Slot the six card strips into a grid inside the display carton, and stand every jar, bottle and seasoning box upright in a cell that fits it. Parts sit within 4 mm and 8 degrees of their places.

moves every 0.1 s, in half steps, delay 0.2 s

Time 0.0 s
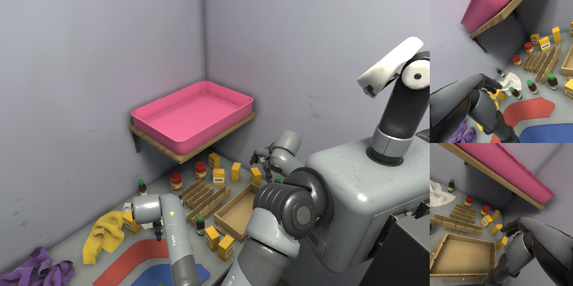C536 R539675446500600500463500593096t517487622i529606624m506607625r482607621e616677393 L444688396500600500537500407096t517513622i529394623m506393625r482393621e493648294

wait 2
Lr501511502
Lr504542495
Lr505563468
Lr504551450
Lr501524457
hold
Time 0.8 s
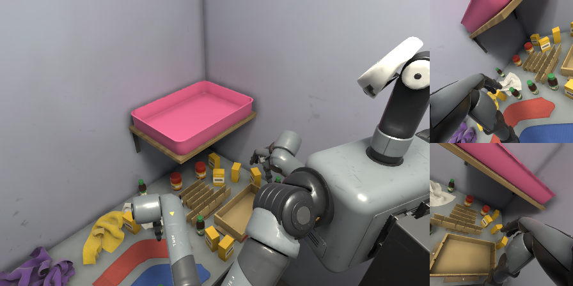C536 R539675446500600500463500593096t517487622i529606624m506607625r482607621e616677393 L444688396500600500537500407096t517513622i529394623m506393625r486437614e493648294

Lr500501493
Lr500499495
R495480504503498503500e501498520 L509520511500504500500t500494502i499506501m500506500
R491450511508494509500e503494553 L523550527500512500500t500489502i499511501m500512500
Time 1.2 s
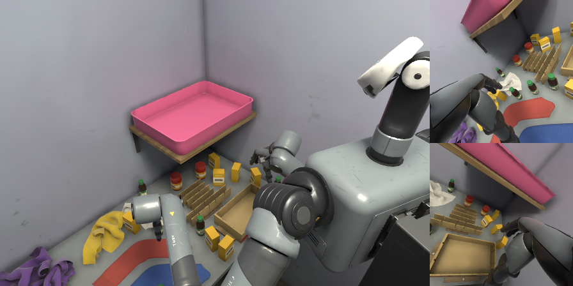C536 R539675446500600500463500593096t517487622i529606624m506607625r482607621e616677393 L444688396500600500537500407096t517513622i529394623m506393625r487461571e493648294

R487422516512490514500e500488574 L543576537500516500500t500488502i499511501m500512500
R486404517514488517500e495478583 L558588537501520502500t500489500i499512500m500512500
R486394512516486515500e498468593 L565582526501520502500t500491499i499512500m500512500
R490392503517486517500e502460601 L561564513500516500500t500491500i499511500m500512500
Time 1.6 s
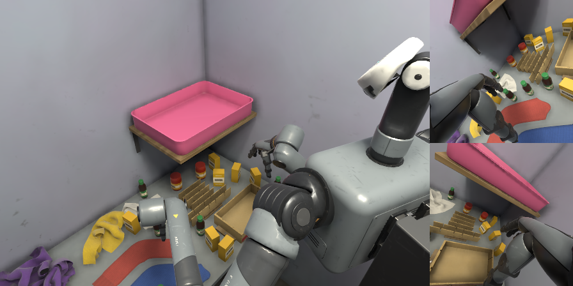C536 R537665448495600505459493591096t517487622i529606623m506607625r482607621e616675402 L449698400501600500531499405082t517503624i528405625m506404625r487460567e494651297

R493390498518486518500e506452603 L545542503500510500500t500489500i499511500m500512500
R496392495518484518500e508444598 L520518499t500488500i499512500m500512500
R499392490519484516500e498446578 Lt500490500i499512500m500512500
R503394485519484516500e487454556 Lt500491500i499513500m500512500
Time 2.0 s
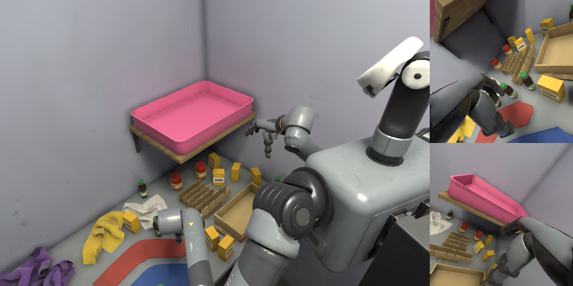C536 R534642450481597517452476584096t517487622i529606623m506607625r482607621e616667423 L461712404500600500519500402056t517491624i527419625m506418625r487460567e497654298

R503404482519484516500e487460540 Lt500491500i499512500m500512500
R506422482516486513500e488470529 Lt500490500i499506500m500505500
R505450488511492509500 Lt500489500i500504500m500505500
R503480495 Lt500496499i500504499m500503499r500500499
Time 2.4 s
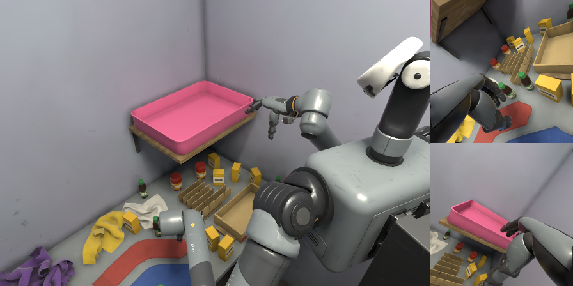C536 R533619448467591527446459573096t517487622i529606623m506607625r482607621e615656437 L462712404500600500519500402028t517479624i525435625m506434625r487460567e498655298

Lt501487496i499509497m500510497r500500497
Lt500497500i500501500m500501500r500500499
Lt500492498i500503499m500502499r500500499
Re490510485 Lt499504501i500496501m500497501r500500502
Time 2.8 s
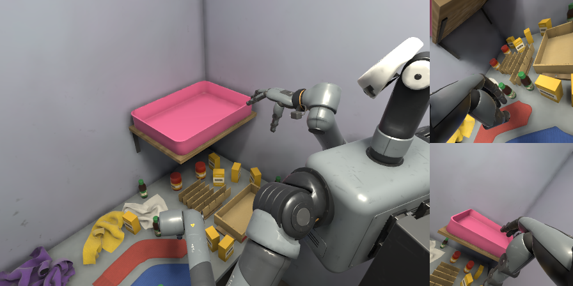C536 R534612446463588530445453569096t517487622i529606623m506607625r482607621e613654439 L462712404500600500519500402011t517469623i525441624m506440624r487460566e498655298

Re475526461 Lt499503501m500498501
R500500500e463534445 Lr500500501
Re461532439 Lt500501501
Re459528437
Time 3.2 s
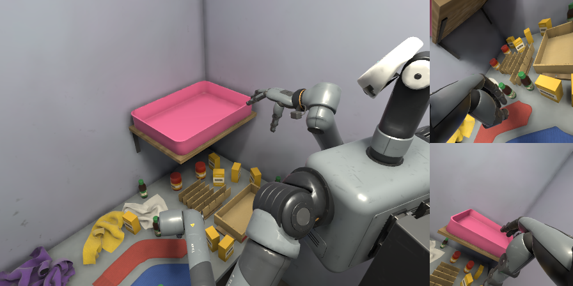C536 R534613446463588530445453569096t517487622i529606623m506607625r482607621e611657435 L462712404500600500519500402010t517466623i525440624m506440624r487460567e498654298

Re462522438
R501498502e475514458
Re491504484
hold
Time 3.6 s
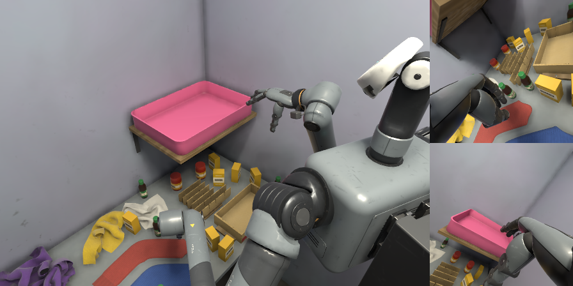C536 R534613446463588530445453569096t517487622i529606623m506607625r482607621e602663422 L462712404500600500519500402012t517468624i525439624m506439625r487460567e498655298

L501500502
hold
hold
B500500493
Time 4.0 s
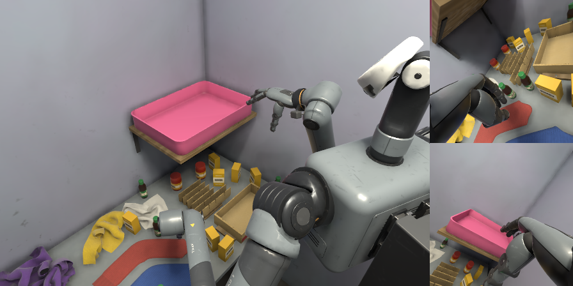C536 R534612446463588530445453569096t517487622i529606623m506607625r482607621e601663419 L462712404500600500519500402012t517468624i525439624m506439625r487460567e498654298

B500500479
L501500502 B500500461
R504502504 B500500446
L503498506 B500500436
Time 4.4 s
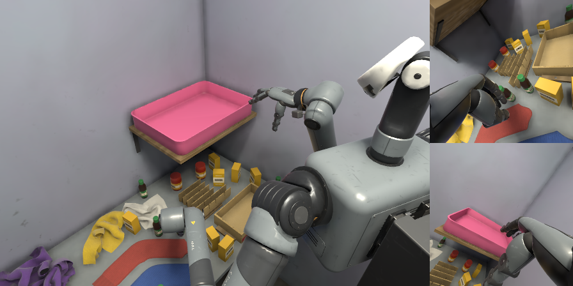C536 R537612448464588532448453571096t517487622i529606623m506607625r482607621e603663419 L464712409500600500515500401012t517468624i525439624m506439625r487460567e497654300

R504500501 B500500431
B500500430
B500500432
L501500498 B500500440
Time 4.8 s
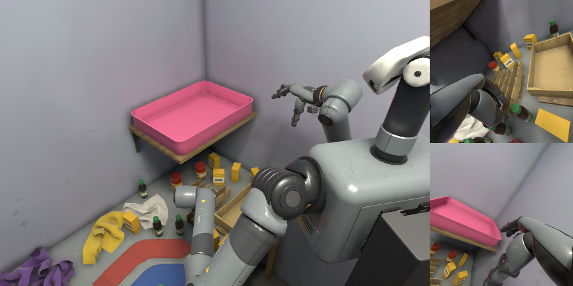C536 R558613456471588538462453580096t517487622i529606623m506607625r482607621e615663415 L478712432500600500496500400012t517468624i525439624m506439625r487460567e490655317

B500500450
B500500465
L496500498 B500500482
R496500498
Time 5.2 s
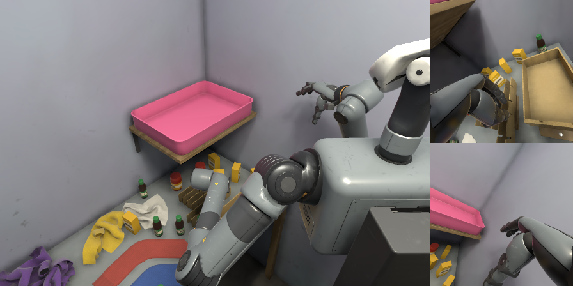C536 R578613459478588542477453585096t517487622i529606623m506607625r482607621e629663408 L495712450500600500478500402012t517468624i525439624m506439625r487460567e485655338

L495500496
hold
hold
R502500501
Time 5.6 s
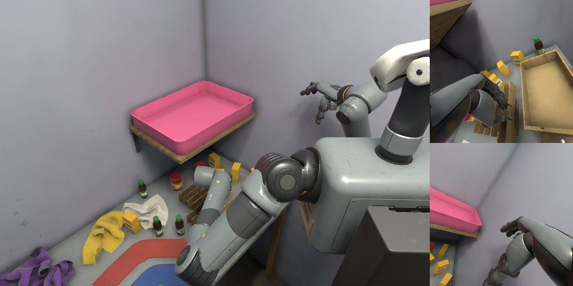C536 R578613459478588543478453586096t517487622i529606623m506607625r482607621e629663408 L495712450500600500477500403012t517468624i525439624m506439625r487460567e485654339

L502500501
hold
hold
L497508505500480500500
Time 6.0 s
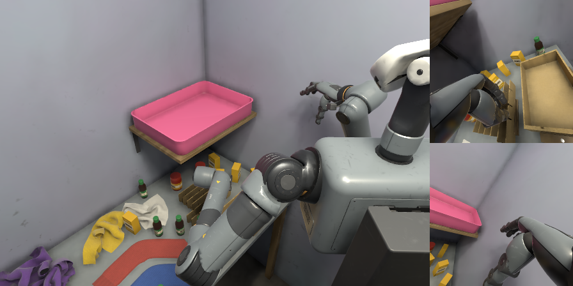C536 R578613459478588542478453586096t517487622i529606623m506607625r482607621e629663408 L495712450500600500477500403012t517468624i525439624m506439625r487460567e485654338

L495516511500460500500
L494522513500450500500
L493524514500446500500
L493526514500442500500
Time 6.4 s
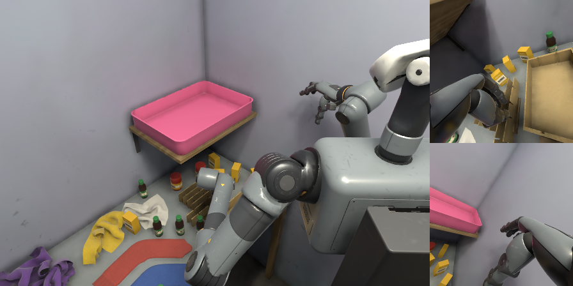C536 R578613459478588543478453586096t517487622i529606623m506607625r482607621e629663408 L494715452500600500501500400012t517468624i525439624m506439625r487460567e494662339

L492526516500440500500
L494526517499440502500
L495526515499442502500
L496522513501446503500e544522534
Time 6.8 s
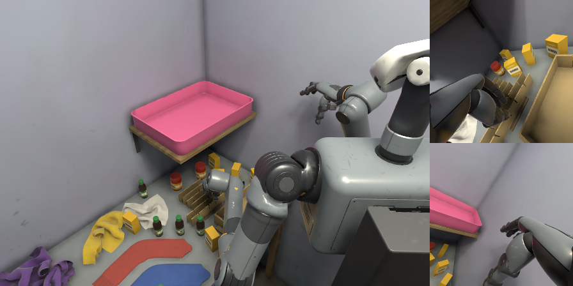C536 R578613459478588543478453586096t517487622i529606623m506607625r482607621e629663408 L493720455501600500538500408012t517468624i525439624m506439625r487460567e507670342

L495520511501450503500e510510529
L494526508500466500500e489502523
L495534506500482500500e490500515
L498526504
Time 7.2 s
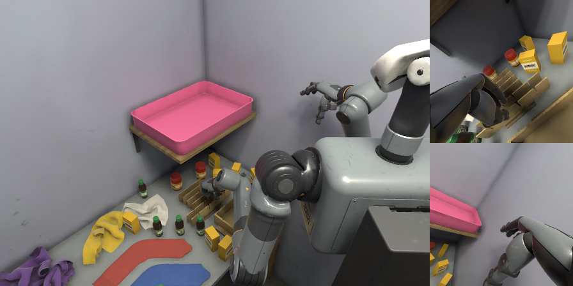C536 R578613459478588543478453586096t517487622i529606623m506607625r482607621e629663408 L492726458501600500571500430012t517468624i525439624m506439625r487460567e516675351

L502512501
L500502500
hold
hold
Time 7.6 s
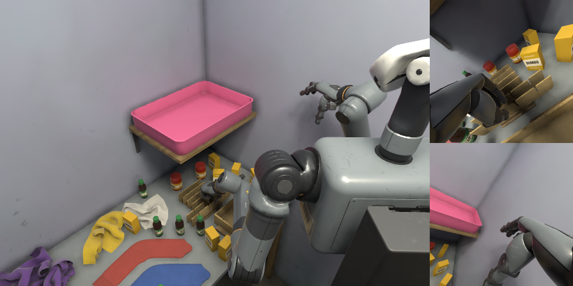C536 R578613459478588543478453586096t517487622i529606623m506607625r482607621e629663408 L492729459500600500573500432012t517468624i525439624m506439625r487460567e516675352

hold
L500516504
L501530507501500503500
L503528504
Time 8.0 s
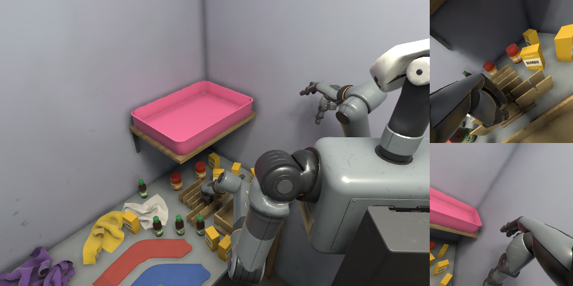C536 R578613459478588543478453586096t517487622i529606623m506607625r482607621e629663408 L491729459500600501573500432012t517468624i525439624m506439625r487460567e516675352

L504518500500500500500t500497500i500502500m500503500
L504510497t500496499i500501500m500502499
Lt501487496i500505498m500506497r500500498
L499502497t500499500i500501500m500501500r500499500
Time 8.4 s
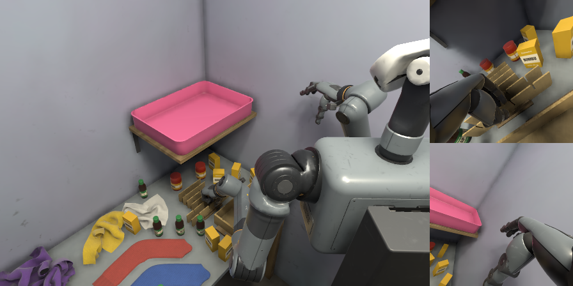C536 R578613459478588542478453586096t517487622i529606623m506607625r482607621e629663408 L492735460500600501573501432009t517466624i525440624m506440625r487460567e517676353

Lt501492498i500504499m500504499r500500499
Lt502484494i499509497m500509496r500500497
Lt503478489i499512495m500512494r500500497
Lr500500497
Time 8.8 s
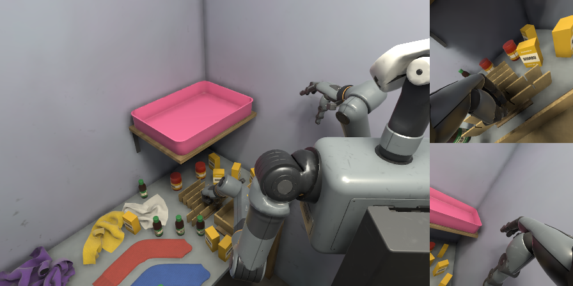C536 R578613459478588542478453586096t517487622i529606623m506607625r482607621e629663408 L492735460500600501573501432000t517459622i524443624m506443624r487460566e517676353

Lt503478489i499512495m500512494r500500497
L502496501t504477489i499513495m500513494
L502474501r500500497
L503450499r500500497
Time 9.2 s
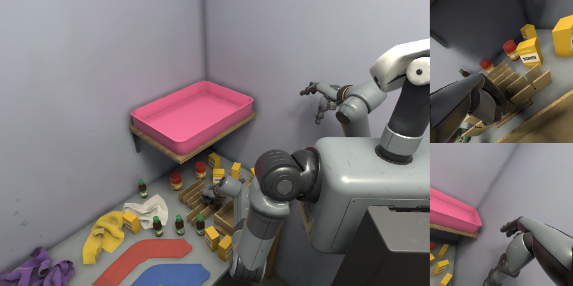C536 R578613459478588542478453586096t517487622i529606623m506607625r482607621e629663408 L492735460499600501573501432000t517458621i524444623m506444623r487460561e517676353

L513432495
L525428494500504500500
L527450495500522500500r500499499
L518476495500542500500e456482470
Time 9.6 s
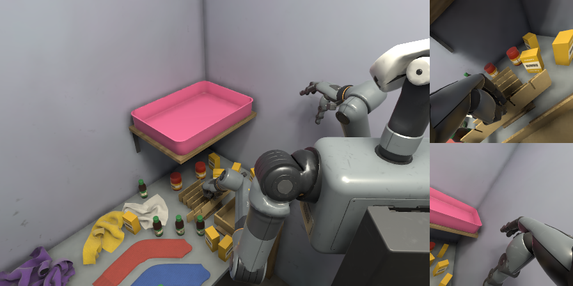C536 R578613459478588543478453586096t517487622i529606623m506607625r482607621e629663408 L494724459500600501573501431000t517457621i524443624m506444623r487460558e517676352

L513490495500552500500e441476470
L513492495500554500500r500499499e440472472
L517494497502554501500e438468477
L519494498503554499500e435464482
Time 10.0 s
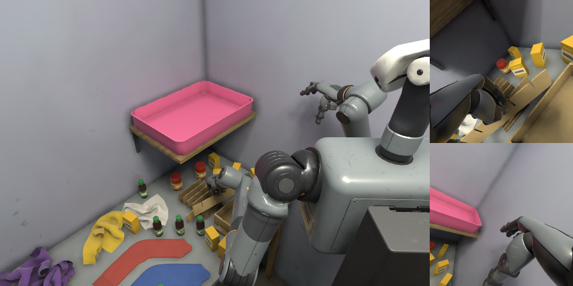C536 R578613459478588542478453586096t517487622i529606623m506607625r482607621e629663408 L498719458499600501548501413000t517457621i524443624m506444623r487459557e510673346

L520496494501554498500
L522496495501554498500
L522498495501554498500
L524498496503556499500
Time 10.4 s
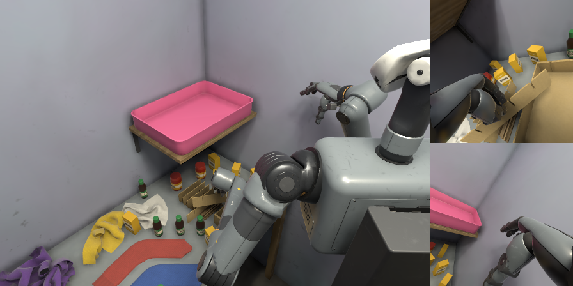C536 R578613459478588543478453586096t517487622i529606623m506607625r482607621e629663408 L503718457500600502505502400000t517457621i524443624m506444623r487458557e493663342

L525498494502554501500
L527498495500554500500
L527496495501554498500
L526496497501556498500
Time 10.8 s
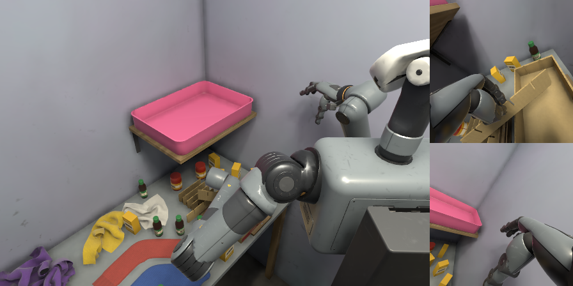C536 R578613459478588543478453586096t517487622i529606623m506607625r482607621e629663408 L508717455500600503470503405000t517457621i524443624m506444623r487458557e482654345

L526498497501554498500
L524498496501554498500
L524496496501554498500e473458556
L524496496500554500500e487478551
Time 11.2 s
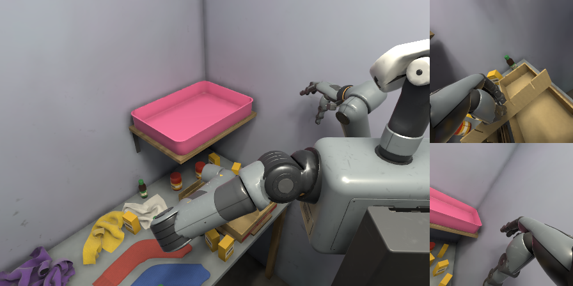C536 R578613459478588543478453586096t517487622i529606623m506607625r482607621e629663408 L514717454502600503434503425000t517457621i524443624m506444623r487458557e469641355

L527498495498554499500e495494548
L526498497498554499500
L526496497499554497500
L525496494499554497500
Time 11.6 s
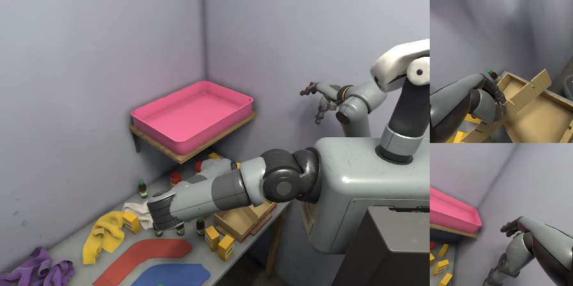C536 R578613459478588543478453586096t517487622i529606623m506607625r482607621e629663408 L520717452503600502408504462000t517457621i524443624m506444623r487458557e466635368

L527496495498554499500
L527498495500554500500
L526498497500554500500t503478489m500512493r500499500
L527498495498554499500
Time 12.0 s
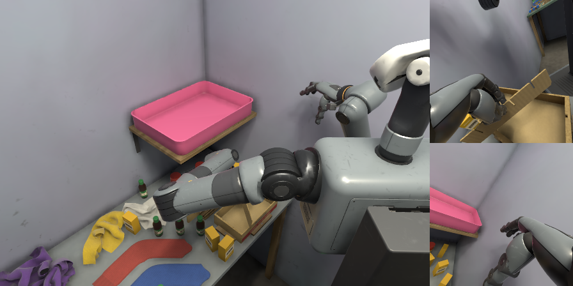C536 R578613459478588543478453586096t517487622i529606623m506607625r482607621e629663408 L525716451505600500400505496000t517457621i524443624m506444623r487458557e467638375

L529498496498554499500
L527498495500552500500
L525498494500550500500
L522498495500550500500i499514494
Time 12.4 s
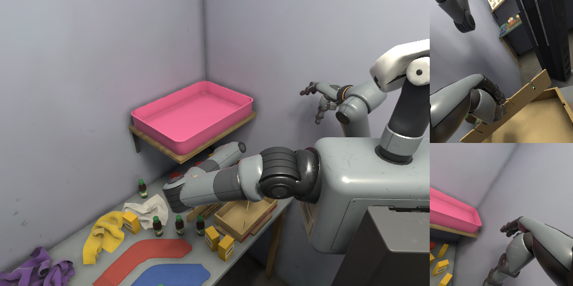C536 R578613459478588543478453586096t517487622i529606623m506607625r482607621e629663408 L530716450505600498407505536000t517457621i524443624m506445623r486457557e472642385

L515498496500540500500
L510502498498530499500
L510512498498516499500
L510522498
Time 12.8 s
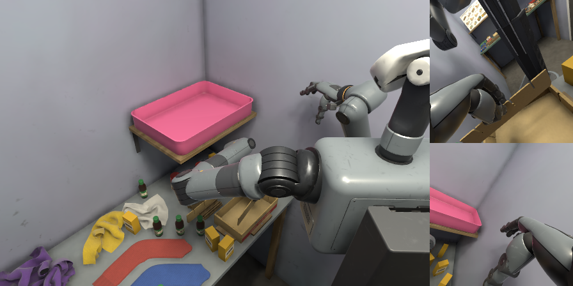C536 R578613459478588543478453586096t517487622i529606623m506607625r482607621e629663408 L535716449505600496426506567000t517457621i524443624m506445623r486457557e477645395

L505518498
L503510499
hold
hold
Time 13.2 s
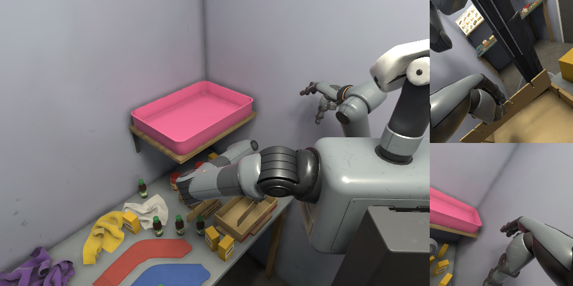C536 R578613459478588543478453586096t517487622i529606623m506607625r482607621e629663408 L536719449505600496427506568000t517457621i524443624m506445623r486457557e479646396

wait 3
L497502501500504500500
L495506502496508498500t503479490
L494508504494510495500
L493506506494510495500
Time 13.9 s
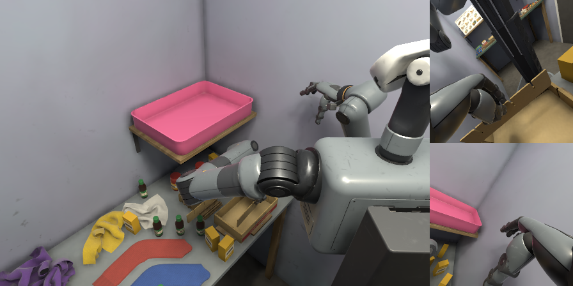C536 R578613459478588543478453586096t517487622i529606623m506607625r482607621e629663408 L536720449505600496428507569000t517457621i524443624m506445623r486457557e479646397

L493506506495508496500
L496510503496504498500
L500512500
L500510500
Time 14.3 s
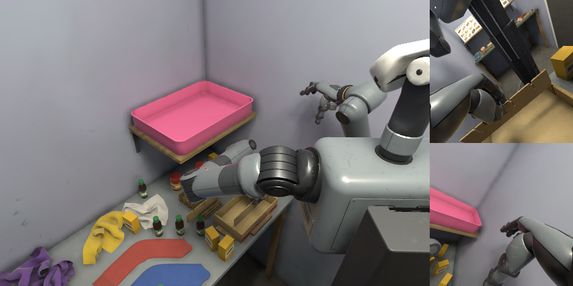C536 R578613459478588542478453586096t517487622i529606623m506607625r482607621e629663408 L534721449508599491433512573000t517457621i524443624m506445623r486457557e481647399

L500510500
L500512500
L500512500
L500510500
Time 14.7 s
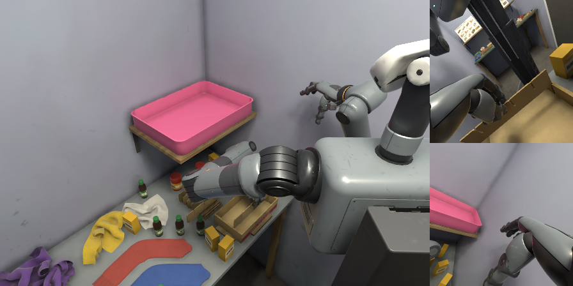C536 R578613459478588543478453586096t517487622i529606623m506607625r482607621e629663408 L534724449508599490433512573000t517457621i524443624m506445623r486457557e483648400

L500506500
hold
hold
L500520500
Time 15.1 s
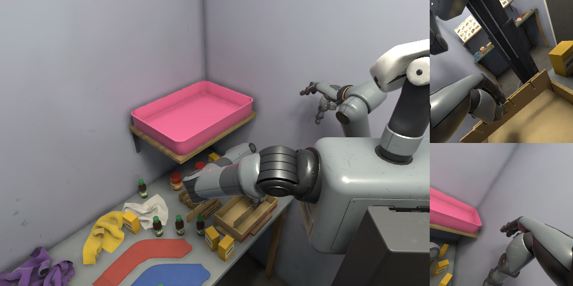C536 R578613459478588543478453586096t517487622i529606623m506607625r482607621e629663408 L534726450508599490433512573000t517457621i524443624m506445623r486457557e484649400

L500540500
L501542498i499515493
L501534498t502484493i499511495m500509495
L500526500t501494498i500504499m500503499
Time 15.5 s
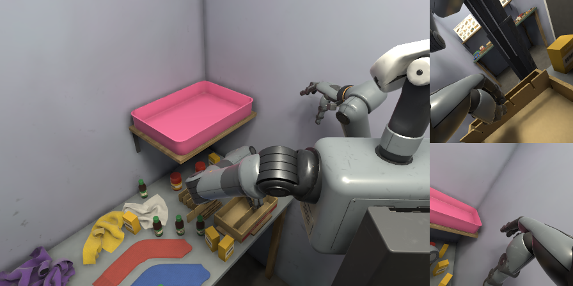C536 R578613459478588543478453586096t517487622i529606623m506607625r482607621e629663408 L534731449508599490433512573000t517457621i524443624m506445623r486457557e485651401

L500518500t500501500i500499500m500499500
L500510500t500501500i500499500m500499500
Lt500501500i500498500m500498500
Lt500501500
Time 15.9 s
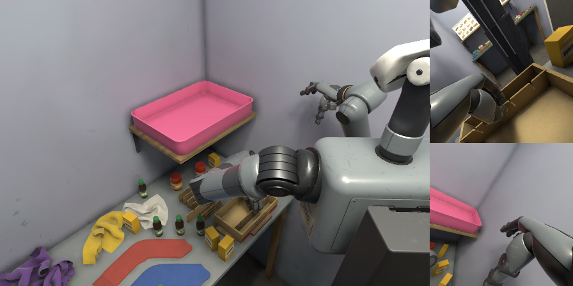C536 R578613459478588543478453586096t517487622i529606623m506607625r482607621e629663408 L534736449508599490433512573000t517459622i525442624m506443624r486457557e488653402

Lt500501500i500499500
L501496498
L500474500
L497452501i500501500
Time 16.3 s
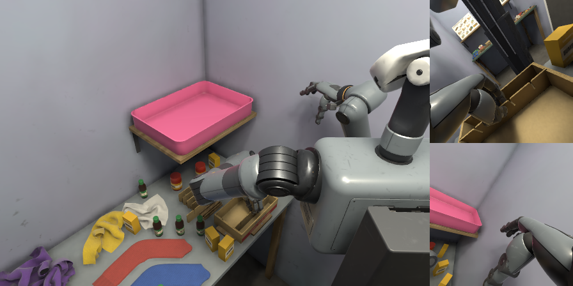C536 R578613459478588542478453586096t517487622i529606623m506607625r482607621e629663408 L534736450508599490433512573003t517460622i525440624m506442624r486457557e488653402

L493458501500494500500t500501500r500500501
L490478502497486501500t500504501i500499500m500498500r500501505
L487492505496476500500t500505501r500503507
L487498505496468500500t500505501r500502507e484492483
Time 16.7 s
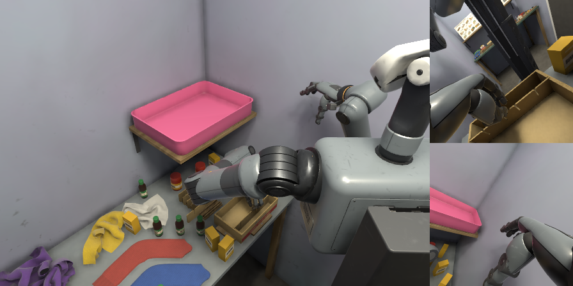C536 R578613459478588543478453586096t517487622i529606623m506607625r482607621e629663408 L533729450508599491431512571003t517461622i525441624m506442624r486457557e485651400

L480500506493458501500t500504501
L474496508493450501500m500499501r500500503
L470496508492446503500
L470496508492446503500
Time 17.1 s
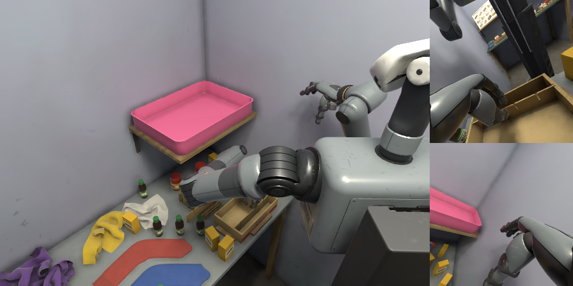C536 R578613459478588542478453586096t517487622i529606623m506607625r482607621e629663408 L530728451510599488414514549010t517466623i525440624m506440624r487459565e481649397

L470498508493446501500
L470498508495446502500
L471498506494446504500
L471498506492444503500
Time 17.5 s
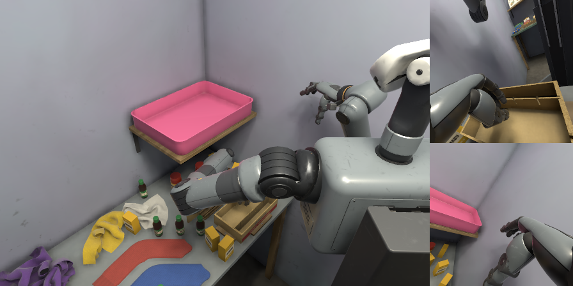C536 R578613459478588542478453586096t517487622i529606623m506607625r482607621e629663408 L523727453513598487402514510012t517467623i525439624m506439625r487459566e476648388

L472496509493446501500e480482462
L470496508493446501500e480478464
L470498508493446501500
L472498509495446502500
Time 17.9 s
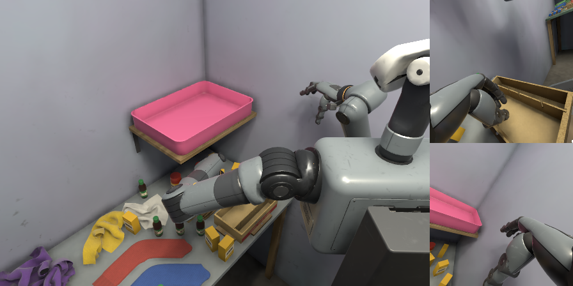C536 R578613459478588542478453586096t517487622i529606623m506607625r482607621e629663408 L517727455516598487406511469012t517467623i525439624m506439625r487459566e472644379

L472498509495446502500
L470496508493446501500
L469498505495446497500
L471498506499446493500
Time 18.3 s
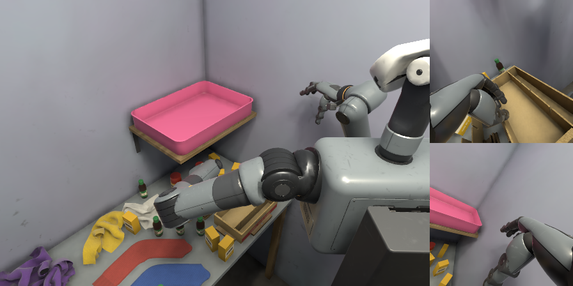C536 R578613459478588542478453586096t517487622i529606623m506607625r482607621e629663408 L510726457520597489429507430012t517467623i525439624m506439625r487459566e468639370

L471498506499446493500
L468498507499446493500
L471498506500446491500
L475498506498446490500
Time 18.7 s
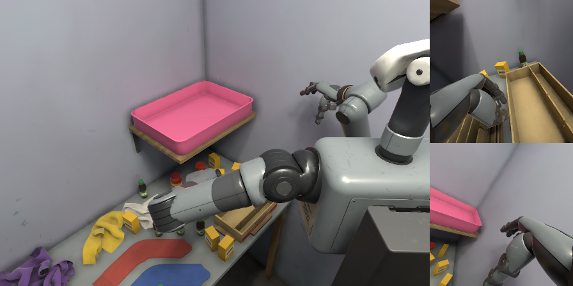C536 R578613459478588542478453586096t517487622i529606623m506607625r482607621e629663408 L504726458526596496459508409012t517467623i525439624m506439625r487459566e466636365

L475498506498446490500
L469500505499444493500
L468502502498444495500
L468502502498444495500
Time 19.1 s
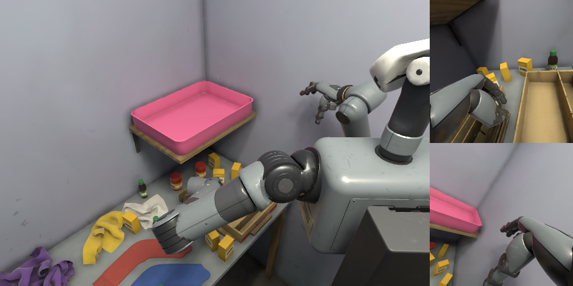C536 R578613459478588542478453586096t517487622i529606623m506607625r482607621e629663408 L499725461533594507498508400012t517467623i525439624m506439625r487459566e470642354

L469500505497444492500
L469502505497444492500
L471502504496444494500
L476502504496446494500
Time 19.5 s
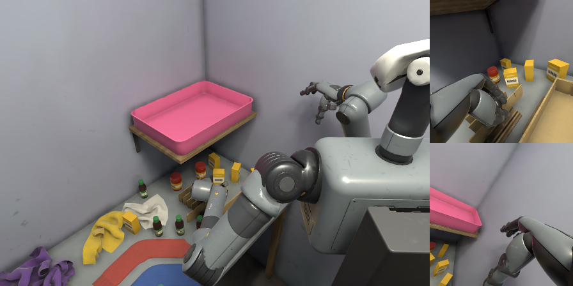C536 R578613459478588542478453586096t517487622i529606623m506607625r482607621e629663408 L492724462533592519539505408012t517467623i525439624m506439625r487459566e488660343

L484502501498456495500
L491506500497466496500
L492516503498480499500
L494524504498494499500
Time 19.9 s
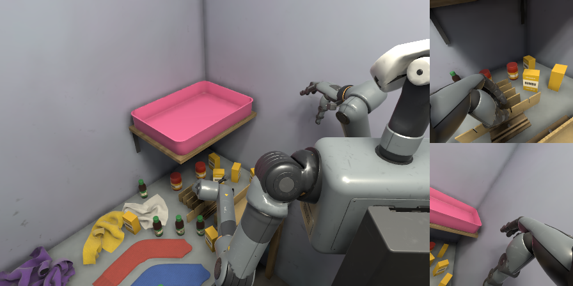C536 R578613459478588542478453586096t517487622i529606623m506607625r482607621e629663408 L487724464529591529569502428012t517467623i525439624m506439625r487459566e507671343

L495520502
L497510501500500500500
hold
hold
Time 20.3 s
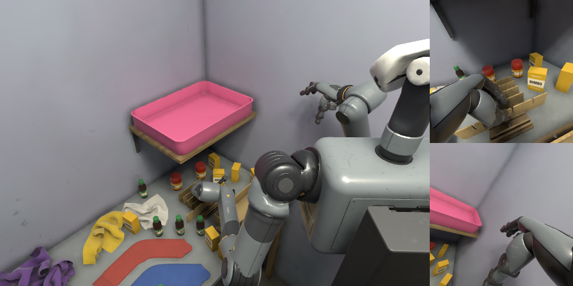C536 R578613459478588542478453586096t517487622i529606623m506607625r482607621e629663408 L486728464528591530573500431012t517467623i525439624m506439625r487459566e512673346

hold
hold
hold
L500516500
L500530500
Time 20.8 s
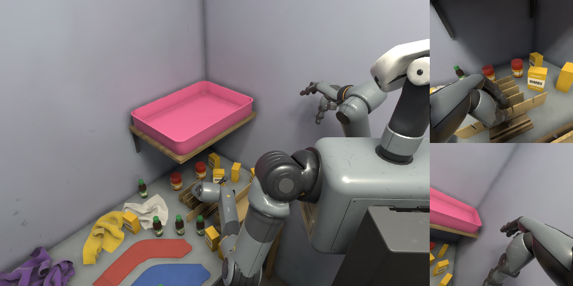C536 R578613459478588543478453586096t517487622i529606623m506607625r482607621e629663408 L486728464528591530573501432012t517467623i525439624m506439625r487459566e512673346

L500530500
L500526500
L501518498500498500500
L504512497t500498501i500501501m500503500
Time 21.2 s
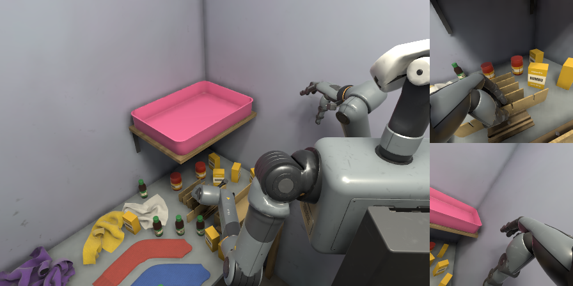C536 R578613459478588543478453586096t517487622i529606623m506607625r482607621e629663408 L486733464528591530573500432012t517467623i525439624m506439625r487459566e513674347

L503506499t500496501i500503501m500504500
L500504500t500499500i500499500m500501499
Lt500494497i500502498m500503498r500500499
Lt500498500i500502500m500502500r500500501
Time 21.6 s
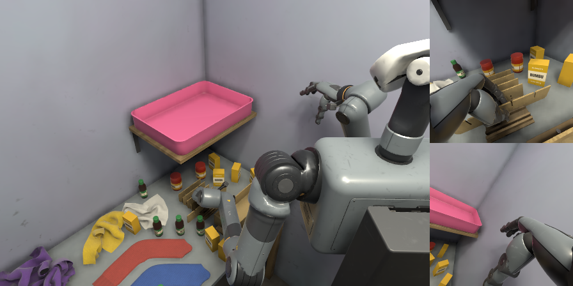C536 R578613459478588543478453586096t517487622i529606623m506607625r482607621e629663408 L486736464528591531573501432009t517466624i525440625m506441625r487459566e515674348

Lt500499500m500503500
L501500498r500500501
Lm500503500
Lt500498500i500504499m500501499
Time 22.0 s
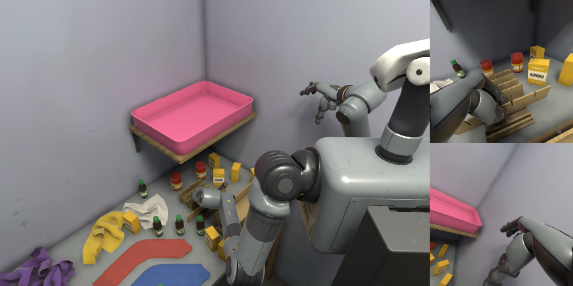C536 R578613459478588542478453586096t517487622i529606623m506607625r482607621e629663408 L486736464528591530573501432004t517463623i524442625m506442625r487459567e515674348

Lt500496500i500502499m500501499
L501496498
L504476497500504500500i500501500
L505454498502512501500t501491496i499507498m500506497r500500498
L515434496502528501500t503480490i499513495m500512494r500500497e431466469
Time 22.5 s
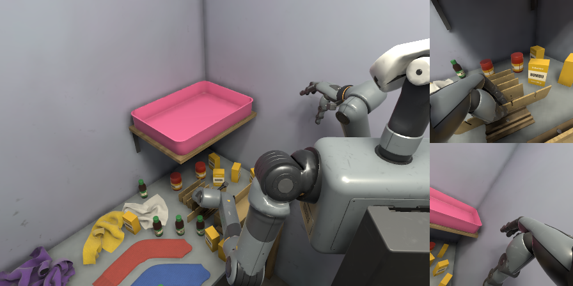C536 R578613459478588542478453586096t517487622i529606623m506607625r482607621e629663408 L486736464528591530573500432001t517460623i524443625m506442625r487459567e515674348

L526430488501544503500t504473485i499516493m500516492r500500497
L538434485504554502500t504476488m500511495r500500497
L547448480504556500500r500500497
L553460477503556499500t500504503i500503501m500499503r500500503
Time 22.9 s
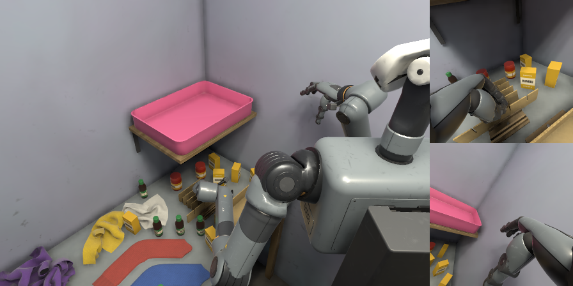C536 R579613459478588543478453586096t517487622i529606623m506607625r482607621e629663408 L489724462531591525559502419000t517454621i524446624m506449621r487459564e502668342

L554470475503554499500t501499500i500503499m500499501r500500503
L558476472503554499500t503485494i499511496m500506497r500500501
L558482470504554497500t502487495i499509496m500506497r500500497
L559488468504556497500t501496499i500505498m500502500
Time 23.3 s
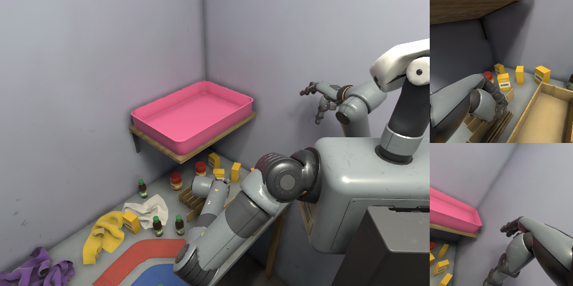C536 R578613459478588543478453586096t517487622i529606623m506607625r482607621e629663408 L500715457539591513522505403000t517456623i524446625m506448624r487460565e482651339

L558492470504556497500t500501500i500502499m500499501r500500497
L556494471501554498500r500500497e455430563
L556496471501554498500r500499498
L558498470501554498500
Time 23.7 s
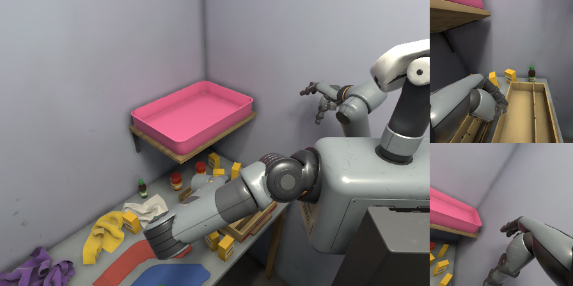C536 R578613459478588543478453586096t517487622i529606623m506607625r482607621e629663408 L513712449542591499482507402000t517456623i524446625m506449624r487459562e467632348

L558498472504554497500
L557502474504554497500r500500501
L556504476501554498500
L557504478501554498500
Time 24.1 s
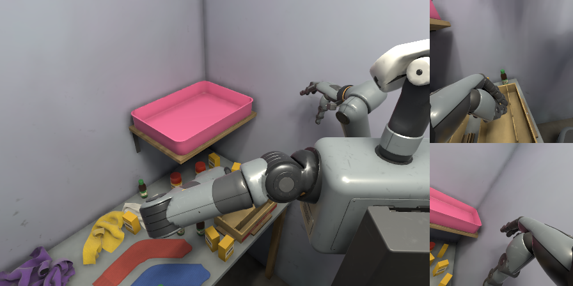C536 R578613459478588543478453586096t517487622i529606623m506607625r482607621e629663408 L525712442539590483445509417000t517457622i524446625m506448624r487459560e464630356

L556504480501554498500
L560504482501552498500t500499500
L558504485501550498500
L543504494500540500500
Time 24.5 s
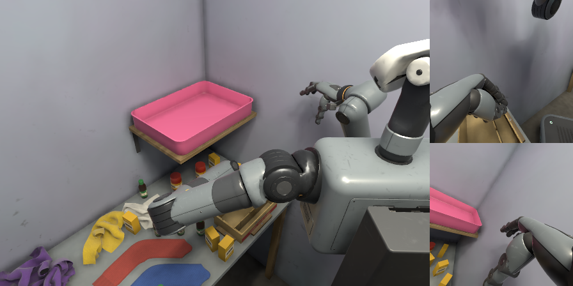C536 R578613459478588543478453586096t517487622i529606623m506607625r482607621e629663408 L538713435530590469414511450000t517457622i524446625m506448624r487459561e468640368

L528504502500530500500
L516506512500526500500
L508506521501526498500
L496504527501528498500
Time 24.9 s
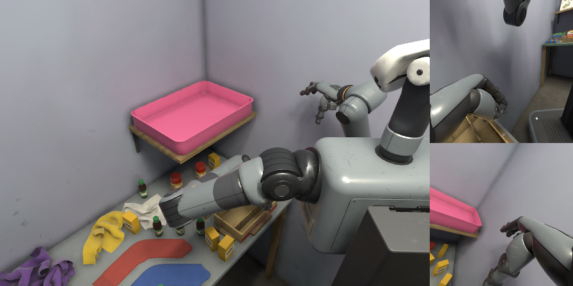C536 R578613459478588543478453586096t517487622i529606623m506607625r482607621e629663408 L546714434521590462404511473000t517457623i524446625m506448624r487459561e471644375

L486504529500534500500
L476504537500544500500
L466504544501550498500
L463504545501552498500
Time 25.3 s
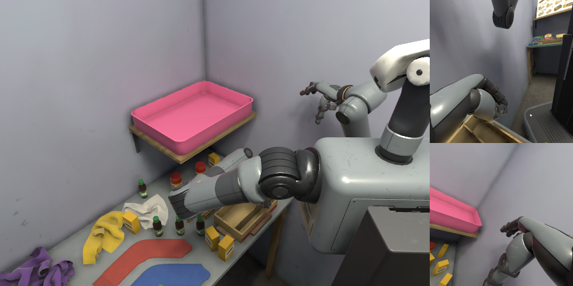C536 R578613459478588543478453586096t517487622i529606623m506607625r482607621e629663408 L545715439513590459401512495000t517457623i524446625m506448624r487459561e476648386

L465504541500554500500
L463504540500554500500
L462504537502552501500
L461506539503548499500e544482565
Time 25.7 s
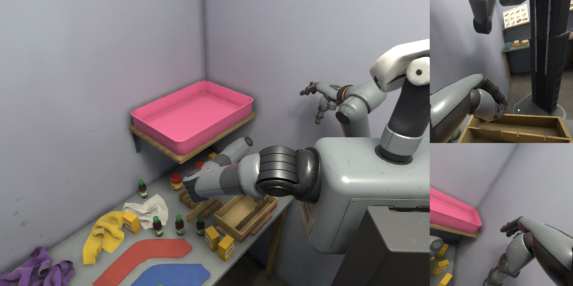C536 R578613459478588543478453586096t517487622i529606623m506607625r482607621e629663408 L537716448498590457407514533000t517457623i524446625m506448624r487459561e485649403

L459510540501542498500e542472564
L461512535500530500500e538478551
L473512525501518503500
L485510513
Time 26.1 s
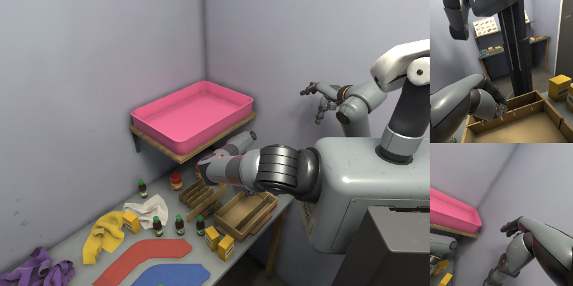C536 R578613459478588543478453586096t517487622i529606623m506607625r482607621e629663408 L528718457485591461424515564000t517457623i524446625m506448624r487459561e495645417

L495508502
hold
hold
hold
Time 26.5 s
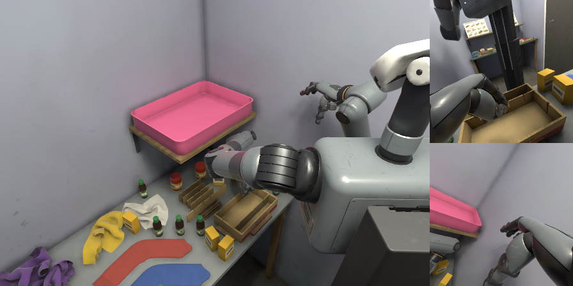C536 R578613459478588543478453586096t517487622i529606623m506607625r482607621e629663408 L524720460481590462430514569000t517457623i524446625m506448624r487459561e499644421

hold
hold
hold
L512506494503484499500t500500499r500500501
L522512491506466501500t500503500i500499500m500498500r500501503
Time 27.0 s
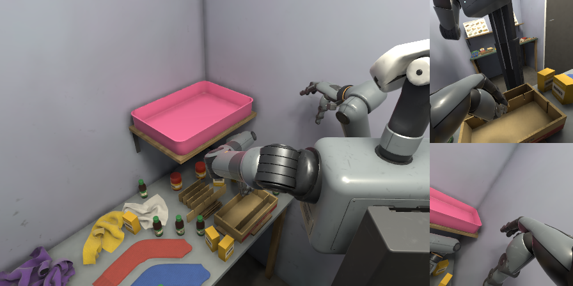C536 R578613459478588542478453586096t517487622i529606623m506607625r482607621e629663408 L524720460481591462429514569000t517457623i524446625m506448624r487459561e499644421

L523516489508456502500t500507501i500497501m500496501r500501505
L519518489510450502500t499508501i500496500m500495501r500501505
L518522486510450502500t500505501m500496501r500500503
L518522482509452504500
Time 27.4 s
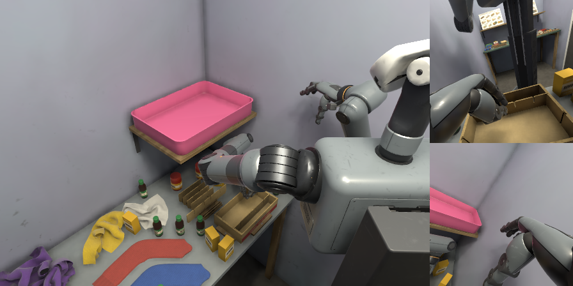C536 R578613459478588542478453586096t517487622i529606623m506607625r482607621e629663408 L528723459489592463414510550000t517461623i524444625m506446624r487460565e494646416

L513516486507464503500
L505510489505474503500t500499500i500501500
L498504490504478502500
L493502488504478502500
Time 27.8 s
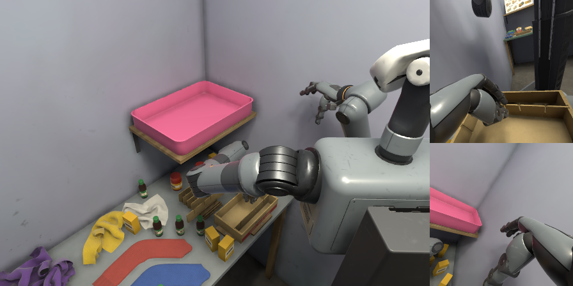C536 R578613459478588542478453586096t517487622i529606623m506607625r482607621e629663408 L532727455498594467402505521006t517464624i525442625m506443625r487460567e485648404

L487498490505478503500e471486468
L484496492505474504500t500501500i500499500m500499500
L478492496505466504500
L469488501506458505500
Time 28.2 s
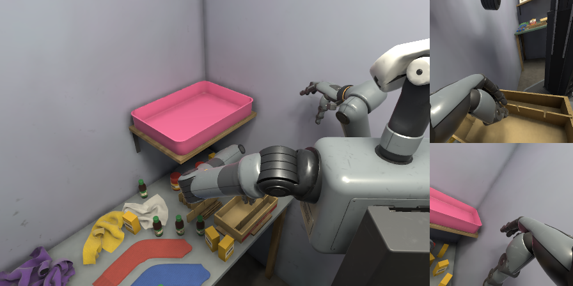C536 R578613459478588542478453586096t517487622i529606623m506607625r482607621e629663408 L530727454501595469400503506004t517464624i524443625m506443625r487460567e480647398

L465486503506452507500
L466488506506448507500
L468488511506446507500
L467488513506448507500t500501500i500499500m500499500
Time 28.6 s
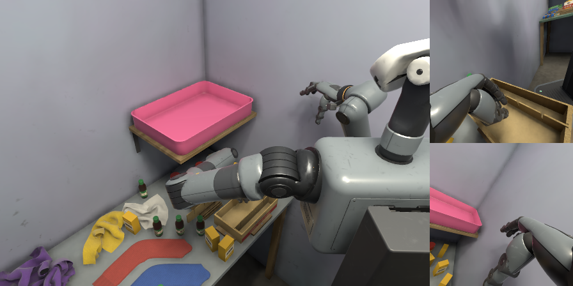C536 R578613459478588542478453586096t517487622i529606623m506607625r482607621e629663408 L524725454505596474404498473006t516465624i525442625m506442625r487460567e473642388

L467490513505448509500
L469492514503448508500e481468471
L470494517504446506500
L468494516504446506500
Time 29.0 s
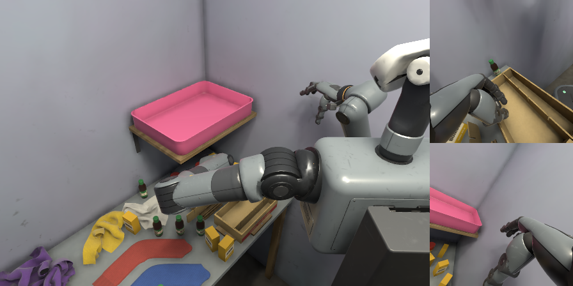C536 R578613459478588542478453586096t517487622i529606623m506607625r482607621e629663408 L517723457508598480422494438008t516465624i525441625m506441625r487460567e467636379

L469494514504448506500
L469494514504448506500t500501500i500499500m500499500
L469494514504448506500
L467496513504446506500
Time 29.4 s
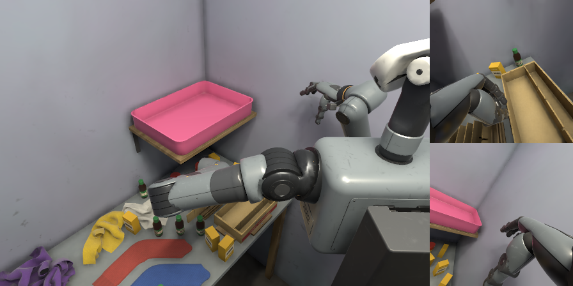C536 R578613459478588542478453586096t517487622i529606623m506607625r482607621e629663408 L509721461511599487457493410008t516466624i525441625m506441625r487460567e465632371

L464498510504446506500
L463498509503446508500
L462498506503446508500
L463500504503446508500t500501500i500499500m500499500
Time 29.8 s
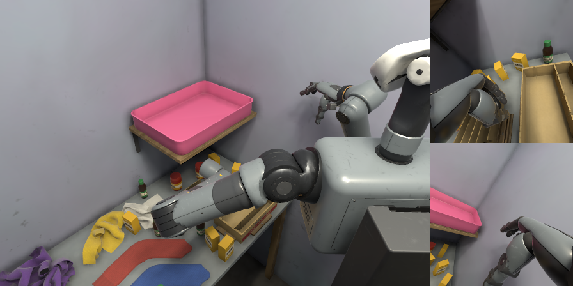C536 R578613459478588542478453586096t517487622i529606623m506607625r482607621e629663408 L503720464511599493490494401010t516466624i525440625m506440625r487460567e468639364

L462504502500444509500
L462508500500446509500
L466512497500450509500
L469516494498452508500
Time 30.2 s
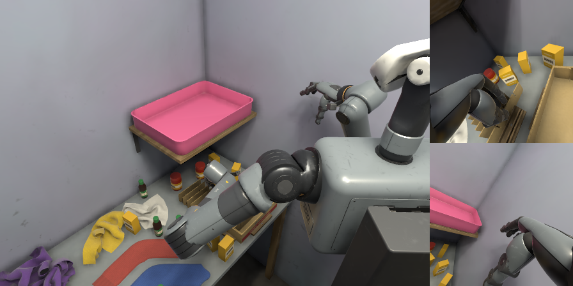C536 R578613459478588542478453586096t517487622i529606623m506607625r482607621e629663408 L495720466508600498530496405012t516467624i525439625m506439625r487460567e476651357

L476522495499454506500
L478532496499456506500
L484534497499464506500
L490530498499474506500
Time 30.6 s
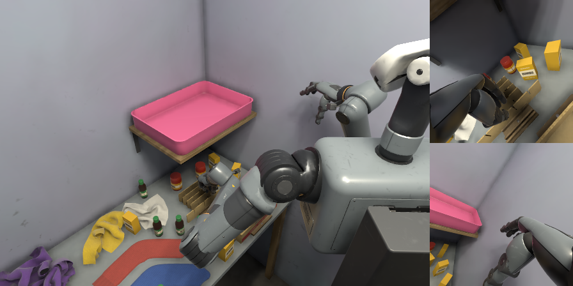C536 R578613459478588543478453586096t517487622i529606623m506607625r482607621e629663408 L488723465503600501561499421012t516467624i525439625m506439625r487460567e485660356

L495522497498486504500e509510509
L498510499
L501504498
hold
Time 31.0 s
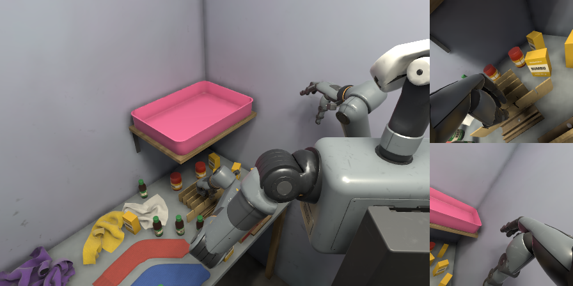C536 R578613459478588543478453586096t517487622i529606623m506607625r482607621e629663408 L486729465500600501573501432012t516467624i525439625m506439625r487460567e491665359

hold
hold
L498512499
L497524501
L498526499
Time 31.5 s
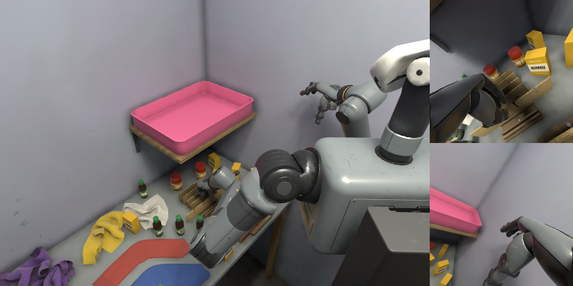C536 R578613459478588543478453586096t517487622i529606623m506607625r482607621e629663408 L486729465500600500573500432012t516467624i525439625m506439625r487460567e491665359

L501520498
L503516499
L503510499t501497500i500503500m500503500
L501506498t501496499i500502499m500503499
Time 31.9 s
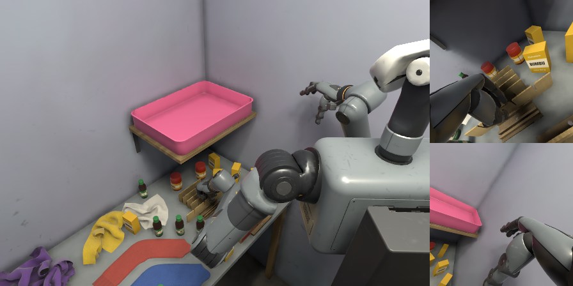C536 R578613459478588542478453586096t517487622i529606623m506607625r482607621e629663408 L486734465500600500573500432012t516467624i525439625m506439625r487460567e492667360

L501504498t502486496i499507498m500507497r500500498
Lt500499500i500501500m500501500r500500499
Lt501492497i500505499m500505498r500500499
Lt502485494i499508497m500509496r500500497
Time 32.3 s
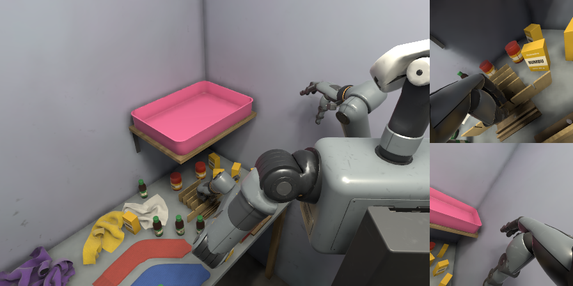C536 R578613459478588543478453586096t517487622i529606623m506607625r482607621e629663408 L486736464500600500573501432003t517462622i525442624m506442624r487460566e493667359

Lt502483492i499509496m500510495
Lt502483493i499510496m500510495r500500497
Lt503478490i499512495m500512494r500500497
L501494498t503477489i499513495m500513493
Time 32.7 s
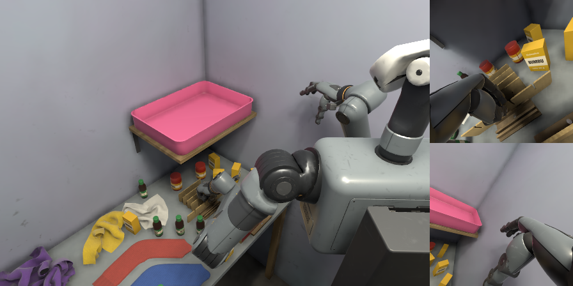C536 R578613459478588542478453586096t517487622i529606623m506607625r482607621e629663408 L486736464500600500573501432000t517459621i524444624m506444624r487460563e493667359

L501472498i499514494m500514493r500500497
L503448499
L514428498t504477488r500499497
L533422496501502503500e490490493
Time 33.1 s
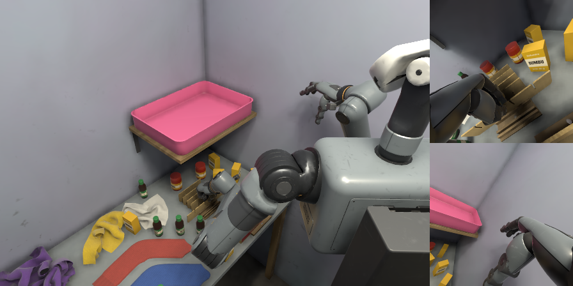C536 R578613459478588542478453586096t517487622i529606623m506607625r482607621e629663408 L486733464500600501573501432000t517458621i524444624m506444623r487460560e492666359

L563442493502504505500e501500494
L589468489504506506500t503477489r500499499e518512495
L608484487506506507500e530520497
L612490487507506508500e535520501
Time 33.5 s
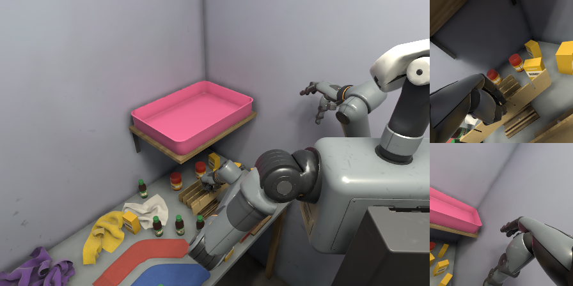C536 R578613459478588543478453586096t517487622i529606623m506607625r482607621e629663408 L496718463497600502572503430000t517457621i524444624m506445623r487459557e492666356

L604492487507506508500
L589496489506506505500
L556510494503504504500
L526522497
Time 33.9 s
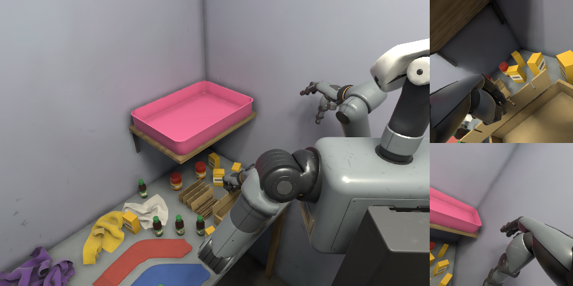C536 R578613459478588542478453586096t517487622i529606623m506607625r482607621e629663408 L516716460492599507568511428000t517457621i524444624m506445624r487458557e498669357

L509520500
L500510500
L498504499
hold
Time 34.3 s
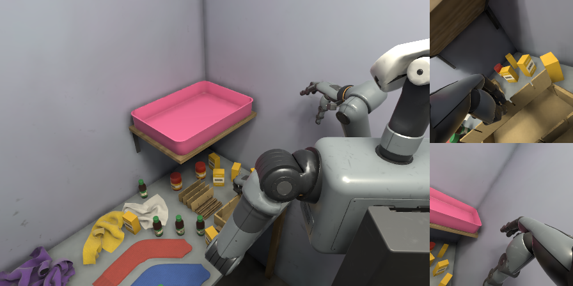C536 R578613459478588542478453586096t517487622i529606623m506607625r482607621e629663408 L524719459491599509567513427000t517457621i524444624m506445624r487458557e502671357

hold
hold
L500500500
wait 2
L500502500501500498500
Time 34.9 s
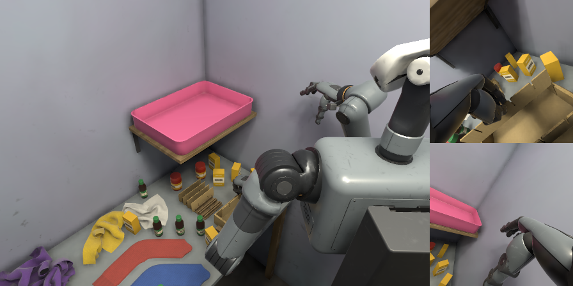C536 R578613459478588543478453586096t517487622i529606623m506607625r482607621e629663408 L524719459491599509567513427000t517457621i524444624m506445624r487458557e502671357

L500506500500500496500
L500510500500500496500
L500510500
L500512500
L502512501
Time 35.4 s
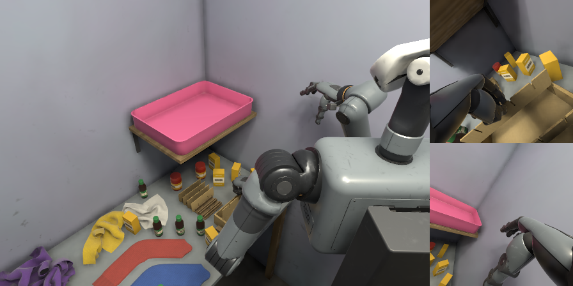C536 R578613459478588543478453586096t517487622i529606623m506607625r482607621e629663408 L524721459493599509567511427000t517457621i524444624m506445624r487458557e502671357

L502510501
L500510500
L500512500
L500512500
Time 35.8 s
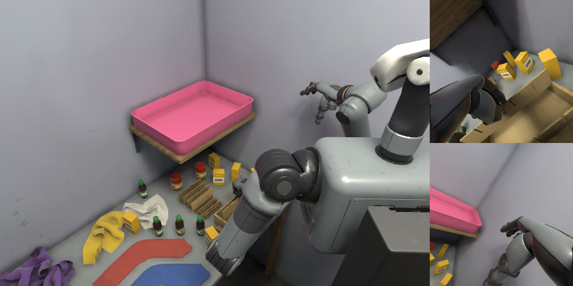C536 R578613459478588543478453586096t517487622i529606623m506607625r482607621e629663408 L524723459493599509567511427000t517457621i524444624m506445624r487458557e502671357

L500508500
hold
hold
hold
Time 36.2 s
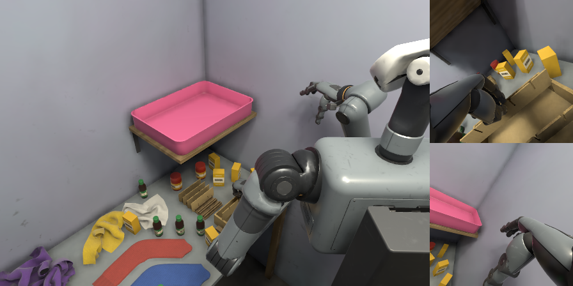C536 R578613459478588543478453586096t517487622i529606623m506607625r482607621e629663408 L524726460493599509567511427000t517457621i524444624m506445624r487458557e502672357

L500520500e496500505
L500540500
L500542500
L500532500t502483492i499511495m500510495r500499500
L501524498t501494498i500504499m500503499r500499500
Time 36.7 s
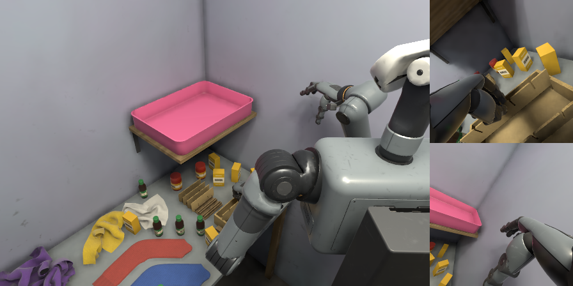C536 R578613459478588543478453586096t517487622i529606623m506607625r482607621e629663408 L524730460493599509567511427000t517457621i524444624m506445624r487458557e502672358

L501518498t500501500i500499500m500499500r500501500
L500510500t500501500i500499500r500501500
Lt500502500i500499500m500498500
Li500498500m500498500
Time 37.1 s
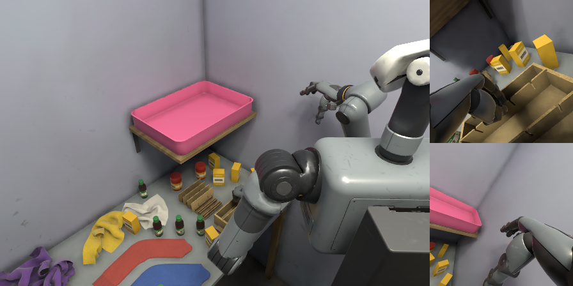C536 R578613459478588543478453586096t517487622i529606623m506607625r482607621e629663408 L524736459493599509567511427000t517459622i524442624m506444624r486457557e503672358

hold
L500496500t500501500
L500468500t500503501m500499500r500501502
L500440500t500504501m500498500r500501505
L500430500t500505501r500501507e487492496
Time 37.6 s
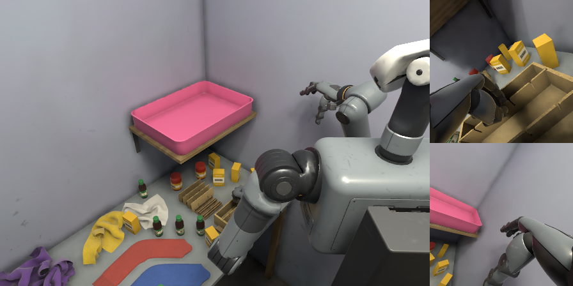C536 R578613459478588542478453586096t517487622i529606623m506607625r482607621e629663408 L524736460493599509567511427004t517461622i525440624m506441624r487458557e503672358

L501440498i500499500
L500464500t499503501r500500505
hold
hold
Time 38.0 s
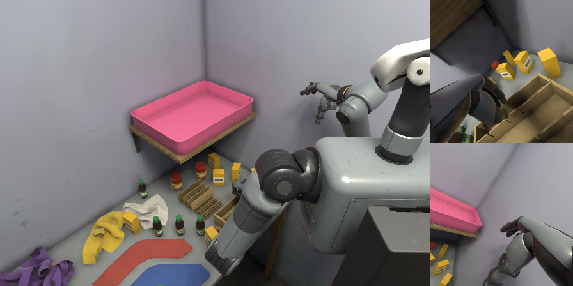C536 R578613459478588543478453586096t517487622i529606623m506607625r482607621e629663408 L524723459493599509567511427009t517465623i525440624m506439624r487459563e501671357

hold
Le491498505
L502498501e463484522
Le436468542
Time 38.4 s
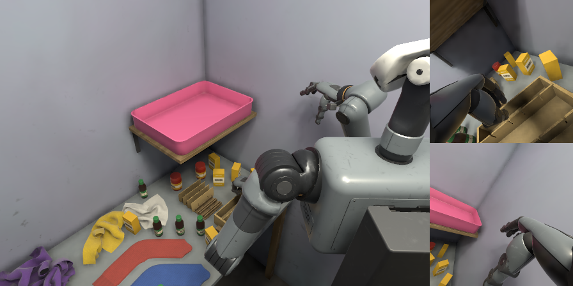C536 R578613459478588543478453586096t517487622i529606623m506607625r482607621e629663408 L524721459493599509567511427012t516467623i525439624m506439624r487459566e501671357

Le426456553
L499500502e430450558
Le438446561
Le446444563
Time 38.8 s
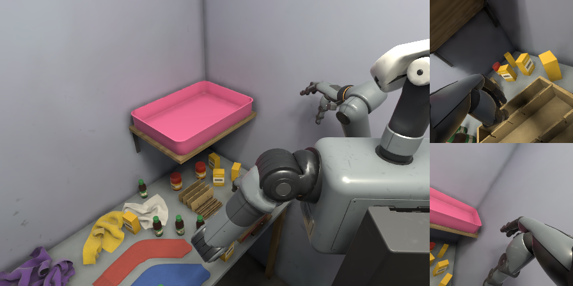C536 R578613459478588543478453586096t517487622i529606623m506607625r482607621e629663408 L524721459493599509567511427012t516467623i525439624m506439624r487459566e490665365

L502500501e454444564
L502498501e463444564
L502498501499502497500e471442561
Le478442560
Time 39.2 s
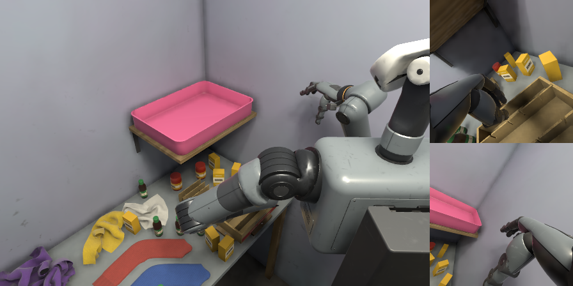C536 R578613459478588543478453586096t517487622i529606623m506607625r482607621e629663408 L524721460493599509567512427012t516467623i525439624m506439624r487459566e479654379

Le484444561
Le491446560
Le497448558
L502500501e502448556
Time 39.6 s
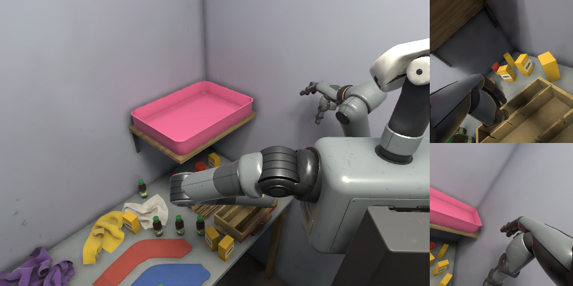C536 R578613459478588543478453586096t517487622i529606623m506607625r482607621e629663408 L524721459494599509567511426012t516467623i525439624m506439624r487459566e474641392

Le506448556
Le510450553
Le515454552
hold
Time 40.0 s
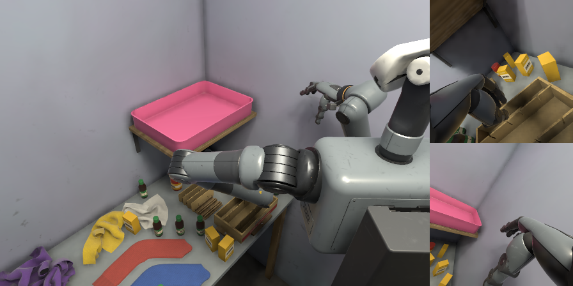C536 R578613459478588543478453586096t517487622i529606623m506607625r482607621e629663408 L524721460494599509567511426012t516467623i525439624m506439624r487459566e474630404

Le505488513
hold
hold
hold
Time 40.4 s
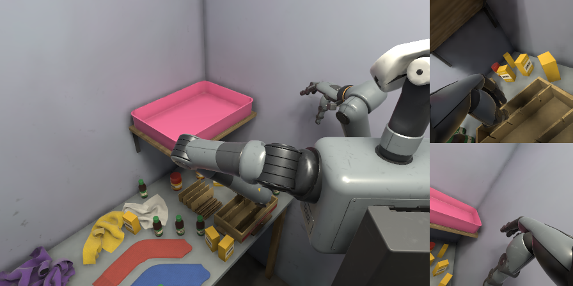C536 R578613459478588543478453586096t517487622i529606623m506607625r482607621e629663408 L524722460494599509567511426012t516467623i525439624m506439624r487459566e476624411

L470502508495498502500
L434504517489494504500
L407504524487494505500
L394506527484494506500e483464485
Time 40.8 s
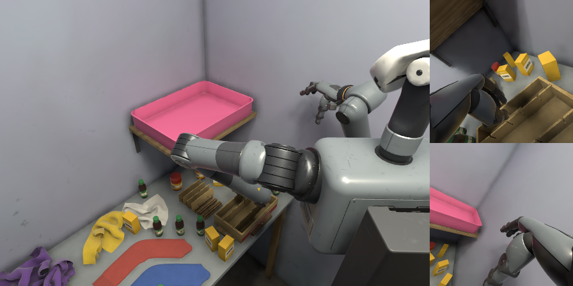C536 R578613459478588543478453586096t517487622i529606623m506607625r482607621e629663408 L522722460493599507567510427012t516467623i525439624m506439624r487459566e475623411

L390506527484492506500e487466490
L392506526484492506500e491476491
L402506524484494506500e496484498
L416508522486496507500
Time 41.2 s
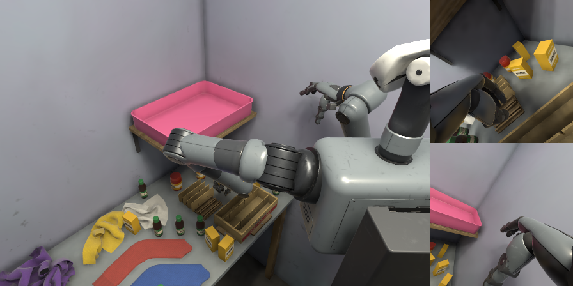C536 R578613459478588543478453586096t517487622i529606623m506607625r482607621e629663408 L500723465489599496571505430012t516467623i525439624m506439624r487459566e471615407

L447516514
L474524508497498501500
L491520500
L498508499
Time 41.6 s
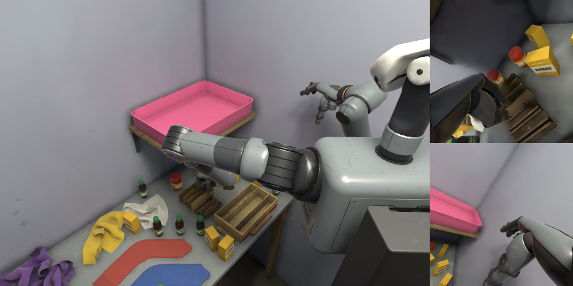C536 R578613459478588543478453586096t517487622i529606623m506607625r482607621e629663408 L482726470486598485573500432012t516467623i525439624m506439624r487459566e471615407

hold
hold
L500502500
hold
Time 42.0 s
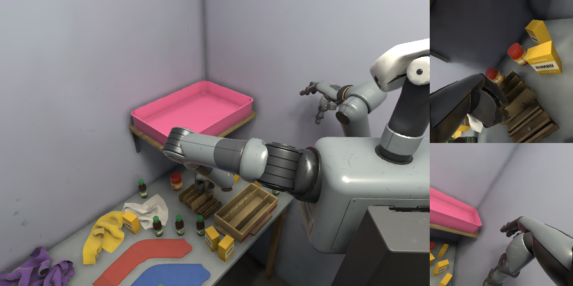C536 R578613459478588543478453586096t517487622i529606623m506607625r482607621e629663408 L481728470486598485574500432012t516467623i525439624m506439624r487459566e471615408

hold
hold
L496514500499500502500
L488528501
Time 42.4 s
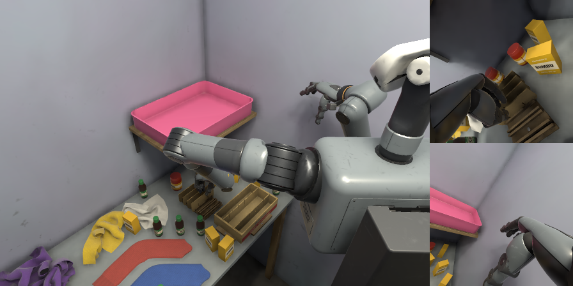C536 R578613459478588542478453586096t517487622i529606623m506607625r482607621e629663408 L481729470486598485574500432012t516467623i525439624m506439624r487459566e471616408

L491530500
L498524499502500501500
L504518495
L508512493t500497500i500501500m500502500
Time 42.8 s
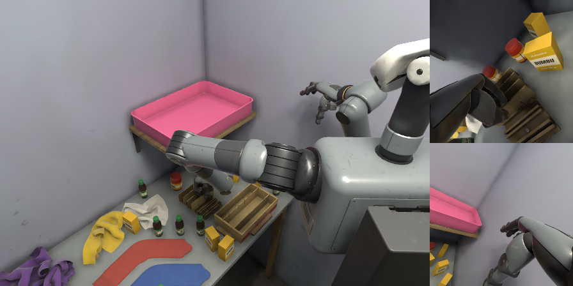C536 R578613459478588542478453586096t517487622i529606623m506607625r482607621e629663408 L479734470485598485573501432012t516467623i525439624m506439624r487459566e473619409

Lt500496500i500503500m500504500
L503502499
Li500499500m500500499
Lt501492497i500502499m500503498r500500499
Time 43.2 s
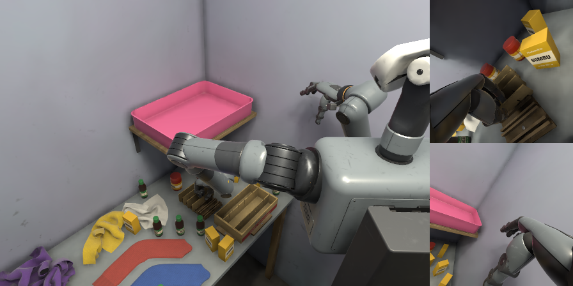C536 R578613459478588543478453586096t517487622i529606623m506607625r482607621e629663408 L480736469485598485573501432007t516464624i525440624m506441624r487459566e473621409

Lt502486494i500506498m500506497r500500497
Lt502484493i499508497m500508497
Lt502482492i499510496m500510495r500500497
Lt503479490i499512495m500512494r500500497
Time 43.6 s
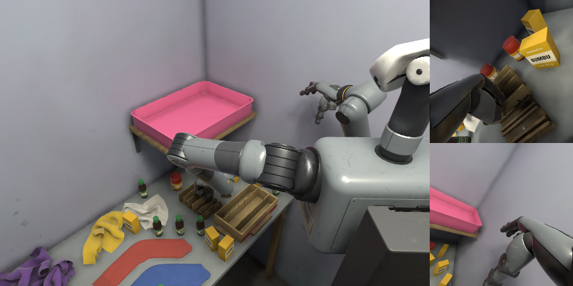C536 R578613459478588542478453586096t517487622i529606623m506607625r482607621e629663408 L480736469485598485573501432000t517458621i525442624m506442623r487459564e474621409

L500494500t504478489m500513494
L501472498t504478489i499512495r500500497
L504450495500502500500e485460490
L515444487500510500500t504478489m500513493r500499497
L525448481500522500500t504477489i499513495
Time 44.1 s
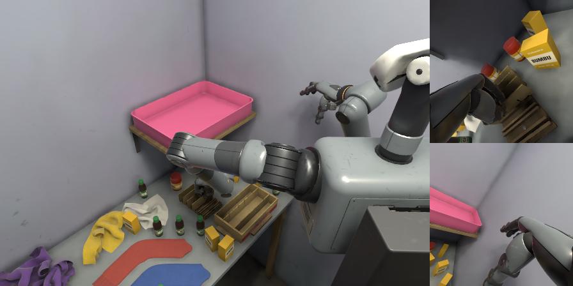C536 R578613460478588542478453586096t517487622i529606623m506607625r482607621e629663408 L480732469485598486573502432000t517457621i524443623m506443623r487459560e472617408

L527460475501536503500
L528472474501548503500t503478489r500499498
L535480468502554501500
L539478465502556501500
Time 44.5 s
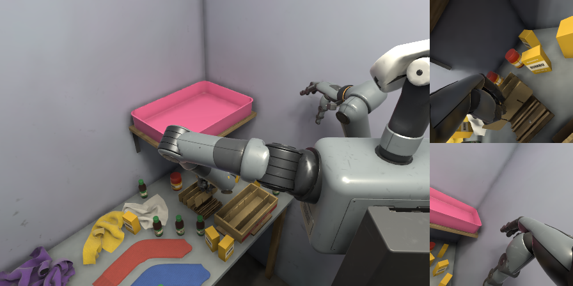C536 R578613459478588543478453586096t517487622i529606623m506607625r482607621e629663408 L485723466482598489562503421000t517456621i525442624m506444623r487458558e468611403

L540480463502556501500
L540482463502554501500e488472465
L540486463502554501500e489472468
L539488465503556499500e492476470
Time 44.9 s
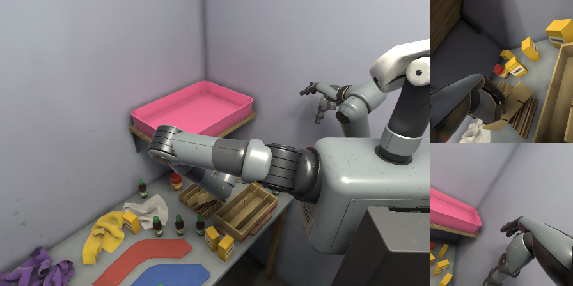C536 R578613459478588542478453586096t517487622i529606623m506607625r482607621e629663408 L492718459478597499525504403000t517456621i525442624m506444623r486457556e464605394

L538492463501554498500
L538496463501554498500
L540500462501556498500
L540502463501556498500
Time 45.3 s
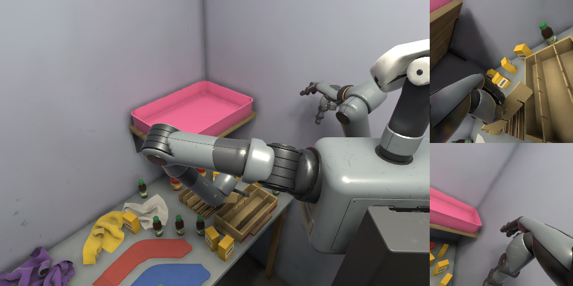C536 R578613459478588542478453586096t517487622i529606623m506607625r482607621e629663408 L501715452479597509485506401000t517456621i525442624m506444623r486457556e463600388

L538504463502556496500t503479490i499515494m500513493
L535504464502554496500
L527506471501546498500
L516508481500536500500
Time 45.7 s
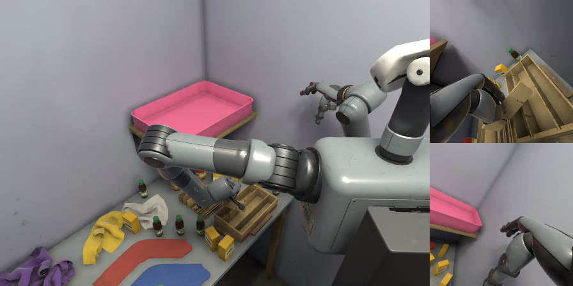C536 R578613459478588543478453586096t517487622i529606623m506607625r482607621e629663408 L510715444486597519446509416000t517456621i525442624m506444623r486457556e462599384

L510518489498522499500
L507526494
L506520496
L503510499
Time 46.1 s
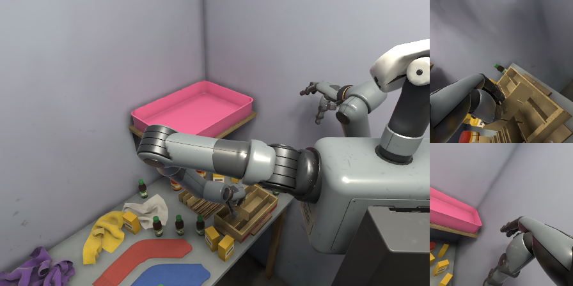C536 R578613459478588543478453586096t517487622i529606623m506607625r482607621e629663408 L515717439492597523425510434000t517456621i524442624m506444623r486457556e462599384

hold
hold
hold
hold
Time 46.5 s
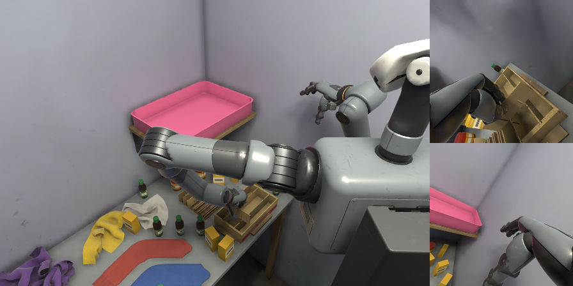C536 R578613459478588543478453586096t517487622i529606623m506607625r482607621e629663408 L515720439493597522425510434000t517456621i524442624m506444623r486457556e462601386

hold
L498502499
L497506496500502500500
L497508496501504498500
L496510498
L496510498498502499500
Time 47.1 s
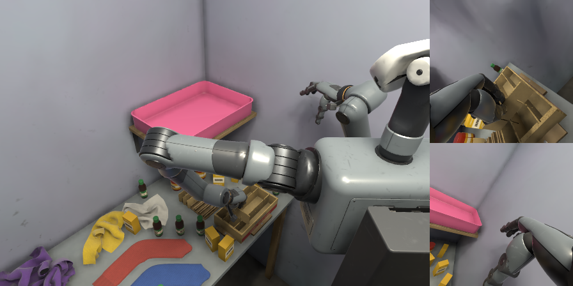C536 R578613459478588543478453586096t517487622i529606623m506607625r482607621e629663408 L515721438493597522425510435000t517456621i524442624m506444623r486457556e462601386

L498512499
L500512500
L501512498
L498510499
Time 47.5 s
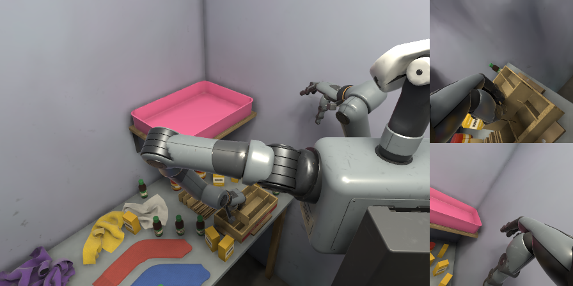C536 R578613459478588543478453586096t517487622i529606623m506607625r482607621e629663408 L515723438494597522424510436000t517456621i524442624m506444623r486457556e462602388

L500510500
L501512498
L500512500
L500510500
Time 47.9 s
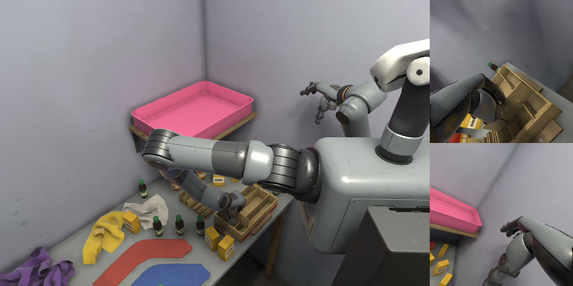C536 R578613459478588543478453586096t517487622i529606623m506607625r482607621e629663408 L515725438494597522424510436000t517456621i524442624m506444623r486457556e463604389

L500510500
L500510500
L500512500
L500512500
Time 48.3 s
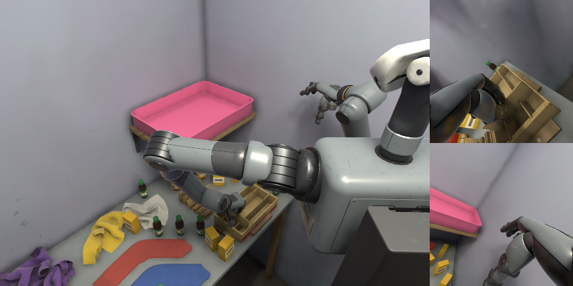C536 R578613459478588543478453586096t517487622i529606623m506607625r482607621e629663408 L514728438494597522424510436000t517456621i524442624m506444623r486457556e463606390

L500510500
L500510500
L500510500
L500506500
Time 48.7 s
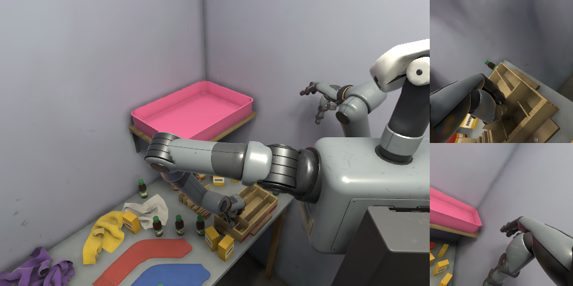C536 R578613459478588543478453586096t517487622i529606623m506607625r482607621e629663408 L514730438494597522424510436000t517456621i524442624m506444623r486457556e463608390

hold
hold
L501514498
L501526498t502484493i499511495m500510495
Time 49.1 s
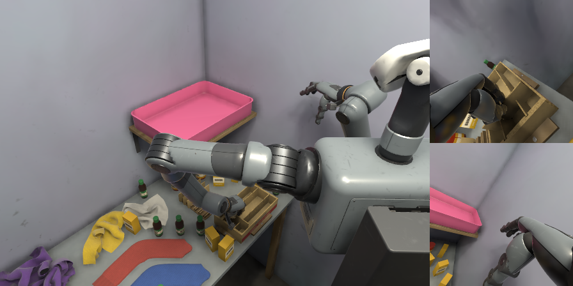C536 R578613459478588543478453586096t517487622i529606623m506607625r482607621e629663408 L514731438494597522424510436000t517456621i524442624m506444623r486457556e463610391

L500526500t500495498i500504499m500503499
L499520502t500501500i500499500m500499500
Lt500501500i500499500m500499500
Lt500501500i500498500m500498500
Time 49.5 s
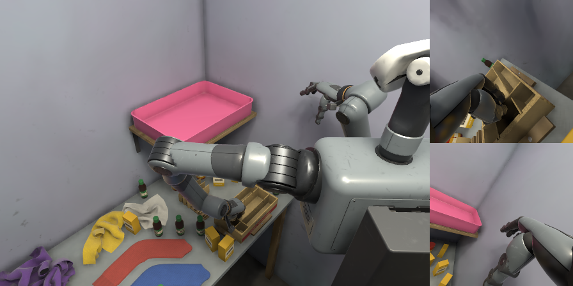C536 R578613459478588542478453586096t517487622i529606623m506607625r482607621e629663408 L514736438494597522424510436000t517457621i525442624m506443624r486457556e464613392

Lt500501500m500499500
hold
L500496500
L500474500
L499452502500498500500i500501500
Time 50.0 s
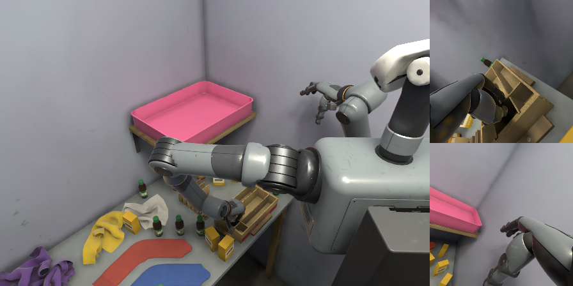C536 R578613459478588543478453586096t517487622i529606623m506607625r482607621e629663408 L514737438494597522424510436002t517459622i525440624m506441624r486457556e464614393

L497458505500492500500i500502500
L490476511500484500500
L477488525500470500500t500504501i500501500m500499500r500501504e496494489
L465494536498456499500t500506501i500499500m500498500r500501505e498500495
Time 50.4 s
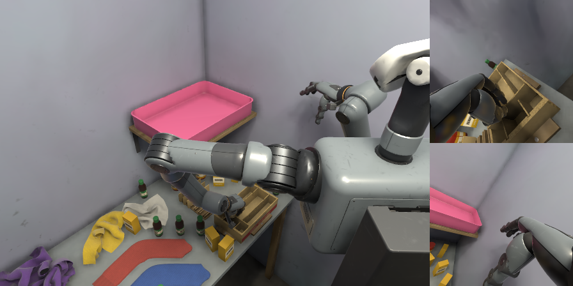C536 R578613459478588543478453586096t517487622i529606623m506607625r482607621e629663408 L514730438494597522425510434002t517459622i525440624m506441624r486457556e463609390

L458496542497446501500t500506502m500498501r500501505
L455496543498444504500t500505501i500498500r500501506
L455494543498444504500r500501505
L455494543499442502500r500501504
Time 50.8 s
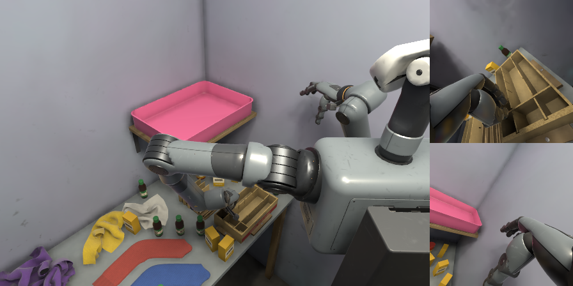C536 R578613459478588542478453586096t517487622i529606623m506607625r482607621e629663408 L507728445488598517448508415008t517464623i525440624m506440624r487459561e462609388

L455496543499442502500
L454496545496442503500r500500501e509504528
L454496545497442501500
L456494546497444501500
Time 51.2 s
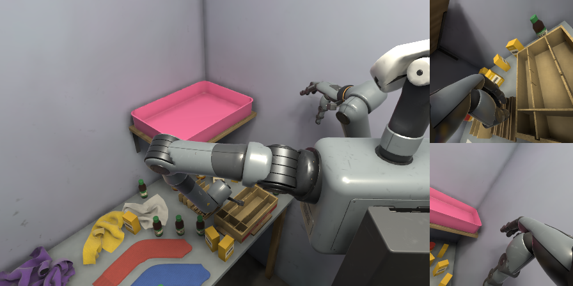C536 R578613459478588543478453586096t517487622i529606623m506607625r482607621e629663408 L497727454481598508488506401011t517467623i525439624m506439625r487460566e463610390

L454494545497444501500
L453492547497442501500
L453494547497442501500
L456494546498444499500e518510537
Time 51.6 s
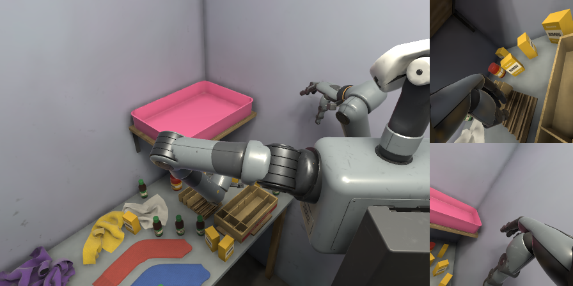C536 R578613459478588543478453586096t517487622i529606623m506607625r482607621e629663408 L486726465481598495535502406011t517467623i525439624m506439625r487460566e466612398

L465496536498448499500e520510538
L473498529499458502500
L482508520499476502500
L488518512
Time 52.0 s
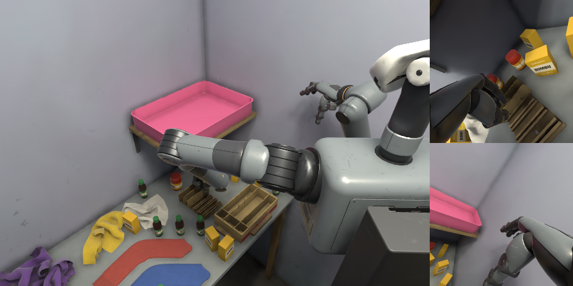C536 R578613459478588543478453586096t517487622i529606623m506607625r482607621e629663408 L477725473485598486568500427011t517467623i525439624m506439625r487460567e470614405

L495518506
L499510502
hold
L500500500
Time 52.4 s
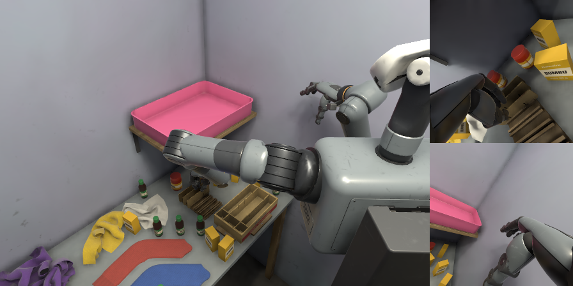C536 R578613459478588543478453586096t517487622i529606623m506607625r482607621e629663408 L475728475486598485573500432011t517467623i525439624m506439625r487460567e471617407

hold
hold
L496512500501500503500
L494526499
L496530498
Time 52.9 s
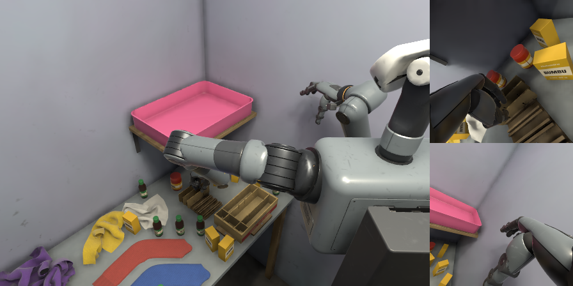C536 R578613459478588543478453586096t517487622i529606623m506607625r482607621e629663408 L475729475486598485573500432011t517467623i525439624m506439625r487460567e471617407

L501524498
L502516496
L504510497t500499501i500501501m500503500
L503506499t500496501i500503501m500504500
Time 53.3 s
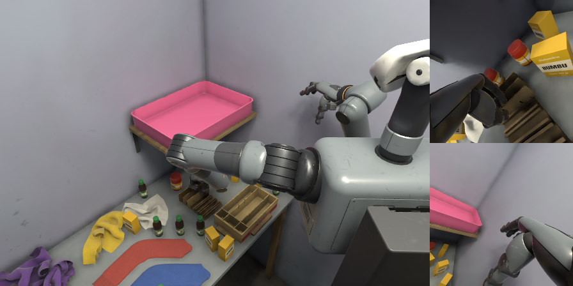C536 R578613459478588542478453586096t517487622i529606623m506607625r482607621e629663408 L474734475484598485573501432011t517467623i525439624m506439625r487460567e473621408

L500504500t500499500i500501500m500501500
L500502500t501493497i500504498m500504498r500500499
Lt500498500i500502500m500501500r500500501
Lm500502500
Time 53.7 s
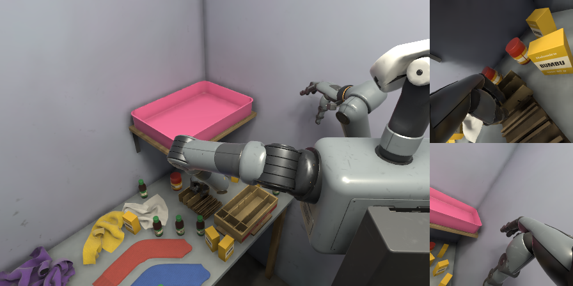C536 R578613459478588543478453586096t517487622i529606623m506607625r482607621e629663408 L475736475484598485573502432007t517465624i525441625m506442625r487460567e474623408

Lr500500501
hold
Li500502500
Lt500494500m500501500
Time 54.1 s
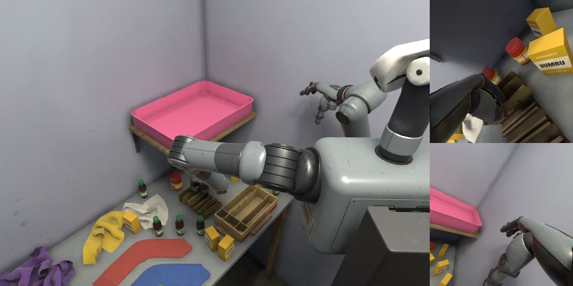C536 R578613459478588543478453586096t517487622i529606623m506607625r482607621e629663408 L475736475484598485573502432004t517463624i524442625m506442625r487460567e474623408

Lt500491497i500506498m500504498r500500499
L501490498t502482493i499511496m500509496r500500497
L504470497t504474487i499516493m500514493
L511458496500506500500t504472485i499518492m500515491r500500497
L520468490500516500500m500515492r500500497e487470490
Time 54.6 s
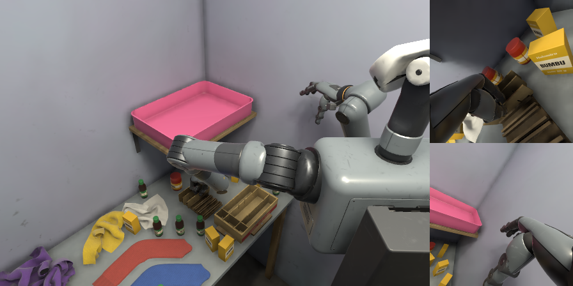C536 R578613460478588542478453586096t517487622i529606623m506607625r482607621e629663408 L475735474484598485573501432000t517458623i524444625m506444624r487460565e473622408

L532474484502530501500r500500497e486472487
L546474478502544501500r500500497
L557472474502552501500r500500497
L558470470502554501500
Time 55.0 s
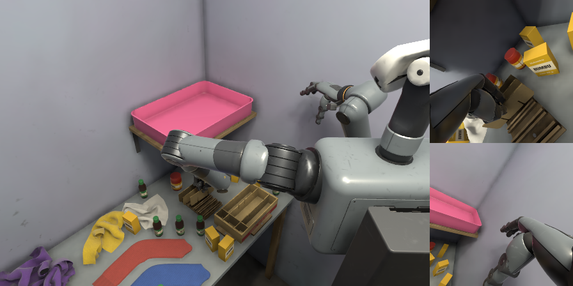C536 R578613459478588542478453586096t517487622i529606623m506607625r482607621e629663408 L482727471481598490557503418000t517458622i524444625m506445624r487460561e469615404

L558470470502556501500t505473486r500499497
L556474471502554501500
L556480471502554501500
L556484471502554501500i499518492r500499499e492478480
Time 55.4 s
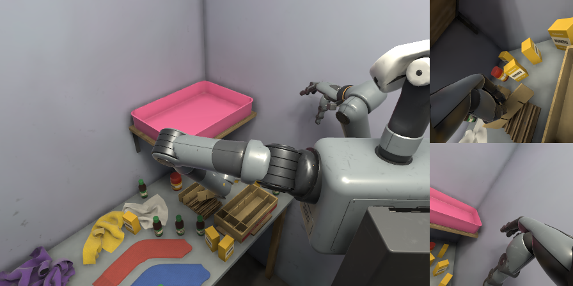C536 R578613459478588543478453586096t517487622i529606623m506607625r482607621e629663408 L493721466478598499524504403000t517458622i524444625m506445624r487459558e466610398

L556486471503554499500
L558488472503554499500
L557492469503556499500
L557494469504556497500
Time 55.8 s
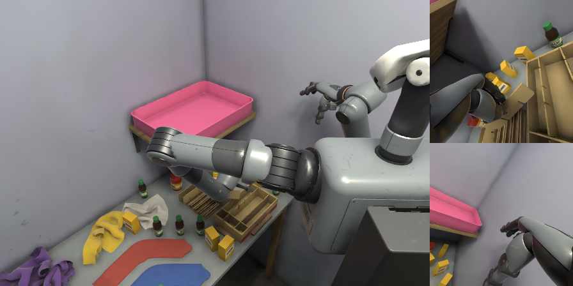C536 R578613459478588542478453586096t517487622i529606623m506607625r482607621e629663408 L507717459479597511479506402000t517458622i524444625m506445624r487458557e464606393

L555496469502554496500
L555498473501554498500
L549500477501550498500
L538500480501544498500e502504501
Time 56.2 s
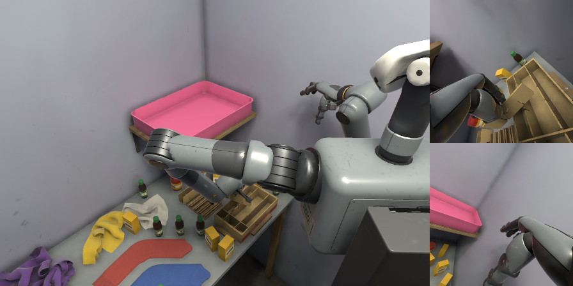C536 R578613459478588543478453586096t517487622i529606623m506607625r482607621e629663408 L518716454486597519446509416000t517458622i524444625m506445624r487458557e463605390

L524508487501530498500
L512522493498514499500
L509524495
L505514498
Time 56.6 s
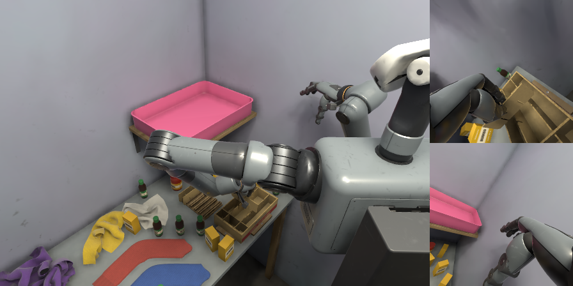C536 R578613459478588543478453586096t517487622i529606623m506607625r482607621e629663408 L525718450493597523425510434000t517458622i524444625m506445624r487458557e463607390

hold
L500502500
hold
hold
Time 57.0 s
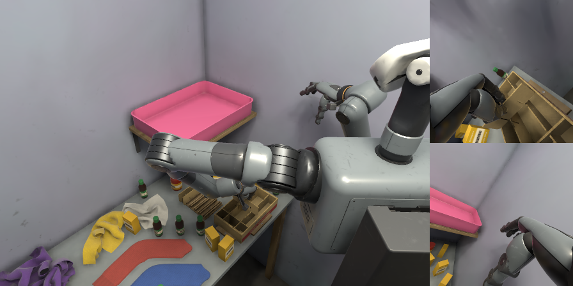C536 R578613459478588543478453586096t517487622i529606623m506607625r482607621e629663408 L526720450493597523425510434000t517458622i524444625m506445624r487458557e463609391

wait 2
L500502500500498500500
L500506500498496499500
L498510499497496501500t505474487r500499499
L496510500497496501500
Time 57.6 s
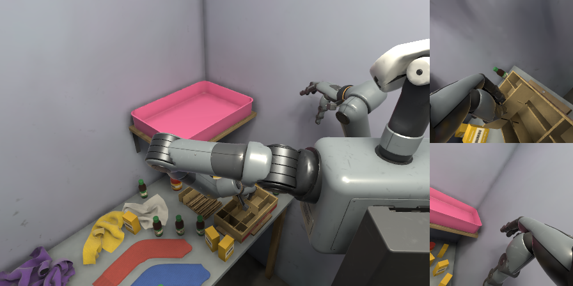C536 R578613459478588543478453586096t517487622i529606623m506607625r482607621e629663408 L526720450493597522426510434000t517458622i524444625m506445624r487458557e463609391

L497510501
L500512500
L501512498
L500510500
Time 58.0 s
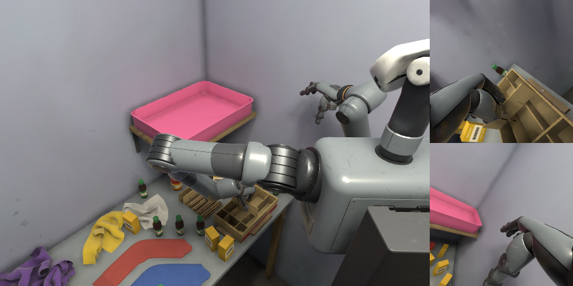C536 R578613459478588543478453586096t517487622i529606623m506607625r482607621e629663408 L525722450492598521427508432000t517458622i524444625m506445624r486457556e464610392

L500510500
L500512500
L500512500
L500510500
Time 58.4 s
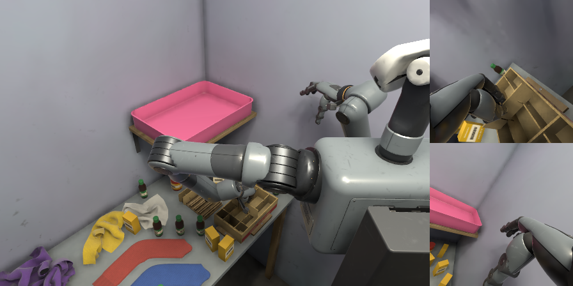C536 R578613459478588543478453586096t517487622i529606623m506607625r482607621e629663408 L525725450492598521427509432000t517458622i524444625m506445624r486457556e464612392

L500510500
L500512500
L500512500
L501510498
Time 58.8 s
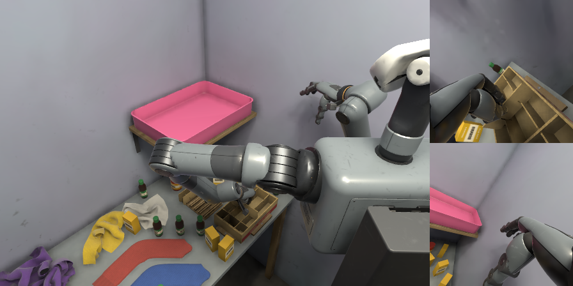C536 R578613459478588543478453586096t517487622i529606623m506607625r482607621e629663408 L525727450492598521427509432000t517458622i524444625m506445624r486457556e464614393

L501510498
L500512500
L500512500
L500508500
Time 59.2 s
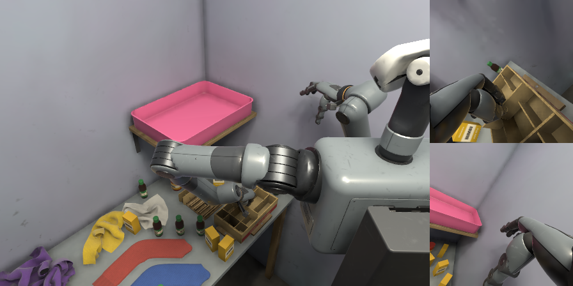C536 R578613459478588543478453586096t517487622i529606623m506607625r482607621e629663408 L525730450492598521427509432000t517458622i524444625m506445624r486457556e465616393

L500504500
hold
hold
hold
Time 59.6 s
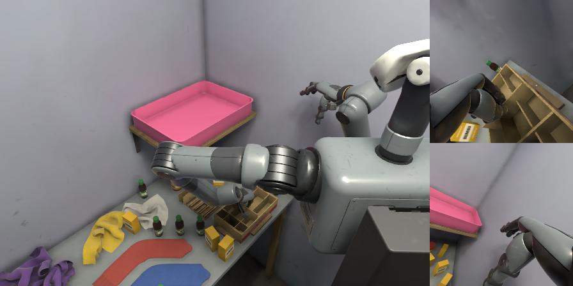C536 R578613459478588542478453586096t517487622i529606623m506607625r482607621e629663408 L525731450492598521427509432000t517458622i524444625m506445624r486457556e465618393

L500514500
L500526500t503480491i499514494m500511494
L500526500t501493497i500505498m500504498
L500518500t500501500i500499500m500499500
L500510500t500501500
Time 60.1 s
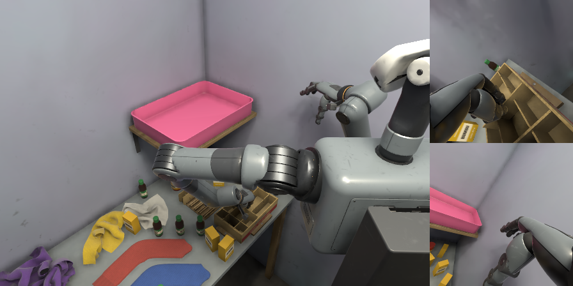C536 R578613459478588543478453586096t517487622i529606623m506607625r482607621e629663408 L525734450492598521427509432000t517458622i524444625m506445624r486457556e466620394

Lt500501500i500498500m500498500
Lt500502500i500498500m500498500
Lt500505500i500496500m500495500r500501502
Lt500506500r500501505
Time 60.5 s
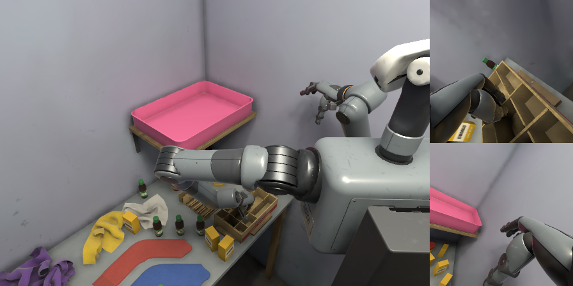C536 R578613459478588543478453586096t517487622i529606623m506607625r482607621e629663408 L525737450492597521427509432001t517460623i524442625m506443624r486457556e466622394

Lt500505501m500498501r500501506
L500496500r500501505
L500474500m500501500r500501505e495476502
L499452502500498500500t500501500r500501504
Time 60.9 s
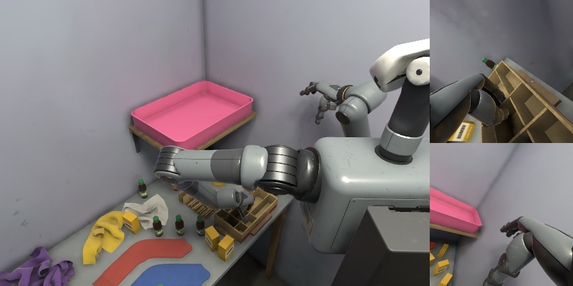C536 R578613459478588542478453586096t517487622i529606623m506607625r482607621e629663408 L525737450492598521427509432011t517466623i525439625m506438625r487458560e466622394

L493458506500492500500i500501500r500501503
L482478509498484499500
L464490520497470496500r500500501
L448492531495456496500
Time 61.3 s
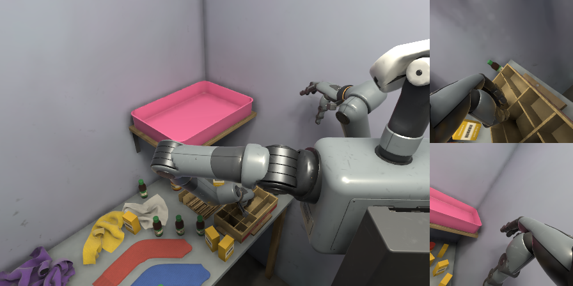C536 R578613459478588543478453586096t517487622i529606623m506607625r482607621e629663408 L524730450492598520429508430012t517467623i525438625m506439625r487460566e465616394

L440494533495448496500
L436496536495446496500
L434496535495446496500
L434494535495444496500e502488510
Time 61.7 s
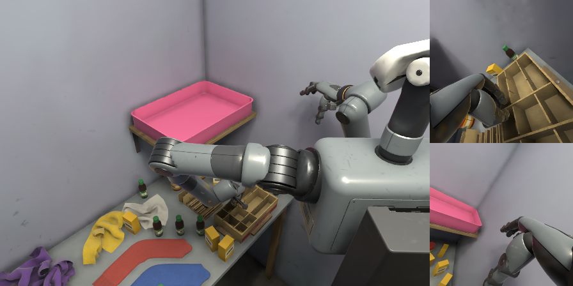C536 R578613459478588543478453586096t517487622i529606623m506607625r482607621e629663408 L514728456489598514453507412012t517468623i525439625m506439625r487460567e464614393

L436494536496446494500e503488512
L436494536498446495500e505496513
L434496535498444495500e504498511
L434494535501446494500e504500511
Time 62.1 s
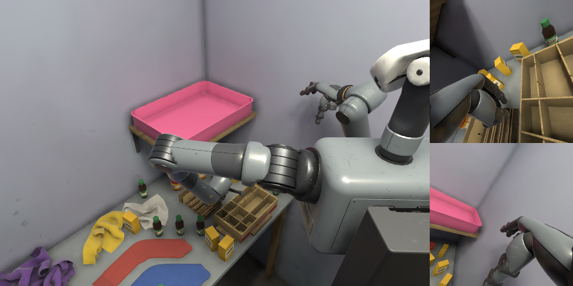C536 R578613459478588543478453586096t517487622i529606623m506607625r482607621e629663408 L500727463490599506492505400012t517468623i525439625m506439625r487460567e465612394

L434494535501446494500e505500513
L434494535501446494500
L434494535501444494500
L440494533503446495500
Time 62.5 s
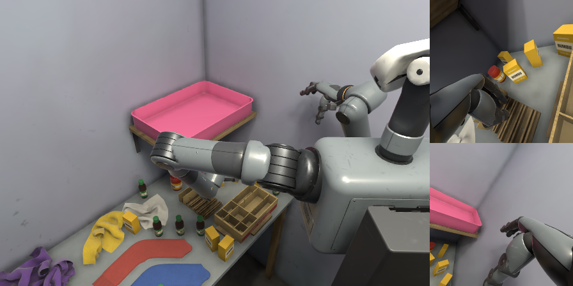C536 R578613459478588543478453586096t517487622i529606623m506607625r482607621e629663408 L486726471494600501532503405012t517468623i525439625m506439625r487460567e465611397

L449496529502454496500
L461500521500462496500
L475510515501478498500
L488520507
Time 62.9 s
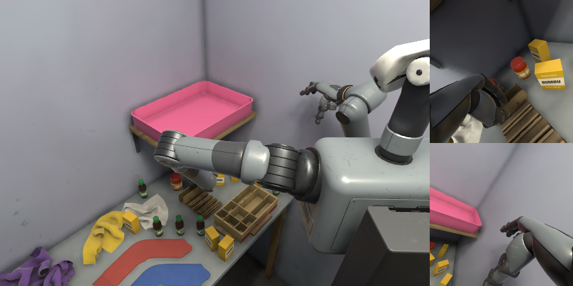C536 R578613459478588543478453586096t517487622i529606623m506607625r482607621e629663408 L472725478499600500569501427012t517468623i525439625m506439625r487460567e467613401

L495518502
L497510501500500500500
hold
hold
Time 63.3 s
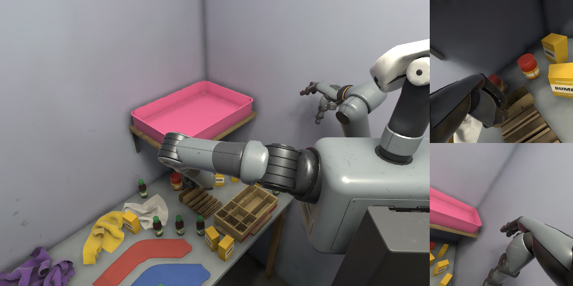C536 R578613459478588542478453586096t517487622i529606623m506607625r482607621e629663408 L469729480499600500573501432012t517468623i525439625m506439625r487460567e469616402

hold
L496512498
L495526497499498502500e508514511
L497528496
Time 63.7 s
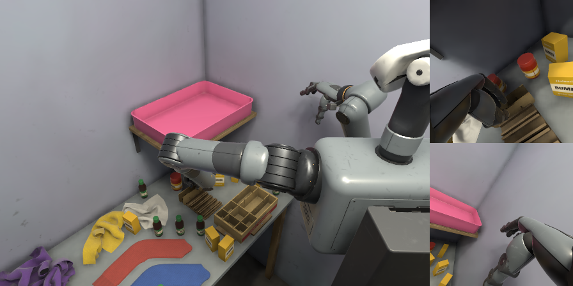C536 R578613459478588543478453586096t517487622i529606623m506607625r482607621e629663408 L469730480499600500573501432012t517468623i525439625m506439625r487460567e469617402

L501524498500500500500
L501518498
L504512497t500498500i500504500m500503500
Lt501497499i500503499m500502499
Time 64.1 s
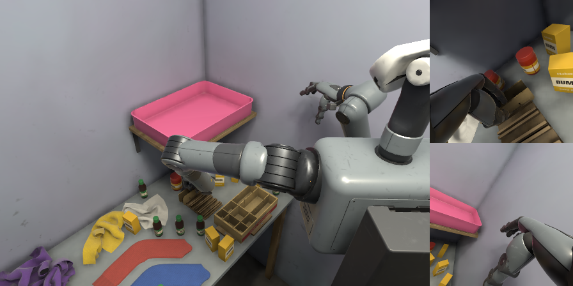C536 R578613459478588542478453586096t517487622i529606623m506607625r482607621e629663408 L469735479499600500574501432012t517468623i525439625m506439625r487460567e470620404

L501502498t501487496i499508497m500506497r500500498
L500502500t500497500i500502499m500501500r500501500
Lt501494499i500505499m500504499r500500499
Lt502487495i499510497m500508497r500500497
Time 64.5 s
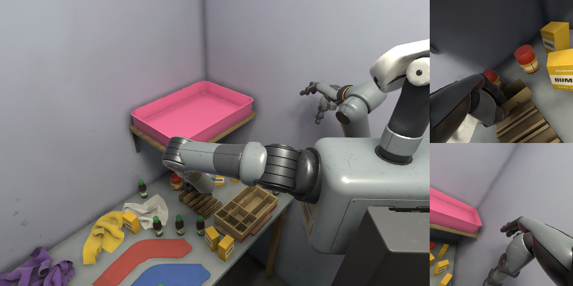C536 R578613459478588542478453586096t517487622i529606623m506607625r482607621e629663408 L469736479499600500574501432001t517460622i524443624m506442623r487460566e471621404

Lt503480491i499513495m500511495
Lt502481491i499513495m500510495r500500497
Lt503479489i499514494m500511494r500500497
L504496497t503478489m500512494
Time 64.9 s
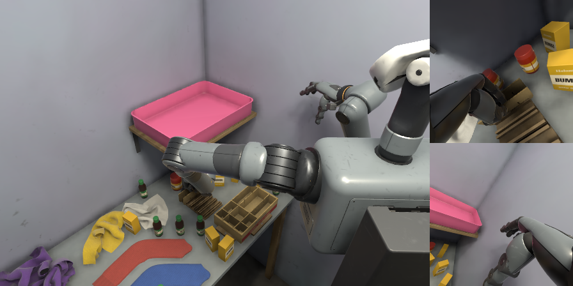C536 R578613459478588542478453586096t517487622i529606623m506607625r482607621e629663408 L469736479499600500574501432000t517459622i524444624m506444623r487460563e471621404

L504480497t503477488i499516493m500513493r500500497
L508462497500502500500t503477489
L521458497502510501500r500499497
L537470493502522501500
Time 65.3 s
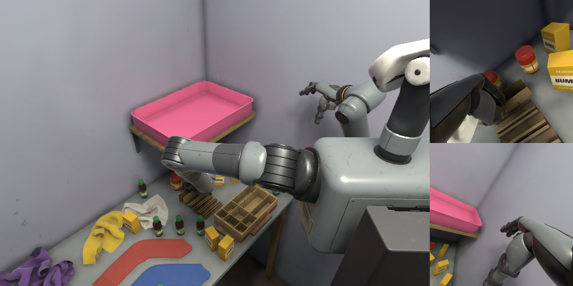C536 R578613460478588542478453586096t517487622i529606623m506607625r482607621e629663408 L469734479499600500574501432000t517458621i524445624m506445623r487460560e470620404

L558474494502538501500
L574472493502548501500m500512494r500499499e491476487
L582470490502552501500e492472489
L582468490504554502500
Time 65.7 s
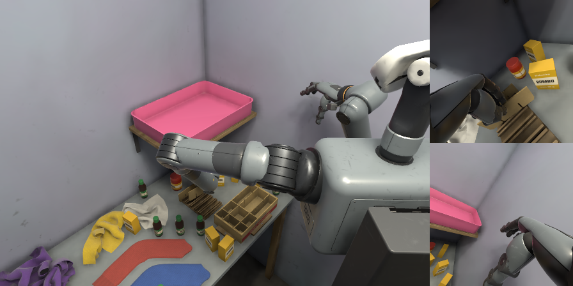C536 R578613459478588543478453586096t517487622i529606623m506607625r482607621e629663408 L479727478498600502558503418000t517458621i524445624m506445623r487459557e468615401

L583470489504554502500
L583474489502554501500
L583480489503554499500
L584482491503554499500
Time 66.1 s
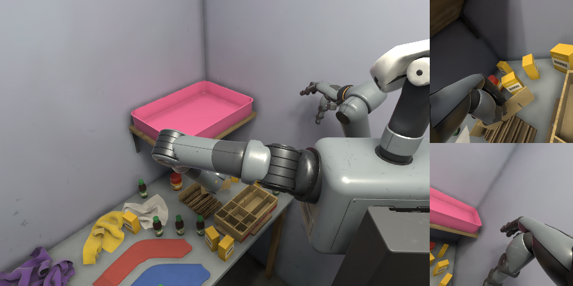C536 R578613459478588543478453586096t517487622i529606623m506607625r482607621e629663408 L497720476498600505522505402000t517458621i524445624m506445623r487458557e466611398

L582486490503554499500e502496505
L585486489503554499500
L583490489504554497500
L585494489504554497500
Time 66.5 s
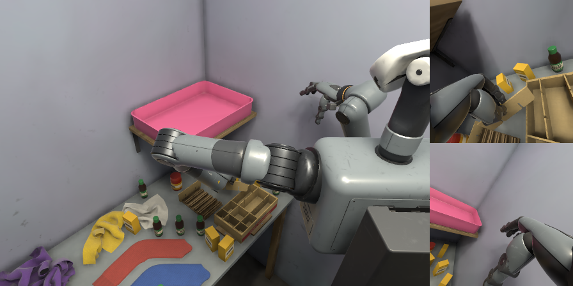C536 R578613459478588542478453586096t517487622i529606623m506607625r482607621e629663408 L515717473500600507481507402000t517458621i524445624m506445623r487458557e466610398

L583498489501554498500
L579498491501552498500
L567498494504546497500
L554500495504538497500
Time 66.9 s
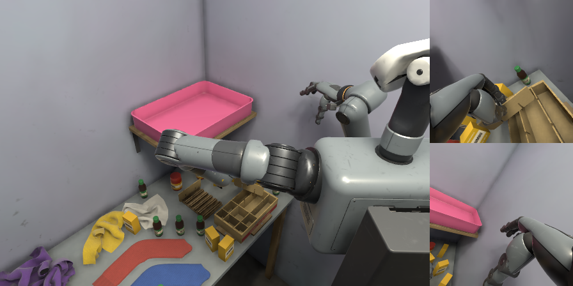C536 R578613459478588543478453586096t517487622i529606623m506607625r482607621e629663408 L535716470505600508440510420000t517458621i524445624m506445623r487458557e468613402

L531512495501522498500
L517520497
L507520499
L502510501
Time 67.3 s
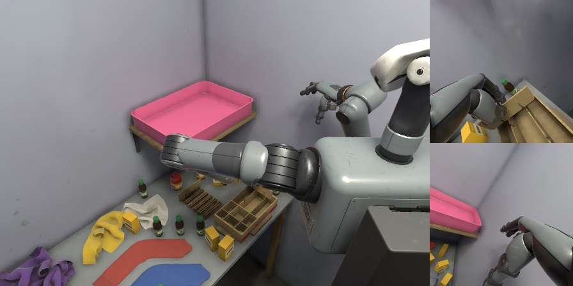C536 R578613459478588543478453586096t517487622i529606623m506607625r482607621e629663408 L543717470507599508427511433000t517458621i524445624m506445623r487458557e469618403

hold
hold
hold
hold
hold
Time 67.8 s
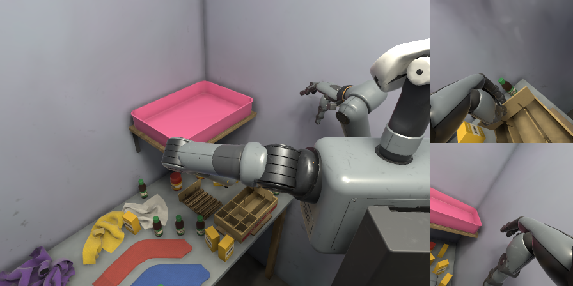C536 R578613459478588543478453586096t517487622i529606623m506607625r482607621e629663408 L544719469508599508427511433000t517458621i524445624m506445623r487458557e470621403

L500502500500498500500
L497506501497496501500
L497510501496496500500
L497512501497494501500
L498512499497496501500
L498510499
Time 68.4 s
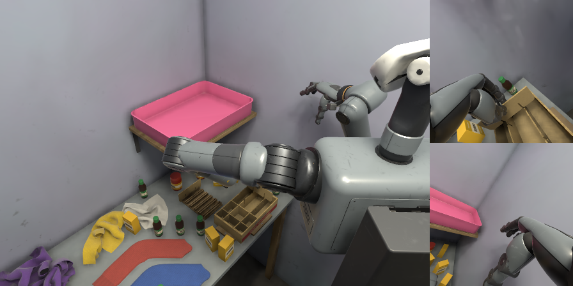C536 R578613459478588543478453586096t517487622i529606623m506607625r482607621e629663408 L543720470507599507428510431000t517458621i524445624m506445623r487458557e471621404

L498510499i499517493r500499500
L501512498
L501512498
L500510500
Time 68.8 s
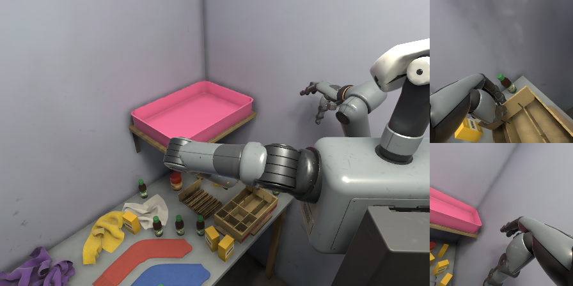C536 R578613459478588543478453586096t517487622i529606623m506607625r482607621e629663408 L543723470507600506430509430000t517458621i524445624m506445623r486458557e471622405

L500510500
L500512500
L500512500
L500510500
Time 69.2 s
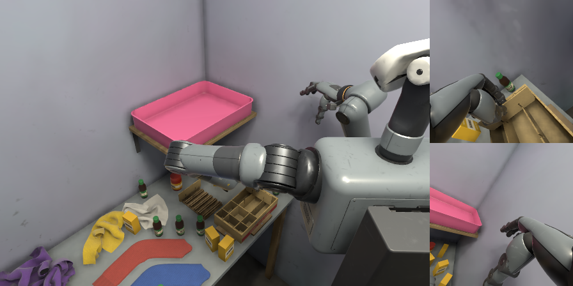C536 R578613459478588543478453586096t517487622i529606623m506607625r482607621e629663408 L543726469507600506429509430000t517458621i524445624m506445623r486457557e472625404

L500512500
L500512500t504478489i499517492
L500510500
L501510498
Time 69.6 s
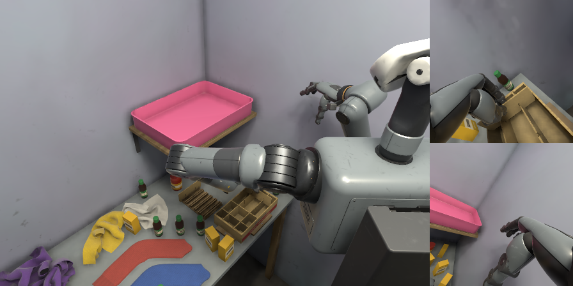C536 R578613459478588543478453586096t517487622i529606623m506607625r482607621e629663408 L543728470507600506429509430000t517458621i524445624m506445623r486457557e472628403

L500512500
L500512500
hold
hold
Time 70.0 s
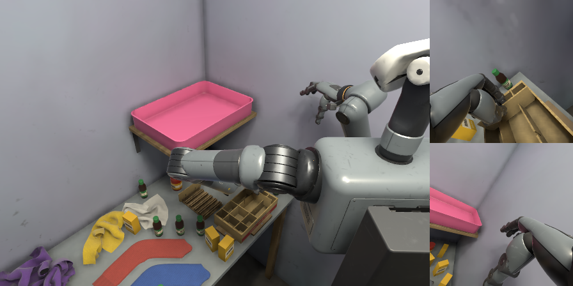C536 R578613459478588543478453586096t517487622i529606623m506607625r482607621e629663408 L543730470507600506429509430000t517459621i524445624m506445623r486457557e473630403

L500500500
hold
hold
L500512500
L500524500t503482492i499514494m500510495
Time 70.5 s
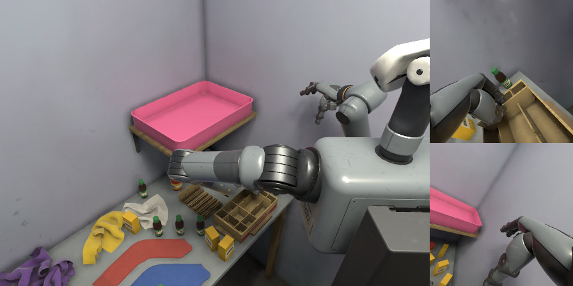C536 R578613459478588543478453586096t517487622i529606623m506607625r482607621e629663408 L543732469507600506429509430000t517459621i524445624m506445623r486457557e473631402

L500526500t501493497i500505498m500504498
L500520500t500501500i500499500m500499500
L501512498t500501500
Lt500501500i500498500m500498500
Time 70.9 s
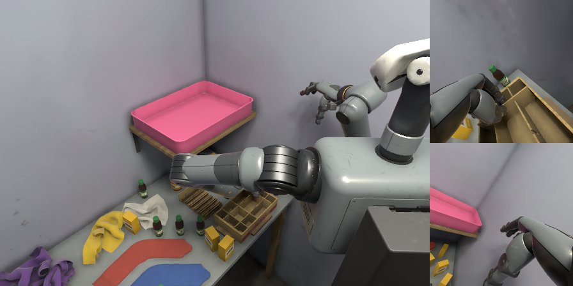C536 R578613459478588542478453586096t517487622i529606623m506607625r482607621e629663408 L543735470507600506429509430000t517459621i524445624m506445624r486457557e474635401

Lt500502500i500498500m500498500
Lt500502500i500498500m500498500
hold
Lt500502501i500497500m500498500r500501504
L500496500t500503501r500501505
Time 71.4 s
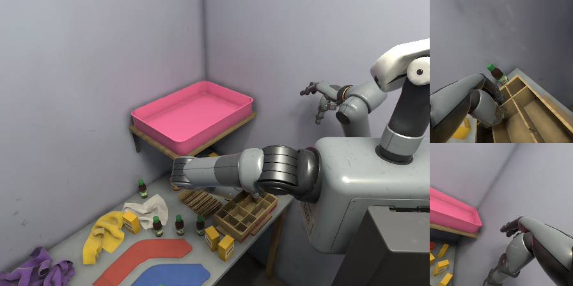C536 R578613459478588543478453586096t517487622i529606623m506607625r482607621e629663408 L543737469507600506429509430004t517462622i524442625m506442624r486457557e475636401

L500476500t500504502m500498501r500501505
L497454501500498500500t500503501r500501505
L488456501500494500500r500501504
L476474500499486497500r500501504
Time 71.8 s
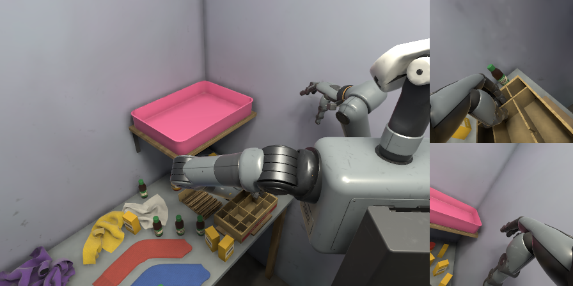C536 R578613459478588543478453586096t517487622i529606623m506607625r482607621e629663408 L543733470507600506430509430010t517466623i525439625m506440624r487458562e473631402

L448488497497470496500
L419492497495456496500e474482457
L406494497496450494500e476484453
L402496497496446494500e479486452
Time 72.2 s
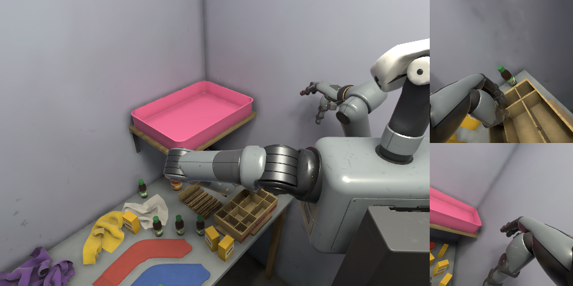C536 R579613459478588542478453586096t517487622i529606623m506607625r482607621e629663408 L534728469507600506442509419011t517467623i525439625m506439625r487459566e469626397

L400496497494444493500e480480457
L404496496494446493500t500501500
L409494501495446496500
L418496501495446496500
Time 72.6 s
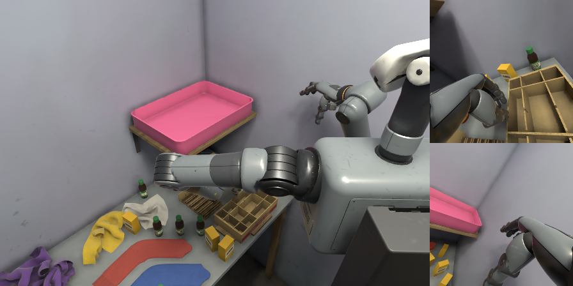C536 R578613459478588542478453586096t517487622i529606623m506607625r482607621e629663408 L516727469510599506475508404011t517467623i525439625m506439625r487459567e465623389

L420496504496446494500
L422496510498448495500
L413496520498448495500
L403496531500450496500e502494514
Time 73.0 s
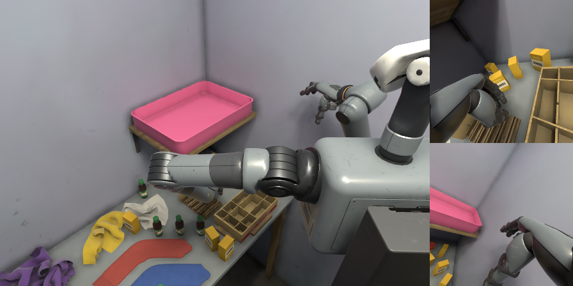C536 R578613459478588543478453586096t517487622i529606623m506607625r482607621e629663408 L497726470512599507515505401012t517468623i525439625m506439625r487459567e463619385

L402494544501452494500
L407494551501450494500
L424496543500454496500
L443498535502460496500
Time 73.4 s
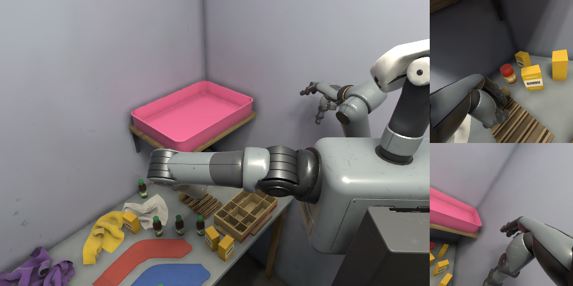C536 R578613459478588543478453586096t517487622i529606623m506607625r482607621e629663408 L474725478514598512555502417012t517468623i525439625m506439625r487459567e464619388

L465510523501476498500
L483522512500492500500
L496520505
L499510502
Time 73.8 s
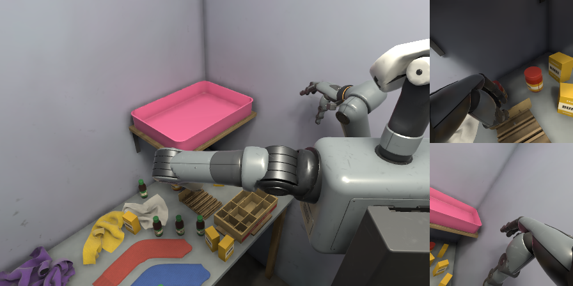C536 R578613459478588543478453586096t517487622i529606623m506607625r482607621e629663408 L464726484514598515573500432012t517468623i525439625m506439625r487459567e465621392

hold
L500500500
hold
hold
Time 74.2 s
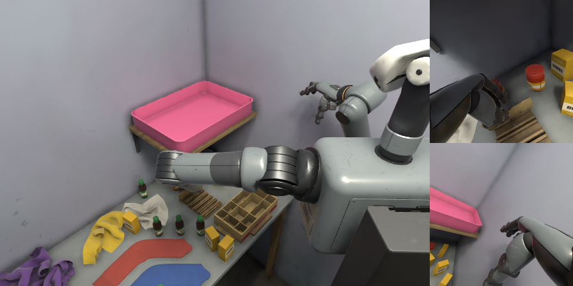C536 R578613459478588543478453586096t517487622i529606623m506607625r482607621e629663408 L463728485514598515573501432012t517468623i525439625m506439625r487459567e466624392

L500514496
L499528493500498500500
L498530495
L501524498
L502518501
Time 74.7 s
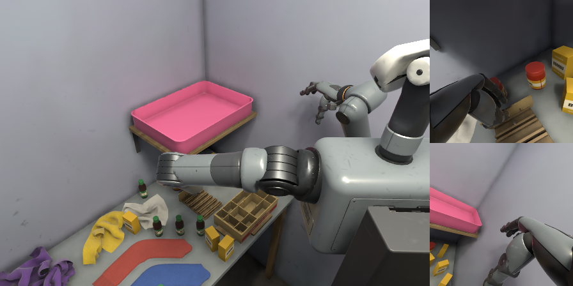C536 R578613459478588543478453586096t517487622i529606623m506607625r482607621e629663408 L463731484513598515574501432012t517468623i525439625m506439625r487459567e467626392

L500512500t500498500i500503500m500503500
L500508500t500496500i500504500m500504500
Lt500498500i500502500m500501500
Lt501493498i500504499m500504498r500500499
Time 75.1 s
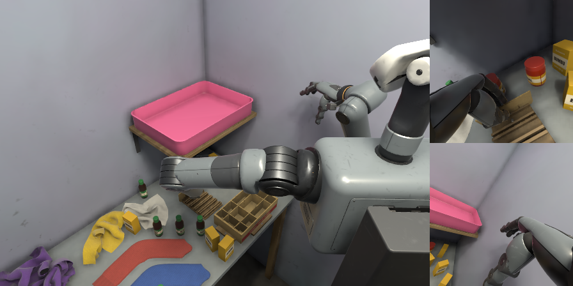C536 R578613459478588542478453586096t517487622i529606623m506607625r482607621e629663408 L463736484514598516574501433011t517467623i525439625m506440625r487459567e468630393

Lt500499500i500501500m500501500r500501500
Lt500497499i500502499m500502499
Lt501491497i500505498m500505498r500500498
Lt502483494i499509497m500509496r500500497
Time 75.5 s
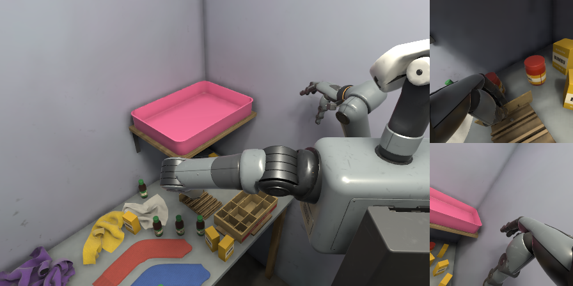C536 R578613459478588543478453586096t517487622i529606623m506607625r482607621e629663408 L463736484513598516574501433003t517463623i524443624m506444624r487460566e468630393

Lt503475489i499513495m500513494r500500497
L500496500t503475488i499513494m500513493r500500497
L503480499t504475488i499514494m500514493r500500497e493480501
L506464496500502500500t504475488r500500497e487466498
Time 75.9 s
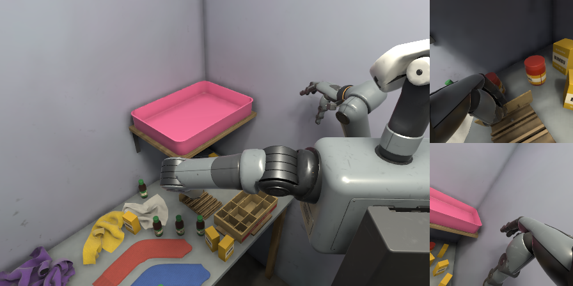C536 R578613459478588543478453586096t517487622i529606623m506607625r482607621e629663408 L463736484513598516574501433000t517460622i524446624m506445624r487460564e468630393

L517466493502510501500r500500497e486468491
L532474489502522501500
L553474481502536501500r500499498
L568470477502548501500
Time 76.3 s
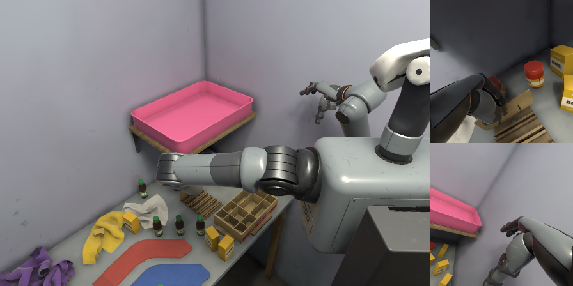C536 R578613459478588542478453586096t517487622i529606623m506607625r482607621e629663408 L464731484513598516572502430000t517459622i524445624m506446624r487460560e466625392

L575472472502552501500
L577470473504554502500i499515493r500499499
L580472472504554502500
L580474472502554501500
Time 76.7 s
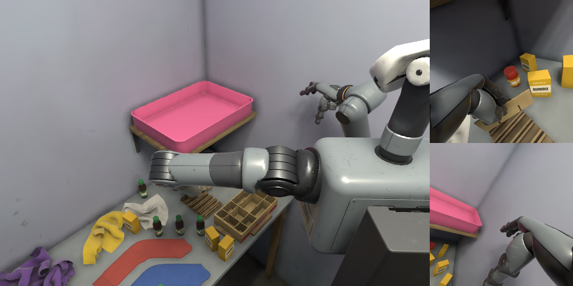C536 R578613459478588542478453586096t517487622i529606623m506607625r482607621e629663408 L478725479517598513546504411000t517459622i524445624m506446624r487459558e463619386

L577478473502554501500r500499499
L577482473503554499500
L577486473504554497500
L579488473504554497500
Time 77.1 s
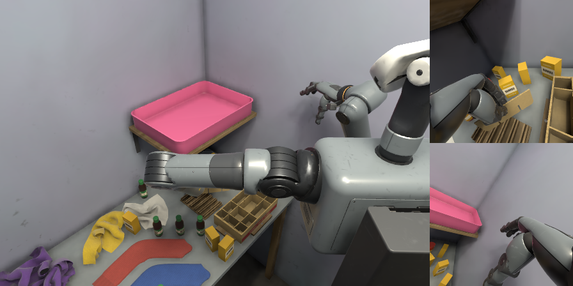C536 R578613459478588542478453586096t517487622i529606623m506607625r482607621e629663408 L497719472519598507503506400000t517459622i524445624m506446624r487458557e462617381

L580492472503554499500
L580496472504552497500
L580498472502552496500e507530503
L577498473502552496500e509528513
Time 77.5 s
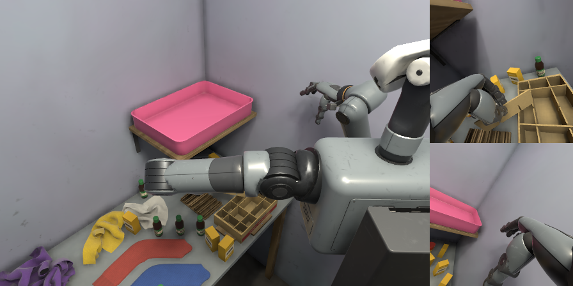C536 R578613459478588543478453586096t517487622i529606623m506607625r482607621e629663408 L512716466521598502468509406000t517459622i524445624m506446624r486457557e462620379

L563498479503548499500e509522518
L548502483503538499500e509520518
L531512490501522498500
L518520495
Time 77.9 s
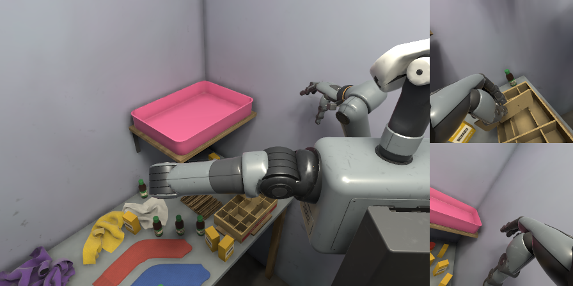C536 R578613459478588543478453586096t517487622i529606623m506607625r482607621e629663408 L528716460522597496435511424000t517459622i524445624m506446624r486457557e464625381

L505518498
L501510498
hold
hold
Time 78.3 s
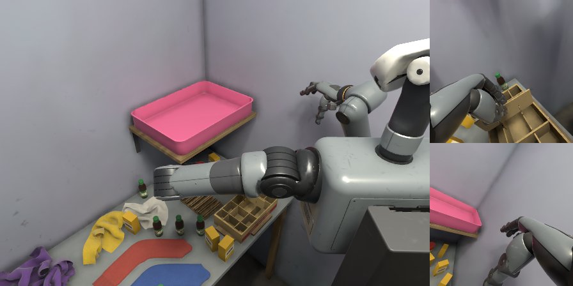C536 R578613459478588542478453586096t517487622i529606623m506607625r482607621e629663408 L532719458522597494428512431000t517459622i524445624m506446624r486457557e465629383

hold
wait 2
L499502502
L499506502497498501500
L499510502495498502500
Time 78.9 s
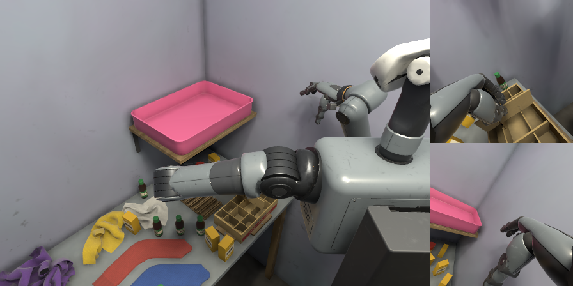C536 R578613459478588543478453586096t517487622i529606623m506607625r482607621e629663408 L532720458522597494429512431000t517459622i524445624m506446624r486457557e465629383

L498512504
L499512502
L502510501
L501510498
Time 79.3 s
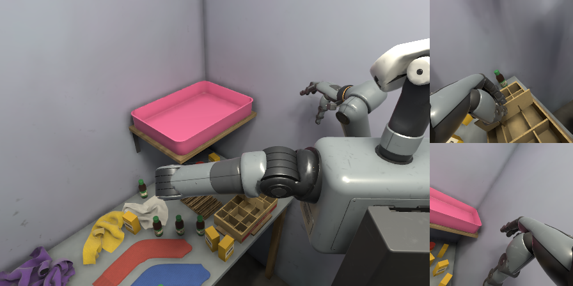C536 R578613459478588543478453586096t517487622i529606623m506607625r482607621e629663408 L532722459522597492429510430000t517459622i524445624m506446624r486457557e466630385

L500512500
L500512500
L500512500
L500510500
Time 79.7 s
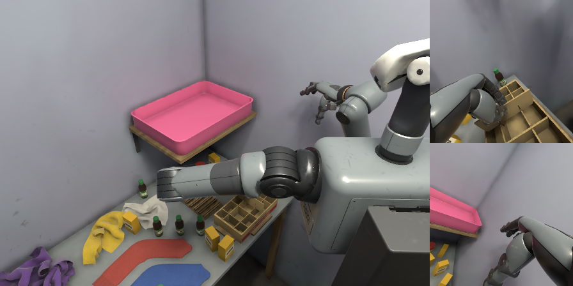C536 R578613459478588543478453586096t517487622i529606623m506607625r482607621e629663408 L532724459522597492429510430000t517459622i524445624m506446624r486457557e467632385

L500510500
L501512498
L501512498
L500510500
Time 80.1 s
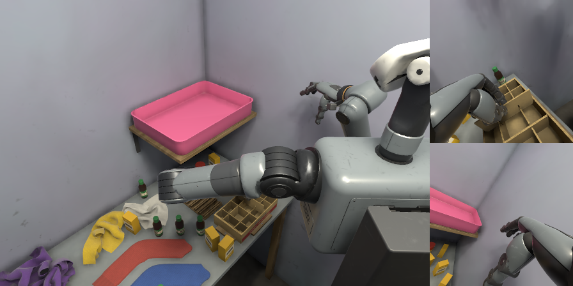C536 R578613459478588543478453586096t517487622i529606623m506607625r482607621e629663408 L532727459522597492429510430000t517459622i524445624m506446624r486457557e467634385

L500510500
L500512500
L500512500
L500510500
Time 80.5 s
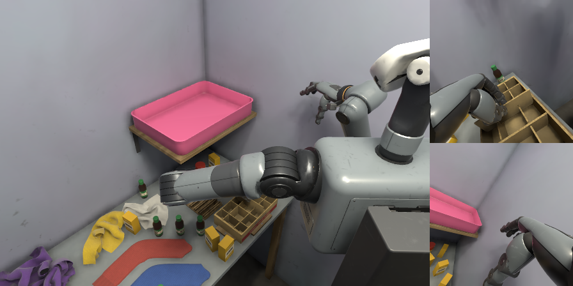C536 R578613459478588543478453586096t517487622i529606623m506607625r482607621e629663408 L532729459522597492429510430000t517459622i524445624m506446624r486457557e468636385

L500508500
L500504500
hold
hold
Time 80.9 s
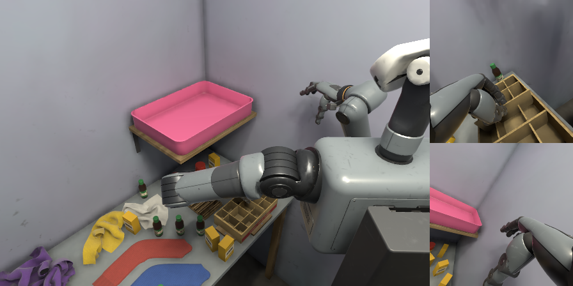C536 R578613459478588543478453586096t517487622i529606623m506607625r482607621e629663408 L532731459522597492429510430000t517459622i524445624m506446624r486457557e469638385

L500512500
L500526500t503481492i499512495m500509495
L500528500t501494498i500504499m500503499
L500520500t500501500i500499500m500499500
Lt500501500i500499500m500499500
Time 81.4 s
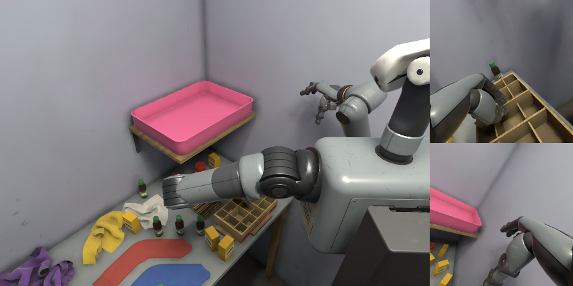C536 R578613459478588543478453586096t517487622i529606623m506607625r482607621e629663408 L532734459522597492429510430000t517459622i524445624m506446624r486457557e470640385

Lt500501500i500498500m500498500
Lt500502500i500498500m500498500
Lt500503500i500497500m500497500
L500496500
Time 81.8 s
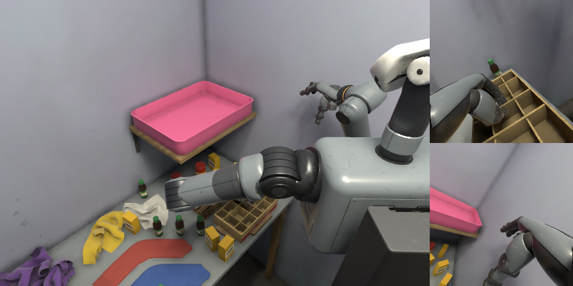C536 R578613459478588543478453586096t517487622i529606623m506607625r482607621e629663408 L532737459522597492429510430002t517462622i524443624m506444624r486457557e471642385

L500474500m500497500r500501504
L496452503500498500500t500504501i500497500m500496500r500502506
L486454511502492501500r500502507
L470470521504484502500t499505501i500497500m500496500r500501505
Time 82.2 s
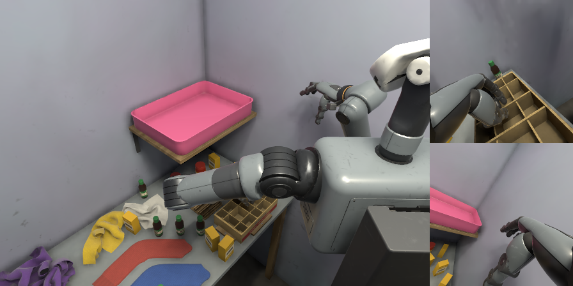C536 R578613459478588542478453586096t517487622i529606623m506607625r482607621e629663408 L532733459522597492429510430007t517464622i525440624m506441624r487458559e470640384

L445478536508474502500t499506500i500496500m500496500r500500504
L424478552513464504500t500504500
L415478557515458505500t500506500i501494500m500494500
L414478559515456505500t500503500i500497500m500497500
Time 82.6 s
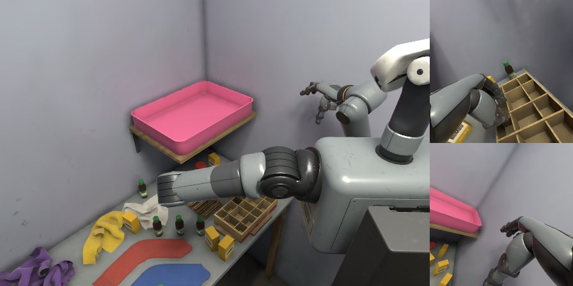C536 R578613459478588542478453586096t517487622i529606623m506607625r482607621e629663408 L521726467520598502444513419019t517471623i525435624m506435624r487460566e467634381

L423478563515456505500t500508500i501493500m500493500
L437478572514456507500t500503500i500497500m500497500
L454478587514458509500t500507500i501493500m500493500
L467478597512462508500t500503500i500497500m500498500
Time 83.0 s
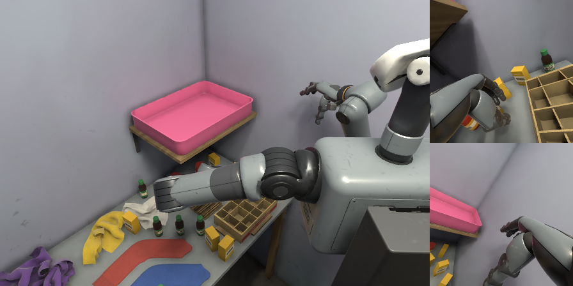C536 R578613459478588543478453586096t517487622i529606623m506607625r482607621e629663408 L506721479515598516468520407030t517477623i526430624m506430624r487459566e466634378

L480482593509466509500t500507500i501493500m500494500e513482575
L491488575507470508500e516486569
L496502547506482505500e517504544
L499518521i500499500e516520518
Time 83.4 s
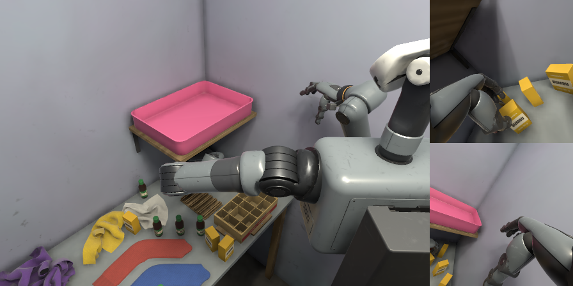C536 R578613459478588543478453586096t517487622i529606623m506607625r482607621e629663408 L499717499503596526493526404042t517482623i526423624m506424624r487459566e468632390

L499518506e511520505
L502510501e506512501
Le503504499
hold
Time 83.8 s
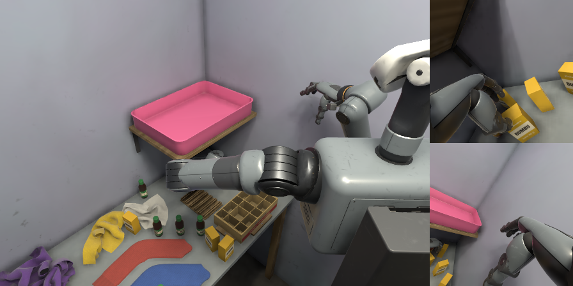C536 R578612459478588543478453586096t517487622i529606623m506607625r482607621e629663408 L498720504501596528497528404047t517485623i526421624m506422624r487459566e471634396

hold
hold
hold
L499522497
L498542495
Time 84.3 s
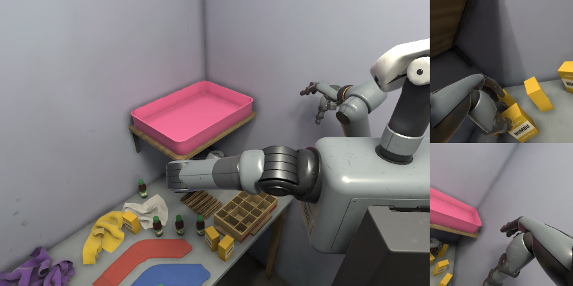C536 R578613459478588542478453586096t517487622i529606623m506607625r482607621e629663408 L498720504501596528497528404047t517485623i526421624m506422624r487459566e472635396

L498550495
L498540499t500497500i500502500m500502500
L501526498t500495500i500505500m500504500
L501510498m500499500
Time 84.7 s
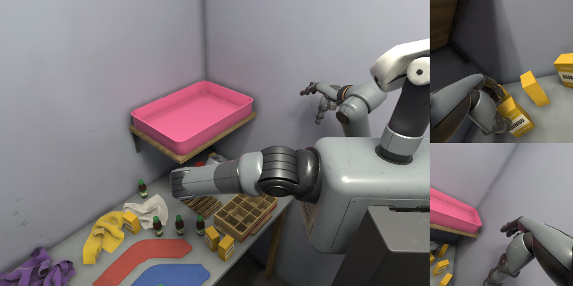C536 R578613459478588542478453586096t517487622i529606623m506607625r482607621e629663408 L498727503501596528497528404047t517485623i526421624m506422624r487459566e475642394

Lt500496500i500504500
Lt500497500i500504500
Lt500501500i500499500m500500501
Lt500497500i500501500m500503500
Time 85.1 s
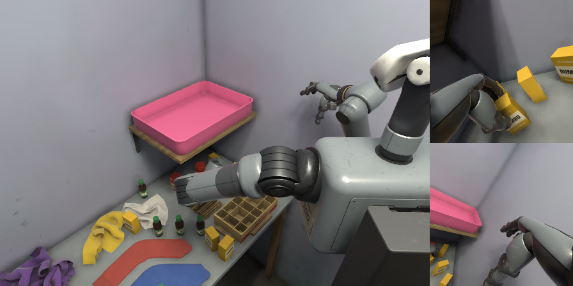C536 R578613459478588543478453586096t517487622i529606623m506607625r482607621e629663408 L498731503501596528497528404040t517480623i526426624m506422624r487459566e477646393

Lt501491498i500504499m500506499r500500497
Lt501485497i499508499m500509498
L500496500r500500497
L503476499t501487498i499509499m500506499r500500497
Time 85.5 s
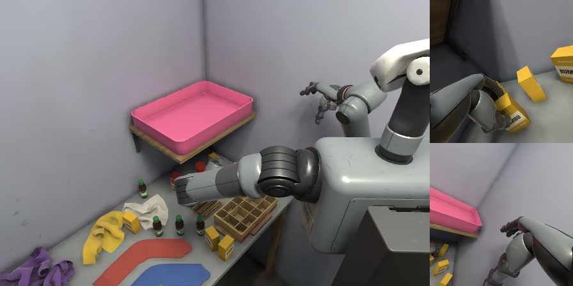C536 R578613459478588542478453586096t517487622i529606623m506607625r482607621e629663408 L498731503501596528497528404036t517478623i526427624m506424624r487459566e477646393

L509456495500498500500
L521452483500486500500t502486497i499509498m500506499r500500497
L535456468500472500500t502485497r500500497
L550452451500460500500
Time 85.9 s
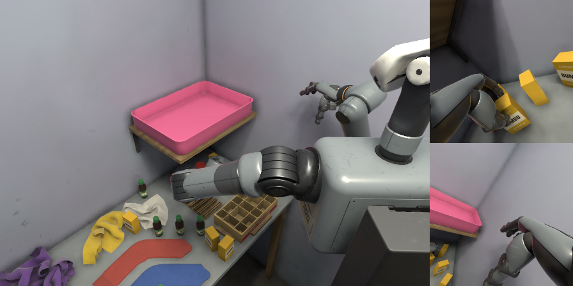C536 R578613459478588542478453586096t517487622i529606623m506607625r482607621e629663408 L499726503501596528498528404032t516476623i526428625m506427624r487459561e474641394

L561450441500452500500r500499498
L569454435500448500500
L571462434497446501500e519530511
L571474434497446501500r500499499e533548520
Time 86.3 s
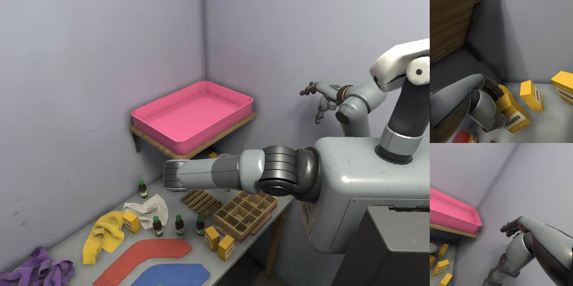C536 R578613459478588542478453586096t517487622i529606623m506607625r482607621e629663408 L508716493493596528524529407032t516477623i526429624m506428624r487459558e470633394

L572482437499446502500e546566520
L561490447499452502500e551566518
L546496460500462500500e548554516
L529510476500478500500
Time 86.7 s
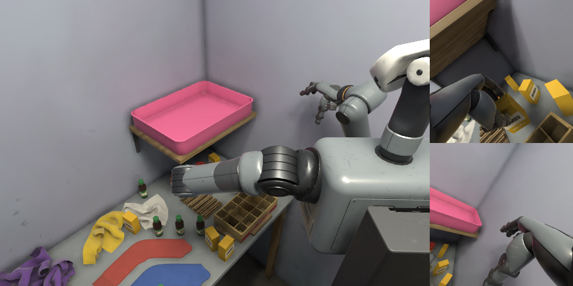C536 R578613459478588542478453586096t517487622i529606623m506607625r482607621e629663408 L522710479483596523558528424032t516477623i526429624m506428624r487458557e476642397

L515520487
L504518495
L500510500
L502504501
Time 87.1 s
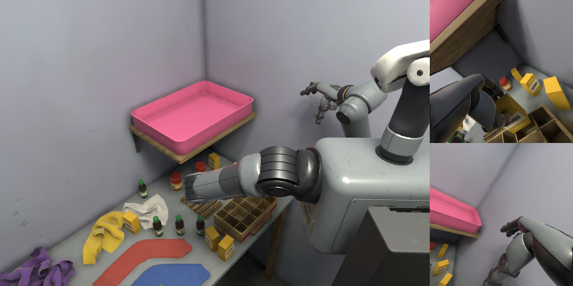C536 R579613459478588542478453586096t517487622i529606623m506607625r482607621e629663408 L529711472479596519571528435032t516477623i526429624m506428624r486458557e483650398

hold
hold
hold
hold
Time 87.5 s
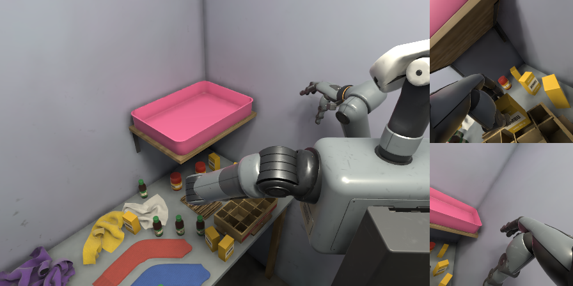C536 R578613459478588543478453586096t517487622i529606623m506607625r482607621e629663408 L529713472479596519571528435032t516477623i526429624m506428624r486458557e484651398

L499502502494496495500
L500504504486494491500
L502508505490496493500
L501510503
L498516499
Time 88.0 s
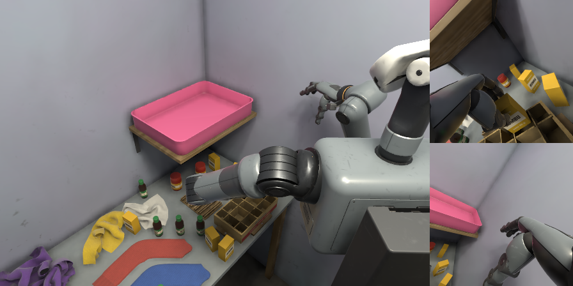C536 R578613459478588543478453586096t517487622i529606623m506607625r482607621e629663408 L529714473482597514573523435032t516477623i526429624m506428624r486458557e484651399

L499518497
L501512498
hold
hold
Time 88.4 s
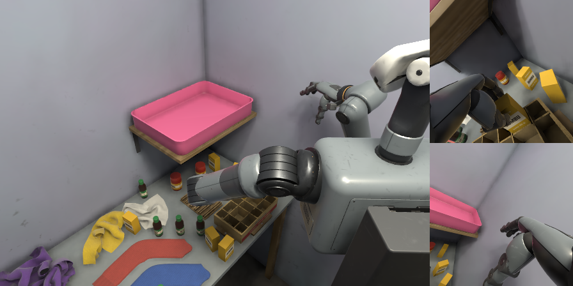C536 R578613459478588542478453586096t517487622i529606623m506607625r482607621e629663408 L529717473483598513573521435032t516477623i526429624m506428624r486458557e485652399

hold
L500522500
L500544500e513510502
L500548500e514510502
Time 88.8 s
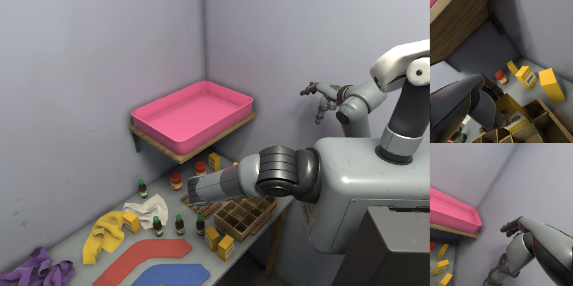C536 R578613459478588543478453586096t517487622i529606623m506607625r482607621e629663408 L529718473483598513573521436032t516477623i526429624m506428624r486458557e485652398

L499540502e513510502
L501532498e511510501
L501524498t502488497i500506499m500504499
L500512500t501496500i500502500m500501500
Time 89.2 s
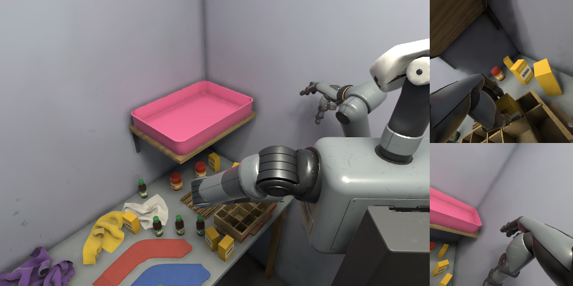C536 R578613459478588542478453586096t517487622i529606623m506607625r482607621e629663408 L529728473483598513573521435032t516477623i526429624m506428624r486458557e488655399

Lt500501500i500499500m500499500
L501504498t500502500i500499500m500499500
Lt500502500i500499500m500498500
Lt500502500i500498500m500498500
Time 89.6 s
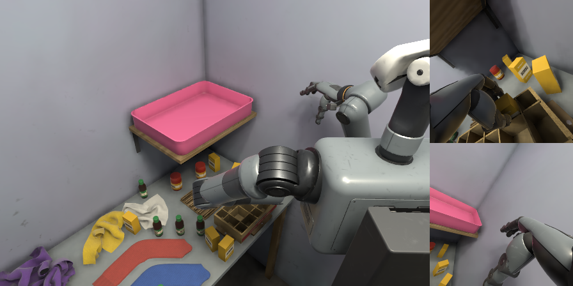C536 R578613459478588543478453586096t517487622i529606623m506607625r482607621e629663408 L529730473483598513573521436035t516478624i526427625m506426624r486458557e489656399

Lt500506500i500495500m500496500r500501501
Lt500505500r500501505
Li500498500m500499500r500502506
L500494500r500501506
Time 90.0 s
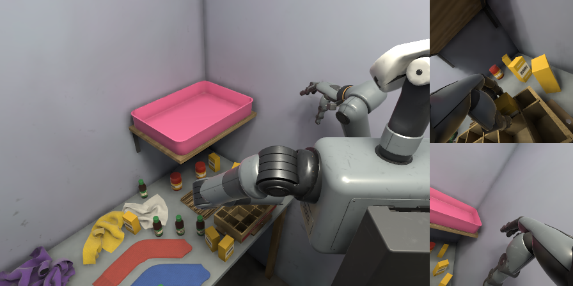C536 R578613459478588542478453586096t517487622i529606623m506607625r482607621e629663408 L529730473483598513573521435042t516482624i526423625m506423624r487458558e489656399

L499470502r500501505
L499448502t501500500
L497450496r500500502
L493464488498506499500
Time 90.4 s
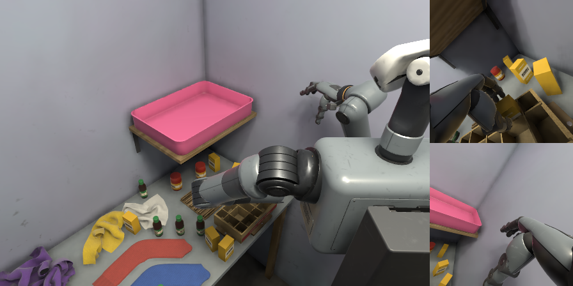C536 R578613459478588542478453586096t517487622i529606623m506607625r482607621e629663408 L529726473483598513573521435045t516484624i526422625m506423624r487460565e488655398

L484482477496520500500e459466483
L478498467494532499500e446452474
L468506456492542498500
L463506447490548498500m500499500
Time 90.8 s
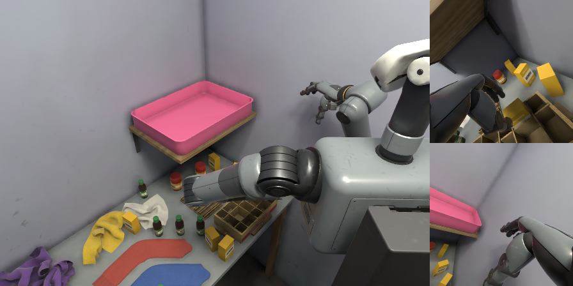C536 R579613459478588542478453586096t517487622i529606623m506607625r482607621e629663408 L527720470485598512567520428045t517484624i526422625m506423624r487460566e482650396

L462504444490552498500
L463506443489554495500
L463506443489552495500
L462506444490552498500t500501500
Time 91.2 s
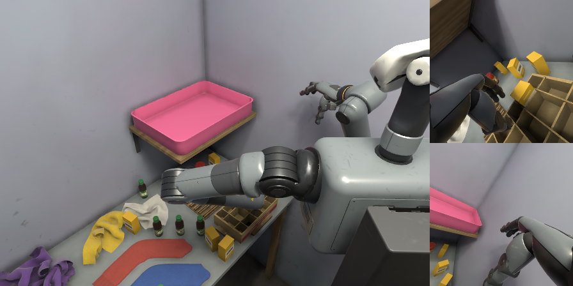C536 R578613459478588543478453586096t517487622i529606623m506607625r482607621e629663408 L519721459490599510537513408045t517484624i526422625m506422624r487460566e469636387

L462506444490552498500
L462506444488552497500
L466506451488552497500
L471504459490550498500
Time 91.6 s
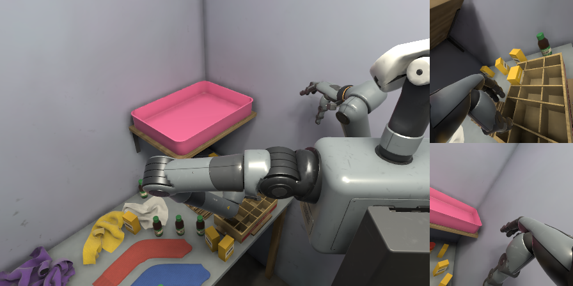C536 R578613459478588542478453586096t517487622i529606623m506607625r482607621e629663408 L511722446495600505499505400046t517485624i526422625m506422624r487460566e461618378

L476502466491540496500
L483500476493530497500
L489500481494524499500
L489500481496522500500i500499500
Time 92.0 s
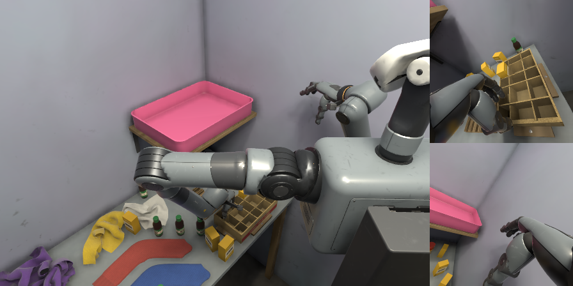C536 R578613459478588543478453586096t517487622i529606623m506607625r482607621e629663408 L506723437498600499467499406046t517485624i526423625m506422624r487460566e460607373

L486500478496522500500
L480498473495520502500
L476494471496518503500
L478492472497518501500
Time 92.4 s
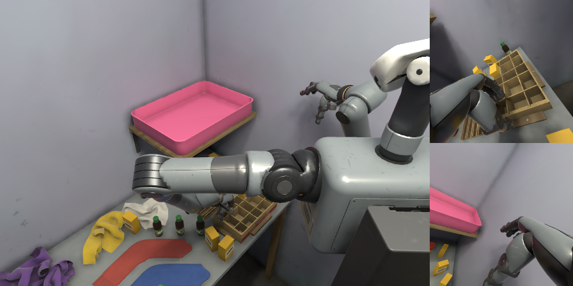C536 R578613460478588542478453586096t517487622i529606623m506607625r482607621e629663408 L503723433497600497451495413046t517485624i526422625m506422624r487460566e460608367

L481494471497518501500
L481492471496520503500
L473486458496534505500e507494457
L467480449493544506500e508488455
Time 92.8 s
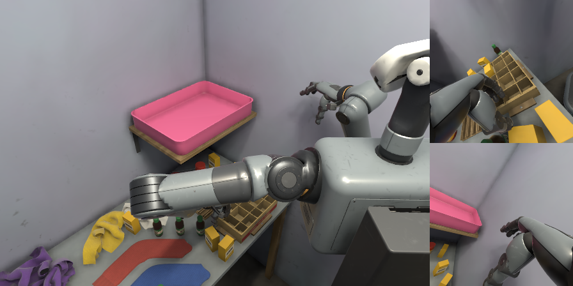C536 R578613459478588542478453586096t517487622i529606623m506607625r482607621e629663408 L498722426495600495439493421046t517485624i526422625m506422624r487460566e461611354

L471482453493540506500e505486476
L481492466494532504500e501486494
L489508481496518503500
L493518492
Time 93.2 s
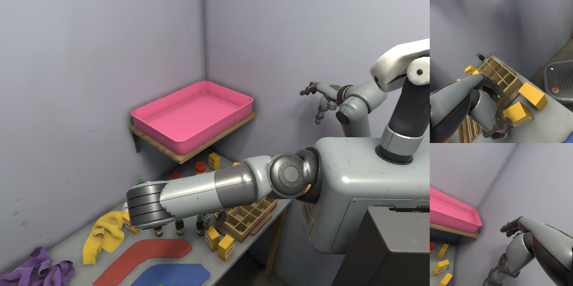C536 R578613459478588543478453586096t517487622i529606623m506607625r482607621e629663408 L492718417489599493420488441046t517485624i526422625m506422624r487460566e462609346

L497516496
L501508498500500500500
hold
L500500500
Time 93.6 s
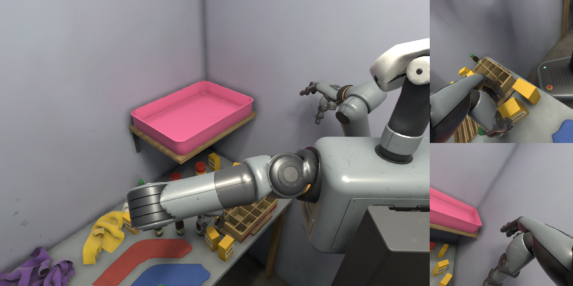C536 R578613459478588542478453586096t517487622i529606623m506607625r482607621e629663408 L491721415488599493417486446046t517485624i526422625m506422624r487460566e462610346

hold
hold
hold
L500518500
L500536500499502497500
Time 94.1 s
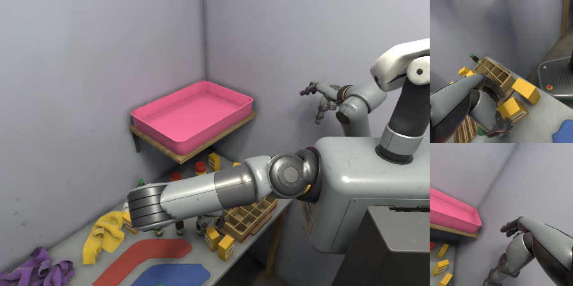C536 R578613459478588542478453586096t517487622i529606623m506607625r482607621e629663408 L491721415488599493417486446046t517485624i526422625m506422624r487460566e462610346

L500540500
L500532500t500497500i500503500m500503500
L500520500t500495500i500505500m500505500
Lt500495500
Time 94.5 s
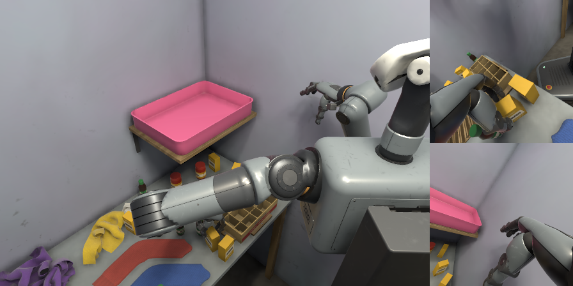C536 R578613459478588543478453586096t517487622i529606623m506607625r482607621e629663408 L491728415489599493416487447046t517485624i526422625m506422624r487460566e463616347

Lt500495500i500505500m500505500
Lt500499500i500501500m500501500
Lt500495499i500503499m500502499r500500499
Lt501490498i500505499m500504499r500500497
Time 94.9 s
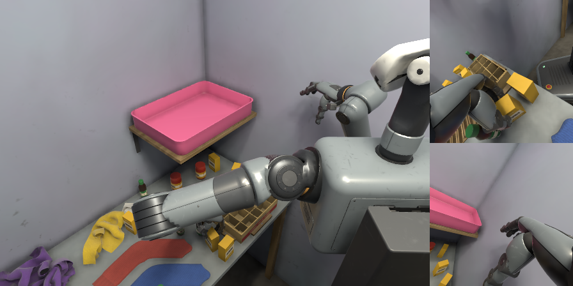C536 R578613459478588543478453586096t517487622i529606623m506607625r482607621e629663408 L491730415489599493416487447036t517479624i526427625m506427625r487460566e463619347

Lt501485497i499508499m500507498
L500500500r500500497
L500496500t501486497i499509498m500508498r500500497
L504476502
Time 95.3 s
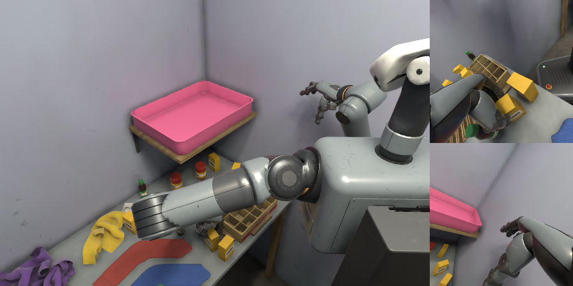C536 R578613459478588542478453586096t517487622i529606623m506607625r482607621e629663408 L491730415489599493416487447032t517477623i526428625m506428624r487460564e463619347

L509452509t501486497m500508498r500500497
L526438525500492500500
L542432542500484500500r500499497
L556432555500478500500
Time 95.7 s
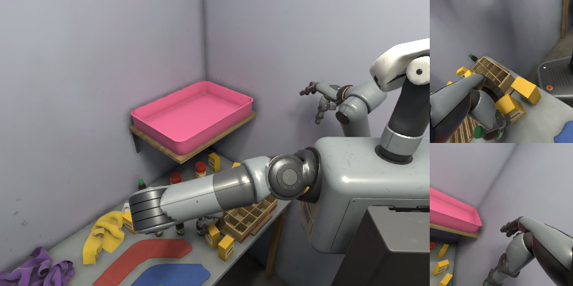C536 R578613459478588543478453586096t517487622i529606623m506607625r482607621e629663408 L492723416489599493417487446031t517477623i526429624m506429624r487460560e462614347

L565442564500476500500e492442576
L563464563500476500500r500499498e496470573
L554482554500478500500e497504552
L536502537500486500500e498536523
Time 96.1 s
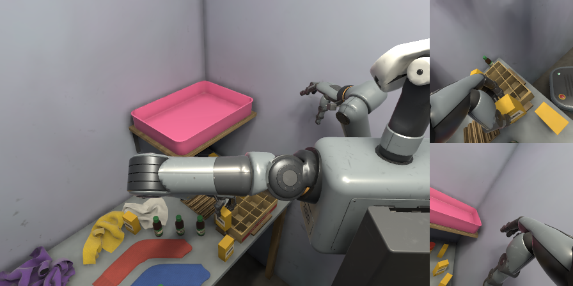C536 R578613459478588543478453586096t517487622i529606623m506607625r482607621e629663408 L504710428490599491427487433031t517477623i526429624m506429624r487459558e460600360

L518518518e497546505
L505518503e498528499
L502508501
hold
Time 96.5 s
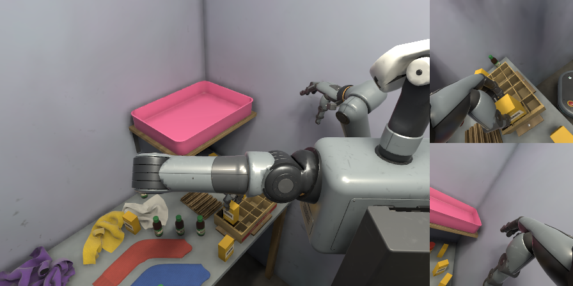C536 R578613459478588542478453586096t517487622i529606623m506607625r482607621e629663408 L511711435491599490433486428031t517477623i526429624m506429624r487458556e460605367

L502500501
hold
hold
hold
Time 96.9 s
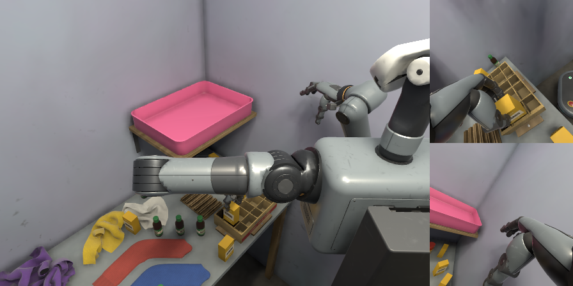C536 R578613459478588542478453586096t517487622i529606623m506607625r482607621e629663408 L511712435491599490432486428031t517477623i526429624m506429624r487458556e460607367

L502502501501498498500
L503504504
L501506503500498500500
L500508500
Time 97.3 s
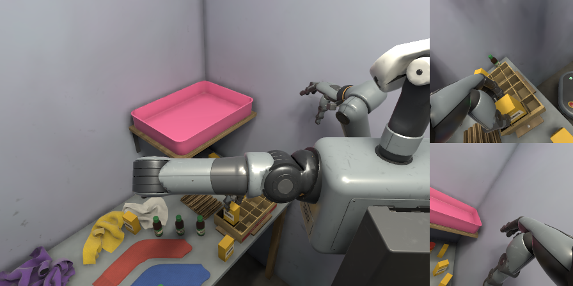C536 R578613459478588543478453586096t517487622i529606623m506607625r482607621e629663408 L511713435492599490433487427031t517477623i526429624m506429624r487458556e460607367

L501514498
L501518498
L502512501
hold
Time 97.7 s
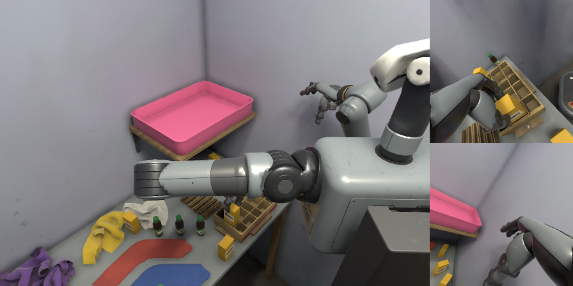C536 R578613459478588542478453586096t517487622i529606623m506607625r482607621e629663408 L511715435492599490433487427031t517477623i526429624m506429624r487458556e460610366

hold
hold
L498522499
L497544496
L499550497
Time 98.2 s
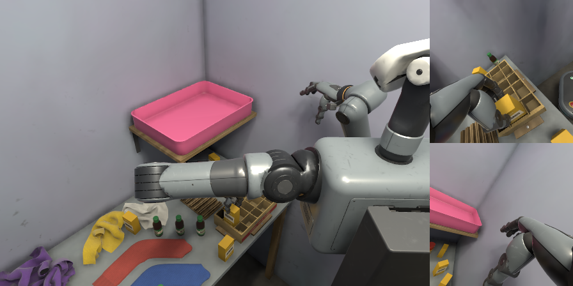C536 R578613459478588543478453586096t517487622i529606623m506607625r482607621e629663408 L511716435491599490433487427031t517477623i526429624m506429624r487458556e460612366

L498540499
L500530500
L501524498t502489498i500506499m500506498r500499500
L501512498t501496500i500502500m500502500r500499500
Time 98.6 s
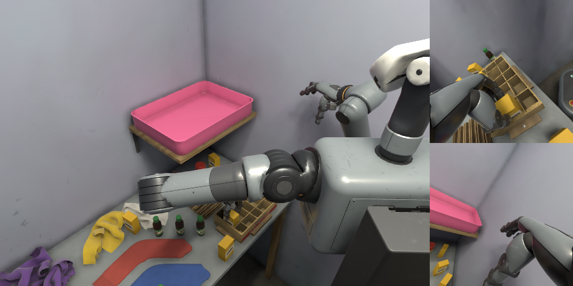C536 R578613459478588542478453586096t517487622i529606623m506607625r482607621e629663408 L511726435492599490433487427031t517477623i526429624m506429624r487458556e461621365

L500504500t500501500i500499500m500499500r500501500
Lt500501500i500499500r500501500
Lt500502500i500498500m500498500
Lt500502500i500498500m500497500
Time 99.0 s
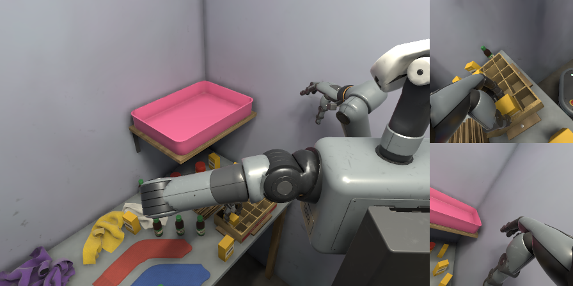C536 R578613459478588543478453586096t517487622i529606623m506607625r482607621e629663408 L511729435491599490433487427033t517478624i526428625m506428625r486457556e462624365

Lt500505500i500495500m500495500r500500502
Lt500504500r500501505
Lr500500506
L500496500r500501506
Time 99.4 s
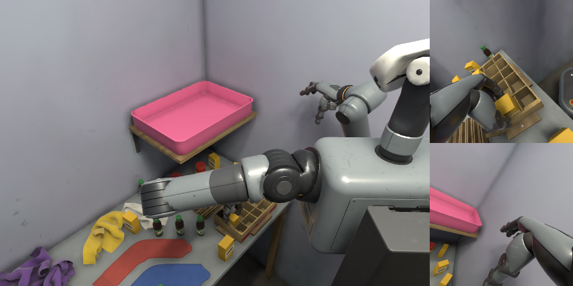C536 R578613459478588542478453586096t517487622i529606623m506607625r482607621e629663408 L511729435491599490433487427039t517481624i526425625m506425624r487458557e462624365

L502472501r500501505
L501450503r500501504
L492454507501500503500
L482472516505498504500t500502500i500499500m500499500
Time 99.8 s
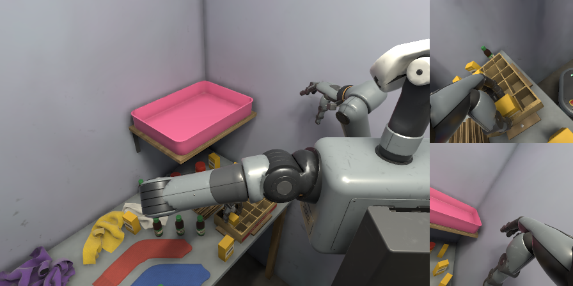C536 R578613459478588543478453586096t517487622i529606623m506607625r482607621e629663408 L511727435492599490433487427045t517484624i526423625m506422624r487459564e461622365

L461490539510496507500
L439504558513494510500t500502500i500498500m500498500
L430508568514494513500
L424510570515494514500t500502500i500497500m500498500
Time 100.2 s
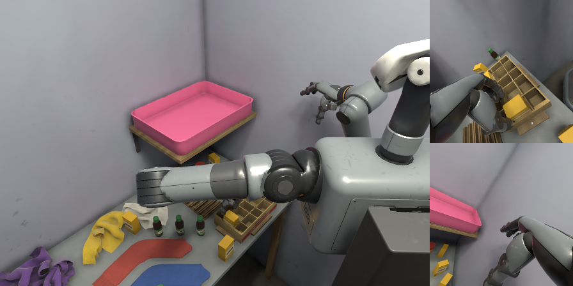C536 R579613459478588543478453586096t517487622i529606623m506607625r482607621e629663408 L507720439488599494435488425047t517485624i526422625m506422624r487460566e460616366

L424508570517494515500i500498500m500498500
L424508570517494515500t500502500i500498500m500498500
L424508570516494517500t500502500m500498500
L424510572518494518500t500503500i500498500m500498500
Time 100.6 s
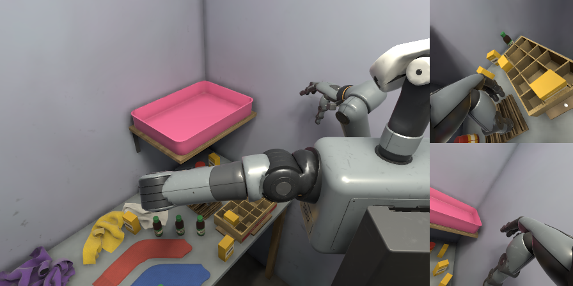C536 R578613459478588542478453586096t517487622i529606623m506607625r482607621e629663408 L488722457478597505440491421051t516487624i527419625m506419624r487460566e462623369

L424508572520492518500i500498500m500498500
L424506570522490519500t500502500i500498500m500498500
L424498570520492518500t500502500i500498500m500498500
L424492570515496516500t500502500i500498500m500498500
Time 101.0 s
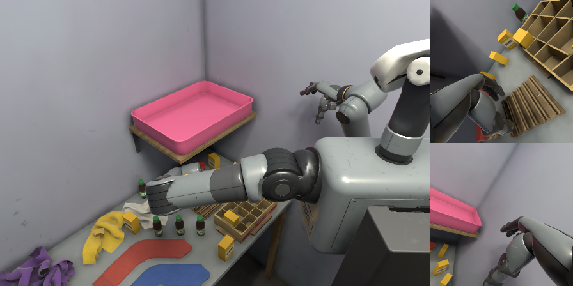C536 R578613459478588543478453586096t517487622i529606623m506607625r482607621e629663408 L472724473465592517445495416056t516490624i527417625m506417624r487460566e465631374

L424484570511496514500i500498500m500498500
L428482568512494512500t500502500i500498500m500498500
L438482561514494513500
L448488548512496512500
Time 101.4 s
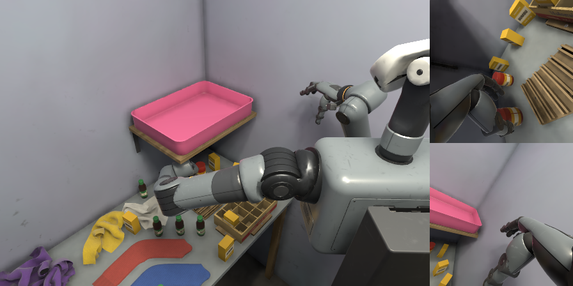C536 R578613459478588543478453586096t517487622i529606623m506607625r482607621e629663408 L455722489455586524449498414060t516491624i527415625m506415624r487460566e469640382

L467500531507498508500
L485516513
L496518505
L500510500
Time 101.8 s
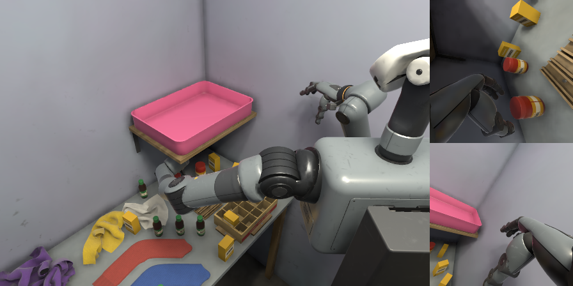C536 R578613459478588543478453586096t517487622i529606623m506607625r482607621e629663408 L446720498449581528452500413062t516493624i527414625m506414624r487460566e473644386

hold
hold
hold
L501520498502500501500
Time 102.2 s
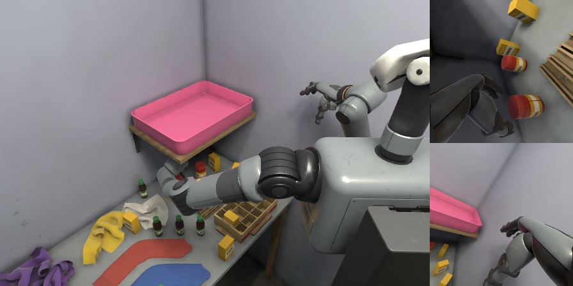C536 R578613459478588543478453586096t517487622i529606623m506607625r482607621e629663408 L445722499449581529452500413062t516493624i527414625m506414624r487460566e476647388

L501540498
L502546496
L500534500t500497500i500503500m500503500
L500522500t500495500i500505500m500505500
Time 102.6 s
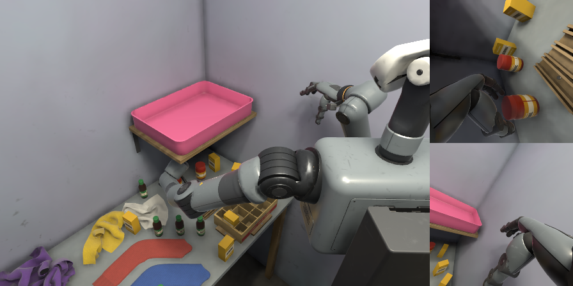C536 R578613459478588543478453586096t517487622i529606623m506607625r482607621e629663408 L445728498449581529452501413062t516493624i527414625m506414624r487460566e479651388

Li500505500m500505500
Lt500496500i500505500m500505500
Lt501500500i500501500m500501500
Lt501496500i500502500m500501500
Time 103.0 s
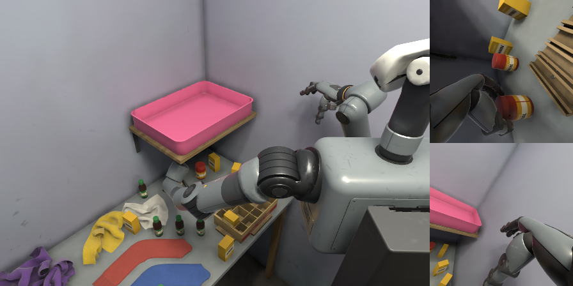C536 R578613459478588543478453586096t517487622i529606623m506607625r482607621e629663408 L446732498449581529452501413052t516488624i527419625m506419625r487460566e483655390

Lt501490499i500504500m500504499r500500497
L501500498t500488499i500506500m500506499
Lt501485498i499508499m500508499r500500497
L500496500t501484498i499509499r500500497
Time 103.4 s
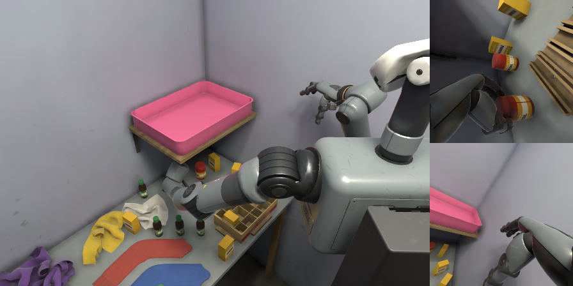C536 R578613459478588543478453586096t517487622i529606623m506607625r482607621e629663408 L445732498448580529452501413048t517485624i527421625m506420624r487460565e483654390

L501478498t501482497i499511499m500511498r500500497
L503462493500502500500r500500497
L513460477500512500500t501481497r500500497
L525468457500522500500
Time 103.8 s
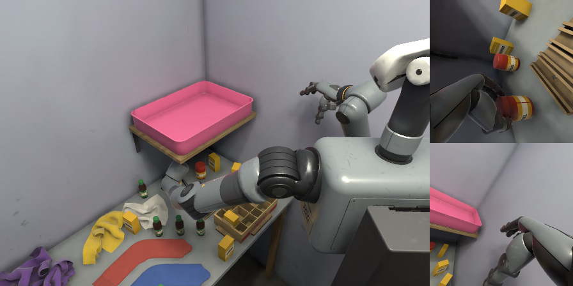C536 R578613460478588542478453586096t517487622i529606623m506607625r482607621e629663408 L446729498448580529451501413045t517484624i526422625m506421625r487460561e481653389

L537466436500534500500i499510498r500499498
L545462420500542500500
L548460412502546501500
L550458409500546500500r500499499e495488404
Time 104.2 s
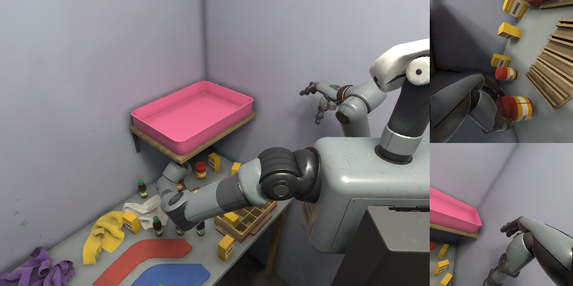C536 R578613459478588542478453586096t517487622i529606623m506607625r482607621e629663408 L453721485456581540433500426045t517484624i526423625m506422625r487459558e473648371

L549460411500546500500e498484415
L549462411500548500500
L549462415500548500500
L548464419500548500500
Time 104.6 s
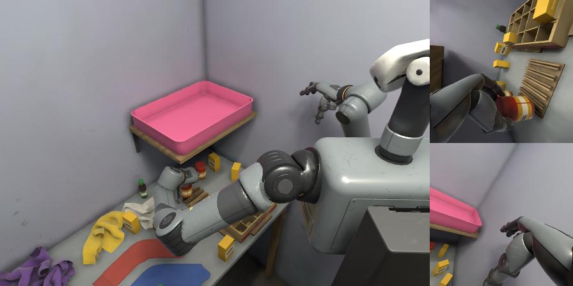C536 R578613459478588542478453586096t517487622i529606623m506607625r482607621e629663408 L463714468470580551414500449045t517484624i526423625m506422625r487458557e472646356

L550468428500552500500
L553472439498554499500
L569474449498548499500
L584478458501542498500
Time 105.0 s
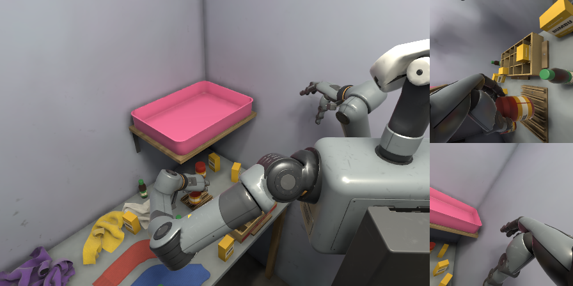C536 R578613459478588543478453586096t517487622i529606623m506607625r482607621e629663408 L475707452490580559401499484045t517484624i526423625m506422625r487458557e472639343

L596482470501538498500
L603488485500538500500
L606492497500540500500e492506531
L600496503498540499500e492514545
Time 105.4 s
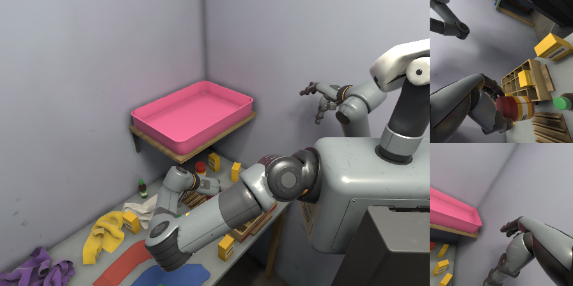C536 R578613459478588543478453586096t517487622i529606623m506607625r482607621e629663408 L494703443509581559401500515045t517484624i526423625m506422625r487458557e470635340

L589498505498536499500
L569500504500530500500
L543510503501518498500
L522518500
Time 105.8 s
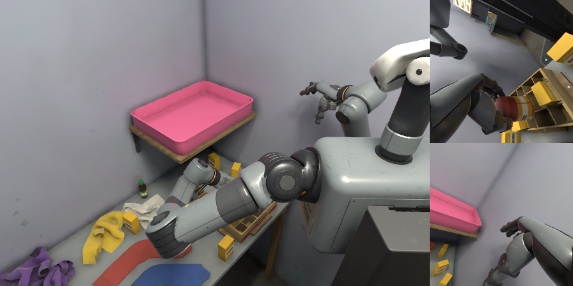C536 R578613460478588542478453586096t517487622i529606623m506607625r482607621e629663408 L515702443524581554409499541045t517484624i526423625m506422625r487458557e469637348

L507516499
L500508500500500500500
hold
L500500500
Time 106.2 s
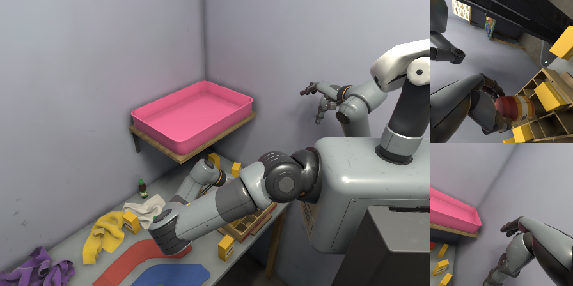C536 R578613459478588543478453586096t517487622i529606623m506607625r482607621e629663408 L519705443527581552411500546045t517484624i526423625m506422625r487458557e469639352

hold
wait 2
L501504498496500498500t502480497i499509499r500499499
L501514498495500497500
L501528498496500498500
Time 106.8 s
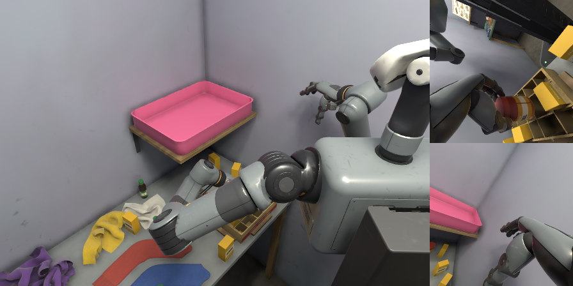C536 R578613459478588543478453586096t517487622i529606623m506607625r482607621e629663408 L519706443527581552411500546045t517484624i526423625m506422625r487458557e469640352

L499538497
L498536499
L501532498
L500528500
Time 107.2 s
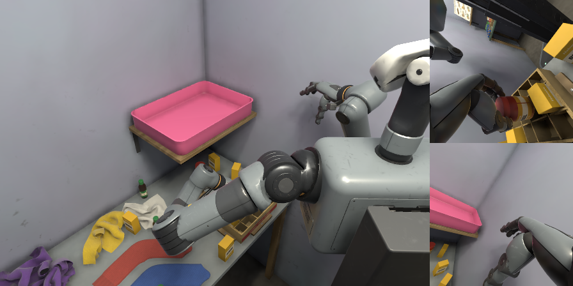C536 R578613459478588542478453586096t517487622i529606623m506607625r482607621e629663408 L519713443529582550412502547045t517484624i526423625m506422625r486457556e471643354

L500524500
L500514500
L501504498
hold
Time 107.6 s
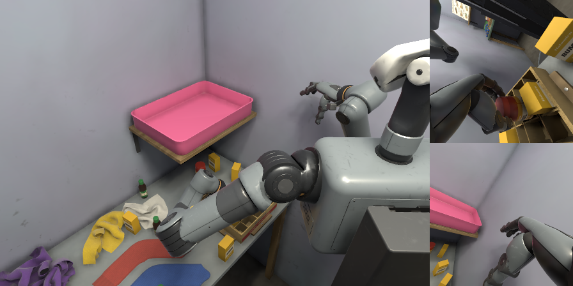C536 R578613459478588542478453586096t517487622i529606623m506607625r482607621e629663408 L519718443529582550412502547045t517484624i526423625m506422625r486457556e472645355

hold
L498522499
L498544499
L498546499
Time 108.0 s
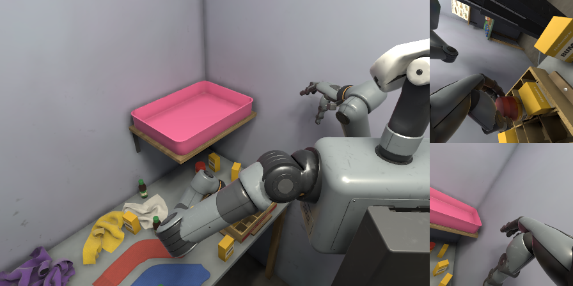C536 R578613459478588543478453586096t517487622i529606623m506607625r482607621e629663408 L519719443528582550411502546045t517484624i526423625m506422625r486457556e472646355

L498536499
L501528498
L503520499t501485497i500507499m500508498
L501512498t500495500i500502500m500503500
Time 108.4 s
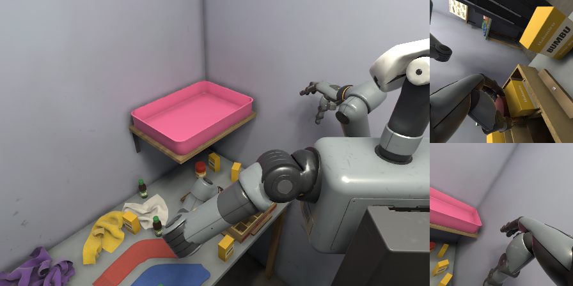C536 R578613459478588542478453586096t517487622i529606623m506607625r482607621e629663408 L519729443529582550412502547045t517484624i526423625m506422625r486457556e476651357

L500504500t500501500i500499500m500499500
Lt500501500m500499500
L498502499t501501500i500498500m500498500
Lt501502500i500497500m500498500
Lt501506500i501494500m500494500r500501502
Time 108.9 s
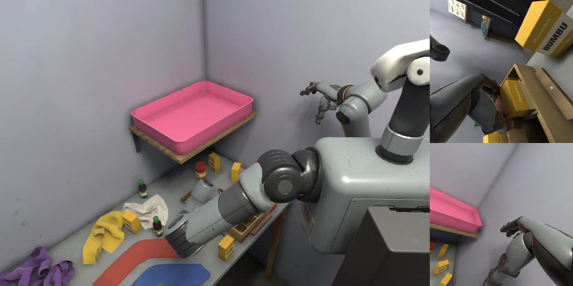C536 R578613459478588543478453586096t517487622i529606623m506607625r482607621e629663408 L519731443528582550412502547049t516486624i526421625m506420625r486457556e476651357

Lt500508500i501493500m500493500r500501505
Li500496500m500496500r500501505
L500494500t500502500m500500499r500501505
L503470499t500499500m500501500r500501505
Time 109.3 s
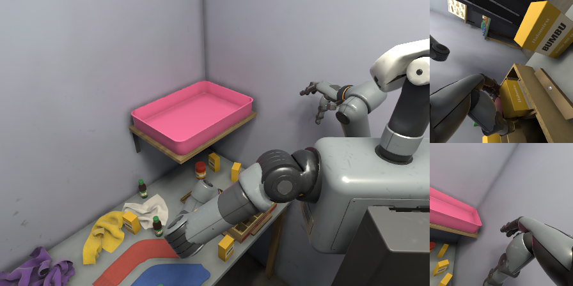C536 R578613459478588542478453586096t517487622i529606623m506607625r482607621e629663408 L519731443528582550412502547062t517492624i527415625m506414625r487458559e476651357

L501448498r500501505
L498452495497496501500
L497470488493490501500m500501500e492484480
L496484480487480500500t500496500i500502500m500503500r500500499
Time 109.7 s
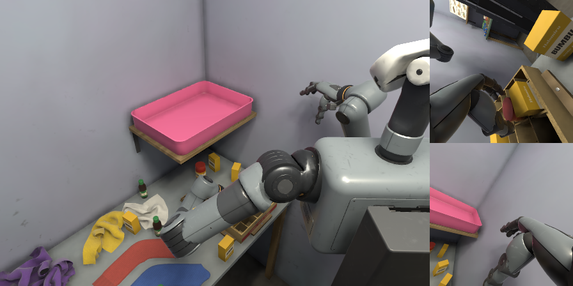C536 R578613459478588543478453586096t517487622i529606623m506607625r482607621e629663408 L519724443528582550411502546062t517493624i527414625m506414625r487459566e474648356

L491492472481468502500t500500499i500499500m500499500r500500501
L489494464476460504500i500499500r500500501
L488494456474454503500t500503500
L486494456474452503500
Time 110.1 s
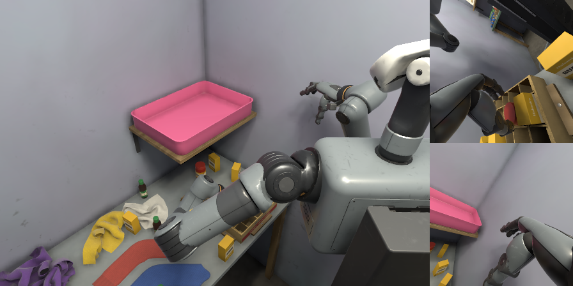C536 R578613459478588542478453586096t517487622i529606623m506607625r482607621e629663408 L516721436515589543403505524061t517492623i527414625m506414625r487459567e471642348

L486494456473454505500i500499500
L485494457472454502500
L485494457473454501500m500499500
L483496456474454494500
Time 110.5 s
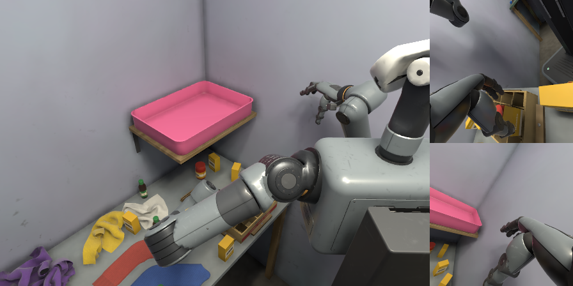C536 R578613459478588543478453586096t517487622i529606623m506607625r482607621e629663408 L513720427501596529400503493064t517494624i527413625m506413625r487459567e469634342

L483496456477454489500t500501500i500499500
L483496456478454485500
L481496456476454484500m500499500e513478460
L481496456476452486500e515478459
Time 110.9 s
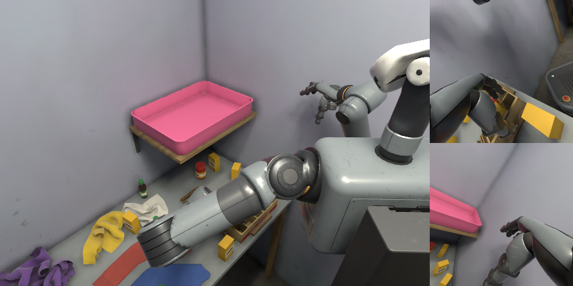C536 R578613459478588542478453586096t517487622i529606623m506607625r482607621e629663408 L509719417500600510409504458065t517494624i527413625m506413625r487459567e468625336

L480496457477454487500e512472466
L484498468481462489500e506474478
L490502480485470490500e504486487
L493512486491482496500
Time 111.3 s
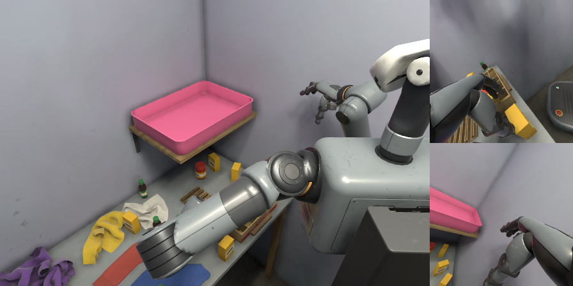C536 R578613459478588543478453586096t517487622i529606623m506607625r482607621e629663408 L505718408510599494430503429066t517494624i527412625m506412625r487459567e471620328

L494522488
L499520493
L501510498
L500502500500500500500
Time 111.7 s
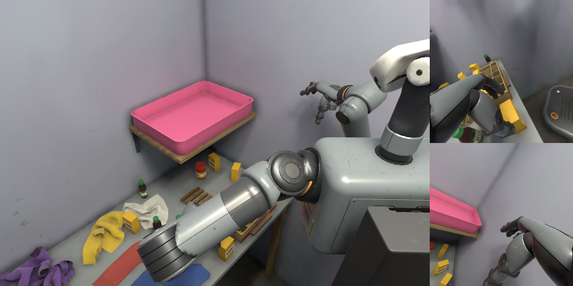C536 R578613459478588542478453586096t517487622i529606623m506607625r482607621e629663408 L504721405514599490438500421066t517494624i527412625m506412625r487459567e472619326

L500500500
hold
hold
L500516500
L500532500
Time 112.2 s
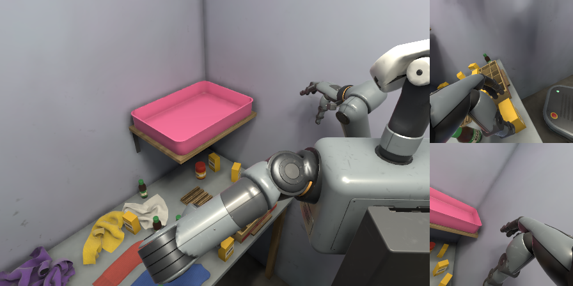C536 R578613459478588543478453586096t517487622i529606623m506607625r482607621e629663408 L504722404514599490438500421066t517494624i527412625m506412625r487459567e472620326

L500534500
L498528499t500498500i500502500m500503500
L500516500t500496500i500504500m500505500
L501506498m500505500
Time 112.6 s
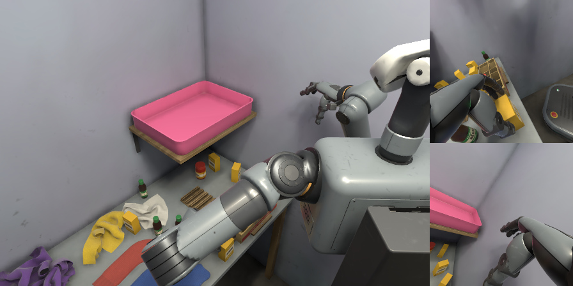C536 R578613459478588542478453586096t517487622i529606623m506607625r482607621e629663408 L504728405514598490438501422065t517494624i527413625m506412625r487459567e473626327

L500502500500500500500t500496500i500504500m500505500
Lt500496500i500504500
L500500500t500501500i500499500m500501500
Lt500497500i500501500m500502500r500500499
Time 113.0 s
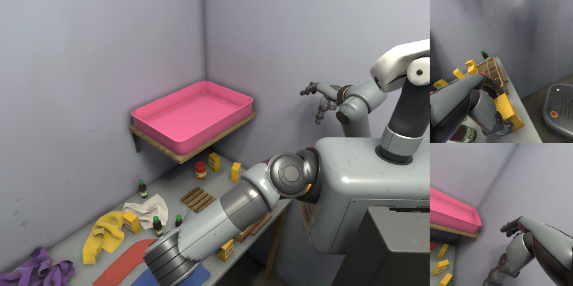C536 R578613459478588543478453586096t517487622i529606623m506607625r482607621e629663408 L504729404514598490438501422056t517490624i527417625m506418625r487459567e474626327

Lt500491500i500504500m500505499r500500497
Lt501484498i499508499m500508498
L500494500r500500497
L502472501t501484498i499509499m500510498r500500497
L506444507r500500497
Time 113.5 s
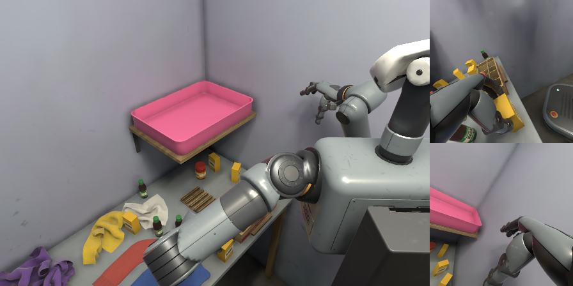C536 R578613459478588543478453586096t517487622i529606623m506607625r482607621e629663408 L504729404514598490438501422051t517487624i527419625m506419624r487459564e474626327

L520422523500502500500r500500497
L536412541500504500500r500500497
L549418559501504498500e467452551
L558434570501504498500r500499497e466466572
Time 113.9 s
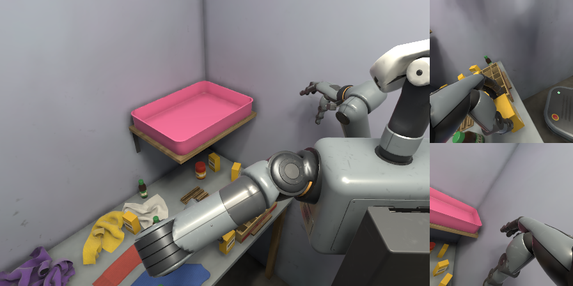C536 R578612459478588543478453586096t517487622i529606623m506607625r482607621e629663408 L508714409513599490437501422051t517487624i527420625m506420624r487459560e469614330

L563448581500506500500e463474602
L567460583498506499500
L561474576500506500500r500499499
L552486567
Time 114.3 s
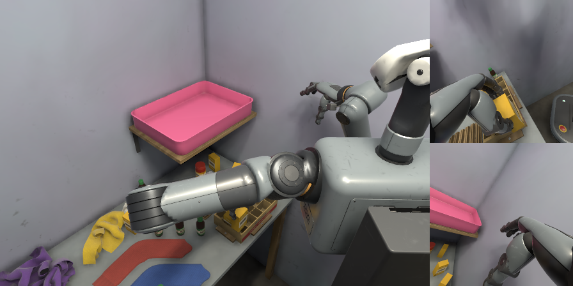C536 R578613459478588543478453586096t517487622i529606623m506607625r482607621e629663408 L519703423513599489434500425051t517487624i527420625m506420624r487458557e463609344

L536504546503502499500
L518518522501502498500
L507518503
L500510500
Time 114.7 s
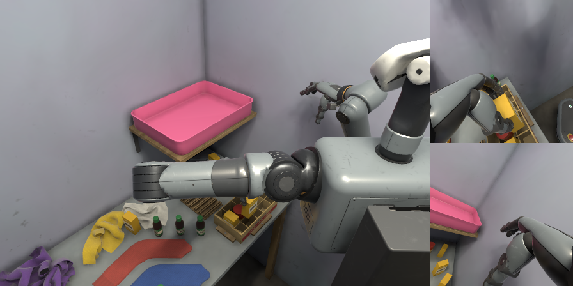C536 R579613460478588542478453586096t517487622i529606623m506607625r482607621e629663408 L529702435513599489432500426051t517487624i527420625m506420624r486458557e460609364

L500504500
hold
hold
hold
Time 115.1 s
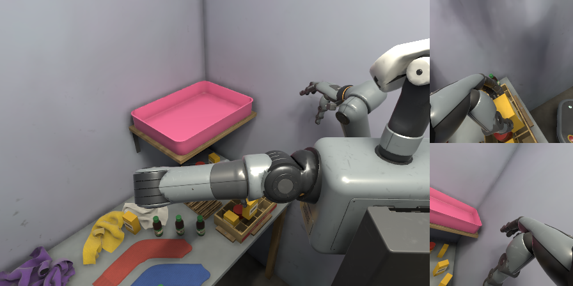C536 R578613459478588543478453586096t517487622i529606623m506607625r482607621e629663408 L529704435513598489432501427051t517487624i527420625m506420624r486458557e460613364

hold
L501506503500502500500
L502514505
L501526503500502500500
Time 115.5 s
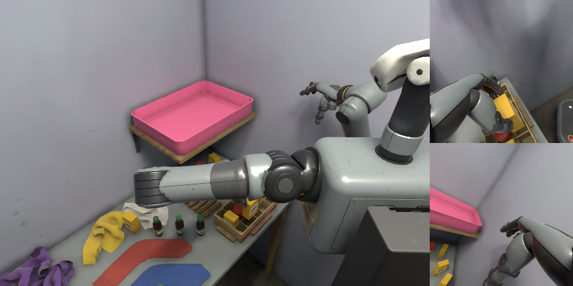C536 R578613459478588543478453586096t517487622i529606623m506607625r482607621e629663408 L529704435513598489432501427051t517487624i527420625m506420624r486458557e460613364

L500534500
L501536498
L500532500
L500528500
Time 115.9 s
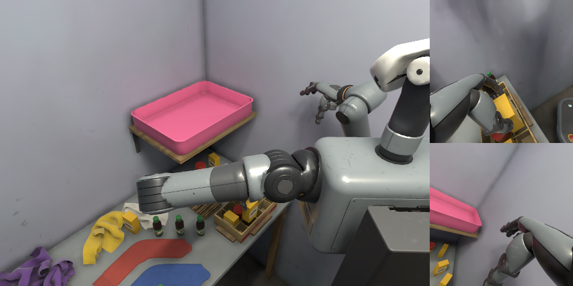C536 R578613459478588542478453586096t517487622i529606623m506607625r482607621e629663408 L530710436513598488431501428051t517487624i527420625m506420624r486458557e461619364

L500522500
L500512500
L500504500
hold
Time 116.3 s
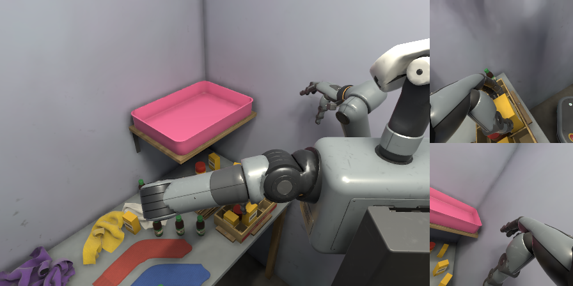C536 R578613459478588542478453586096t517487622i529606623m506607625r482607621e629663408 L530716436513598488431501428051t517487624i527420625m506420624r486458557e462625364

hold
L500522500
L500544500
L500548500
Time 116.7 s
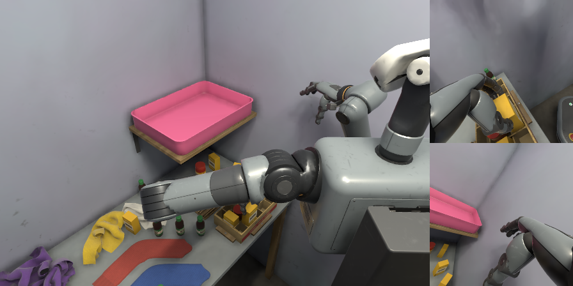C536 R578613459478588543478453586096t517487622i529606623m506607625r482607621e629663408 L529716436513598489431501428051t517487624i527420625m506420624r486458557e462625364

L498538499
L499530497
L500522500t501488499i500506500m500507499
L502512501t500496500i500502500m500502500
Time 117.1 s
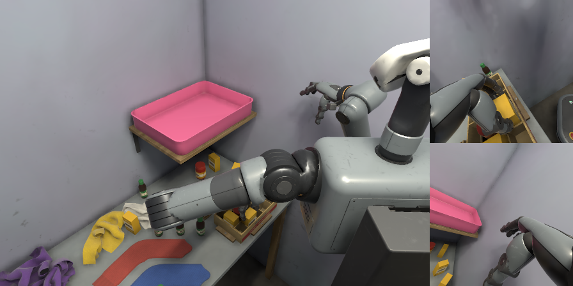C536 R578613459478588542478453586096t517487622i529606623m506607625r482607621e629663408 L529726436513598488431501428051t517487624i527420625m506420624r486458557e465633363

L500506500t500501500i500499500m500499500
Lt500501500i500499500m500499500
Lt500501500i500498500m500498500
Lt500502500i500498500m500498500
Lt500506500i501494500m500494500r500501502
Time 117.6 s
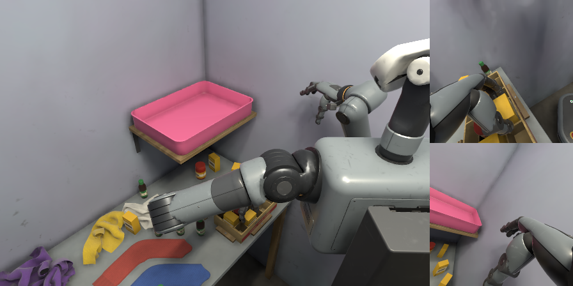C536 R578613459478588543478453586096t517487622i529606623m506607625r482607621e629663408 L529729436513598489431501428054t517489624i527418625m506418625r486458557e466635363

Lt500505500r500501505
Li500497500r500501505
L502494501r500501506
L503470504r500501505e492482498
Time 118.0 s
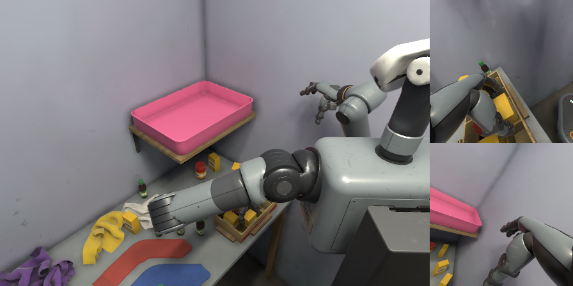C536 R578613459478588543478453586096t517487622i529606623m506607625r482607621e629663408 L529729436513598489431501428065t516494624i527413625m506413625r487459560e466635363

L503446508502500501500r500501504
L507446523505500503500
L512460545509500504500
L515476571513496506500
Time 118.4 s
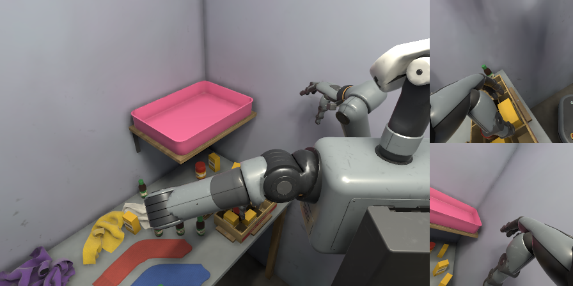C536 R578613459478588543478453586096t517487622i529606623m506607625r482607621e629663408 L530721437512599490431501428066t516495624i527412625m506412625r487460566e464631363

L512490590517492506500
L505496600520488505500
L497498603520482505500
L489500601517478501500
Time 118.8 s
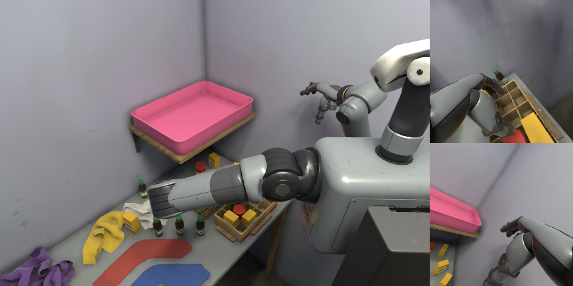C536 R578613459478588543478453586096t517487622i529606623m506607625r482607621e629663408 L532717457508600503435507425066t516495624i527412625m506412625r487460566e466634374

L484502603512476499500i500499500
L477504604504476495500
L472504604502476492500
L472506602499478488500
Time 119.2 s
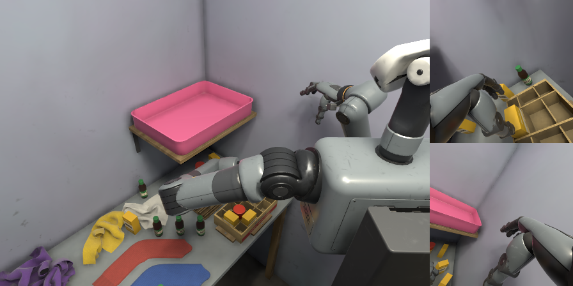C536 R578612459478588543478453586096t517487622i529606623m506607625r482607621e629663408 L530717477507599512446514417066t516495624i527412625m506412625r487460566e469640381

L469506603495478487500m500499500
L468506600493478486500
L471506593494482484500
L477510571496490489500
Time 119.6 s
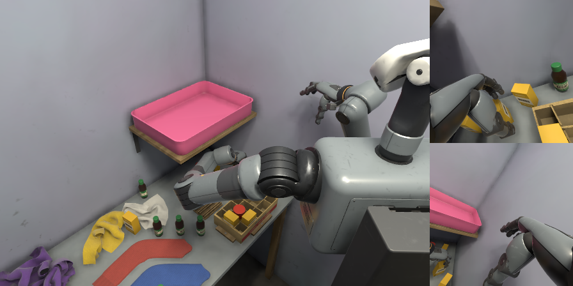C536 R578613459478588543478453586096t517487622i529606623m506607625r482607621e629663408 L524718499514598510462515409066t516495624i527412625m506412625r487460566e478648393

L486514544498496495500
L492512521
L497508505
hold
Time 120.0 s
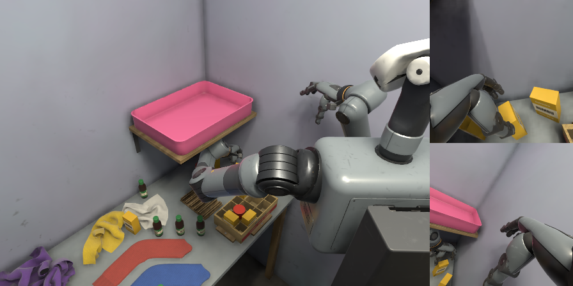C536 R578613460478588542478453586096t517487622i529606623m506607625r482607621e629663408 L521721513521597508469514406066t516495624i527412625m506412625r487460566e490652405

hold
hold
L496520498
L495538497500502500500
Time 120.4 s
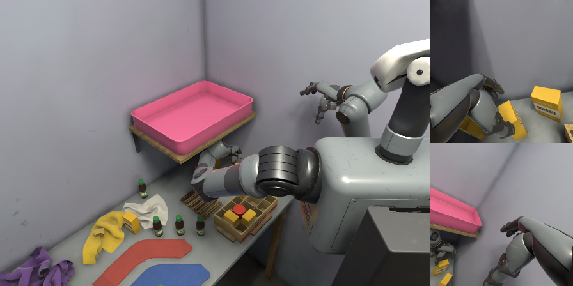C536 R578613459478588543478453586096t517487622i529606623m506607625r482607621e629663408 L520721513521597509469515406066t516495624i527412625m506412625r487460566e490652405

L497542496
L501536498t500498500i500502500m500503500
L500522500t500496500i500505500m500505500
Li500499500m500505500
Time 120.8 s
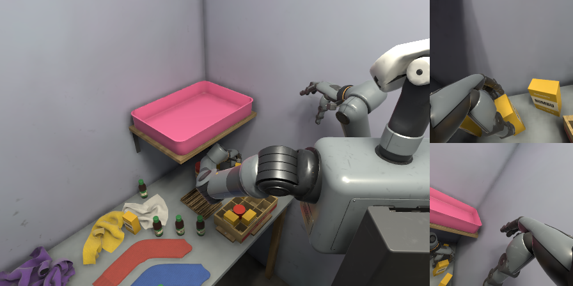C536 R578613459478588542478453586096t517487622i529606623m506607625r482607621e629663408 L520728513521597508468515406067t516495624i527412625m506411625r487460566e494655406

Lt500496500i500498500m500505500
Lt500496500m500504500
hold
Lt500499500i500501500m500501500
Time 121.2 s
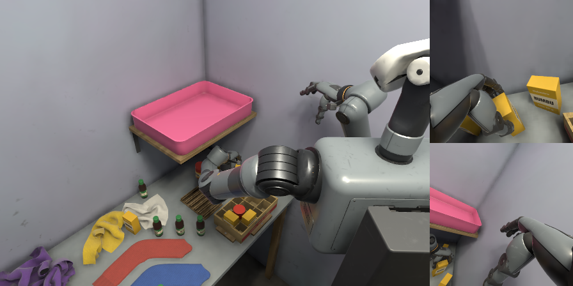C536 R578613459478588543478453586096t517487622i529606623m506607625r482607621e629663408 L520730513521597508468515406059t516490624i527412625m506417625r487460566e496656406

Lt501494499i500504500m500503499r500500498
Lt501487499i499507500m500506499r500500497
L501498498t501486499i500507500m500507499
L502480492503500499500t500485498i499508499m500511498r500500497
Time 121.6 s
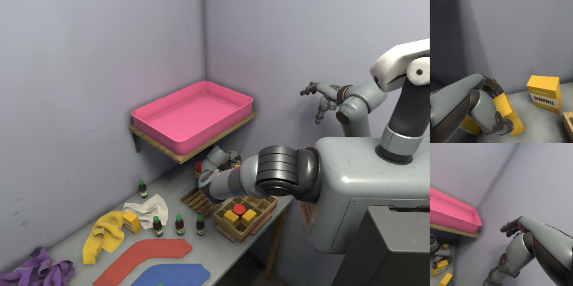C536 R578613459478588542478453586096t517487622i529606623m506607625r482607621e629663408 L520730513521598508468515406053t517487623i527415625m506418625r487460565e496656406

L503460479505500498500m500512498r500500497
L508444455511502496500t500485498i499507500
L517436433516506494500t501484498r500500497
L524432423519512493500
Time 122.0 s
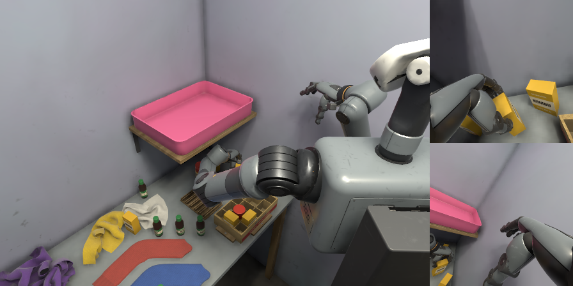C536 R578613460478588542478453586096t517487622i529606623m506607625r482607621e629663408 L520725510521597511469518407051t516486623i527418624m506419625r487460561e491655402

L531432422517516493500
L541436429515516492500r500499498
L552442434510516494500e480492440
L558448439504518495500e479484461
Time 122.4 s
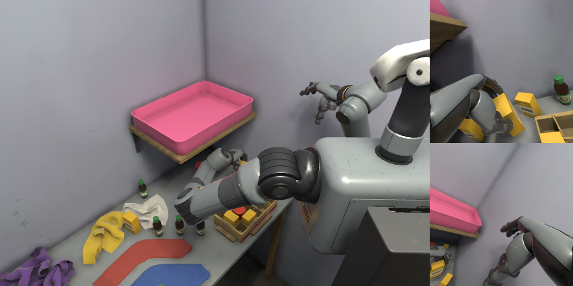C536 R578613459478588542478453586096t517487622i529606623m506607625r482607621e629663408 L526711493527594521462531413051t516487624i527418625m506420625r487460559e479653384

L560456444498520499500r500499499e478476481
L548476445495518502500e482476487
L530494446494516504500e485480484
L521512432490520506500
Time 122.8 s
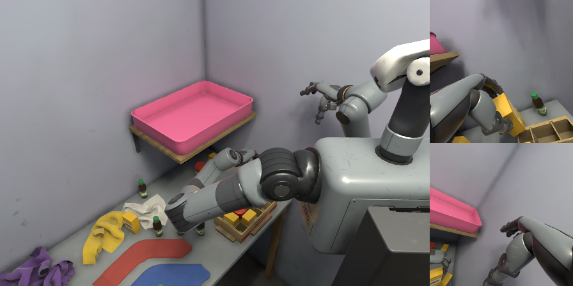C536 R578613459478588542478453586096t517487622i529606623m506607625r482607621e629663408 L538701480531593520452533419051t516487624i527418625m506420625r487458557e474649375

L521522419485524508500
L527530420484520510500
L532536429485516513500
L526538450489510510500
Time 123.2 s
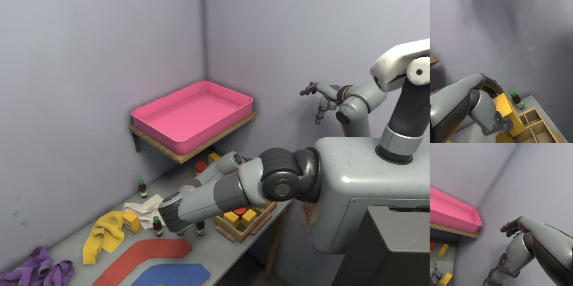C536 R578613459478588542478453586096t517487622i529606623m506607625r482607621e629663408 L543704464528596507439524425051t516487624i527418625m506420625r487458557e471644371

L516536472493504506500
L505524489
L502510496
L500504500498500499500
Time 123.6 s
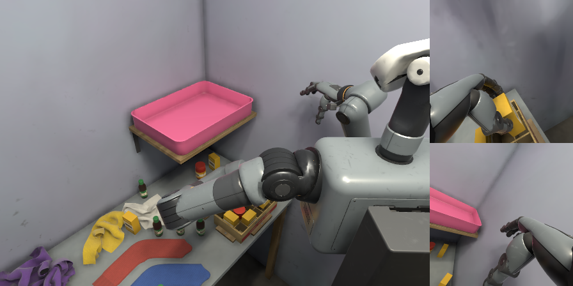C536 R578613459478588542478453586096t517487622i529606623m506607625r482607621e629663408 L547712454522598499433515427051t516487624i527418625m506420625r487458557e470642371

hold
hold
hold
hold
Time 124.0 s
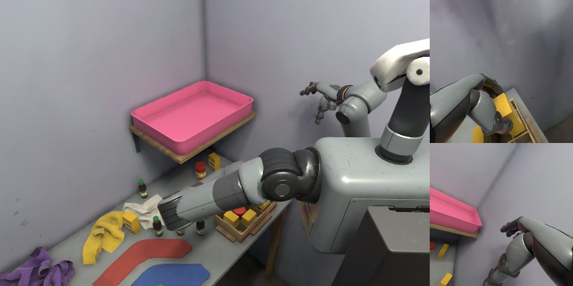C536 R578613459478588543478453586096t517487622i529606623m506607625r482607621e629663408 L547713454522597499433514427051t516487624i527418625m506420625r487458557e470643372

hold
L502502501500504500500
L505504503500506500500
L504506502
L502510501500502500500
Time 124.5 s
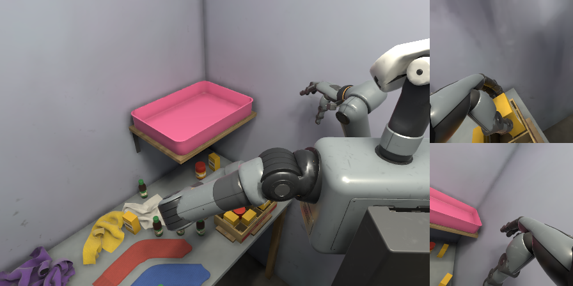C536 R578613459478588543478453586096t517487622i529606623m506607625r482607621e629663408 L547713455522597498432514428051t516487624i527418625m506420625r487458557e470644372

L500514500
L500516500
L500512500
hold
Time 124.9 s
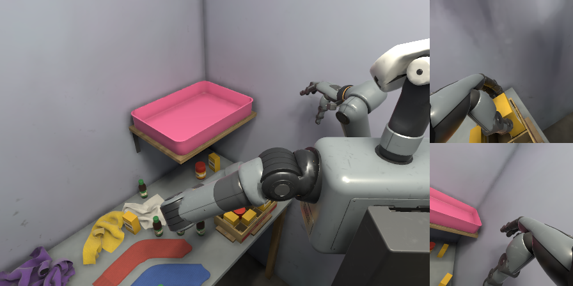C536 R578613459478588542478453586096t517487622i529606623m506607625r482607621e629663408 L548716455522597498431514429051t516487624i527418625m506420625r487458557e472645372

hold
hold
L500522500
L498546499
L498550499
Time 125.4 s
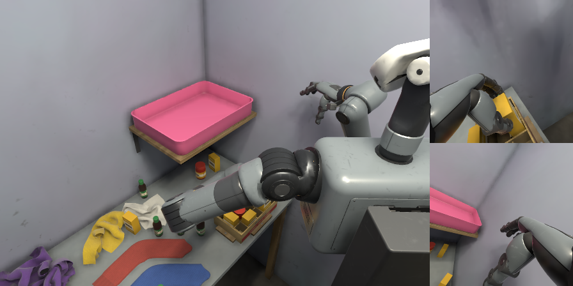C536 R578613459478588542478453586096t517487622i529606623m506607625r482607621e629663408 L548717455522597498431514429051t516487624i527418625m506420625r487458557e472646372

L500542500
L500532500
L500524500t501488499i500504500m500508499r500499500
L500514500t500496500i500501500m500503500
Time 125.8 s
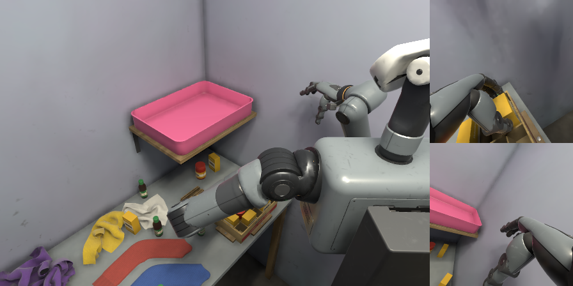C536 R578613459478588542478453586096t517487622i529606623m506607625r482607621e629663408 L548727455523597498431514429051t516487624i527418625m506420625r487458557e476652372

L500506500t500501500i500499500m500499500r500501500
Lt500501500r500501500
Lt500502500i500498500m500498500
Lt500502500i500498500m500498500
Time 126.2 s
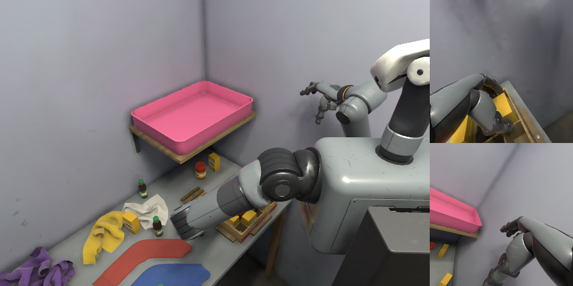C536 R578612459478588543478453586096t517487622i529606623m506607625r482607621e629663408 L548730455522597498431515429053t516488624i527417625m506419625r486458557e478654372

Lt500506500i501495500m500494500r500500502
Lt500505500i500496500m500495500r500501505
Li500498500r500501505
L500494500r500501506
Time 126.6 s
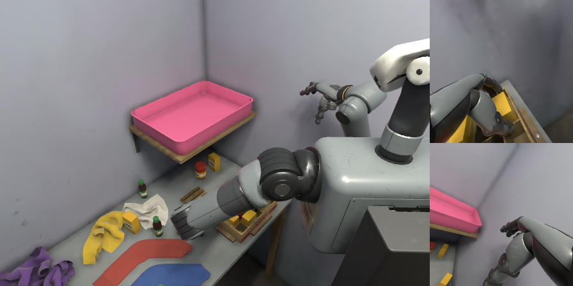C536 R578613459478588542478453586096t517487622i529606623m506607625r482607621e629663408 L547730455522597498431514429059t516491624i527414625m506415625r487458557e478654372

L500468500r500500505
L500444500i500499500r500500504
L493446492500498500500t501499500i500501500m500501500
L481464480500492500500t501498500i500502500m500502500
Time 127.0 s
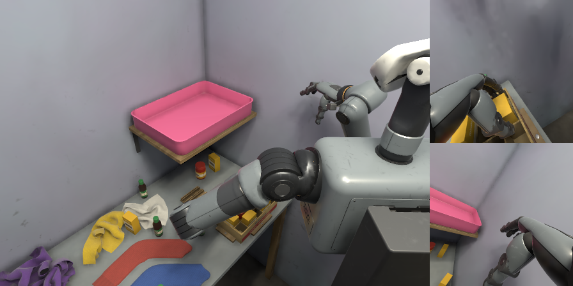C536 R578613459478588542478453586096t517487622i529606623m506607625r482607621e629663408 L547728455522597498431514429066t516494624i527412625m506412625r487460564e476652372

L457476455501486503500t500497500i500501500
L434482433501480503500t500492500i500503500m500504499r500500498
L425486420501476503500t499500500i500499500m500501500r500500501
L422486417500474504500t500496500i500502500m500503500r500500499e479424408
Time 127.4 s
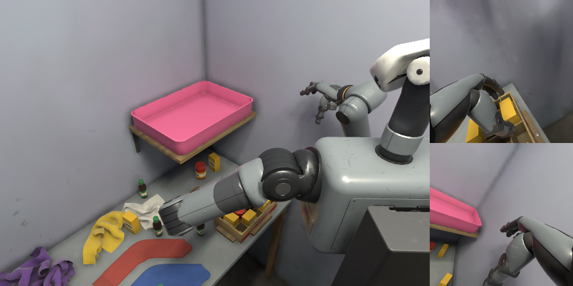C536 R578613460478588542478453586096t517487622i529606623m506607625r482607621e629663408 L541718449521598500436514424062t517492624i527413625m506414625r487460566e468639362

L421484416500474504500t500501500m500501500r500500501
L422486418503474504500t500498500i500501500
L421488420502474505500t500493500i500503500m500504500r500500499
L419488419500474504500t500497500i500504500m500503500r500500501
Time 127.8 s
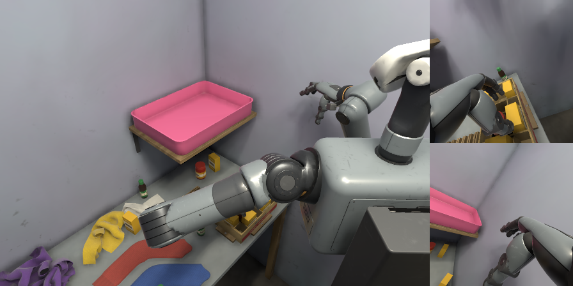C536 R578613459478588542478453586096t517487622i529606623m506607625r482607621e629663408 L526715433519598504450513414057t517489624i527415625m506417625r487460566e465627347

L430490429500478504500
L440494440500480504500t500498500i500501500m500502500r500500501
L449494449501484503500t500501500i500501500m500501500e585516414
L449496449501484503500t500499500e631556405
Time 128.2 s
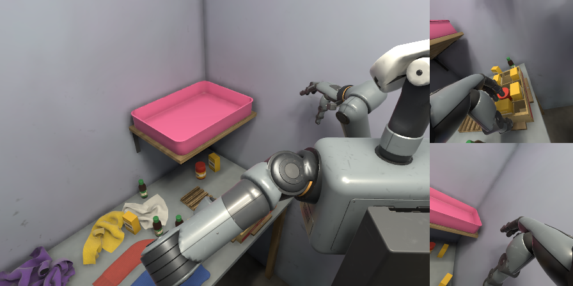C536 R578613459478588542478453586096t517487622i529606623m506607625r482607621e629663408 L509712417515598508466513407050t517486624i527419625m506420624r487460567e476621321

L446498446500482504500t500495499i500504499m500503499r500500498e655572421
L446500441498482504500t500499500i500503500m500501500r500501500e643560451
L440500436498480504500t500498500m500501500r500501500e626546473
L431500427498476504500t501494500i500503500m500503500r500500499e614536488
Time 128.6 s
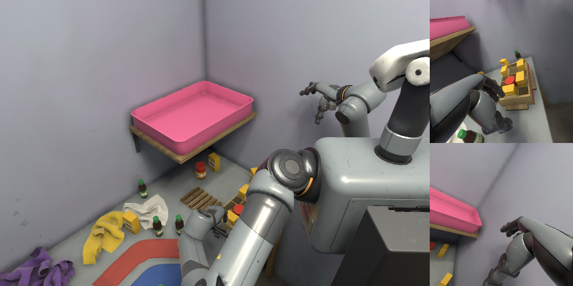C536 R578613459478588542478453586096t517487622i529606623m506607625r482607621e629663408 L498711407512599511478514404047t517484624i527420625m506421624r487460566e501630302

L422502421498474504500t500499500i500501500m500500501r500499500e590524496
L421504418498474504500t500495500i500504500m500503500r500499500e562514501
L420506417497474505500t500501500i500502500r500500501e541508502
L420504417499474506500t500497500e524502500
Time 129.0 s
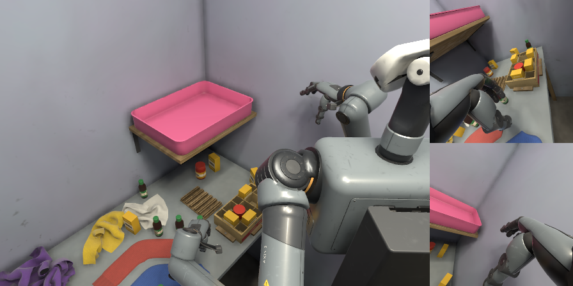C536 R578613459478588542478453586096t517487622i529606623m506607625r482607621e629663408 L483711392507599513494513401039t517480624i526424625m506424624r487460566e526638298

L421504420500474504500t500492498i500504499m500504499r500500498e513502500
L421504420498474504500t500499500i500501500m500501500r500500501e504504502
L424504426497474505500t500496500i500503500m500502500r500500499e499504502
L433504432499476506500t500504501i500501501m500501501r500500501
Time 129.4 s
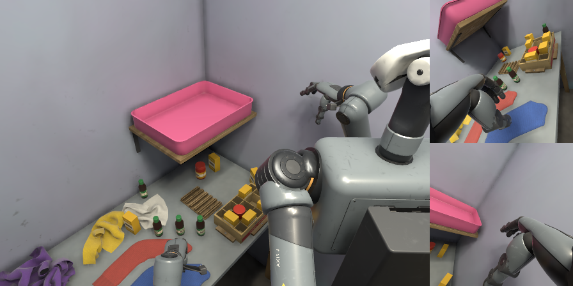C536 R578613459478588543478453586096t517487622i529606623m506607625r482607621e629663408 L465712374502599513513513402034t517477623i526426624m506426624r487460566e532639299

L452510453500482504500t500498500i500502500m500502500
L473520474t500503500i500501500m500501500
L491522491i500500499
L498514499i500499500
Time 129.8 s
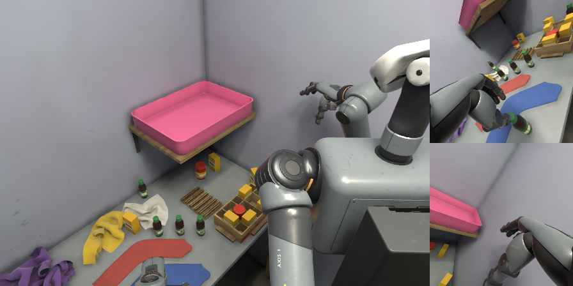C536 R578613459478588543478453586096t517487622i529606623m506607625r482607621e629663408 L451713360497599513529513405031t517476623i526429625m506428624r487460566e531640299

L501506503
hold
hold
L500500500
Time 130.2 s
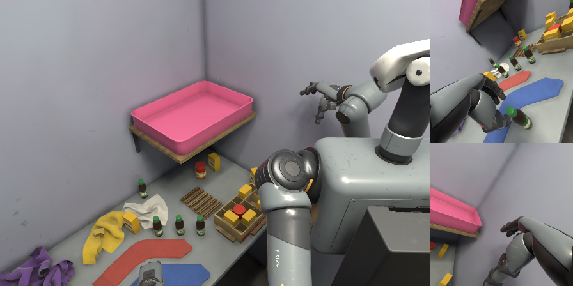C536 R578613459478588542478453586096t517487622i529606623m506607625r482607621e629663408 L449717359496599512530513405033t517478623i526428625m506429624r487460566e531642300

hold
L500500500
hold
L503510499
L504526500
L504534502
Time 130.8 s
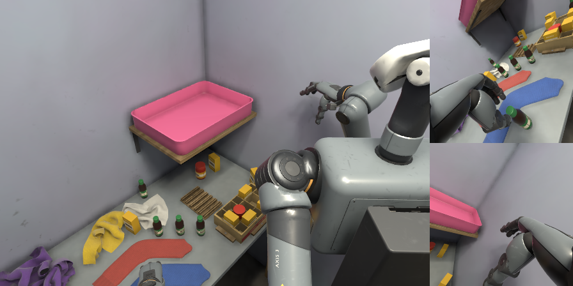C536 R578613459478588543478453586096t517487622i529606623m506607625r482607621e629663408 L450718359496599512530513405033t517478623i526428625m506429624r487460566e531642301

L502532501
L502522501t500495500i500505500m500504500
L500510500
L501502498500500500500i500505500m500504500
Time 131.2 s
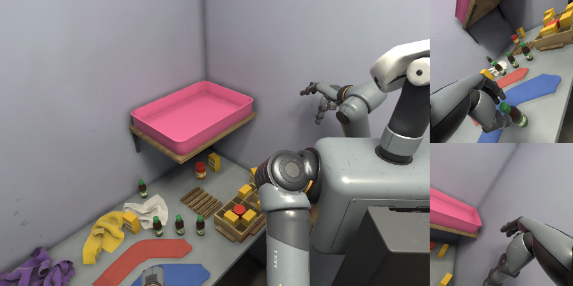C536 R578613459478588542478453586096t517487622i529606623m506607625r482607621e629663408 L450724359496599512530513405033t517478623i526428625m506429624r487460566e530645302

Lt500496500i500505500m500504500
Lm500504500
Lt500499500i500501500m500501500
Lt500494499i500504499m500503499r500500499
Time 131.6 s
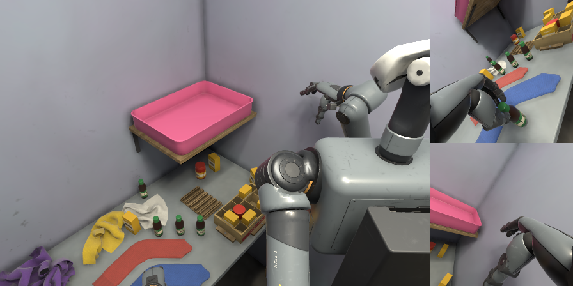C536 R578613459478588543478453586096t517487622i529606623m506607625r482607621e629663408 L450724359496599513530513405021t517472623i525435625m506434624r487460566e530646303

Lt501488497i499507498m500505498r500500497
L500500500t501486496i499508498m500507498
Lt501489497i500506498m500505498r500500497
L501488503t501489497i499507498m500506498r500500497
L505468504
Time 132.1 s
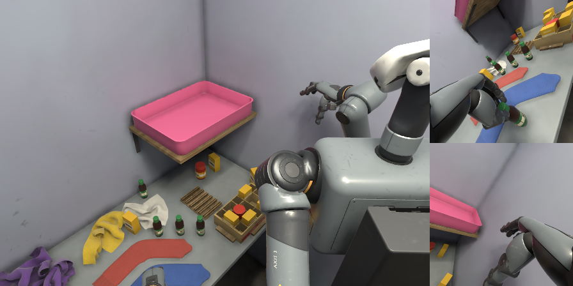C536 R578613459478588543478453586096t517487622i529606623m506607625r482607621e629663408 L450724359496599512530513405015t517469623i525437624m506437624r487460564e530645303

L514462513500506500500t502488496r500500497
L529468527500516500500t502487496m500506498
L547476545500528500500t502486496i499507498r500499497
L563476563500538500500
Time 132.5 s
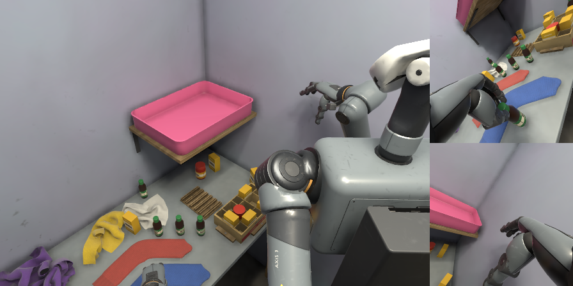C536 R578613459478588543478453586096t517487622i529606623m506607625r482607621e629663408 L452719361497599512528513405015t517469623i525438624m506437624r487460561e531643301

L572474572500542500500r500499498e493492497
L576472574501542498500
L576472574501540498500
L576472574500542500500t501487496r500499499
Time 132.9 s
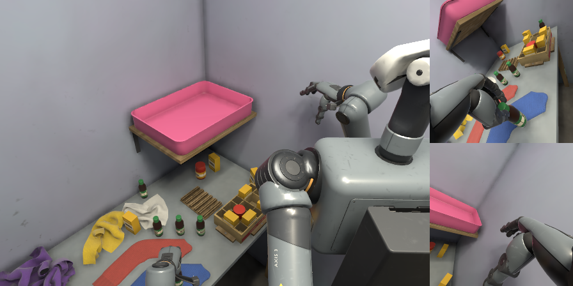C536 R578613459478588543478453586096t517487622i529606623m506607625r482607621e629663408 L464714373499599513503513401014t517468623i525438624m506437624r487459558e530640299

L577472575500542500500
L576474574501542498500e462510511
L577472576501542498500e468532525
L577472576501542498500e475550534
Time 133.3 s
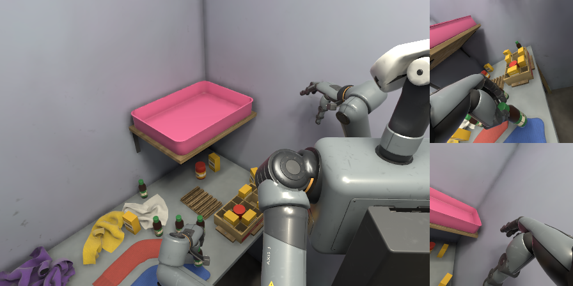C536 R578613459478588543478453586096t517487622i529606623m506607625r482607621e629663408 L481708388503599512473512405014t517468623i525438624m506437624r486458557e524638299

L577472575500542500500e467550542
L576474574500540500500e447540546
L577472576501542498500e432536554
L575472576499542497500
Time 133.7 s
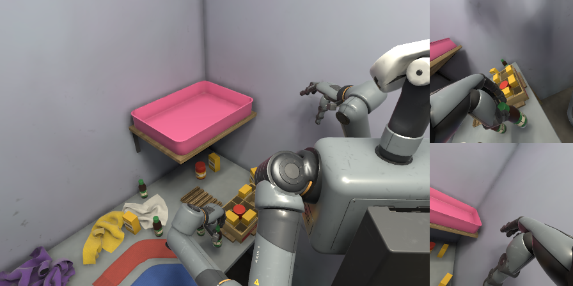C536 R578613459478588543478453586096t517487622i529606623m506607625r482607621e629663408 L500701406507599510441512420014t517468623i525438624m506437624r486457556e514649308

L569474568500538500500
L557480556500532500500e432520567
L539494539501522498500e454512551
L522512519501510498500
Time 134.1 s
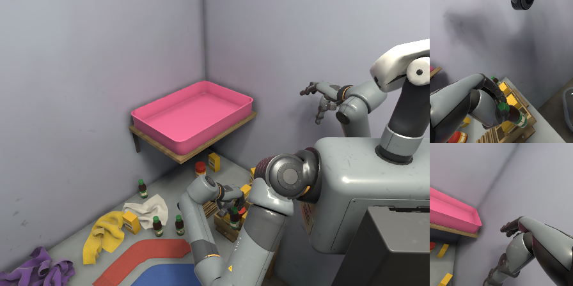C536 R578613459478588543478453586096t517487622i529606623m506607625r482607621e629663408 L516696421509599508420512441014t517468623i525438624m506437624r486457556e499655322

L508518506
L502512501
hold
hold
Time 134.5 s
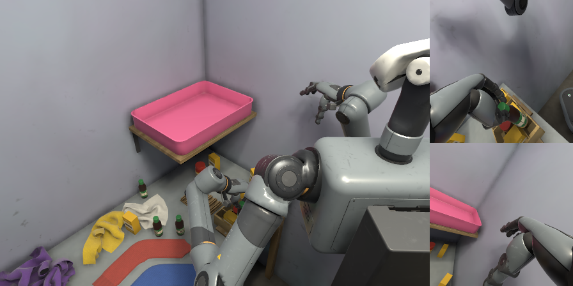C536 R578613459478588542478453586096t517487622i529606623m506607625r482607621e629663408 L520698425511599507416512447014t517468623i525438624m506437624r486457556e497656326

L500500500
hold
hold
L502506501501500503500
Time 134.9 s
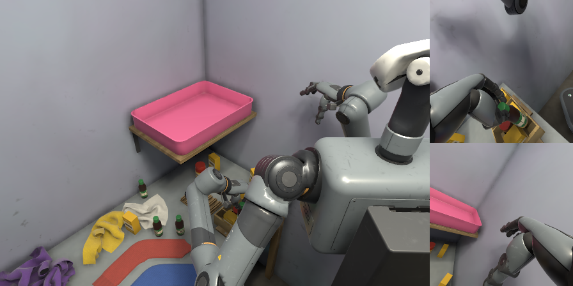C536 R578613459478588542478453586096t517487622i529606623m506607625r482607621e629663408 L520699425511599507416513447014t517468623i525438624m506437624r486457556e497656326

L504514502500500504500
L504524502
L502532501
L500534500
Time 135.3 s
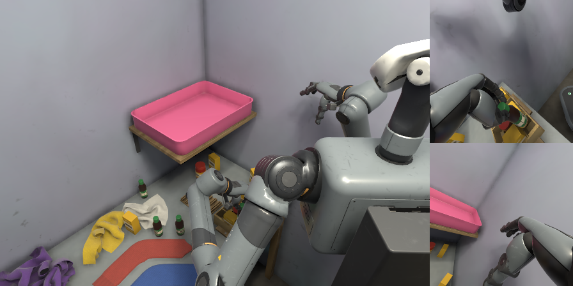C536 R578613459478588543478453586096t517487622i529606623m506607625r482607621e629663408 L521701426509599507416511447014t517468623i525438624m506437624r486457556e497657326

L500530500
L501528498
L501526498
L500514500
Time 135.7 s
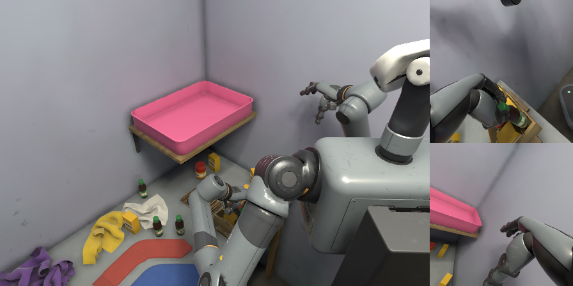C536 R578613459478588543478453586096t517487622i529606623m506607625r482607621e629663408 L521708426509599507416511447014t517468623i525438624m506437624r486457556e499658326

hold
hold
L500524500
L500546500
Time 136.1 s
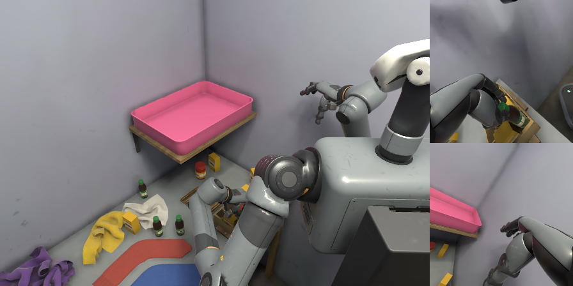C536 R578613459478588543478453586096t517487622i529606623m506607625r482607621e629663408 L521711426509599507416511447014t517468623i525438624m506437624r486457556e500658326

L500550500
L498540499
L498532499
L500524500t501490497i500506498m500505498
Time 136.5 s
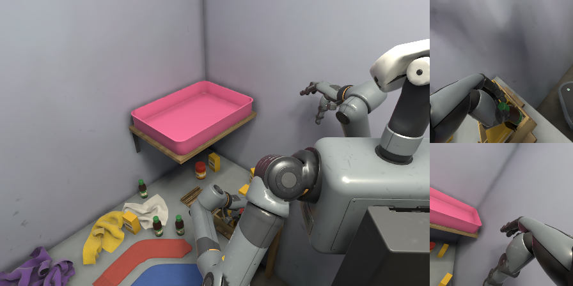C536 R578613459478588542478453586096t517487622i529606623m506607625r482607621e629663408 L521719426509599507416511447014t517468623i525438624m506437624r486457556e501660328

L500512500t500497499i500502499m500502499
L501506498t500501500i500499500m500499500
Lt500501500i500498500
Lt500502500i500498500m500498500
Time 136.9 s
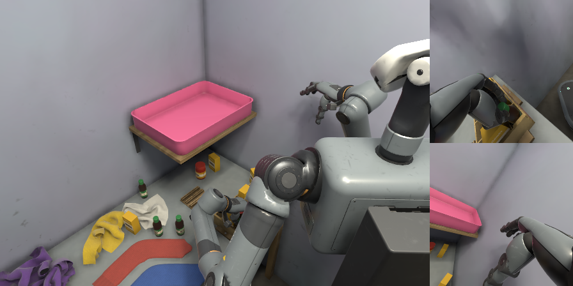C536 R578613459478588543478453586096t517487622i529606623m506607625r482607621e629663408 L521723426509599508416511447016t517469623i525437624m506437624r486457556e502661328

Lt500502500i500497500m500498500
Lt500506500i501494500m500494500r500501502
Lr500501505
L500500500r500501505
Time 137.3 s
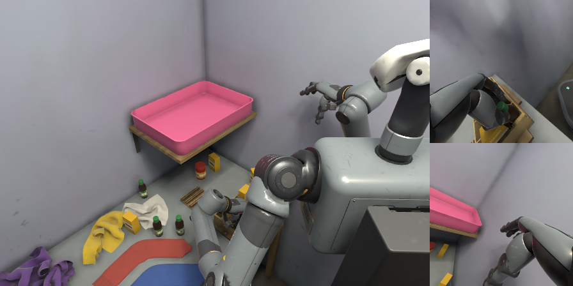C536 R578613459478588542478453586096t517487622i529606623m506607625r482607621e629663408 L520724426509599507416511447021t516472623i525434624m506434624r486457556e502661328

L500496500r500501506
L502474501r500501505
L501454503t500501500i500499500r500501504e494494495
L495460511500496500500e494498504
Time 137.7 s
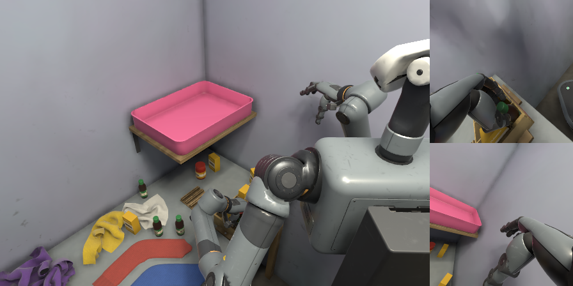C536 R578613459478588543478453586096t517487622i529606623m506607625r482607621e629663408 L521723426509599507416511447030t516476623i526430624m506429624r487459563e502661328

L488478525500492500500t500503500i500498500m500498500r500500501e495506515
L472496553500484500500r500500501
L460506579500474500500t500504500i500497500m500496500
L454512591500470500500
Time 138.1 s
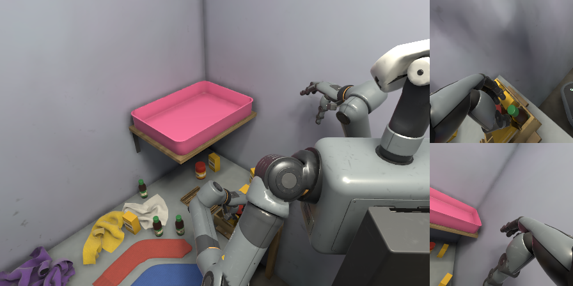C536 R578612459478588543478453586096t517487622i529606623m506607625r482607621e629663408 L519716430508599508418511443033t516478623i526428624m506428624r487460566e501661329

L453512593500468500500t500503500i500497500m500497500
L451512594500468500500
L451512594502468501500t500503500i500497500m500497500
L451512594502466501500i500497500e503520572
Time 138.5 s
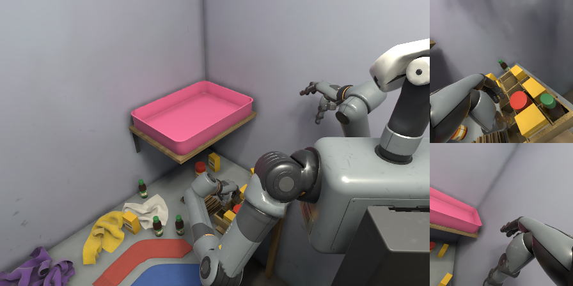C536 R578613459478588542478453586096t517487622i529606623m506607625r482607621e629663408 L509719449507599508433511426040t516481623i526425624m506425624r487460567e499666342

L453512595502466501500t501503500i500497500m500497500
L452514597502464501500t501504500i500497500m500497500
L452512597502462501500
L453508595502462501500t500504500i500496500m500497500
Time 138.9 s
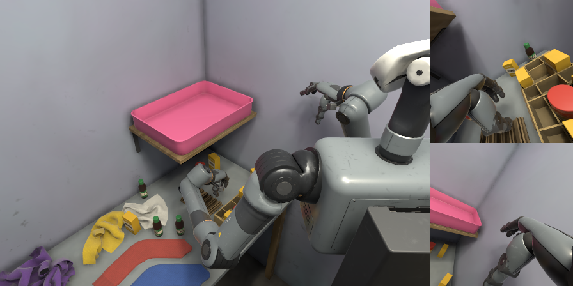C536 R578613459478588543478453586096t517487622i529606623m506607625r482607621e629663408 L499721470505599510453512412046t517484623i526422624m506422624r487460567e499670358

L453504593501464503500i500497500
L453498595501468503500t500503500i500497500m500497500
L452494597502472501500
L450488596502474501500t500503500i500497500m500497500
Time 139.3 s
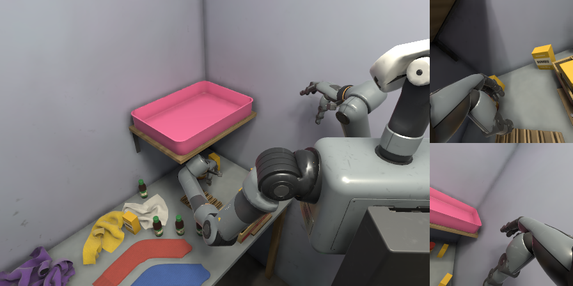C536 R578613459478588543478453586096t517487622i529606623m506607625r482607621e629663408 L488723491503599511478511403054t517488623i527418624m506418624r487460567e499670376

L454486591502472501500i500498500
L459484580501474503500t500503500i500497500m500497500
L468490562501478503500
L481504540501486503500
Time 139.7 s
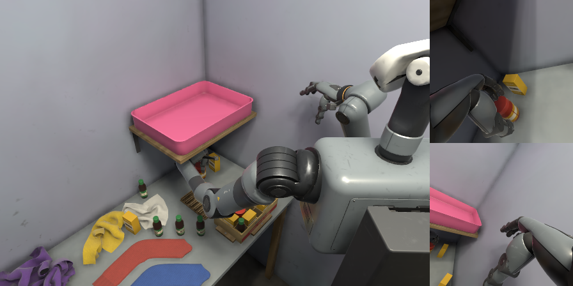C536 R578613459478588543478453586096t517487622i529606623m506607625r482607621e629663408 L478721511501599512498512401059t517491623i527415624m506415624r487460567e498664396

L492520516
L496518505
L497510501502500501500
L500504500
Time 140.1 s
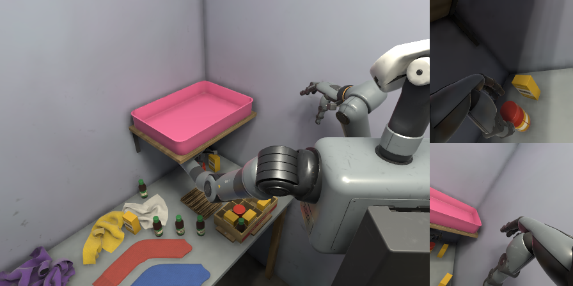C536 R578613459478588543478453586096t517487622i529606623m506607625r482607621e629663408 L475722518499599512506512401062t517493623i527414624m506414624r487460567e499658407

hold
hold
L500516500502500501500
L500530500504500502500
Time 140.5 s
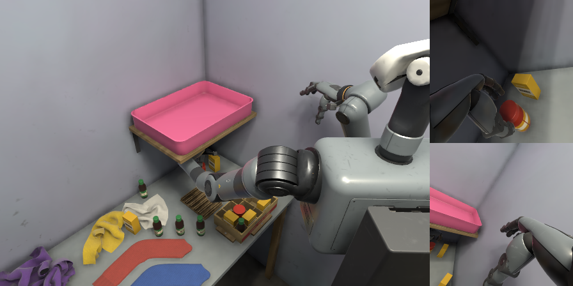C536 R578613459478588543478453586096t517487622i529606623m506607625r482607621e629663408 L474723519499599513506513401062t517493623i527414624m506414624r487460567e499658407

L500534500
L499526502t500495500i500504500m500503500
L500516500t500493500i499506500m500505500
L502506501
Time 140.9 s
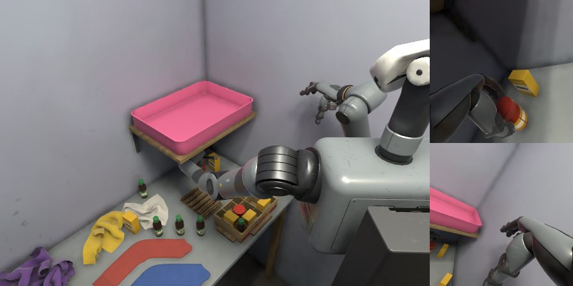C536 R578613459478588543478453586096t517487622i529606623m506607625r482607621e629663408 L474729519498599514506514401062t517493623i527414624m506414624r487460567e501657409

Li500505500m500505500
Li500501500m500501500
Lt500493500i500503500m500502500r500500498
Lt501487499i500505500m500505499r500500497
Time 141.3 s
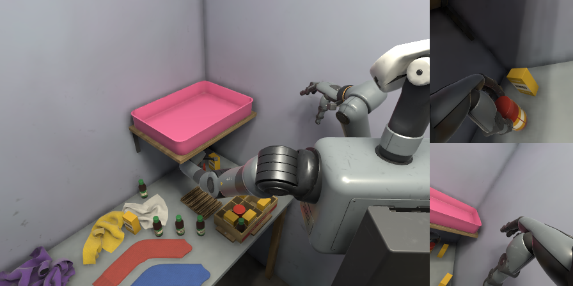C536 R578613459478588543478453586096t517487622i529606623m506607625r482607621e629663408 L474730519498599514506514401050t517486623i527420624m506419624r487460567e501657410

Lt501483498i499508500m500507499
Lt501485498r500500497
L501498498t501483497i499511498m500510498r500500497
L506478492502498501500t501482497i499511498r500500497
L517458484505496503500m500510498r500500497e500538445
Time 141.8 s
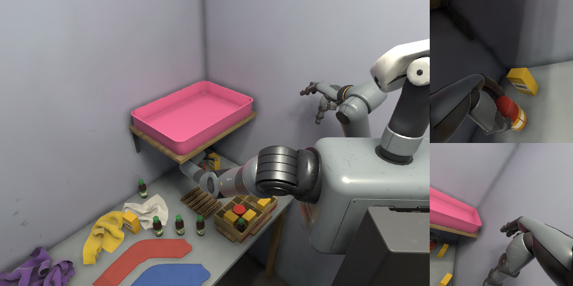C536 R578613459478588543478453586096t517487622i529606623m506607625r482607621e629663408 L474730519498599514506514401046t517483623i526421625m506420624r487460563e501657410

L537452469508492506500r500500497e509552420
L554454452510488507500e521558406
L567458439514494509500i499509499r500499498e531554397
L573460431515506510500e547550396
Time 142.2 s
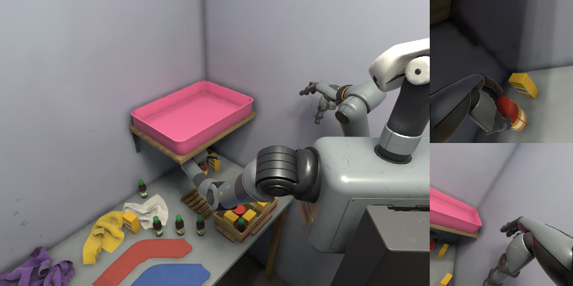C536 R578613460478588542478453586096t517487622i529606623m506607625r482607621e629663408 L480723514494598518510519402045t516483624i526423624m506421624r487460559e503667394

L576464423514518509500e558540401
L571464421511524505500r500499499e544526408
L567464419507530503500
L566464418504538502500
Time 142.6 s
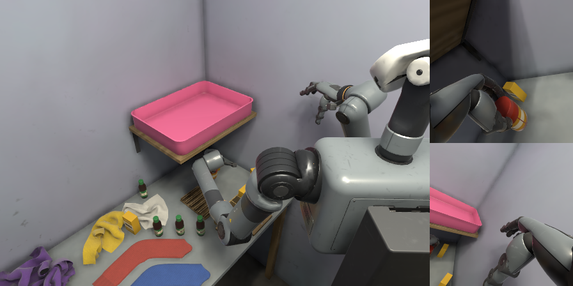C536 R578613459478588542478453586096t517487622i529606623m506607625r482607621e629663408 L493715501490595528505528404045t516483624i526422625m506421624r487459558e511675377

L560462420498544499500
L558460419493548497500
L558460424490554498500e439470456
L559464433487556498500e432466476
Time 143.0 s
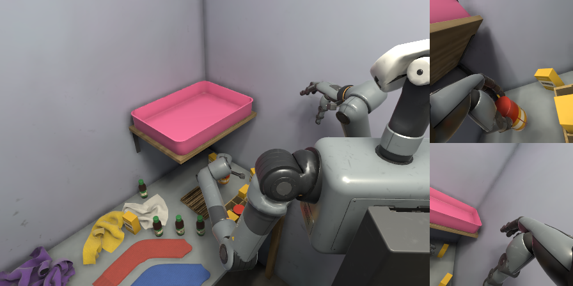C536 R578613459478588542478453586096t517487622i529606623m506607625r482607621e629663408 L507708483496595532480531407045t516483624i526422625m506421624r487458557e510675358

L562470445485556499500e441470503
L569478462483554499500
L573488477484552501500
L571500490485550504500
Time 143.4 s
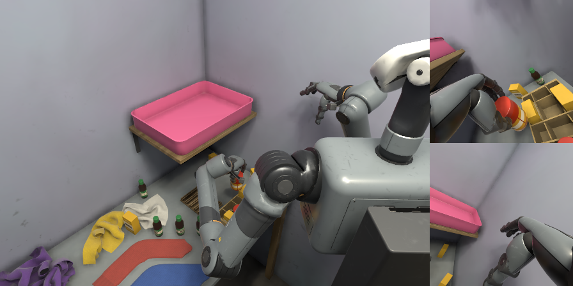C536 R578613459478588543478453586096t517487622i529606623m506607625r482607621e629663408 L520701467507597523446523419045t516483624i526422625m506421624r487458557e498669352

L556514498489542504500
L539524503493530501500
L521524501496516500500
L509512500
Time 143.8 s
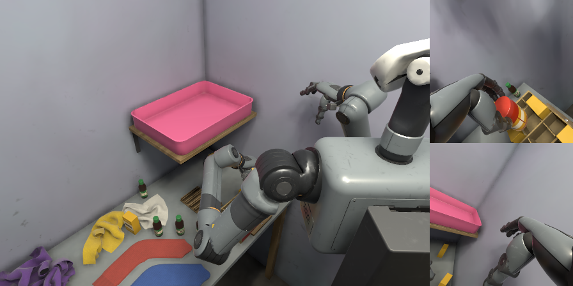C536 R578613459478588543478453586096t517487622i529606623m506607625r482607621e629663408 L535701463510599510420514441045t516483624i526422625m506421624r487458557e493667362

L503504499t503481497r500499499
hold
hold
L499498502
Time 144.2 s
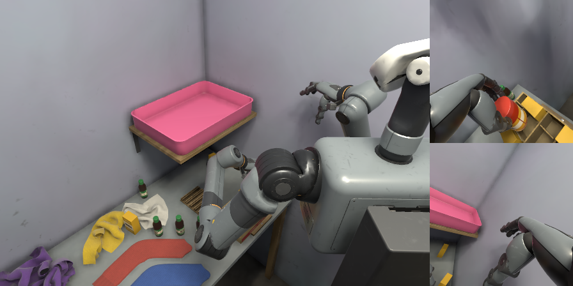C536 R578613459478588543478453586096t517487622i529606623m506607625r482607621e629663408 L538705463510599507416512447045t517483624i526422625m506421624r486458557e494667365

hold
hold
hold
L502504501
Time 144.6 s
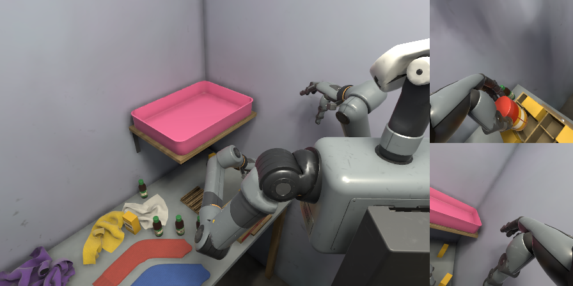C536 R578613459478588542478453586096t517487622i529606623m506607625r482607621e629663408 L538705463510599507416512446045t518483624i526422625m506421624r486457556e494668365

L501514503502502501500
L501524503
L500532500
L500534500
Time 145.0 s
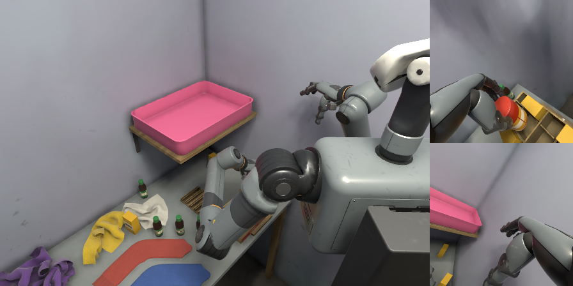C536 R578613459478588542478453586096t517487622i529606623m506607625r482607621e629663408 L538708464510599507416513447045t518483624i526422625m506421624r486457556e494668366

L500530500
L501526498t501481497
L501524498
L500514500
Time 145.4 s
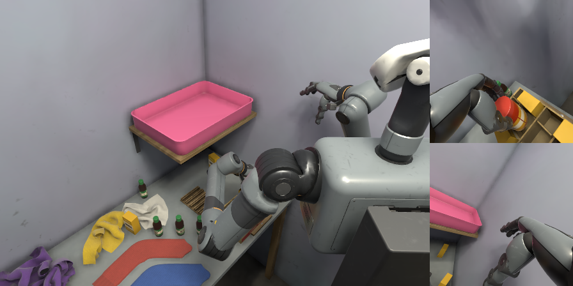C536 R578613459478588542478453586096t517487622i529606623m506607625r482607621e629663408 L538714464510599507416513447045t518483624i526422625m506421624r486457556e496669365

L500504500
hold
hold
L501520498
L499544497
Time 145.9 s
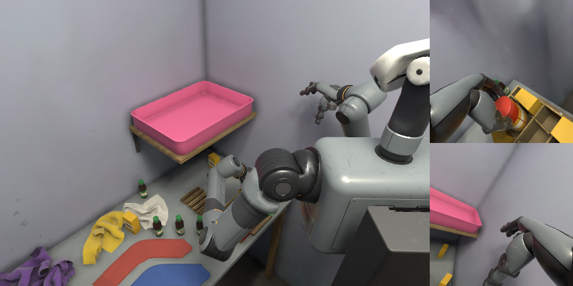C536 R578613459478588542478453586096t517487622i529606623m506607625r482607621e629663408 L538717464510599507416513447045t517483624i526422625m506421624r486457556e496669365

L499548497
L500538500
L500530500
L501524498t500486497i500507499m500506499
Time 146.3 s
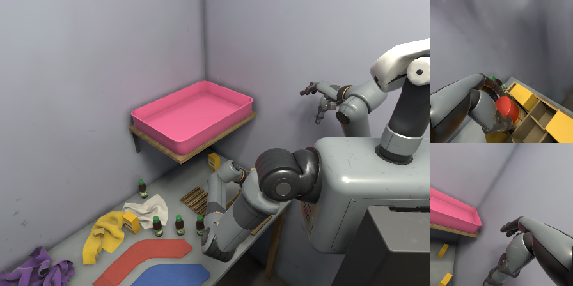C536 R578613459478588542478453586096t517487622i529606623m506607625r482607621e629663408 L538724464510599507416513447045t517483624i526422625m506421624r486457556e498670365

L501512498t500495500i500502500m500502500
L500504500t500501500i500499500m500499500
Lt501501500i500499500m500499500
Lt501502500i500498500m500498500
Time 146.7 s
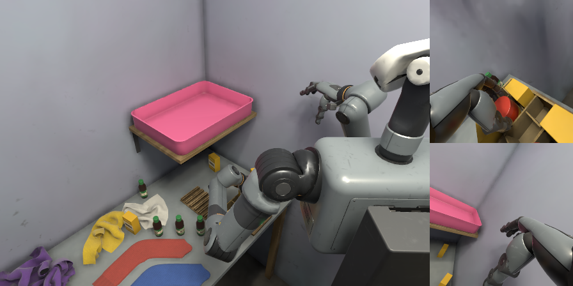C536 R578613459478588543478453586096t517487622i529606623m506607625r482607621e629663408 L538729464510599508416513447046t517484624i526422625m506421624r486457556e500671366

Lt500502500i500498500m500498500
Lt500507500i501494500m500494500r500501502
Li501494500m500494500r500501505
L501500498i500496500m500497500r500501506
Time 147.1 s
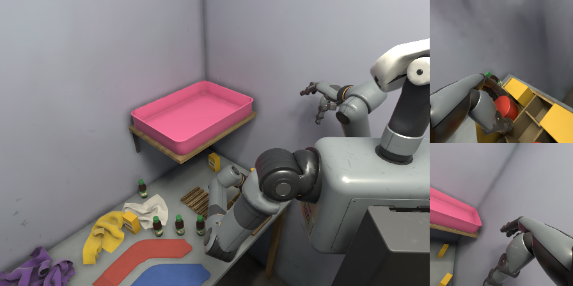C536 R578613459478588542478453586096t517487622i529606623m506607625r482607621e629663408 L538730464510599508416513447051t517486624i527420625m506418624r486457556e500671366

L501494498i500499500r500501505
L500466500m500501500r500501505e496498494
L499438502r500501504
L500428500r500501503
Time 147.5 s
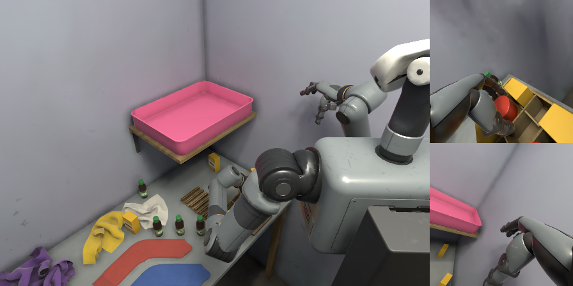C536 R578613459478588543478453586096t517487622i529606623m506607625r482607621e629663408 L538729463510599508416513447062t517492624i527414625m506414624r487459563e499671365

L500436500
L500462500r500500501
hold
hold
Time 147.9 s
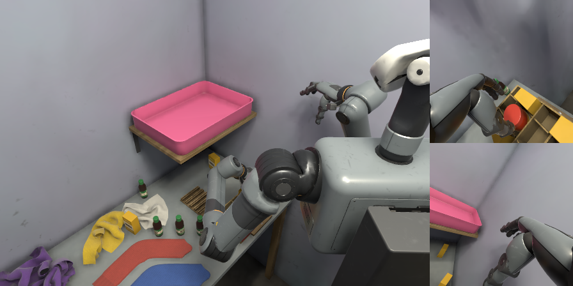C536 R578613459478588543478453586096t517487622i529606623m506607625r482607621e629663408 L538715464510599508416513447062t517492624i527414625m506414624r487460566e496669365

hold
L502498501e483490503
Le451470510
Le432452516
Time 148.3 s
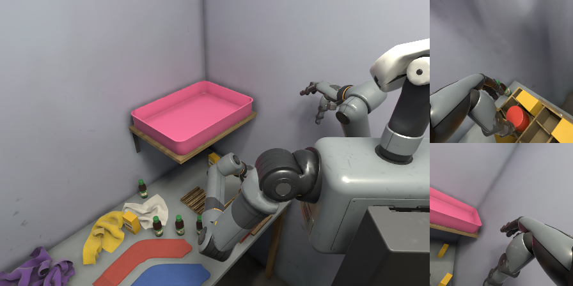C536 R578613459478588543478453586096t517487622i529606623m506607625r482607621e629663408 L538714464510599508416513447062t517492624i527414625m506414624r487460567e494668365

L499500502501500498500e430442522
Le434438526
Le441436532
Le451438532
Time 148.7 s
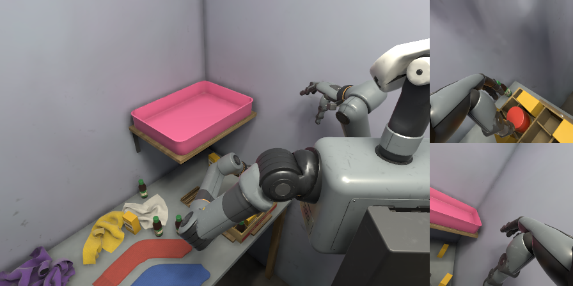C536 R578613459478588543478453586096t517487622i529606623m506607625r482607621e629663408 L538714464510599508416513447062t517492624i527414625m506414624r487460567e483660368

L502498501e459438534
Le465438536
Le471442537
Le477446534
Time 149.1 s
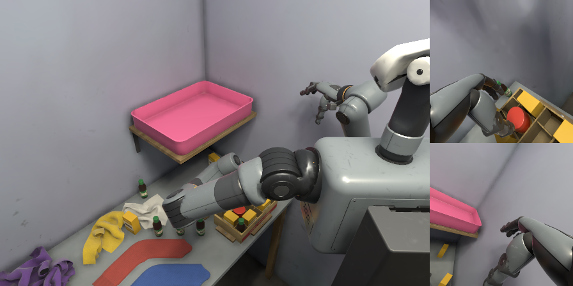C536 R578613459478588543478453586096t517487622i529606623m506607625r482607621e629663408 L538714464510599508416513447062t517492624i527414625m506414624r487460567e472646376

Le484450534
Le487452532
Le490454531
L503498499e493460528
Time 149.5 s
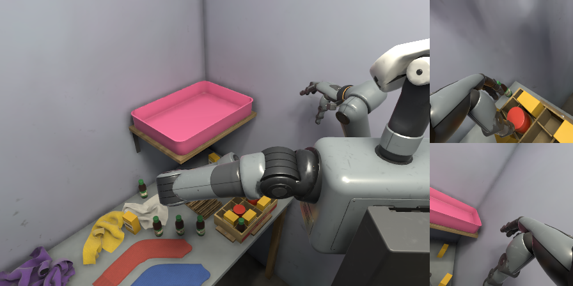C536 R578613459478588543478453586096t517487622i529606623m506607625r482607621e629663408 L538714464510599507416513447062t517492624i527414625m506414624r487460567e467634384

Le497472521
L500500500
hold
hold
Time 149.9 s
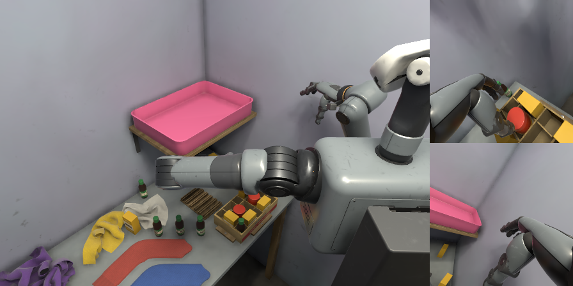C536 R578613459478588543478453586096t517487622i529606623m506607625r482607621e629663408 L538714464510599507416513447062t517492624i527414625m506414624r487460567e466625390

hold
L472498493499488497500
L440496487497474496500
L413494478498464495500
L398494476497458492500
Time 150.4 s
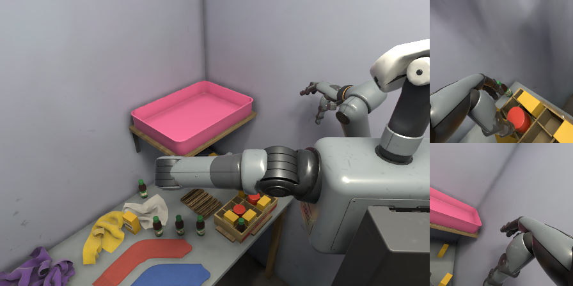C536 R578613460478588542478453586096t517487622i529606623m506607625r482607621e629663408 L536714463511599507418513444062t517492624i527414625m506414624r487460567e465625388

L391494473497456492500
L390494474497454492500i500499500m500499500
L392494475496454494500
L391494477496454494500t500501500
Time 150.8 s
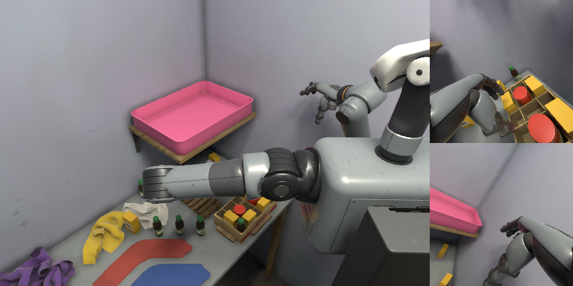C536 R578613459478588542478453586096t517487622i529606623m506607625r482607621e629663408 L515713459514599509439515422062t517492624i527414625m506414624r487460567e461620372

L390494476496454494500
L390496474497454492500
L390498474497454492500
L389500474496454494500
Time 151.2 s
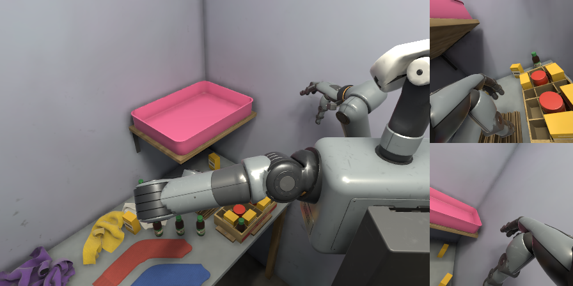C536 R578613459478588542478453586096t517487622i529606623m506607625r482607621e629663408 L489711453516598511473515405063t517493624i527413625m506413624r487460567e462618353

L390502474499454493500
L392506475503454493500t500501500i500499500m500499500
L392508475505456494500
L390510474505456494500
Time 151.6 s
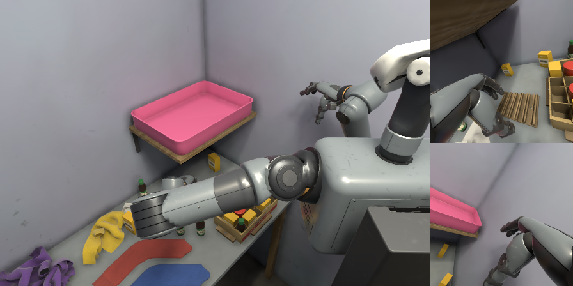C536 R578613459478588542478453586096t517487622i529606623m506607625r482607621e629663408 L468711449518597514504514401063t517493624i527413625m506413624r487460567e463618346

L393512473503454493500
L395514474503454493500t500501500
L394512476505456494500
L394512476504456495500i500499500m500499500
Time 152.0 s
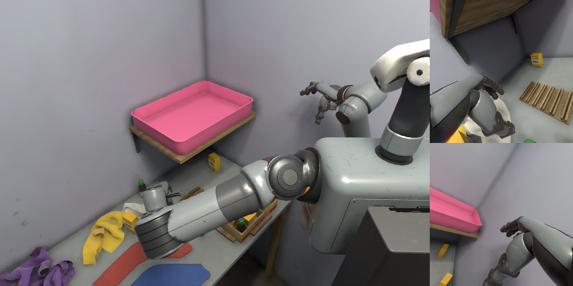C536 R578613459478588542478453586096t517487622i529606623m506607625r482607621e629663408 L444713443517596523537516408065t517494624i527413625m506413624r487460567e467623339

L394512476504454495500
L398512476505456494500
L408512478505460494500
L425512484503464495500
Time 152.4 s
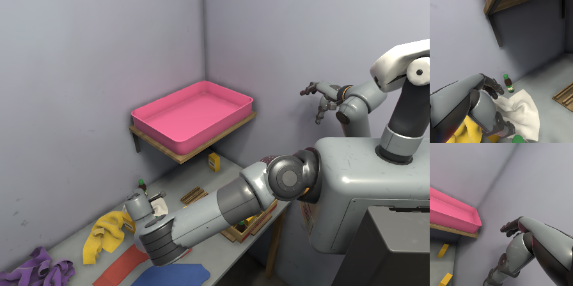C536 R578613459478588543478453586096t517487622i529606623m506607625r482607621e629663408 L418716438512594533569516429066t517494624i527412625m506412624r487460567e469631341

L453518491501478498500
L478524496
L494520499
L500510500
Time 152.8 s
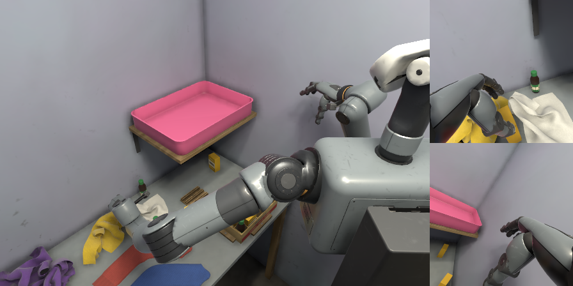C536 R578613459478588543478453586096t517487622i529606623m506607625r482607621e629663408 L405719435509593536582514445066t517494624i527412625m506412624r487460567e469634344

hold
L500500500
hold
hold
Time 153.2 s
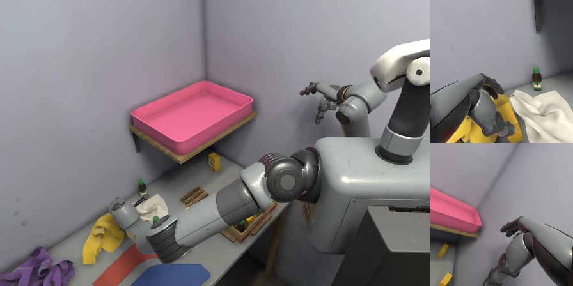C536 R578613459478588543478453586096t517487622i529606623m506607625r482607621e629663408 L404722435508593536582514445066t517494624i527412625m506412624r487460567e469637346

L504520497499498502500
L507540494497498501500
L506546496
L503538499t500498500i500503500m500503500
L500522500t500496500i500505500m500505500
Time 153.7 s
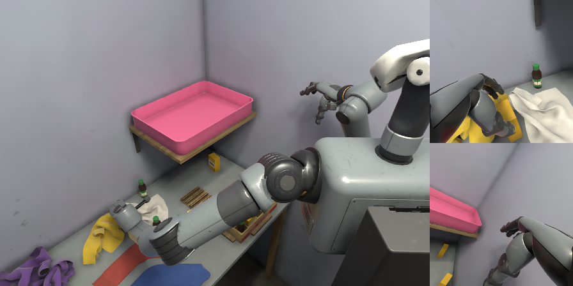C536 R578613459478588543478453586096t517487622i529606623m506607625r482607621e629663408 L405727435507593535583514446066t517494624i527412625m506412624r487460567e472642347

Lm500505500
L500500500t500496500i500499500m500505500
Lt500496500
hold
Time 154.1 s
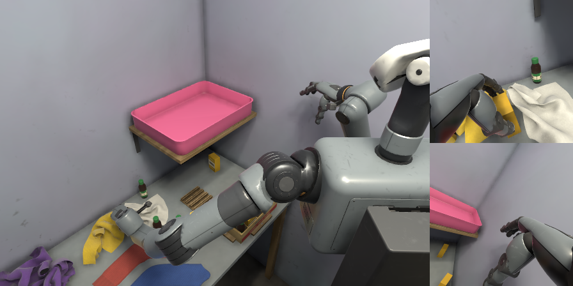C536 R578613459478588542478453586096t517487622i529606623m506607625r482607621e629663408 L404731435507593535583514445059t517491624i527416625m506416624r487460567e473645349

Li500504500
Lt500492499i499508500m500504499r500500497
Lt501486499i499510500m500507499
L501496498r500500497
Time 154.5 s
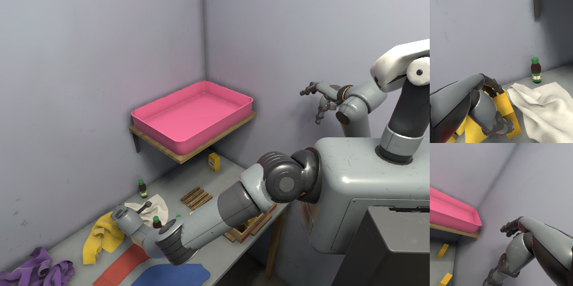C536 R578613459478588543478453586096t517487622i529606623m506607625r482607621e629663408 L404731435507593535583514446056t517489624i527414625m506418625r487460567e473645349

L500474500t501484498i499509499m500510498r500500497
L500448500r500500497
L500416500r500500497
L506398501m500509499r500500497
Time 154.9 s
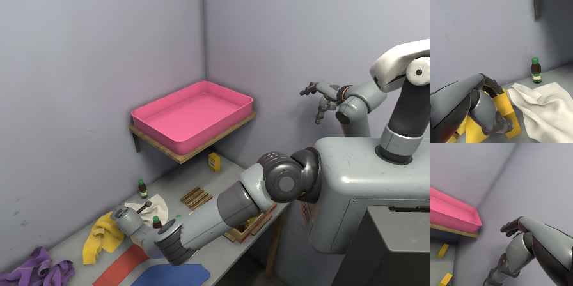C536 R578613459478588542478453586096t517487622i529606623m506607625r482607621e629663408 L404730435507593535583514446051t517487624i527419625m506420624r487460563e472643348

L530402507e477408465
L555422511t501483498m500508499r500499497e490426464
L581446516500504500500e502450463
L601466517501506498500e507468466
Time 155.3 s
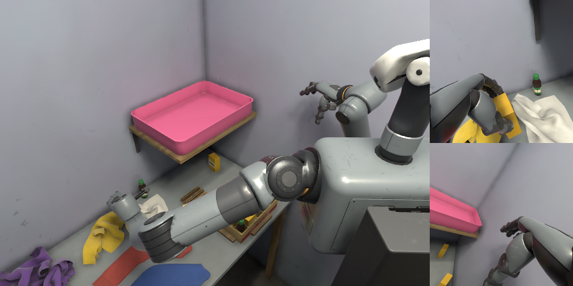C536 R578613459478588543478453586096t517487622i529606623m506607625r482607621e629663408 L407711435507593535583514446051t517487624i527419625m506420625r487460559e467626340

L609478519503506499500r500499499e509484471
L611480518502506501500
L609482517500506500500
L609482518501506498500
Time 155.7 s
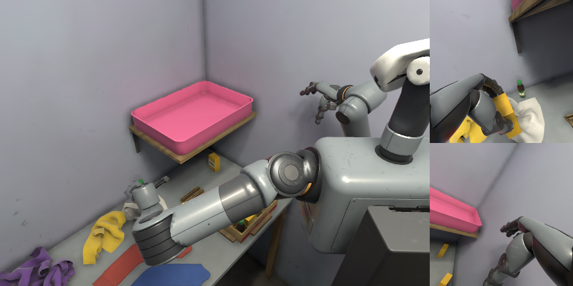C536 R578613459478588542478453586096t517487622i529606623m506607625r482607621e629663408 L427702438508593536581515444051t516487624i527420625m506420625r487458557e468618333

L610484519501506498500e503498495
L611486518e498498504
L611490518500504500500e497506507
L613492518501506498500e496514514
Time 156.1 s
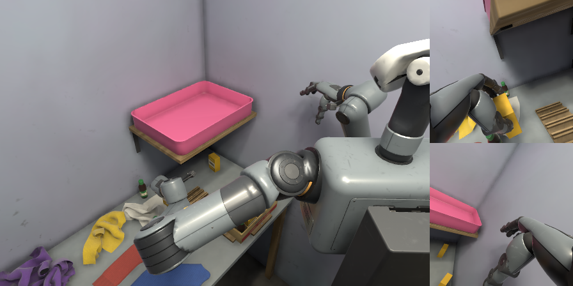C536 R578613459478588543478453586096t517487622i529606623m506607625r482607621e629663408 L451698442509593536579515441051t516487624i527420625m506420625r486458556e470618329

L613494518501506498500
L611496518498506499500
L611500518e494538537
L613502518500504500500e496548545
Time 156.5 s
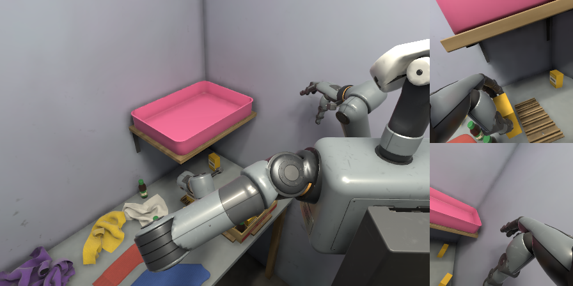C536 R578613459478588543478453586096t517487622i529606623m506607625r482607621e629663408 L475696445510593536577515438051t516487624i527420625m506420625r486458556e469621332

L610504519501506498500e504558544
L609504517e512568545
L612504516498506499500e521576550
L609506517e531582550
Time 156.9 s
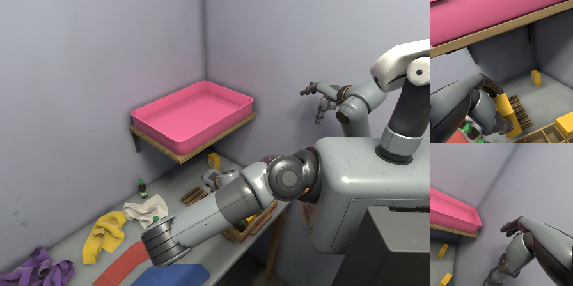C536 R578613459478588543478453586096t517487622i529606623m506607625r482607621e629663408 L499696449511593536575515436051t516487624i527420625m506420625r486458556e469632340

L596514517501504498500e536574546
L578522513501504498500e534558536
L550534506
L521540501
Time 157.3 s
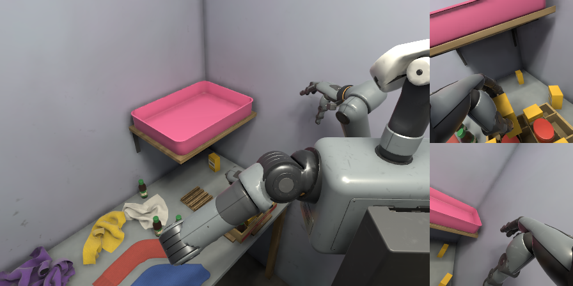C536 R578613459478588543478453586096t517487622i529606623m506607625r482607621e629663408 L522698452512593535573515434051t516487624i527420625m506420625r486458556e475649351

L504530500t503483498r500499500
L500514500
hold
hold
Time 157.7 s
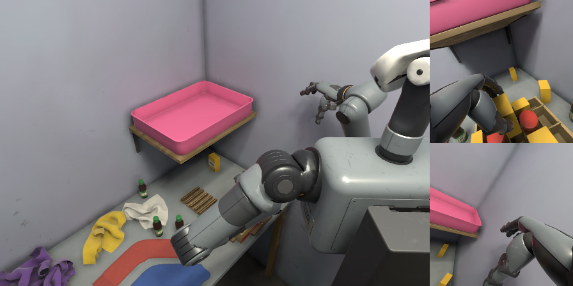C536 R578613459478588542478453586096t517487622i529606623m506607625r482607621e629663408 L529705453513593535573515433051t517487624i527420625m506420625r486458556e480655354

hold
hold
hold
L497506501497502501500
L496514505495504502500
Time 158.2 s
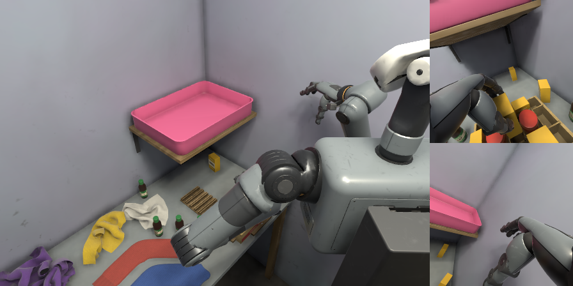C536 R578613459478588542478453586096t517487622i529606623m506607625r482607621e629663408 L529705453513593535573515433051t518488624i527419625m506421625r486457556e480655354

L496524503
L499532502t500483497
L501534498
L501530498e501502503
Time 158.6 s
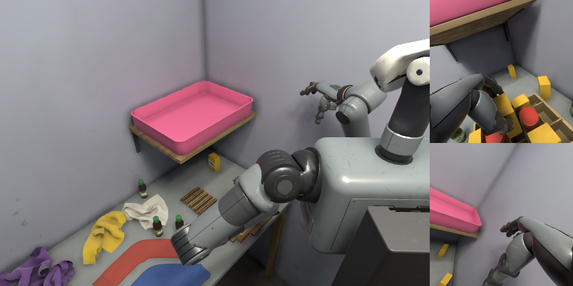C536 R578613459478588542478453586096t517487622i529606623m506607625r482607621e629663408 L529710454513594532571514431051t518488624i527419625m506421625r486457556e480655354

L501528498
L500522500500502500500
L500512500
L500504500
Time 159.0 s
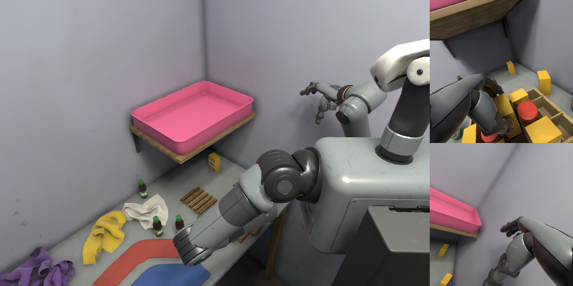C536 R578613459478588543478453586096t517487622i529606623m506607625r482607621e629663408 L529716454513594533571514431051t517487623i527420625m506420625r486457556e481657355

hold
hold
L500522500
L500544500
L500550500
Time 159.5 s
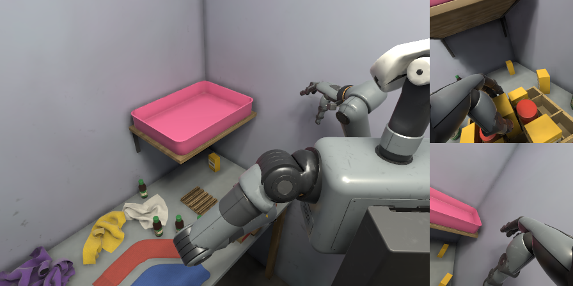C536 R578613459478588543478453586096t517487622i529606623m506607625r482607621e629663408 L529717454513594532571514431051t516487623i527420625m506420625r486457556e482657355

L502540501
L502532501t502483498e506508507
L500524500t502487499i500505500m500506499e503504508
L498512499t500496500i500502500m500502500
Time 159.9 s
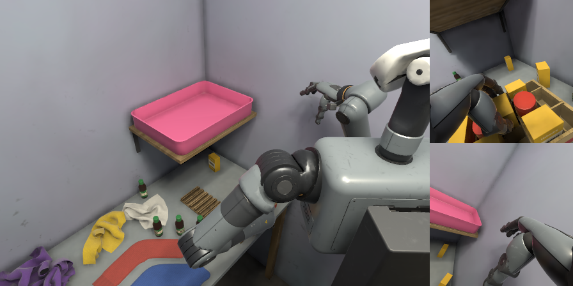C536 R578613459478588542478453586096t517487622i529606623m506607625r482607621e629663408 L529727454513594532571514431051t516487623i527420625m506420625r486457556e485660355

L500506500t500501500i500499500m500499500
Li500499500m500499500
Lt500501500i500498500m500498500
Lt500502500i500498500m500498500
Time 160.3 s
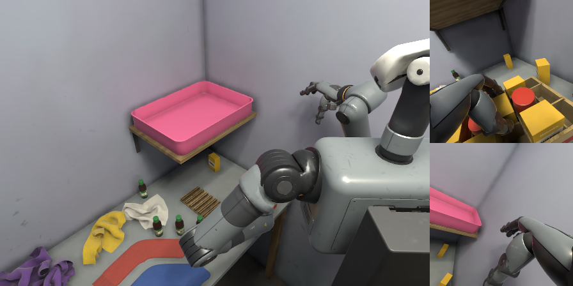C536 R578613459478588543478453586096t517487622i529606623m506607625r482607621e629663408 L529730454513594533571514431053t517489623i527419625m506420625r486457556e485660356

Lt500506500i501495500m500494500r500501502
Lr500501505
Lt500503500r500501505
L500494500r500501505
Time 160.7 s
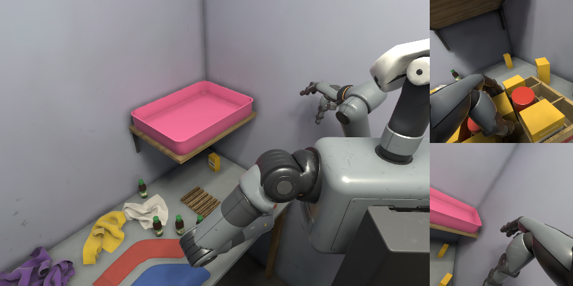C536 R578613459478588542478453586096t517487622i529606623m506607625r482607621e629663408 L529731454513594532571514431059t517492623i527416625m506416625r486457557e485660356

L500472500r500501505
L500450500r500501504
L501450507r500501503
L505462518497504501500t500499500
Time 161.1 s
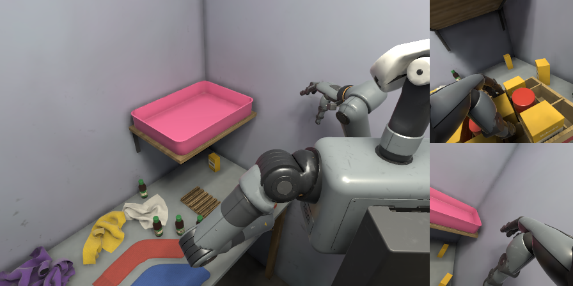C536 R578613459478588543478453586096t517487622i529606623m506607625r482607621e629663408 L529728454514594532571514431066t517495623i527413625m506413625r487459564e485660356

L512478544491512505500e494502546
L522490570488518507500t500500501e501510573
L529494589485524508500t500500501e510512591
L531496597482528509500t500501500e515508603
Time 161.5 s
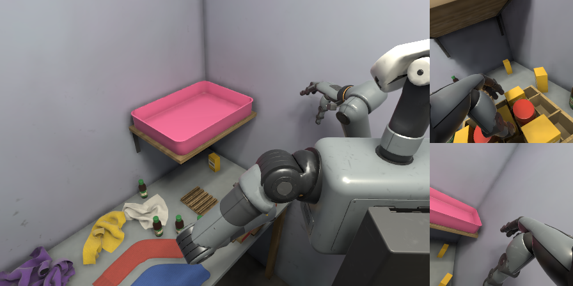C536 R578612459478588543478453586096t517487622i529606623m506607625r482607621e629663408 L530720458513595529568513428065t517494623i527413625m506413625r487460566e483659359

L532494600483528512500t500500499e521502605
L532494600483526512500i500499500m500499500e527498606
L532494600485528513500e534492605
L532494595487528514500e538486598
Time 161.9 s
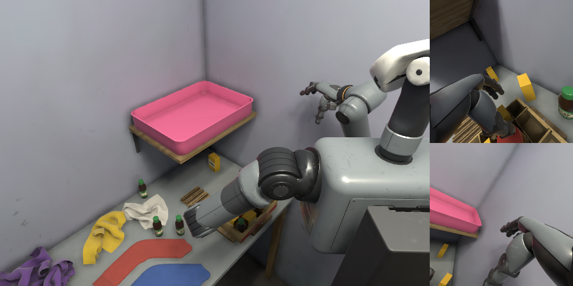C536 R578613459478588543478453586096t517487622i529606623m506607625r482607621e629663408 L537719478510598515552508415066t517495624i527413625m506413625r487460566e486661381

L528496582488524512500
L521498563491518509500
L512510535496510505500
L505520513
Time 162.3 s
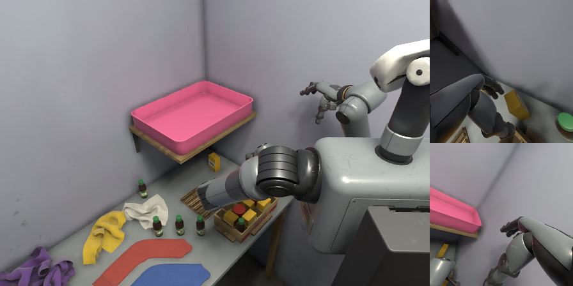C536 R578613459478588543478453586096t517487622i529606623m506607625r482607621e629663408 L543719498502600503533502406066t517495623i527412625m506412625r487460566e495658402

L501518503
L500510500
hold
hold
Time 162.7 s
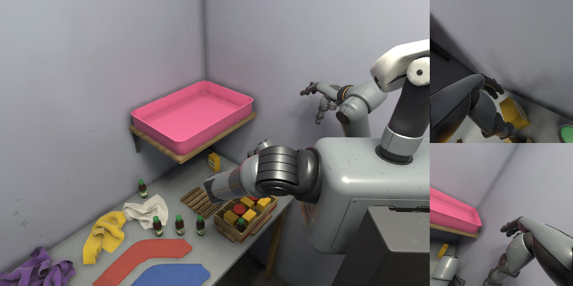C536 R578613459478588543478453586096t517487622i529606623m506607625r482607621e629663408 L545722503500600501529501404066t517495623i527412625m506412625r487460566e499658406

L500500500
hold
hold
L500514500
L501528503
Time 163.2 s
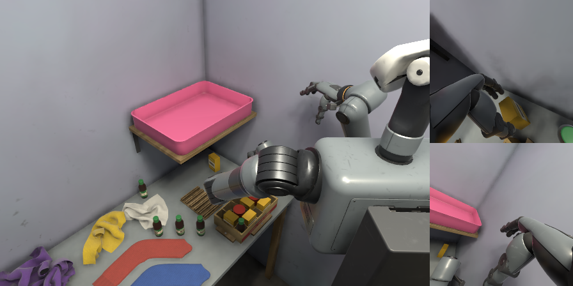C536 R578613459478588542478453586096t517487622i529606623m506607625r482607621e629663408 L545722503500600501529501404066t517495623i527412625m506412625r487460566e499658406

L502530501
L500522500t500495501i500503500m500503500
L500514500t500493501i500505500m500505500
L500506500t500494500m500505500
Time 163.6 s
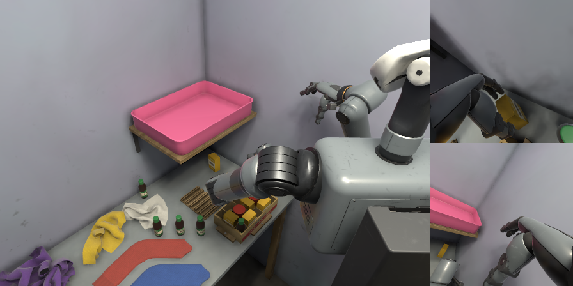C536 R578613459478588542478453586096t517487622i529606623m506607625r482607621e629663408 L545727503500600501529501404066t517494623i527412625m506412625r487460566e501660406

Li500505500m500505500
Li500502500m500502500
Lt500494500i500504500m500503499r500500498
Lt501487499i500506500m500505499r500500497
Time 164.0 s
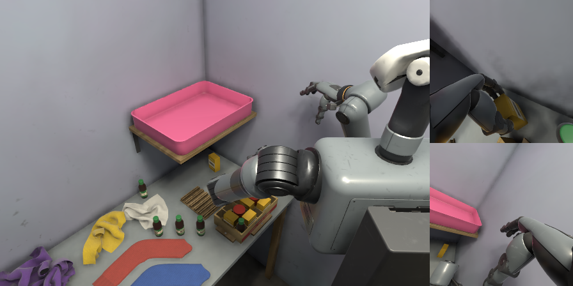C536 R578613459478588543478453586096t517487622i529606623m506607625r482607621e629663408 L545729503500600501529501404055t517488624i527417625m506417625r487460566e501660406

Lt501485499i500507500m500507499
Lt501484498i499509499m500509499r500500497
L500496500r500500497
L500476500
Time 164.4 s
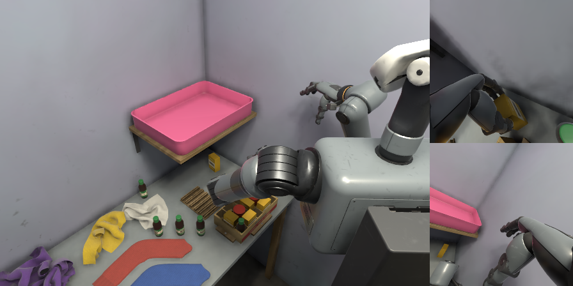C536 R578613459478588543478453586096t517487622i529606623m506607625r482607621e629663408 L545729503500600501529501404051t517486624i527419625m506419625r487460563e501660406

L500450496500498500500t501484498r500500497e479486501
L502426481500492500500e473484496
L504414464499486502500
L506414445500472500500r500499498
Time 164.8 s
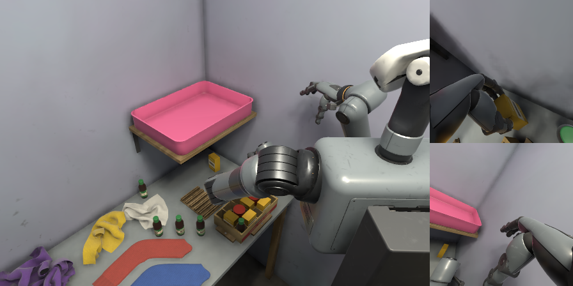C536 R578613460478588542478453586096t517487622i529606623m506607625r482607621e629663408 L545719502500600501531501405051t517486624i527419625m506419625r487460560e498658406

L507424430500460500500
L509442416497454501500
L510458409497454501500r500499499e513524473
L509474420500458500500e516522476
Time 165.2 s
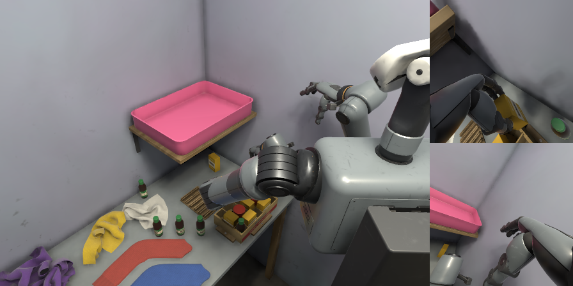C536 R578613459478588542478453586096t517487622i529606623m506607625r482607621e629663408 L546705490500600502551501414051t517486624i527419625m506419625r487459558e496659402

L507490439500466500500
L505508462497480501500
L502522481
L503520495
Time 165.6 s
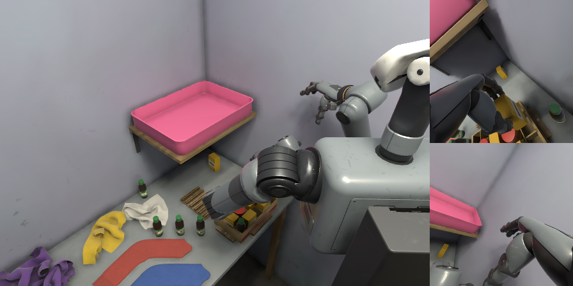C536 R578613459478588542478453586096t517487622i529606623m506607625r482607621e629663408 L547700475500600502572501431051t517486624i527419625m506419625r487458557e498664396

L501510498
hold
hold
L500500500
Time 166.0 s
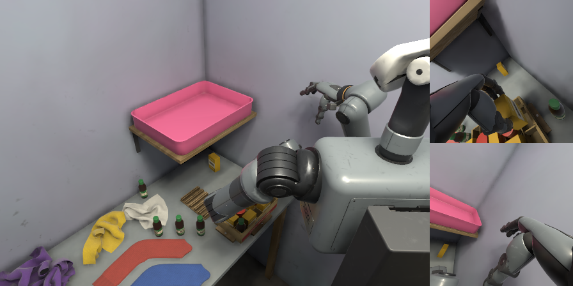C536 R578613459478588542478453586096t517487622i529606623m506607625r482607621e629663408 L547703473500600501573501432051t517486624i527419625m506419625r487458557e499665394

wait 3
L500506504499500502500
L501514507
L502524505
L501530503
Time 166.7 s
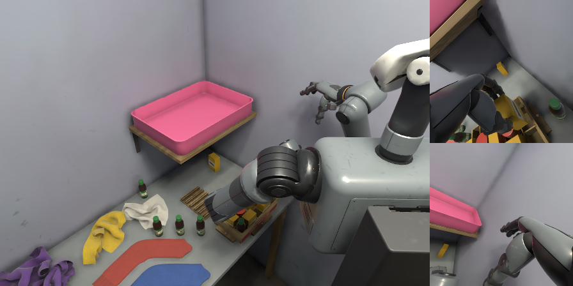C536 R578613459478588543478453586096t517487622i529606623m506607625r482607621e629663408 L547705474499600500573501432051t517486624i527419625m506419625r487458557e500665395

L500534500
L499532497
L499528497
L501522498
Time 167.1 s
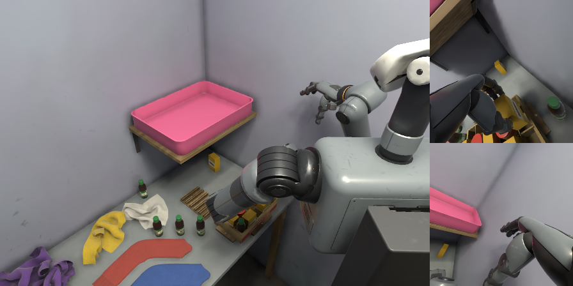C536 R578613459478588542478453586096t517487622i529606623m506607625r482607621e629663408 L547711474499600500573501432051t517486624i527419625m506419625r487458557e501666394

L500512500
hold
hold
hold
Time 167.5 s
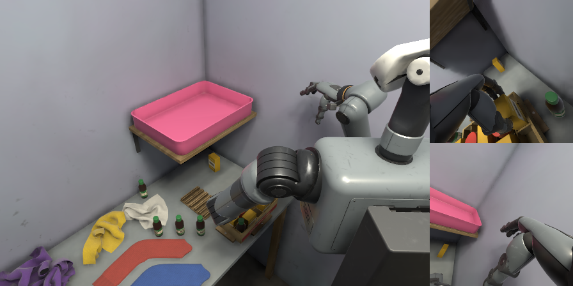C536 R578613459478588542478453586096t517487622i529606623m506607625r482607621e629663408 L547715474499600500573501432051t517486624i527419625m506419625r487458557e501667393

hold
L501522498e498498504
L501544498
L501548498
L501540498
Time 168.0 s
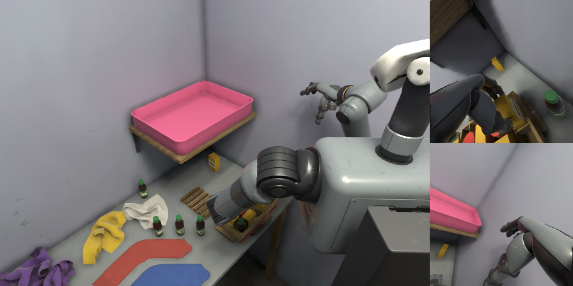C536 R578613459478588543478453586096t517487622i529606623m506607625r482607621e629663408 L547720474499600500573501432051t517486624i527419625m506419625r487458557e501667393

L501532498
L501524498t502488499i500506500m500506499r500499499
L500512500500500500500t501496500i500502500m500502500r500499500
L500504500t500501500i500499500m500499500r500501500
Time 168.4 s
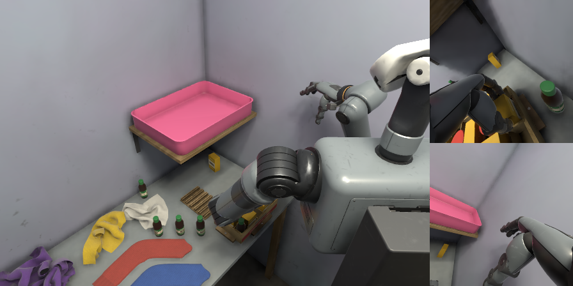C536 R578613459478588543478453586096t517487622i529606623m506607625r482607621e629663408 L548728474499600500573501432051t517486624i527419625m506419625r486458557e503668393

Lt500501500i500499500m500499500r500501501
Lt500502500i500498500m500498500
Lt500502500i500498500m500498500
Lt500506500i501495500m500494500r500500501
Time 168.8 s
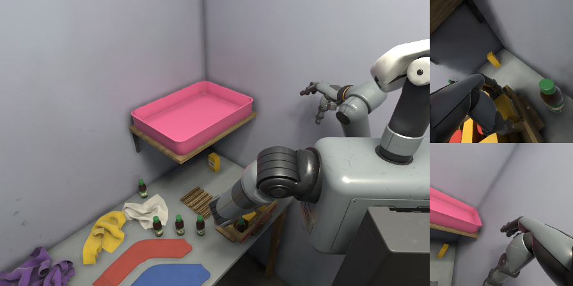C536 R578613459478588543478453586096t517487622i529606623m506607625r482607621e629663408 L547728474499600500573501432055t517489624i527417625m506417625r487458557e503668393

Lm500496500r500501505
Lr500501505
L500494500t500501500r500501506
L499470502r500501505
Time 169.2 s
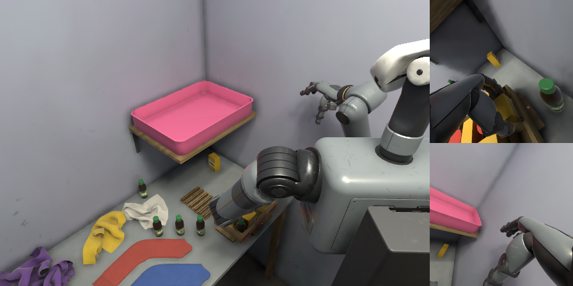C536 R578613459478588543478453586096t517487622i529606623m506607625r482607621e629663408 L548728474499600500573501432064t517493624i527413625m506413625r487459560e503668393

L496446505
L487446514r500500502
L474462527499502502500e482484518
L454484549501504503500e478478523
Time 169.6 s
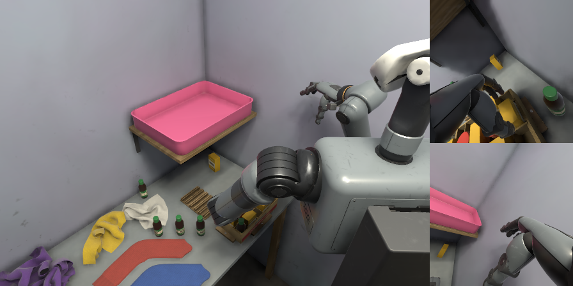C536 R578613459478588543478453586096t517487622i529606623m506607625r482607621e629663408 L546719475499600500573501432065t517494624i527412625m506413625r487460566e501667393

L440502566504506502500e478478523
L432512574505506503500e483478523
L429514575505506504500e486478524
L429512575505506504500e492478527
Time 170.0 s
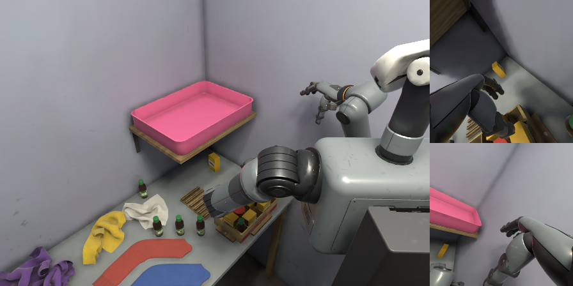C536 R578613459478588543478453586096t517487622i529606623m506607625r482607621e629663408 L536718486497600502571503430065t517494624i527412625m506413625r487460567e498663397

L429512575505506503500t500501500m500499500e495478529
L428512577507508503500
L428510577507508503500
L428504577505506503500
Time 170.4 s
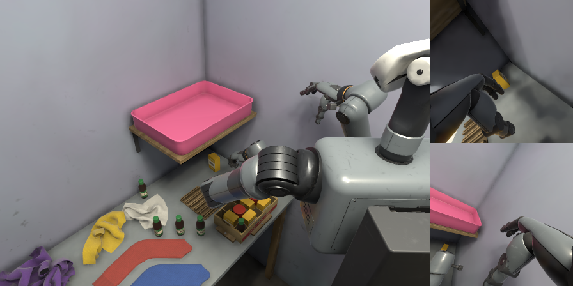C536 R578613459478588543478453586096t517487622i529606623m506607625r482607621e629663408 L521721503495600505568507427065t517494624i527412625m506412625r487460567e496658403

L428498577505506503500
L431490576505506503500
L432484572505506503500
L441480563505504503500
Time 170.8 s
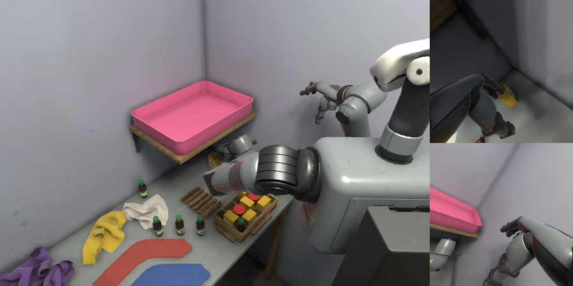C536 R578613459478588543478453586096t517487622i529606623m506607625r482607621e629663408 L505722520493599508564511424066t517495624i527412625m506412625r487460567e499654411

L453486553505504503500
L471504533
L487518514
L498518504
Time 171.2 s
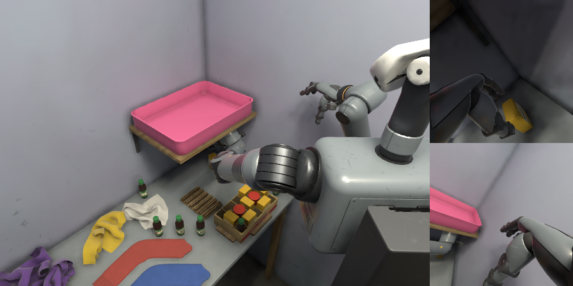C536 R578613459478588543478453586096t517487622i529606623m506607625r482607621e629663408 L494718533492599511561514422066t517495624i527412625m506412625r487460567e504648421

L502510501
hold
hold
hold
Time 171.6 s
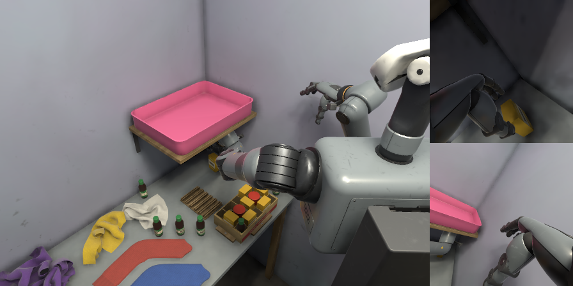C536 R578613459478588543478453586096t517487622i529606623m506607625r482607621e629663408 L493721534491599512561515422066t517495624i527412625m506412625r487460567e509648423

L501518498499500502500
L501536498
L503542499
L502532501t500498500i500503500m500503500e560496522
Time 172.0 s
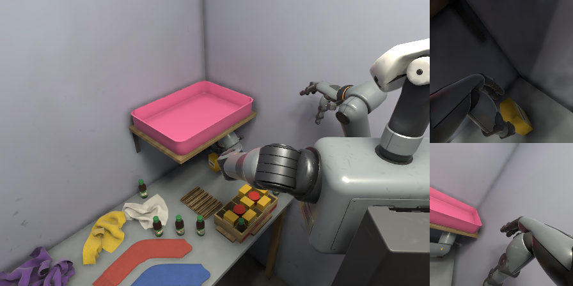C536 R578613459478588543478453586096t517487622i529606623m506607625r482607621e629663408 L493725534491599511561515422066t517495624i527412625m506412625r487460567e513648425

L500518500t500496500i500505500m500505500e543496516
L500506500i500499500e521496508
Lt500496500i500498500m500505500e507498503
Lt500496500
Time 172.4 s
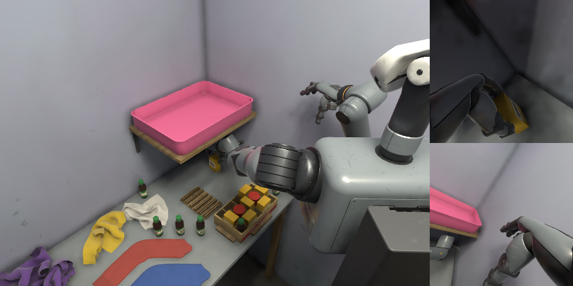C536 R579613460478588542478453586096t517487622i529606623m506607625r482607621e629663408 L493730534491599512561515422061t517492624i527415625m506415625r487460567e522648428

hold
Lt500499500i500502500
Lt500493500i500505500m500504499r500500498
Lt501487499i499507500m500507498r500500497
L501500498t501486498i500507500m500508498
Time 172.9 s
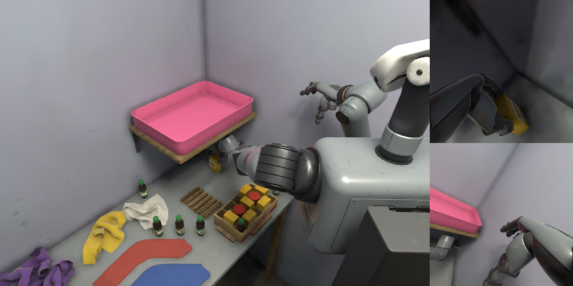C536 R578613459478588542478453586096t517487622i529606623m506607625r482607621e629663408 L493730534491599512561515422057t517489624i527414625m506418625r487460567e522648428

L502486496t501485498i499507500m500511498r500500497
L503466495t501485498i499508499r500500497
L508456484502508501500m500511498r500500497
L522466464500522500500t501484498r500500497
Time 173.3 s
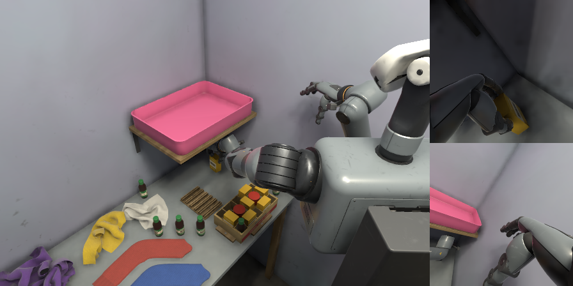C536 R579613460478588542478453586096t517487622i529606623m506607625r482607621e629663408 L494728534491599511561515422051t517486624i527418625m506419624r487460563e518649426

L537474440500534500500i500506500
L550470422500542500500r500499497
L553468408500544500500
L548468399498544499500
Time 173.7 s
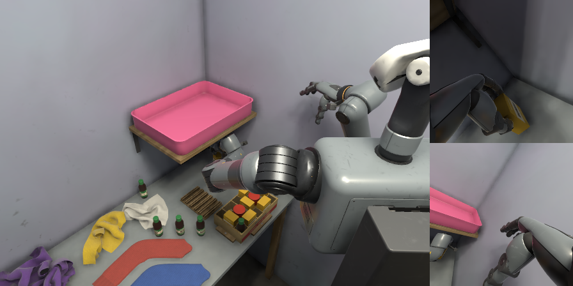C536 R578613459478588542478453586096t517487622i529606623m506607625r482607621e629663408 L499721524492599513546516412051t517487624i527419625m506420624r487460559e497651413

L538470401498546499500r500499499
L527474406498552499500
L514476409498554499500e430426438
L508474404498556499500e434408442
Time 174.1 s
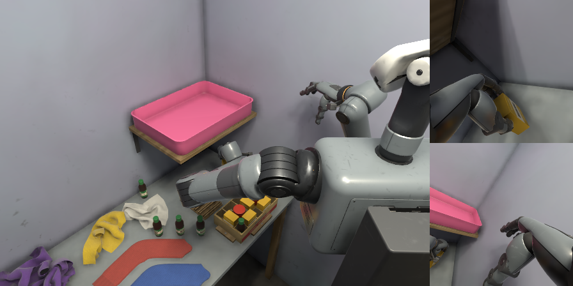C536 R578613459478588542478453586096t517487622i529606623m506607625r482607621e629663408 L509714503496599515514516402051t517487624i527419625m506420624r487458557e479648394

L502474399498554499500e444398447
L501472392499554497500e455394450
L500470389497554496500
L501468387496556498500
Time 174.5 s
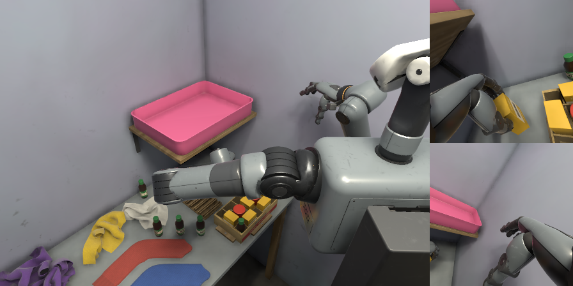C536 R578613459478588542478453586096t517487622i529606623m506607625r482607621e629663408 L510709482502599516474515405051t517487624i527419625m506420624r487458557e465630381

L500474398498552499500
L499478413498546499500
L501494438496532498500
L498512466
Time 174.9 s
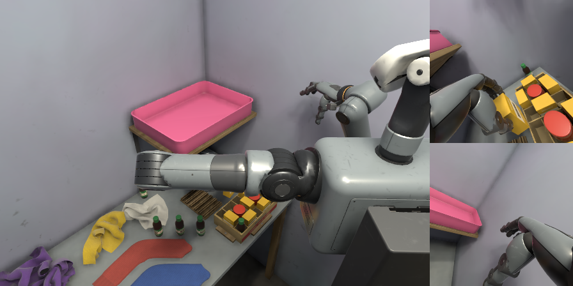C536 R578613459478588543478453586096t517487622i529606623m506607625r482607621e629663408 L510702460508599513440515421051t517487624i527419625m506420624r487458557e460608372

L496520485
L497512496
L498506499
hold
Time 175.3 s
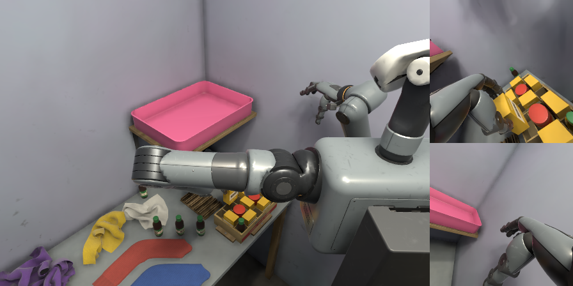C536 R578613459478588542478453586096t517487622i529606623m506607625r482607621e629663408 L510704453510599511433515427051t517487624i527419625m506420624r487458557e460603370

hold
hold
hold
L502506501498502499500
L501514503498504499500
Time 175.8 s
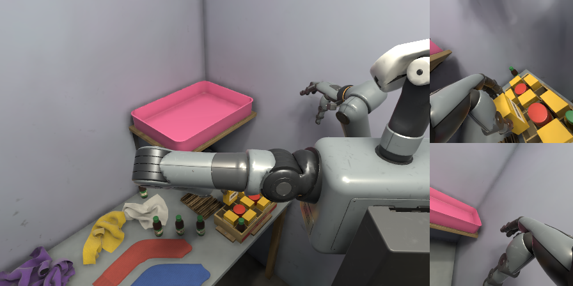C536 R578613459478588543478453586096t517487622i529606623m506607625r482607621e629663408 L510705453510599511433514427051t517487624i527419625m506420624r487458557e460604370

L501526503498504499500
L500536500
L500538500
L501534498
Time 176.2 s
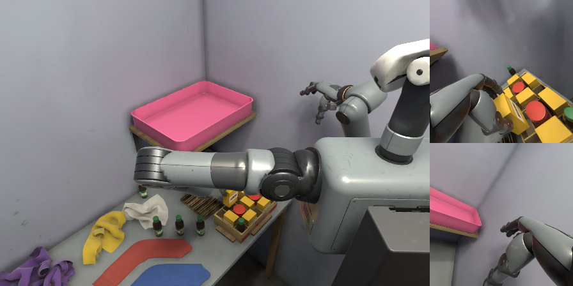C536 R578613459478588542478453586096t517487622i529606623m506607625r482607621e629663408 L510710453510599509431514429051t517487624i527419625m506420624r487458557e460608373

L500526500
L501522498
L500512500
L500504500
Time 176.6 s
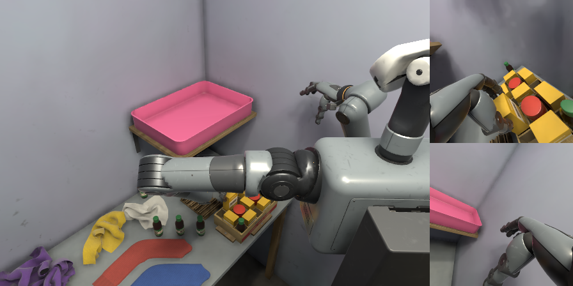C536 R578613459478588543478453586096t517487622i529606623m506607625r482607621e629663408 L510716453510599509431514429051t517487624i527419625m506420624r487458557e460612373

Lt500484498m500510499r500499499
hold
L500502500
L498522499
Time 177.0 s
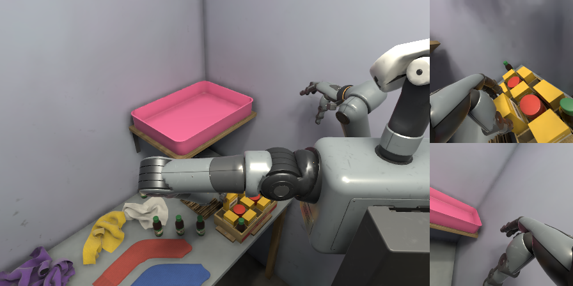C536 R578613459478588543478453586096t517487622i529606623m506607625r482607621e629663408 L510717453510599509431514429051t516487624i527419625m506420625r486457556e460614373

L498542499
L498548499
L498540499
L498530499
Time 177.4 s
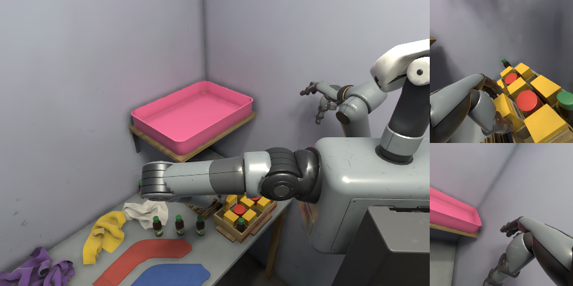C536 R578613459478588542478453586096t517487622i529606623m506607625r482607621e629663408 L510723453511599509431514429051t516487624i527419625m506420625r486457556e461618374

L501522498t501488499i500504500m500508499
L501514498t500496500i500501500m500503500
L500506500t500501500i500499500m500499500
Lt500501500i500499500
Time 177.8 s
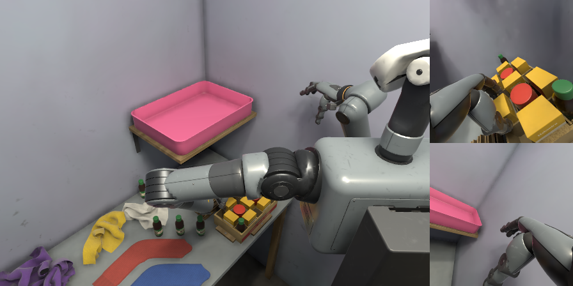C536 R578613459478588543478453586096t517487622i529606623m506607625r482607621e629663408 L510730453511599509431514429052t516487624i527419625m506419625r486457556e462624374

Lt500501500i500498500m500498500
Lt500502500i500498500m500498500
Lt500506500i501495500m500494500r500501502
Lr500501505
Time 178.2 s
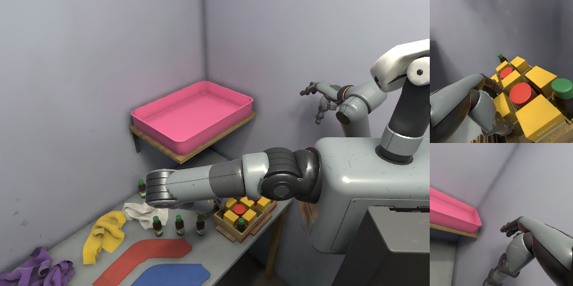C536 R578613459478588542478453586096t517487622i529606623m506607625r482607621e629663408 L510730453510599509431514429056t516489624i527417625m506417625r486457556e463625374

Lt500503500m500497499r500501505
L500494500r500501505
L500472500r500501505
L500450500500498500500t501499500i500501500m500501500r500501505
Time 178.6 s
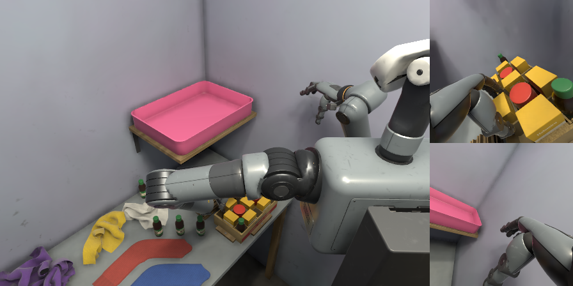C536 R578613459478588543478453586096t517487622i529606623m506607625r482607621e629663408 L510730453510599509431514429065t516494624i527412625m506412625r487458561e462625374

L496450494499496502500t501496500m500502500r500501503
L488464488501492503500t500499500r500501502
L473478478500482504500t500499500
L460488468498476508500t500494500i500504500m500504500r500500499
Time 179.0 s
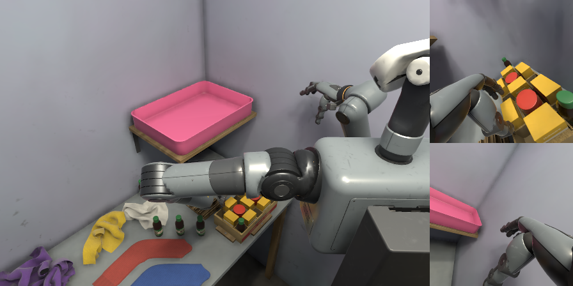C536 R578613459478588542478453586096t517487622i529606623m506607625r482607621e629663408 L509721452509599509433513427062t517492624i527413625m506414625r487460566e461618373

L455490463500474509500t500496500m500504500r500499500
L455492463502472510500t500496500i500504500m500505500
L454492462499472511500t500497500i500505500m500504500r500500501
L455490465499472511500t500497500m500505500
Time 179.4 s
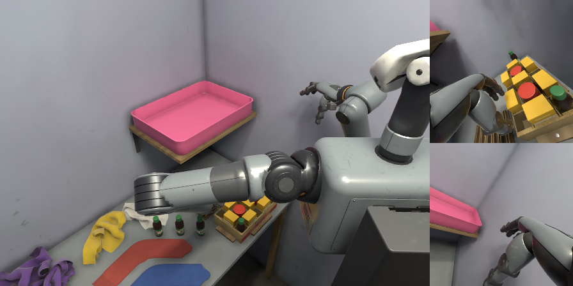C536 R578613459478588542478453586096t517487622i529606623m506607625r482607621e629663408 L500718446502599510446510417055t517488624i527416625m506418625r487460566e461616360

L455490465498472510500t500496500i500505500m500504500
L455492465498472510500t500496500i500505500m500505500
L456492466498474510500t500496500i500505500e513492455
L458492467497472512500t500496500i499506500m500505500e513492460
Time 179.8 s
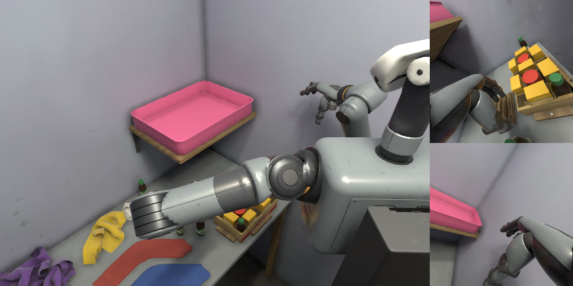C536 R578613459478588542478453586096t517487622i529606623m506607625r482607621e629663408 L490716438493599509464506407046t517485624i526422625m506423625r487460567e463616346

L463492471496474509500t500496500e514496462
L469496476497476507500t500498500i500502500m500501500e514504467
L479510483497486505500t500493499i500504499m500503499r500500498e510512478
L489520490t500499500i500501500m500501500r500500499e506516492
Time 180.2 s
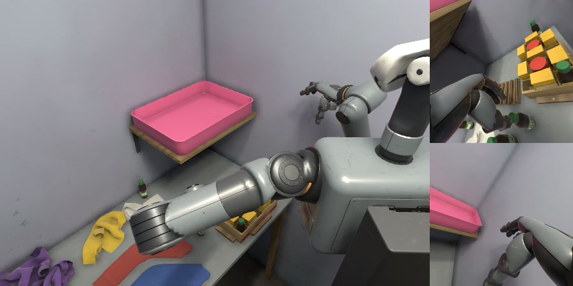C536 R578613459478588543478453586096t517487622i529606623m506607625r482607621e629663408 L480714431484599504485501401035t517480624i526428625m506428625r487460567e467615335

L495518497t500499500i500499500m500500501r500500501e504514497
L498510499i500498500m500499500r500500501e503510499
L500504500m500499500e500502500
hold
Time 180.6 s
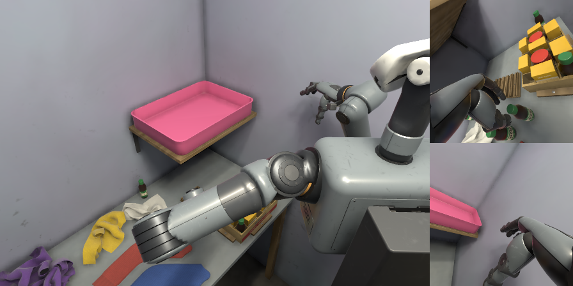C536 R578613459478588543478453586096t517487622i529606623m506607625r482607621e629663408 L478717430483599503487501401032t517478624i526429625m506429625r487460567e468617334

hold
hold
hold
L503514499
L506528496502500501500
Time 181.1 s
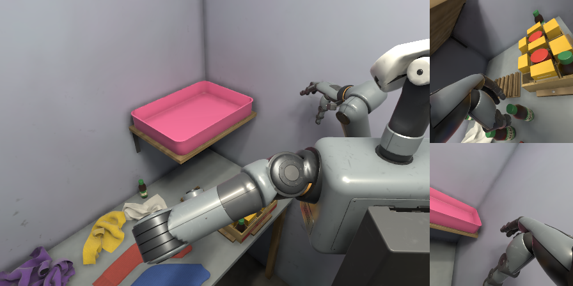C536 R578613459478588543478453586096t517487622i529606623m506607625r482607621e629663408 L478717430483599503487501401033t517478624i526428624m506428625r487460567e468618334

L505530498
L503526499t500497500i500502500m500503500
L500516500t500495500i500504500m500505500
L500506500t500495500m500505500
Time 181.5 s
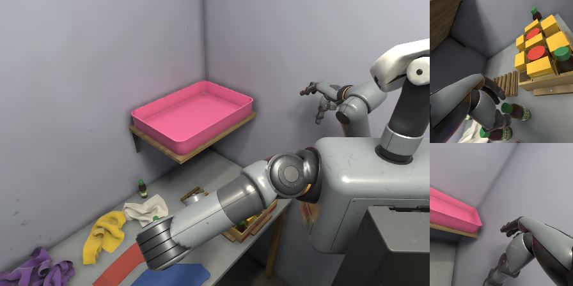C536 R578613459478588542478453586096t517487622i529606623m506607625r482607621e629663408 L479722429483598503487501401033t517478624i526428624m506428625r487460567e469623333

Lt500495500i500504500m500505500
Li500504500m500504500
Lt499500500i500502500m500501500
Lt500496499i500501500m500502499r500500499
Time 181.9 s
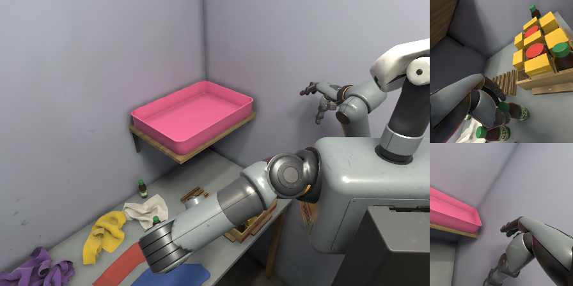C536 R578613459478588543478453586096t517487622i529606623m506607625r482607621e629663408 L479724429483598504487501401023t517472624i525432624m506434625r487460567e470625333

Lt501490497i500504499m500505498r500500497
Lt502484495i499507498m500508497
L500496500t501489497i500505499m500507498r500500497
L500478500r500500497
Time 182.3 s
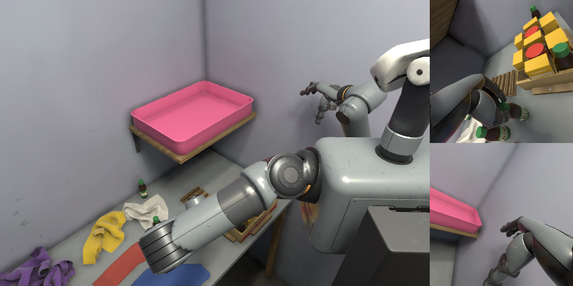C536 R578613459478588543478453586096t517487622i529606623m506607625r482607621e629663408 L479724429483598504487501401017t517469623i525435624m506436624r487460566e470625333

L500454500i500505499r500500497
L502426501t501488497i500506498m500507497r500500497
L506406501t501487496m500508497r500500497
L521410503500504500500
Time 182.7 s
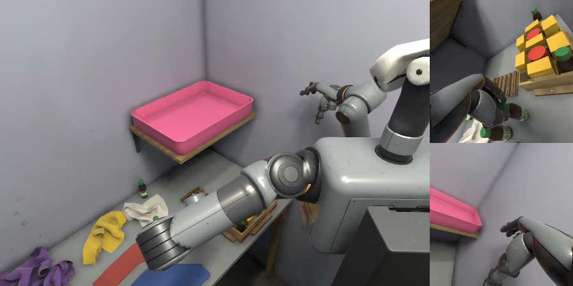C536 R578613459478588543478453586096t517487622i529606623m506607625r482607621e629663408 L479720429483598504487501401015t517468623i525436624m506437624r487460562e469621332

L536426508500510500500r500499498e503464488
L553450514499526502500r500499498e503494493
L567472517499544502500e491492518
L581484521500552500500
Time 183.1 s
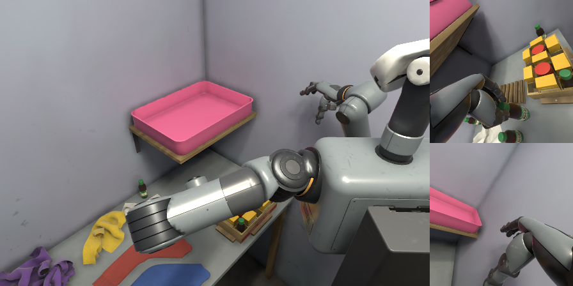C536 R578613459478588543478453586096t517487622i529606623m506607625r482607621e629663408 L483701430483598504484502401014t517468623i525436624m506437624r487459559e467606331

L588492524500552500500r500499499
L594494525500552500500
L593494524500550500500
L579494520498542499500
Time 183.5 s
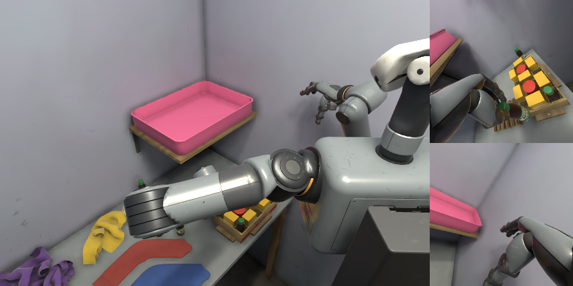C536 R578613459478588543478453586096t517487622i529606623m506607625r482607621e629663407 L499697434485598510450501413014t517468623i525436624m506437624r487458557e464602340

L563496517499534497500
L556496513501530498500
L549496512500528500500
L545496513500526500500
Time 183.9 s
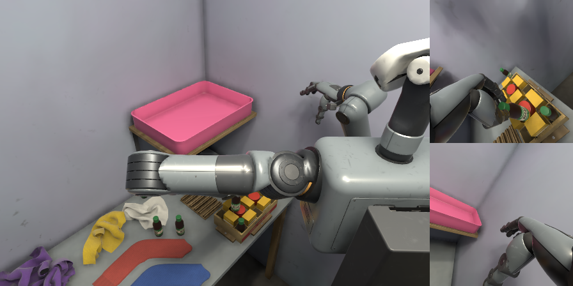C536 R578613459478588543478453586096t517487622i529606623m506607625r482607621e629663408 L517696439489598514425500434014t517468623i525436624m506437624r486458556e461596359

L541496513501524498500
L541494513501522498500e498526519
L543496512500524500500e496536518
L548496512500528500500e499542526
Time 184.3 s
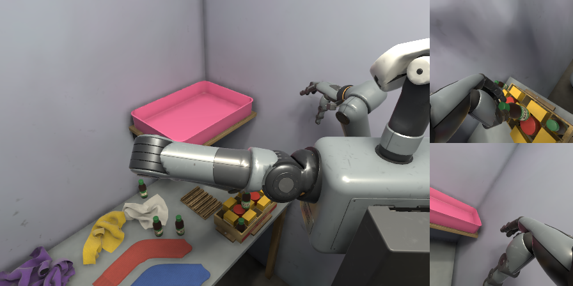C536 R578613459478588543478453586096t517487622i529606623m506607625r482607621e629663408 L527696441491598516414501450014t517468623i525436624m506437624r486458556e461595370

L545498513500528500500e498538528
L532512507500518500500
L516520503
L506516501t500487496r500499500
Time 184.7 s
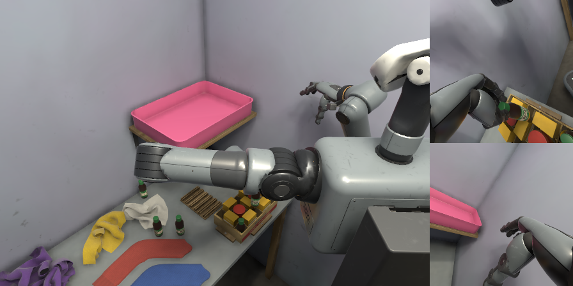C536 R578613459478588543478453586096t517487622i529606623m506607625r482607621e629663407 L536695444495598517405501468014t517468623i525436624m506437624r486458556e460604375

L500508500
hold
hold
hold
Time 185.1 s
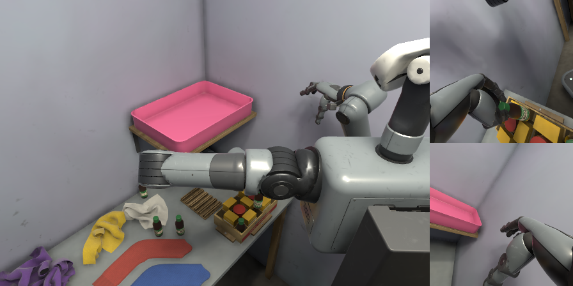C536 R578613459478588542478453586096t517487622i529606623m506607625r482607621e629663407 L538699444495598517405501470014t517468623i525436624m506437624r486457556e460610376

hold
hold
L498506499
L498514499499500497500
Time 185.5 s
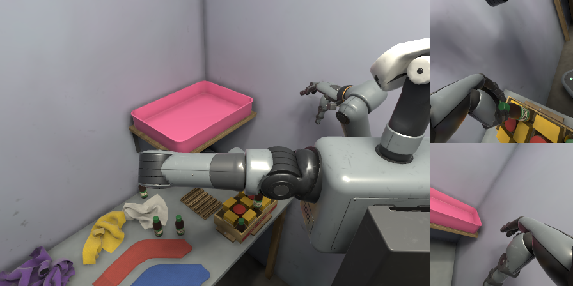C536 R578613459478588542478453586096t517487622i529606623m506607625r482607621e629663407 L538699444495598517405501470014t516468623i525436624m506437624r486457556e460610376

L498524499
L500532500
L500534500
L500532500
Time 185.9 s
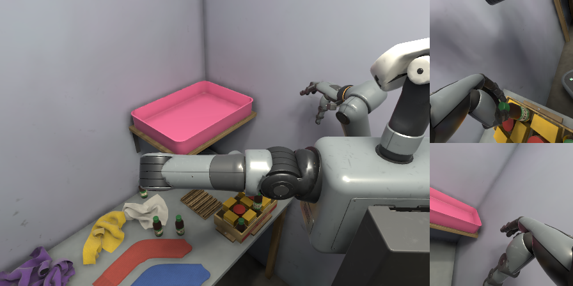C536 R578613459478588543478453586096t517487622i529606623m506607625r482607621e629663407 L538703444496599517405502470014t516468623i525436624m506437624r486457556e461612376

L501528498
L501524498
L501514498
hold
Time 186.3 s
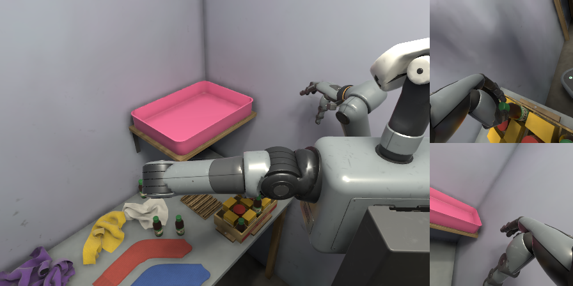C536 R578613459478588542478453586096t517487622i529606623m506607625r482607621e629663407 L538710444497598517405502470014t516468623i525436624m506437624r486457556e461618376

L500500500
hold
L500504500
L500522500
L499540502
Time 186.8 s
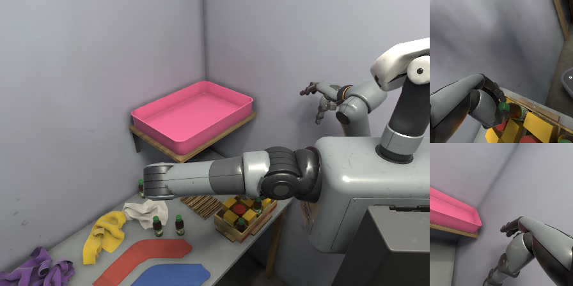C536 R578613459478588543478453586096t517487622i529606623m506607625r482607621e629663407 L538711444496598517405502470014t516468623i525436624m506437624r486457556e462620376

L499544502
L500538500m500509496
L500528500
L500522500t501491497i500504499m500507497
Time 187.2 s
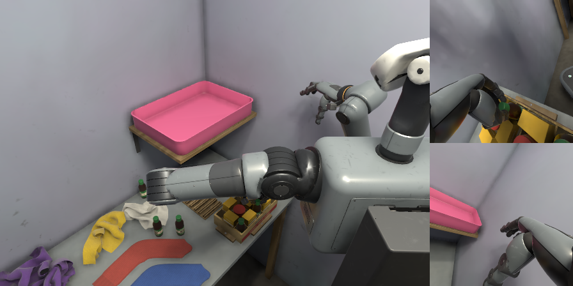C536 R578613459478588542478453586096t517487622i529606623m506607625r482607621e629663407 L538718444496599517405502470014t516468623i525436624m506437624r486457556e463626376

L500514500t500497499i500501499m500502499
Lt500501500i500499500m500499500
Lt500501500i500498500m500498500
Lt500501500i500498500m500498500
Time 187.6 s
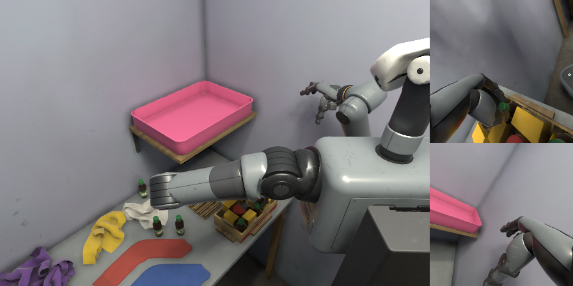C536 R578613459478588543478453586096t517487622i529606623m506607625r482607621e629663407 L538723444497598517405502470015t516468623i525436624m506437624r486457556e464629376

Lt500502500i500497500m500498500
Lt500506500i500495500m500494500r500501502
Lm500495500r500501505
L500500500t500505500r500501505
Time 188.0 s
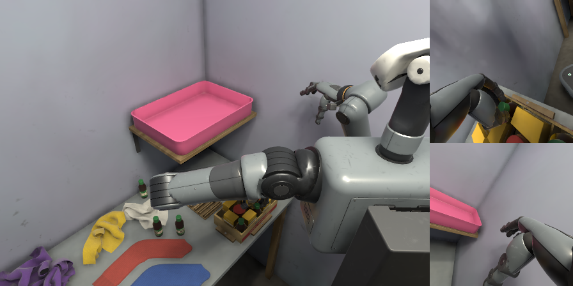C536 R578613459478588543478453586096t517487622i529606623m506607625r482607621e629663407 L538723444496598517405502470021t516471623i525433624m506434624r486457556e464630376

L500496500i500499501r500501505
L500474500r500501505
L500454500r500501504
L490460498500494500500t501501501r500501503
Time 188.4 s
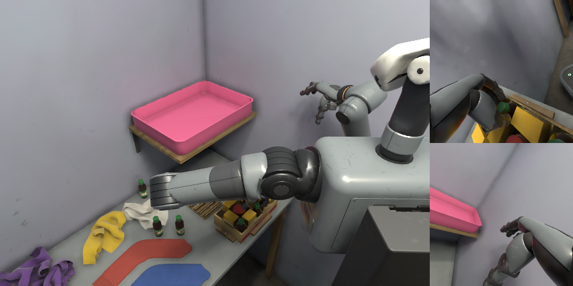C536 R578613459478588543478453586096t517487622i529606623m506607625r482607621e629663407 L538723444496598517405502470030t516476623i526430624m506429624r487458562e464629376

L476476495498484499500
L451486492499468497500
L427488490499456497500
L417490485497450496500
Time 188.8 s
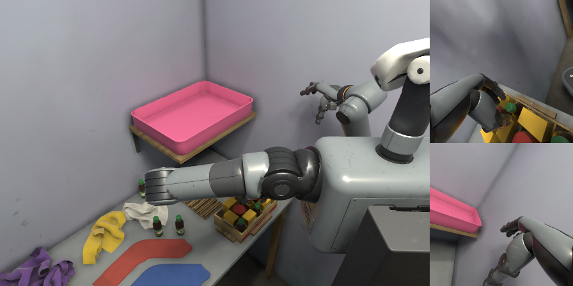C536 R578613459478588542478453586096t517487622i529606623m506607625r482607621e629663407 L536715444496599516406502465031t517477624i526429625m506429624r487460566e462623373

L414490486497446496500
L413490487497446496500
L410490488496446498500
L409492487496444498500
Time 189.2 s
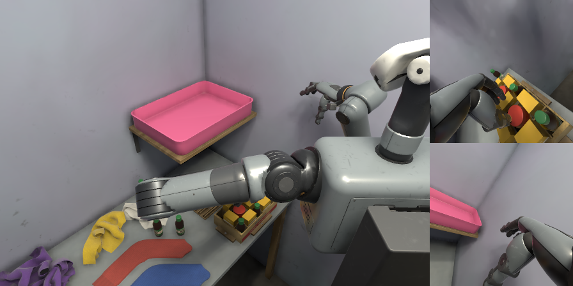C536 R578613459478588542478453586096t517487622i529606623m506607625r482607621e629663407 L519713442494599513425503434032t517477624i526429625m506429624r487460566e461619358

L409492486498444499500
L408494485498446499500
L408496485496446498500
L411498486498446499500
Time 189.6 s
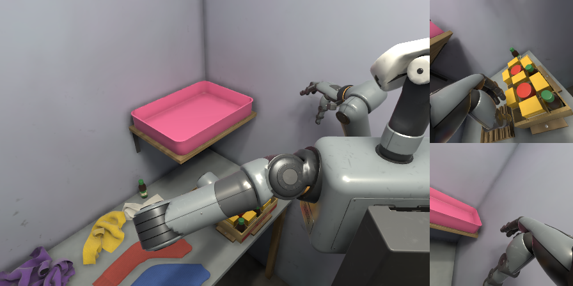C536 R578613459478588542478453586096t517487622i529606623m506607625r482607621e629663407 L500711439492599507457503410031t517477624i526429625m506429624r487460566e466621340

L409500487499444497500
L409502486502444496500
L410506484502446496500
L410508484502446496500
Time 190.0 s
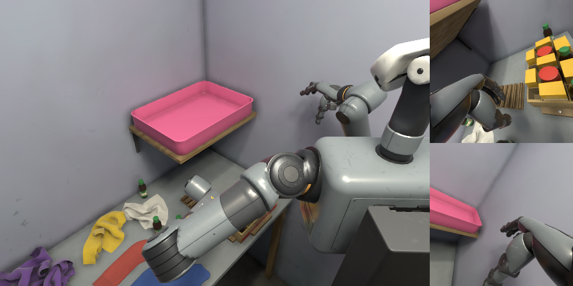C536 R578613459478588542478453586096t517487622i529606623m506607625r482607621e629663407 L480710436493600502496502400031t517477624i526429625m506429624r487460566e473628329

L409508486502446496500i500499500
L411510486500444496500
L411510486499444497500
L411510486501446498500
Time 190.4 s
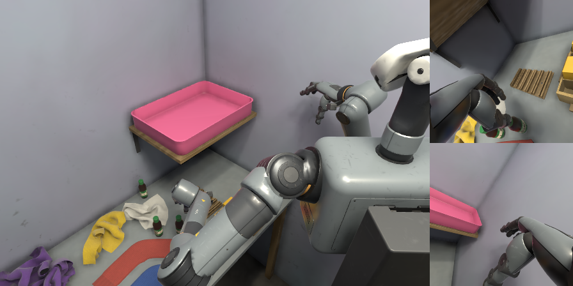C536 R578613459478588543478453586096t517487622i529606623m506607625r482607621e629663407 L461711434496600501535503406032t517477624i526429625m506429624r487460566e481637324

L414510486502448496500
L426510487502452496500e508534526
L443510490501458498500
L462518495500474500500
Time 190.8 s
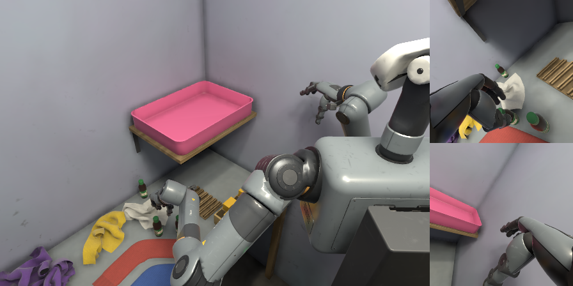C536 R578613459478588543478453586096t517487622i529606623m506607625r482607621e629663408 L440713431499600501572501431032t517477624i526428625m506429624r487460566e485648329

L483524499500492500500
L494520499
L498510499
hold
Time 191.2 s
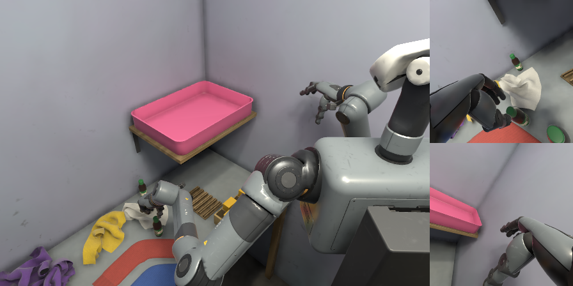C536 R578613459478588543478453586096t517487622i529606623m506607625r482607621e629663408 L433716430500600501582500443032t517477624i526428625m506429624r487460566e486651332

hold
hold
L504516500
L506532501
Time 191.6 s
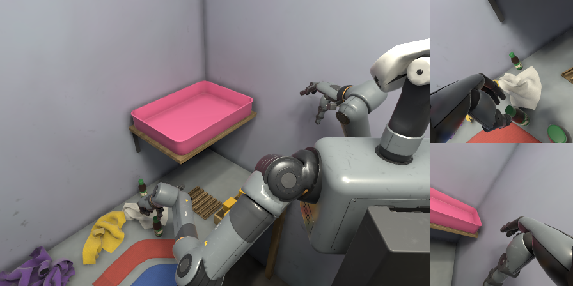C536 R578613459478588543478453586096t517487622i529606623m506607625r482607621e629663408 L433718430500600501582501442032t517477624i526428625m506429624r487460566e486652332

L506534501
L502526501t500496500i500504500m500503500
L500516500t500494500i499506500m500505500
L500508500t500494500
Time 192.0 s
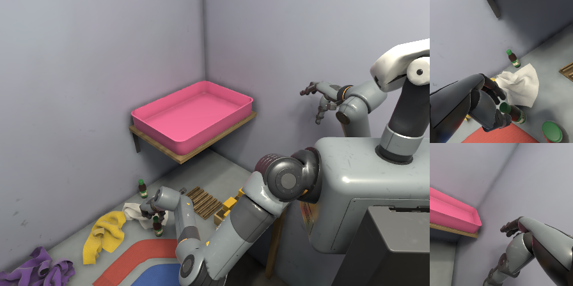C536 R578613459478588542478453586096t517487622i529606623m506607625r482607621e629663408 L434724430500600501582501442031t517477624i526429625m506430624r487460566e488655334

Lt500496500i500505500m500505500
Lt500496498i500503499m500502499
Lt500490497i500506498m500505498r500500498
Lt500494498i500504499m500502499r500500497
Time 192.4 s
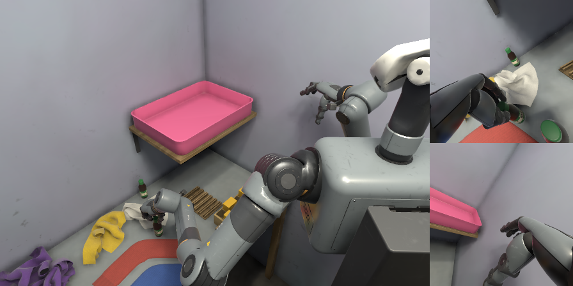C536 R578613459478588543478453586096t517487622i529606623m506607625r482607621e629663408 L434725430500600501582501442019t517471624i525435625m506435624r487460566e489655334

hold
Lt501494499i500505499m500502500r500500497
L500496500t501492498m500503499r500500497
L504480502t501491498i500506499m500504499
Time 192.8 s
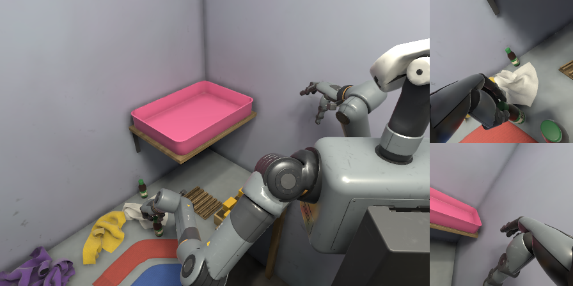C536 R578613459478588543478453586096t517487622i529606623m506607625r482607621e629663408 L434725430500600501582501442016t517469623i525436625m506436624r487460564e489655334

L508462506r500500497
L525460517500506500500
L545466530500512500500t502490498i499507498m500504499r500499497e487488500
L564470546500518500500t502488497m500505498
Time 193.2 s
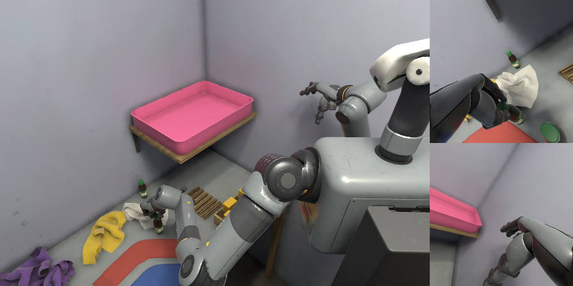C536 R578613459478588543478453586096t517487622i529606623m506607625r482607621e629663408 L435720431499600501581501442015t517468623i525436625m506437624r487460560e488654333

L577468557500522500500t502487496i499508497m500506498r500499498
L582468561498524499500t502486495i499509497r500499499
L583468559498524499500m500507497r500499499
L583466559500524500500t502486496r500499499
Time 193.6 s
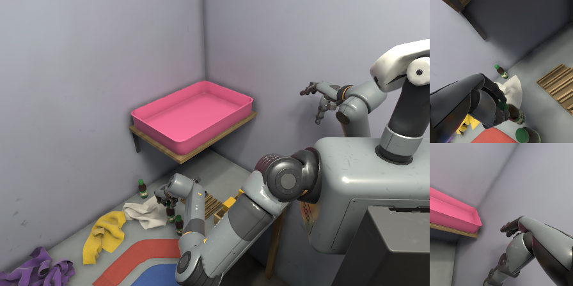C536 R578613459478588543478453586096t517487622i529606623m506607625r482607621e629663408 L450714441499600501572501431014t517468623i525437625m506438624r487458557e486653335

L583466559500522500500
L583466562501522498500
L583468562501524498500e482502547
L584468560500526500500
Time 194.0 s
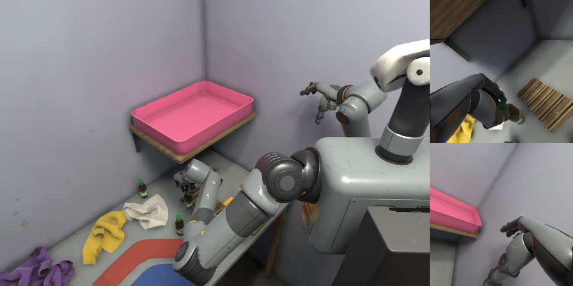C536 R578613459478588543478453586096t517487622i529606623m506607625r482607621e629663408 L468706454499600500560501420014t517468623i525437625m506438624r486457556e484654341

L585468558500528500500
L588470553501530498500
L591474550501528498500
L594478545500524500500
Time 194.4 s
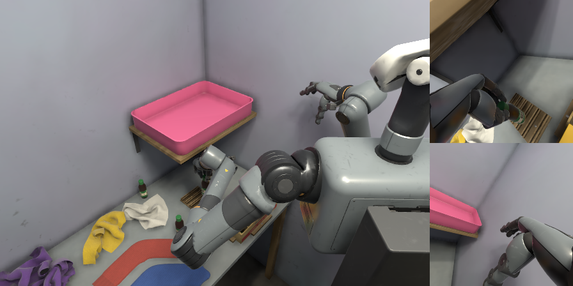C536 R578613459478588543478453586096t517487622i529606623m506607625r482607621e629663408 L486700466499600501542501409014t517468623i525437625m506438624r486457556e481655353

L598484540500520500500
L601488535501520498500
L602490528501520498500
L606494524500520500500e519514553
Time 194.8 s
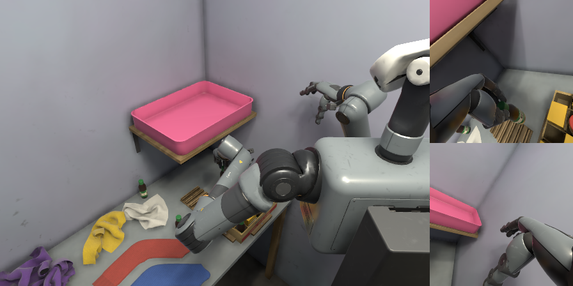C536 R578613459478588543478453586096t517487622i529606623m506607625r482607621e629663408 L507696475499600501526501403014t517468623i525437625m506438624r486457556e482658365

L602496522500522500500
L591498519501522498500
L573502515501518498500
L547512509
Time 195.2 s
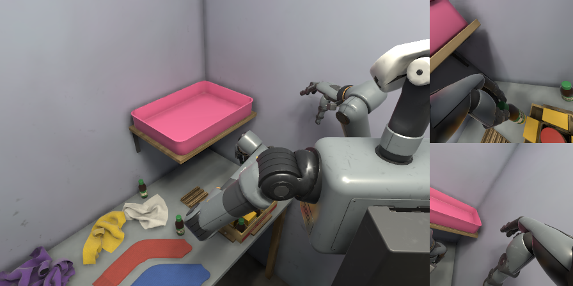C536 R578613459478588543478453586096t517487622i529606623m506607625r482607621e629663408 L529695480499600501510501400014t517468623i525437625m506438624r486457556e486661377

L521520503500504500500
L504518500
L500510500
L500504500501500498500
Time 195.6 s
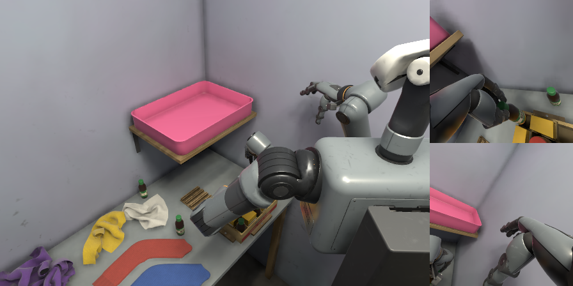C536 R578613459478588543478453586096t517487622i529606623m506607625r482607621e629663408 L538698482499600501503501400014t517468623i525437625m506438624r486457556e490663382

hold
hold
hold
hold
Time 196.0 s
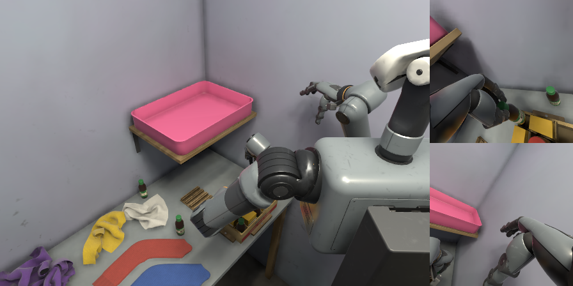C536 R578613459478588542478453586096t517487622i529606623m506607625r482607621e629663408 L538699482500600501503501400014t517468623i525437625m506438624r486457556e490664381

hold
L500500496504500497500
L500504496
L501508498
L503510499
L500512500
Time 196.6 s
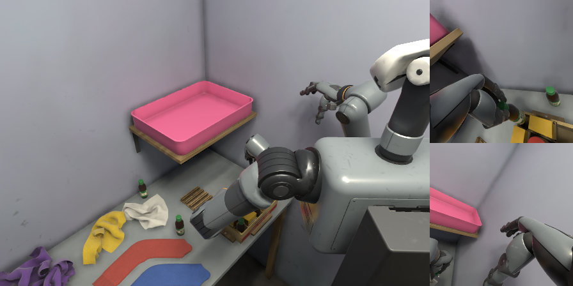C536 R578613459478588542478453586096t517487622i529606623m506607625r482607621e629663408 L538699482501600503503503400014t517468623i525437625m506438624r486457556e490664380

L500512500
L500510500
L501510498
L501510498
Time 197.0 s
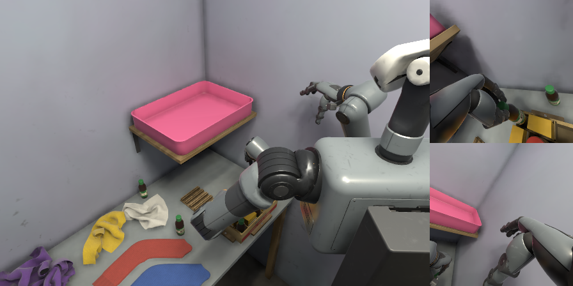C536 R578613459478588542478453586096t517487622i529606623m506607625r482607621e629663408 L538702482501600503503503400014t517468623i525437625m506438624r486457556e491664379

L500510500
L500510500
L500512500
L500512500
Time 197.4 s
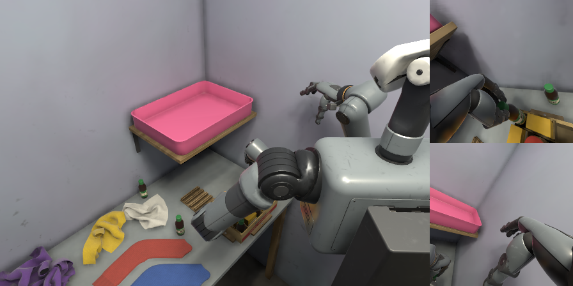C536 R578613459478588543478453586096t517487622i529606623m506607625r482607621e629663408 L538704482501600503503503400014t517468623i525437625m506438624r486457556e491665379

L501510498
L501510498
L500510500
L500510500
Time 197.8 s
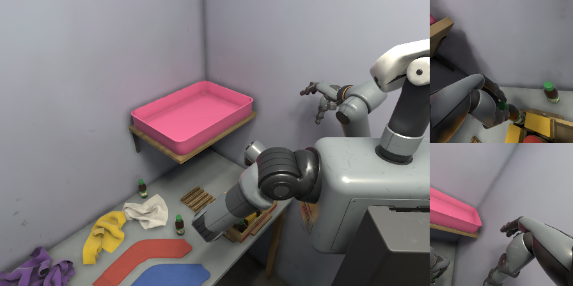C536 R578613459478588542478453586096t517487622i529606623m506607625r482607621e629663408 L538707482501600503503503400014t517468623i525437625m506438624r486457556e491665378

L500510500
L500510500
L500510500
L500508500
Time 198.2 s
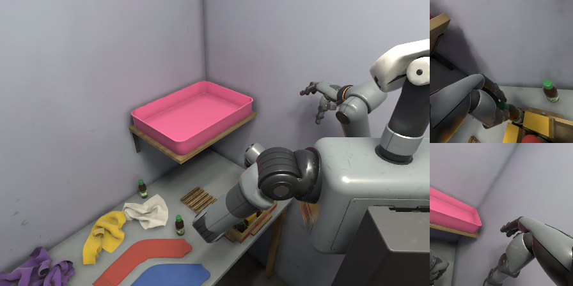C536 R578613459478588542478453586096t517487622i529606623m506607625r482607621e629663408 L538709482501600503503503400014t517468623i525437625m506438624r486457556e492666378

hold
hold
L500522500
L500544500
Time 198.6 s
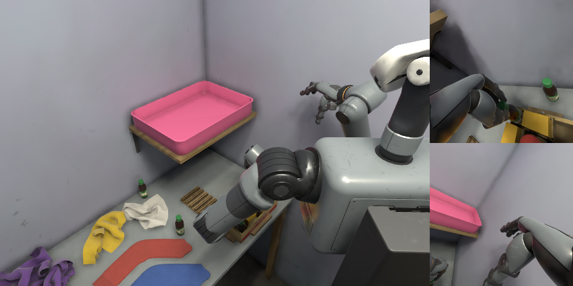C536 R578613459478588542478453586096t517487622i529606623m506607625r482607621e629663408 L538711482501600503503503400014t517468623i525437625m506438624r486457556e492666378

L498548499e506504496
L498540499e505504498
L497532501e505504498
L500524500t501489497i499507498m500505498e505504498
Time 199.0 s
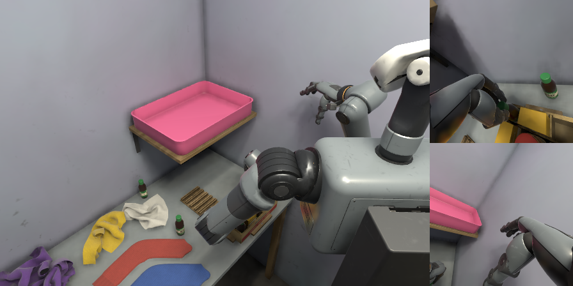C536 R578613459478588542478453586096t517487622i529606623m506607625r482607621e629663408 L538719482501600503503503400014t517468623i525437625m506438624r486457556e494667377

L500512500t500496499i500502499m500502499e503502499
L503504499t500501500i500499500m500499500e503502499
L501502498t500501500i500499500e501500498
Lt500502500i500498500m500498500
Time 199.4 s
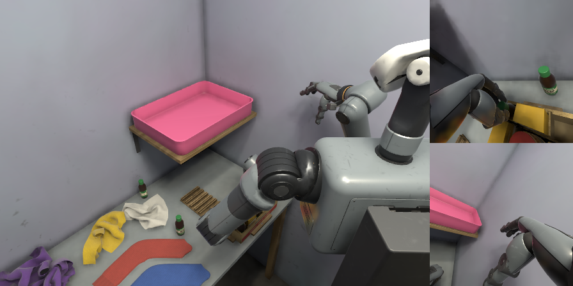C536 R578613459478588542478453586096t517487622i529606623m506607625r482607621e629663408 L537724482501600503503503400015t517469623i525437625m506438624r486457556e495668377

Lt500502500i500498500m500497500
L500500500t500506500i501494500m500494500r500501502
Lm500494500r500501505
Li500497500m500496501r500502506
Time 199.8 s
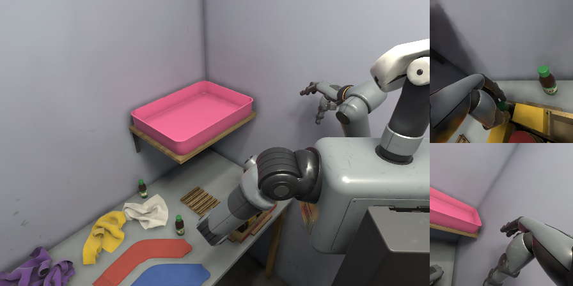C536 R578613459478588543478453586096t517487622i529606623m506607625r482607621e629663408 L538724482501600503503503400021t517471623i525434625m506435624r486457556e495668377

L500496500t500502500r500502506
L500474500r500501505
L498452499r500500504
L486458491502498501500
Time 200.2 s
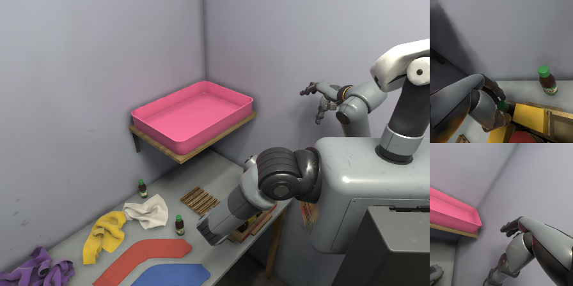C536 R578613459478588542478453586096t517487622i529606623m506607625r482607621e629663408 L538723482501600503503503400030t517476623i526429625m506429625r487460563e495668377

L467476480502496501500
L445488463502494501500
L422494450502494501500t500501500
L412498443503492499500e456464426
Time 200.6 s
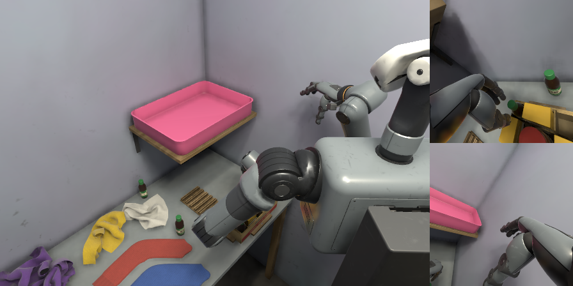C536 R579613459478588542478453586096t517487622i529606623m506607625r482607621e629663408 L533715479501600504505504400031t517477623i526430625m506429625r487460566e492666374

L411498440504492500500
L411498440504492502500
L410498442502492501500
L410498442502492501500
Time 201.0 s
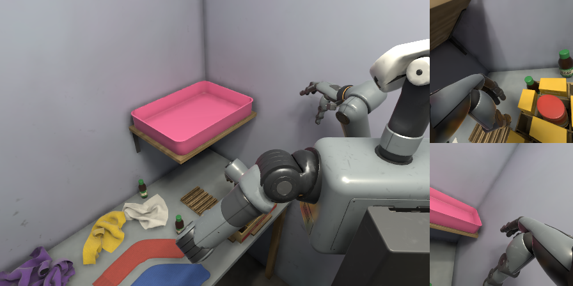C536 R578613459478588542478453586096t517487622i529606623m506607625r482607621e629663408 L514715467501600507511506401031t517477623i526430625m506429625r487460566e483659358

L409498439504492502500i500499500m500499500
L411496440504490502500
L411496440503490504500
L409498439501492503500e495450446
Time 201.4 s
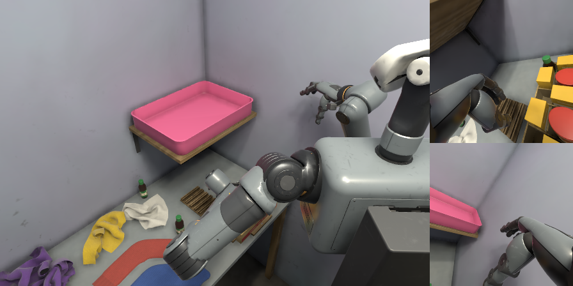C536 R578613459478588542478453586096t517487622i529606623m506607625r482607621e629663408 L494714454500600509517509402032t517477623i526429625m506429625r487460566e478649342

L409498441502492501500e495448451
L410498442504492502500e499452455
L412498443503492504500t500501500
L421498447503492504500
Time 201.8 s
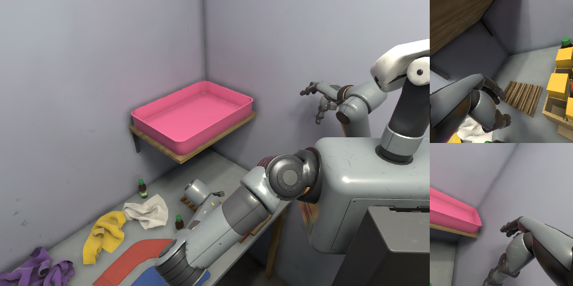C536 R578613459478588542478453586096t517487622i529606623m506607625r482607621e629663408 L474714442498599511524511403032t517477623i526429625m506429625r487460566e477638330

L433500455502492501500
L458512471
L479522488
L495520497
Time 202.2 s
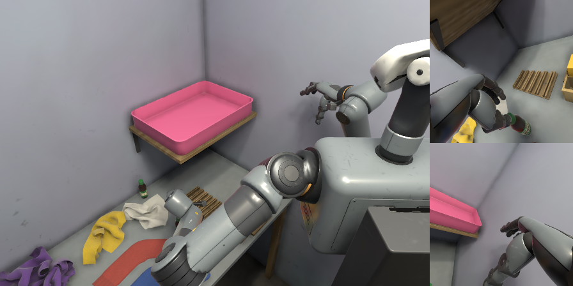C536 R578613459478588543478453586096t517487622i529606623m506607625r482607621e629663408 L458714431497599512529513405033t517478623i526429625m506429625r487460566e478630323

L500510500
hold
hold
hold
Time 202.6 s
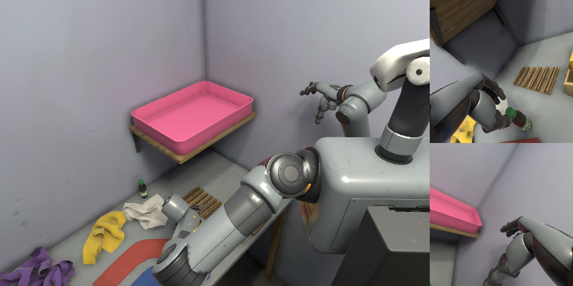C536 R578613459478588542478453586096t517487622i529606623m506607625r482607621e629663408 L457717431496599512529513405033t517478623i526429625m506429625r487460566e478632323

hold
L501516498500498500500
L502532496
L502534496
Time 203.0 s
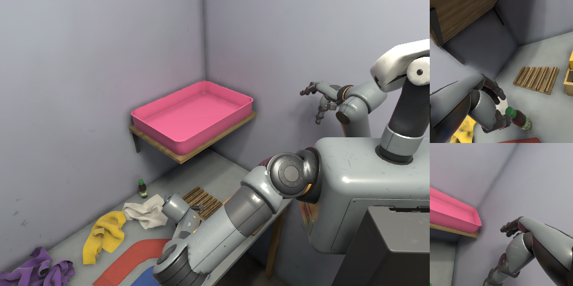C536 R578613459478588543478453586096t517487622i529606623m506607625r482607621e629663408 L457717430496599512529513405033t517478623i526429625m506429625r487460566e479632323

L501526498t500498500i500503500m500503500
L502516501t500495500i500505500m500506500
L502508501i500505500
L500502500t500496500i500505500m500505500
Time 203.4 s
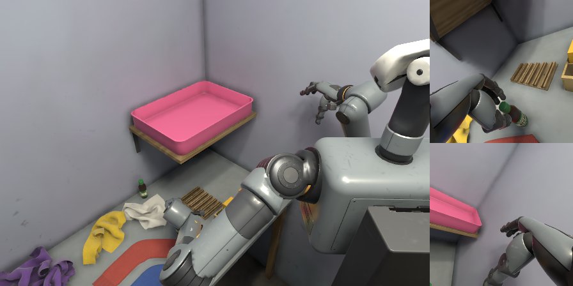C536 R578613459478588543478453586096t517487622i529606623m506607625r482607621e629663408 L457724430496599512529513405031t517477623i526430625m506430625r487460566e481637324

Lt500496500
Lt500499500i500501500m500501500
Lt500497499i500503499m500503499
Lt501491498i500506499m500506498r500500497
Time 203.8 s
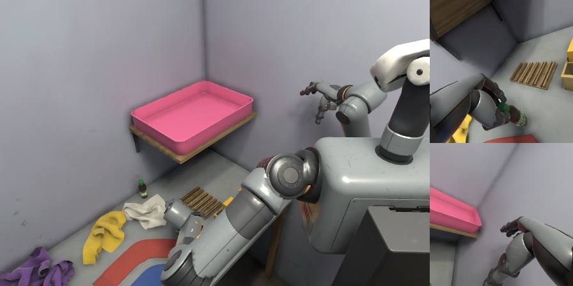C536 R578613459478588543478453586096t517487622i529606623m506607625r482607621e629663408 L457725430496599512529513405019t517472623i525435625m506436625r487460566e481638324

Lt501486496i499508498m500508497
L500496500t501486496r500500497
L504478500t501486496i499508498m500507498r500500497
L512460503500502500500r500500497
L529456509500512500500r500500497
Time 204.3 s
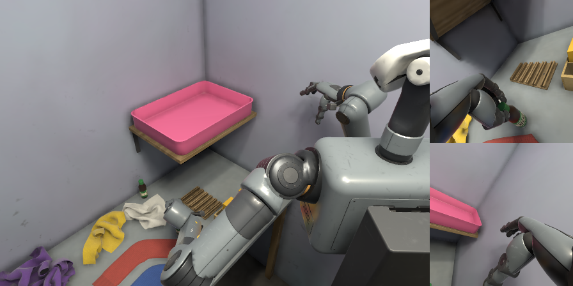C536 R578613459478588542478453586096t517487622i529606623m506607625r482607621e629663408 L457725430496599512529513405015t517469623i525438624m506438624r487460563e481638324

L548458516500526500500r500500497
L569456522500538500500
L585452527500544500500r500499498
L593450529500548500500
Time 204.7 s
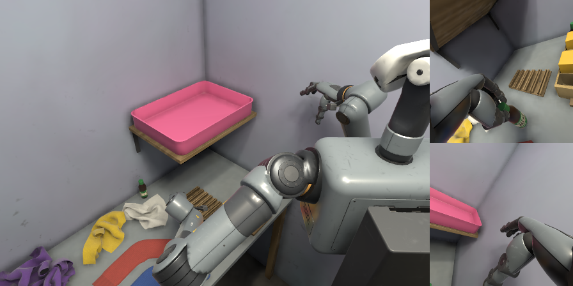C536 R578613459478588543478453586096t517487622i529606623m506607625r482607621e629663408 L465715432498599512517513402015t517470623i525438625m506439625r487460559e475626325

L594448530500548500500
L594450530500548500500r500499499
L590450530501548498500
L577458525499542497500
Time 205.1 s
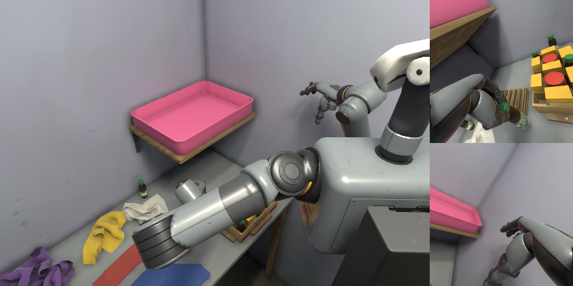C536 R578613459478588543478453586096t517487622i529606623m506607625r482607621e629663408 L482705437501599513486513402015t517470623i525438625m506439625r487459558e468615332

L561470520498534499500
L538492514500520500500
L520510505501508498500
L506512501
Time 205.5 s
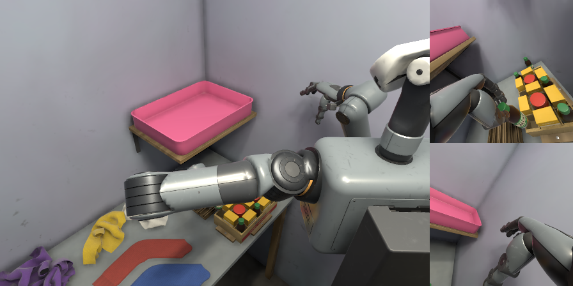C536 R578613460478588543478453586096t517487622i529606623m506607625r482607621e629663408 L500696443505599511455512412015t517470623i525438625m506439625r487458557e462600349

L501508498
L500504500
hold
hold
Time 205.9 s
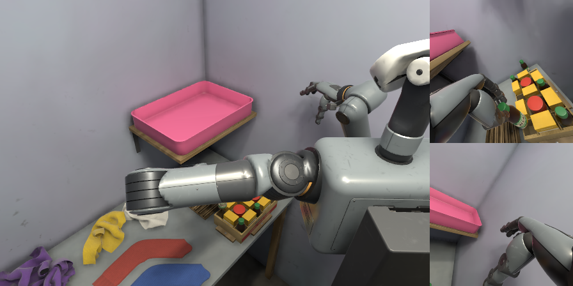C536 R578613459478588543478453586096t517487622i529606623m506607625r482607621e629663408 L501699443506599512454513412015t517470623i525438625m506439625r487458557e461602350

hold
hold
L498506499499500502500
L496514498498500504500
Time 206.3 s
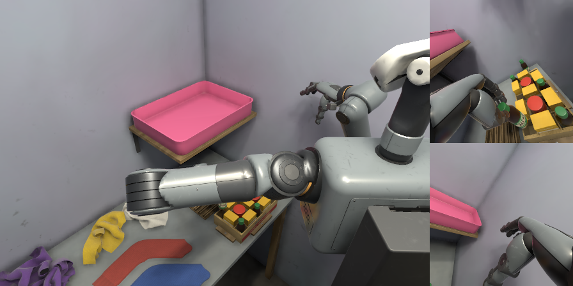C536 R578613459478588542478453586096t517487622i529606623m506607625r482607621e629663408 L502699443506599512454513412015t517470623i525438625m506439625r487458557e461603350

L498524499
L500532500
L500534500
L500532500
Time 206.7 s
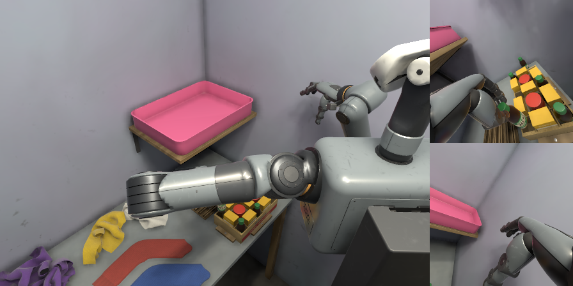C536 R578613459478588542478453586096t517487622i529606623m506607625r482607621e629663408 L501703443505599511454512412015t517470623i525438625m506439625r487458557e461605350

L501528498
L500524500
L500514500
hold
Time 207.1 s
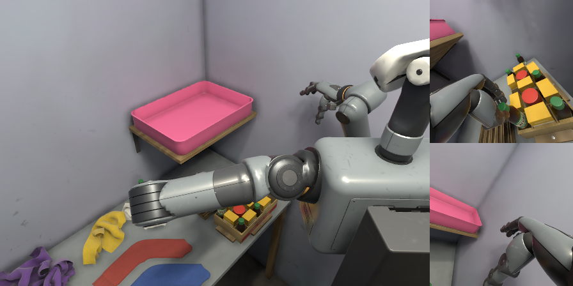C536 R578613459478588543478453586096t517487622i529606623m506607625r482607621e629663408 L501711443505599511453512412015t517470623i525438625m506439625r487458557e462613350

hold
hold
L501522498
L503546499
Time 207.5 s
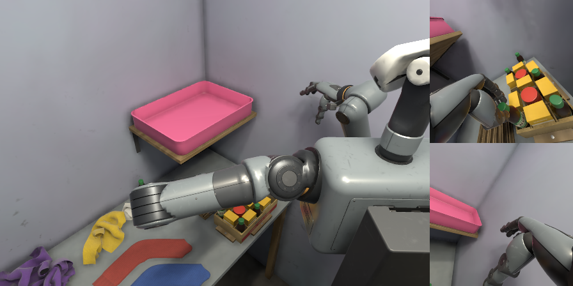C536 R578613459478588543478453586096t517487622i529606623m506607625r482607621e629663408 L501711443505599511454512412015t517470623i525438625m506439625r487458557e462614350

L504548500
L503540499
L501530498
L501522498t501490497i500506498m500505498
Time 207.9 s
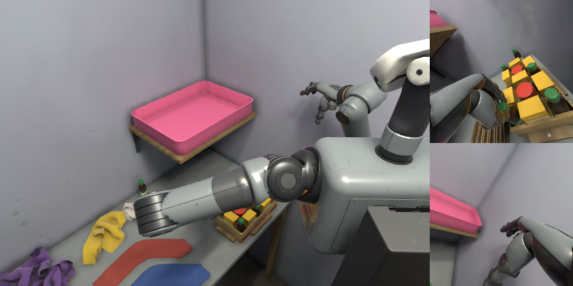C536 R578613459478588542478453586096t517487622i529606623m506607625r482607621e629663408 L502720443505599511453512412015t517470623i525438625m506439625r487458557e463621350

L501512498t500496499i500502499m500502499
L500506500t500501500i500499500m500499500
Lt500501500i500499500m500499500
Lt500502500i500498500m500498500
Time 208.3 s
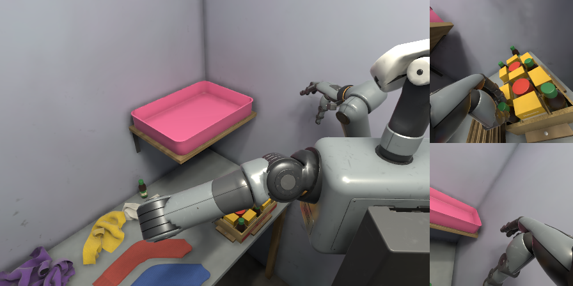C536 R578613459478588543478453586096t517487622i529606623m506607625r482607621e629663408 L502724443505599511453512412016t517470623i525437625m506438625r487458557e464625350

Lt500502500i500498500m500498500
Lt500506500i501493500m500493500r500501501
Lm500493500r500501505
Lt500503501r500501505
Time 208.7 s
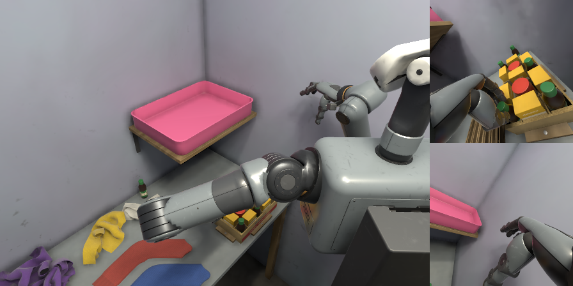C536 R578613459478588542478453586096t517487622i529606623m506607625r482607621e629663408 L502724443505599511453512412021t517473623i525435625m506436625r487458557e464626350

L500494500r500501506
L499468502r500501505
L503444504
L515444510499506502500r500500502
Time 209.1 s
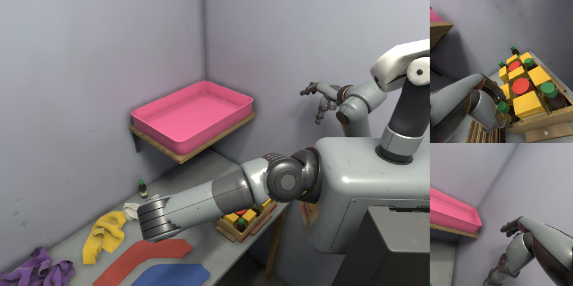C536 R578613459478588543478453586096t517487622i529606623m506607625r482607621e629663408 L502723443505599511453512412031t516477624i526429625m506429625r487460563e464625350

L530460516501514503500
L551472533504528506500r500500501
L567482545506540510500t500501500
L572486550506544510500
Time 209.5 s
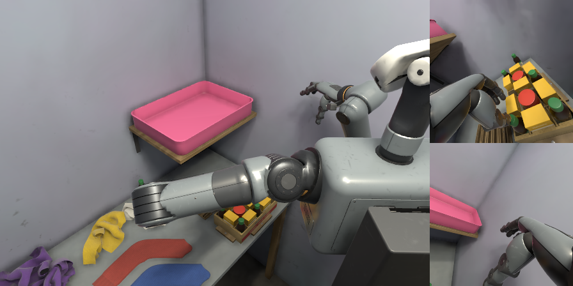C536 R578613459478588543478453586096t517487622i529606623m506607625r482607621e629663408 L506713445504599511447511416031t516477624i526429625m506429625r487460566e461616354

L567488545505542509500e500484593
L565486544505540509500e505488587
L570488544506542510500e511498585
L574490549508546511500e518514584
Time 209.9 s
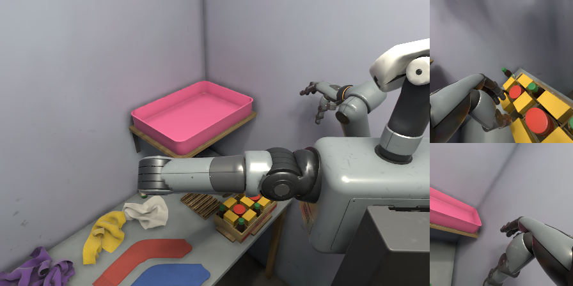C536 R578613460478588543478453586096t517487622i529606623m506607625r482607621e629663408 L521710456501599515423510437032t516477624i526429625m506429625r487460567e460613373

L583496553509550509500e525524587
L589500556509552509500e534524596
L591502556512552508500
L588506557513552506500m500499500
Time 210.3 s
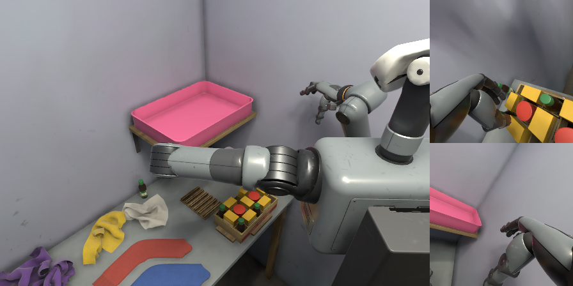C536 R578613459478588543478453586096t517487622i529606623m506607625r482607621e629663408 L537709466500598521405507468032t516477624i526429625m506429625r487460567e464615391

L588512557513554504500
L587512555513552504500
L577512548513548504500
L559512539511542505500
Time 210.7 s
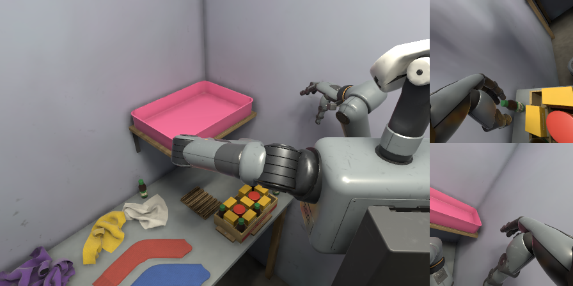C536 R578613459478588543478453586096t517487622i529606623m506607625r482607621e629663408 L557711479506596529400504508032t516477624i526429625m506429625r487460567e475622410

L537518524507526503500
L519524511
L507520503
L500510500
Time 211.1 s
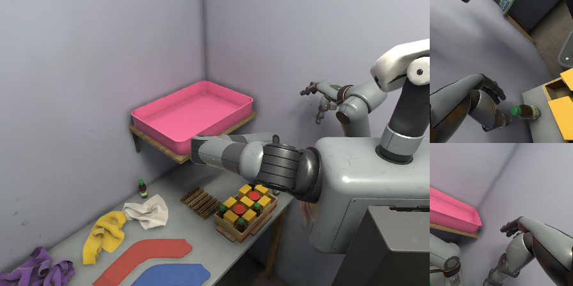C536 R579613460478588543478453586096t517487622i529606623m506607625r482607621e629663408 L568715486511594533406500533032t516477624i526429625m506428625r487460567e487630421

L498506499
hold
hold
hold
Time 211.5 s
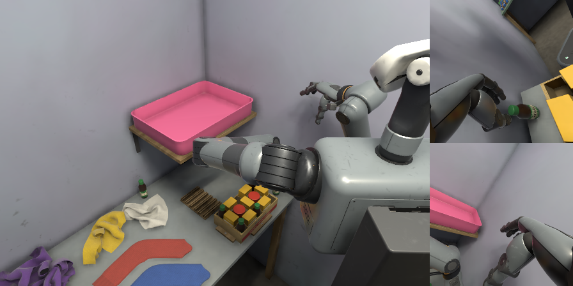C536 R578613459478588543478453586096t517487622i529606623m506607625r482607621e629663408 L568717486511594533406500533032t516477624i526429625m506428625r487460567e489632421

hold
L495514502498500499500
L489530504496500498500
L492536503
L499528502t500496500i500503500m500503500
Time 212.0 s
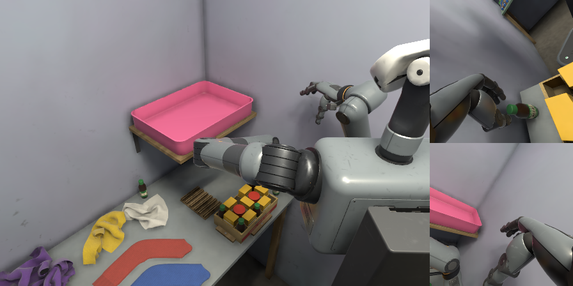C536 R578613459478588543478453586096t517487622i529606623m506607625r482607621e629663408 L568719486511594532406500533032t516477624i526429625m506428625r487460567e489633421

L500518500t500493500i500505500m500505500
Li500505500m500505500
Li500505500m500506500
Lt501495498i500503499m500503499r500500499
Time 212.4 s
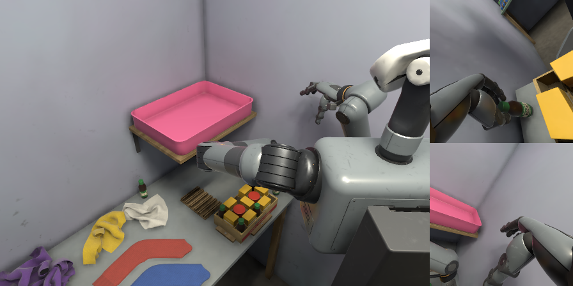C536 R578613459478588542478453586096t517487622i529606623m506607625r482607621e629663408 L567725487512594531406501533024t516473624i525433625m506432625r487460567e492636421

Lt500499500i500502500m500502500r500499500
Lm500501500r500499500
Lt500499500
Lt501493498i500503499m500503499r500500499
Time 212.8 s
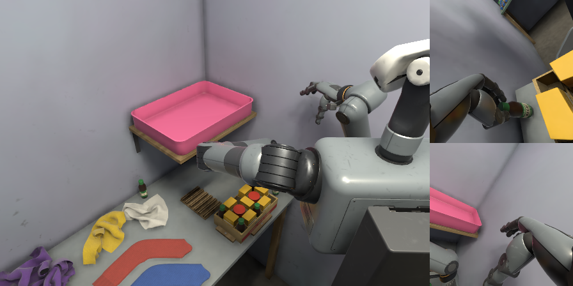C536 R578613459478588542478453586096t517487622i529606623m506607625r482607621e629663408 L567725487512594532406501533018t517470624i525435625m506435625r487459566e492637421

Lt502487496i500505498m500506497r500500497
Lt502485495i499507498m500507497
L500496500i499508498m500508497r500500497
L499470497t501486496r500500497
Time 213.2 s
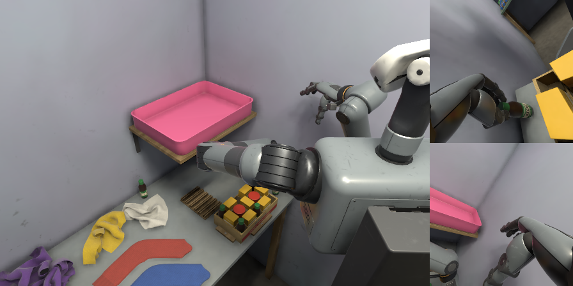C536 R578613459478588542478453586096t517487622i529606623m506607625r482607621e629663408 L567725487512594532406501533015t517468623i525436624m506436624r487459565e492637421

L498440495t501487496e472460498
L491414478500492500500r500500497e451438488
L481402460500480500500
L471408440500470500500r500500497
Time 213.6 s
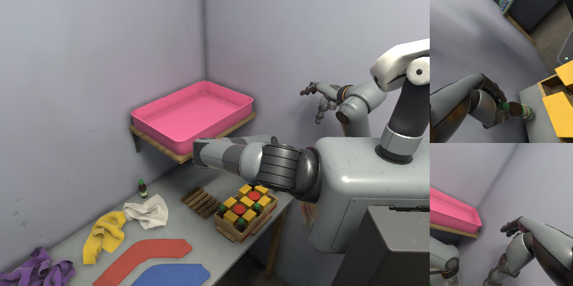C536 R578613460478588542478453586096t517487622i529606623m506607625r482607621e629663408 L566713485511594532405501530015t517468623i525436625m506437624r487459561e486629420

L465422426500466500500
L465448419498464499500
L470474428498466499500r500499498
L483500452500478500500
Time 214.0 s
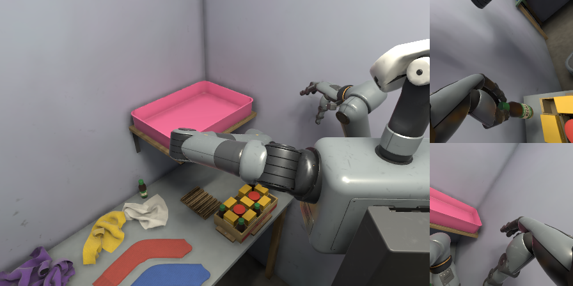C536 R578613459478588542478453586096t517487622i529606623m506607625r482607621e629663408 L559698473503594534400500510015t517468623i525436625m506437624r487459558e474617411

L492518479
L496520494
L498512499
hold
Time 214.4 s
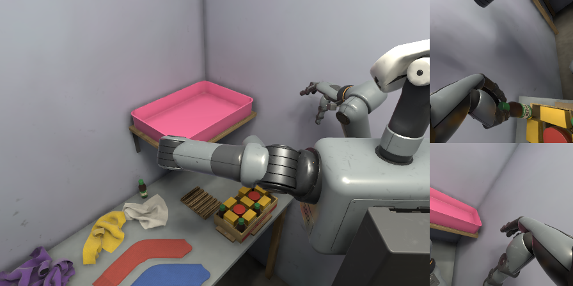C536 R578613459478588543478453586096t517487622i529606623m506607625r482607621e629663408 L556698464499594534400500496015t517468623i525436625m506437624r487458557e467616400

hold
hold
L500500500
hold
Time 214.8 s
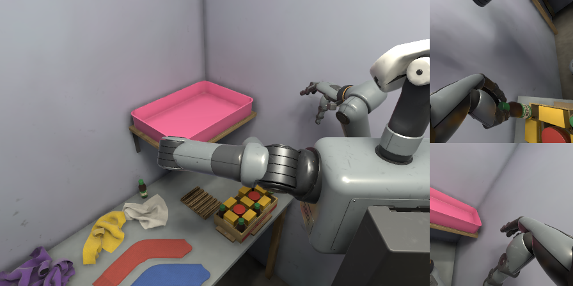C536 R578613459478588543478453586096t517487622i529606623m506607625r482607621e629663408 L556699464499594534400500497015t517468623i525436625m506437624r487458557e467616400

hold
hold
hold
L501504498497500496500
L500514500494500495500t500487496r500499500
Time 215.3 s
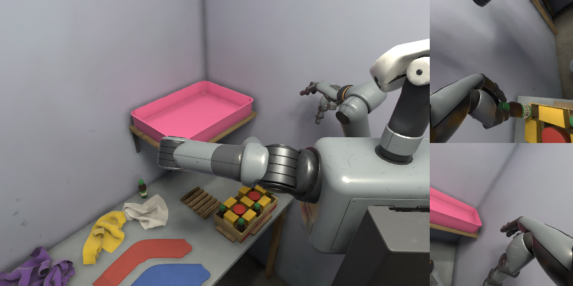C536 R578613459478588542478453586096t517487622i529606623m506607625r482607621e629663408 L556699464499594534400500497015t517468623i525436625m506437624r487458557e468616400

L500526500
L502534501498500499500
L500536500
L500532500
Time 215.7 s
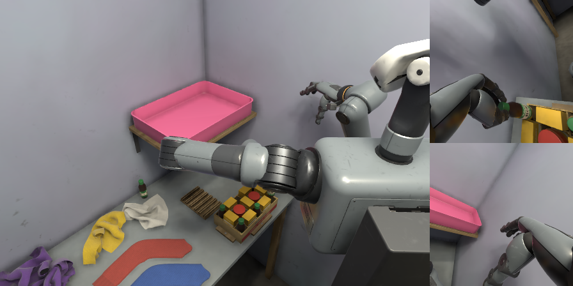C536 R578613459478588542478453586096t517487622i529606623m506607625r482607621e629663408 L556704464501595531400502497015t517468623i525437625m506437624r486457556e469619401

L501528498
L500524500
L501514498
hold
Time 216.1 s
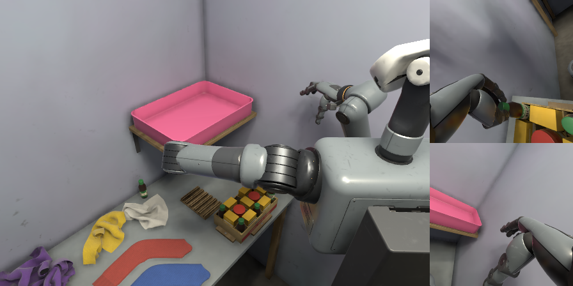C536 R578613459478588543478453586096t517487622i529606623m506607625r482607621e629663408 L556710464501595531400502497014t517468623i525437625m506437624r486457556e470622402

hold
L500498500
L500502500
L500522500
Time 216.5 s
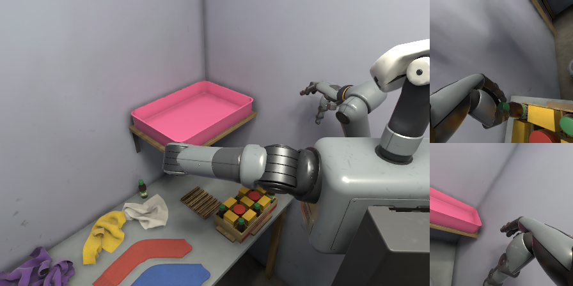C536 R578613459478588543478453586096t517487622i529606623m506607625r482607621e629663408 L556712464501595531400502497014t517468623i525437625m506437624r486457556e470623402

L501542498
L501546498
L499540497
L499530497
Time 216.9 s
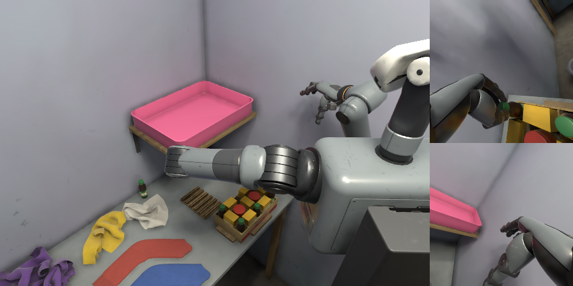C536 R578613459478588542478453586096t517487622i529606623m506607625r482607621e629663408 L556719464501595531400502497014t517468623i525437625m506437624r486457556e472628402

L500522500t501490497i500506498m500505498
L500512500t500497499i500502499m500502499
L500504500t500501500i500499500m500499500
Lt500501500i500498500
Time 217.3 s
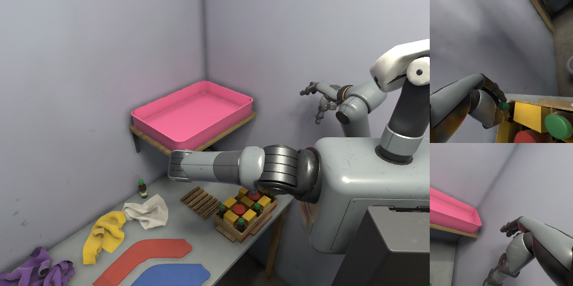C536 R578613459478588543478453586096t517487622i529606623m506607625r482607621e629663408 L556724464501595531400502497015t516468623i525437624m506437624r486457556e473630402

L500502500t500501500i500498500m500498500
Lt500502500i500497500m500498500
Lt500506500i500495500m500494500r500501502
Lt500506500r500501505
Lr500502506
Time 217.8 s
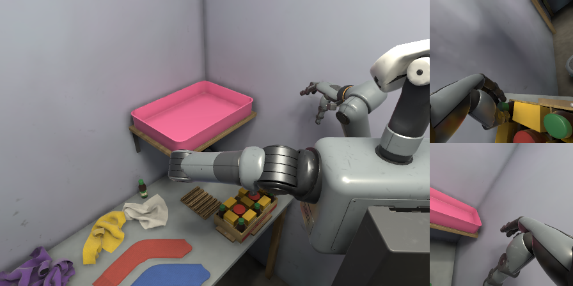C536 R578613459478588543478453586096t517487622i529606623m506607625r482607621e629663408 L556724464501595531400502497020t516470623i525434624m506434624r486457556e473631402

L501494498m500499500r500502506
L501472498r500501505
L498452499500498500500
L487460500499492497500r500500502
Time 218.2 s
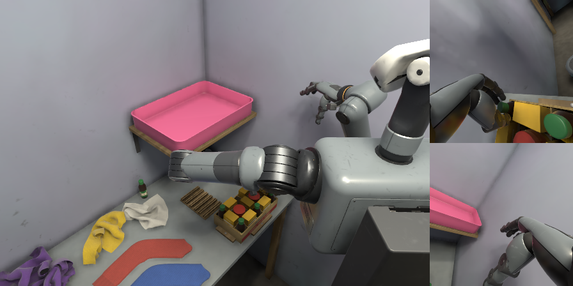C536 R578613459478588543478453586096t517487622i529606623m506607625r482607621e629663408 L556724463501595531400502497030t516476623i526430624m506429625r487459563e473631402

L473478496496484494500
L444490493494470490500
L418496492493456488500
L404498488492448485500t501501500
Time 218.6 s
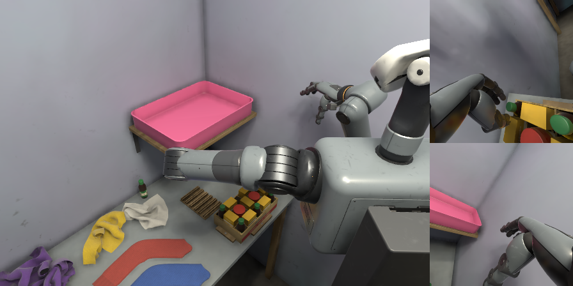C536 R579613459478588543478453586096t517487622i529606623m506607625r482607621e629663408 L553716463501595530401504490030t516476623i526430624m506429625r487460566e469626399

L402498487492446485500
L401498488492446485500
L403500489492446485500i500499500
L401500490491444487500
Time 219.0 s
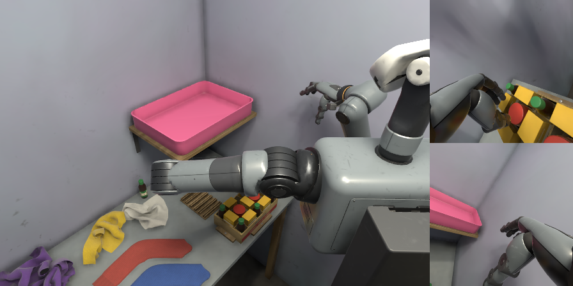C536 R578613459478588542478453586096t517487622i529606623m506607625r482607621e629663408 L534715461502597524411513456031t517477623i526430624m506429625r487460566e463625382

L401500490491446487500
L401500488492446485500
L401500488492446485500
L400500488491444487500
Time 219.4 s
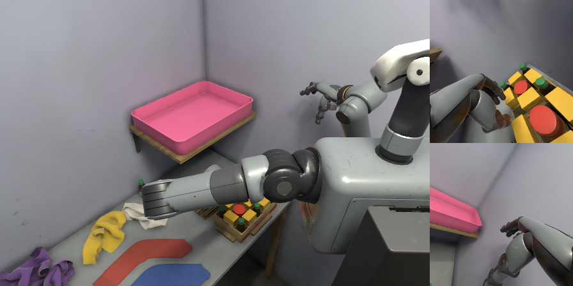C536 R578613459478588542478453586096t517487622i529606623m506607625r482607621e629663408 L514715459504598518438516424031t517477623i526429624m506429625r487460566e462626364

L398500487491444487500
L400500488492444485500
L403500489492446485500
L410500488491446487500
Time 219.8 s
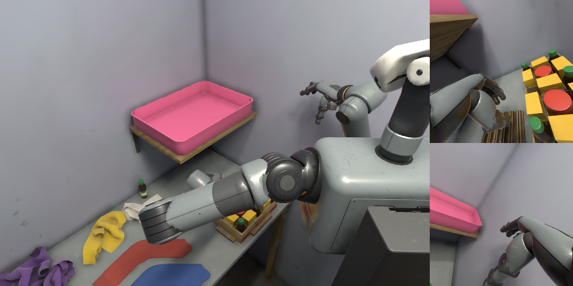C536 R578613459478588542478453586096t517487622i529606623m506607625r482607621e629663408 L493714456509599514475516404032t517477623i526429624m506429625r487460566e465629350

L416500491489444486500
L425500495489444486500
L427500500492446485500
L418498505497446488500
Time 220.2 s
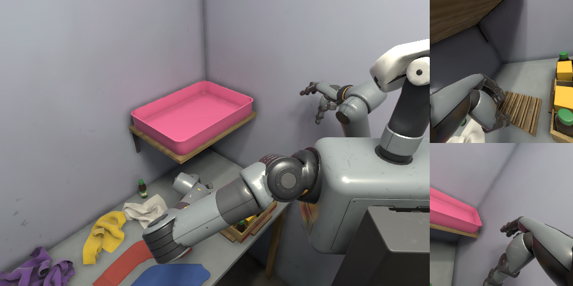C536 R578613459478588542478453586096t517487622i529606623m506607625r482607621e629663408 L472714454516598511521508403032t517477623i526429624m506429625r487460566e470636342

L408498512502448490500
L398500523509448491500
L395500534511450492500t500501500m500499500
L402500544512450493500
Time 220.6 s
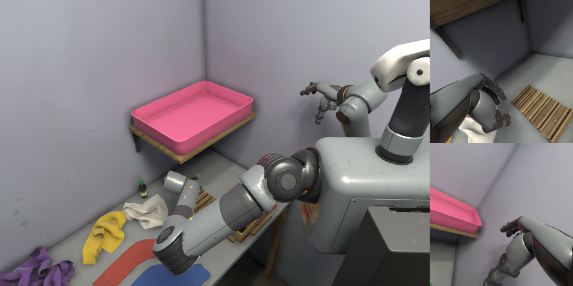C536 R578613459478588542478453586096t517487622i529606623m506607625r482607621e629663408 L456714456520597516554503416032t517477623i526429624m506429625r487460566e474642342

L405500550512448494500
L411500553512448493500e526548581
L414500554514446493500e525540592
L415500553514444493500
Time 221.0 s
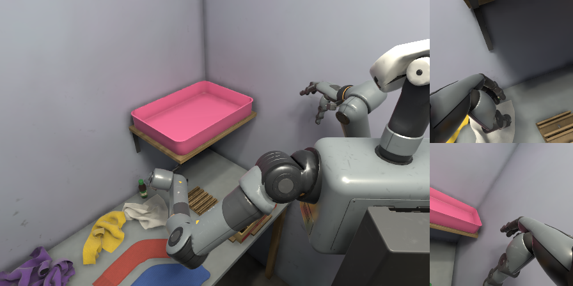C536 R578613459478588543478453586096t517487622i529606623m506607625r482607621e629663408 L434713465517593531581504442033t517478623i526429624m506428625r487460566e479654353

L420500553514444493500
L431502547512450494500
L445504540509458495500
L466512526505474498500
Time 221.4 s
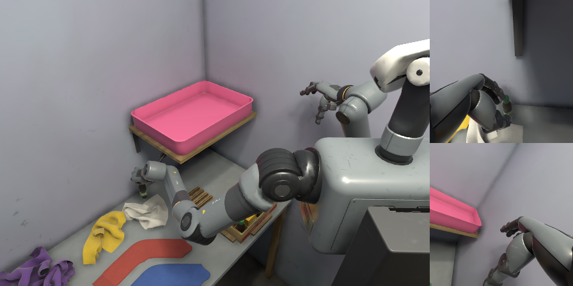C536 R578613459478588543478453586096t517487622i529606623m506607625r482607621e629663408 L415713477508589546598502479033t517478623i526429624m506428625r487460566e484660374

L482520514
L494518504
L499508502
hold
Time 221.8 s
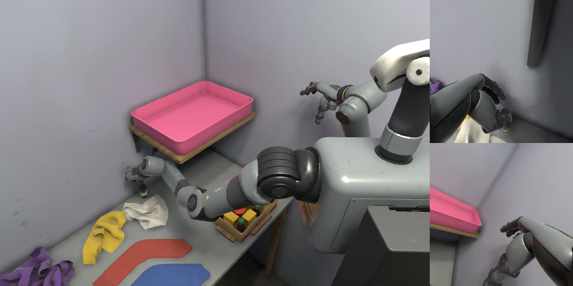C536 R578613460478588543478453586096t517487622i529606623m506607625r482607621e629663408 L406716484501586550600500499033t517478623i526429624m506428625r487460566e487658390

L500502500
hold
hold
hold
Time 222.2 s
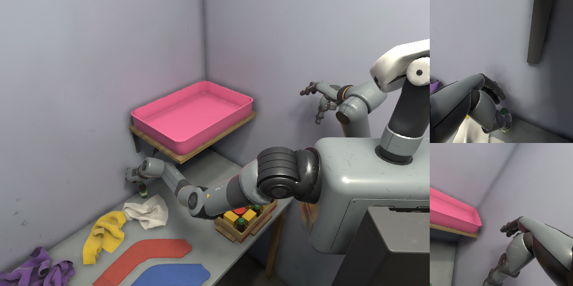C536 R578613459478588543478453586096t517487622i529606623m506607625r482607621e629663408 L406717484500586550600500499033t517478623i526429624m506428625r487460566e487658391

L502516501
L502534501
L502538501
L499530502t500498500i500502500m500503500
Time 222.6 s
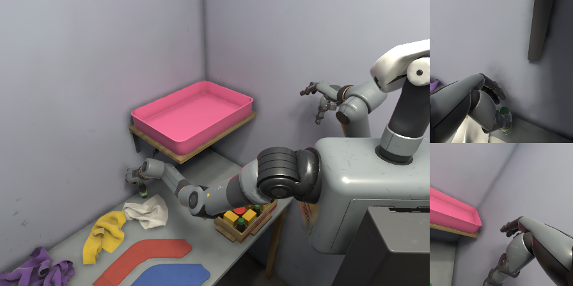C536 R578613459478588543478453586096t517487622i529606623m506607625r482607621e629663408 L406719484500586550600500499033t517478623i526429624m506428625r487460566e488658392

L500520500t500496500i500504500m500505500
Li500504500m500505500
Lt500497500i500504500m500505500
Lt500497500i500504500m500504500
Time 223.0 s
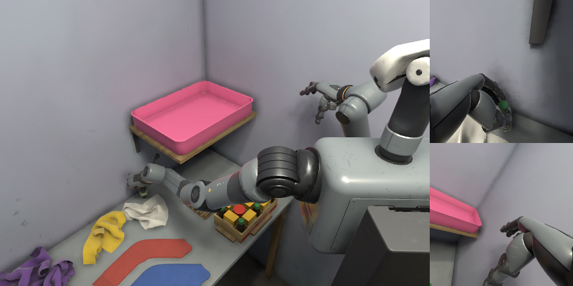C536 R578613459478588542478453586096t517487622i529606623m506607625r482607621e629663408 L406725484500586550600500499027t517475623i525431625m506432625r487460566e489657397

L500500500
Lt500497500
Lt500501500m500501500
Lt500496499i500503499m500503499r500500499
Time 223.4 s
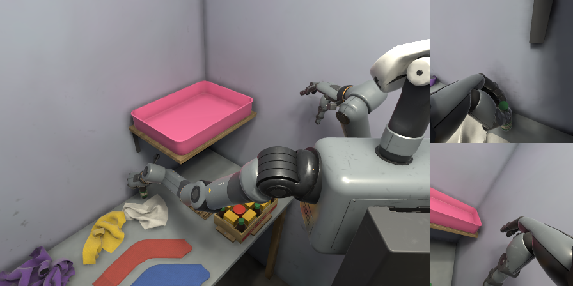C536 R578613459478588543478453586096t517487622i529606623m506607625r482607621e629663408 L406725484500586550600500499020t517472623i525435625m506436625r487460566e489657397

Lt501491498i500505499m500505498r500500497
L500496500t500493499i500504499m500503499
L500476500t501493499i500504499m500503499r500500497
L500452500t501493498m500504498r500500497
L506438496502502501500t501491497i499506498m500506498
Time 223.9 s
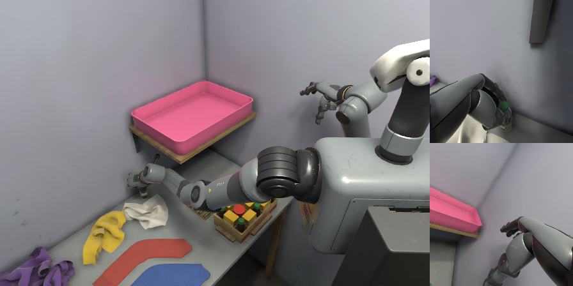C536 R578613459478588543478453586096t517487622i529606623m506607625r482607621e629663408 L406725484500586550600500499016t517470623i525436624m506438624r487460564e489657397

L517436493503506499500t501490497i499507498r500500497e485508442
L539450483506516501500t501488497i499508498m500506498
L563468475509526504500t501486497m500506498r500499497
L583486466512530503500
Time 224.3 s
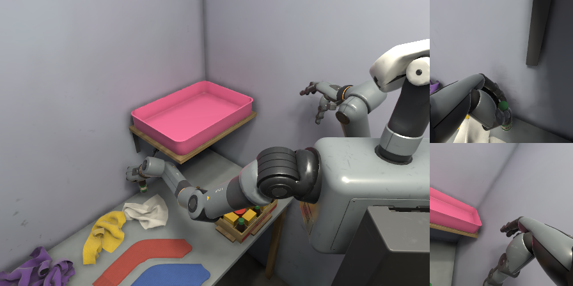C536 R578613459478588542478453586096t517487622i529606623m506607625r482607621e629663408 L408714483501586551600500497016t517470623i525437624m506439624r487460561e487659387

L594490465516534503500t502486496m500507497r500499498
L599494465517536501500r500499499
L602496467517538501500e505492401
L602494471515540501500
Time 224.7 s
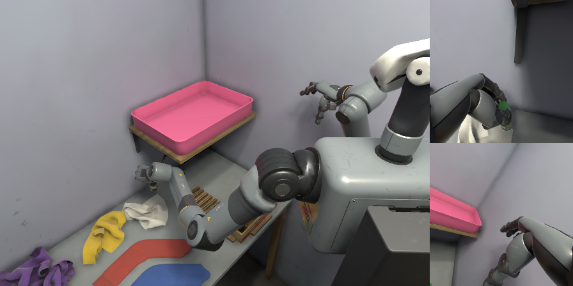C536 R578613459478588542478453586096t517487622i529606623m506607625r482607621e629663408 L424709477510581557597504477015t517470623i525437625m506439624r487459558e489664366

L603494474513540500500
L603492478510540498500
L603488483506542496500
L606484486503544499500
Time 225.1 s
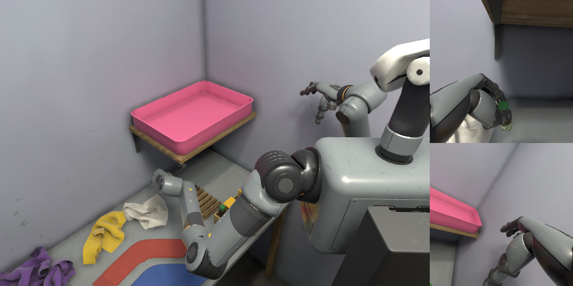C536 R578613459478588542478453586096t517487622i529606623m506607625r482607621e629663408 L447707470526575561587509452015t517470623i525437625m506439624r487458557e490662347

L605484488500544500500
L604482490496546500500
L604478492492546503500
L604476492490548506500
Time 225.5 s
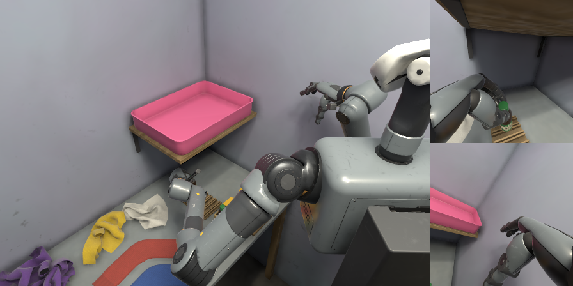C536 R578613459478588543478453586096t517487622i529606623m506607625r482607621e629663408 L473704466545574549565510425015t517470623i525437625m506439624r487458557e478646338

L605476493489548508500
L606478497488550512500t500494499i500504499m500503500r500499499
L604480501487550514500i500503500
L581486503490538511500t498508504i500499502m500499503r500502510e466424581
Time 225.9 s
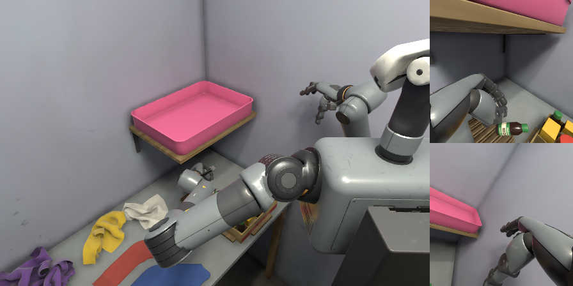C536 R578613459478588543478453586096t517487622i529606623m506607625r482607621e629663408 L493699463554579529539507408000t518458620i524444623m506446621r487458557e468632343

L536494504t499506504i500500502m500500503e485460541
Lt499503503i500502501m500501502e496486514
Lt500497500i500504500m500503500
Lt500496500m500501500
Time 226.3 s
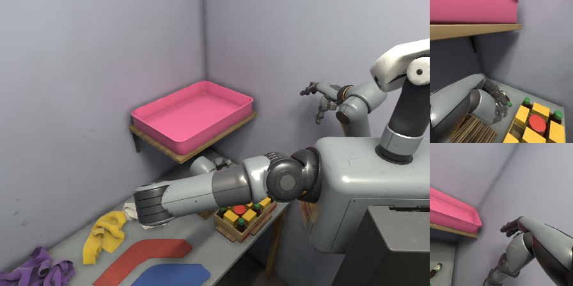C536 R579613460478588542478453586096t517487622i529606623m506607625r482607621e629663408 L509697463553584510514503401001t517462623i524444624m506446624r487460564e461618357

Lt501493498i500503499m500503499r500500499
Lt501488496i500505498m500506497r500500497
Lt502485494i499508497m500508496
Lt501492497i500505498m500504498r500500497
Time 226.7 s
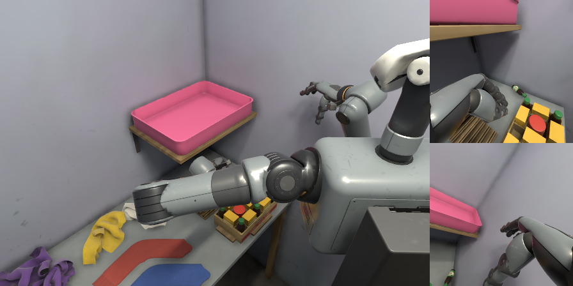C536 R578613459478588543478453586096t517487622i529606623m506607625r482607621e629663408 L508697462553584510514503401000t517459623i524447625m506448624r487460567e461618357

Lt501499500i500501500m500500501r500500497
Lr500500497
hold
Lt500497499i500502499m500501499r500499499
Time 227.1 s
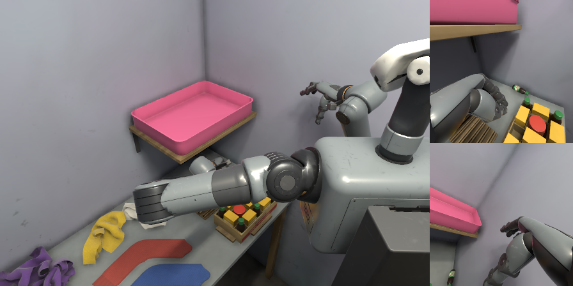C536 R578613459478588543478453586096t517487622i529606623m506607625r482607621e629663408 L508697463553584510514503401000t517458623i524447624m506450624r487460563e461618357

Li500503499
Li500502499
Lt500504501i501493502m500504496
Lt499521504i502477504m500511483r500500501
Lt498533503i503462502m500511465r500501503
Lt498539500i503462499m500503459r500501505
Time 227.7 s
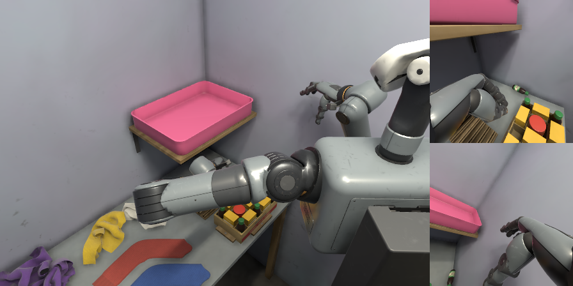C536 R578613459478588543478453586096t517487622i529606623m506607625r482607621e629663408 L508697463553584510514503401000t517459623i524446625m506450623r487459561e461618357

Lt502531497i503473496m500497473r500501505
Lt502524495i502484496
Lm500498497
Lm500498497
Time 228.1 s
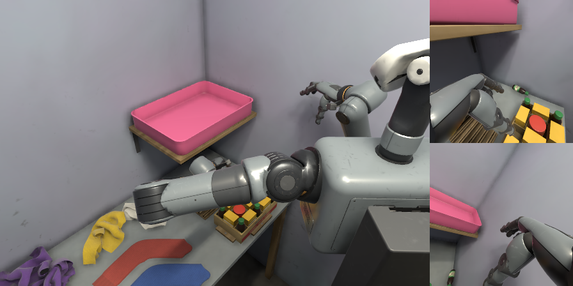C536 R578613459478588543478453586096t517487622i529606623m506607625r482607621e629663408 L509697463553584510514503401052t516499625i528403626m506459580r487460565e461618357

hold
hold
hold
L493502472501506503500
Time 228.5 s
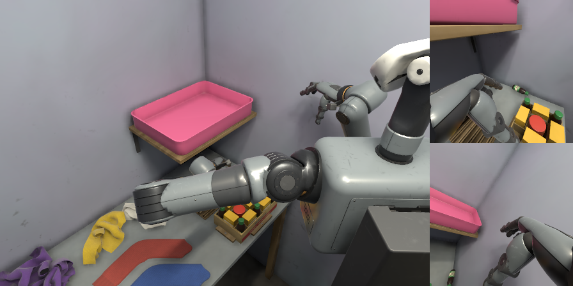C536 R578613459478588543478453586096t517487622i529606623m506607625r482607621e629663408 L508697463553584510514503401070t517512622i529395624m506456575r487460567e461618357

L488506446501514507500t500497501i500503501
L494512437499530511500t500499501i500501501
L504520444496546513500t500497501i500502501
L514522456496548513500
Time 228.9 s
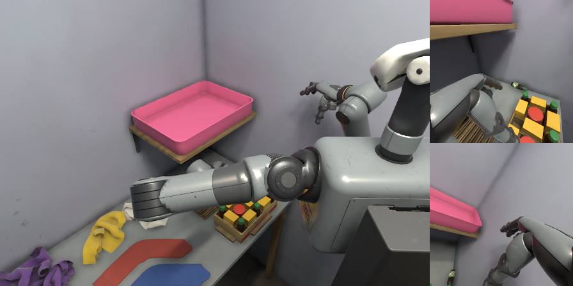C536 R578613459478588542478453586096t517487622i529606623m506607625r482607621e629663408 L507698455551586507507504400069t517511622i529396624m506456575r487460567e461613355

L518518467498546514500t500497501i500501500
L525512472500544513500t500496501i500501500e504478544
L530504479501542512500t500498501i500502500
L544504483501542512500t500497500i500501499
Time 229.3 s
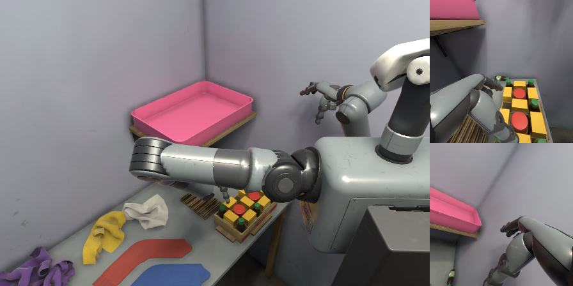C536 R578613460478588542478453586096t517487622i529606623m506607625r482607621e629663408 L510702446541591490472501404065t517509623i529399625m506456575r487460567e460597369

L555500495503546512500t499496501i500499500
L564502501502552514500t499496500i500498499
L563500508502554514500i500499499
L563498512505554513500t500497500i500500499
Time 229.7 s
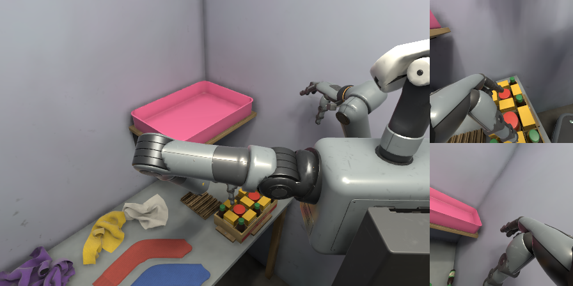C536 R578612459478588543478453586096t517487622i529606623m506607625r482607621e629663408 L519703442527594481442500418058t517505624i528404626m506456575r487460567e461598376

L562496514507554512500i500502499
L563496517507556512500t500496500
L561496520507554512500i500503500
L562496523508554511500i499505500
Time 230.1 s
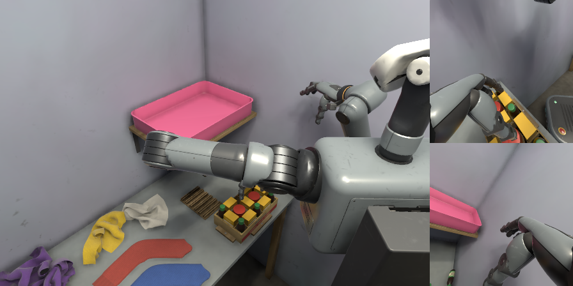C536 R578613459478588543478453586096t517487622i529606623m506607625r482607621e629663408 L532703445508597478415495448054t517501624i528405625m506456575r487460567e462604387

L559498524508554511500t500497500
L559500526509556509500t500497500i500504500
L553502528509554509500t500497500i500504500
L550504530511554510500t500497500i500504500
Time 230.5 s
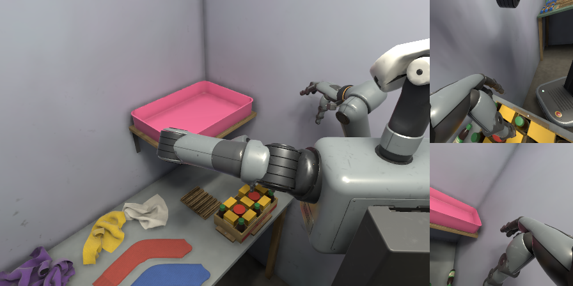C536 R578613459478588543478453586096t517487622i529606623m506607625r482607621e629663408 L544703450492598484401490486048t517497624i528410625m506456575r487460567e468611402

L547506536511554510500t500497500i500504500
L543510540510554507500i500504500
L536514541510554507500t500498500i500504500
L529518542510554507500t500498500i500504500
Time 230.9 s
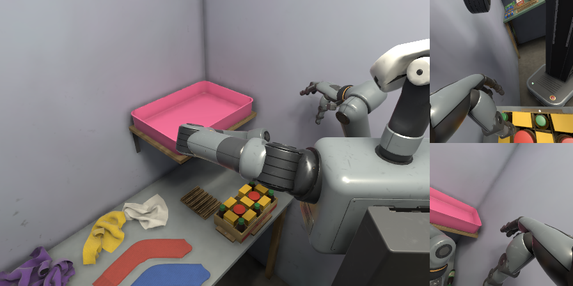C536 R578613459478588543478453586096t517487622i529606623m506607625r482607621e629663408 L554704457482598497405483526042t517494624i527415625m506456575r487460567e478617417

L521522545513554506500i500504500
L513524546513554506500t500494500i500505500
L508526548513554506500t500501500i500502500
L504526546513554506500t500496500i499506500m500500498r500500499
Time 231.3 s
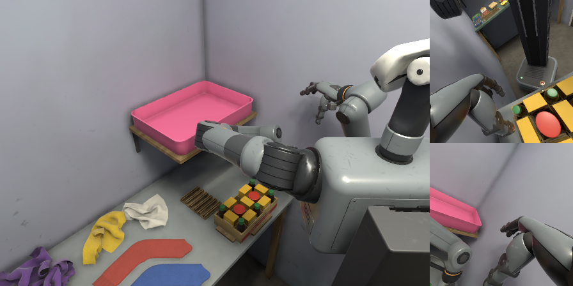C536 R578613459478588543478453586096t517487622i529606623m506607625r482607621e629663408 L560709468479597514424475560037t517492624i527419625m506456575r487460567e491621428

L497526543513554504500t500499500i500504500m500500499r500499500
L494526541514554502500t500493500i500505500m500500501
L490528540514554502500t500500499m500500501r500500501
L489530541514554502500t500496499i499507499m500500499r500500499
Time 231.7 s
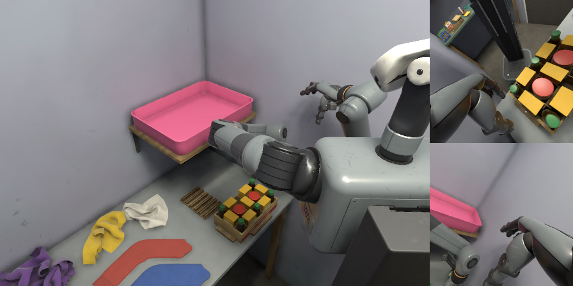C536 R579613459478588543478453586096t517487622i529606623m506607625r482607621e629663408 L560714478485594530455467583031t517489624i526425625m506456574r487460566e502624433

L486530542515554501500t500498500i500502500m500500499r500501500
L484530543514554498500t500495500i500502500m500500501
L482532542514554498500t500495500m500500501r500500501
L481532540515554496500t500495500i500502500
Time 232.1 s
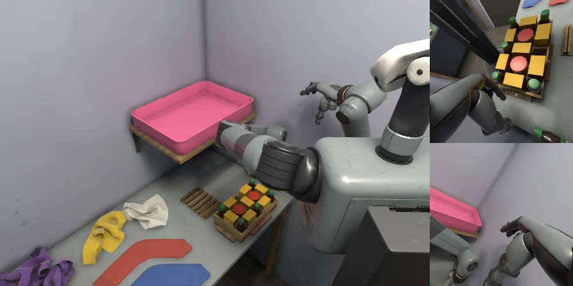C536 R578613459478588543478453586096t517487622i529606623m506607625r482607621e629663408 L558721488500590543491457590025t517485623i526430625m506456574r487460566e508626435

L479530539515554496500t500496500
L479532539513554495500t500496500
L478542547512554493500t499500500i500501500
L477546549511548492500t500496500i499506499m500500499r500500499
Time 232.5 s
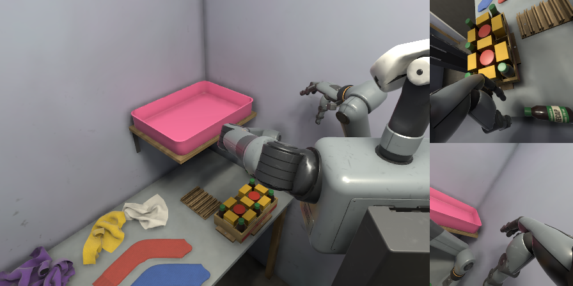C536 R578613459478588543478453586096t517487622i529606623m506607625r482607621e629663408 L555727497521585548525448582019t517479623i525431625m506456575r487460567e510629435

L481540535509536495500t500497500i500501500m500501500
L488528521506522496500t501494499i500504499m500500499
L497516507t500499500i500497500m500500501
hold
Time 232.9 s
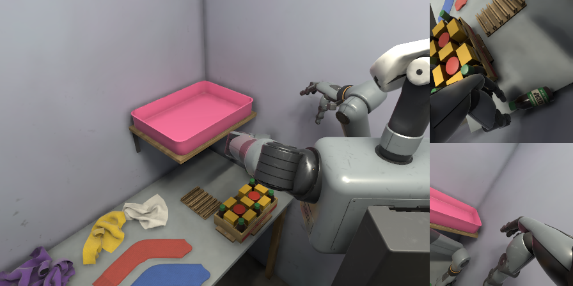C536 R578613460478588542478453586096t517487622i529606623m506607625r482607621e629663408 L551736506540581543547442567014t517476623i525434625m506457575r487460566e516636434

L500500500502500501500i500497501r500500501
hold
L500500500
hold
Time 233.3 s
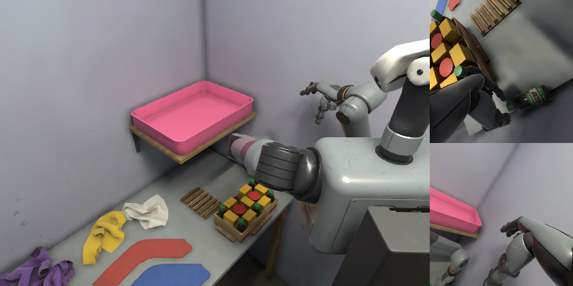C536 R578613459478588543478453586096t517487622i529606623m506607625r482607621e629663408 L551737506541580543548441565014t517475623i525432625m506456575r487460567e517638433

hold
L500502500
L499506502
L501510503499500502500
L501510503501498503500
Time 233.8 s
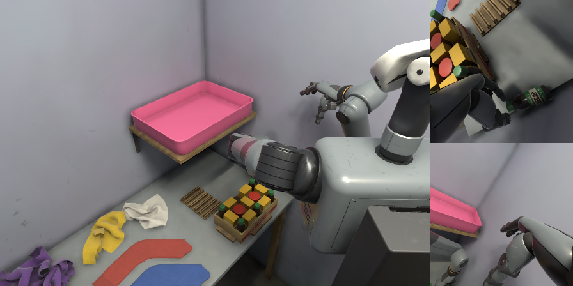C536 R578613459478588543478453586096t517487622i529606623m506607625r482607621e629663408 L551738507541580543548441565015t517475623i525432625m506456575r487460567e518638433

L502512501501498503500
L499512502
L501510503501500503500
L501510503
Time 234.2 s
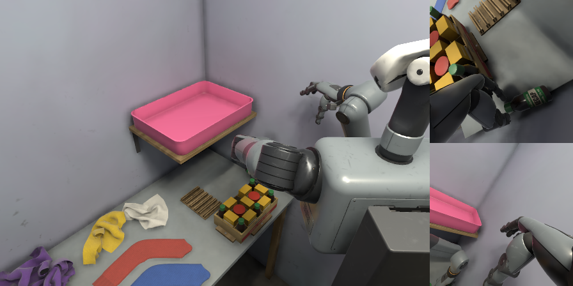C536 R578613459478588542478453586096t517487622i529606623m506607625r482607621e629663408 L551740507539581544548442565015t517475623i525432625m506456575r487460567e521639433

L501510503501500503500
L503510504
L503510504
L504510502
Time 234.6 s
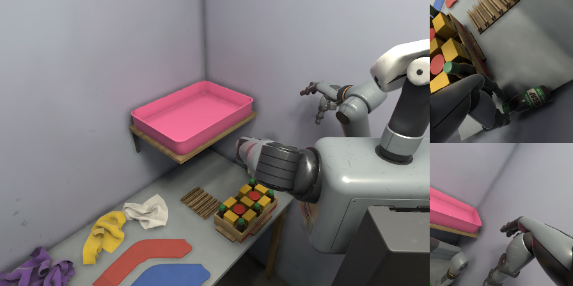C536 R578613459478588543478453586096t517487622i529606623m506607625r482607621e629663408 L551742508538581544549442565015t517475623i525432625m506456575r487460567e525641433

L504506502
hold
hold
hold
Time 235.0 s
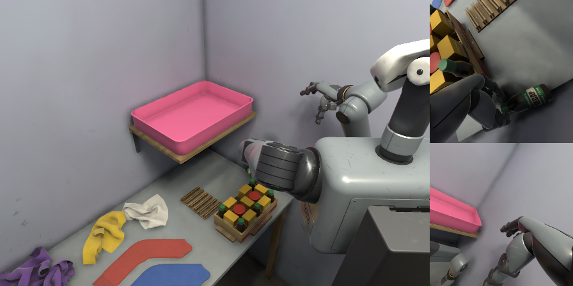C536 R578613459478588543478453586096t517487622i529606623m506607625r482607621e629663408 L552744508538581544549442565015t517475623i525432625m506456575r487460567e530643432

L501500503
L503500504t500497500i500504500
Lt500495500i500506500
L502500501t500495500i500506500
Lt500496500i500506500
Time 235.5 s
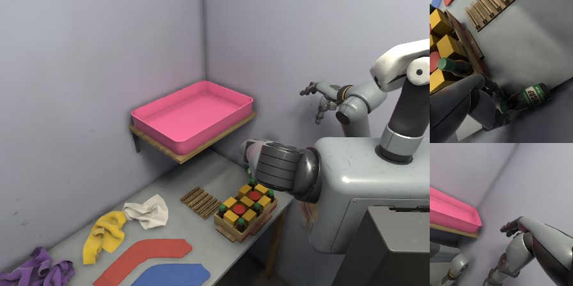C536 R578613459478588542478453586096t517487622i529606623m506607625r482607621e629663408 L552744509538581544549442565012t517474624i525434625m506456575r487460567e532643432

Lt500499500i500502500
Lt500497499i500505498m500500499r500500499
Lt500493498i499508497m500500497r500500497
Lt500492498
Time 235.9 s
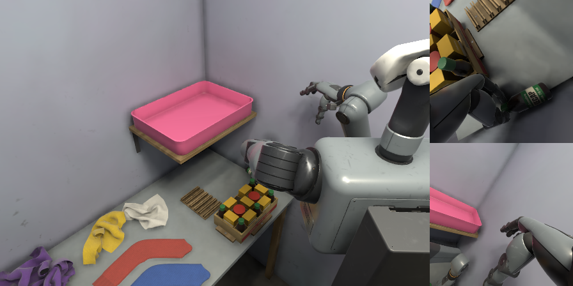C536 R578613459478588543478453586096t517487622i529606623m506607625r482607621e629663408 L552744509538581544549442565008t517471624i525438626m506456575r487460567e532643432

Lt501492498m500500497r500500497
Lm500500497r500500497
Li499508497m500500497r500500497
Lm500500497r500500497
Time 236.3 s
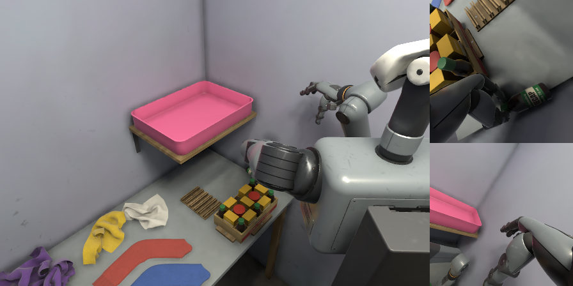C536 R578613459478588542478453586096t517487622i529606623m506607625r482607621e629663408 L552744509538581544549442565006t517470623i525439625m506456572r487460564e532643432

hold
Li499508498m500500497r500500497
hold
L497498501m500500497r500499498
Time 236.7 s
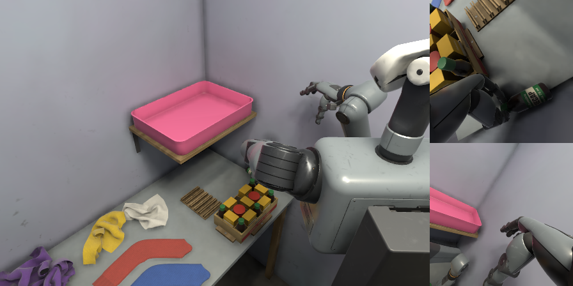C536 R578613459478588542478453586096t517487622i529606623m506607625r482607621e629663408 L552744509538581544549442565006t517470623i525439625m506456568r487460560e532643432

L488496506503500504500
L478492509504500506500m500500497r500499499
L472490511505500509500
L467490513505502509500
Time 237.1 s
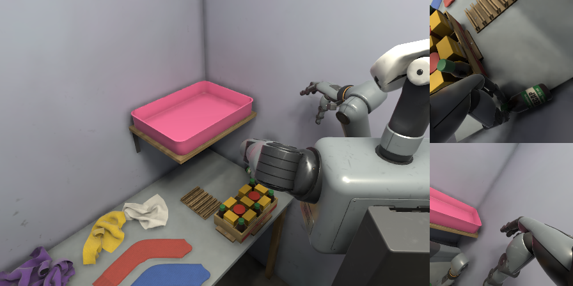C536 R578613459478588543478453586096t517487622i529606623m506607625r482607621e629663408 L550744510537581545550442564006t517470623i525439625m506456565r487459558e532643432

L468490511505504509500t501492498m500499499r500499499
L469490510503504508500i500503499m500499500
L469492505501512512500
L476496500498516513500t499502502i500499502m500501512r500502510
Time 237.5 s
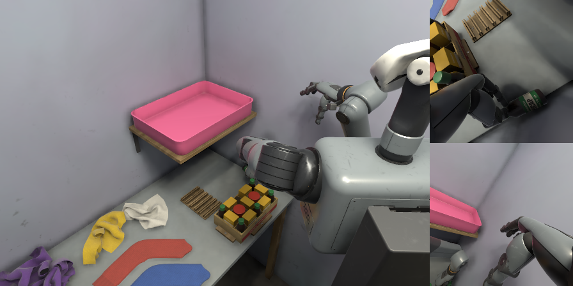C536 R578613459478588543478453586096t517487622i529606623m506607625r482607621e629663408 L544742512532582547555443561000t518463622i524447623m506456563r487458557e528641433

L487498498
Lt499500502i500500502
Lt500501501
L504496495t500507500i501490500
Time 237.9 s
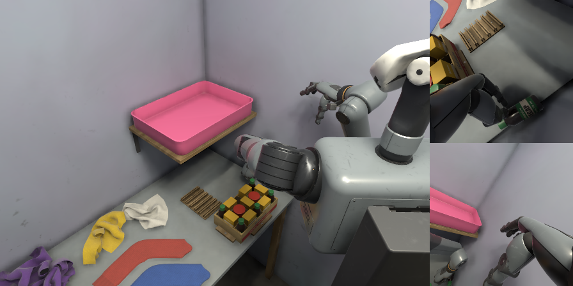C536 R578613459478588542478453586096t517487622i529606623m506607625r482607621e629663408 L539741513531584544563447557000t517464623i524446625m506457574r487460565e526640434

L510490489t500510500i501487500
L515494487504484497500
L522508491510464494500
L526516497509468495500
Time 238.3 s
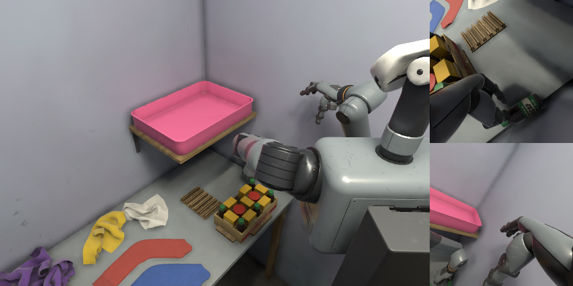C536 R578613459478588543478453586096t517487622i529606623m506607625r482607621e629663408 L541740511530584545561447558008t517471624i525437625m506456575r487460567e523638434

L527516499504486497500
L517510501
hold
L500500500500500500500
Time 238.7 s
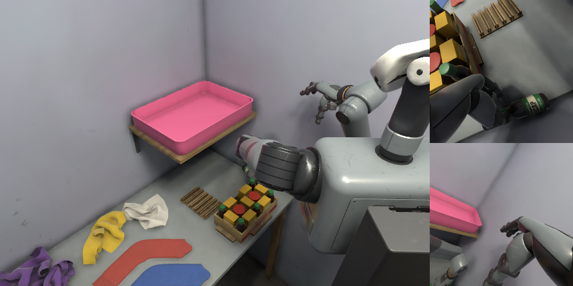C536 R578613459478588543478453586096t517487622i529606623m506607625r482607621e629663408 L546743511524581554549442565012t517474624i525433625m506456575r487460567e525640434

L498500499
hold
hold
hold
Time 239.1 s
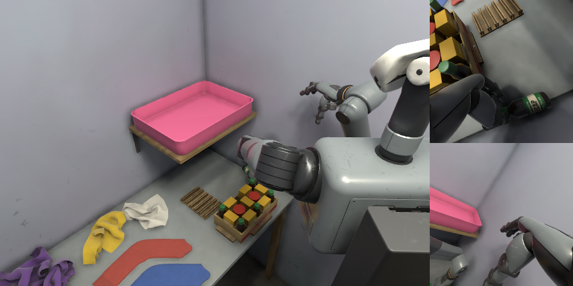C536 R578613459478588543478453586096t517487622i529606623m506607625r482607621e629663408 L546743511524581554549442565012t517474624i525433625m506456575r487460567e527640434

L504500502501498498500
L506502501501494498500
L511504501502492496500
L513504502502492496500
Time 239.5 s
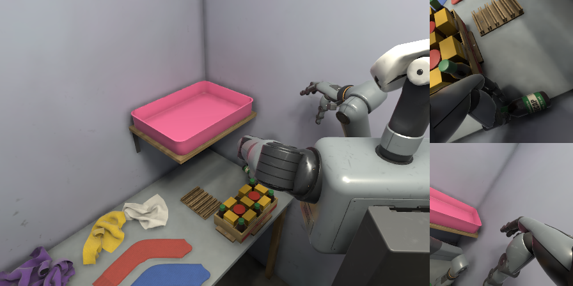C536 R578613459478588542478453586096t517487622i529606623m506607625r482607621e629663408 L546743511524580555547441566012t517474624i525433625m506456575r487460567e527640433

L512504503502492496500
L506506505
L504510506
L501510503
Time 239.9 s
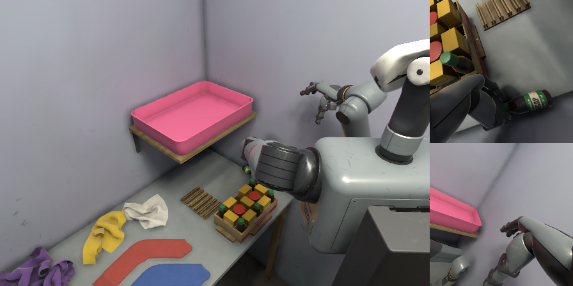C536 R578613459478588542478453586096t517487622i529606623m506607625r482607621e629663408 L549744512522579557542440568012t517474624i525433625m506456575r487460567e530642433

hold
L500498500
hold
hold
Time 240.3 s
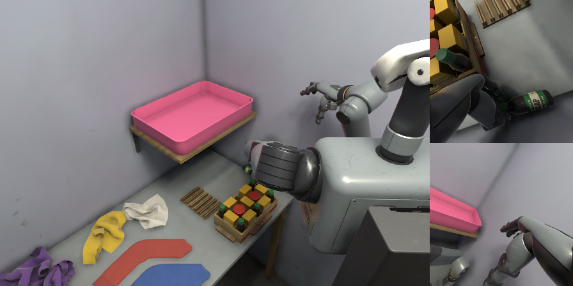C536 R579613459478588543478453586096t517487622i529606623m506607625r482607621e629663408 L549745512522579557542440568012t517474624i525435625m506456575r487460567e536644432

hold
hold
hold
L502500501
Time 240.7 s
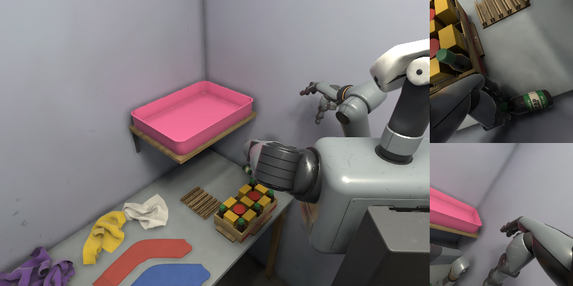C536 R578613459478588542478453586096t517487622i529606623m506607625r482607621e629663408 L549745512522579557542440568012t517474624i525434625m506456575r487460567e535643432

L503502504t500497500i500503500
L504502502t501495499i500505499m500500499
Lt501491498i499509498m500500497r500500497
Lt500498500i500501500m500500501r500500501e520506496
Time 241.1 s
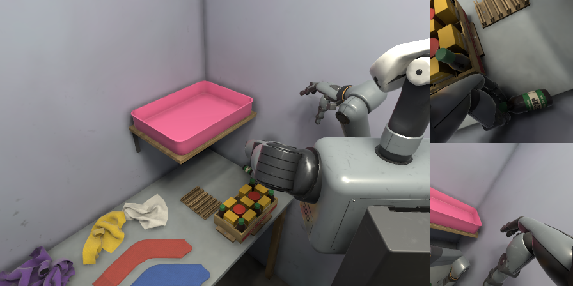C536 R578613459478588542478453586096t517487622i529606623m506607625r482607621e629663408 L549745513522579557542440568010t517473624i525435625m506456575r487460567e537644432

L500502500t499500500i500501500m500500501r500500501
Lt501496499i500505499m500500501r500500501
Lt501492498i499508497m500500497r500500497
hold
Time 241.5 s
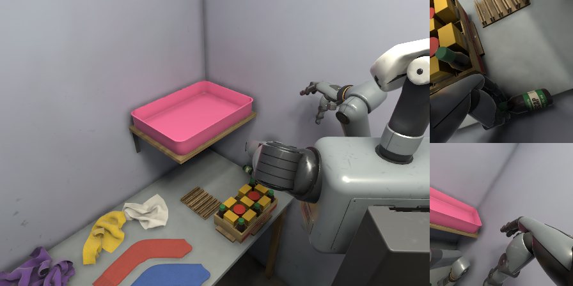C536 R578613459478588543478453586096t517487622i529606623m506607625r482607621e629663408 L550745513522579557542439568009t516472624i525436625m506456575r487460567e541645430

Lt501491498i499508498m500500497r500500497
Li499507498m500500497r500500497
Lm500500497r500500497
Lm500500497r500500497
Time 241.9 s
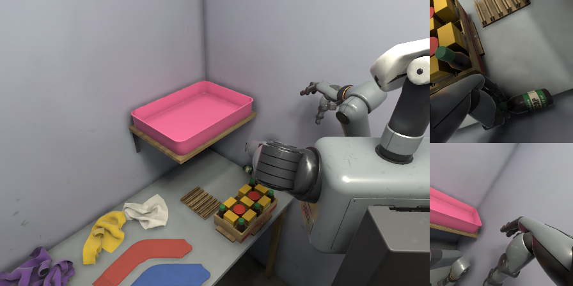C536 R578613459478588542478453586096t517487622i529606623m506607625r482607621e629663408 L550745513522579557542439568008t516471623i525438625m506456571r487460563e541645430

hold
Lm500500497r500499497
L493496501498502499500e487498505
L482492505497508501500e472492509
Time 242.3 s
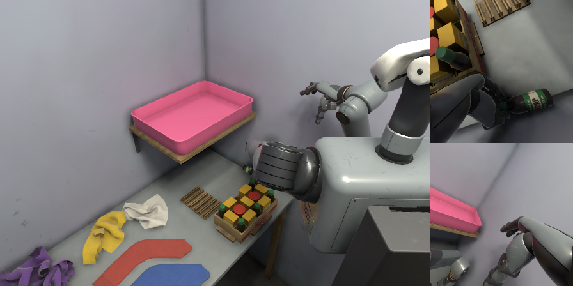C536 R578613459478588543478453586096t517487622i529606623m506607625r482607621e629663408 L550745513522579557542439568007t516471623i525438625m506456568r487460560e541645430

L473490505496512503500m500500497r500499498e469490510
L471488506496512503500
L470488503496514505500
L471490500495518506500
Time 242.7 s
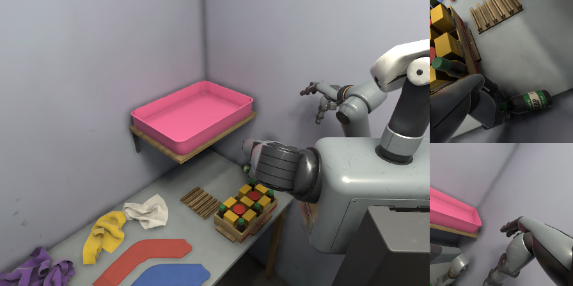C536 R578613459478588542478453586096t517487622i529606623m506607625r482607621e629663408 L545744514525581554547441566007t516471623i525437625m506456565r487458557e537644432

L473492496494522508500
L472496493495524511500
L469498494494526513500
L472498493494526513500
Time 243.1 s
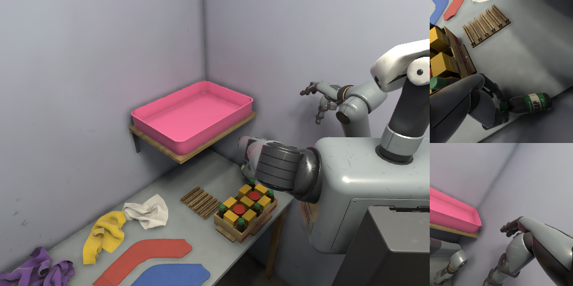C536 R578613459478588543478453586096t517487622i529606623m506607625r482607621e629663408 L539742513528584547559447561007t516471623i525437625m506456563r487458556e532642433

L477498493495526511500
L479500492497526512500
L483500490496526513500
L485500490496526513500
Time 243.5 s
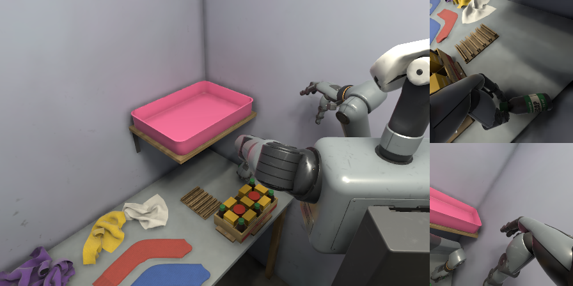C536 R578613459478588542478453586096t517487622i529606623m506607625r482607621e629663408 L533742511528588538574455550007t516471623i525437625m506456563r487458556e528640434

L486502491497526512500
L485502490498524513500
L487502490500526513500t503492498m500499500r500499500
L486502491500526513500
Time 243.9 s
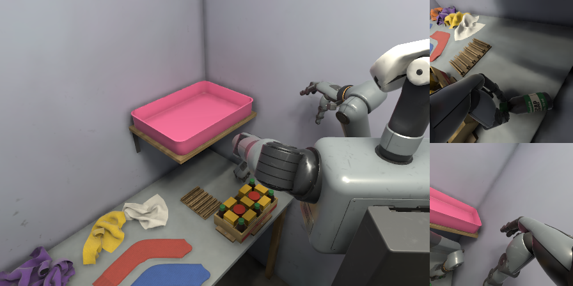C536 R578613459478588542478453586096t517487622i529606623m506607625r482607621e629663408 L530743509526592530587464535007t516471623i525437625m506456563r486458556e524639434

L487502490498526513500
L487502490500526513500
L489502490501526512500
L489502490501526512500
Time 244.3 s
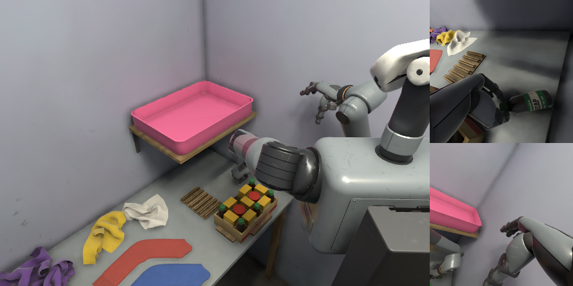C536 R578613459478588542478453586096t517487622i529606623m506607625r482607621e629663408 L527744506522594525596474514008t517471623i525437625m506455563r486457556e518635435

L492502489503526512500
L492502489503526512500
L491502491503524512500
L491502491505526513500
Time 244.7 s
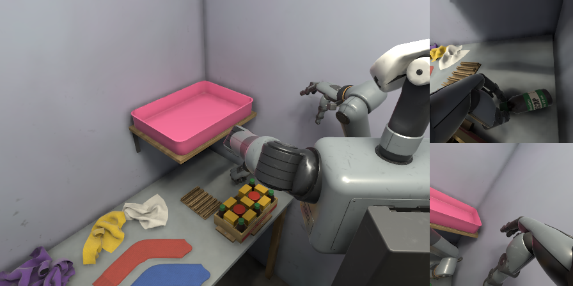C536 R578613459478588542478453586096t517487622i529606623m506607625r482607621e629663408 L524744504518596523598482497008t517471623i525437625m506455563r486457556e516633435

L492502489505526513500
L492502489506524512500
L494502493504516506500
L497500496501508503500
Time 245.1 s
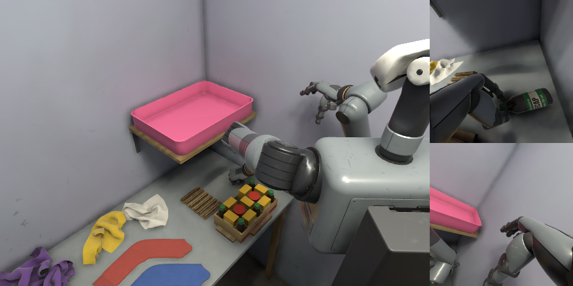C536 R578613459478588542478453586096t517487622i529606623m506607625r482607621e629663408 L522745502514596523597491478008t517471623i525437625m506455563r486457556e514630436

hold
hold
hold
L502490501
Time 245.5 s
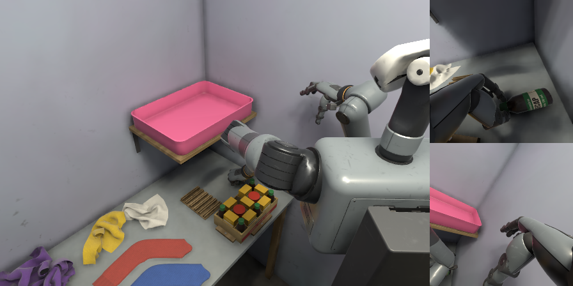C536 R578613459478588543478453586096t517487622i529606623m506607625r482607621e629663408 L522745502513596523596494472008t517471623i525437625m506455563r486457556e513628437

L502478501t501493498i499507498
L499470502m500500501r500501501
L501470503t501494499
L501470503i500506499
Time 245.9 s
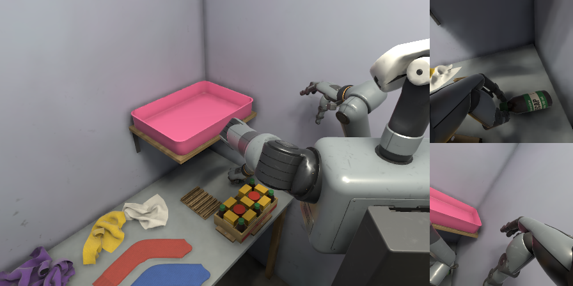C536 R578613459478588542478453586096t517487622i529606623m506607625r482607621e629663408 L522742502513596523596494472008t517471623i525437625m506455563r486457556e513627437

L501468503m500500501r500500501
L502468501
L503468504
L503472504
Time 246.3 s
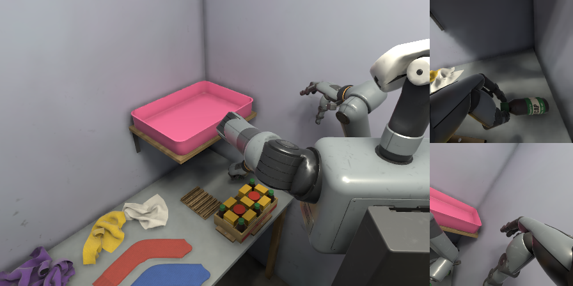C536 R578613459478588542478453586096t517487622i529606623m506607625r482607621e629663408 L522735503513596523596494472008t517471624i525437625m506455565r487458558e509620438

L502470505
L503470504
L504470506
L505472509
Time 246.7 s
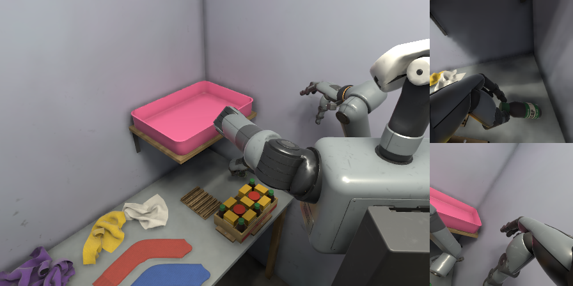C536 R578613459478588542478453586096t517487622i529606623m506607625r482607621e629663408 L522729503513596523596494472008t517471624i525437625m506455565r487458558e508616438

L506476510
L503486508
L501494503t502493499i500507498m500500501
hold
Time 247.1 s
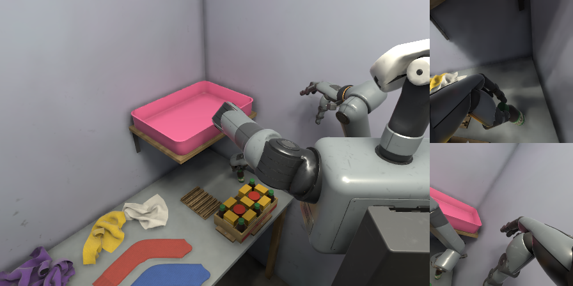C536 R578613459478588542478453586096t517487622i529606623m506607625r482607621e629663408 L523724505513596523596494472007t517470623i525438625m506455565r487458558e507612438

hold
hold
L500500500
L499504502
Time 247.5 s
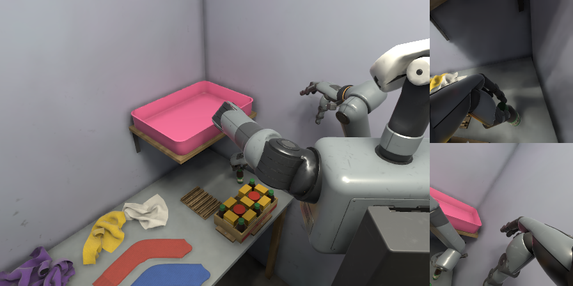C536 R578613459478588542478453586096t517487622i529606623m506607625r482607621e629663408 L523724505513597523596494472006t517469624i525438625m506455566r487458558e507612438

L499508502
L497510501
L500498500
hold
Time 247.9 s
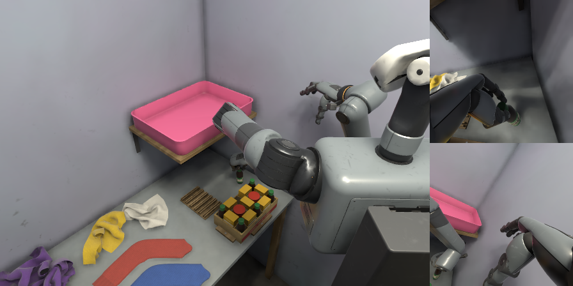C536 R578613459478588543478453586096t517487622i529606623m506607625r482607621e629663408 L523725506513596523596494472006t517470624i525438625m506455566r487458558e507613438

hold
hold
hold
hold
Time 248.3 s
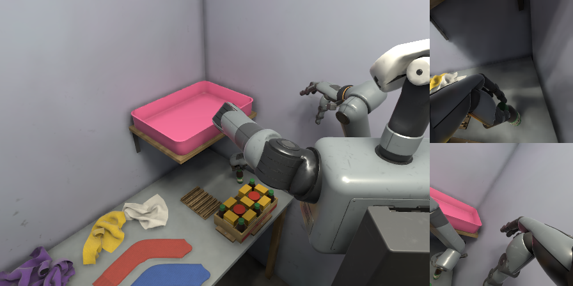C536 R578613459478588542478453586096t517487622i529606623m506607625r482607621e629663408 L523724506513597523596494472006t517470624i525438625m506455566r487458558e507613438

L502500505
L505502509
L505502509
L504502506t500495499i499505499
L503502504t500498500i500502500
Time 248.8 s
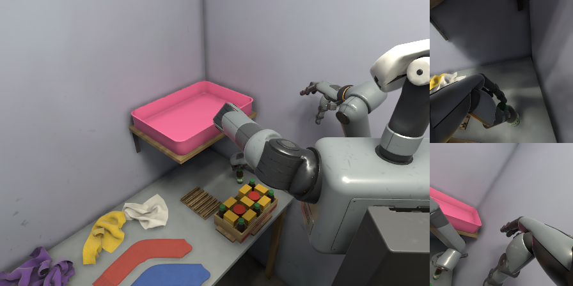C536 R578613459478588543478453586096t517487622i529606623m506607625r482607621e629663408 L523725507513597523596494472006t517470624i525438625m506455566r487458558e508613439

Lt500501500i500499500
Lt500501500i500499500
Lt500502500i500498500
Lt500502500i500497500
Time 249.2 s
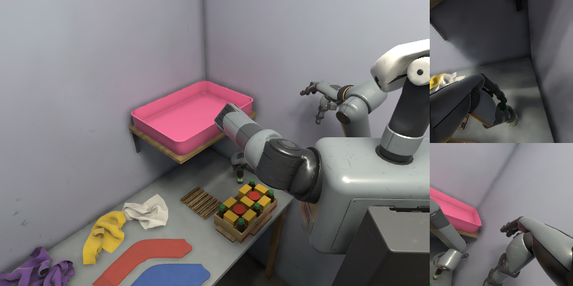C536 R578613459478588543478453586096t517487622i529606623m506607625r482607621e629663408 L524725508513596523596494472008t517471624i525437625m506455566r487458558e509614439

Lt500505500i500494500m500500501r500501501
Lt500508500i501492500m500501505r500501505
Lm500501506r500501505
Lt500503499m500500506r500501506
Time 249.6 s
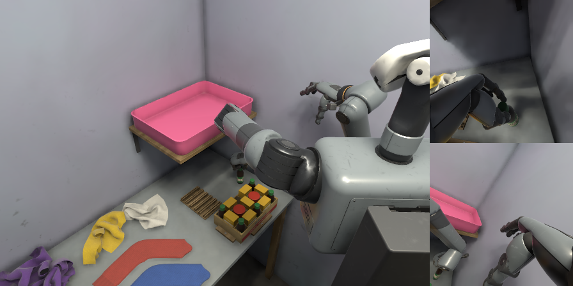C536 R578613459478588542478453586096t517487622i529606623m506607625r482607621e629663408 L524725508513597523596494472012t517474624i525434625m506455566r487458558e509614439

Lm500500504r500501504
hold
Lr500500502
Lm500500501r500500501
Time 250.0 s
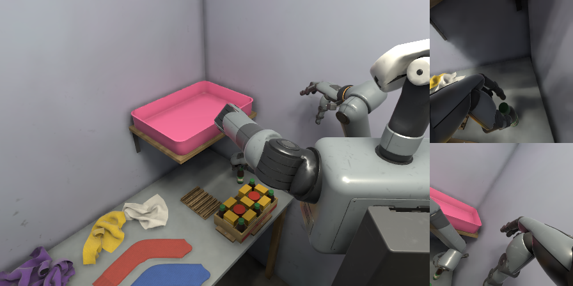C536 R578613459478588543478453586096t517487622i529606623m506607625r482607621e629663408 L524725508513597523596494472021t517479623i526428625m506456573r487460565e508614439

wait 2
L500472500
L500444500
L500436500
L501448498500500500500
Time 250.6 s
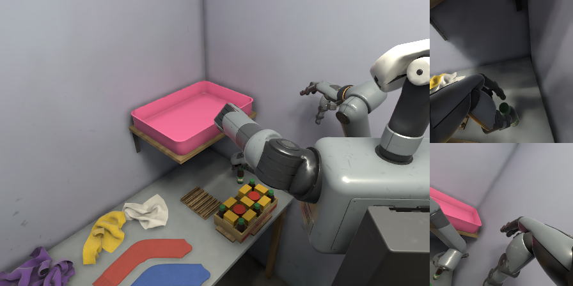C536 R578613459478588542478453586096t517487622i529606623m506607625r482607621e629663408 L524723508513597523596494472020t517479623i526428625m506456575r487460567e508612439

L500468500
L500490500
hold
hold
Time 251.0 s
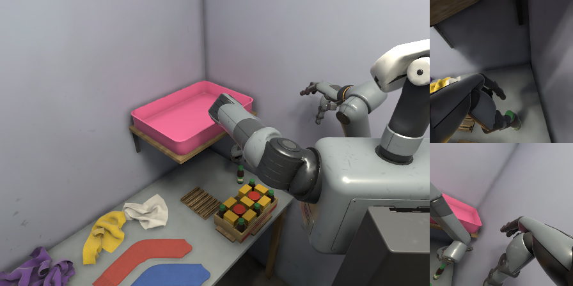C536 R578613459478588543478453586096t517487622i529606623m506607625r482607621e629663408 L524712507513596523596494472020t517479623i526428625m506456575r487460567e504604438

hold
Lt500504501i500495501m500500504
Lt500514502i501484502m500497521
Lt500524501i502475500m500476541
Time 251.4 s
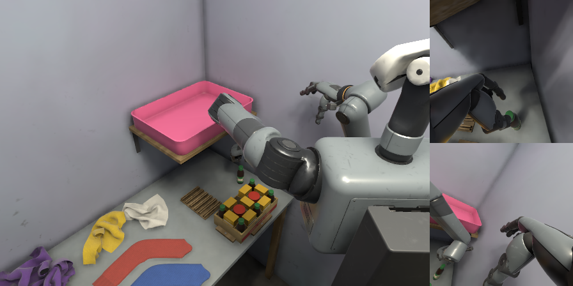C536 R578613459478588543478453586096t517487622i529606623m506607625r482607621e629663408 L524712508513596523596494472022t517480623i526427626m506456576r487460567e504604438

Lt500528498i502476498m500445543
Lt500521497i502482496m500447527
Lm500464508
Lm500482500
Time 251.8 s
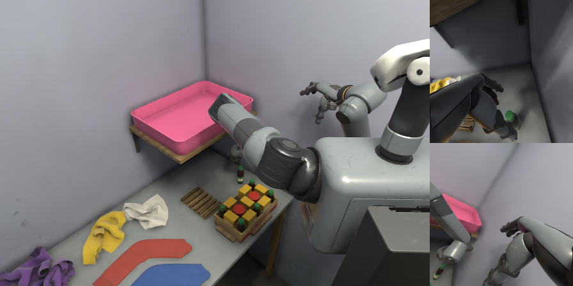C536 R578613459478588542478453586096t517487622i529606623m506607625r482607621e629663408 L524712508513596523596494472079t517506624i528401626m506420623r487460567e504604438

hold
hold
hold
hold
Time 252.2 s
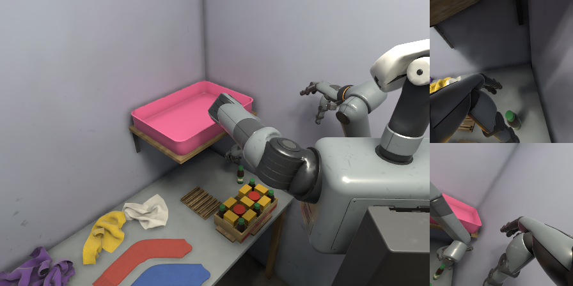C536 R578613459478588543478453586096t517487622i529606623m506607625r482607621e629663408 L524712508513596523596494472096t517513622i529394623m506393625r487460567e504604438

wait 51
L500500500500502500500t500498501i500502501m500503500
L502500501499504502500t500495502i500505502
L502500501499504502500m500505499
L502500501499504502500t500497501i499505501
L500500500499506502500t500496501m500504500
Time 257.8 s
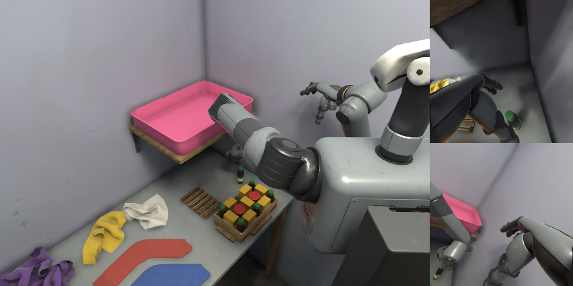C536 R578613459478588543478453586096t517487622i529606623m506607625r482607621e629663408 L524712508512597522595495471096t517510623i529397625m506395625r487460567e504604438

L503500499498506504500t500496501i500499500m500501500
L501500498498504504500t500493501i500501500m500502500r500500497
L502500501499504502500t500497499i500504499m500505500r500500501
L502500501499504502500t500498499i500503499m500505500r500500501
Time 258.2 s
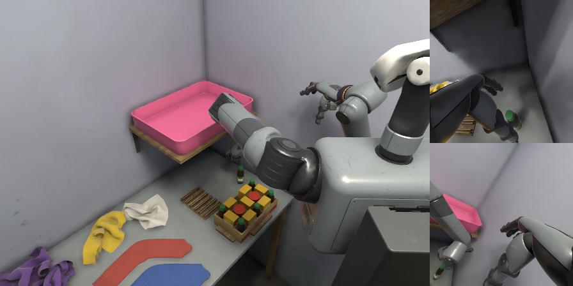C536 R578613459478588543478453586096t517487622i529606623m506607625r482607621e629663408 L524712508511597521594496467089t517505624i529399625m506399624r487460567e504604438

L500500500499506502500t500498499i500503499m500505500
L500500500499506502500t500495500i500505500m500505500
L500500500499504502500t500494500i499506500m500505500
L503500499499504502500t500495500i499506500m500505500
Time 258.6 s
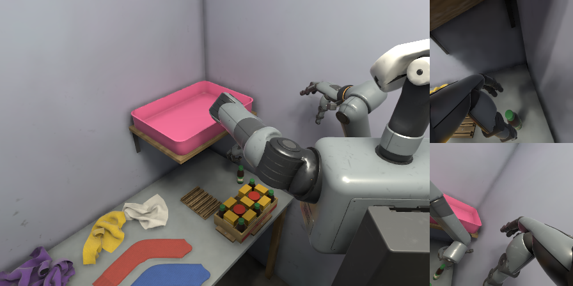C536 R578613459478588543478453586096t517487622i529606623m506607625r482607621e629663408 L525712508511597520593497463077t517500623i528406624m506406624r487460567e504604438

L503500499499504502500i500502500m500501500
L502500501499506502500t500493500i500504500m500503500r500500498
L500500500499506502500t499495500i499505500m500505500r500500499
L501500498499504502500t499495500i499506500r500500501
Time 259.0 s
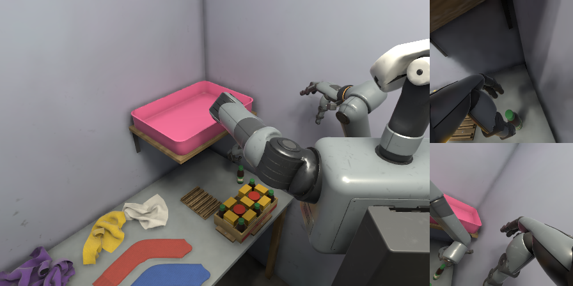C536 R578613459478588543478453586096t517487622i529606623m506607625r482607621e629663408 L525712508510598519592498460068t517495623i527411624m506410624r487460567e505604438

L503500499499504502500t500495500i499506500m500505500r500500501
L503500499498504504500t500496500i500505500m500505500
L502502501498504504500t500496500i500505500m500505500
L502502501499506502500t500496500i500504500m500505500
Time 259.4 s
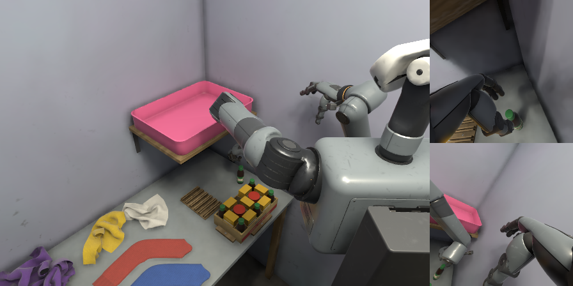C536 R578613459478588543478453586096t517487622i529606623m506607625r482607621e629663408 L525712508509598518590499457055t517488623i527418624m506416624r487460567e505604438

L502500501499506502500t500496500i500505500m500505500
L502500501499504502500t500496500m500505500
L503502499499504502500t500496500i500505500m500505500
L501502498499506502500t500496500i500504500m500505500
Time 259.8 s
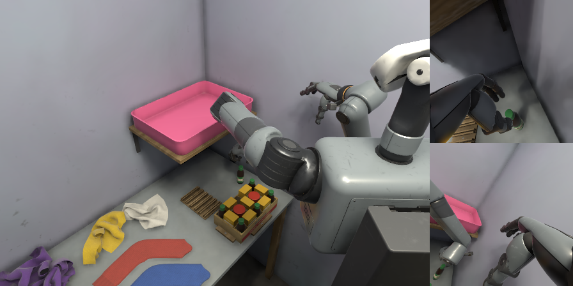C536 R578613459478588543478453586096t517487622i529606623m506607625r482607621e629663408 L525713508508598517589500454045t517484623i526424624m506422624r487460567e505604439

L502502501t500496500m500504500
L500512500499502502500t500498500i500501500m500501500
L501522498t500495499i500503499m500502499r500500497
L501518498t500499500i500500501m500501500r500500499
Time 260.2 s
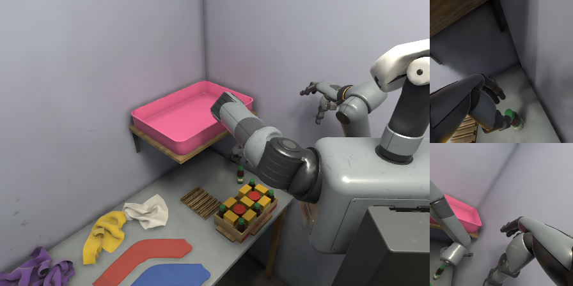C536 R578613459478588543478453586096t517487622i529606623m506607625r482607621e629663408 L526713508508598516587501451035t517479624i526428624m506428624r487460567e506604439

L500510500t500496500i500502500m500502500
Lt500502500i500499500m500499500r500500502
Lt500501500m500499500
Li500499500
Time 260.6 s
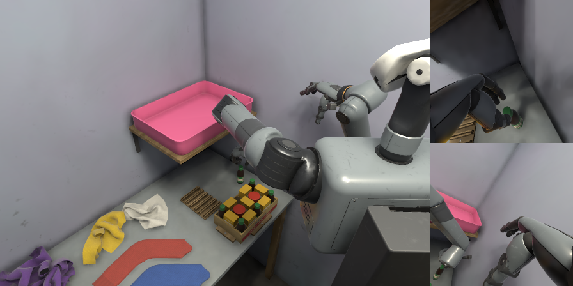C536 R578613459478588543478453586096t517487622i529606623m506607625r482607621e629663408 L526717508507599516587501451032t517477623i526429624m506429624r487460566e507607439

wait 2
L500516500
L498532499
L499538497
L500530500t500498500i500502500m500502500
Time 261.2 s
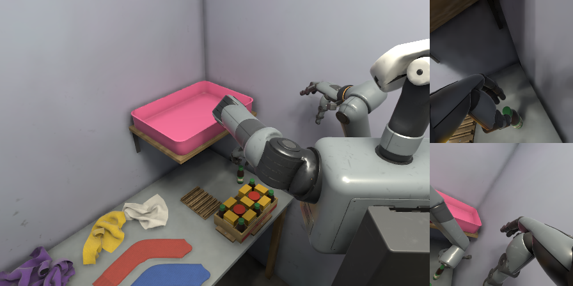C536 R578613459478588543478453586096t517487622i529606623m506607625r482607621e629663408 L526718508507599516587502451033t517478623i526429624m506428624r487460567e507607439

L501518498t500496500i500504500m500504500
L500506500t500496500i500504500
Lt500496500i500504500m500504500
Lt500497500i500504500m500504500
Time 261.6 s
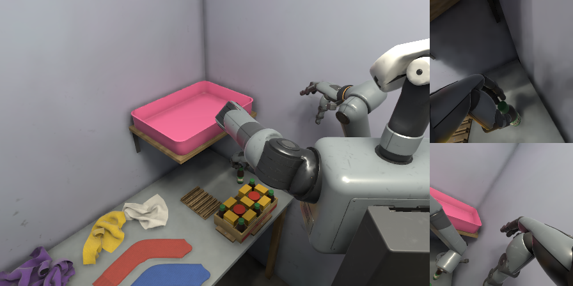C536 R578613459478588542478453586096t517487622i529606623m506607625r482607621e629663408 L526725508507599515587501451029t517476623i526430624m506430624r487460567e509612439

Lt500497500m500504500
Lt500501500i500501500m500499500
Lt500495499i500503499m500502499r500500499
Lt501489497i500505498m500505498r500500497
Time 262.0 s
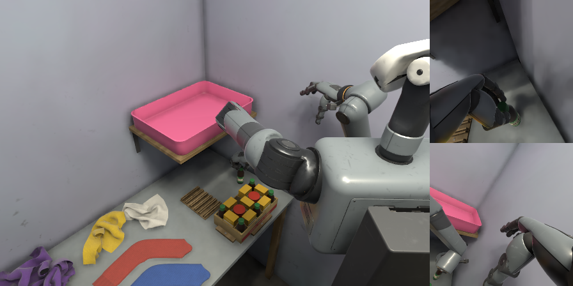C536 R578613459478588543478453586096t517487622i529606623m506607625r482607621e629663408 L525725508507599516587502451021t517472623i525435624m506435624r487460567e509613439

Lt501485496i499507498m500507498
L500496500t501490498i500506499m500504499r500500497
L501474498t501494498i500505499m500502499r500500497
L501446494m500503499r500500497
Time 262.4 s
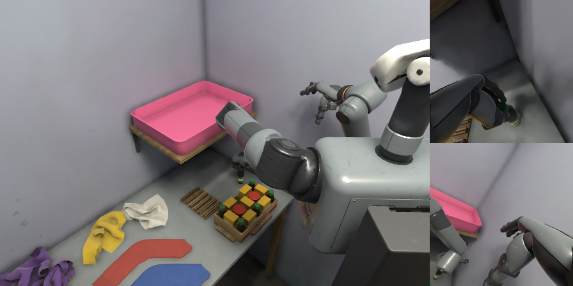C536 R578613459478588542478453586096t517487622i529606623m506607625r482607621e629663408 L525725508507599516587502451015t517468622i525436624m506437623r487460564e510613439

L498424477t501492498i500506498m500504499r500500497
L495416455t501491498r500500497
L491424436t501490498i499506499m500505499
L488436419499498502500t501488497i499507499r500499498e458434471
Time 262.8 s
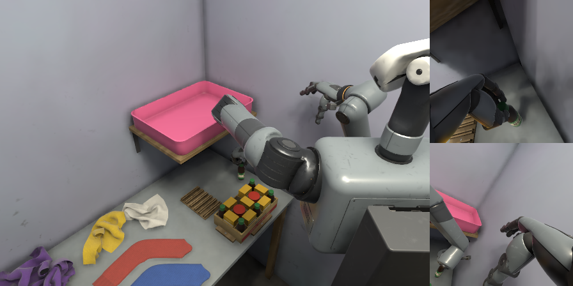C536 R578613460478588542478453586096t517487622i529606623m506607625r482607621e629663408 L525715505507598516587502451015t517469622i525437624m506437623r487460561e505604439

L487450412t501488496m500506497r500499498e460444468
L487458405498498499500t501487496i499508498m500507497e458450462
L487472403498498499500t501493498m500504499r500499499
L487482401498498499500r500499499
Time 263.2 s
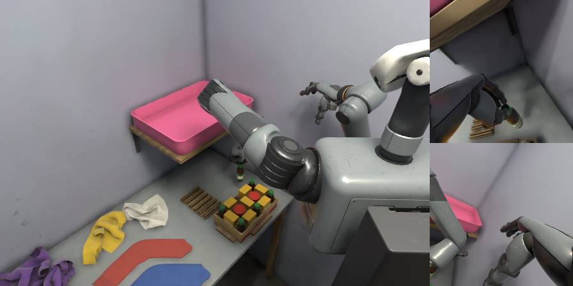C536 R578613459478588542478453586096t517487622i529606623m506607625r482607621e629663408 L523701489507598516587502451003t518461621i525442623m506441623r487459558e495589432

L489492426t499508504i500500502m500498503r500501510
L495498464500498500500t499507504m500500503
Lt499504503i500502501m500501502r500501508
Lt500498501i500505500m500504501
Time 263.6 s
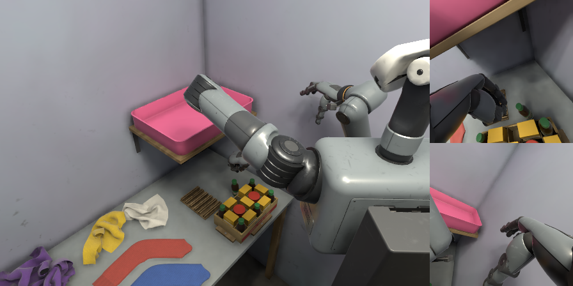C536 R578613459478588542478453586096t517487622i529606623m506607625r482607621e629663408 L520696470507598516588501452000t518458620i524444624m506444622r487459559e487583424

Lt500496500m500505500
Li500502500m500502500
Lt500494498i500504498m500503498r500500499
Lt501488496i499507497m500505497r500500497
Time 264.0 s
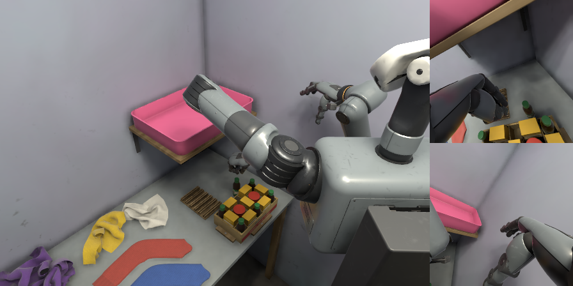C536 R578613460478588542478453586096t517487622i529606623m506607625r482607621e629663408 L520696469507598516588501453000t517461624i524447625m506446625r487460567e487584424

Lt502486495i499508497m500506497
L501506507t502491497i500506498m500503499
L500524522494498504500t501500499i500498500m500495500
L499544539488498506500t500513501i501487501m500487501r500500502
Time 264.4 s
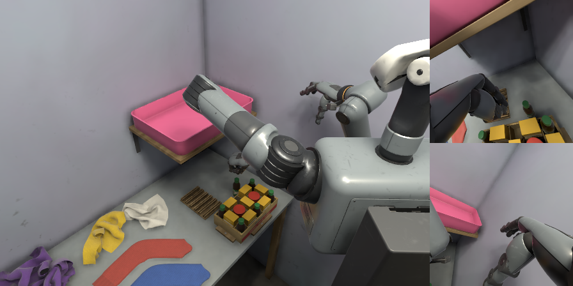C536 R578613459478588543478453586096t517487622i529606623m506607625r482607621e629663408 L520696469507598516588501453000t516457623i524448625m506449623r487460564e487584424

L497558552484496506500t500520501i502484501m500482501r500500503
L498560559483496507500i501485500m500484501
L498552550483496507500i501491499
L499542535488498506500
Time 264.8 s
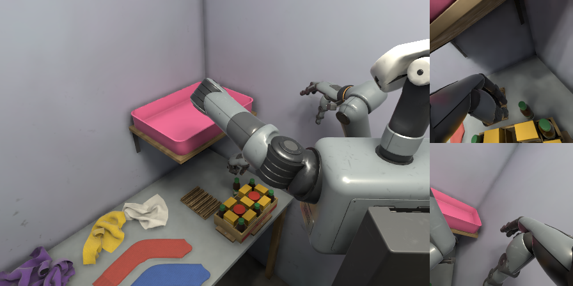C536 R578613459478588543478453586096t517487622i529606623m506607625r482607621e629663408 L520705476503600509589501455013t517468623i525438625m506438624r487460566e493590431

L499536520495500502500
L498532508
L499520502
L500510500
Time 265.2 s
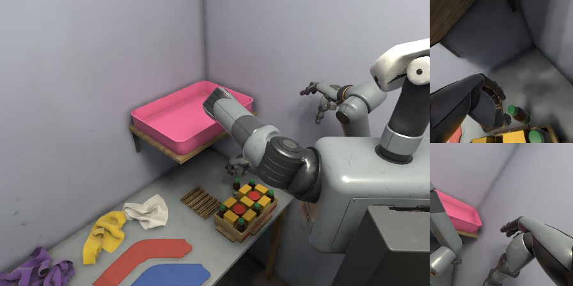C536 R579613459478588543478453586096t517487622i529606623m506607625r482607621e629663408 L519716485499600499590500456032t517478624i526429624m506429624r487460567e501601436

hold
hold
hold
L499514502
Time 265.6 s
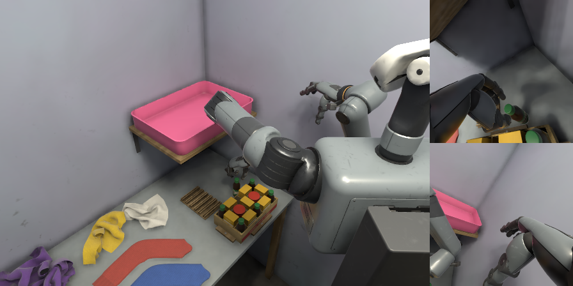C536 R578613459478588542478453586096t517487622i529606623m506607625r482607621e629663408 L519718485499600500590501456033t517478624i526429624m506429624r487460567e501602437

L497532505503500499500
L498538504
L500530500
L500516500
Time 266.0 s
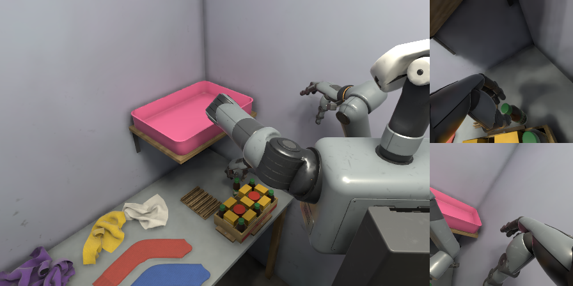C536 R578613459478588543478453586096t517487622i529606623m506607625r482607621e629663408 L519722486500600500590501456033t517478624i526429624m506429624r487460567e502604437

hold
hold
Lt500495500i500502500m500502500
L500500500t500493500i500504500m500505500
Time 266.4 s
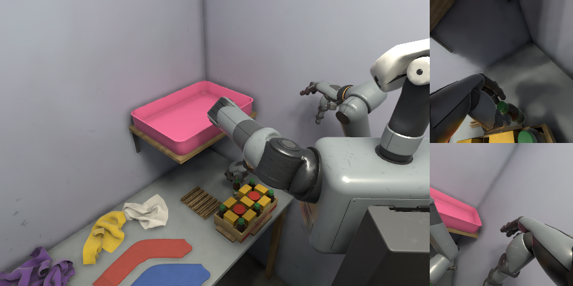C536 R578613459478588543478453586096t517487622i529606623m506607625r482607621e629663408 L519725486500600501590501456033t517478624i526429624m506429624r487460567e503607437

Li500504500
Lt500495500i500504500m500505500
Lt500496500i500504500m500505500
Lt500496500i500504500m500505500
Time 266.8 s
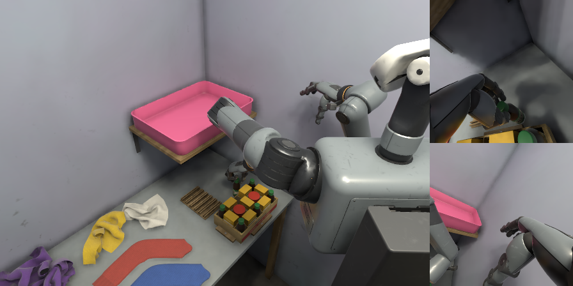C536 R578613459478588542478453586096t517487622i529606623m506607625r482607621e629663408 L519725486500600501590501456021t517471624i525433624m506434624r487460567e503607437

Lt500500499i500504500m500505500
Lt500497499i500501500m500501500
Lt501490497i500503499m500503498r500500498
Lt502482495i500505498m500505497r500500497
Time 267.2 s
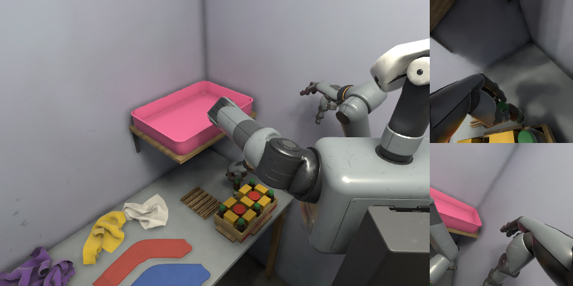C536 R578613459478588543478453586096t517487622i529606623m506607625r482607621e629663408 L519725486500600501590501456017t516471624i525436625m506438625r487460567e503607437

Lt502482495i499507498m500507497
Li499508498r500500497
Lt502485495m500508497r500500497
Lr500500497
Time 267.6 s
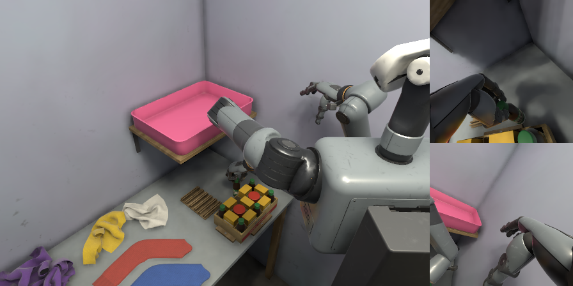C536 R578613459478588543478453586096t517487622i529606623m506607625r482607621e629663408 L519725486500600501590501456014t517467623i525435625m506437624r487460564e503607437

Lr500500497
hold
Lr500499497
hold
hold
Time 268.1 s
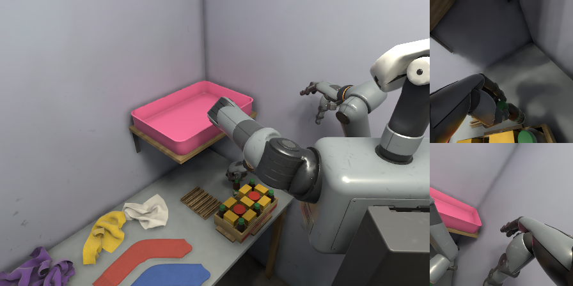C536 R578613459478588543478453586096t517487622i529606623m506607625r482607621e629663408 L519725486500600501590501456014t517467623i525435625m506437624r487460560e503607437

L500494500r500499499
L500488500
L500478500
L503464499
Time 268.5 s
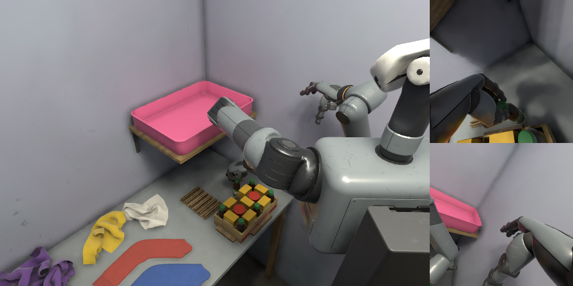C536 R578613459478588542478453586096t517487622i529606623m506607625r482607621e629663408 L519725486500600501590501456014t517467623i525435625m506437624r487458557e503607437

L502438496
L500414491500498500500
L500404476500492500500
L501412456500486500500e471432473
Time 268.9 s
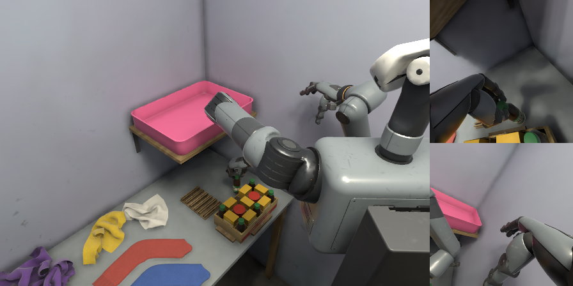C536 R578613460478588542478453586096t517487622i529606623m506607625r482607621e629663408 L519714485500600501590501456014t517467623i525435625m506437624r487458557e498597435

L501428438499482502500
L499446427497478501500
L501474428498476499500
L501500436500480500500
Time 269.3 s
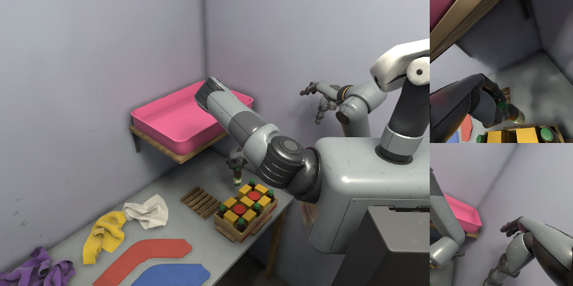C536 R578613459478588542478453586096t517487622i529606623m506607625r482607621e629663408 L519698477499600502593501464014t517467623i525435625m506437624r487458557e494587431

L501520456497488501500
L501528480
L501522494
L500510500
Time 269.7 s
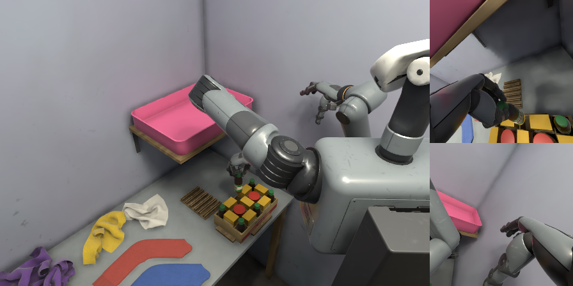C536 R578613459478588543478453586096t517487622i529606623m506607625r482607621e629663408 L519697464499600501597501477014t517467623i525435625m506437624r487458557e491586428

L500502500
hold
hold
hold
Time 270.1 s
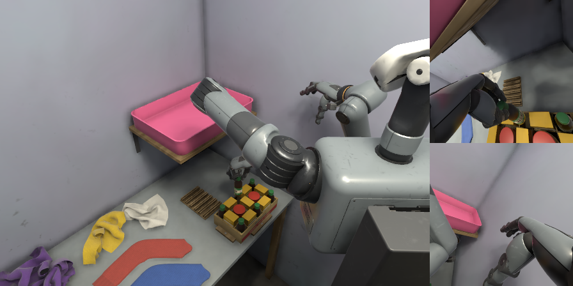C536 R578613459478588542478453586096t517487622i529606623m506607625r482607621e629663408 L519700463499600500597501478014t517467623i525435625m506437624r487458557e492588429

hold
L503506499503500504500
L505514498
L504526497503500504500
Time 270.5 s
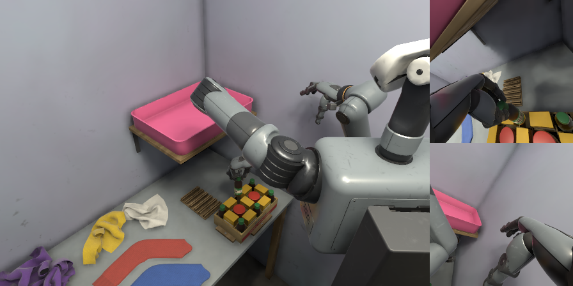C536 R578613459478588542478453586096t517487622i529606623m506607625r482607621e629663408 L519700463498600501597502478014t517467623i525435625m506437624r487458557e492588430

L501536498
L500538500
L500532500
L500528500t501486496i499509497r500499499
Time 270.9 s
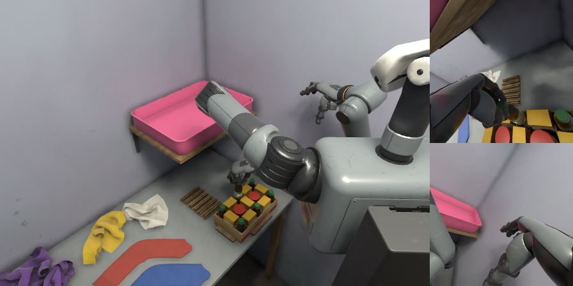C536 R578613459478588543478453586096t517487622i529606623m506607625r482607621e629663408 L519706463497600502597504478014t517467623i525435625m506437624r487458557e495592432

L501524498
L500512500
hold
L501500498
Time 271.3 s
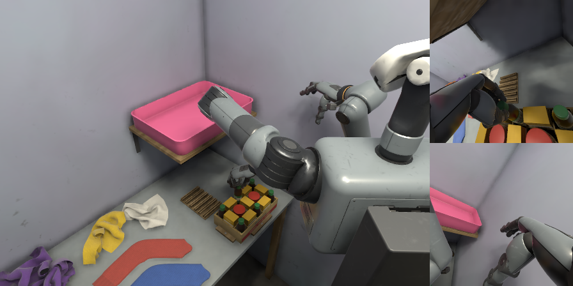C536 R578613459478588543478453586096t517487622i529606623m506607625r482607621e629663408 L519712463497600502597504478014t516468623i525436624m506437624r486457556e497597434

hold
L500504500
L500522500
L503540499
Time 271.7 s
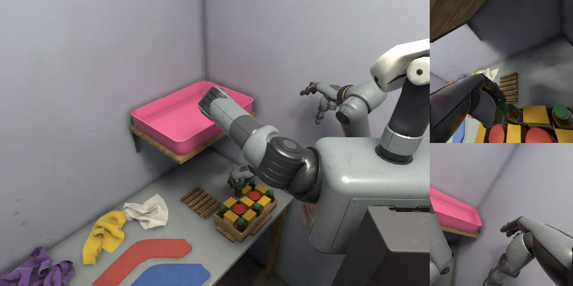C536 R578613459478588543478453586096t517487622i529606623m506607625r482607621e629663408 L519712463497600502597504478014t516468623i525436624m506437624r486457556e497597434

L503544499
L502538501
L500530500
L501522498t502488497i500506499m500506498
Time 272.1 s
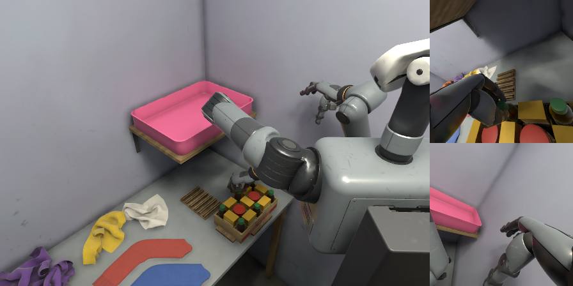C536 R578613459478588542478453586096t517487622i529606623m506607625r482607621e629663408 L520721463497600502597504478014t516468623i525436624m506437624r486457556e499602435

L500512500t501496499i500502499m500502499
L500504500t500501500i500499500m500499500
Li500499500m500499500
Lt500502500i500498500m500498500
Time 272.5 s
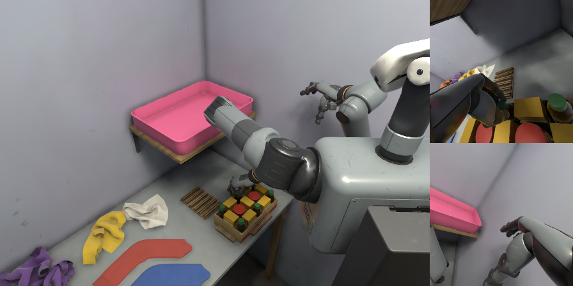C536 R578613459478588543478453586096t517487622i529606623m506607625r482607621e629663408 L520724463497600502597504477016t516468624i525435624m506437624r486457556e500606436

Lt500502500i500498500m500498500
Lt500504500i500496500m500496500
Lt500505500
Lt500505500i500499500
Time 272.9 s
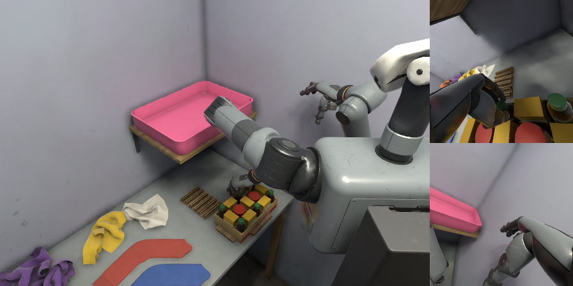C536 R578613459478588542478453586096t517487622i529606623m506607625r482607621e629663408 L520725463497600502597504477020t516470623i525433624m506434624r486457556e500606436

Lt499504500i500501500
L502490501t499504500i500502500
L503466499i500502500m500501500
L502440496t500502501
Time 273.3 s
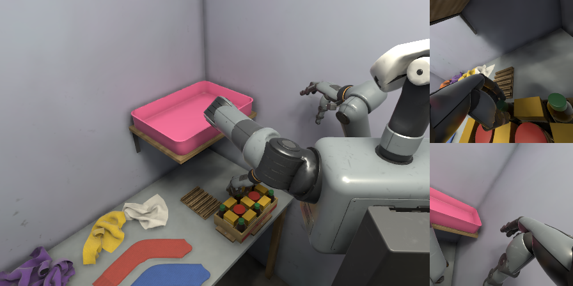C536 R578613459478588543478453586096t517487622i529606623m506607625r482607621e629663408 L520725463497600502597504477025t516473623i525431625m506432625r486457556e500606436

L499422493r500501502e480438486
L501414483t501499500r500501505
L505418467i500499500m500499500r500501505
L505426458r500501505
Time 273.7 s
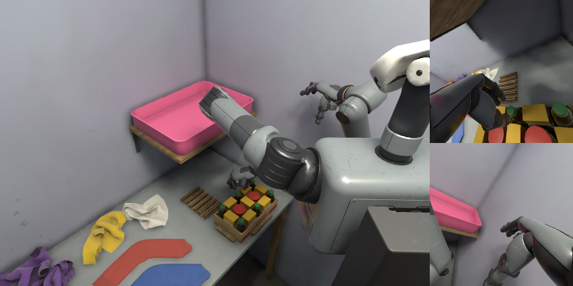C536 R578613459478588542478453586096t517487622i529606623m506607625r482607621e629664408 L520709461497600503597503477026t516476624i525433625m506432624r487458558e496594433

L506442461r500501505
L504462473r500501504
L502484487r500501503
hold
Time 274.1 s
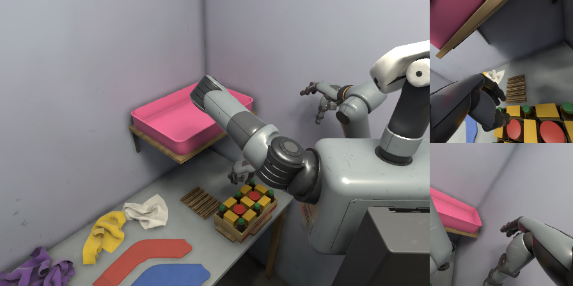C536 R578613459478588543478453586096t517487622i529606623m506607625r482607621e629663408 L521696453497600503597503477027t517475623i525432625m506432625r487459565e491585428

hold
L500500500r500500501
hold
hold
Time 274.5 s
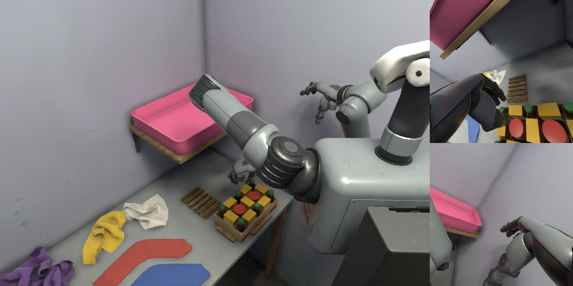C536 R578613459478588542478453586096t517487622i529606623m506607625r482607621e629663408 L521695453497600502597503478026t517475623i525432625m506432625r487460566e491585428

hold
hold
hold
hold
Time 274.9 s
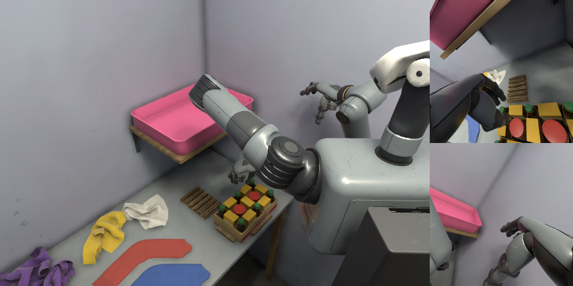C536 R578613459478588543478453586096t517487622i529606623m506607625r482607621e629663408 L521695453497600502597503478026t517475623i525432625m506432625r487460567e491585428

hold
hold
hold
hold
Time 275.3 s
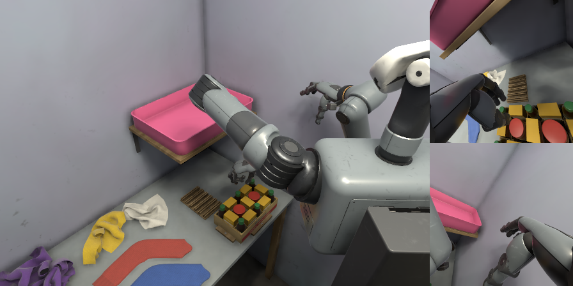C536 R578613459478588542478453586096t517487622i529606623m506607625r482607621e629663408 L521695453497600502597503478026t517475623i525432625m506432625r487460567e491585428

done
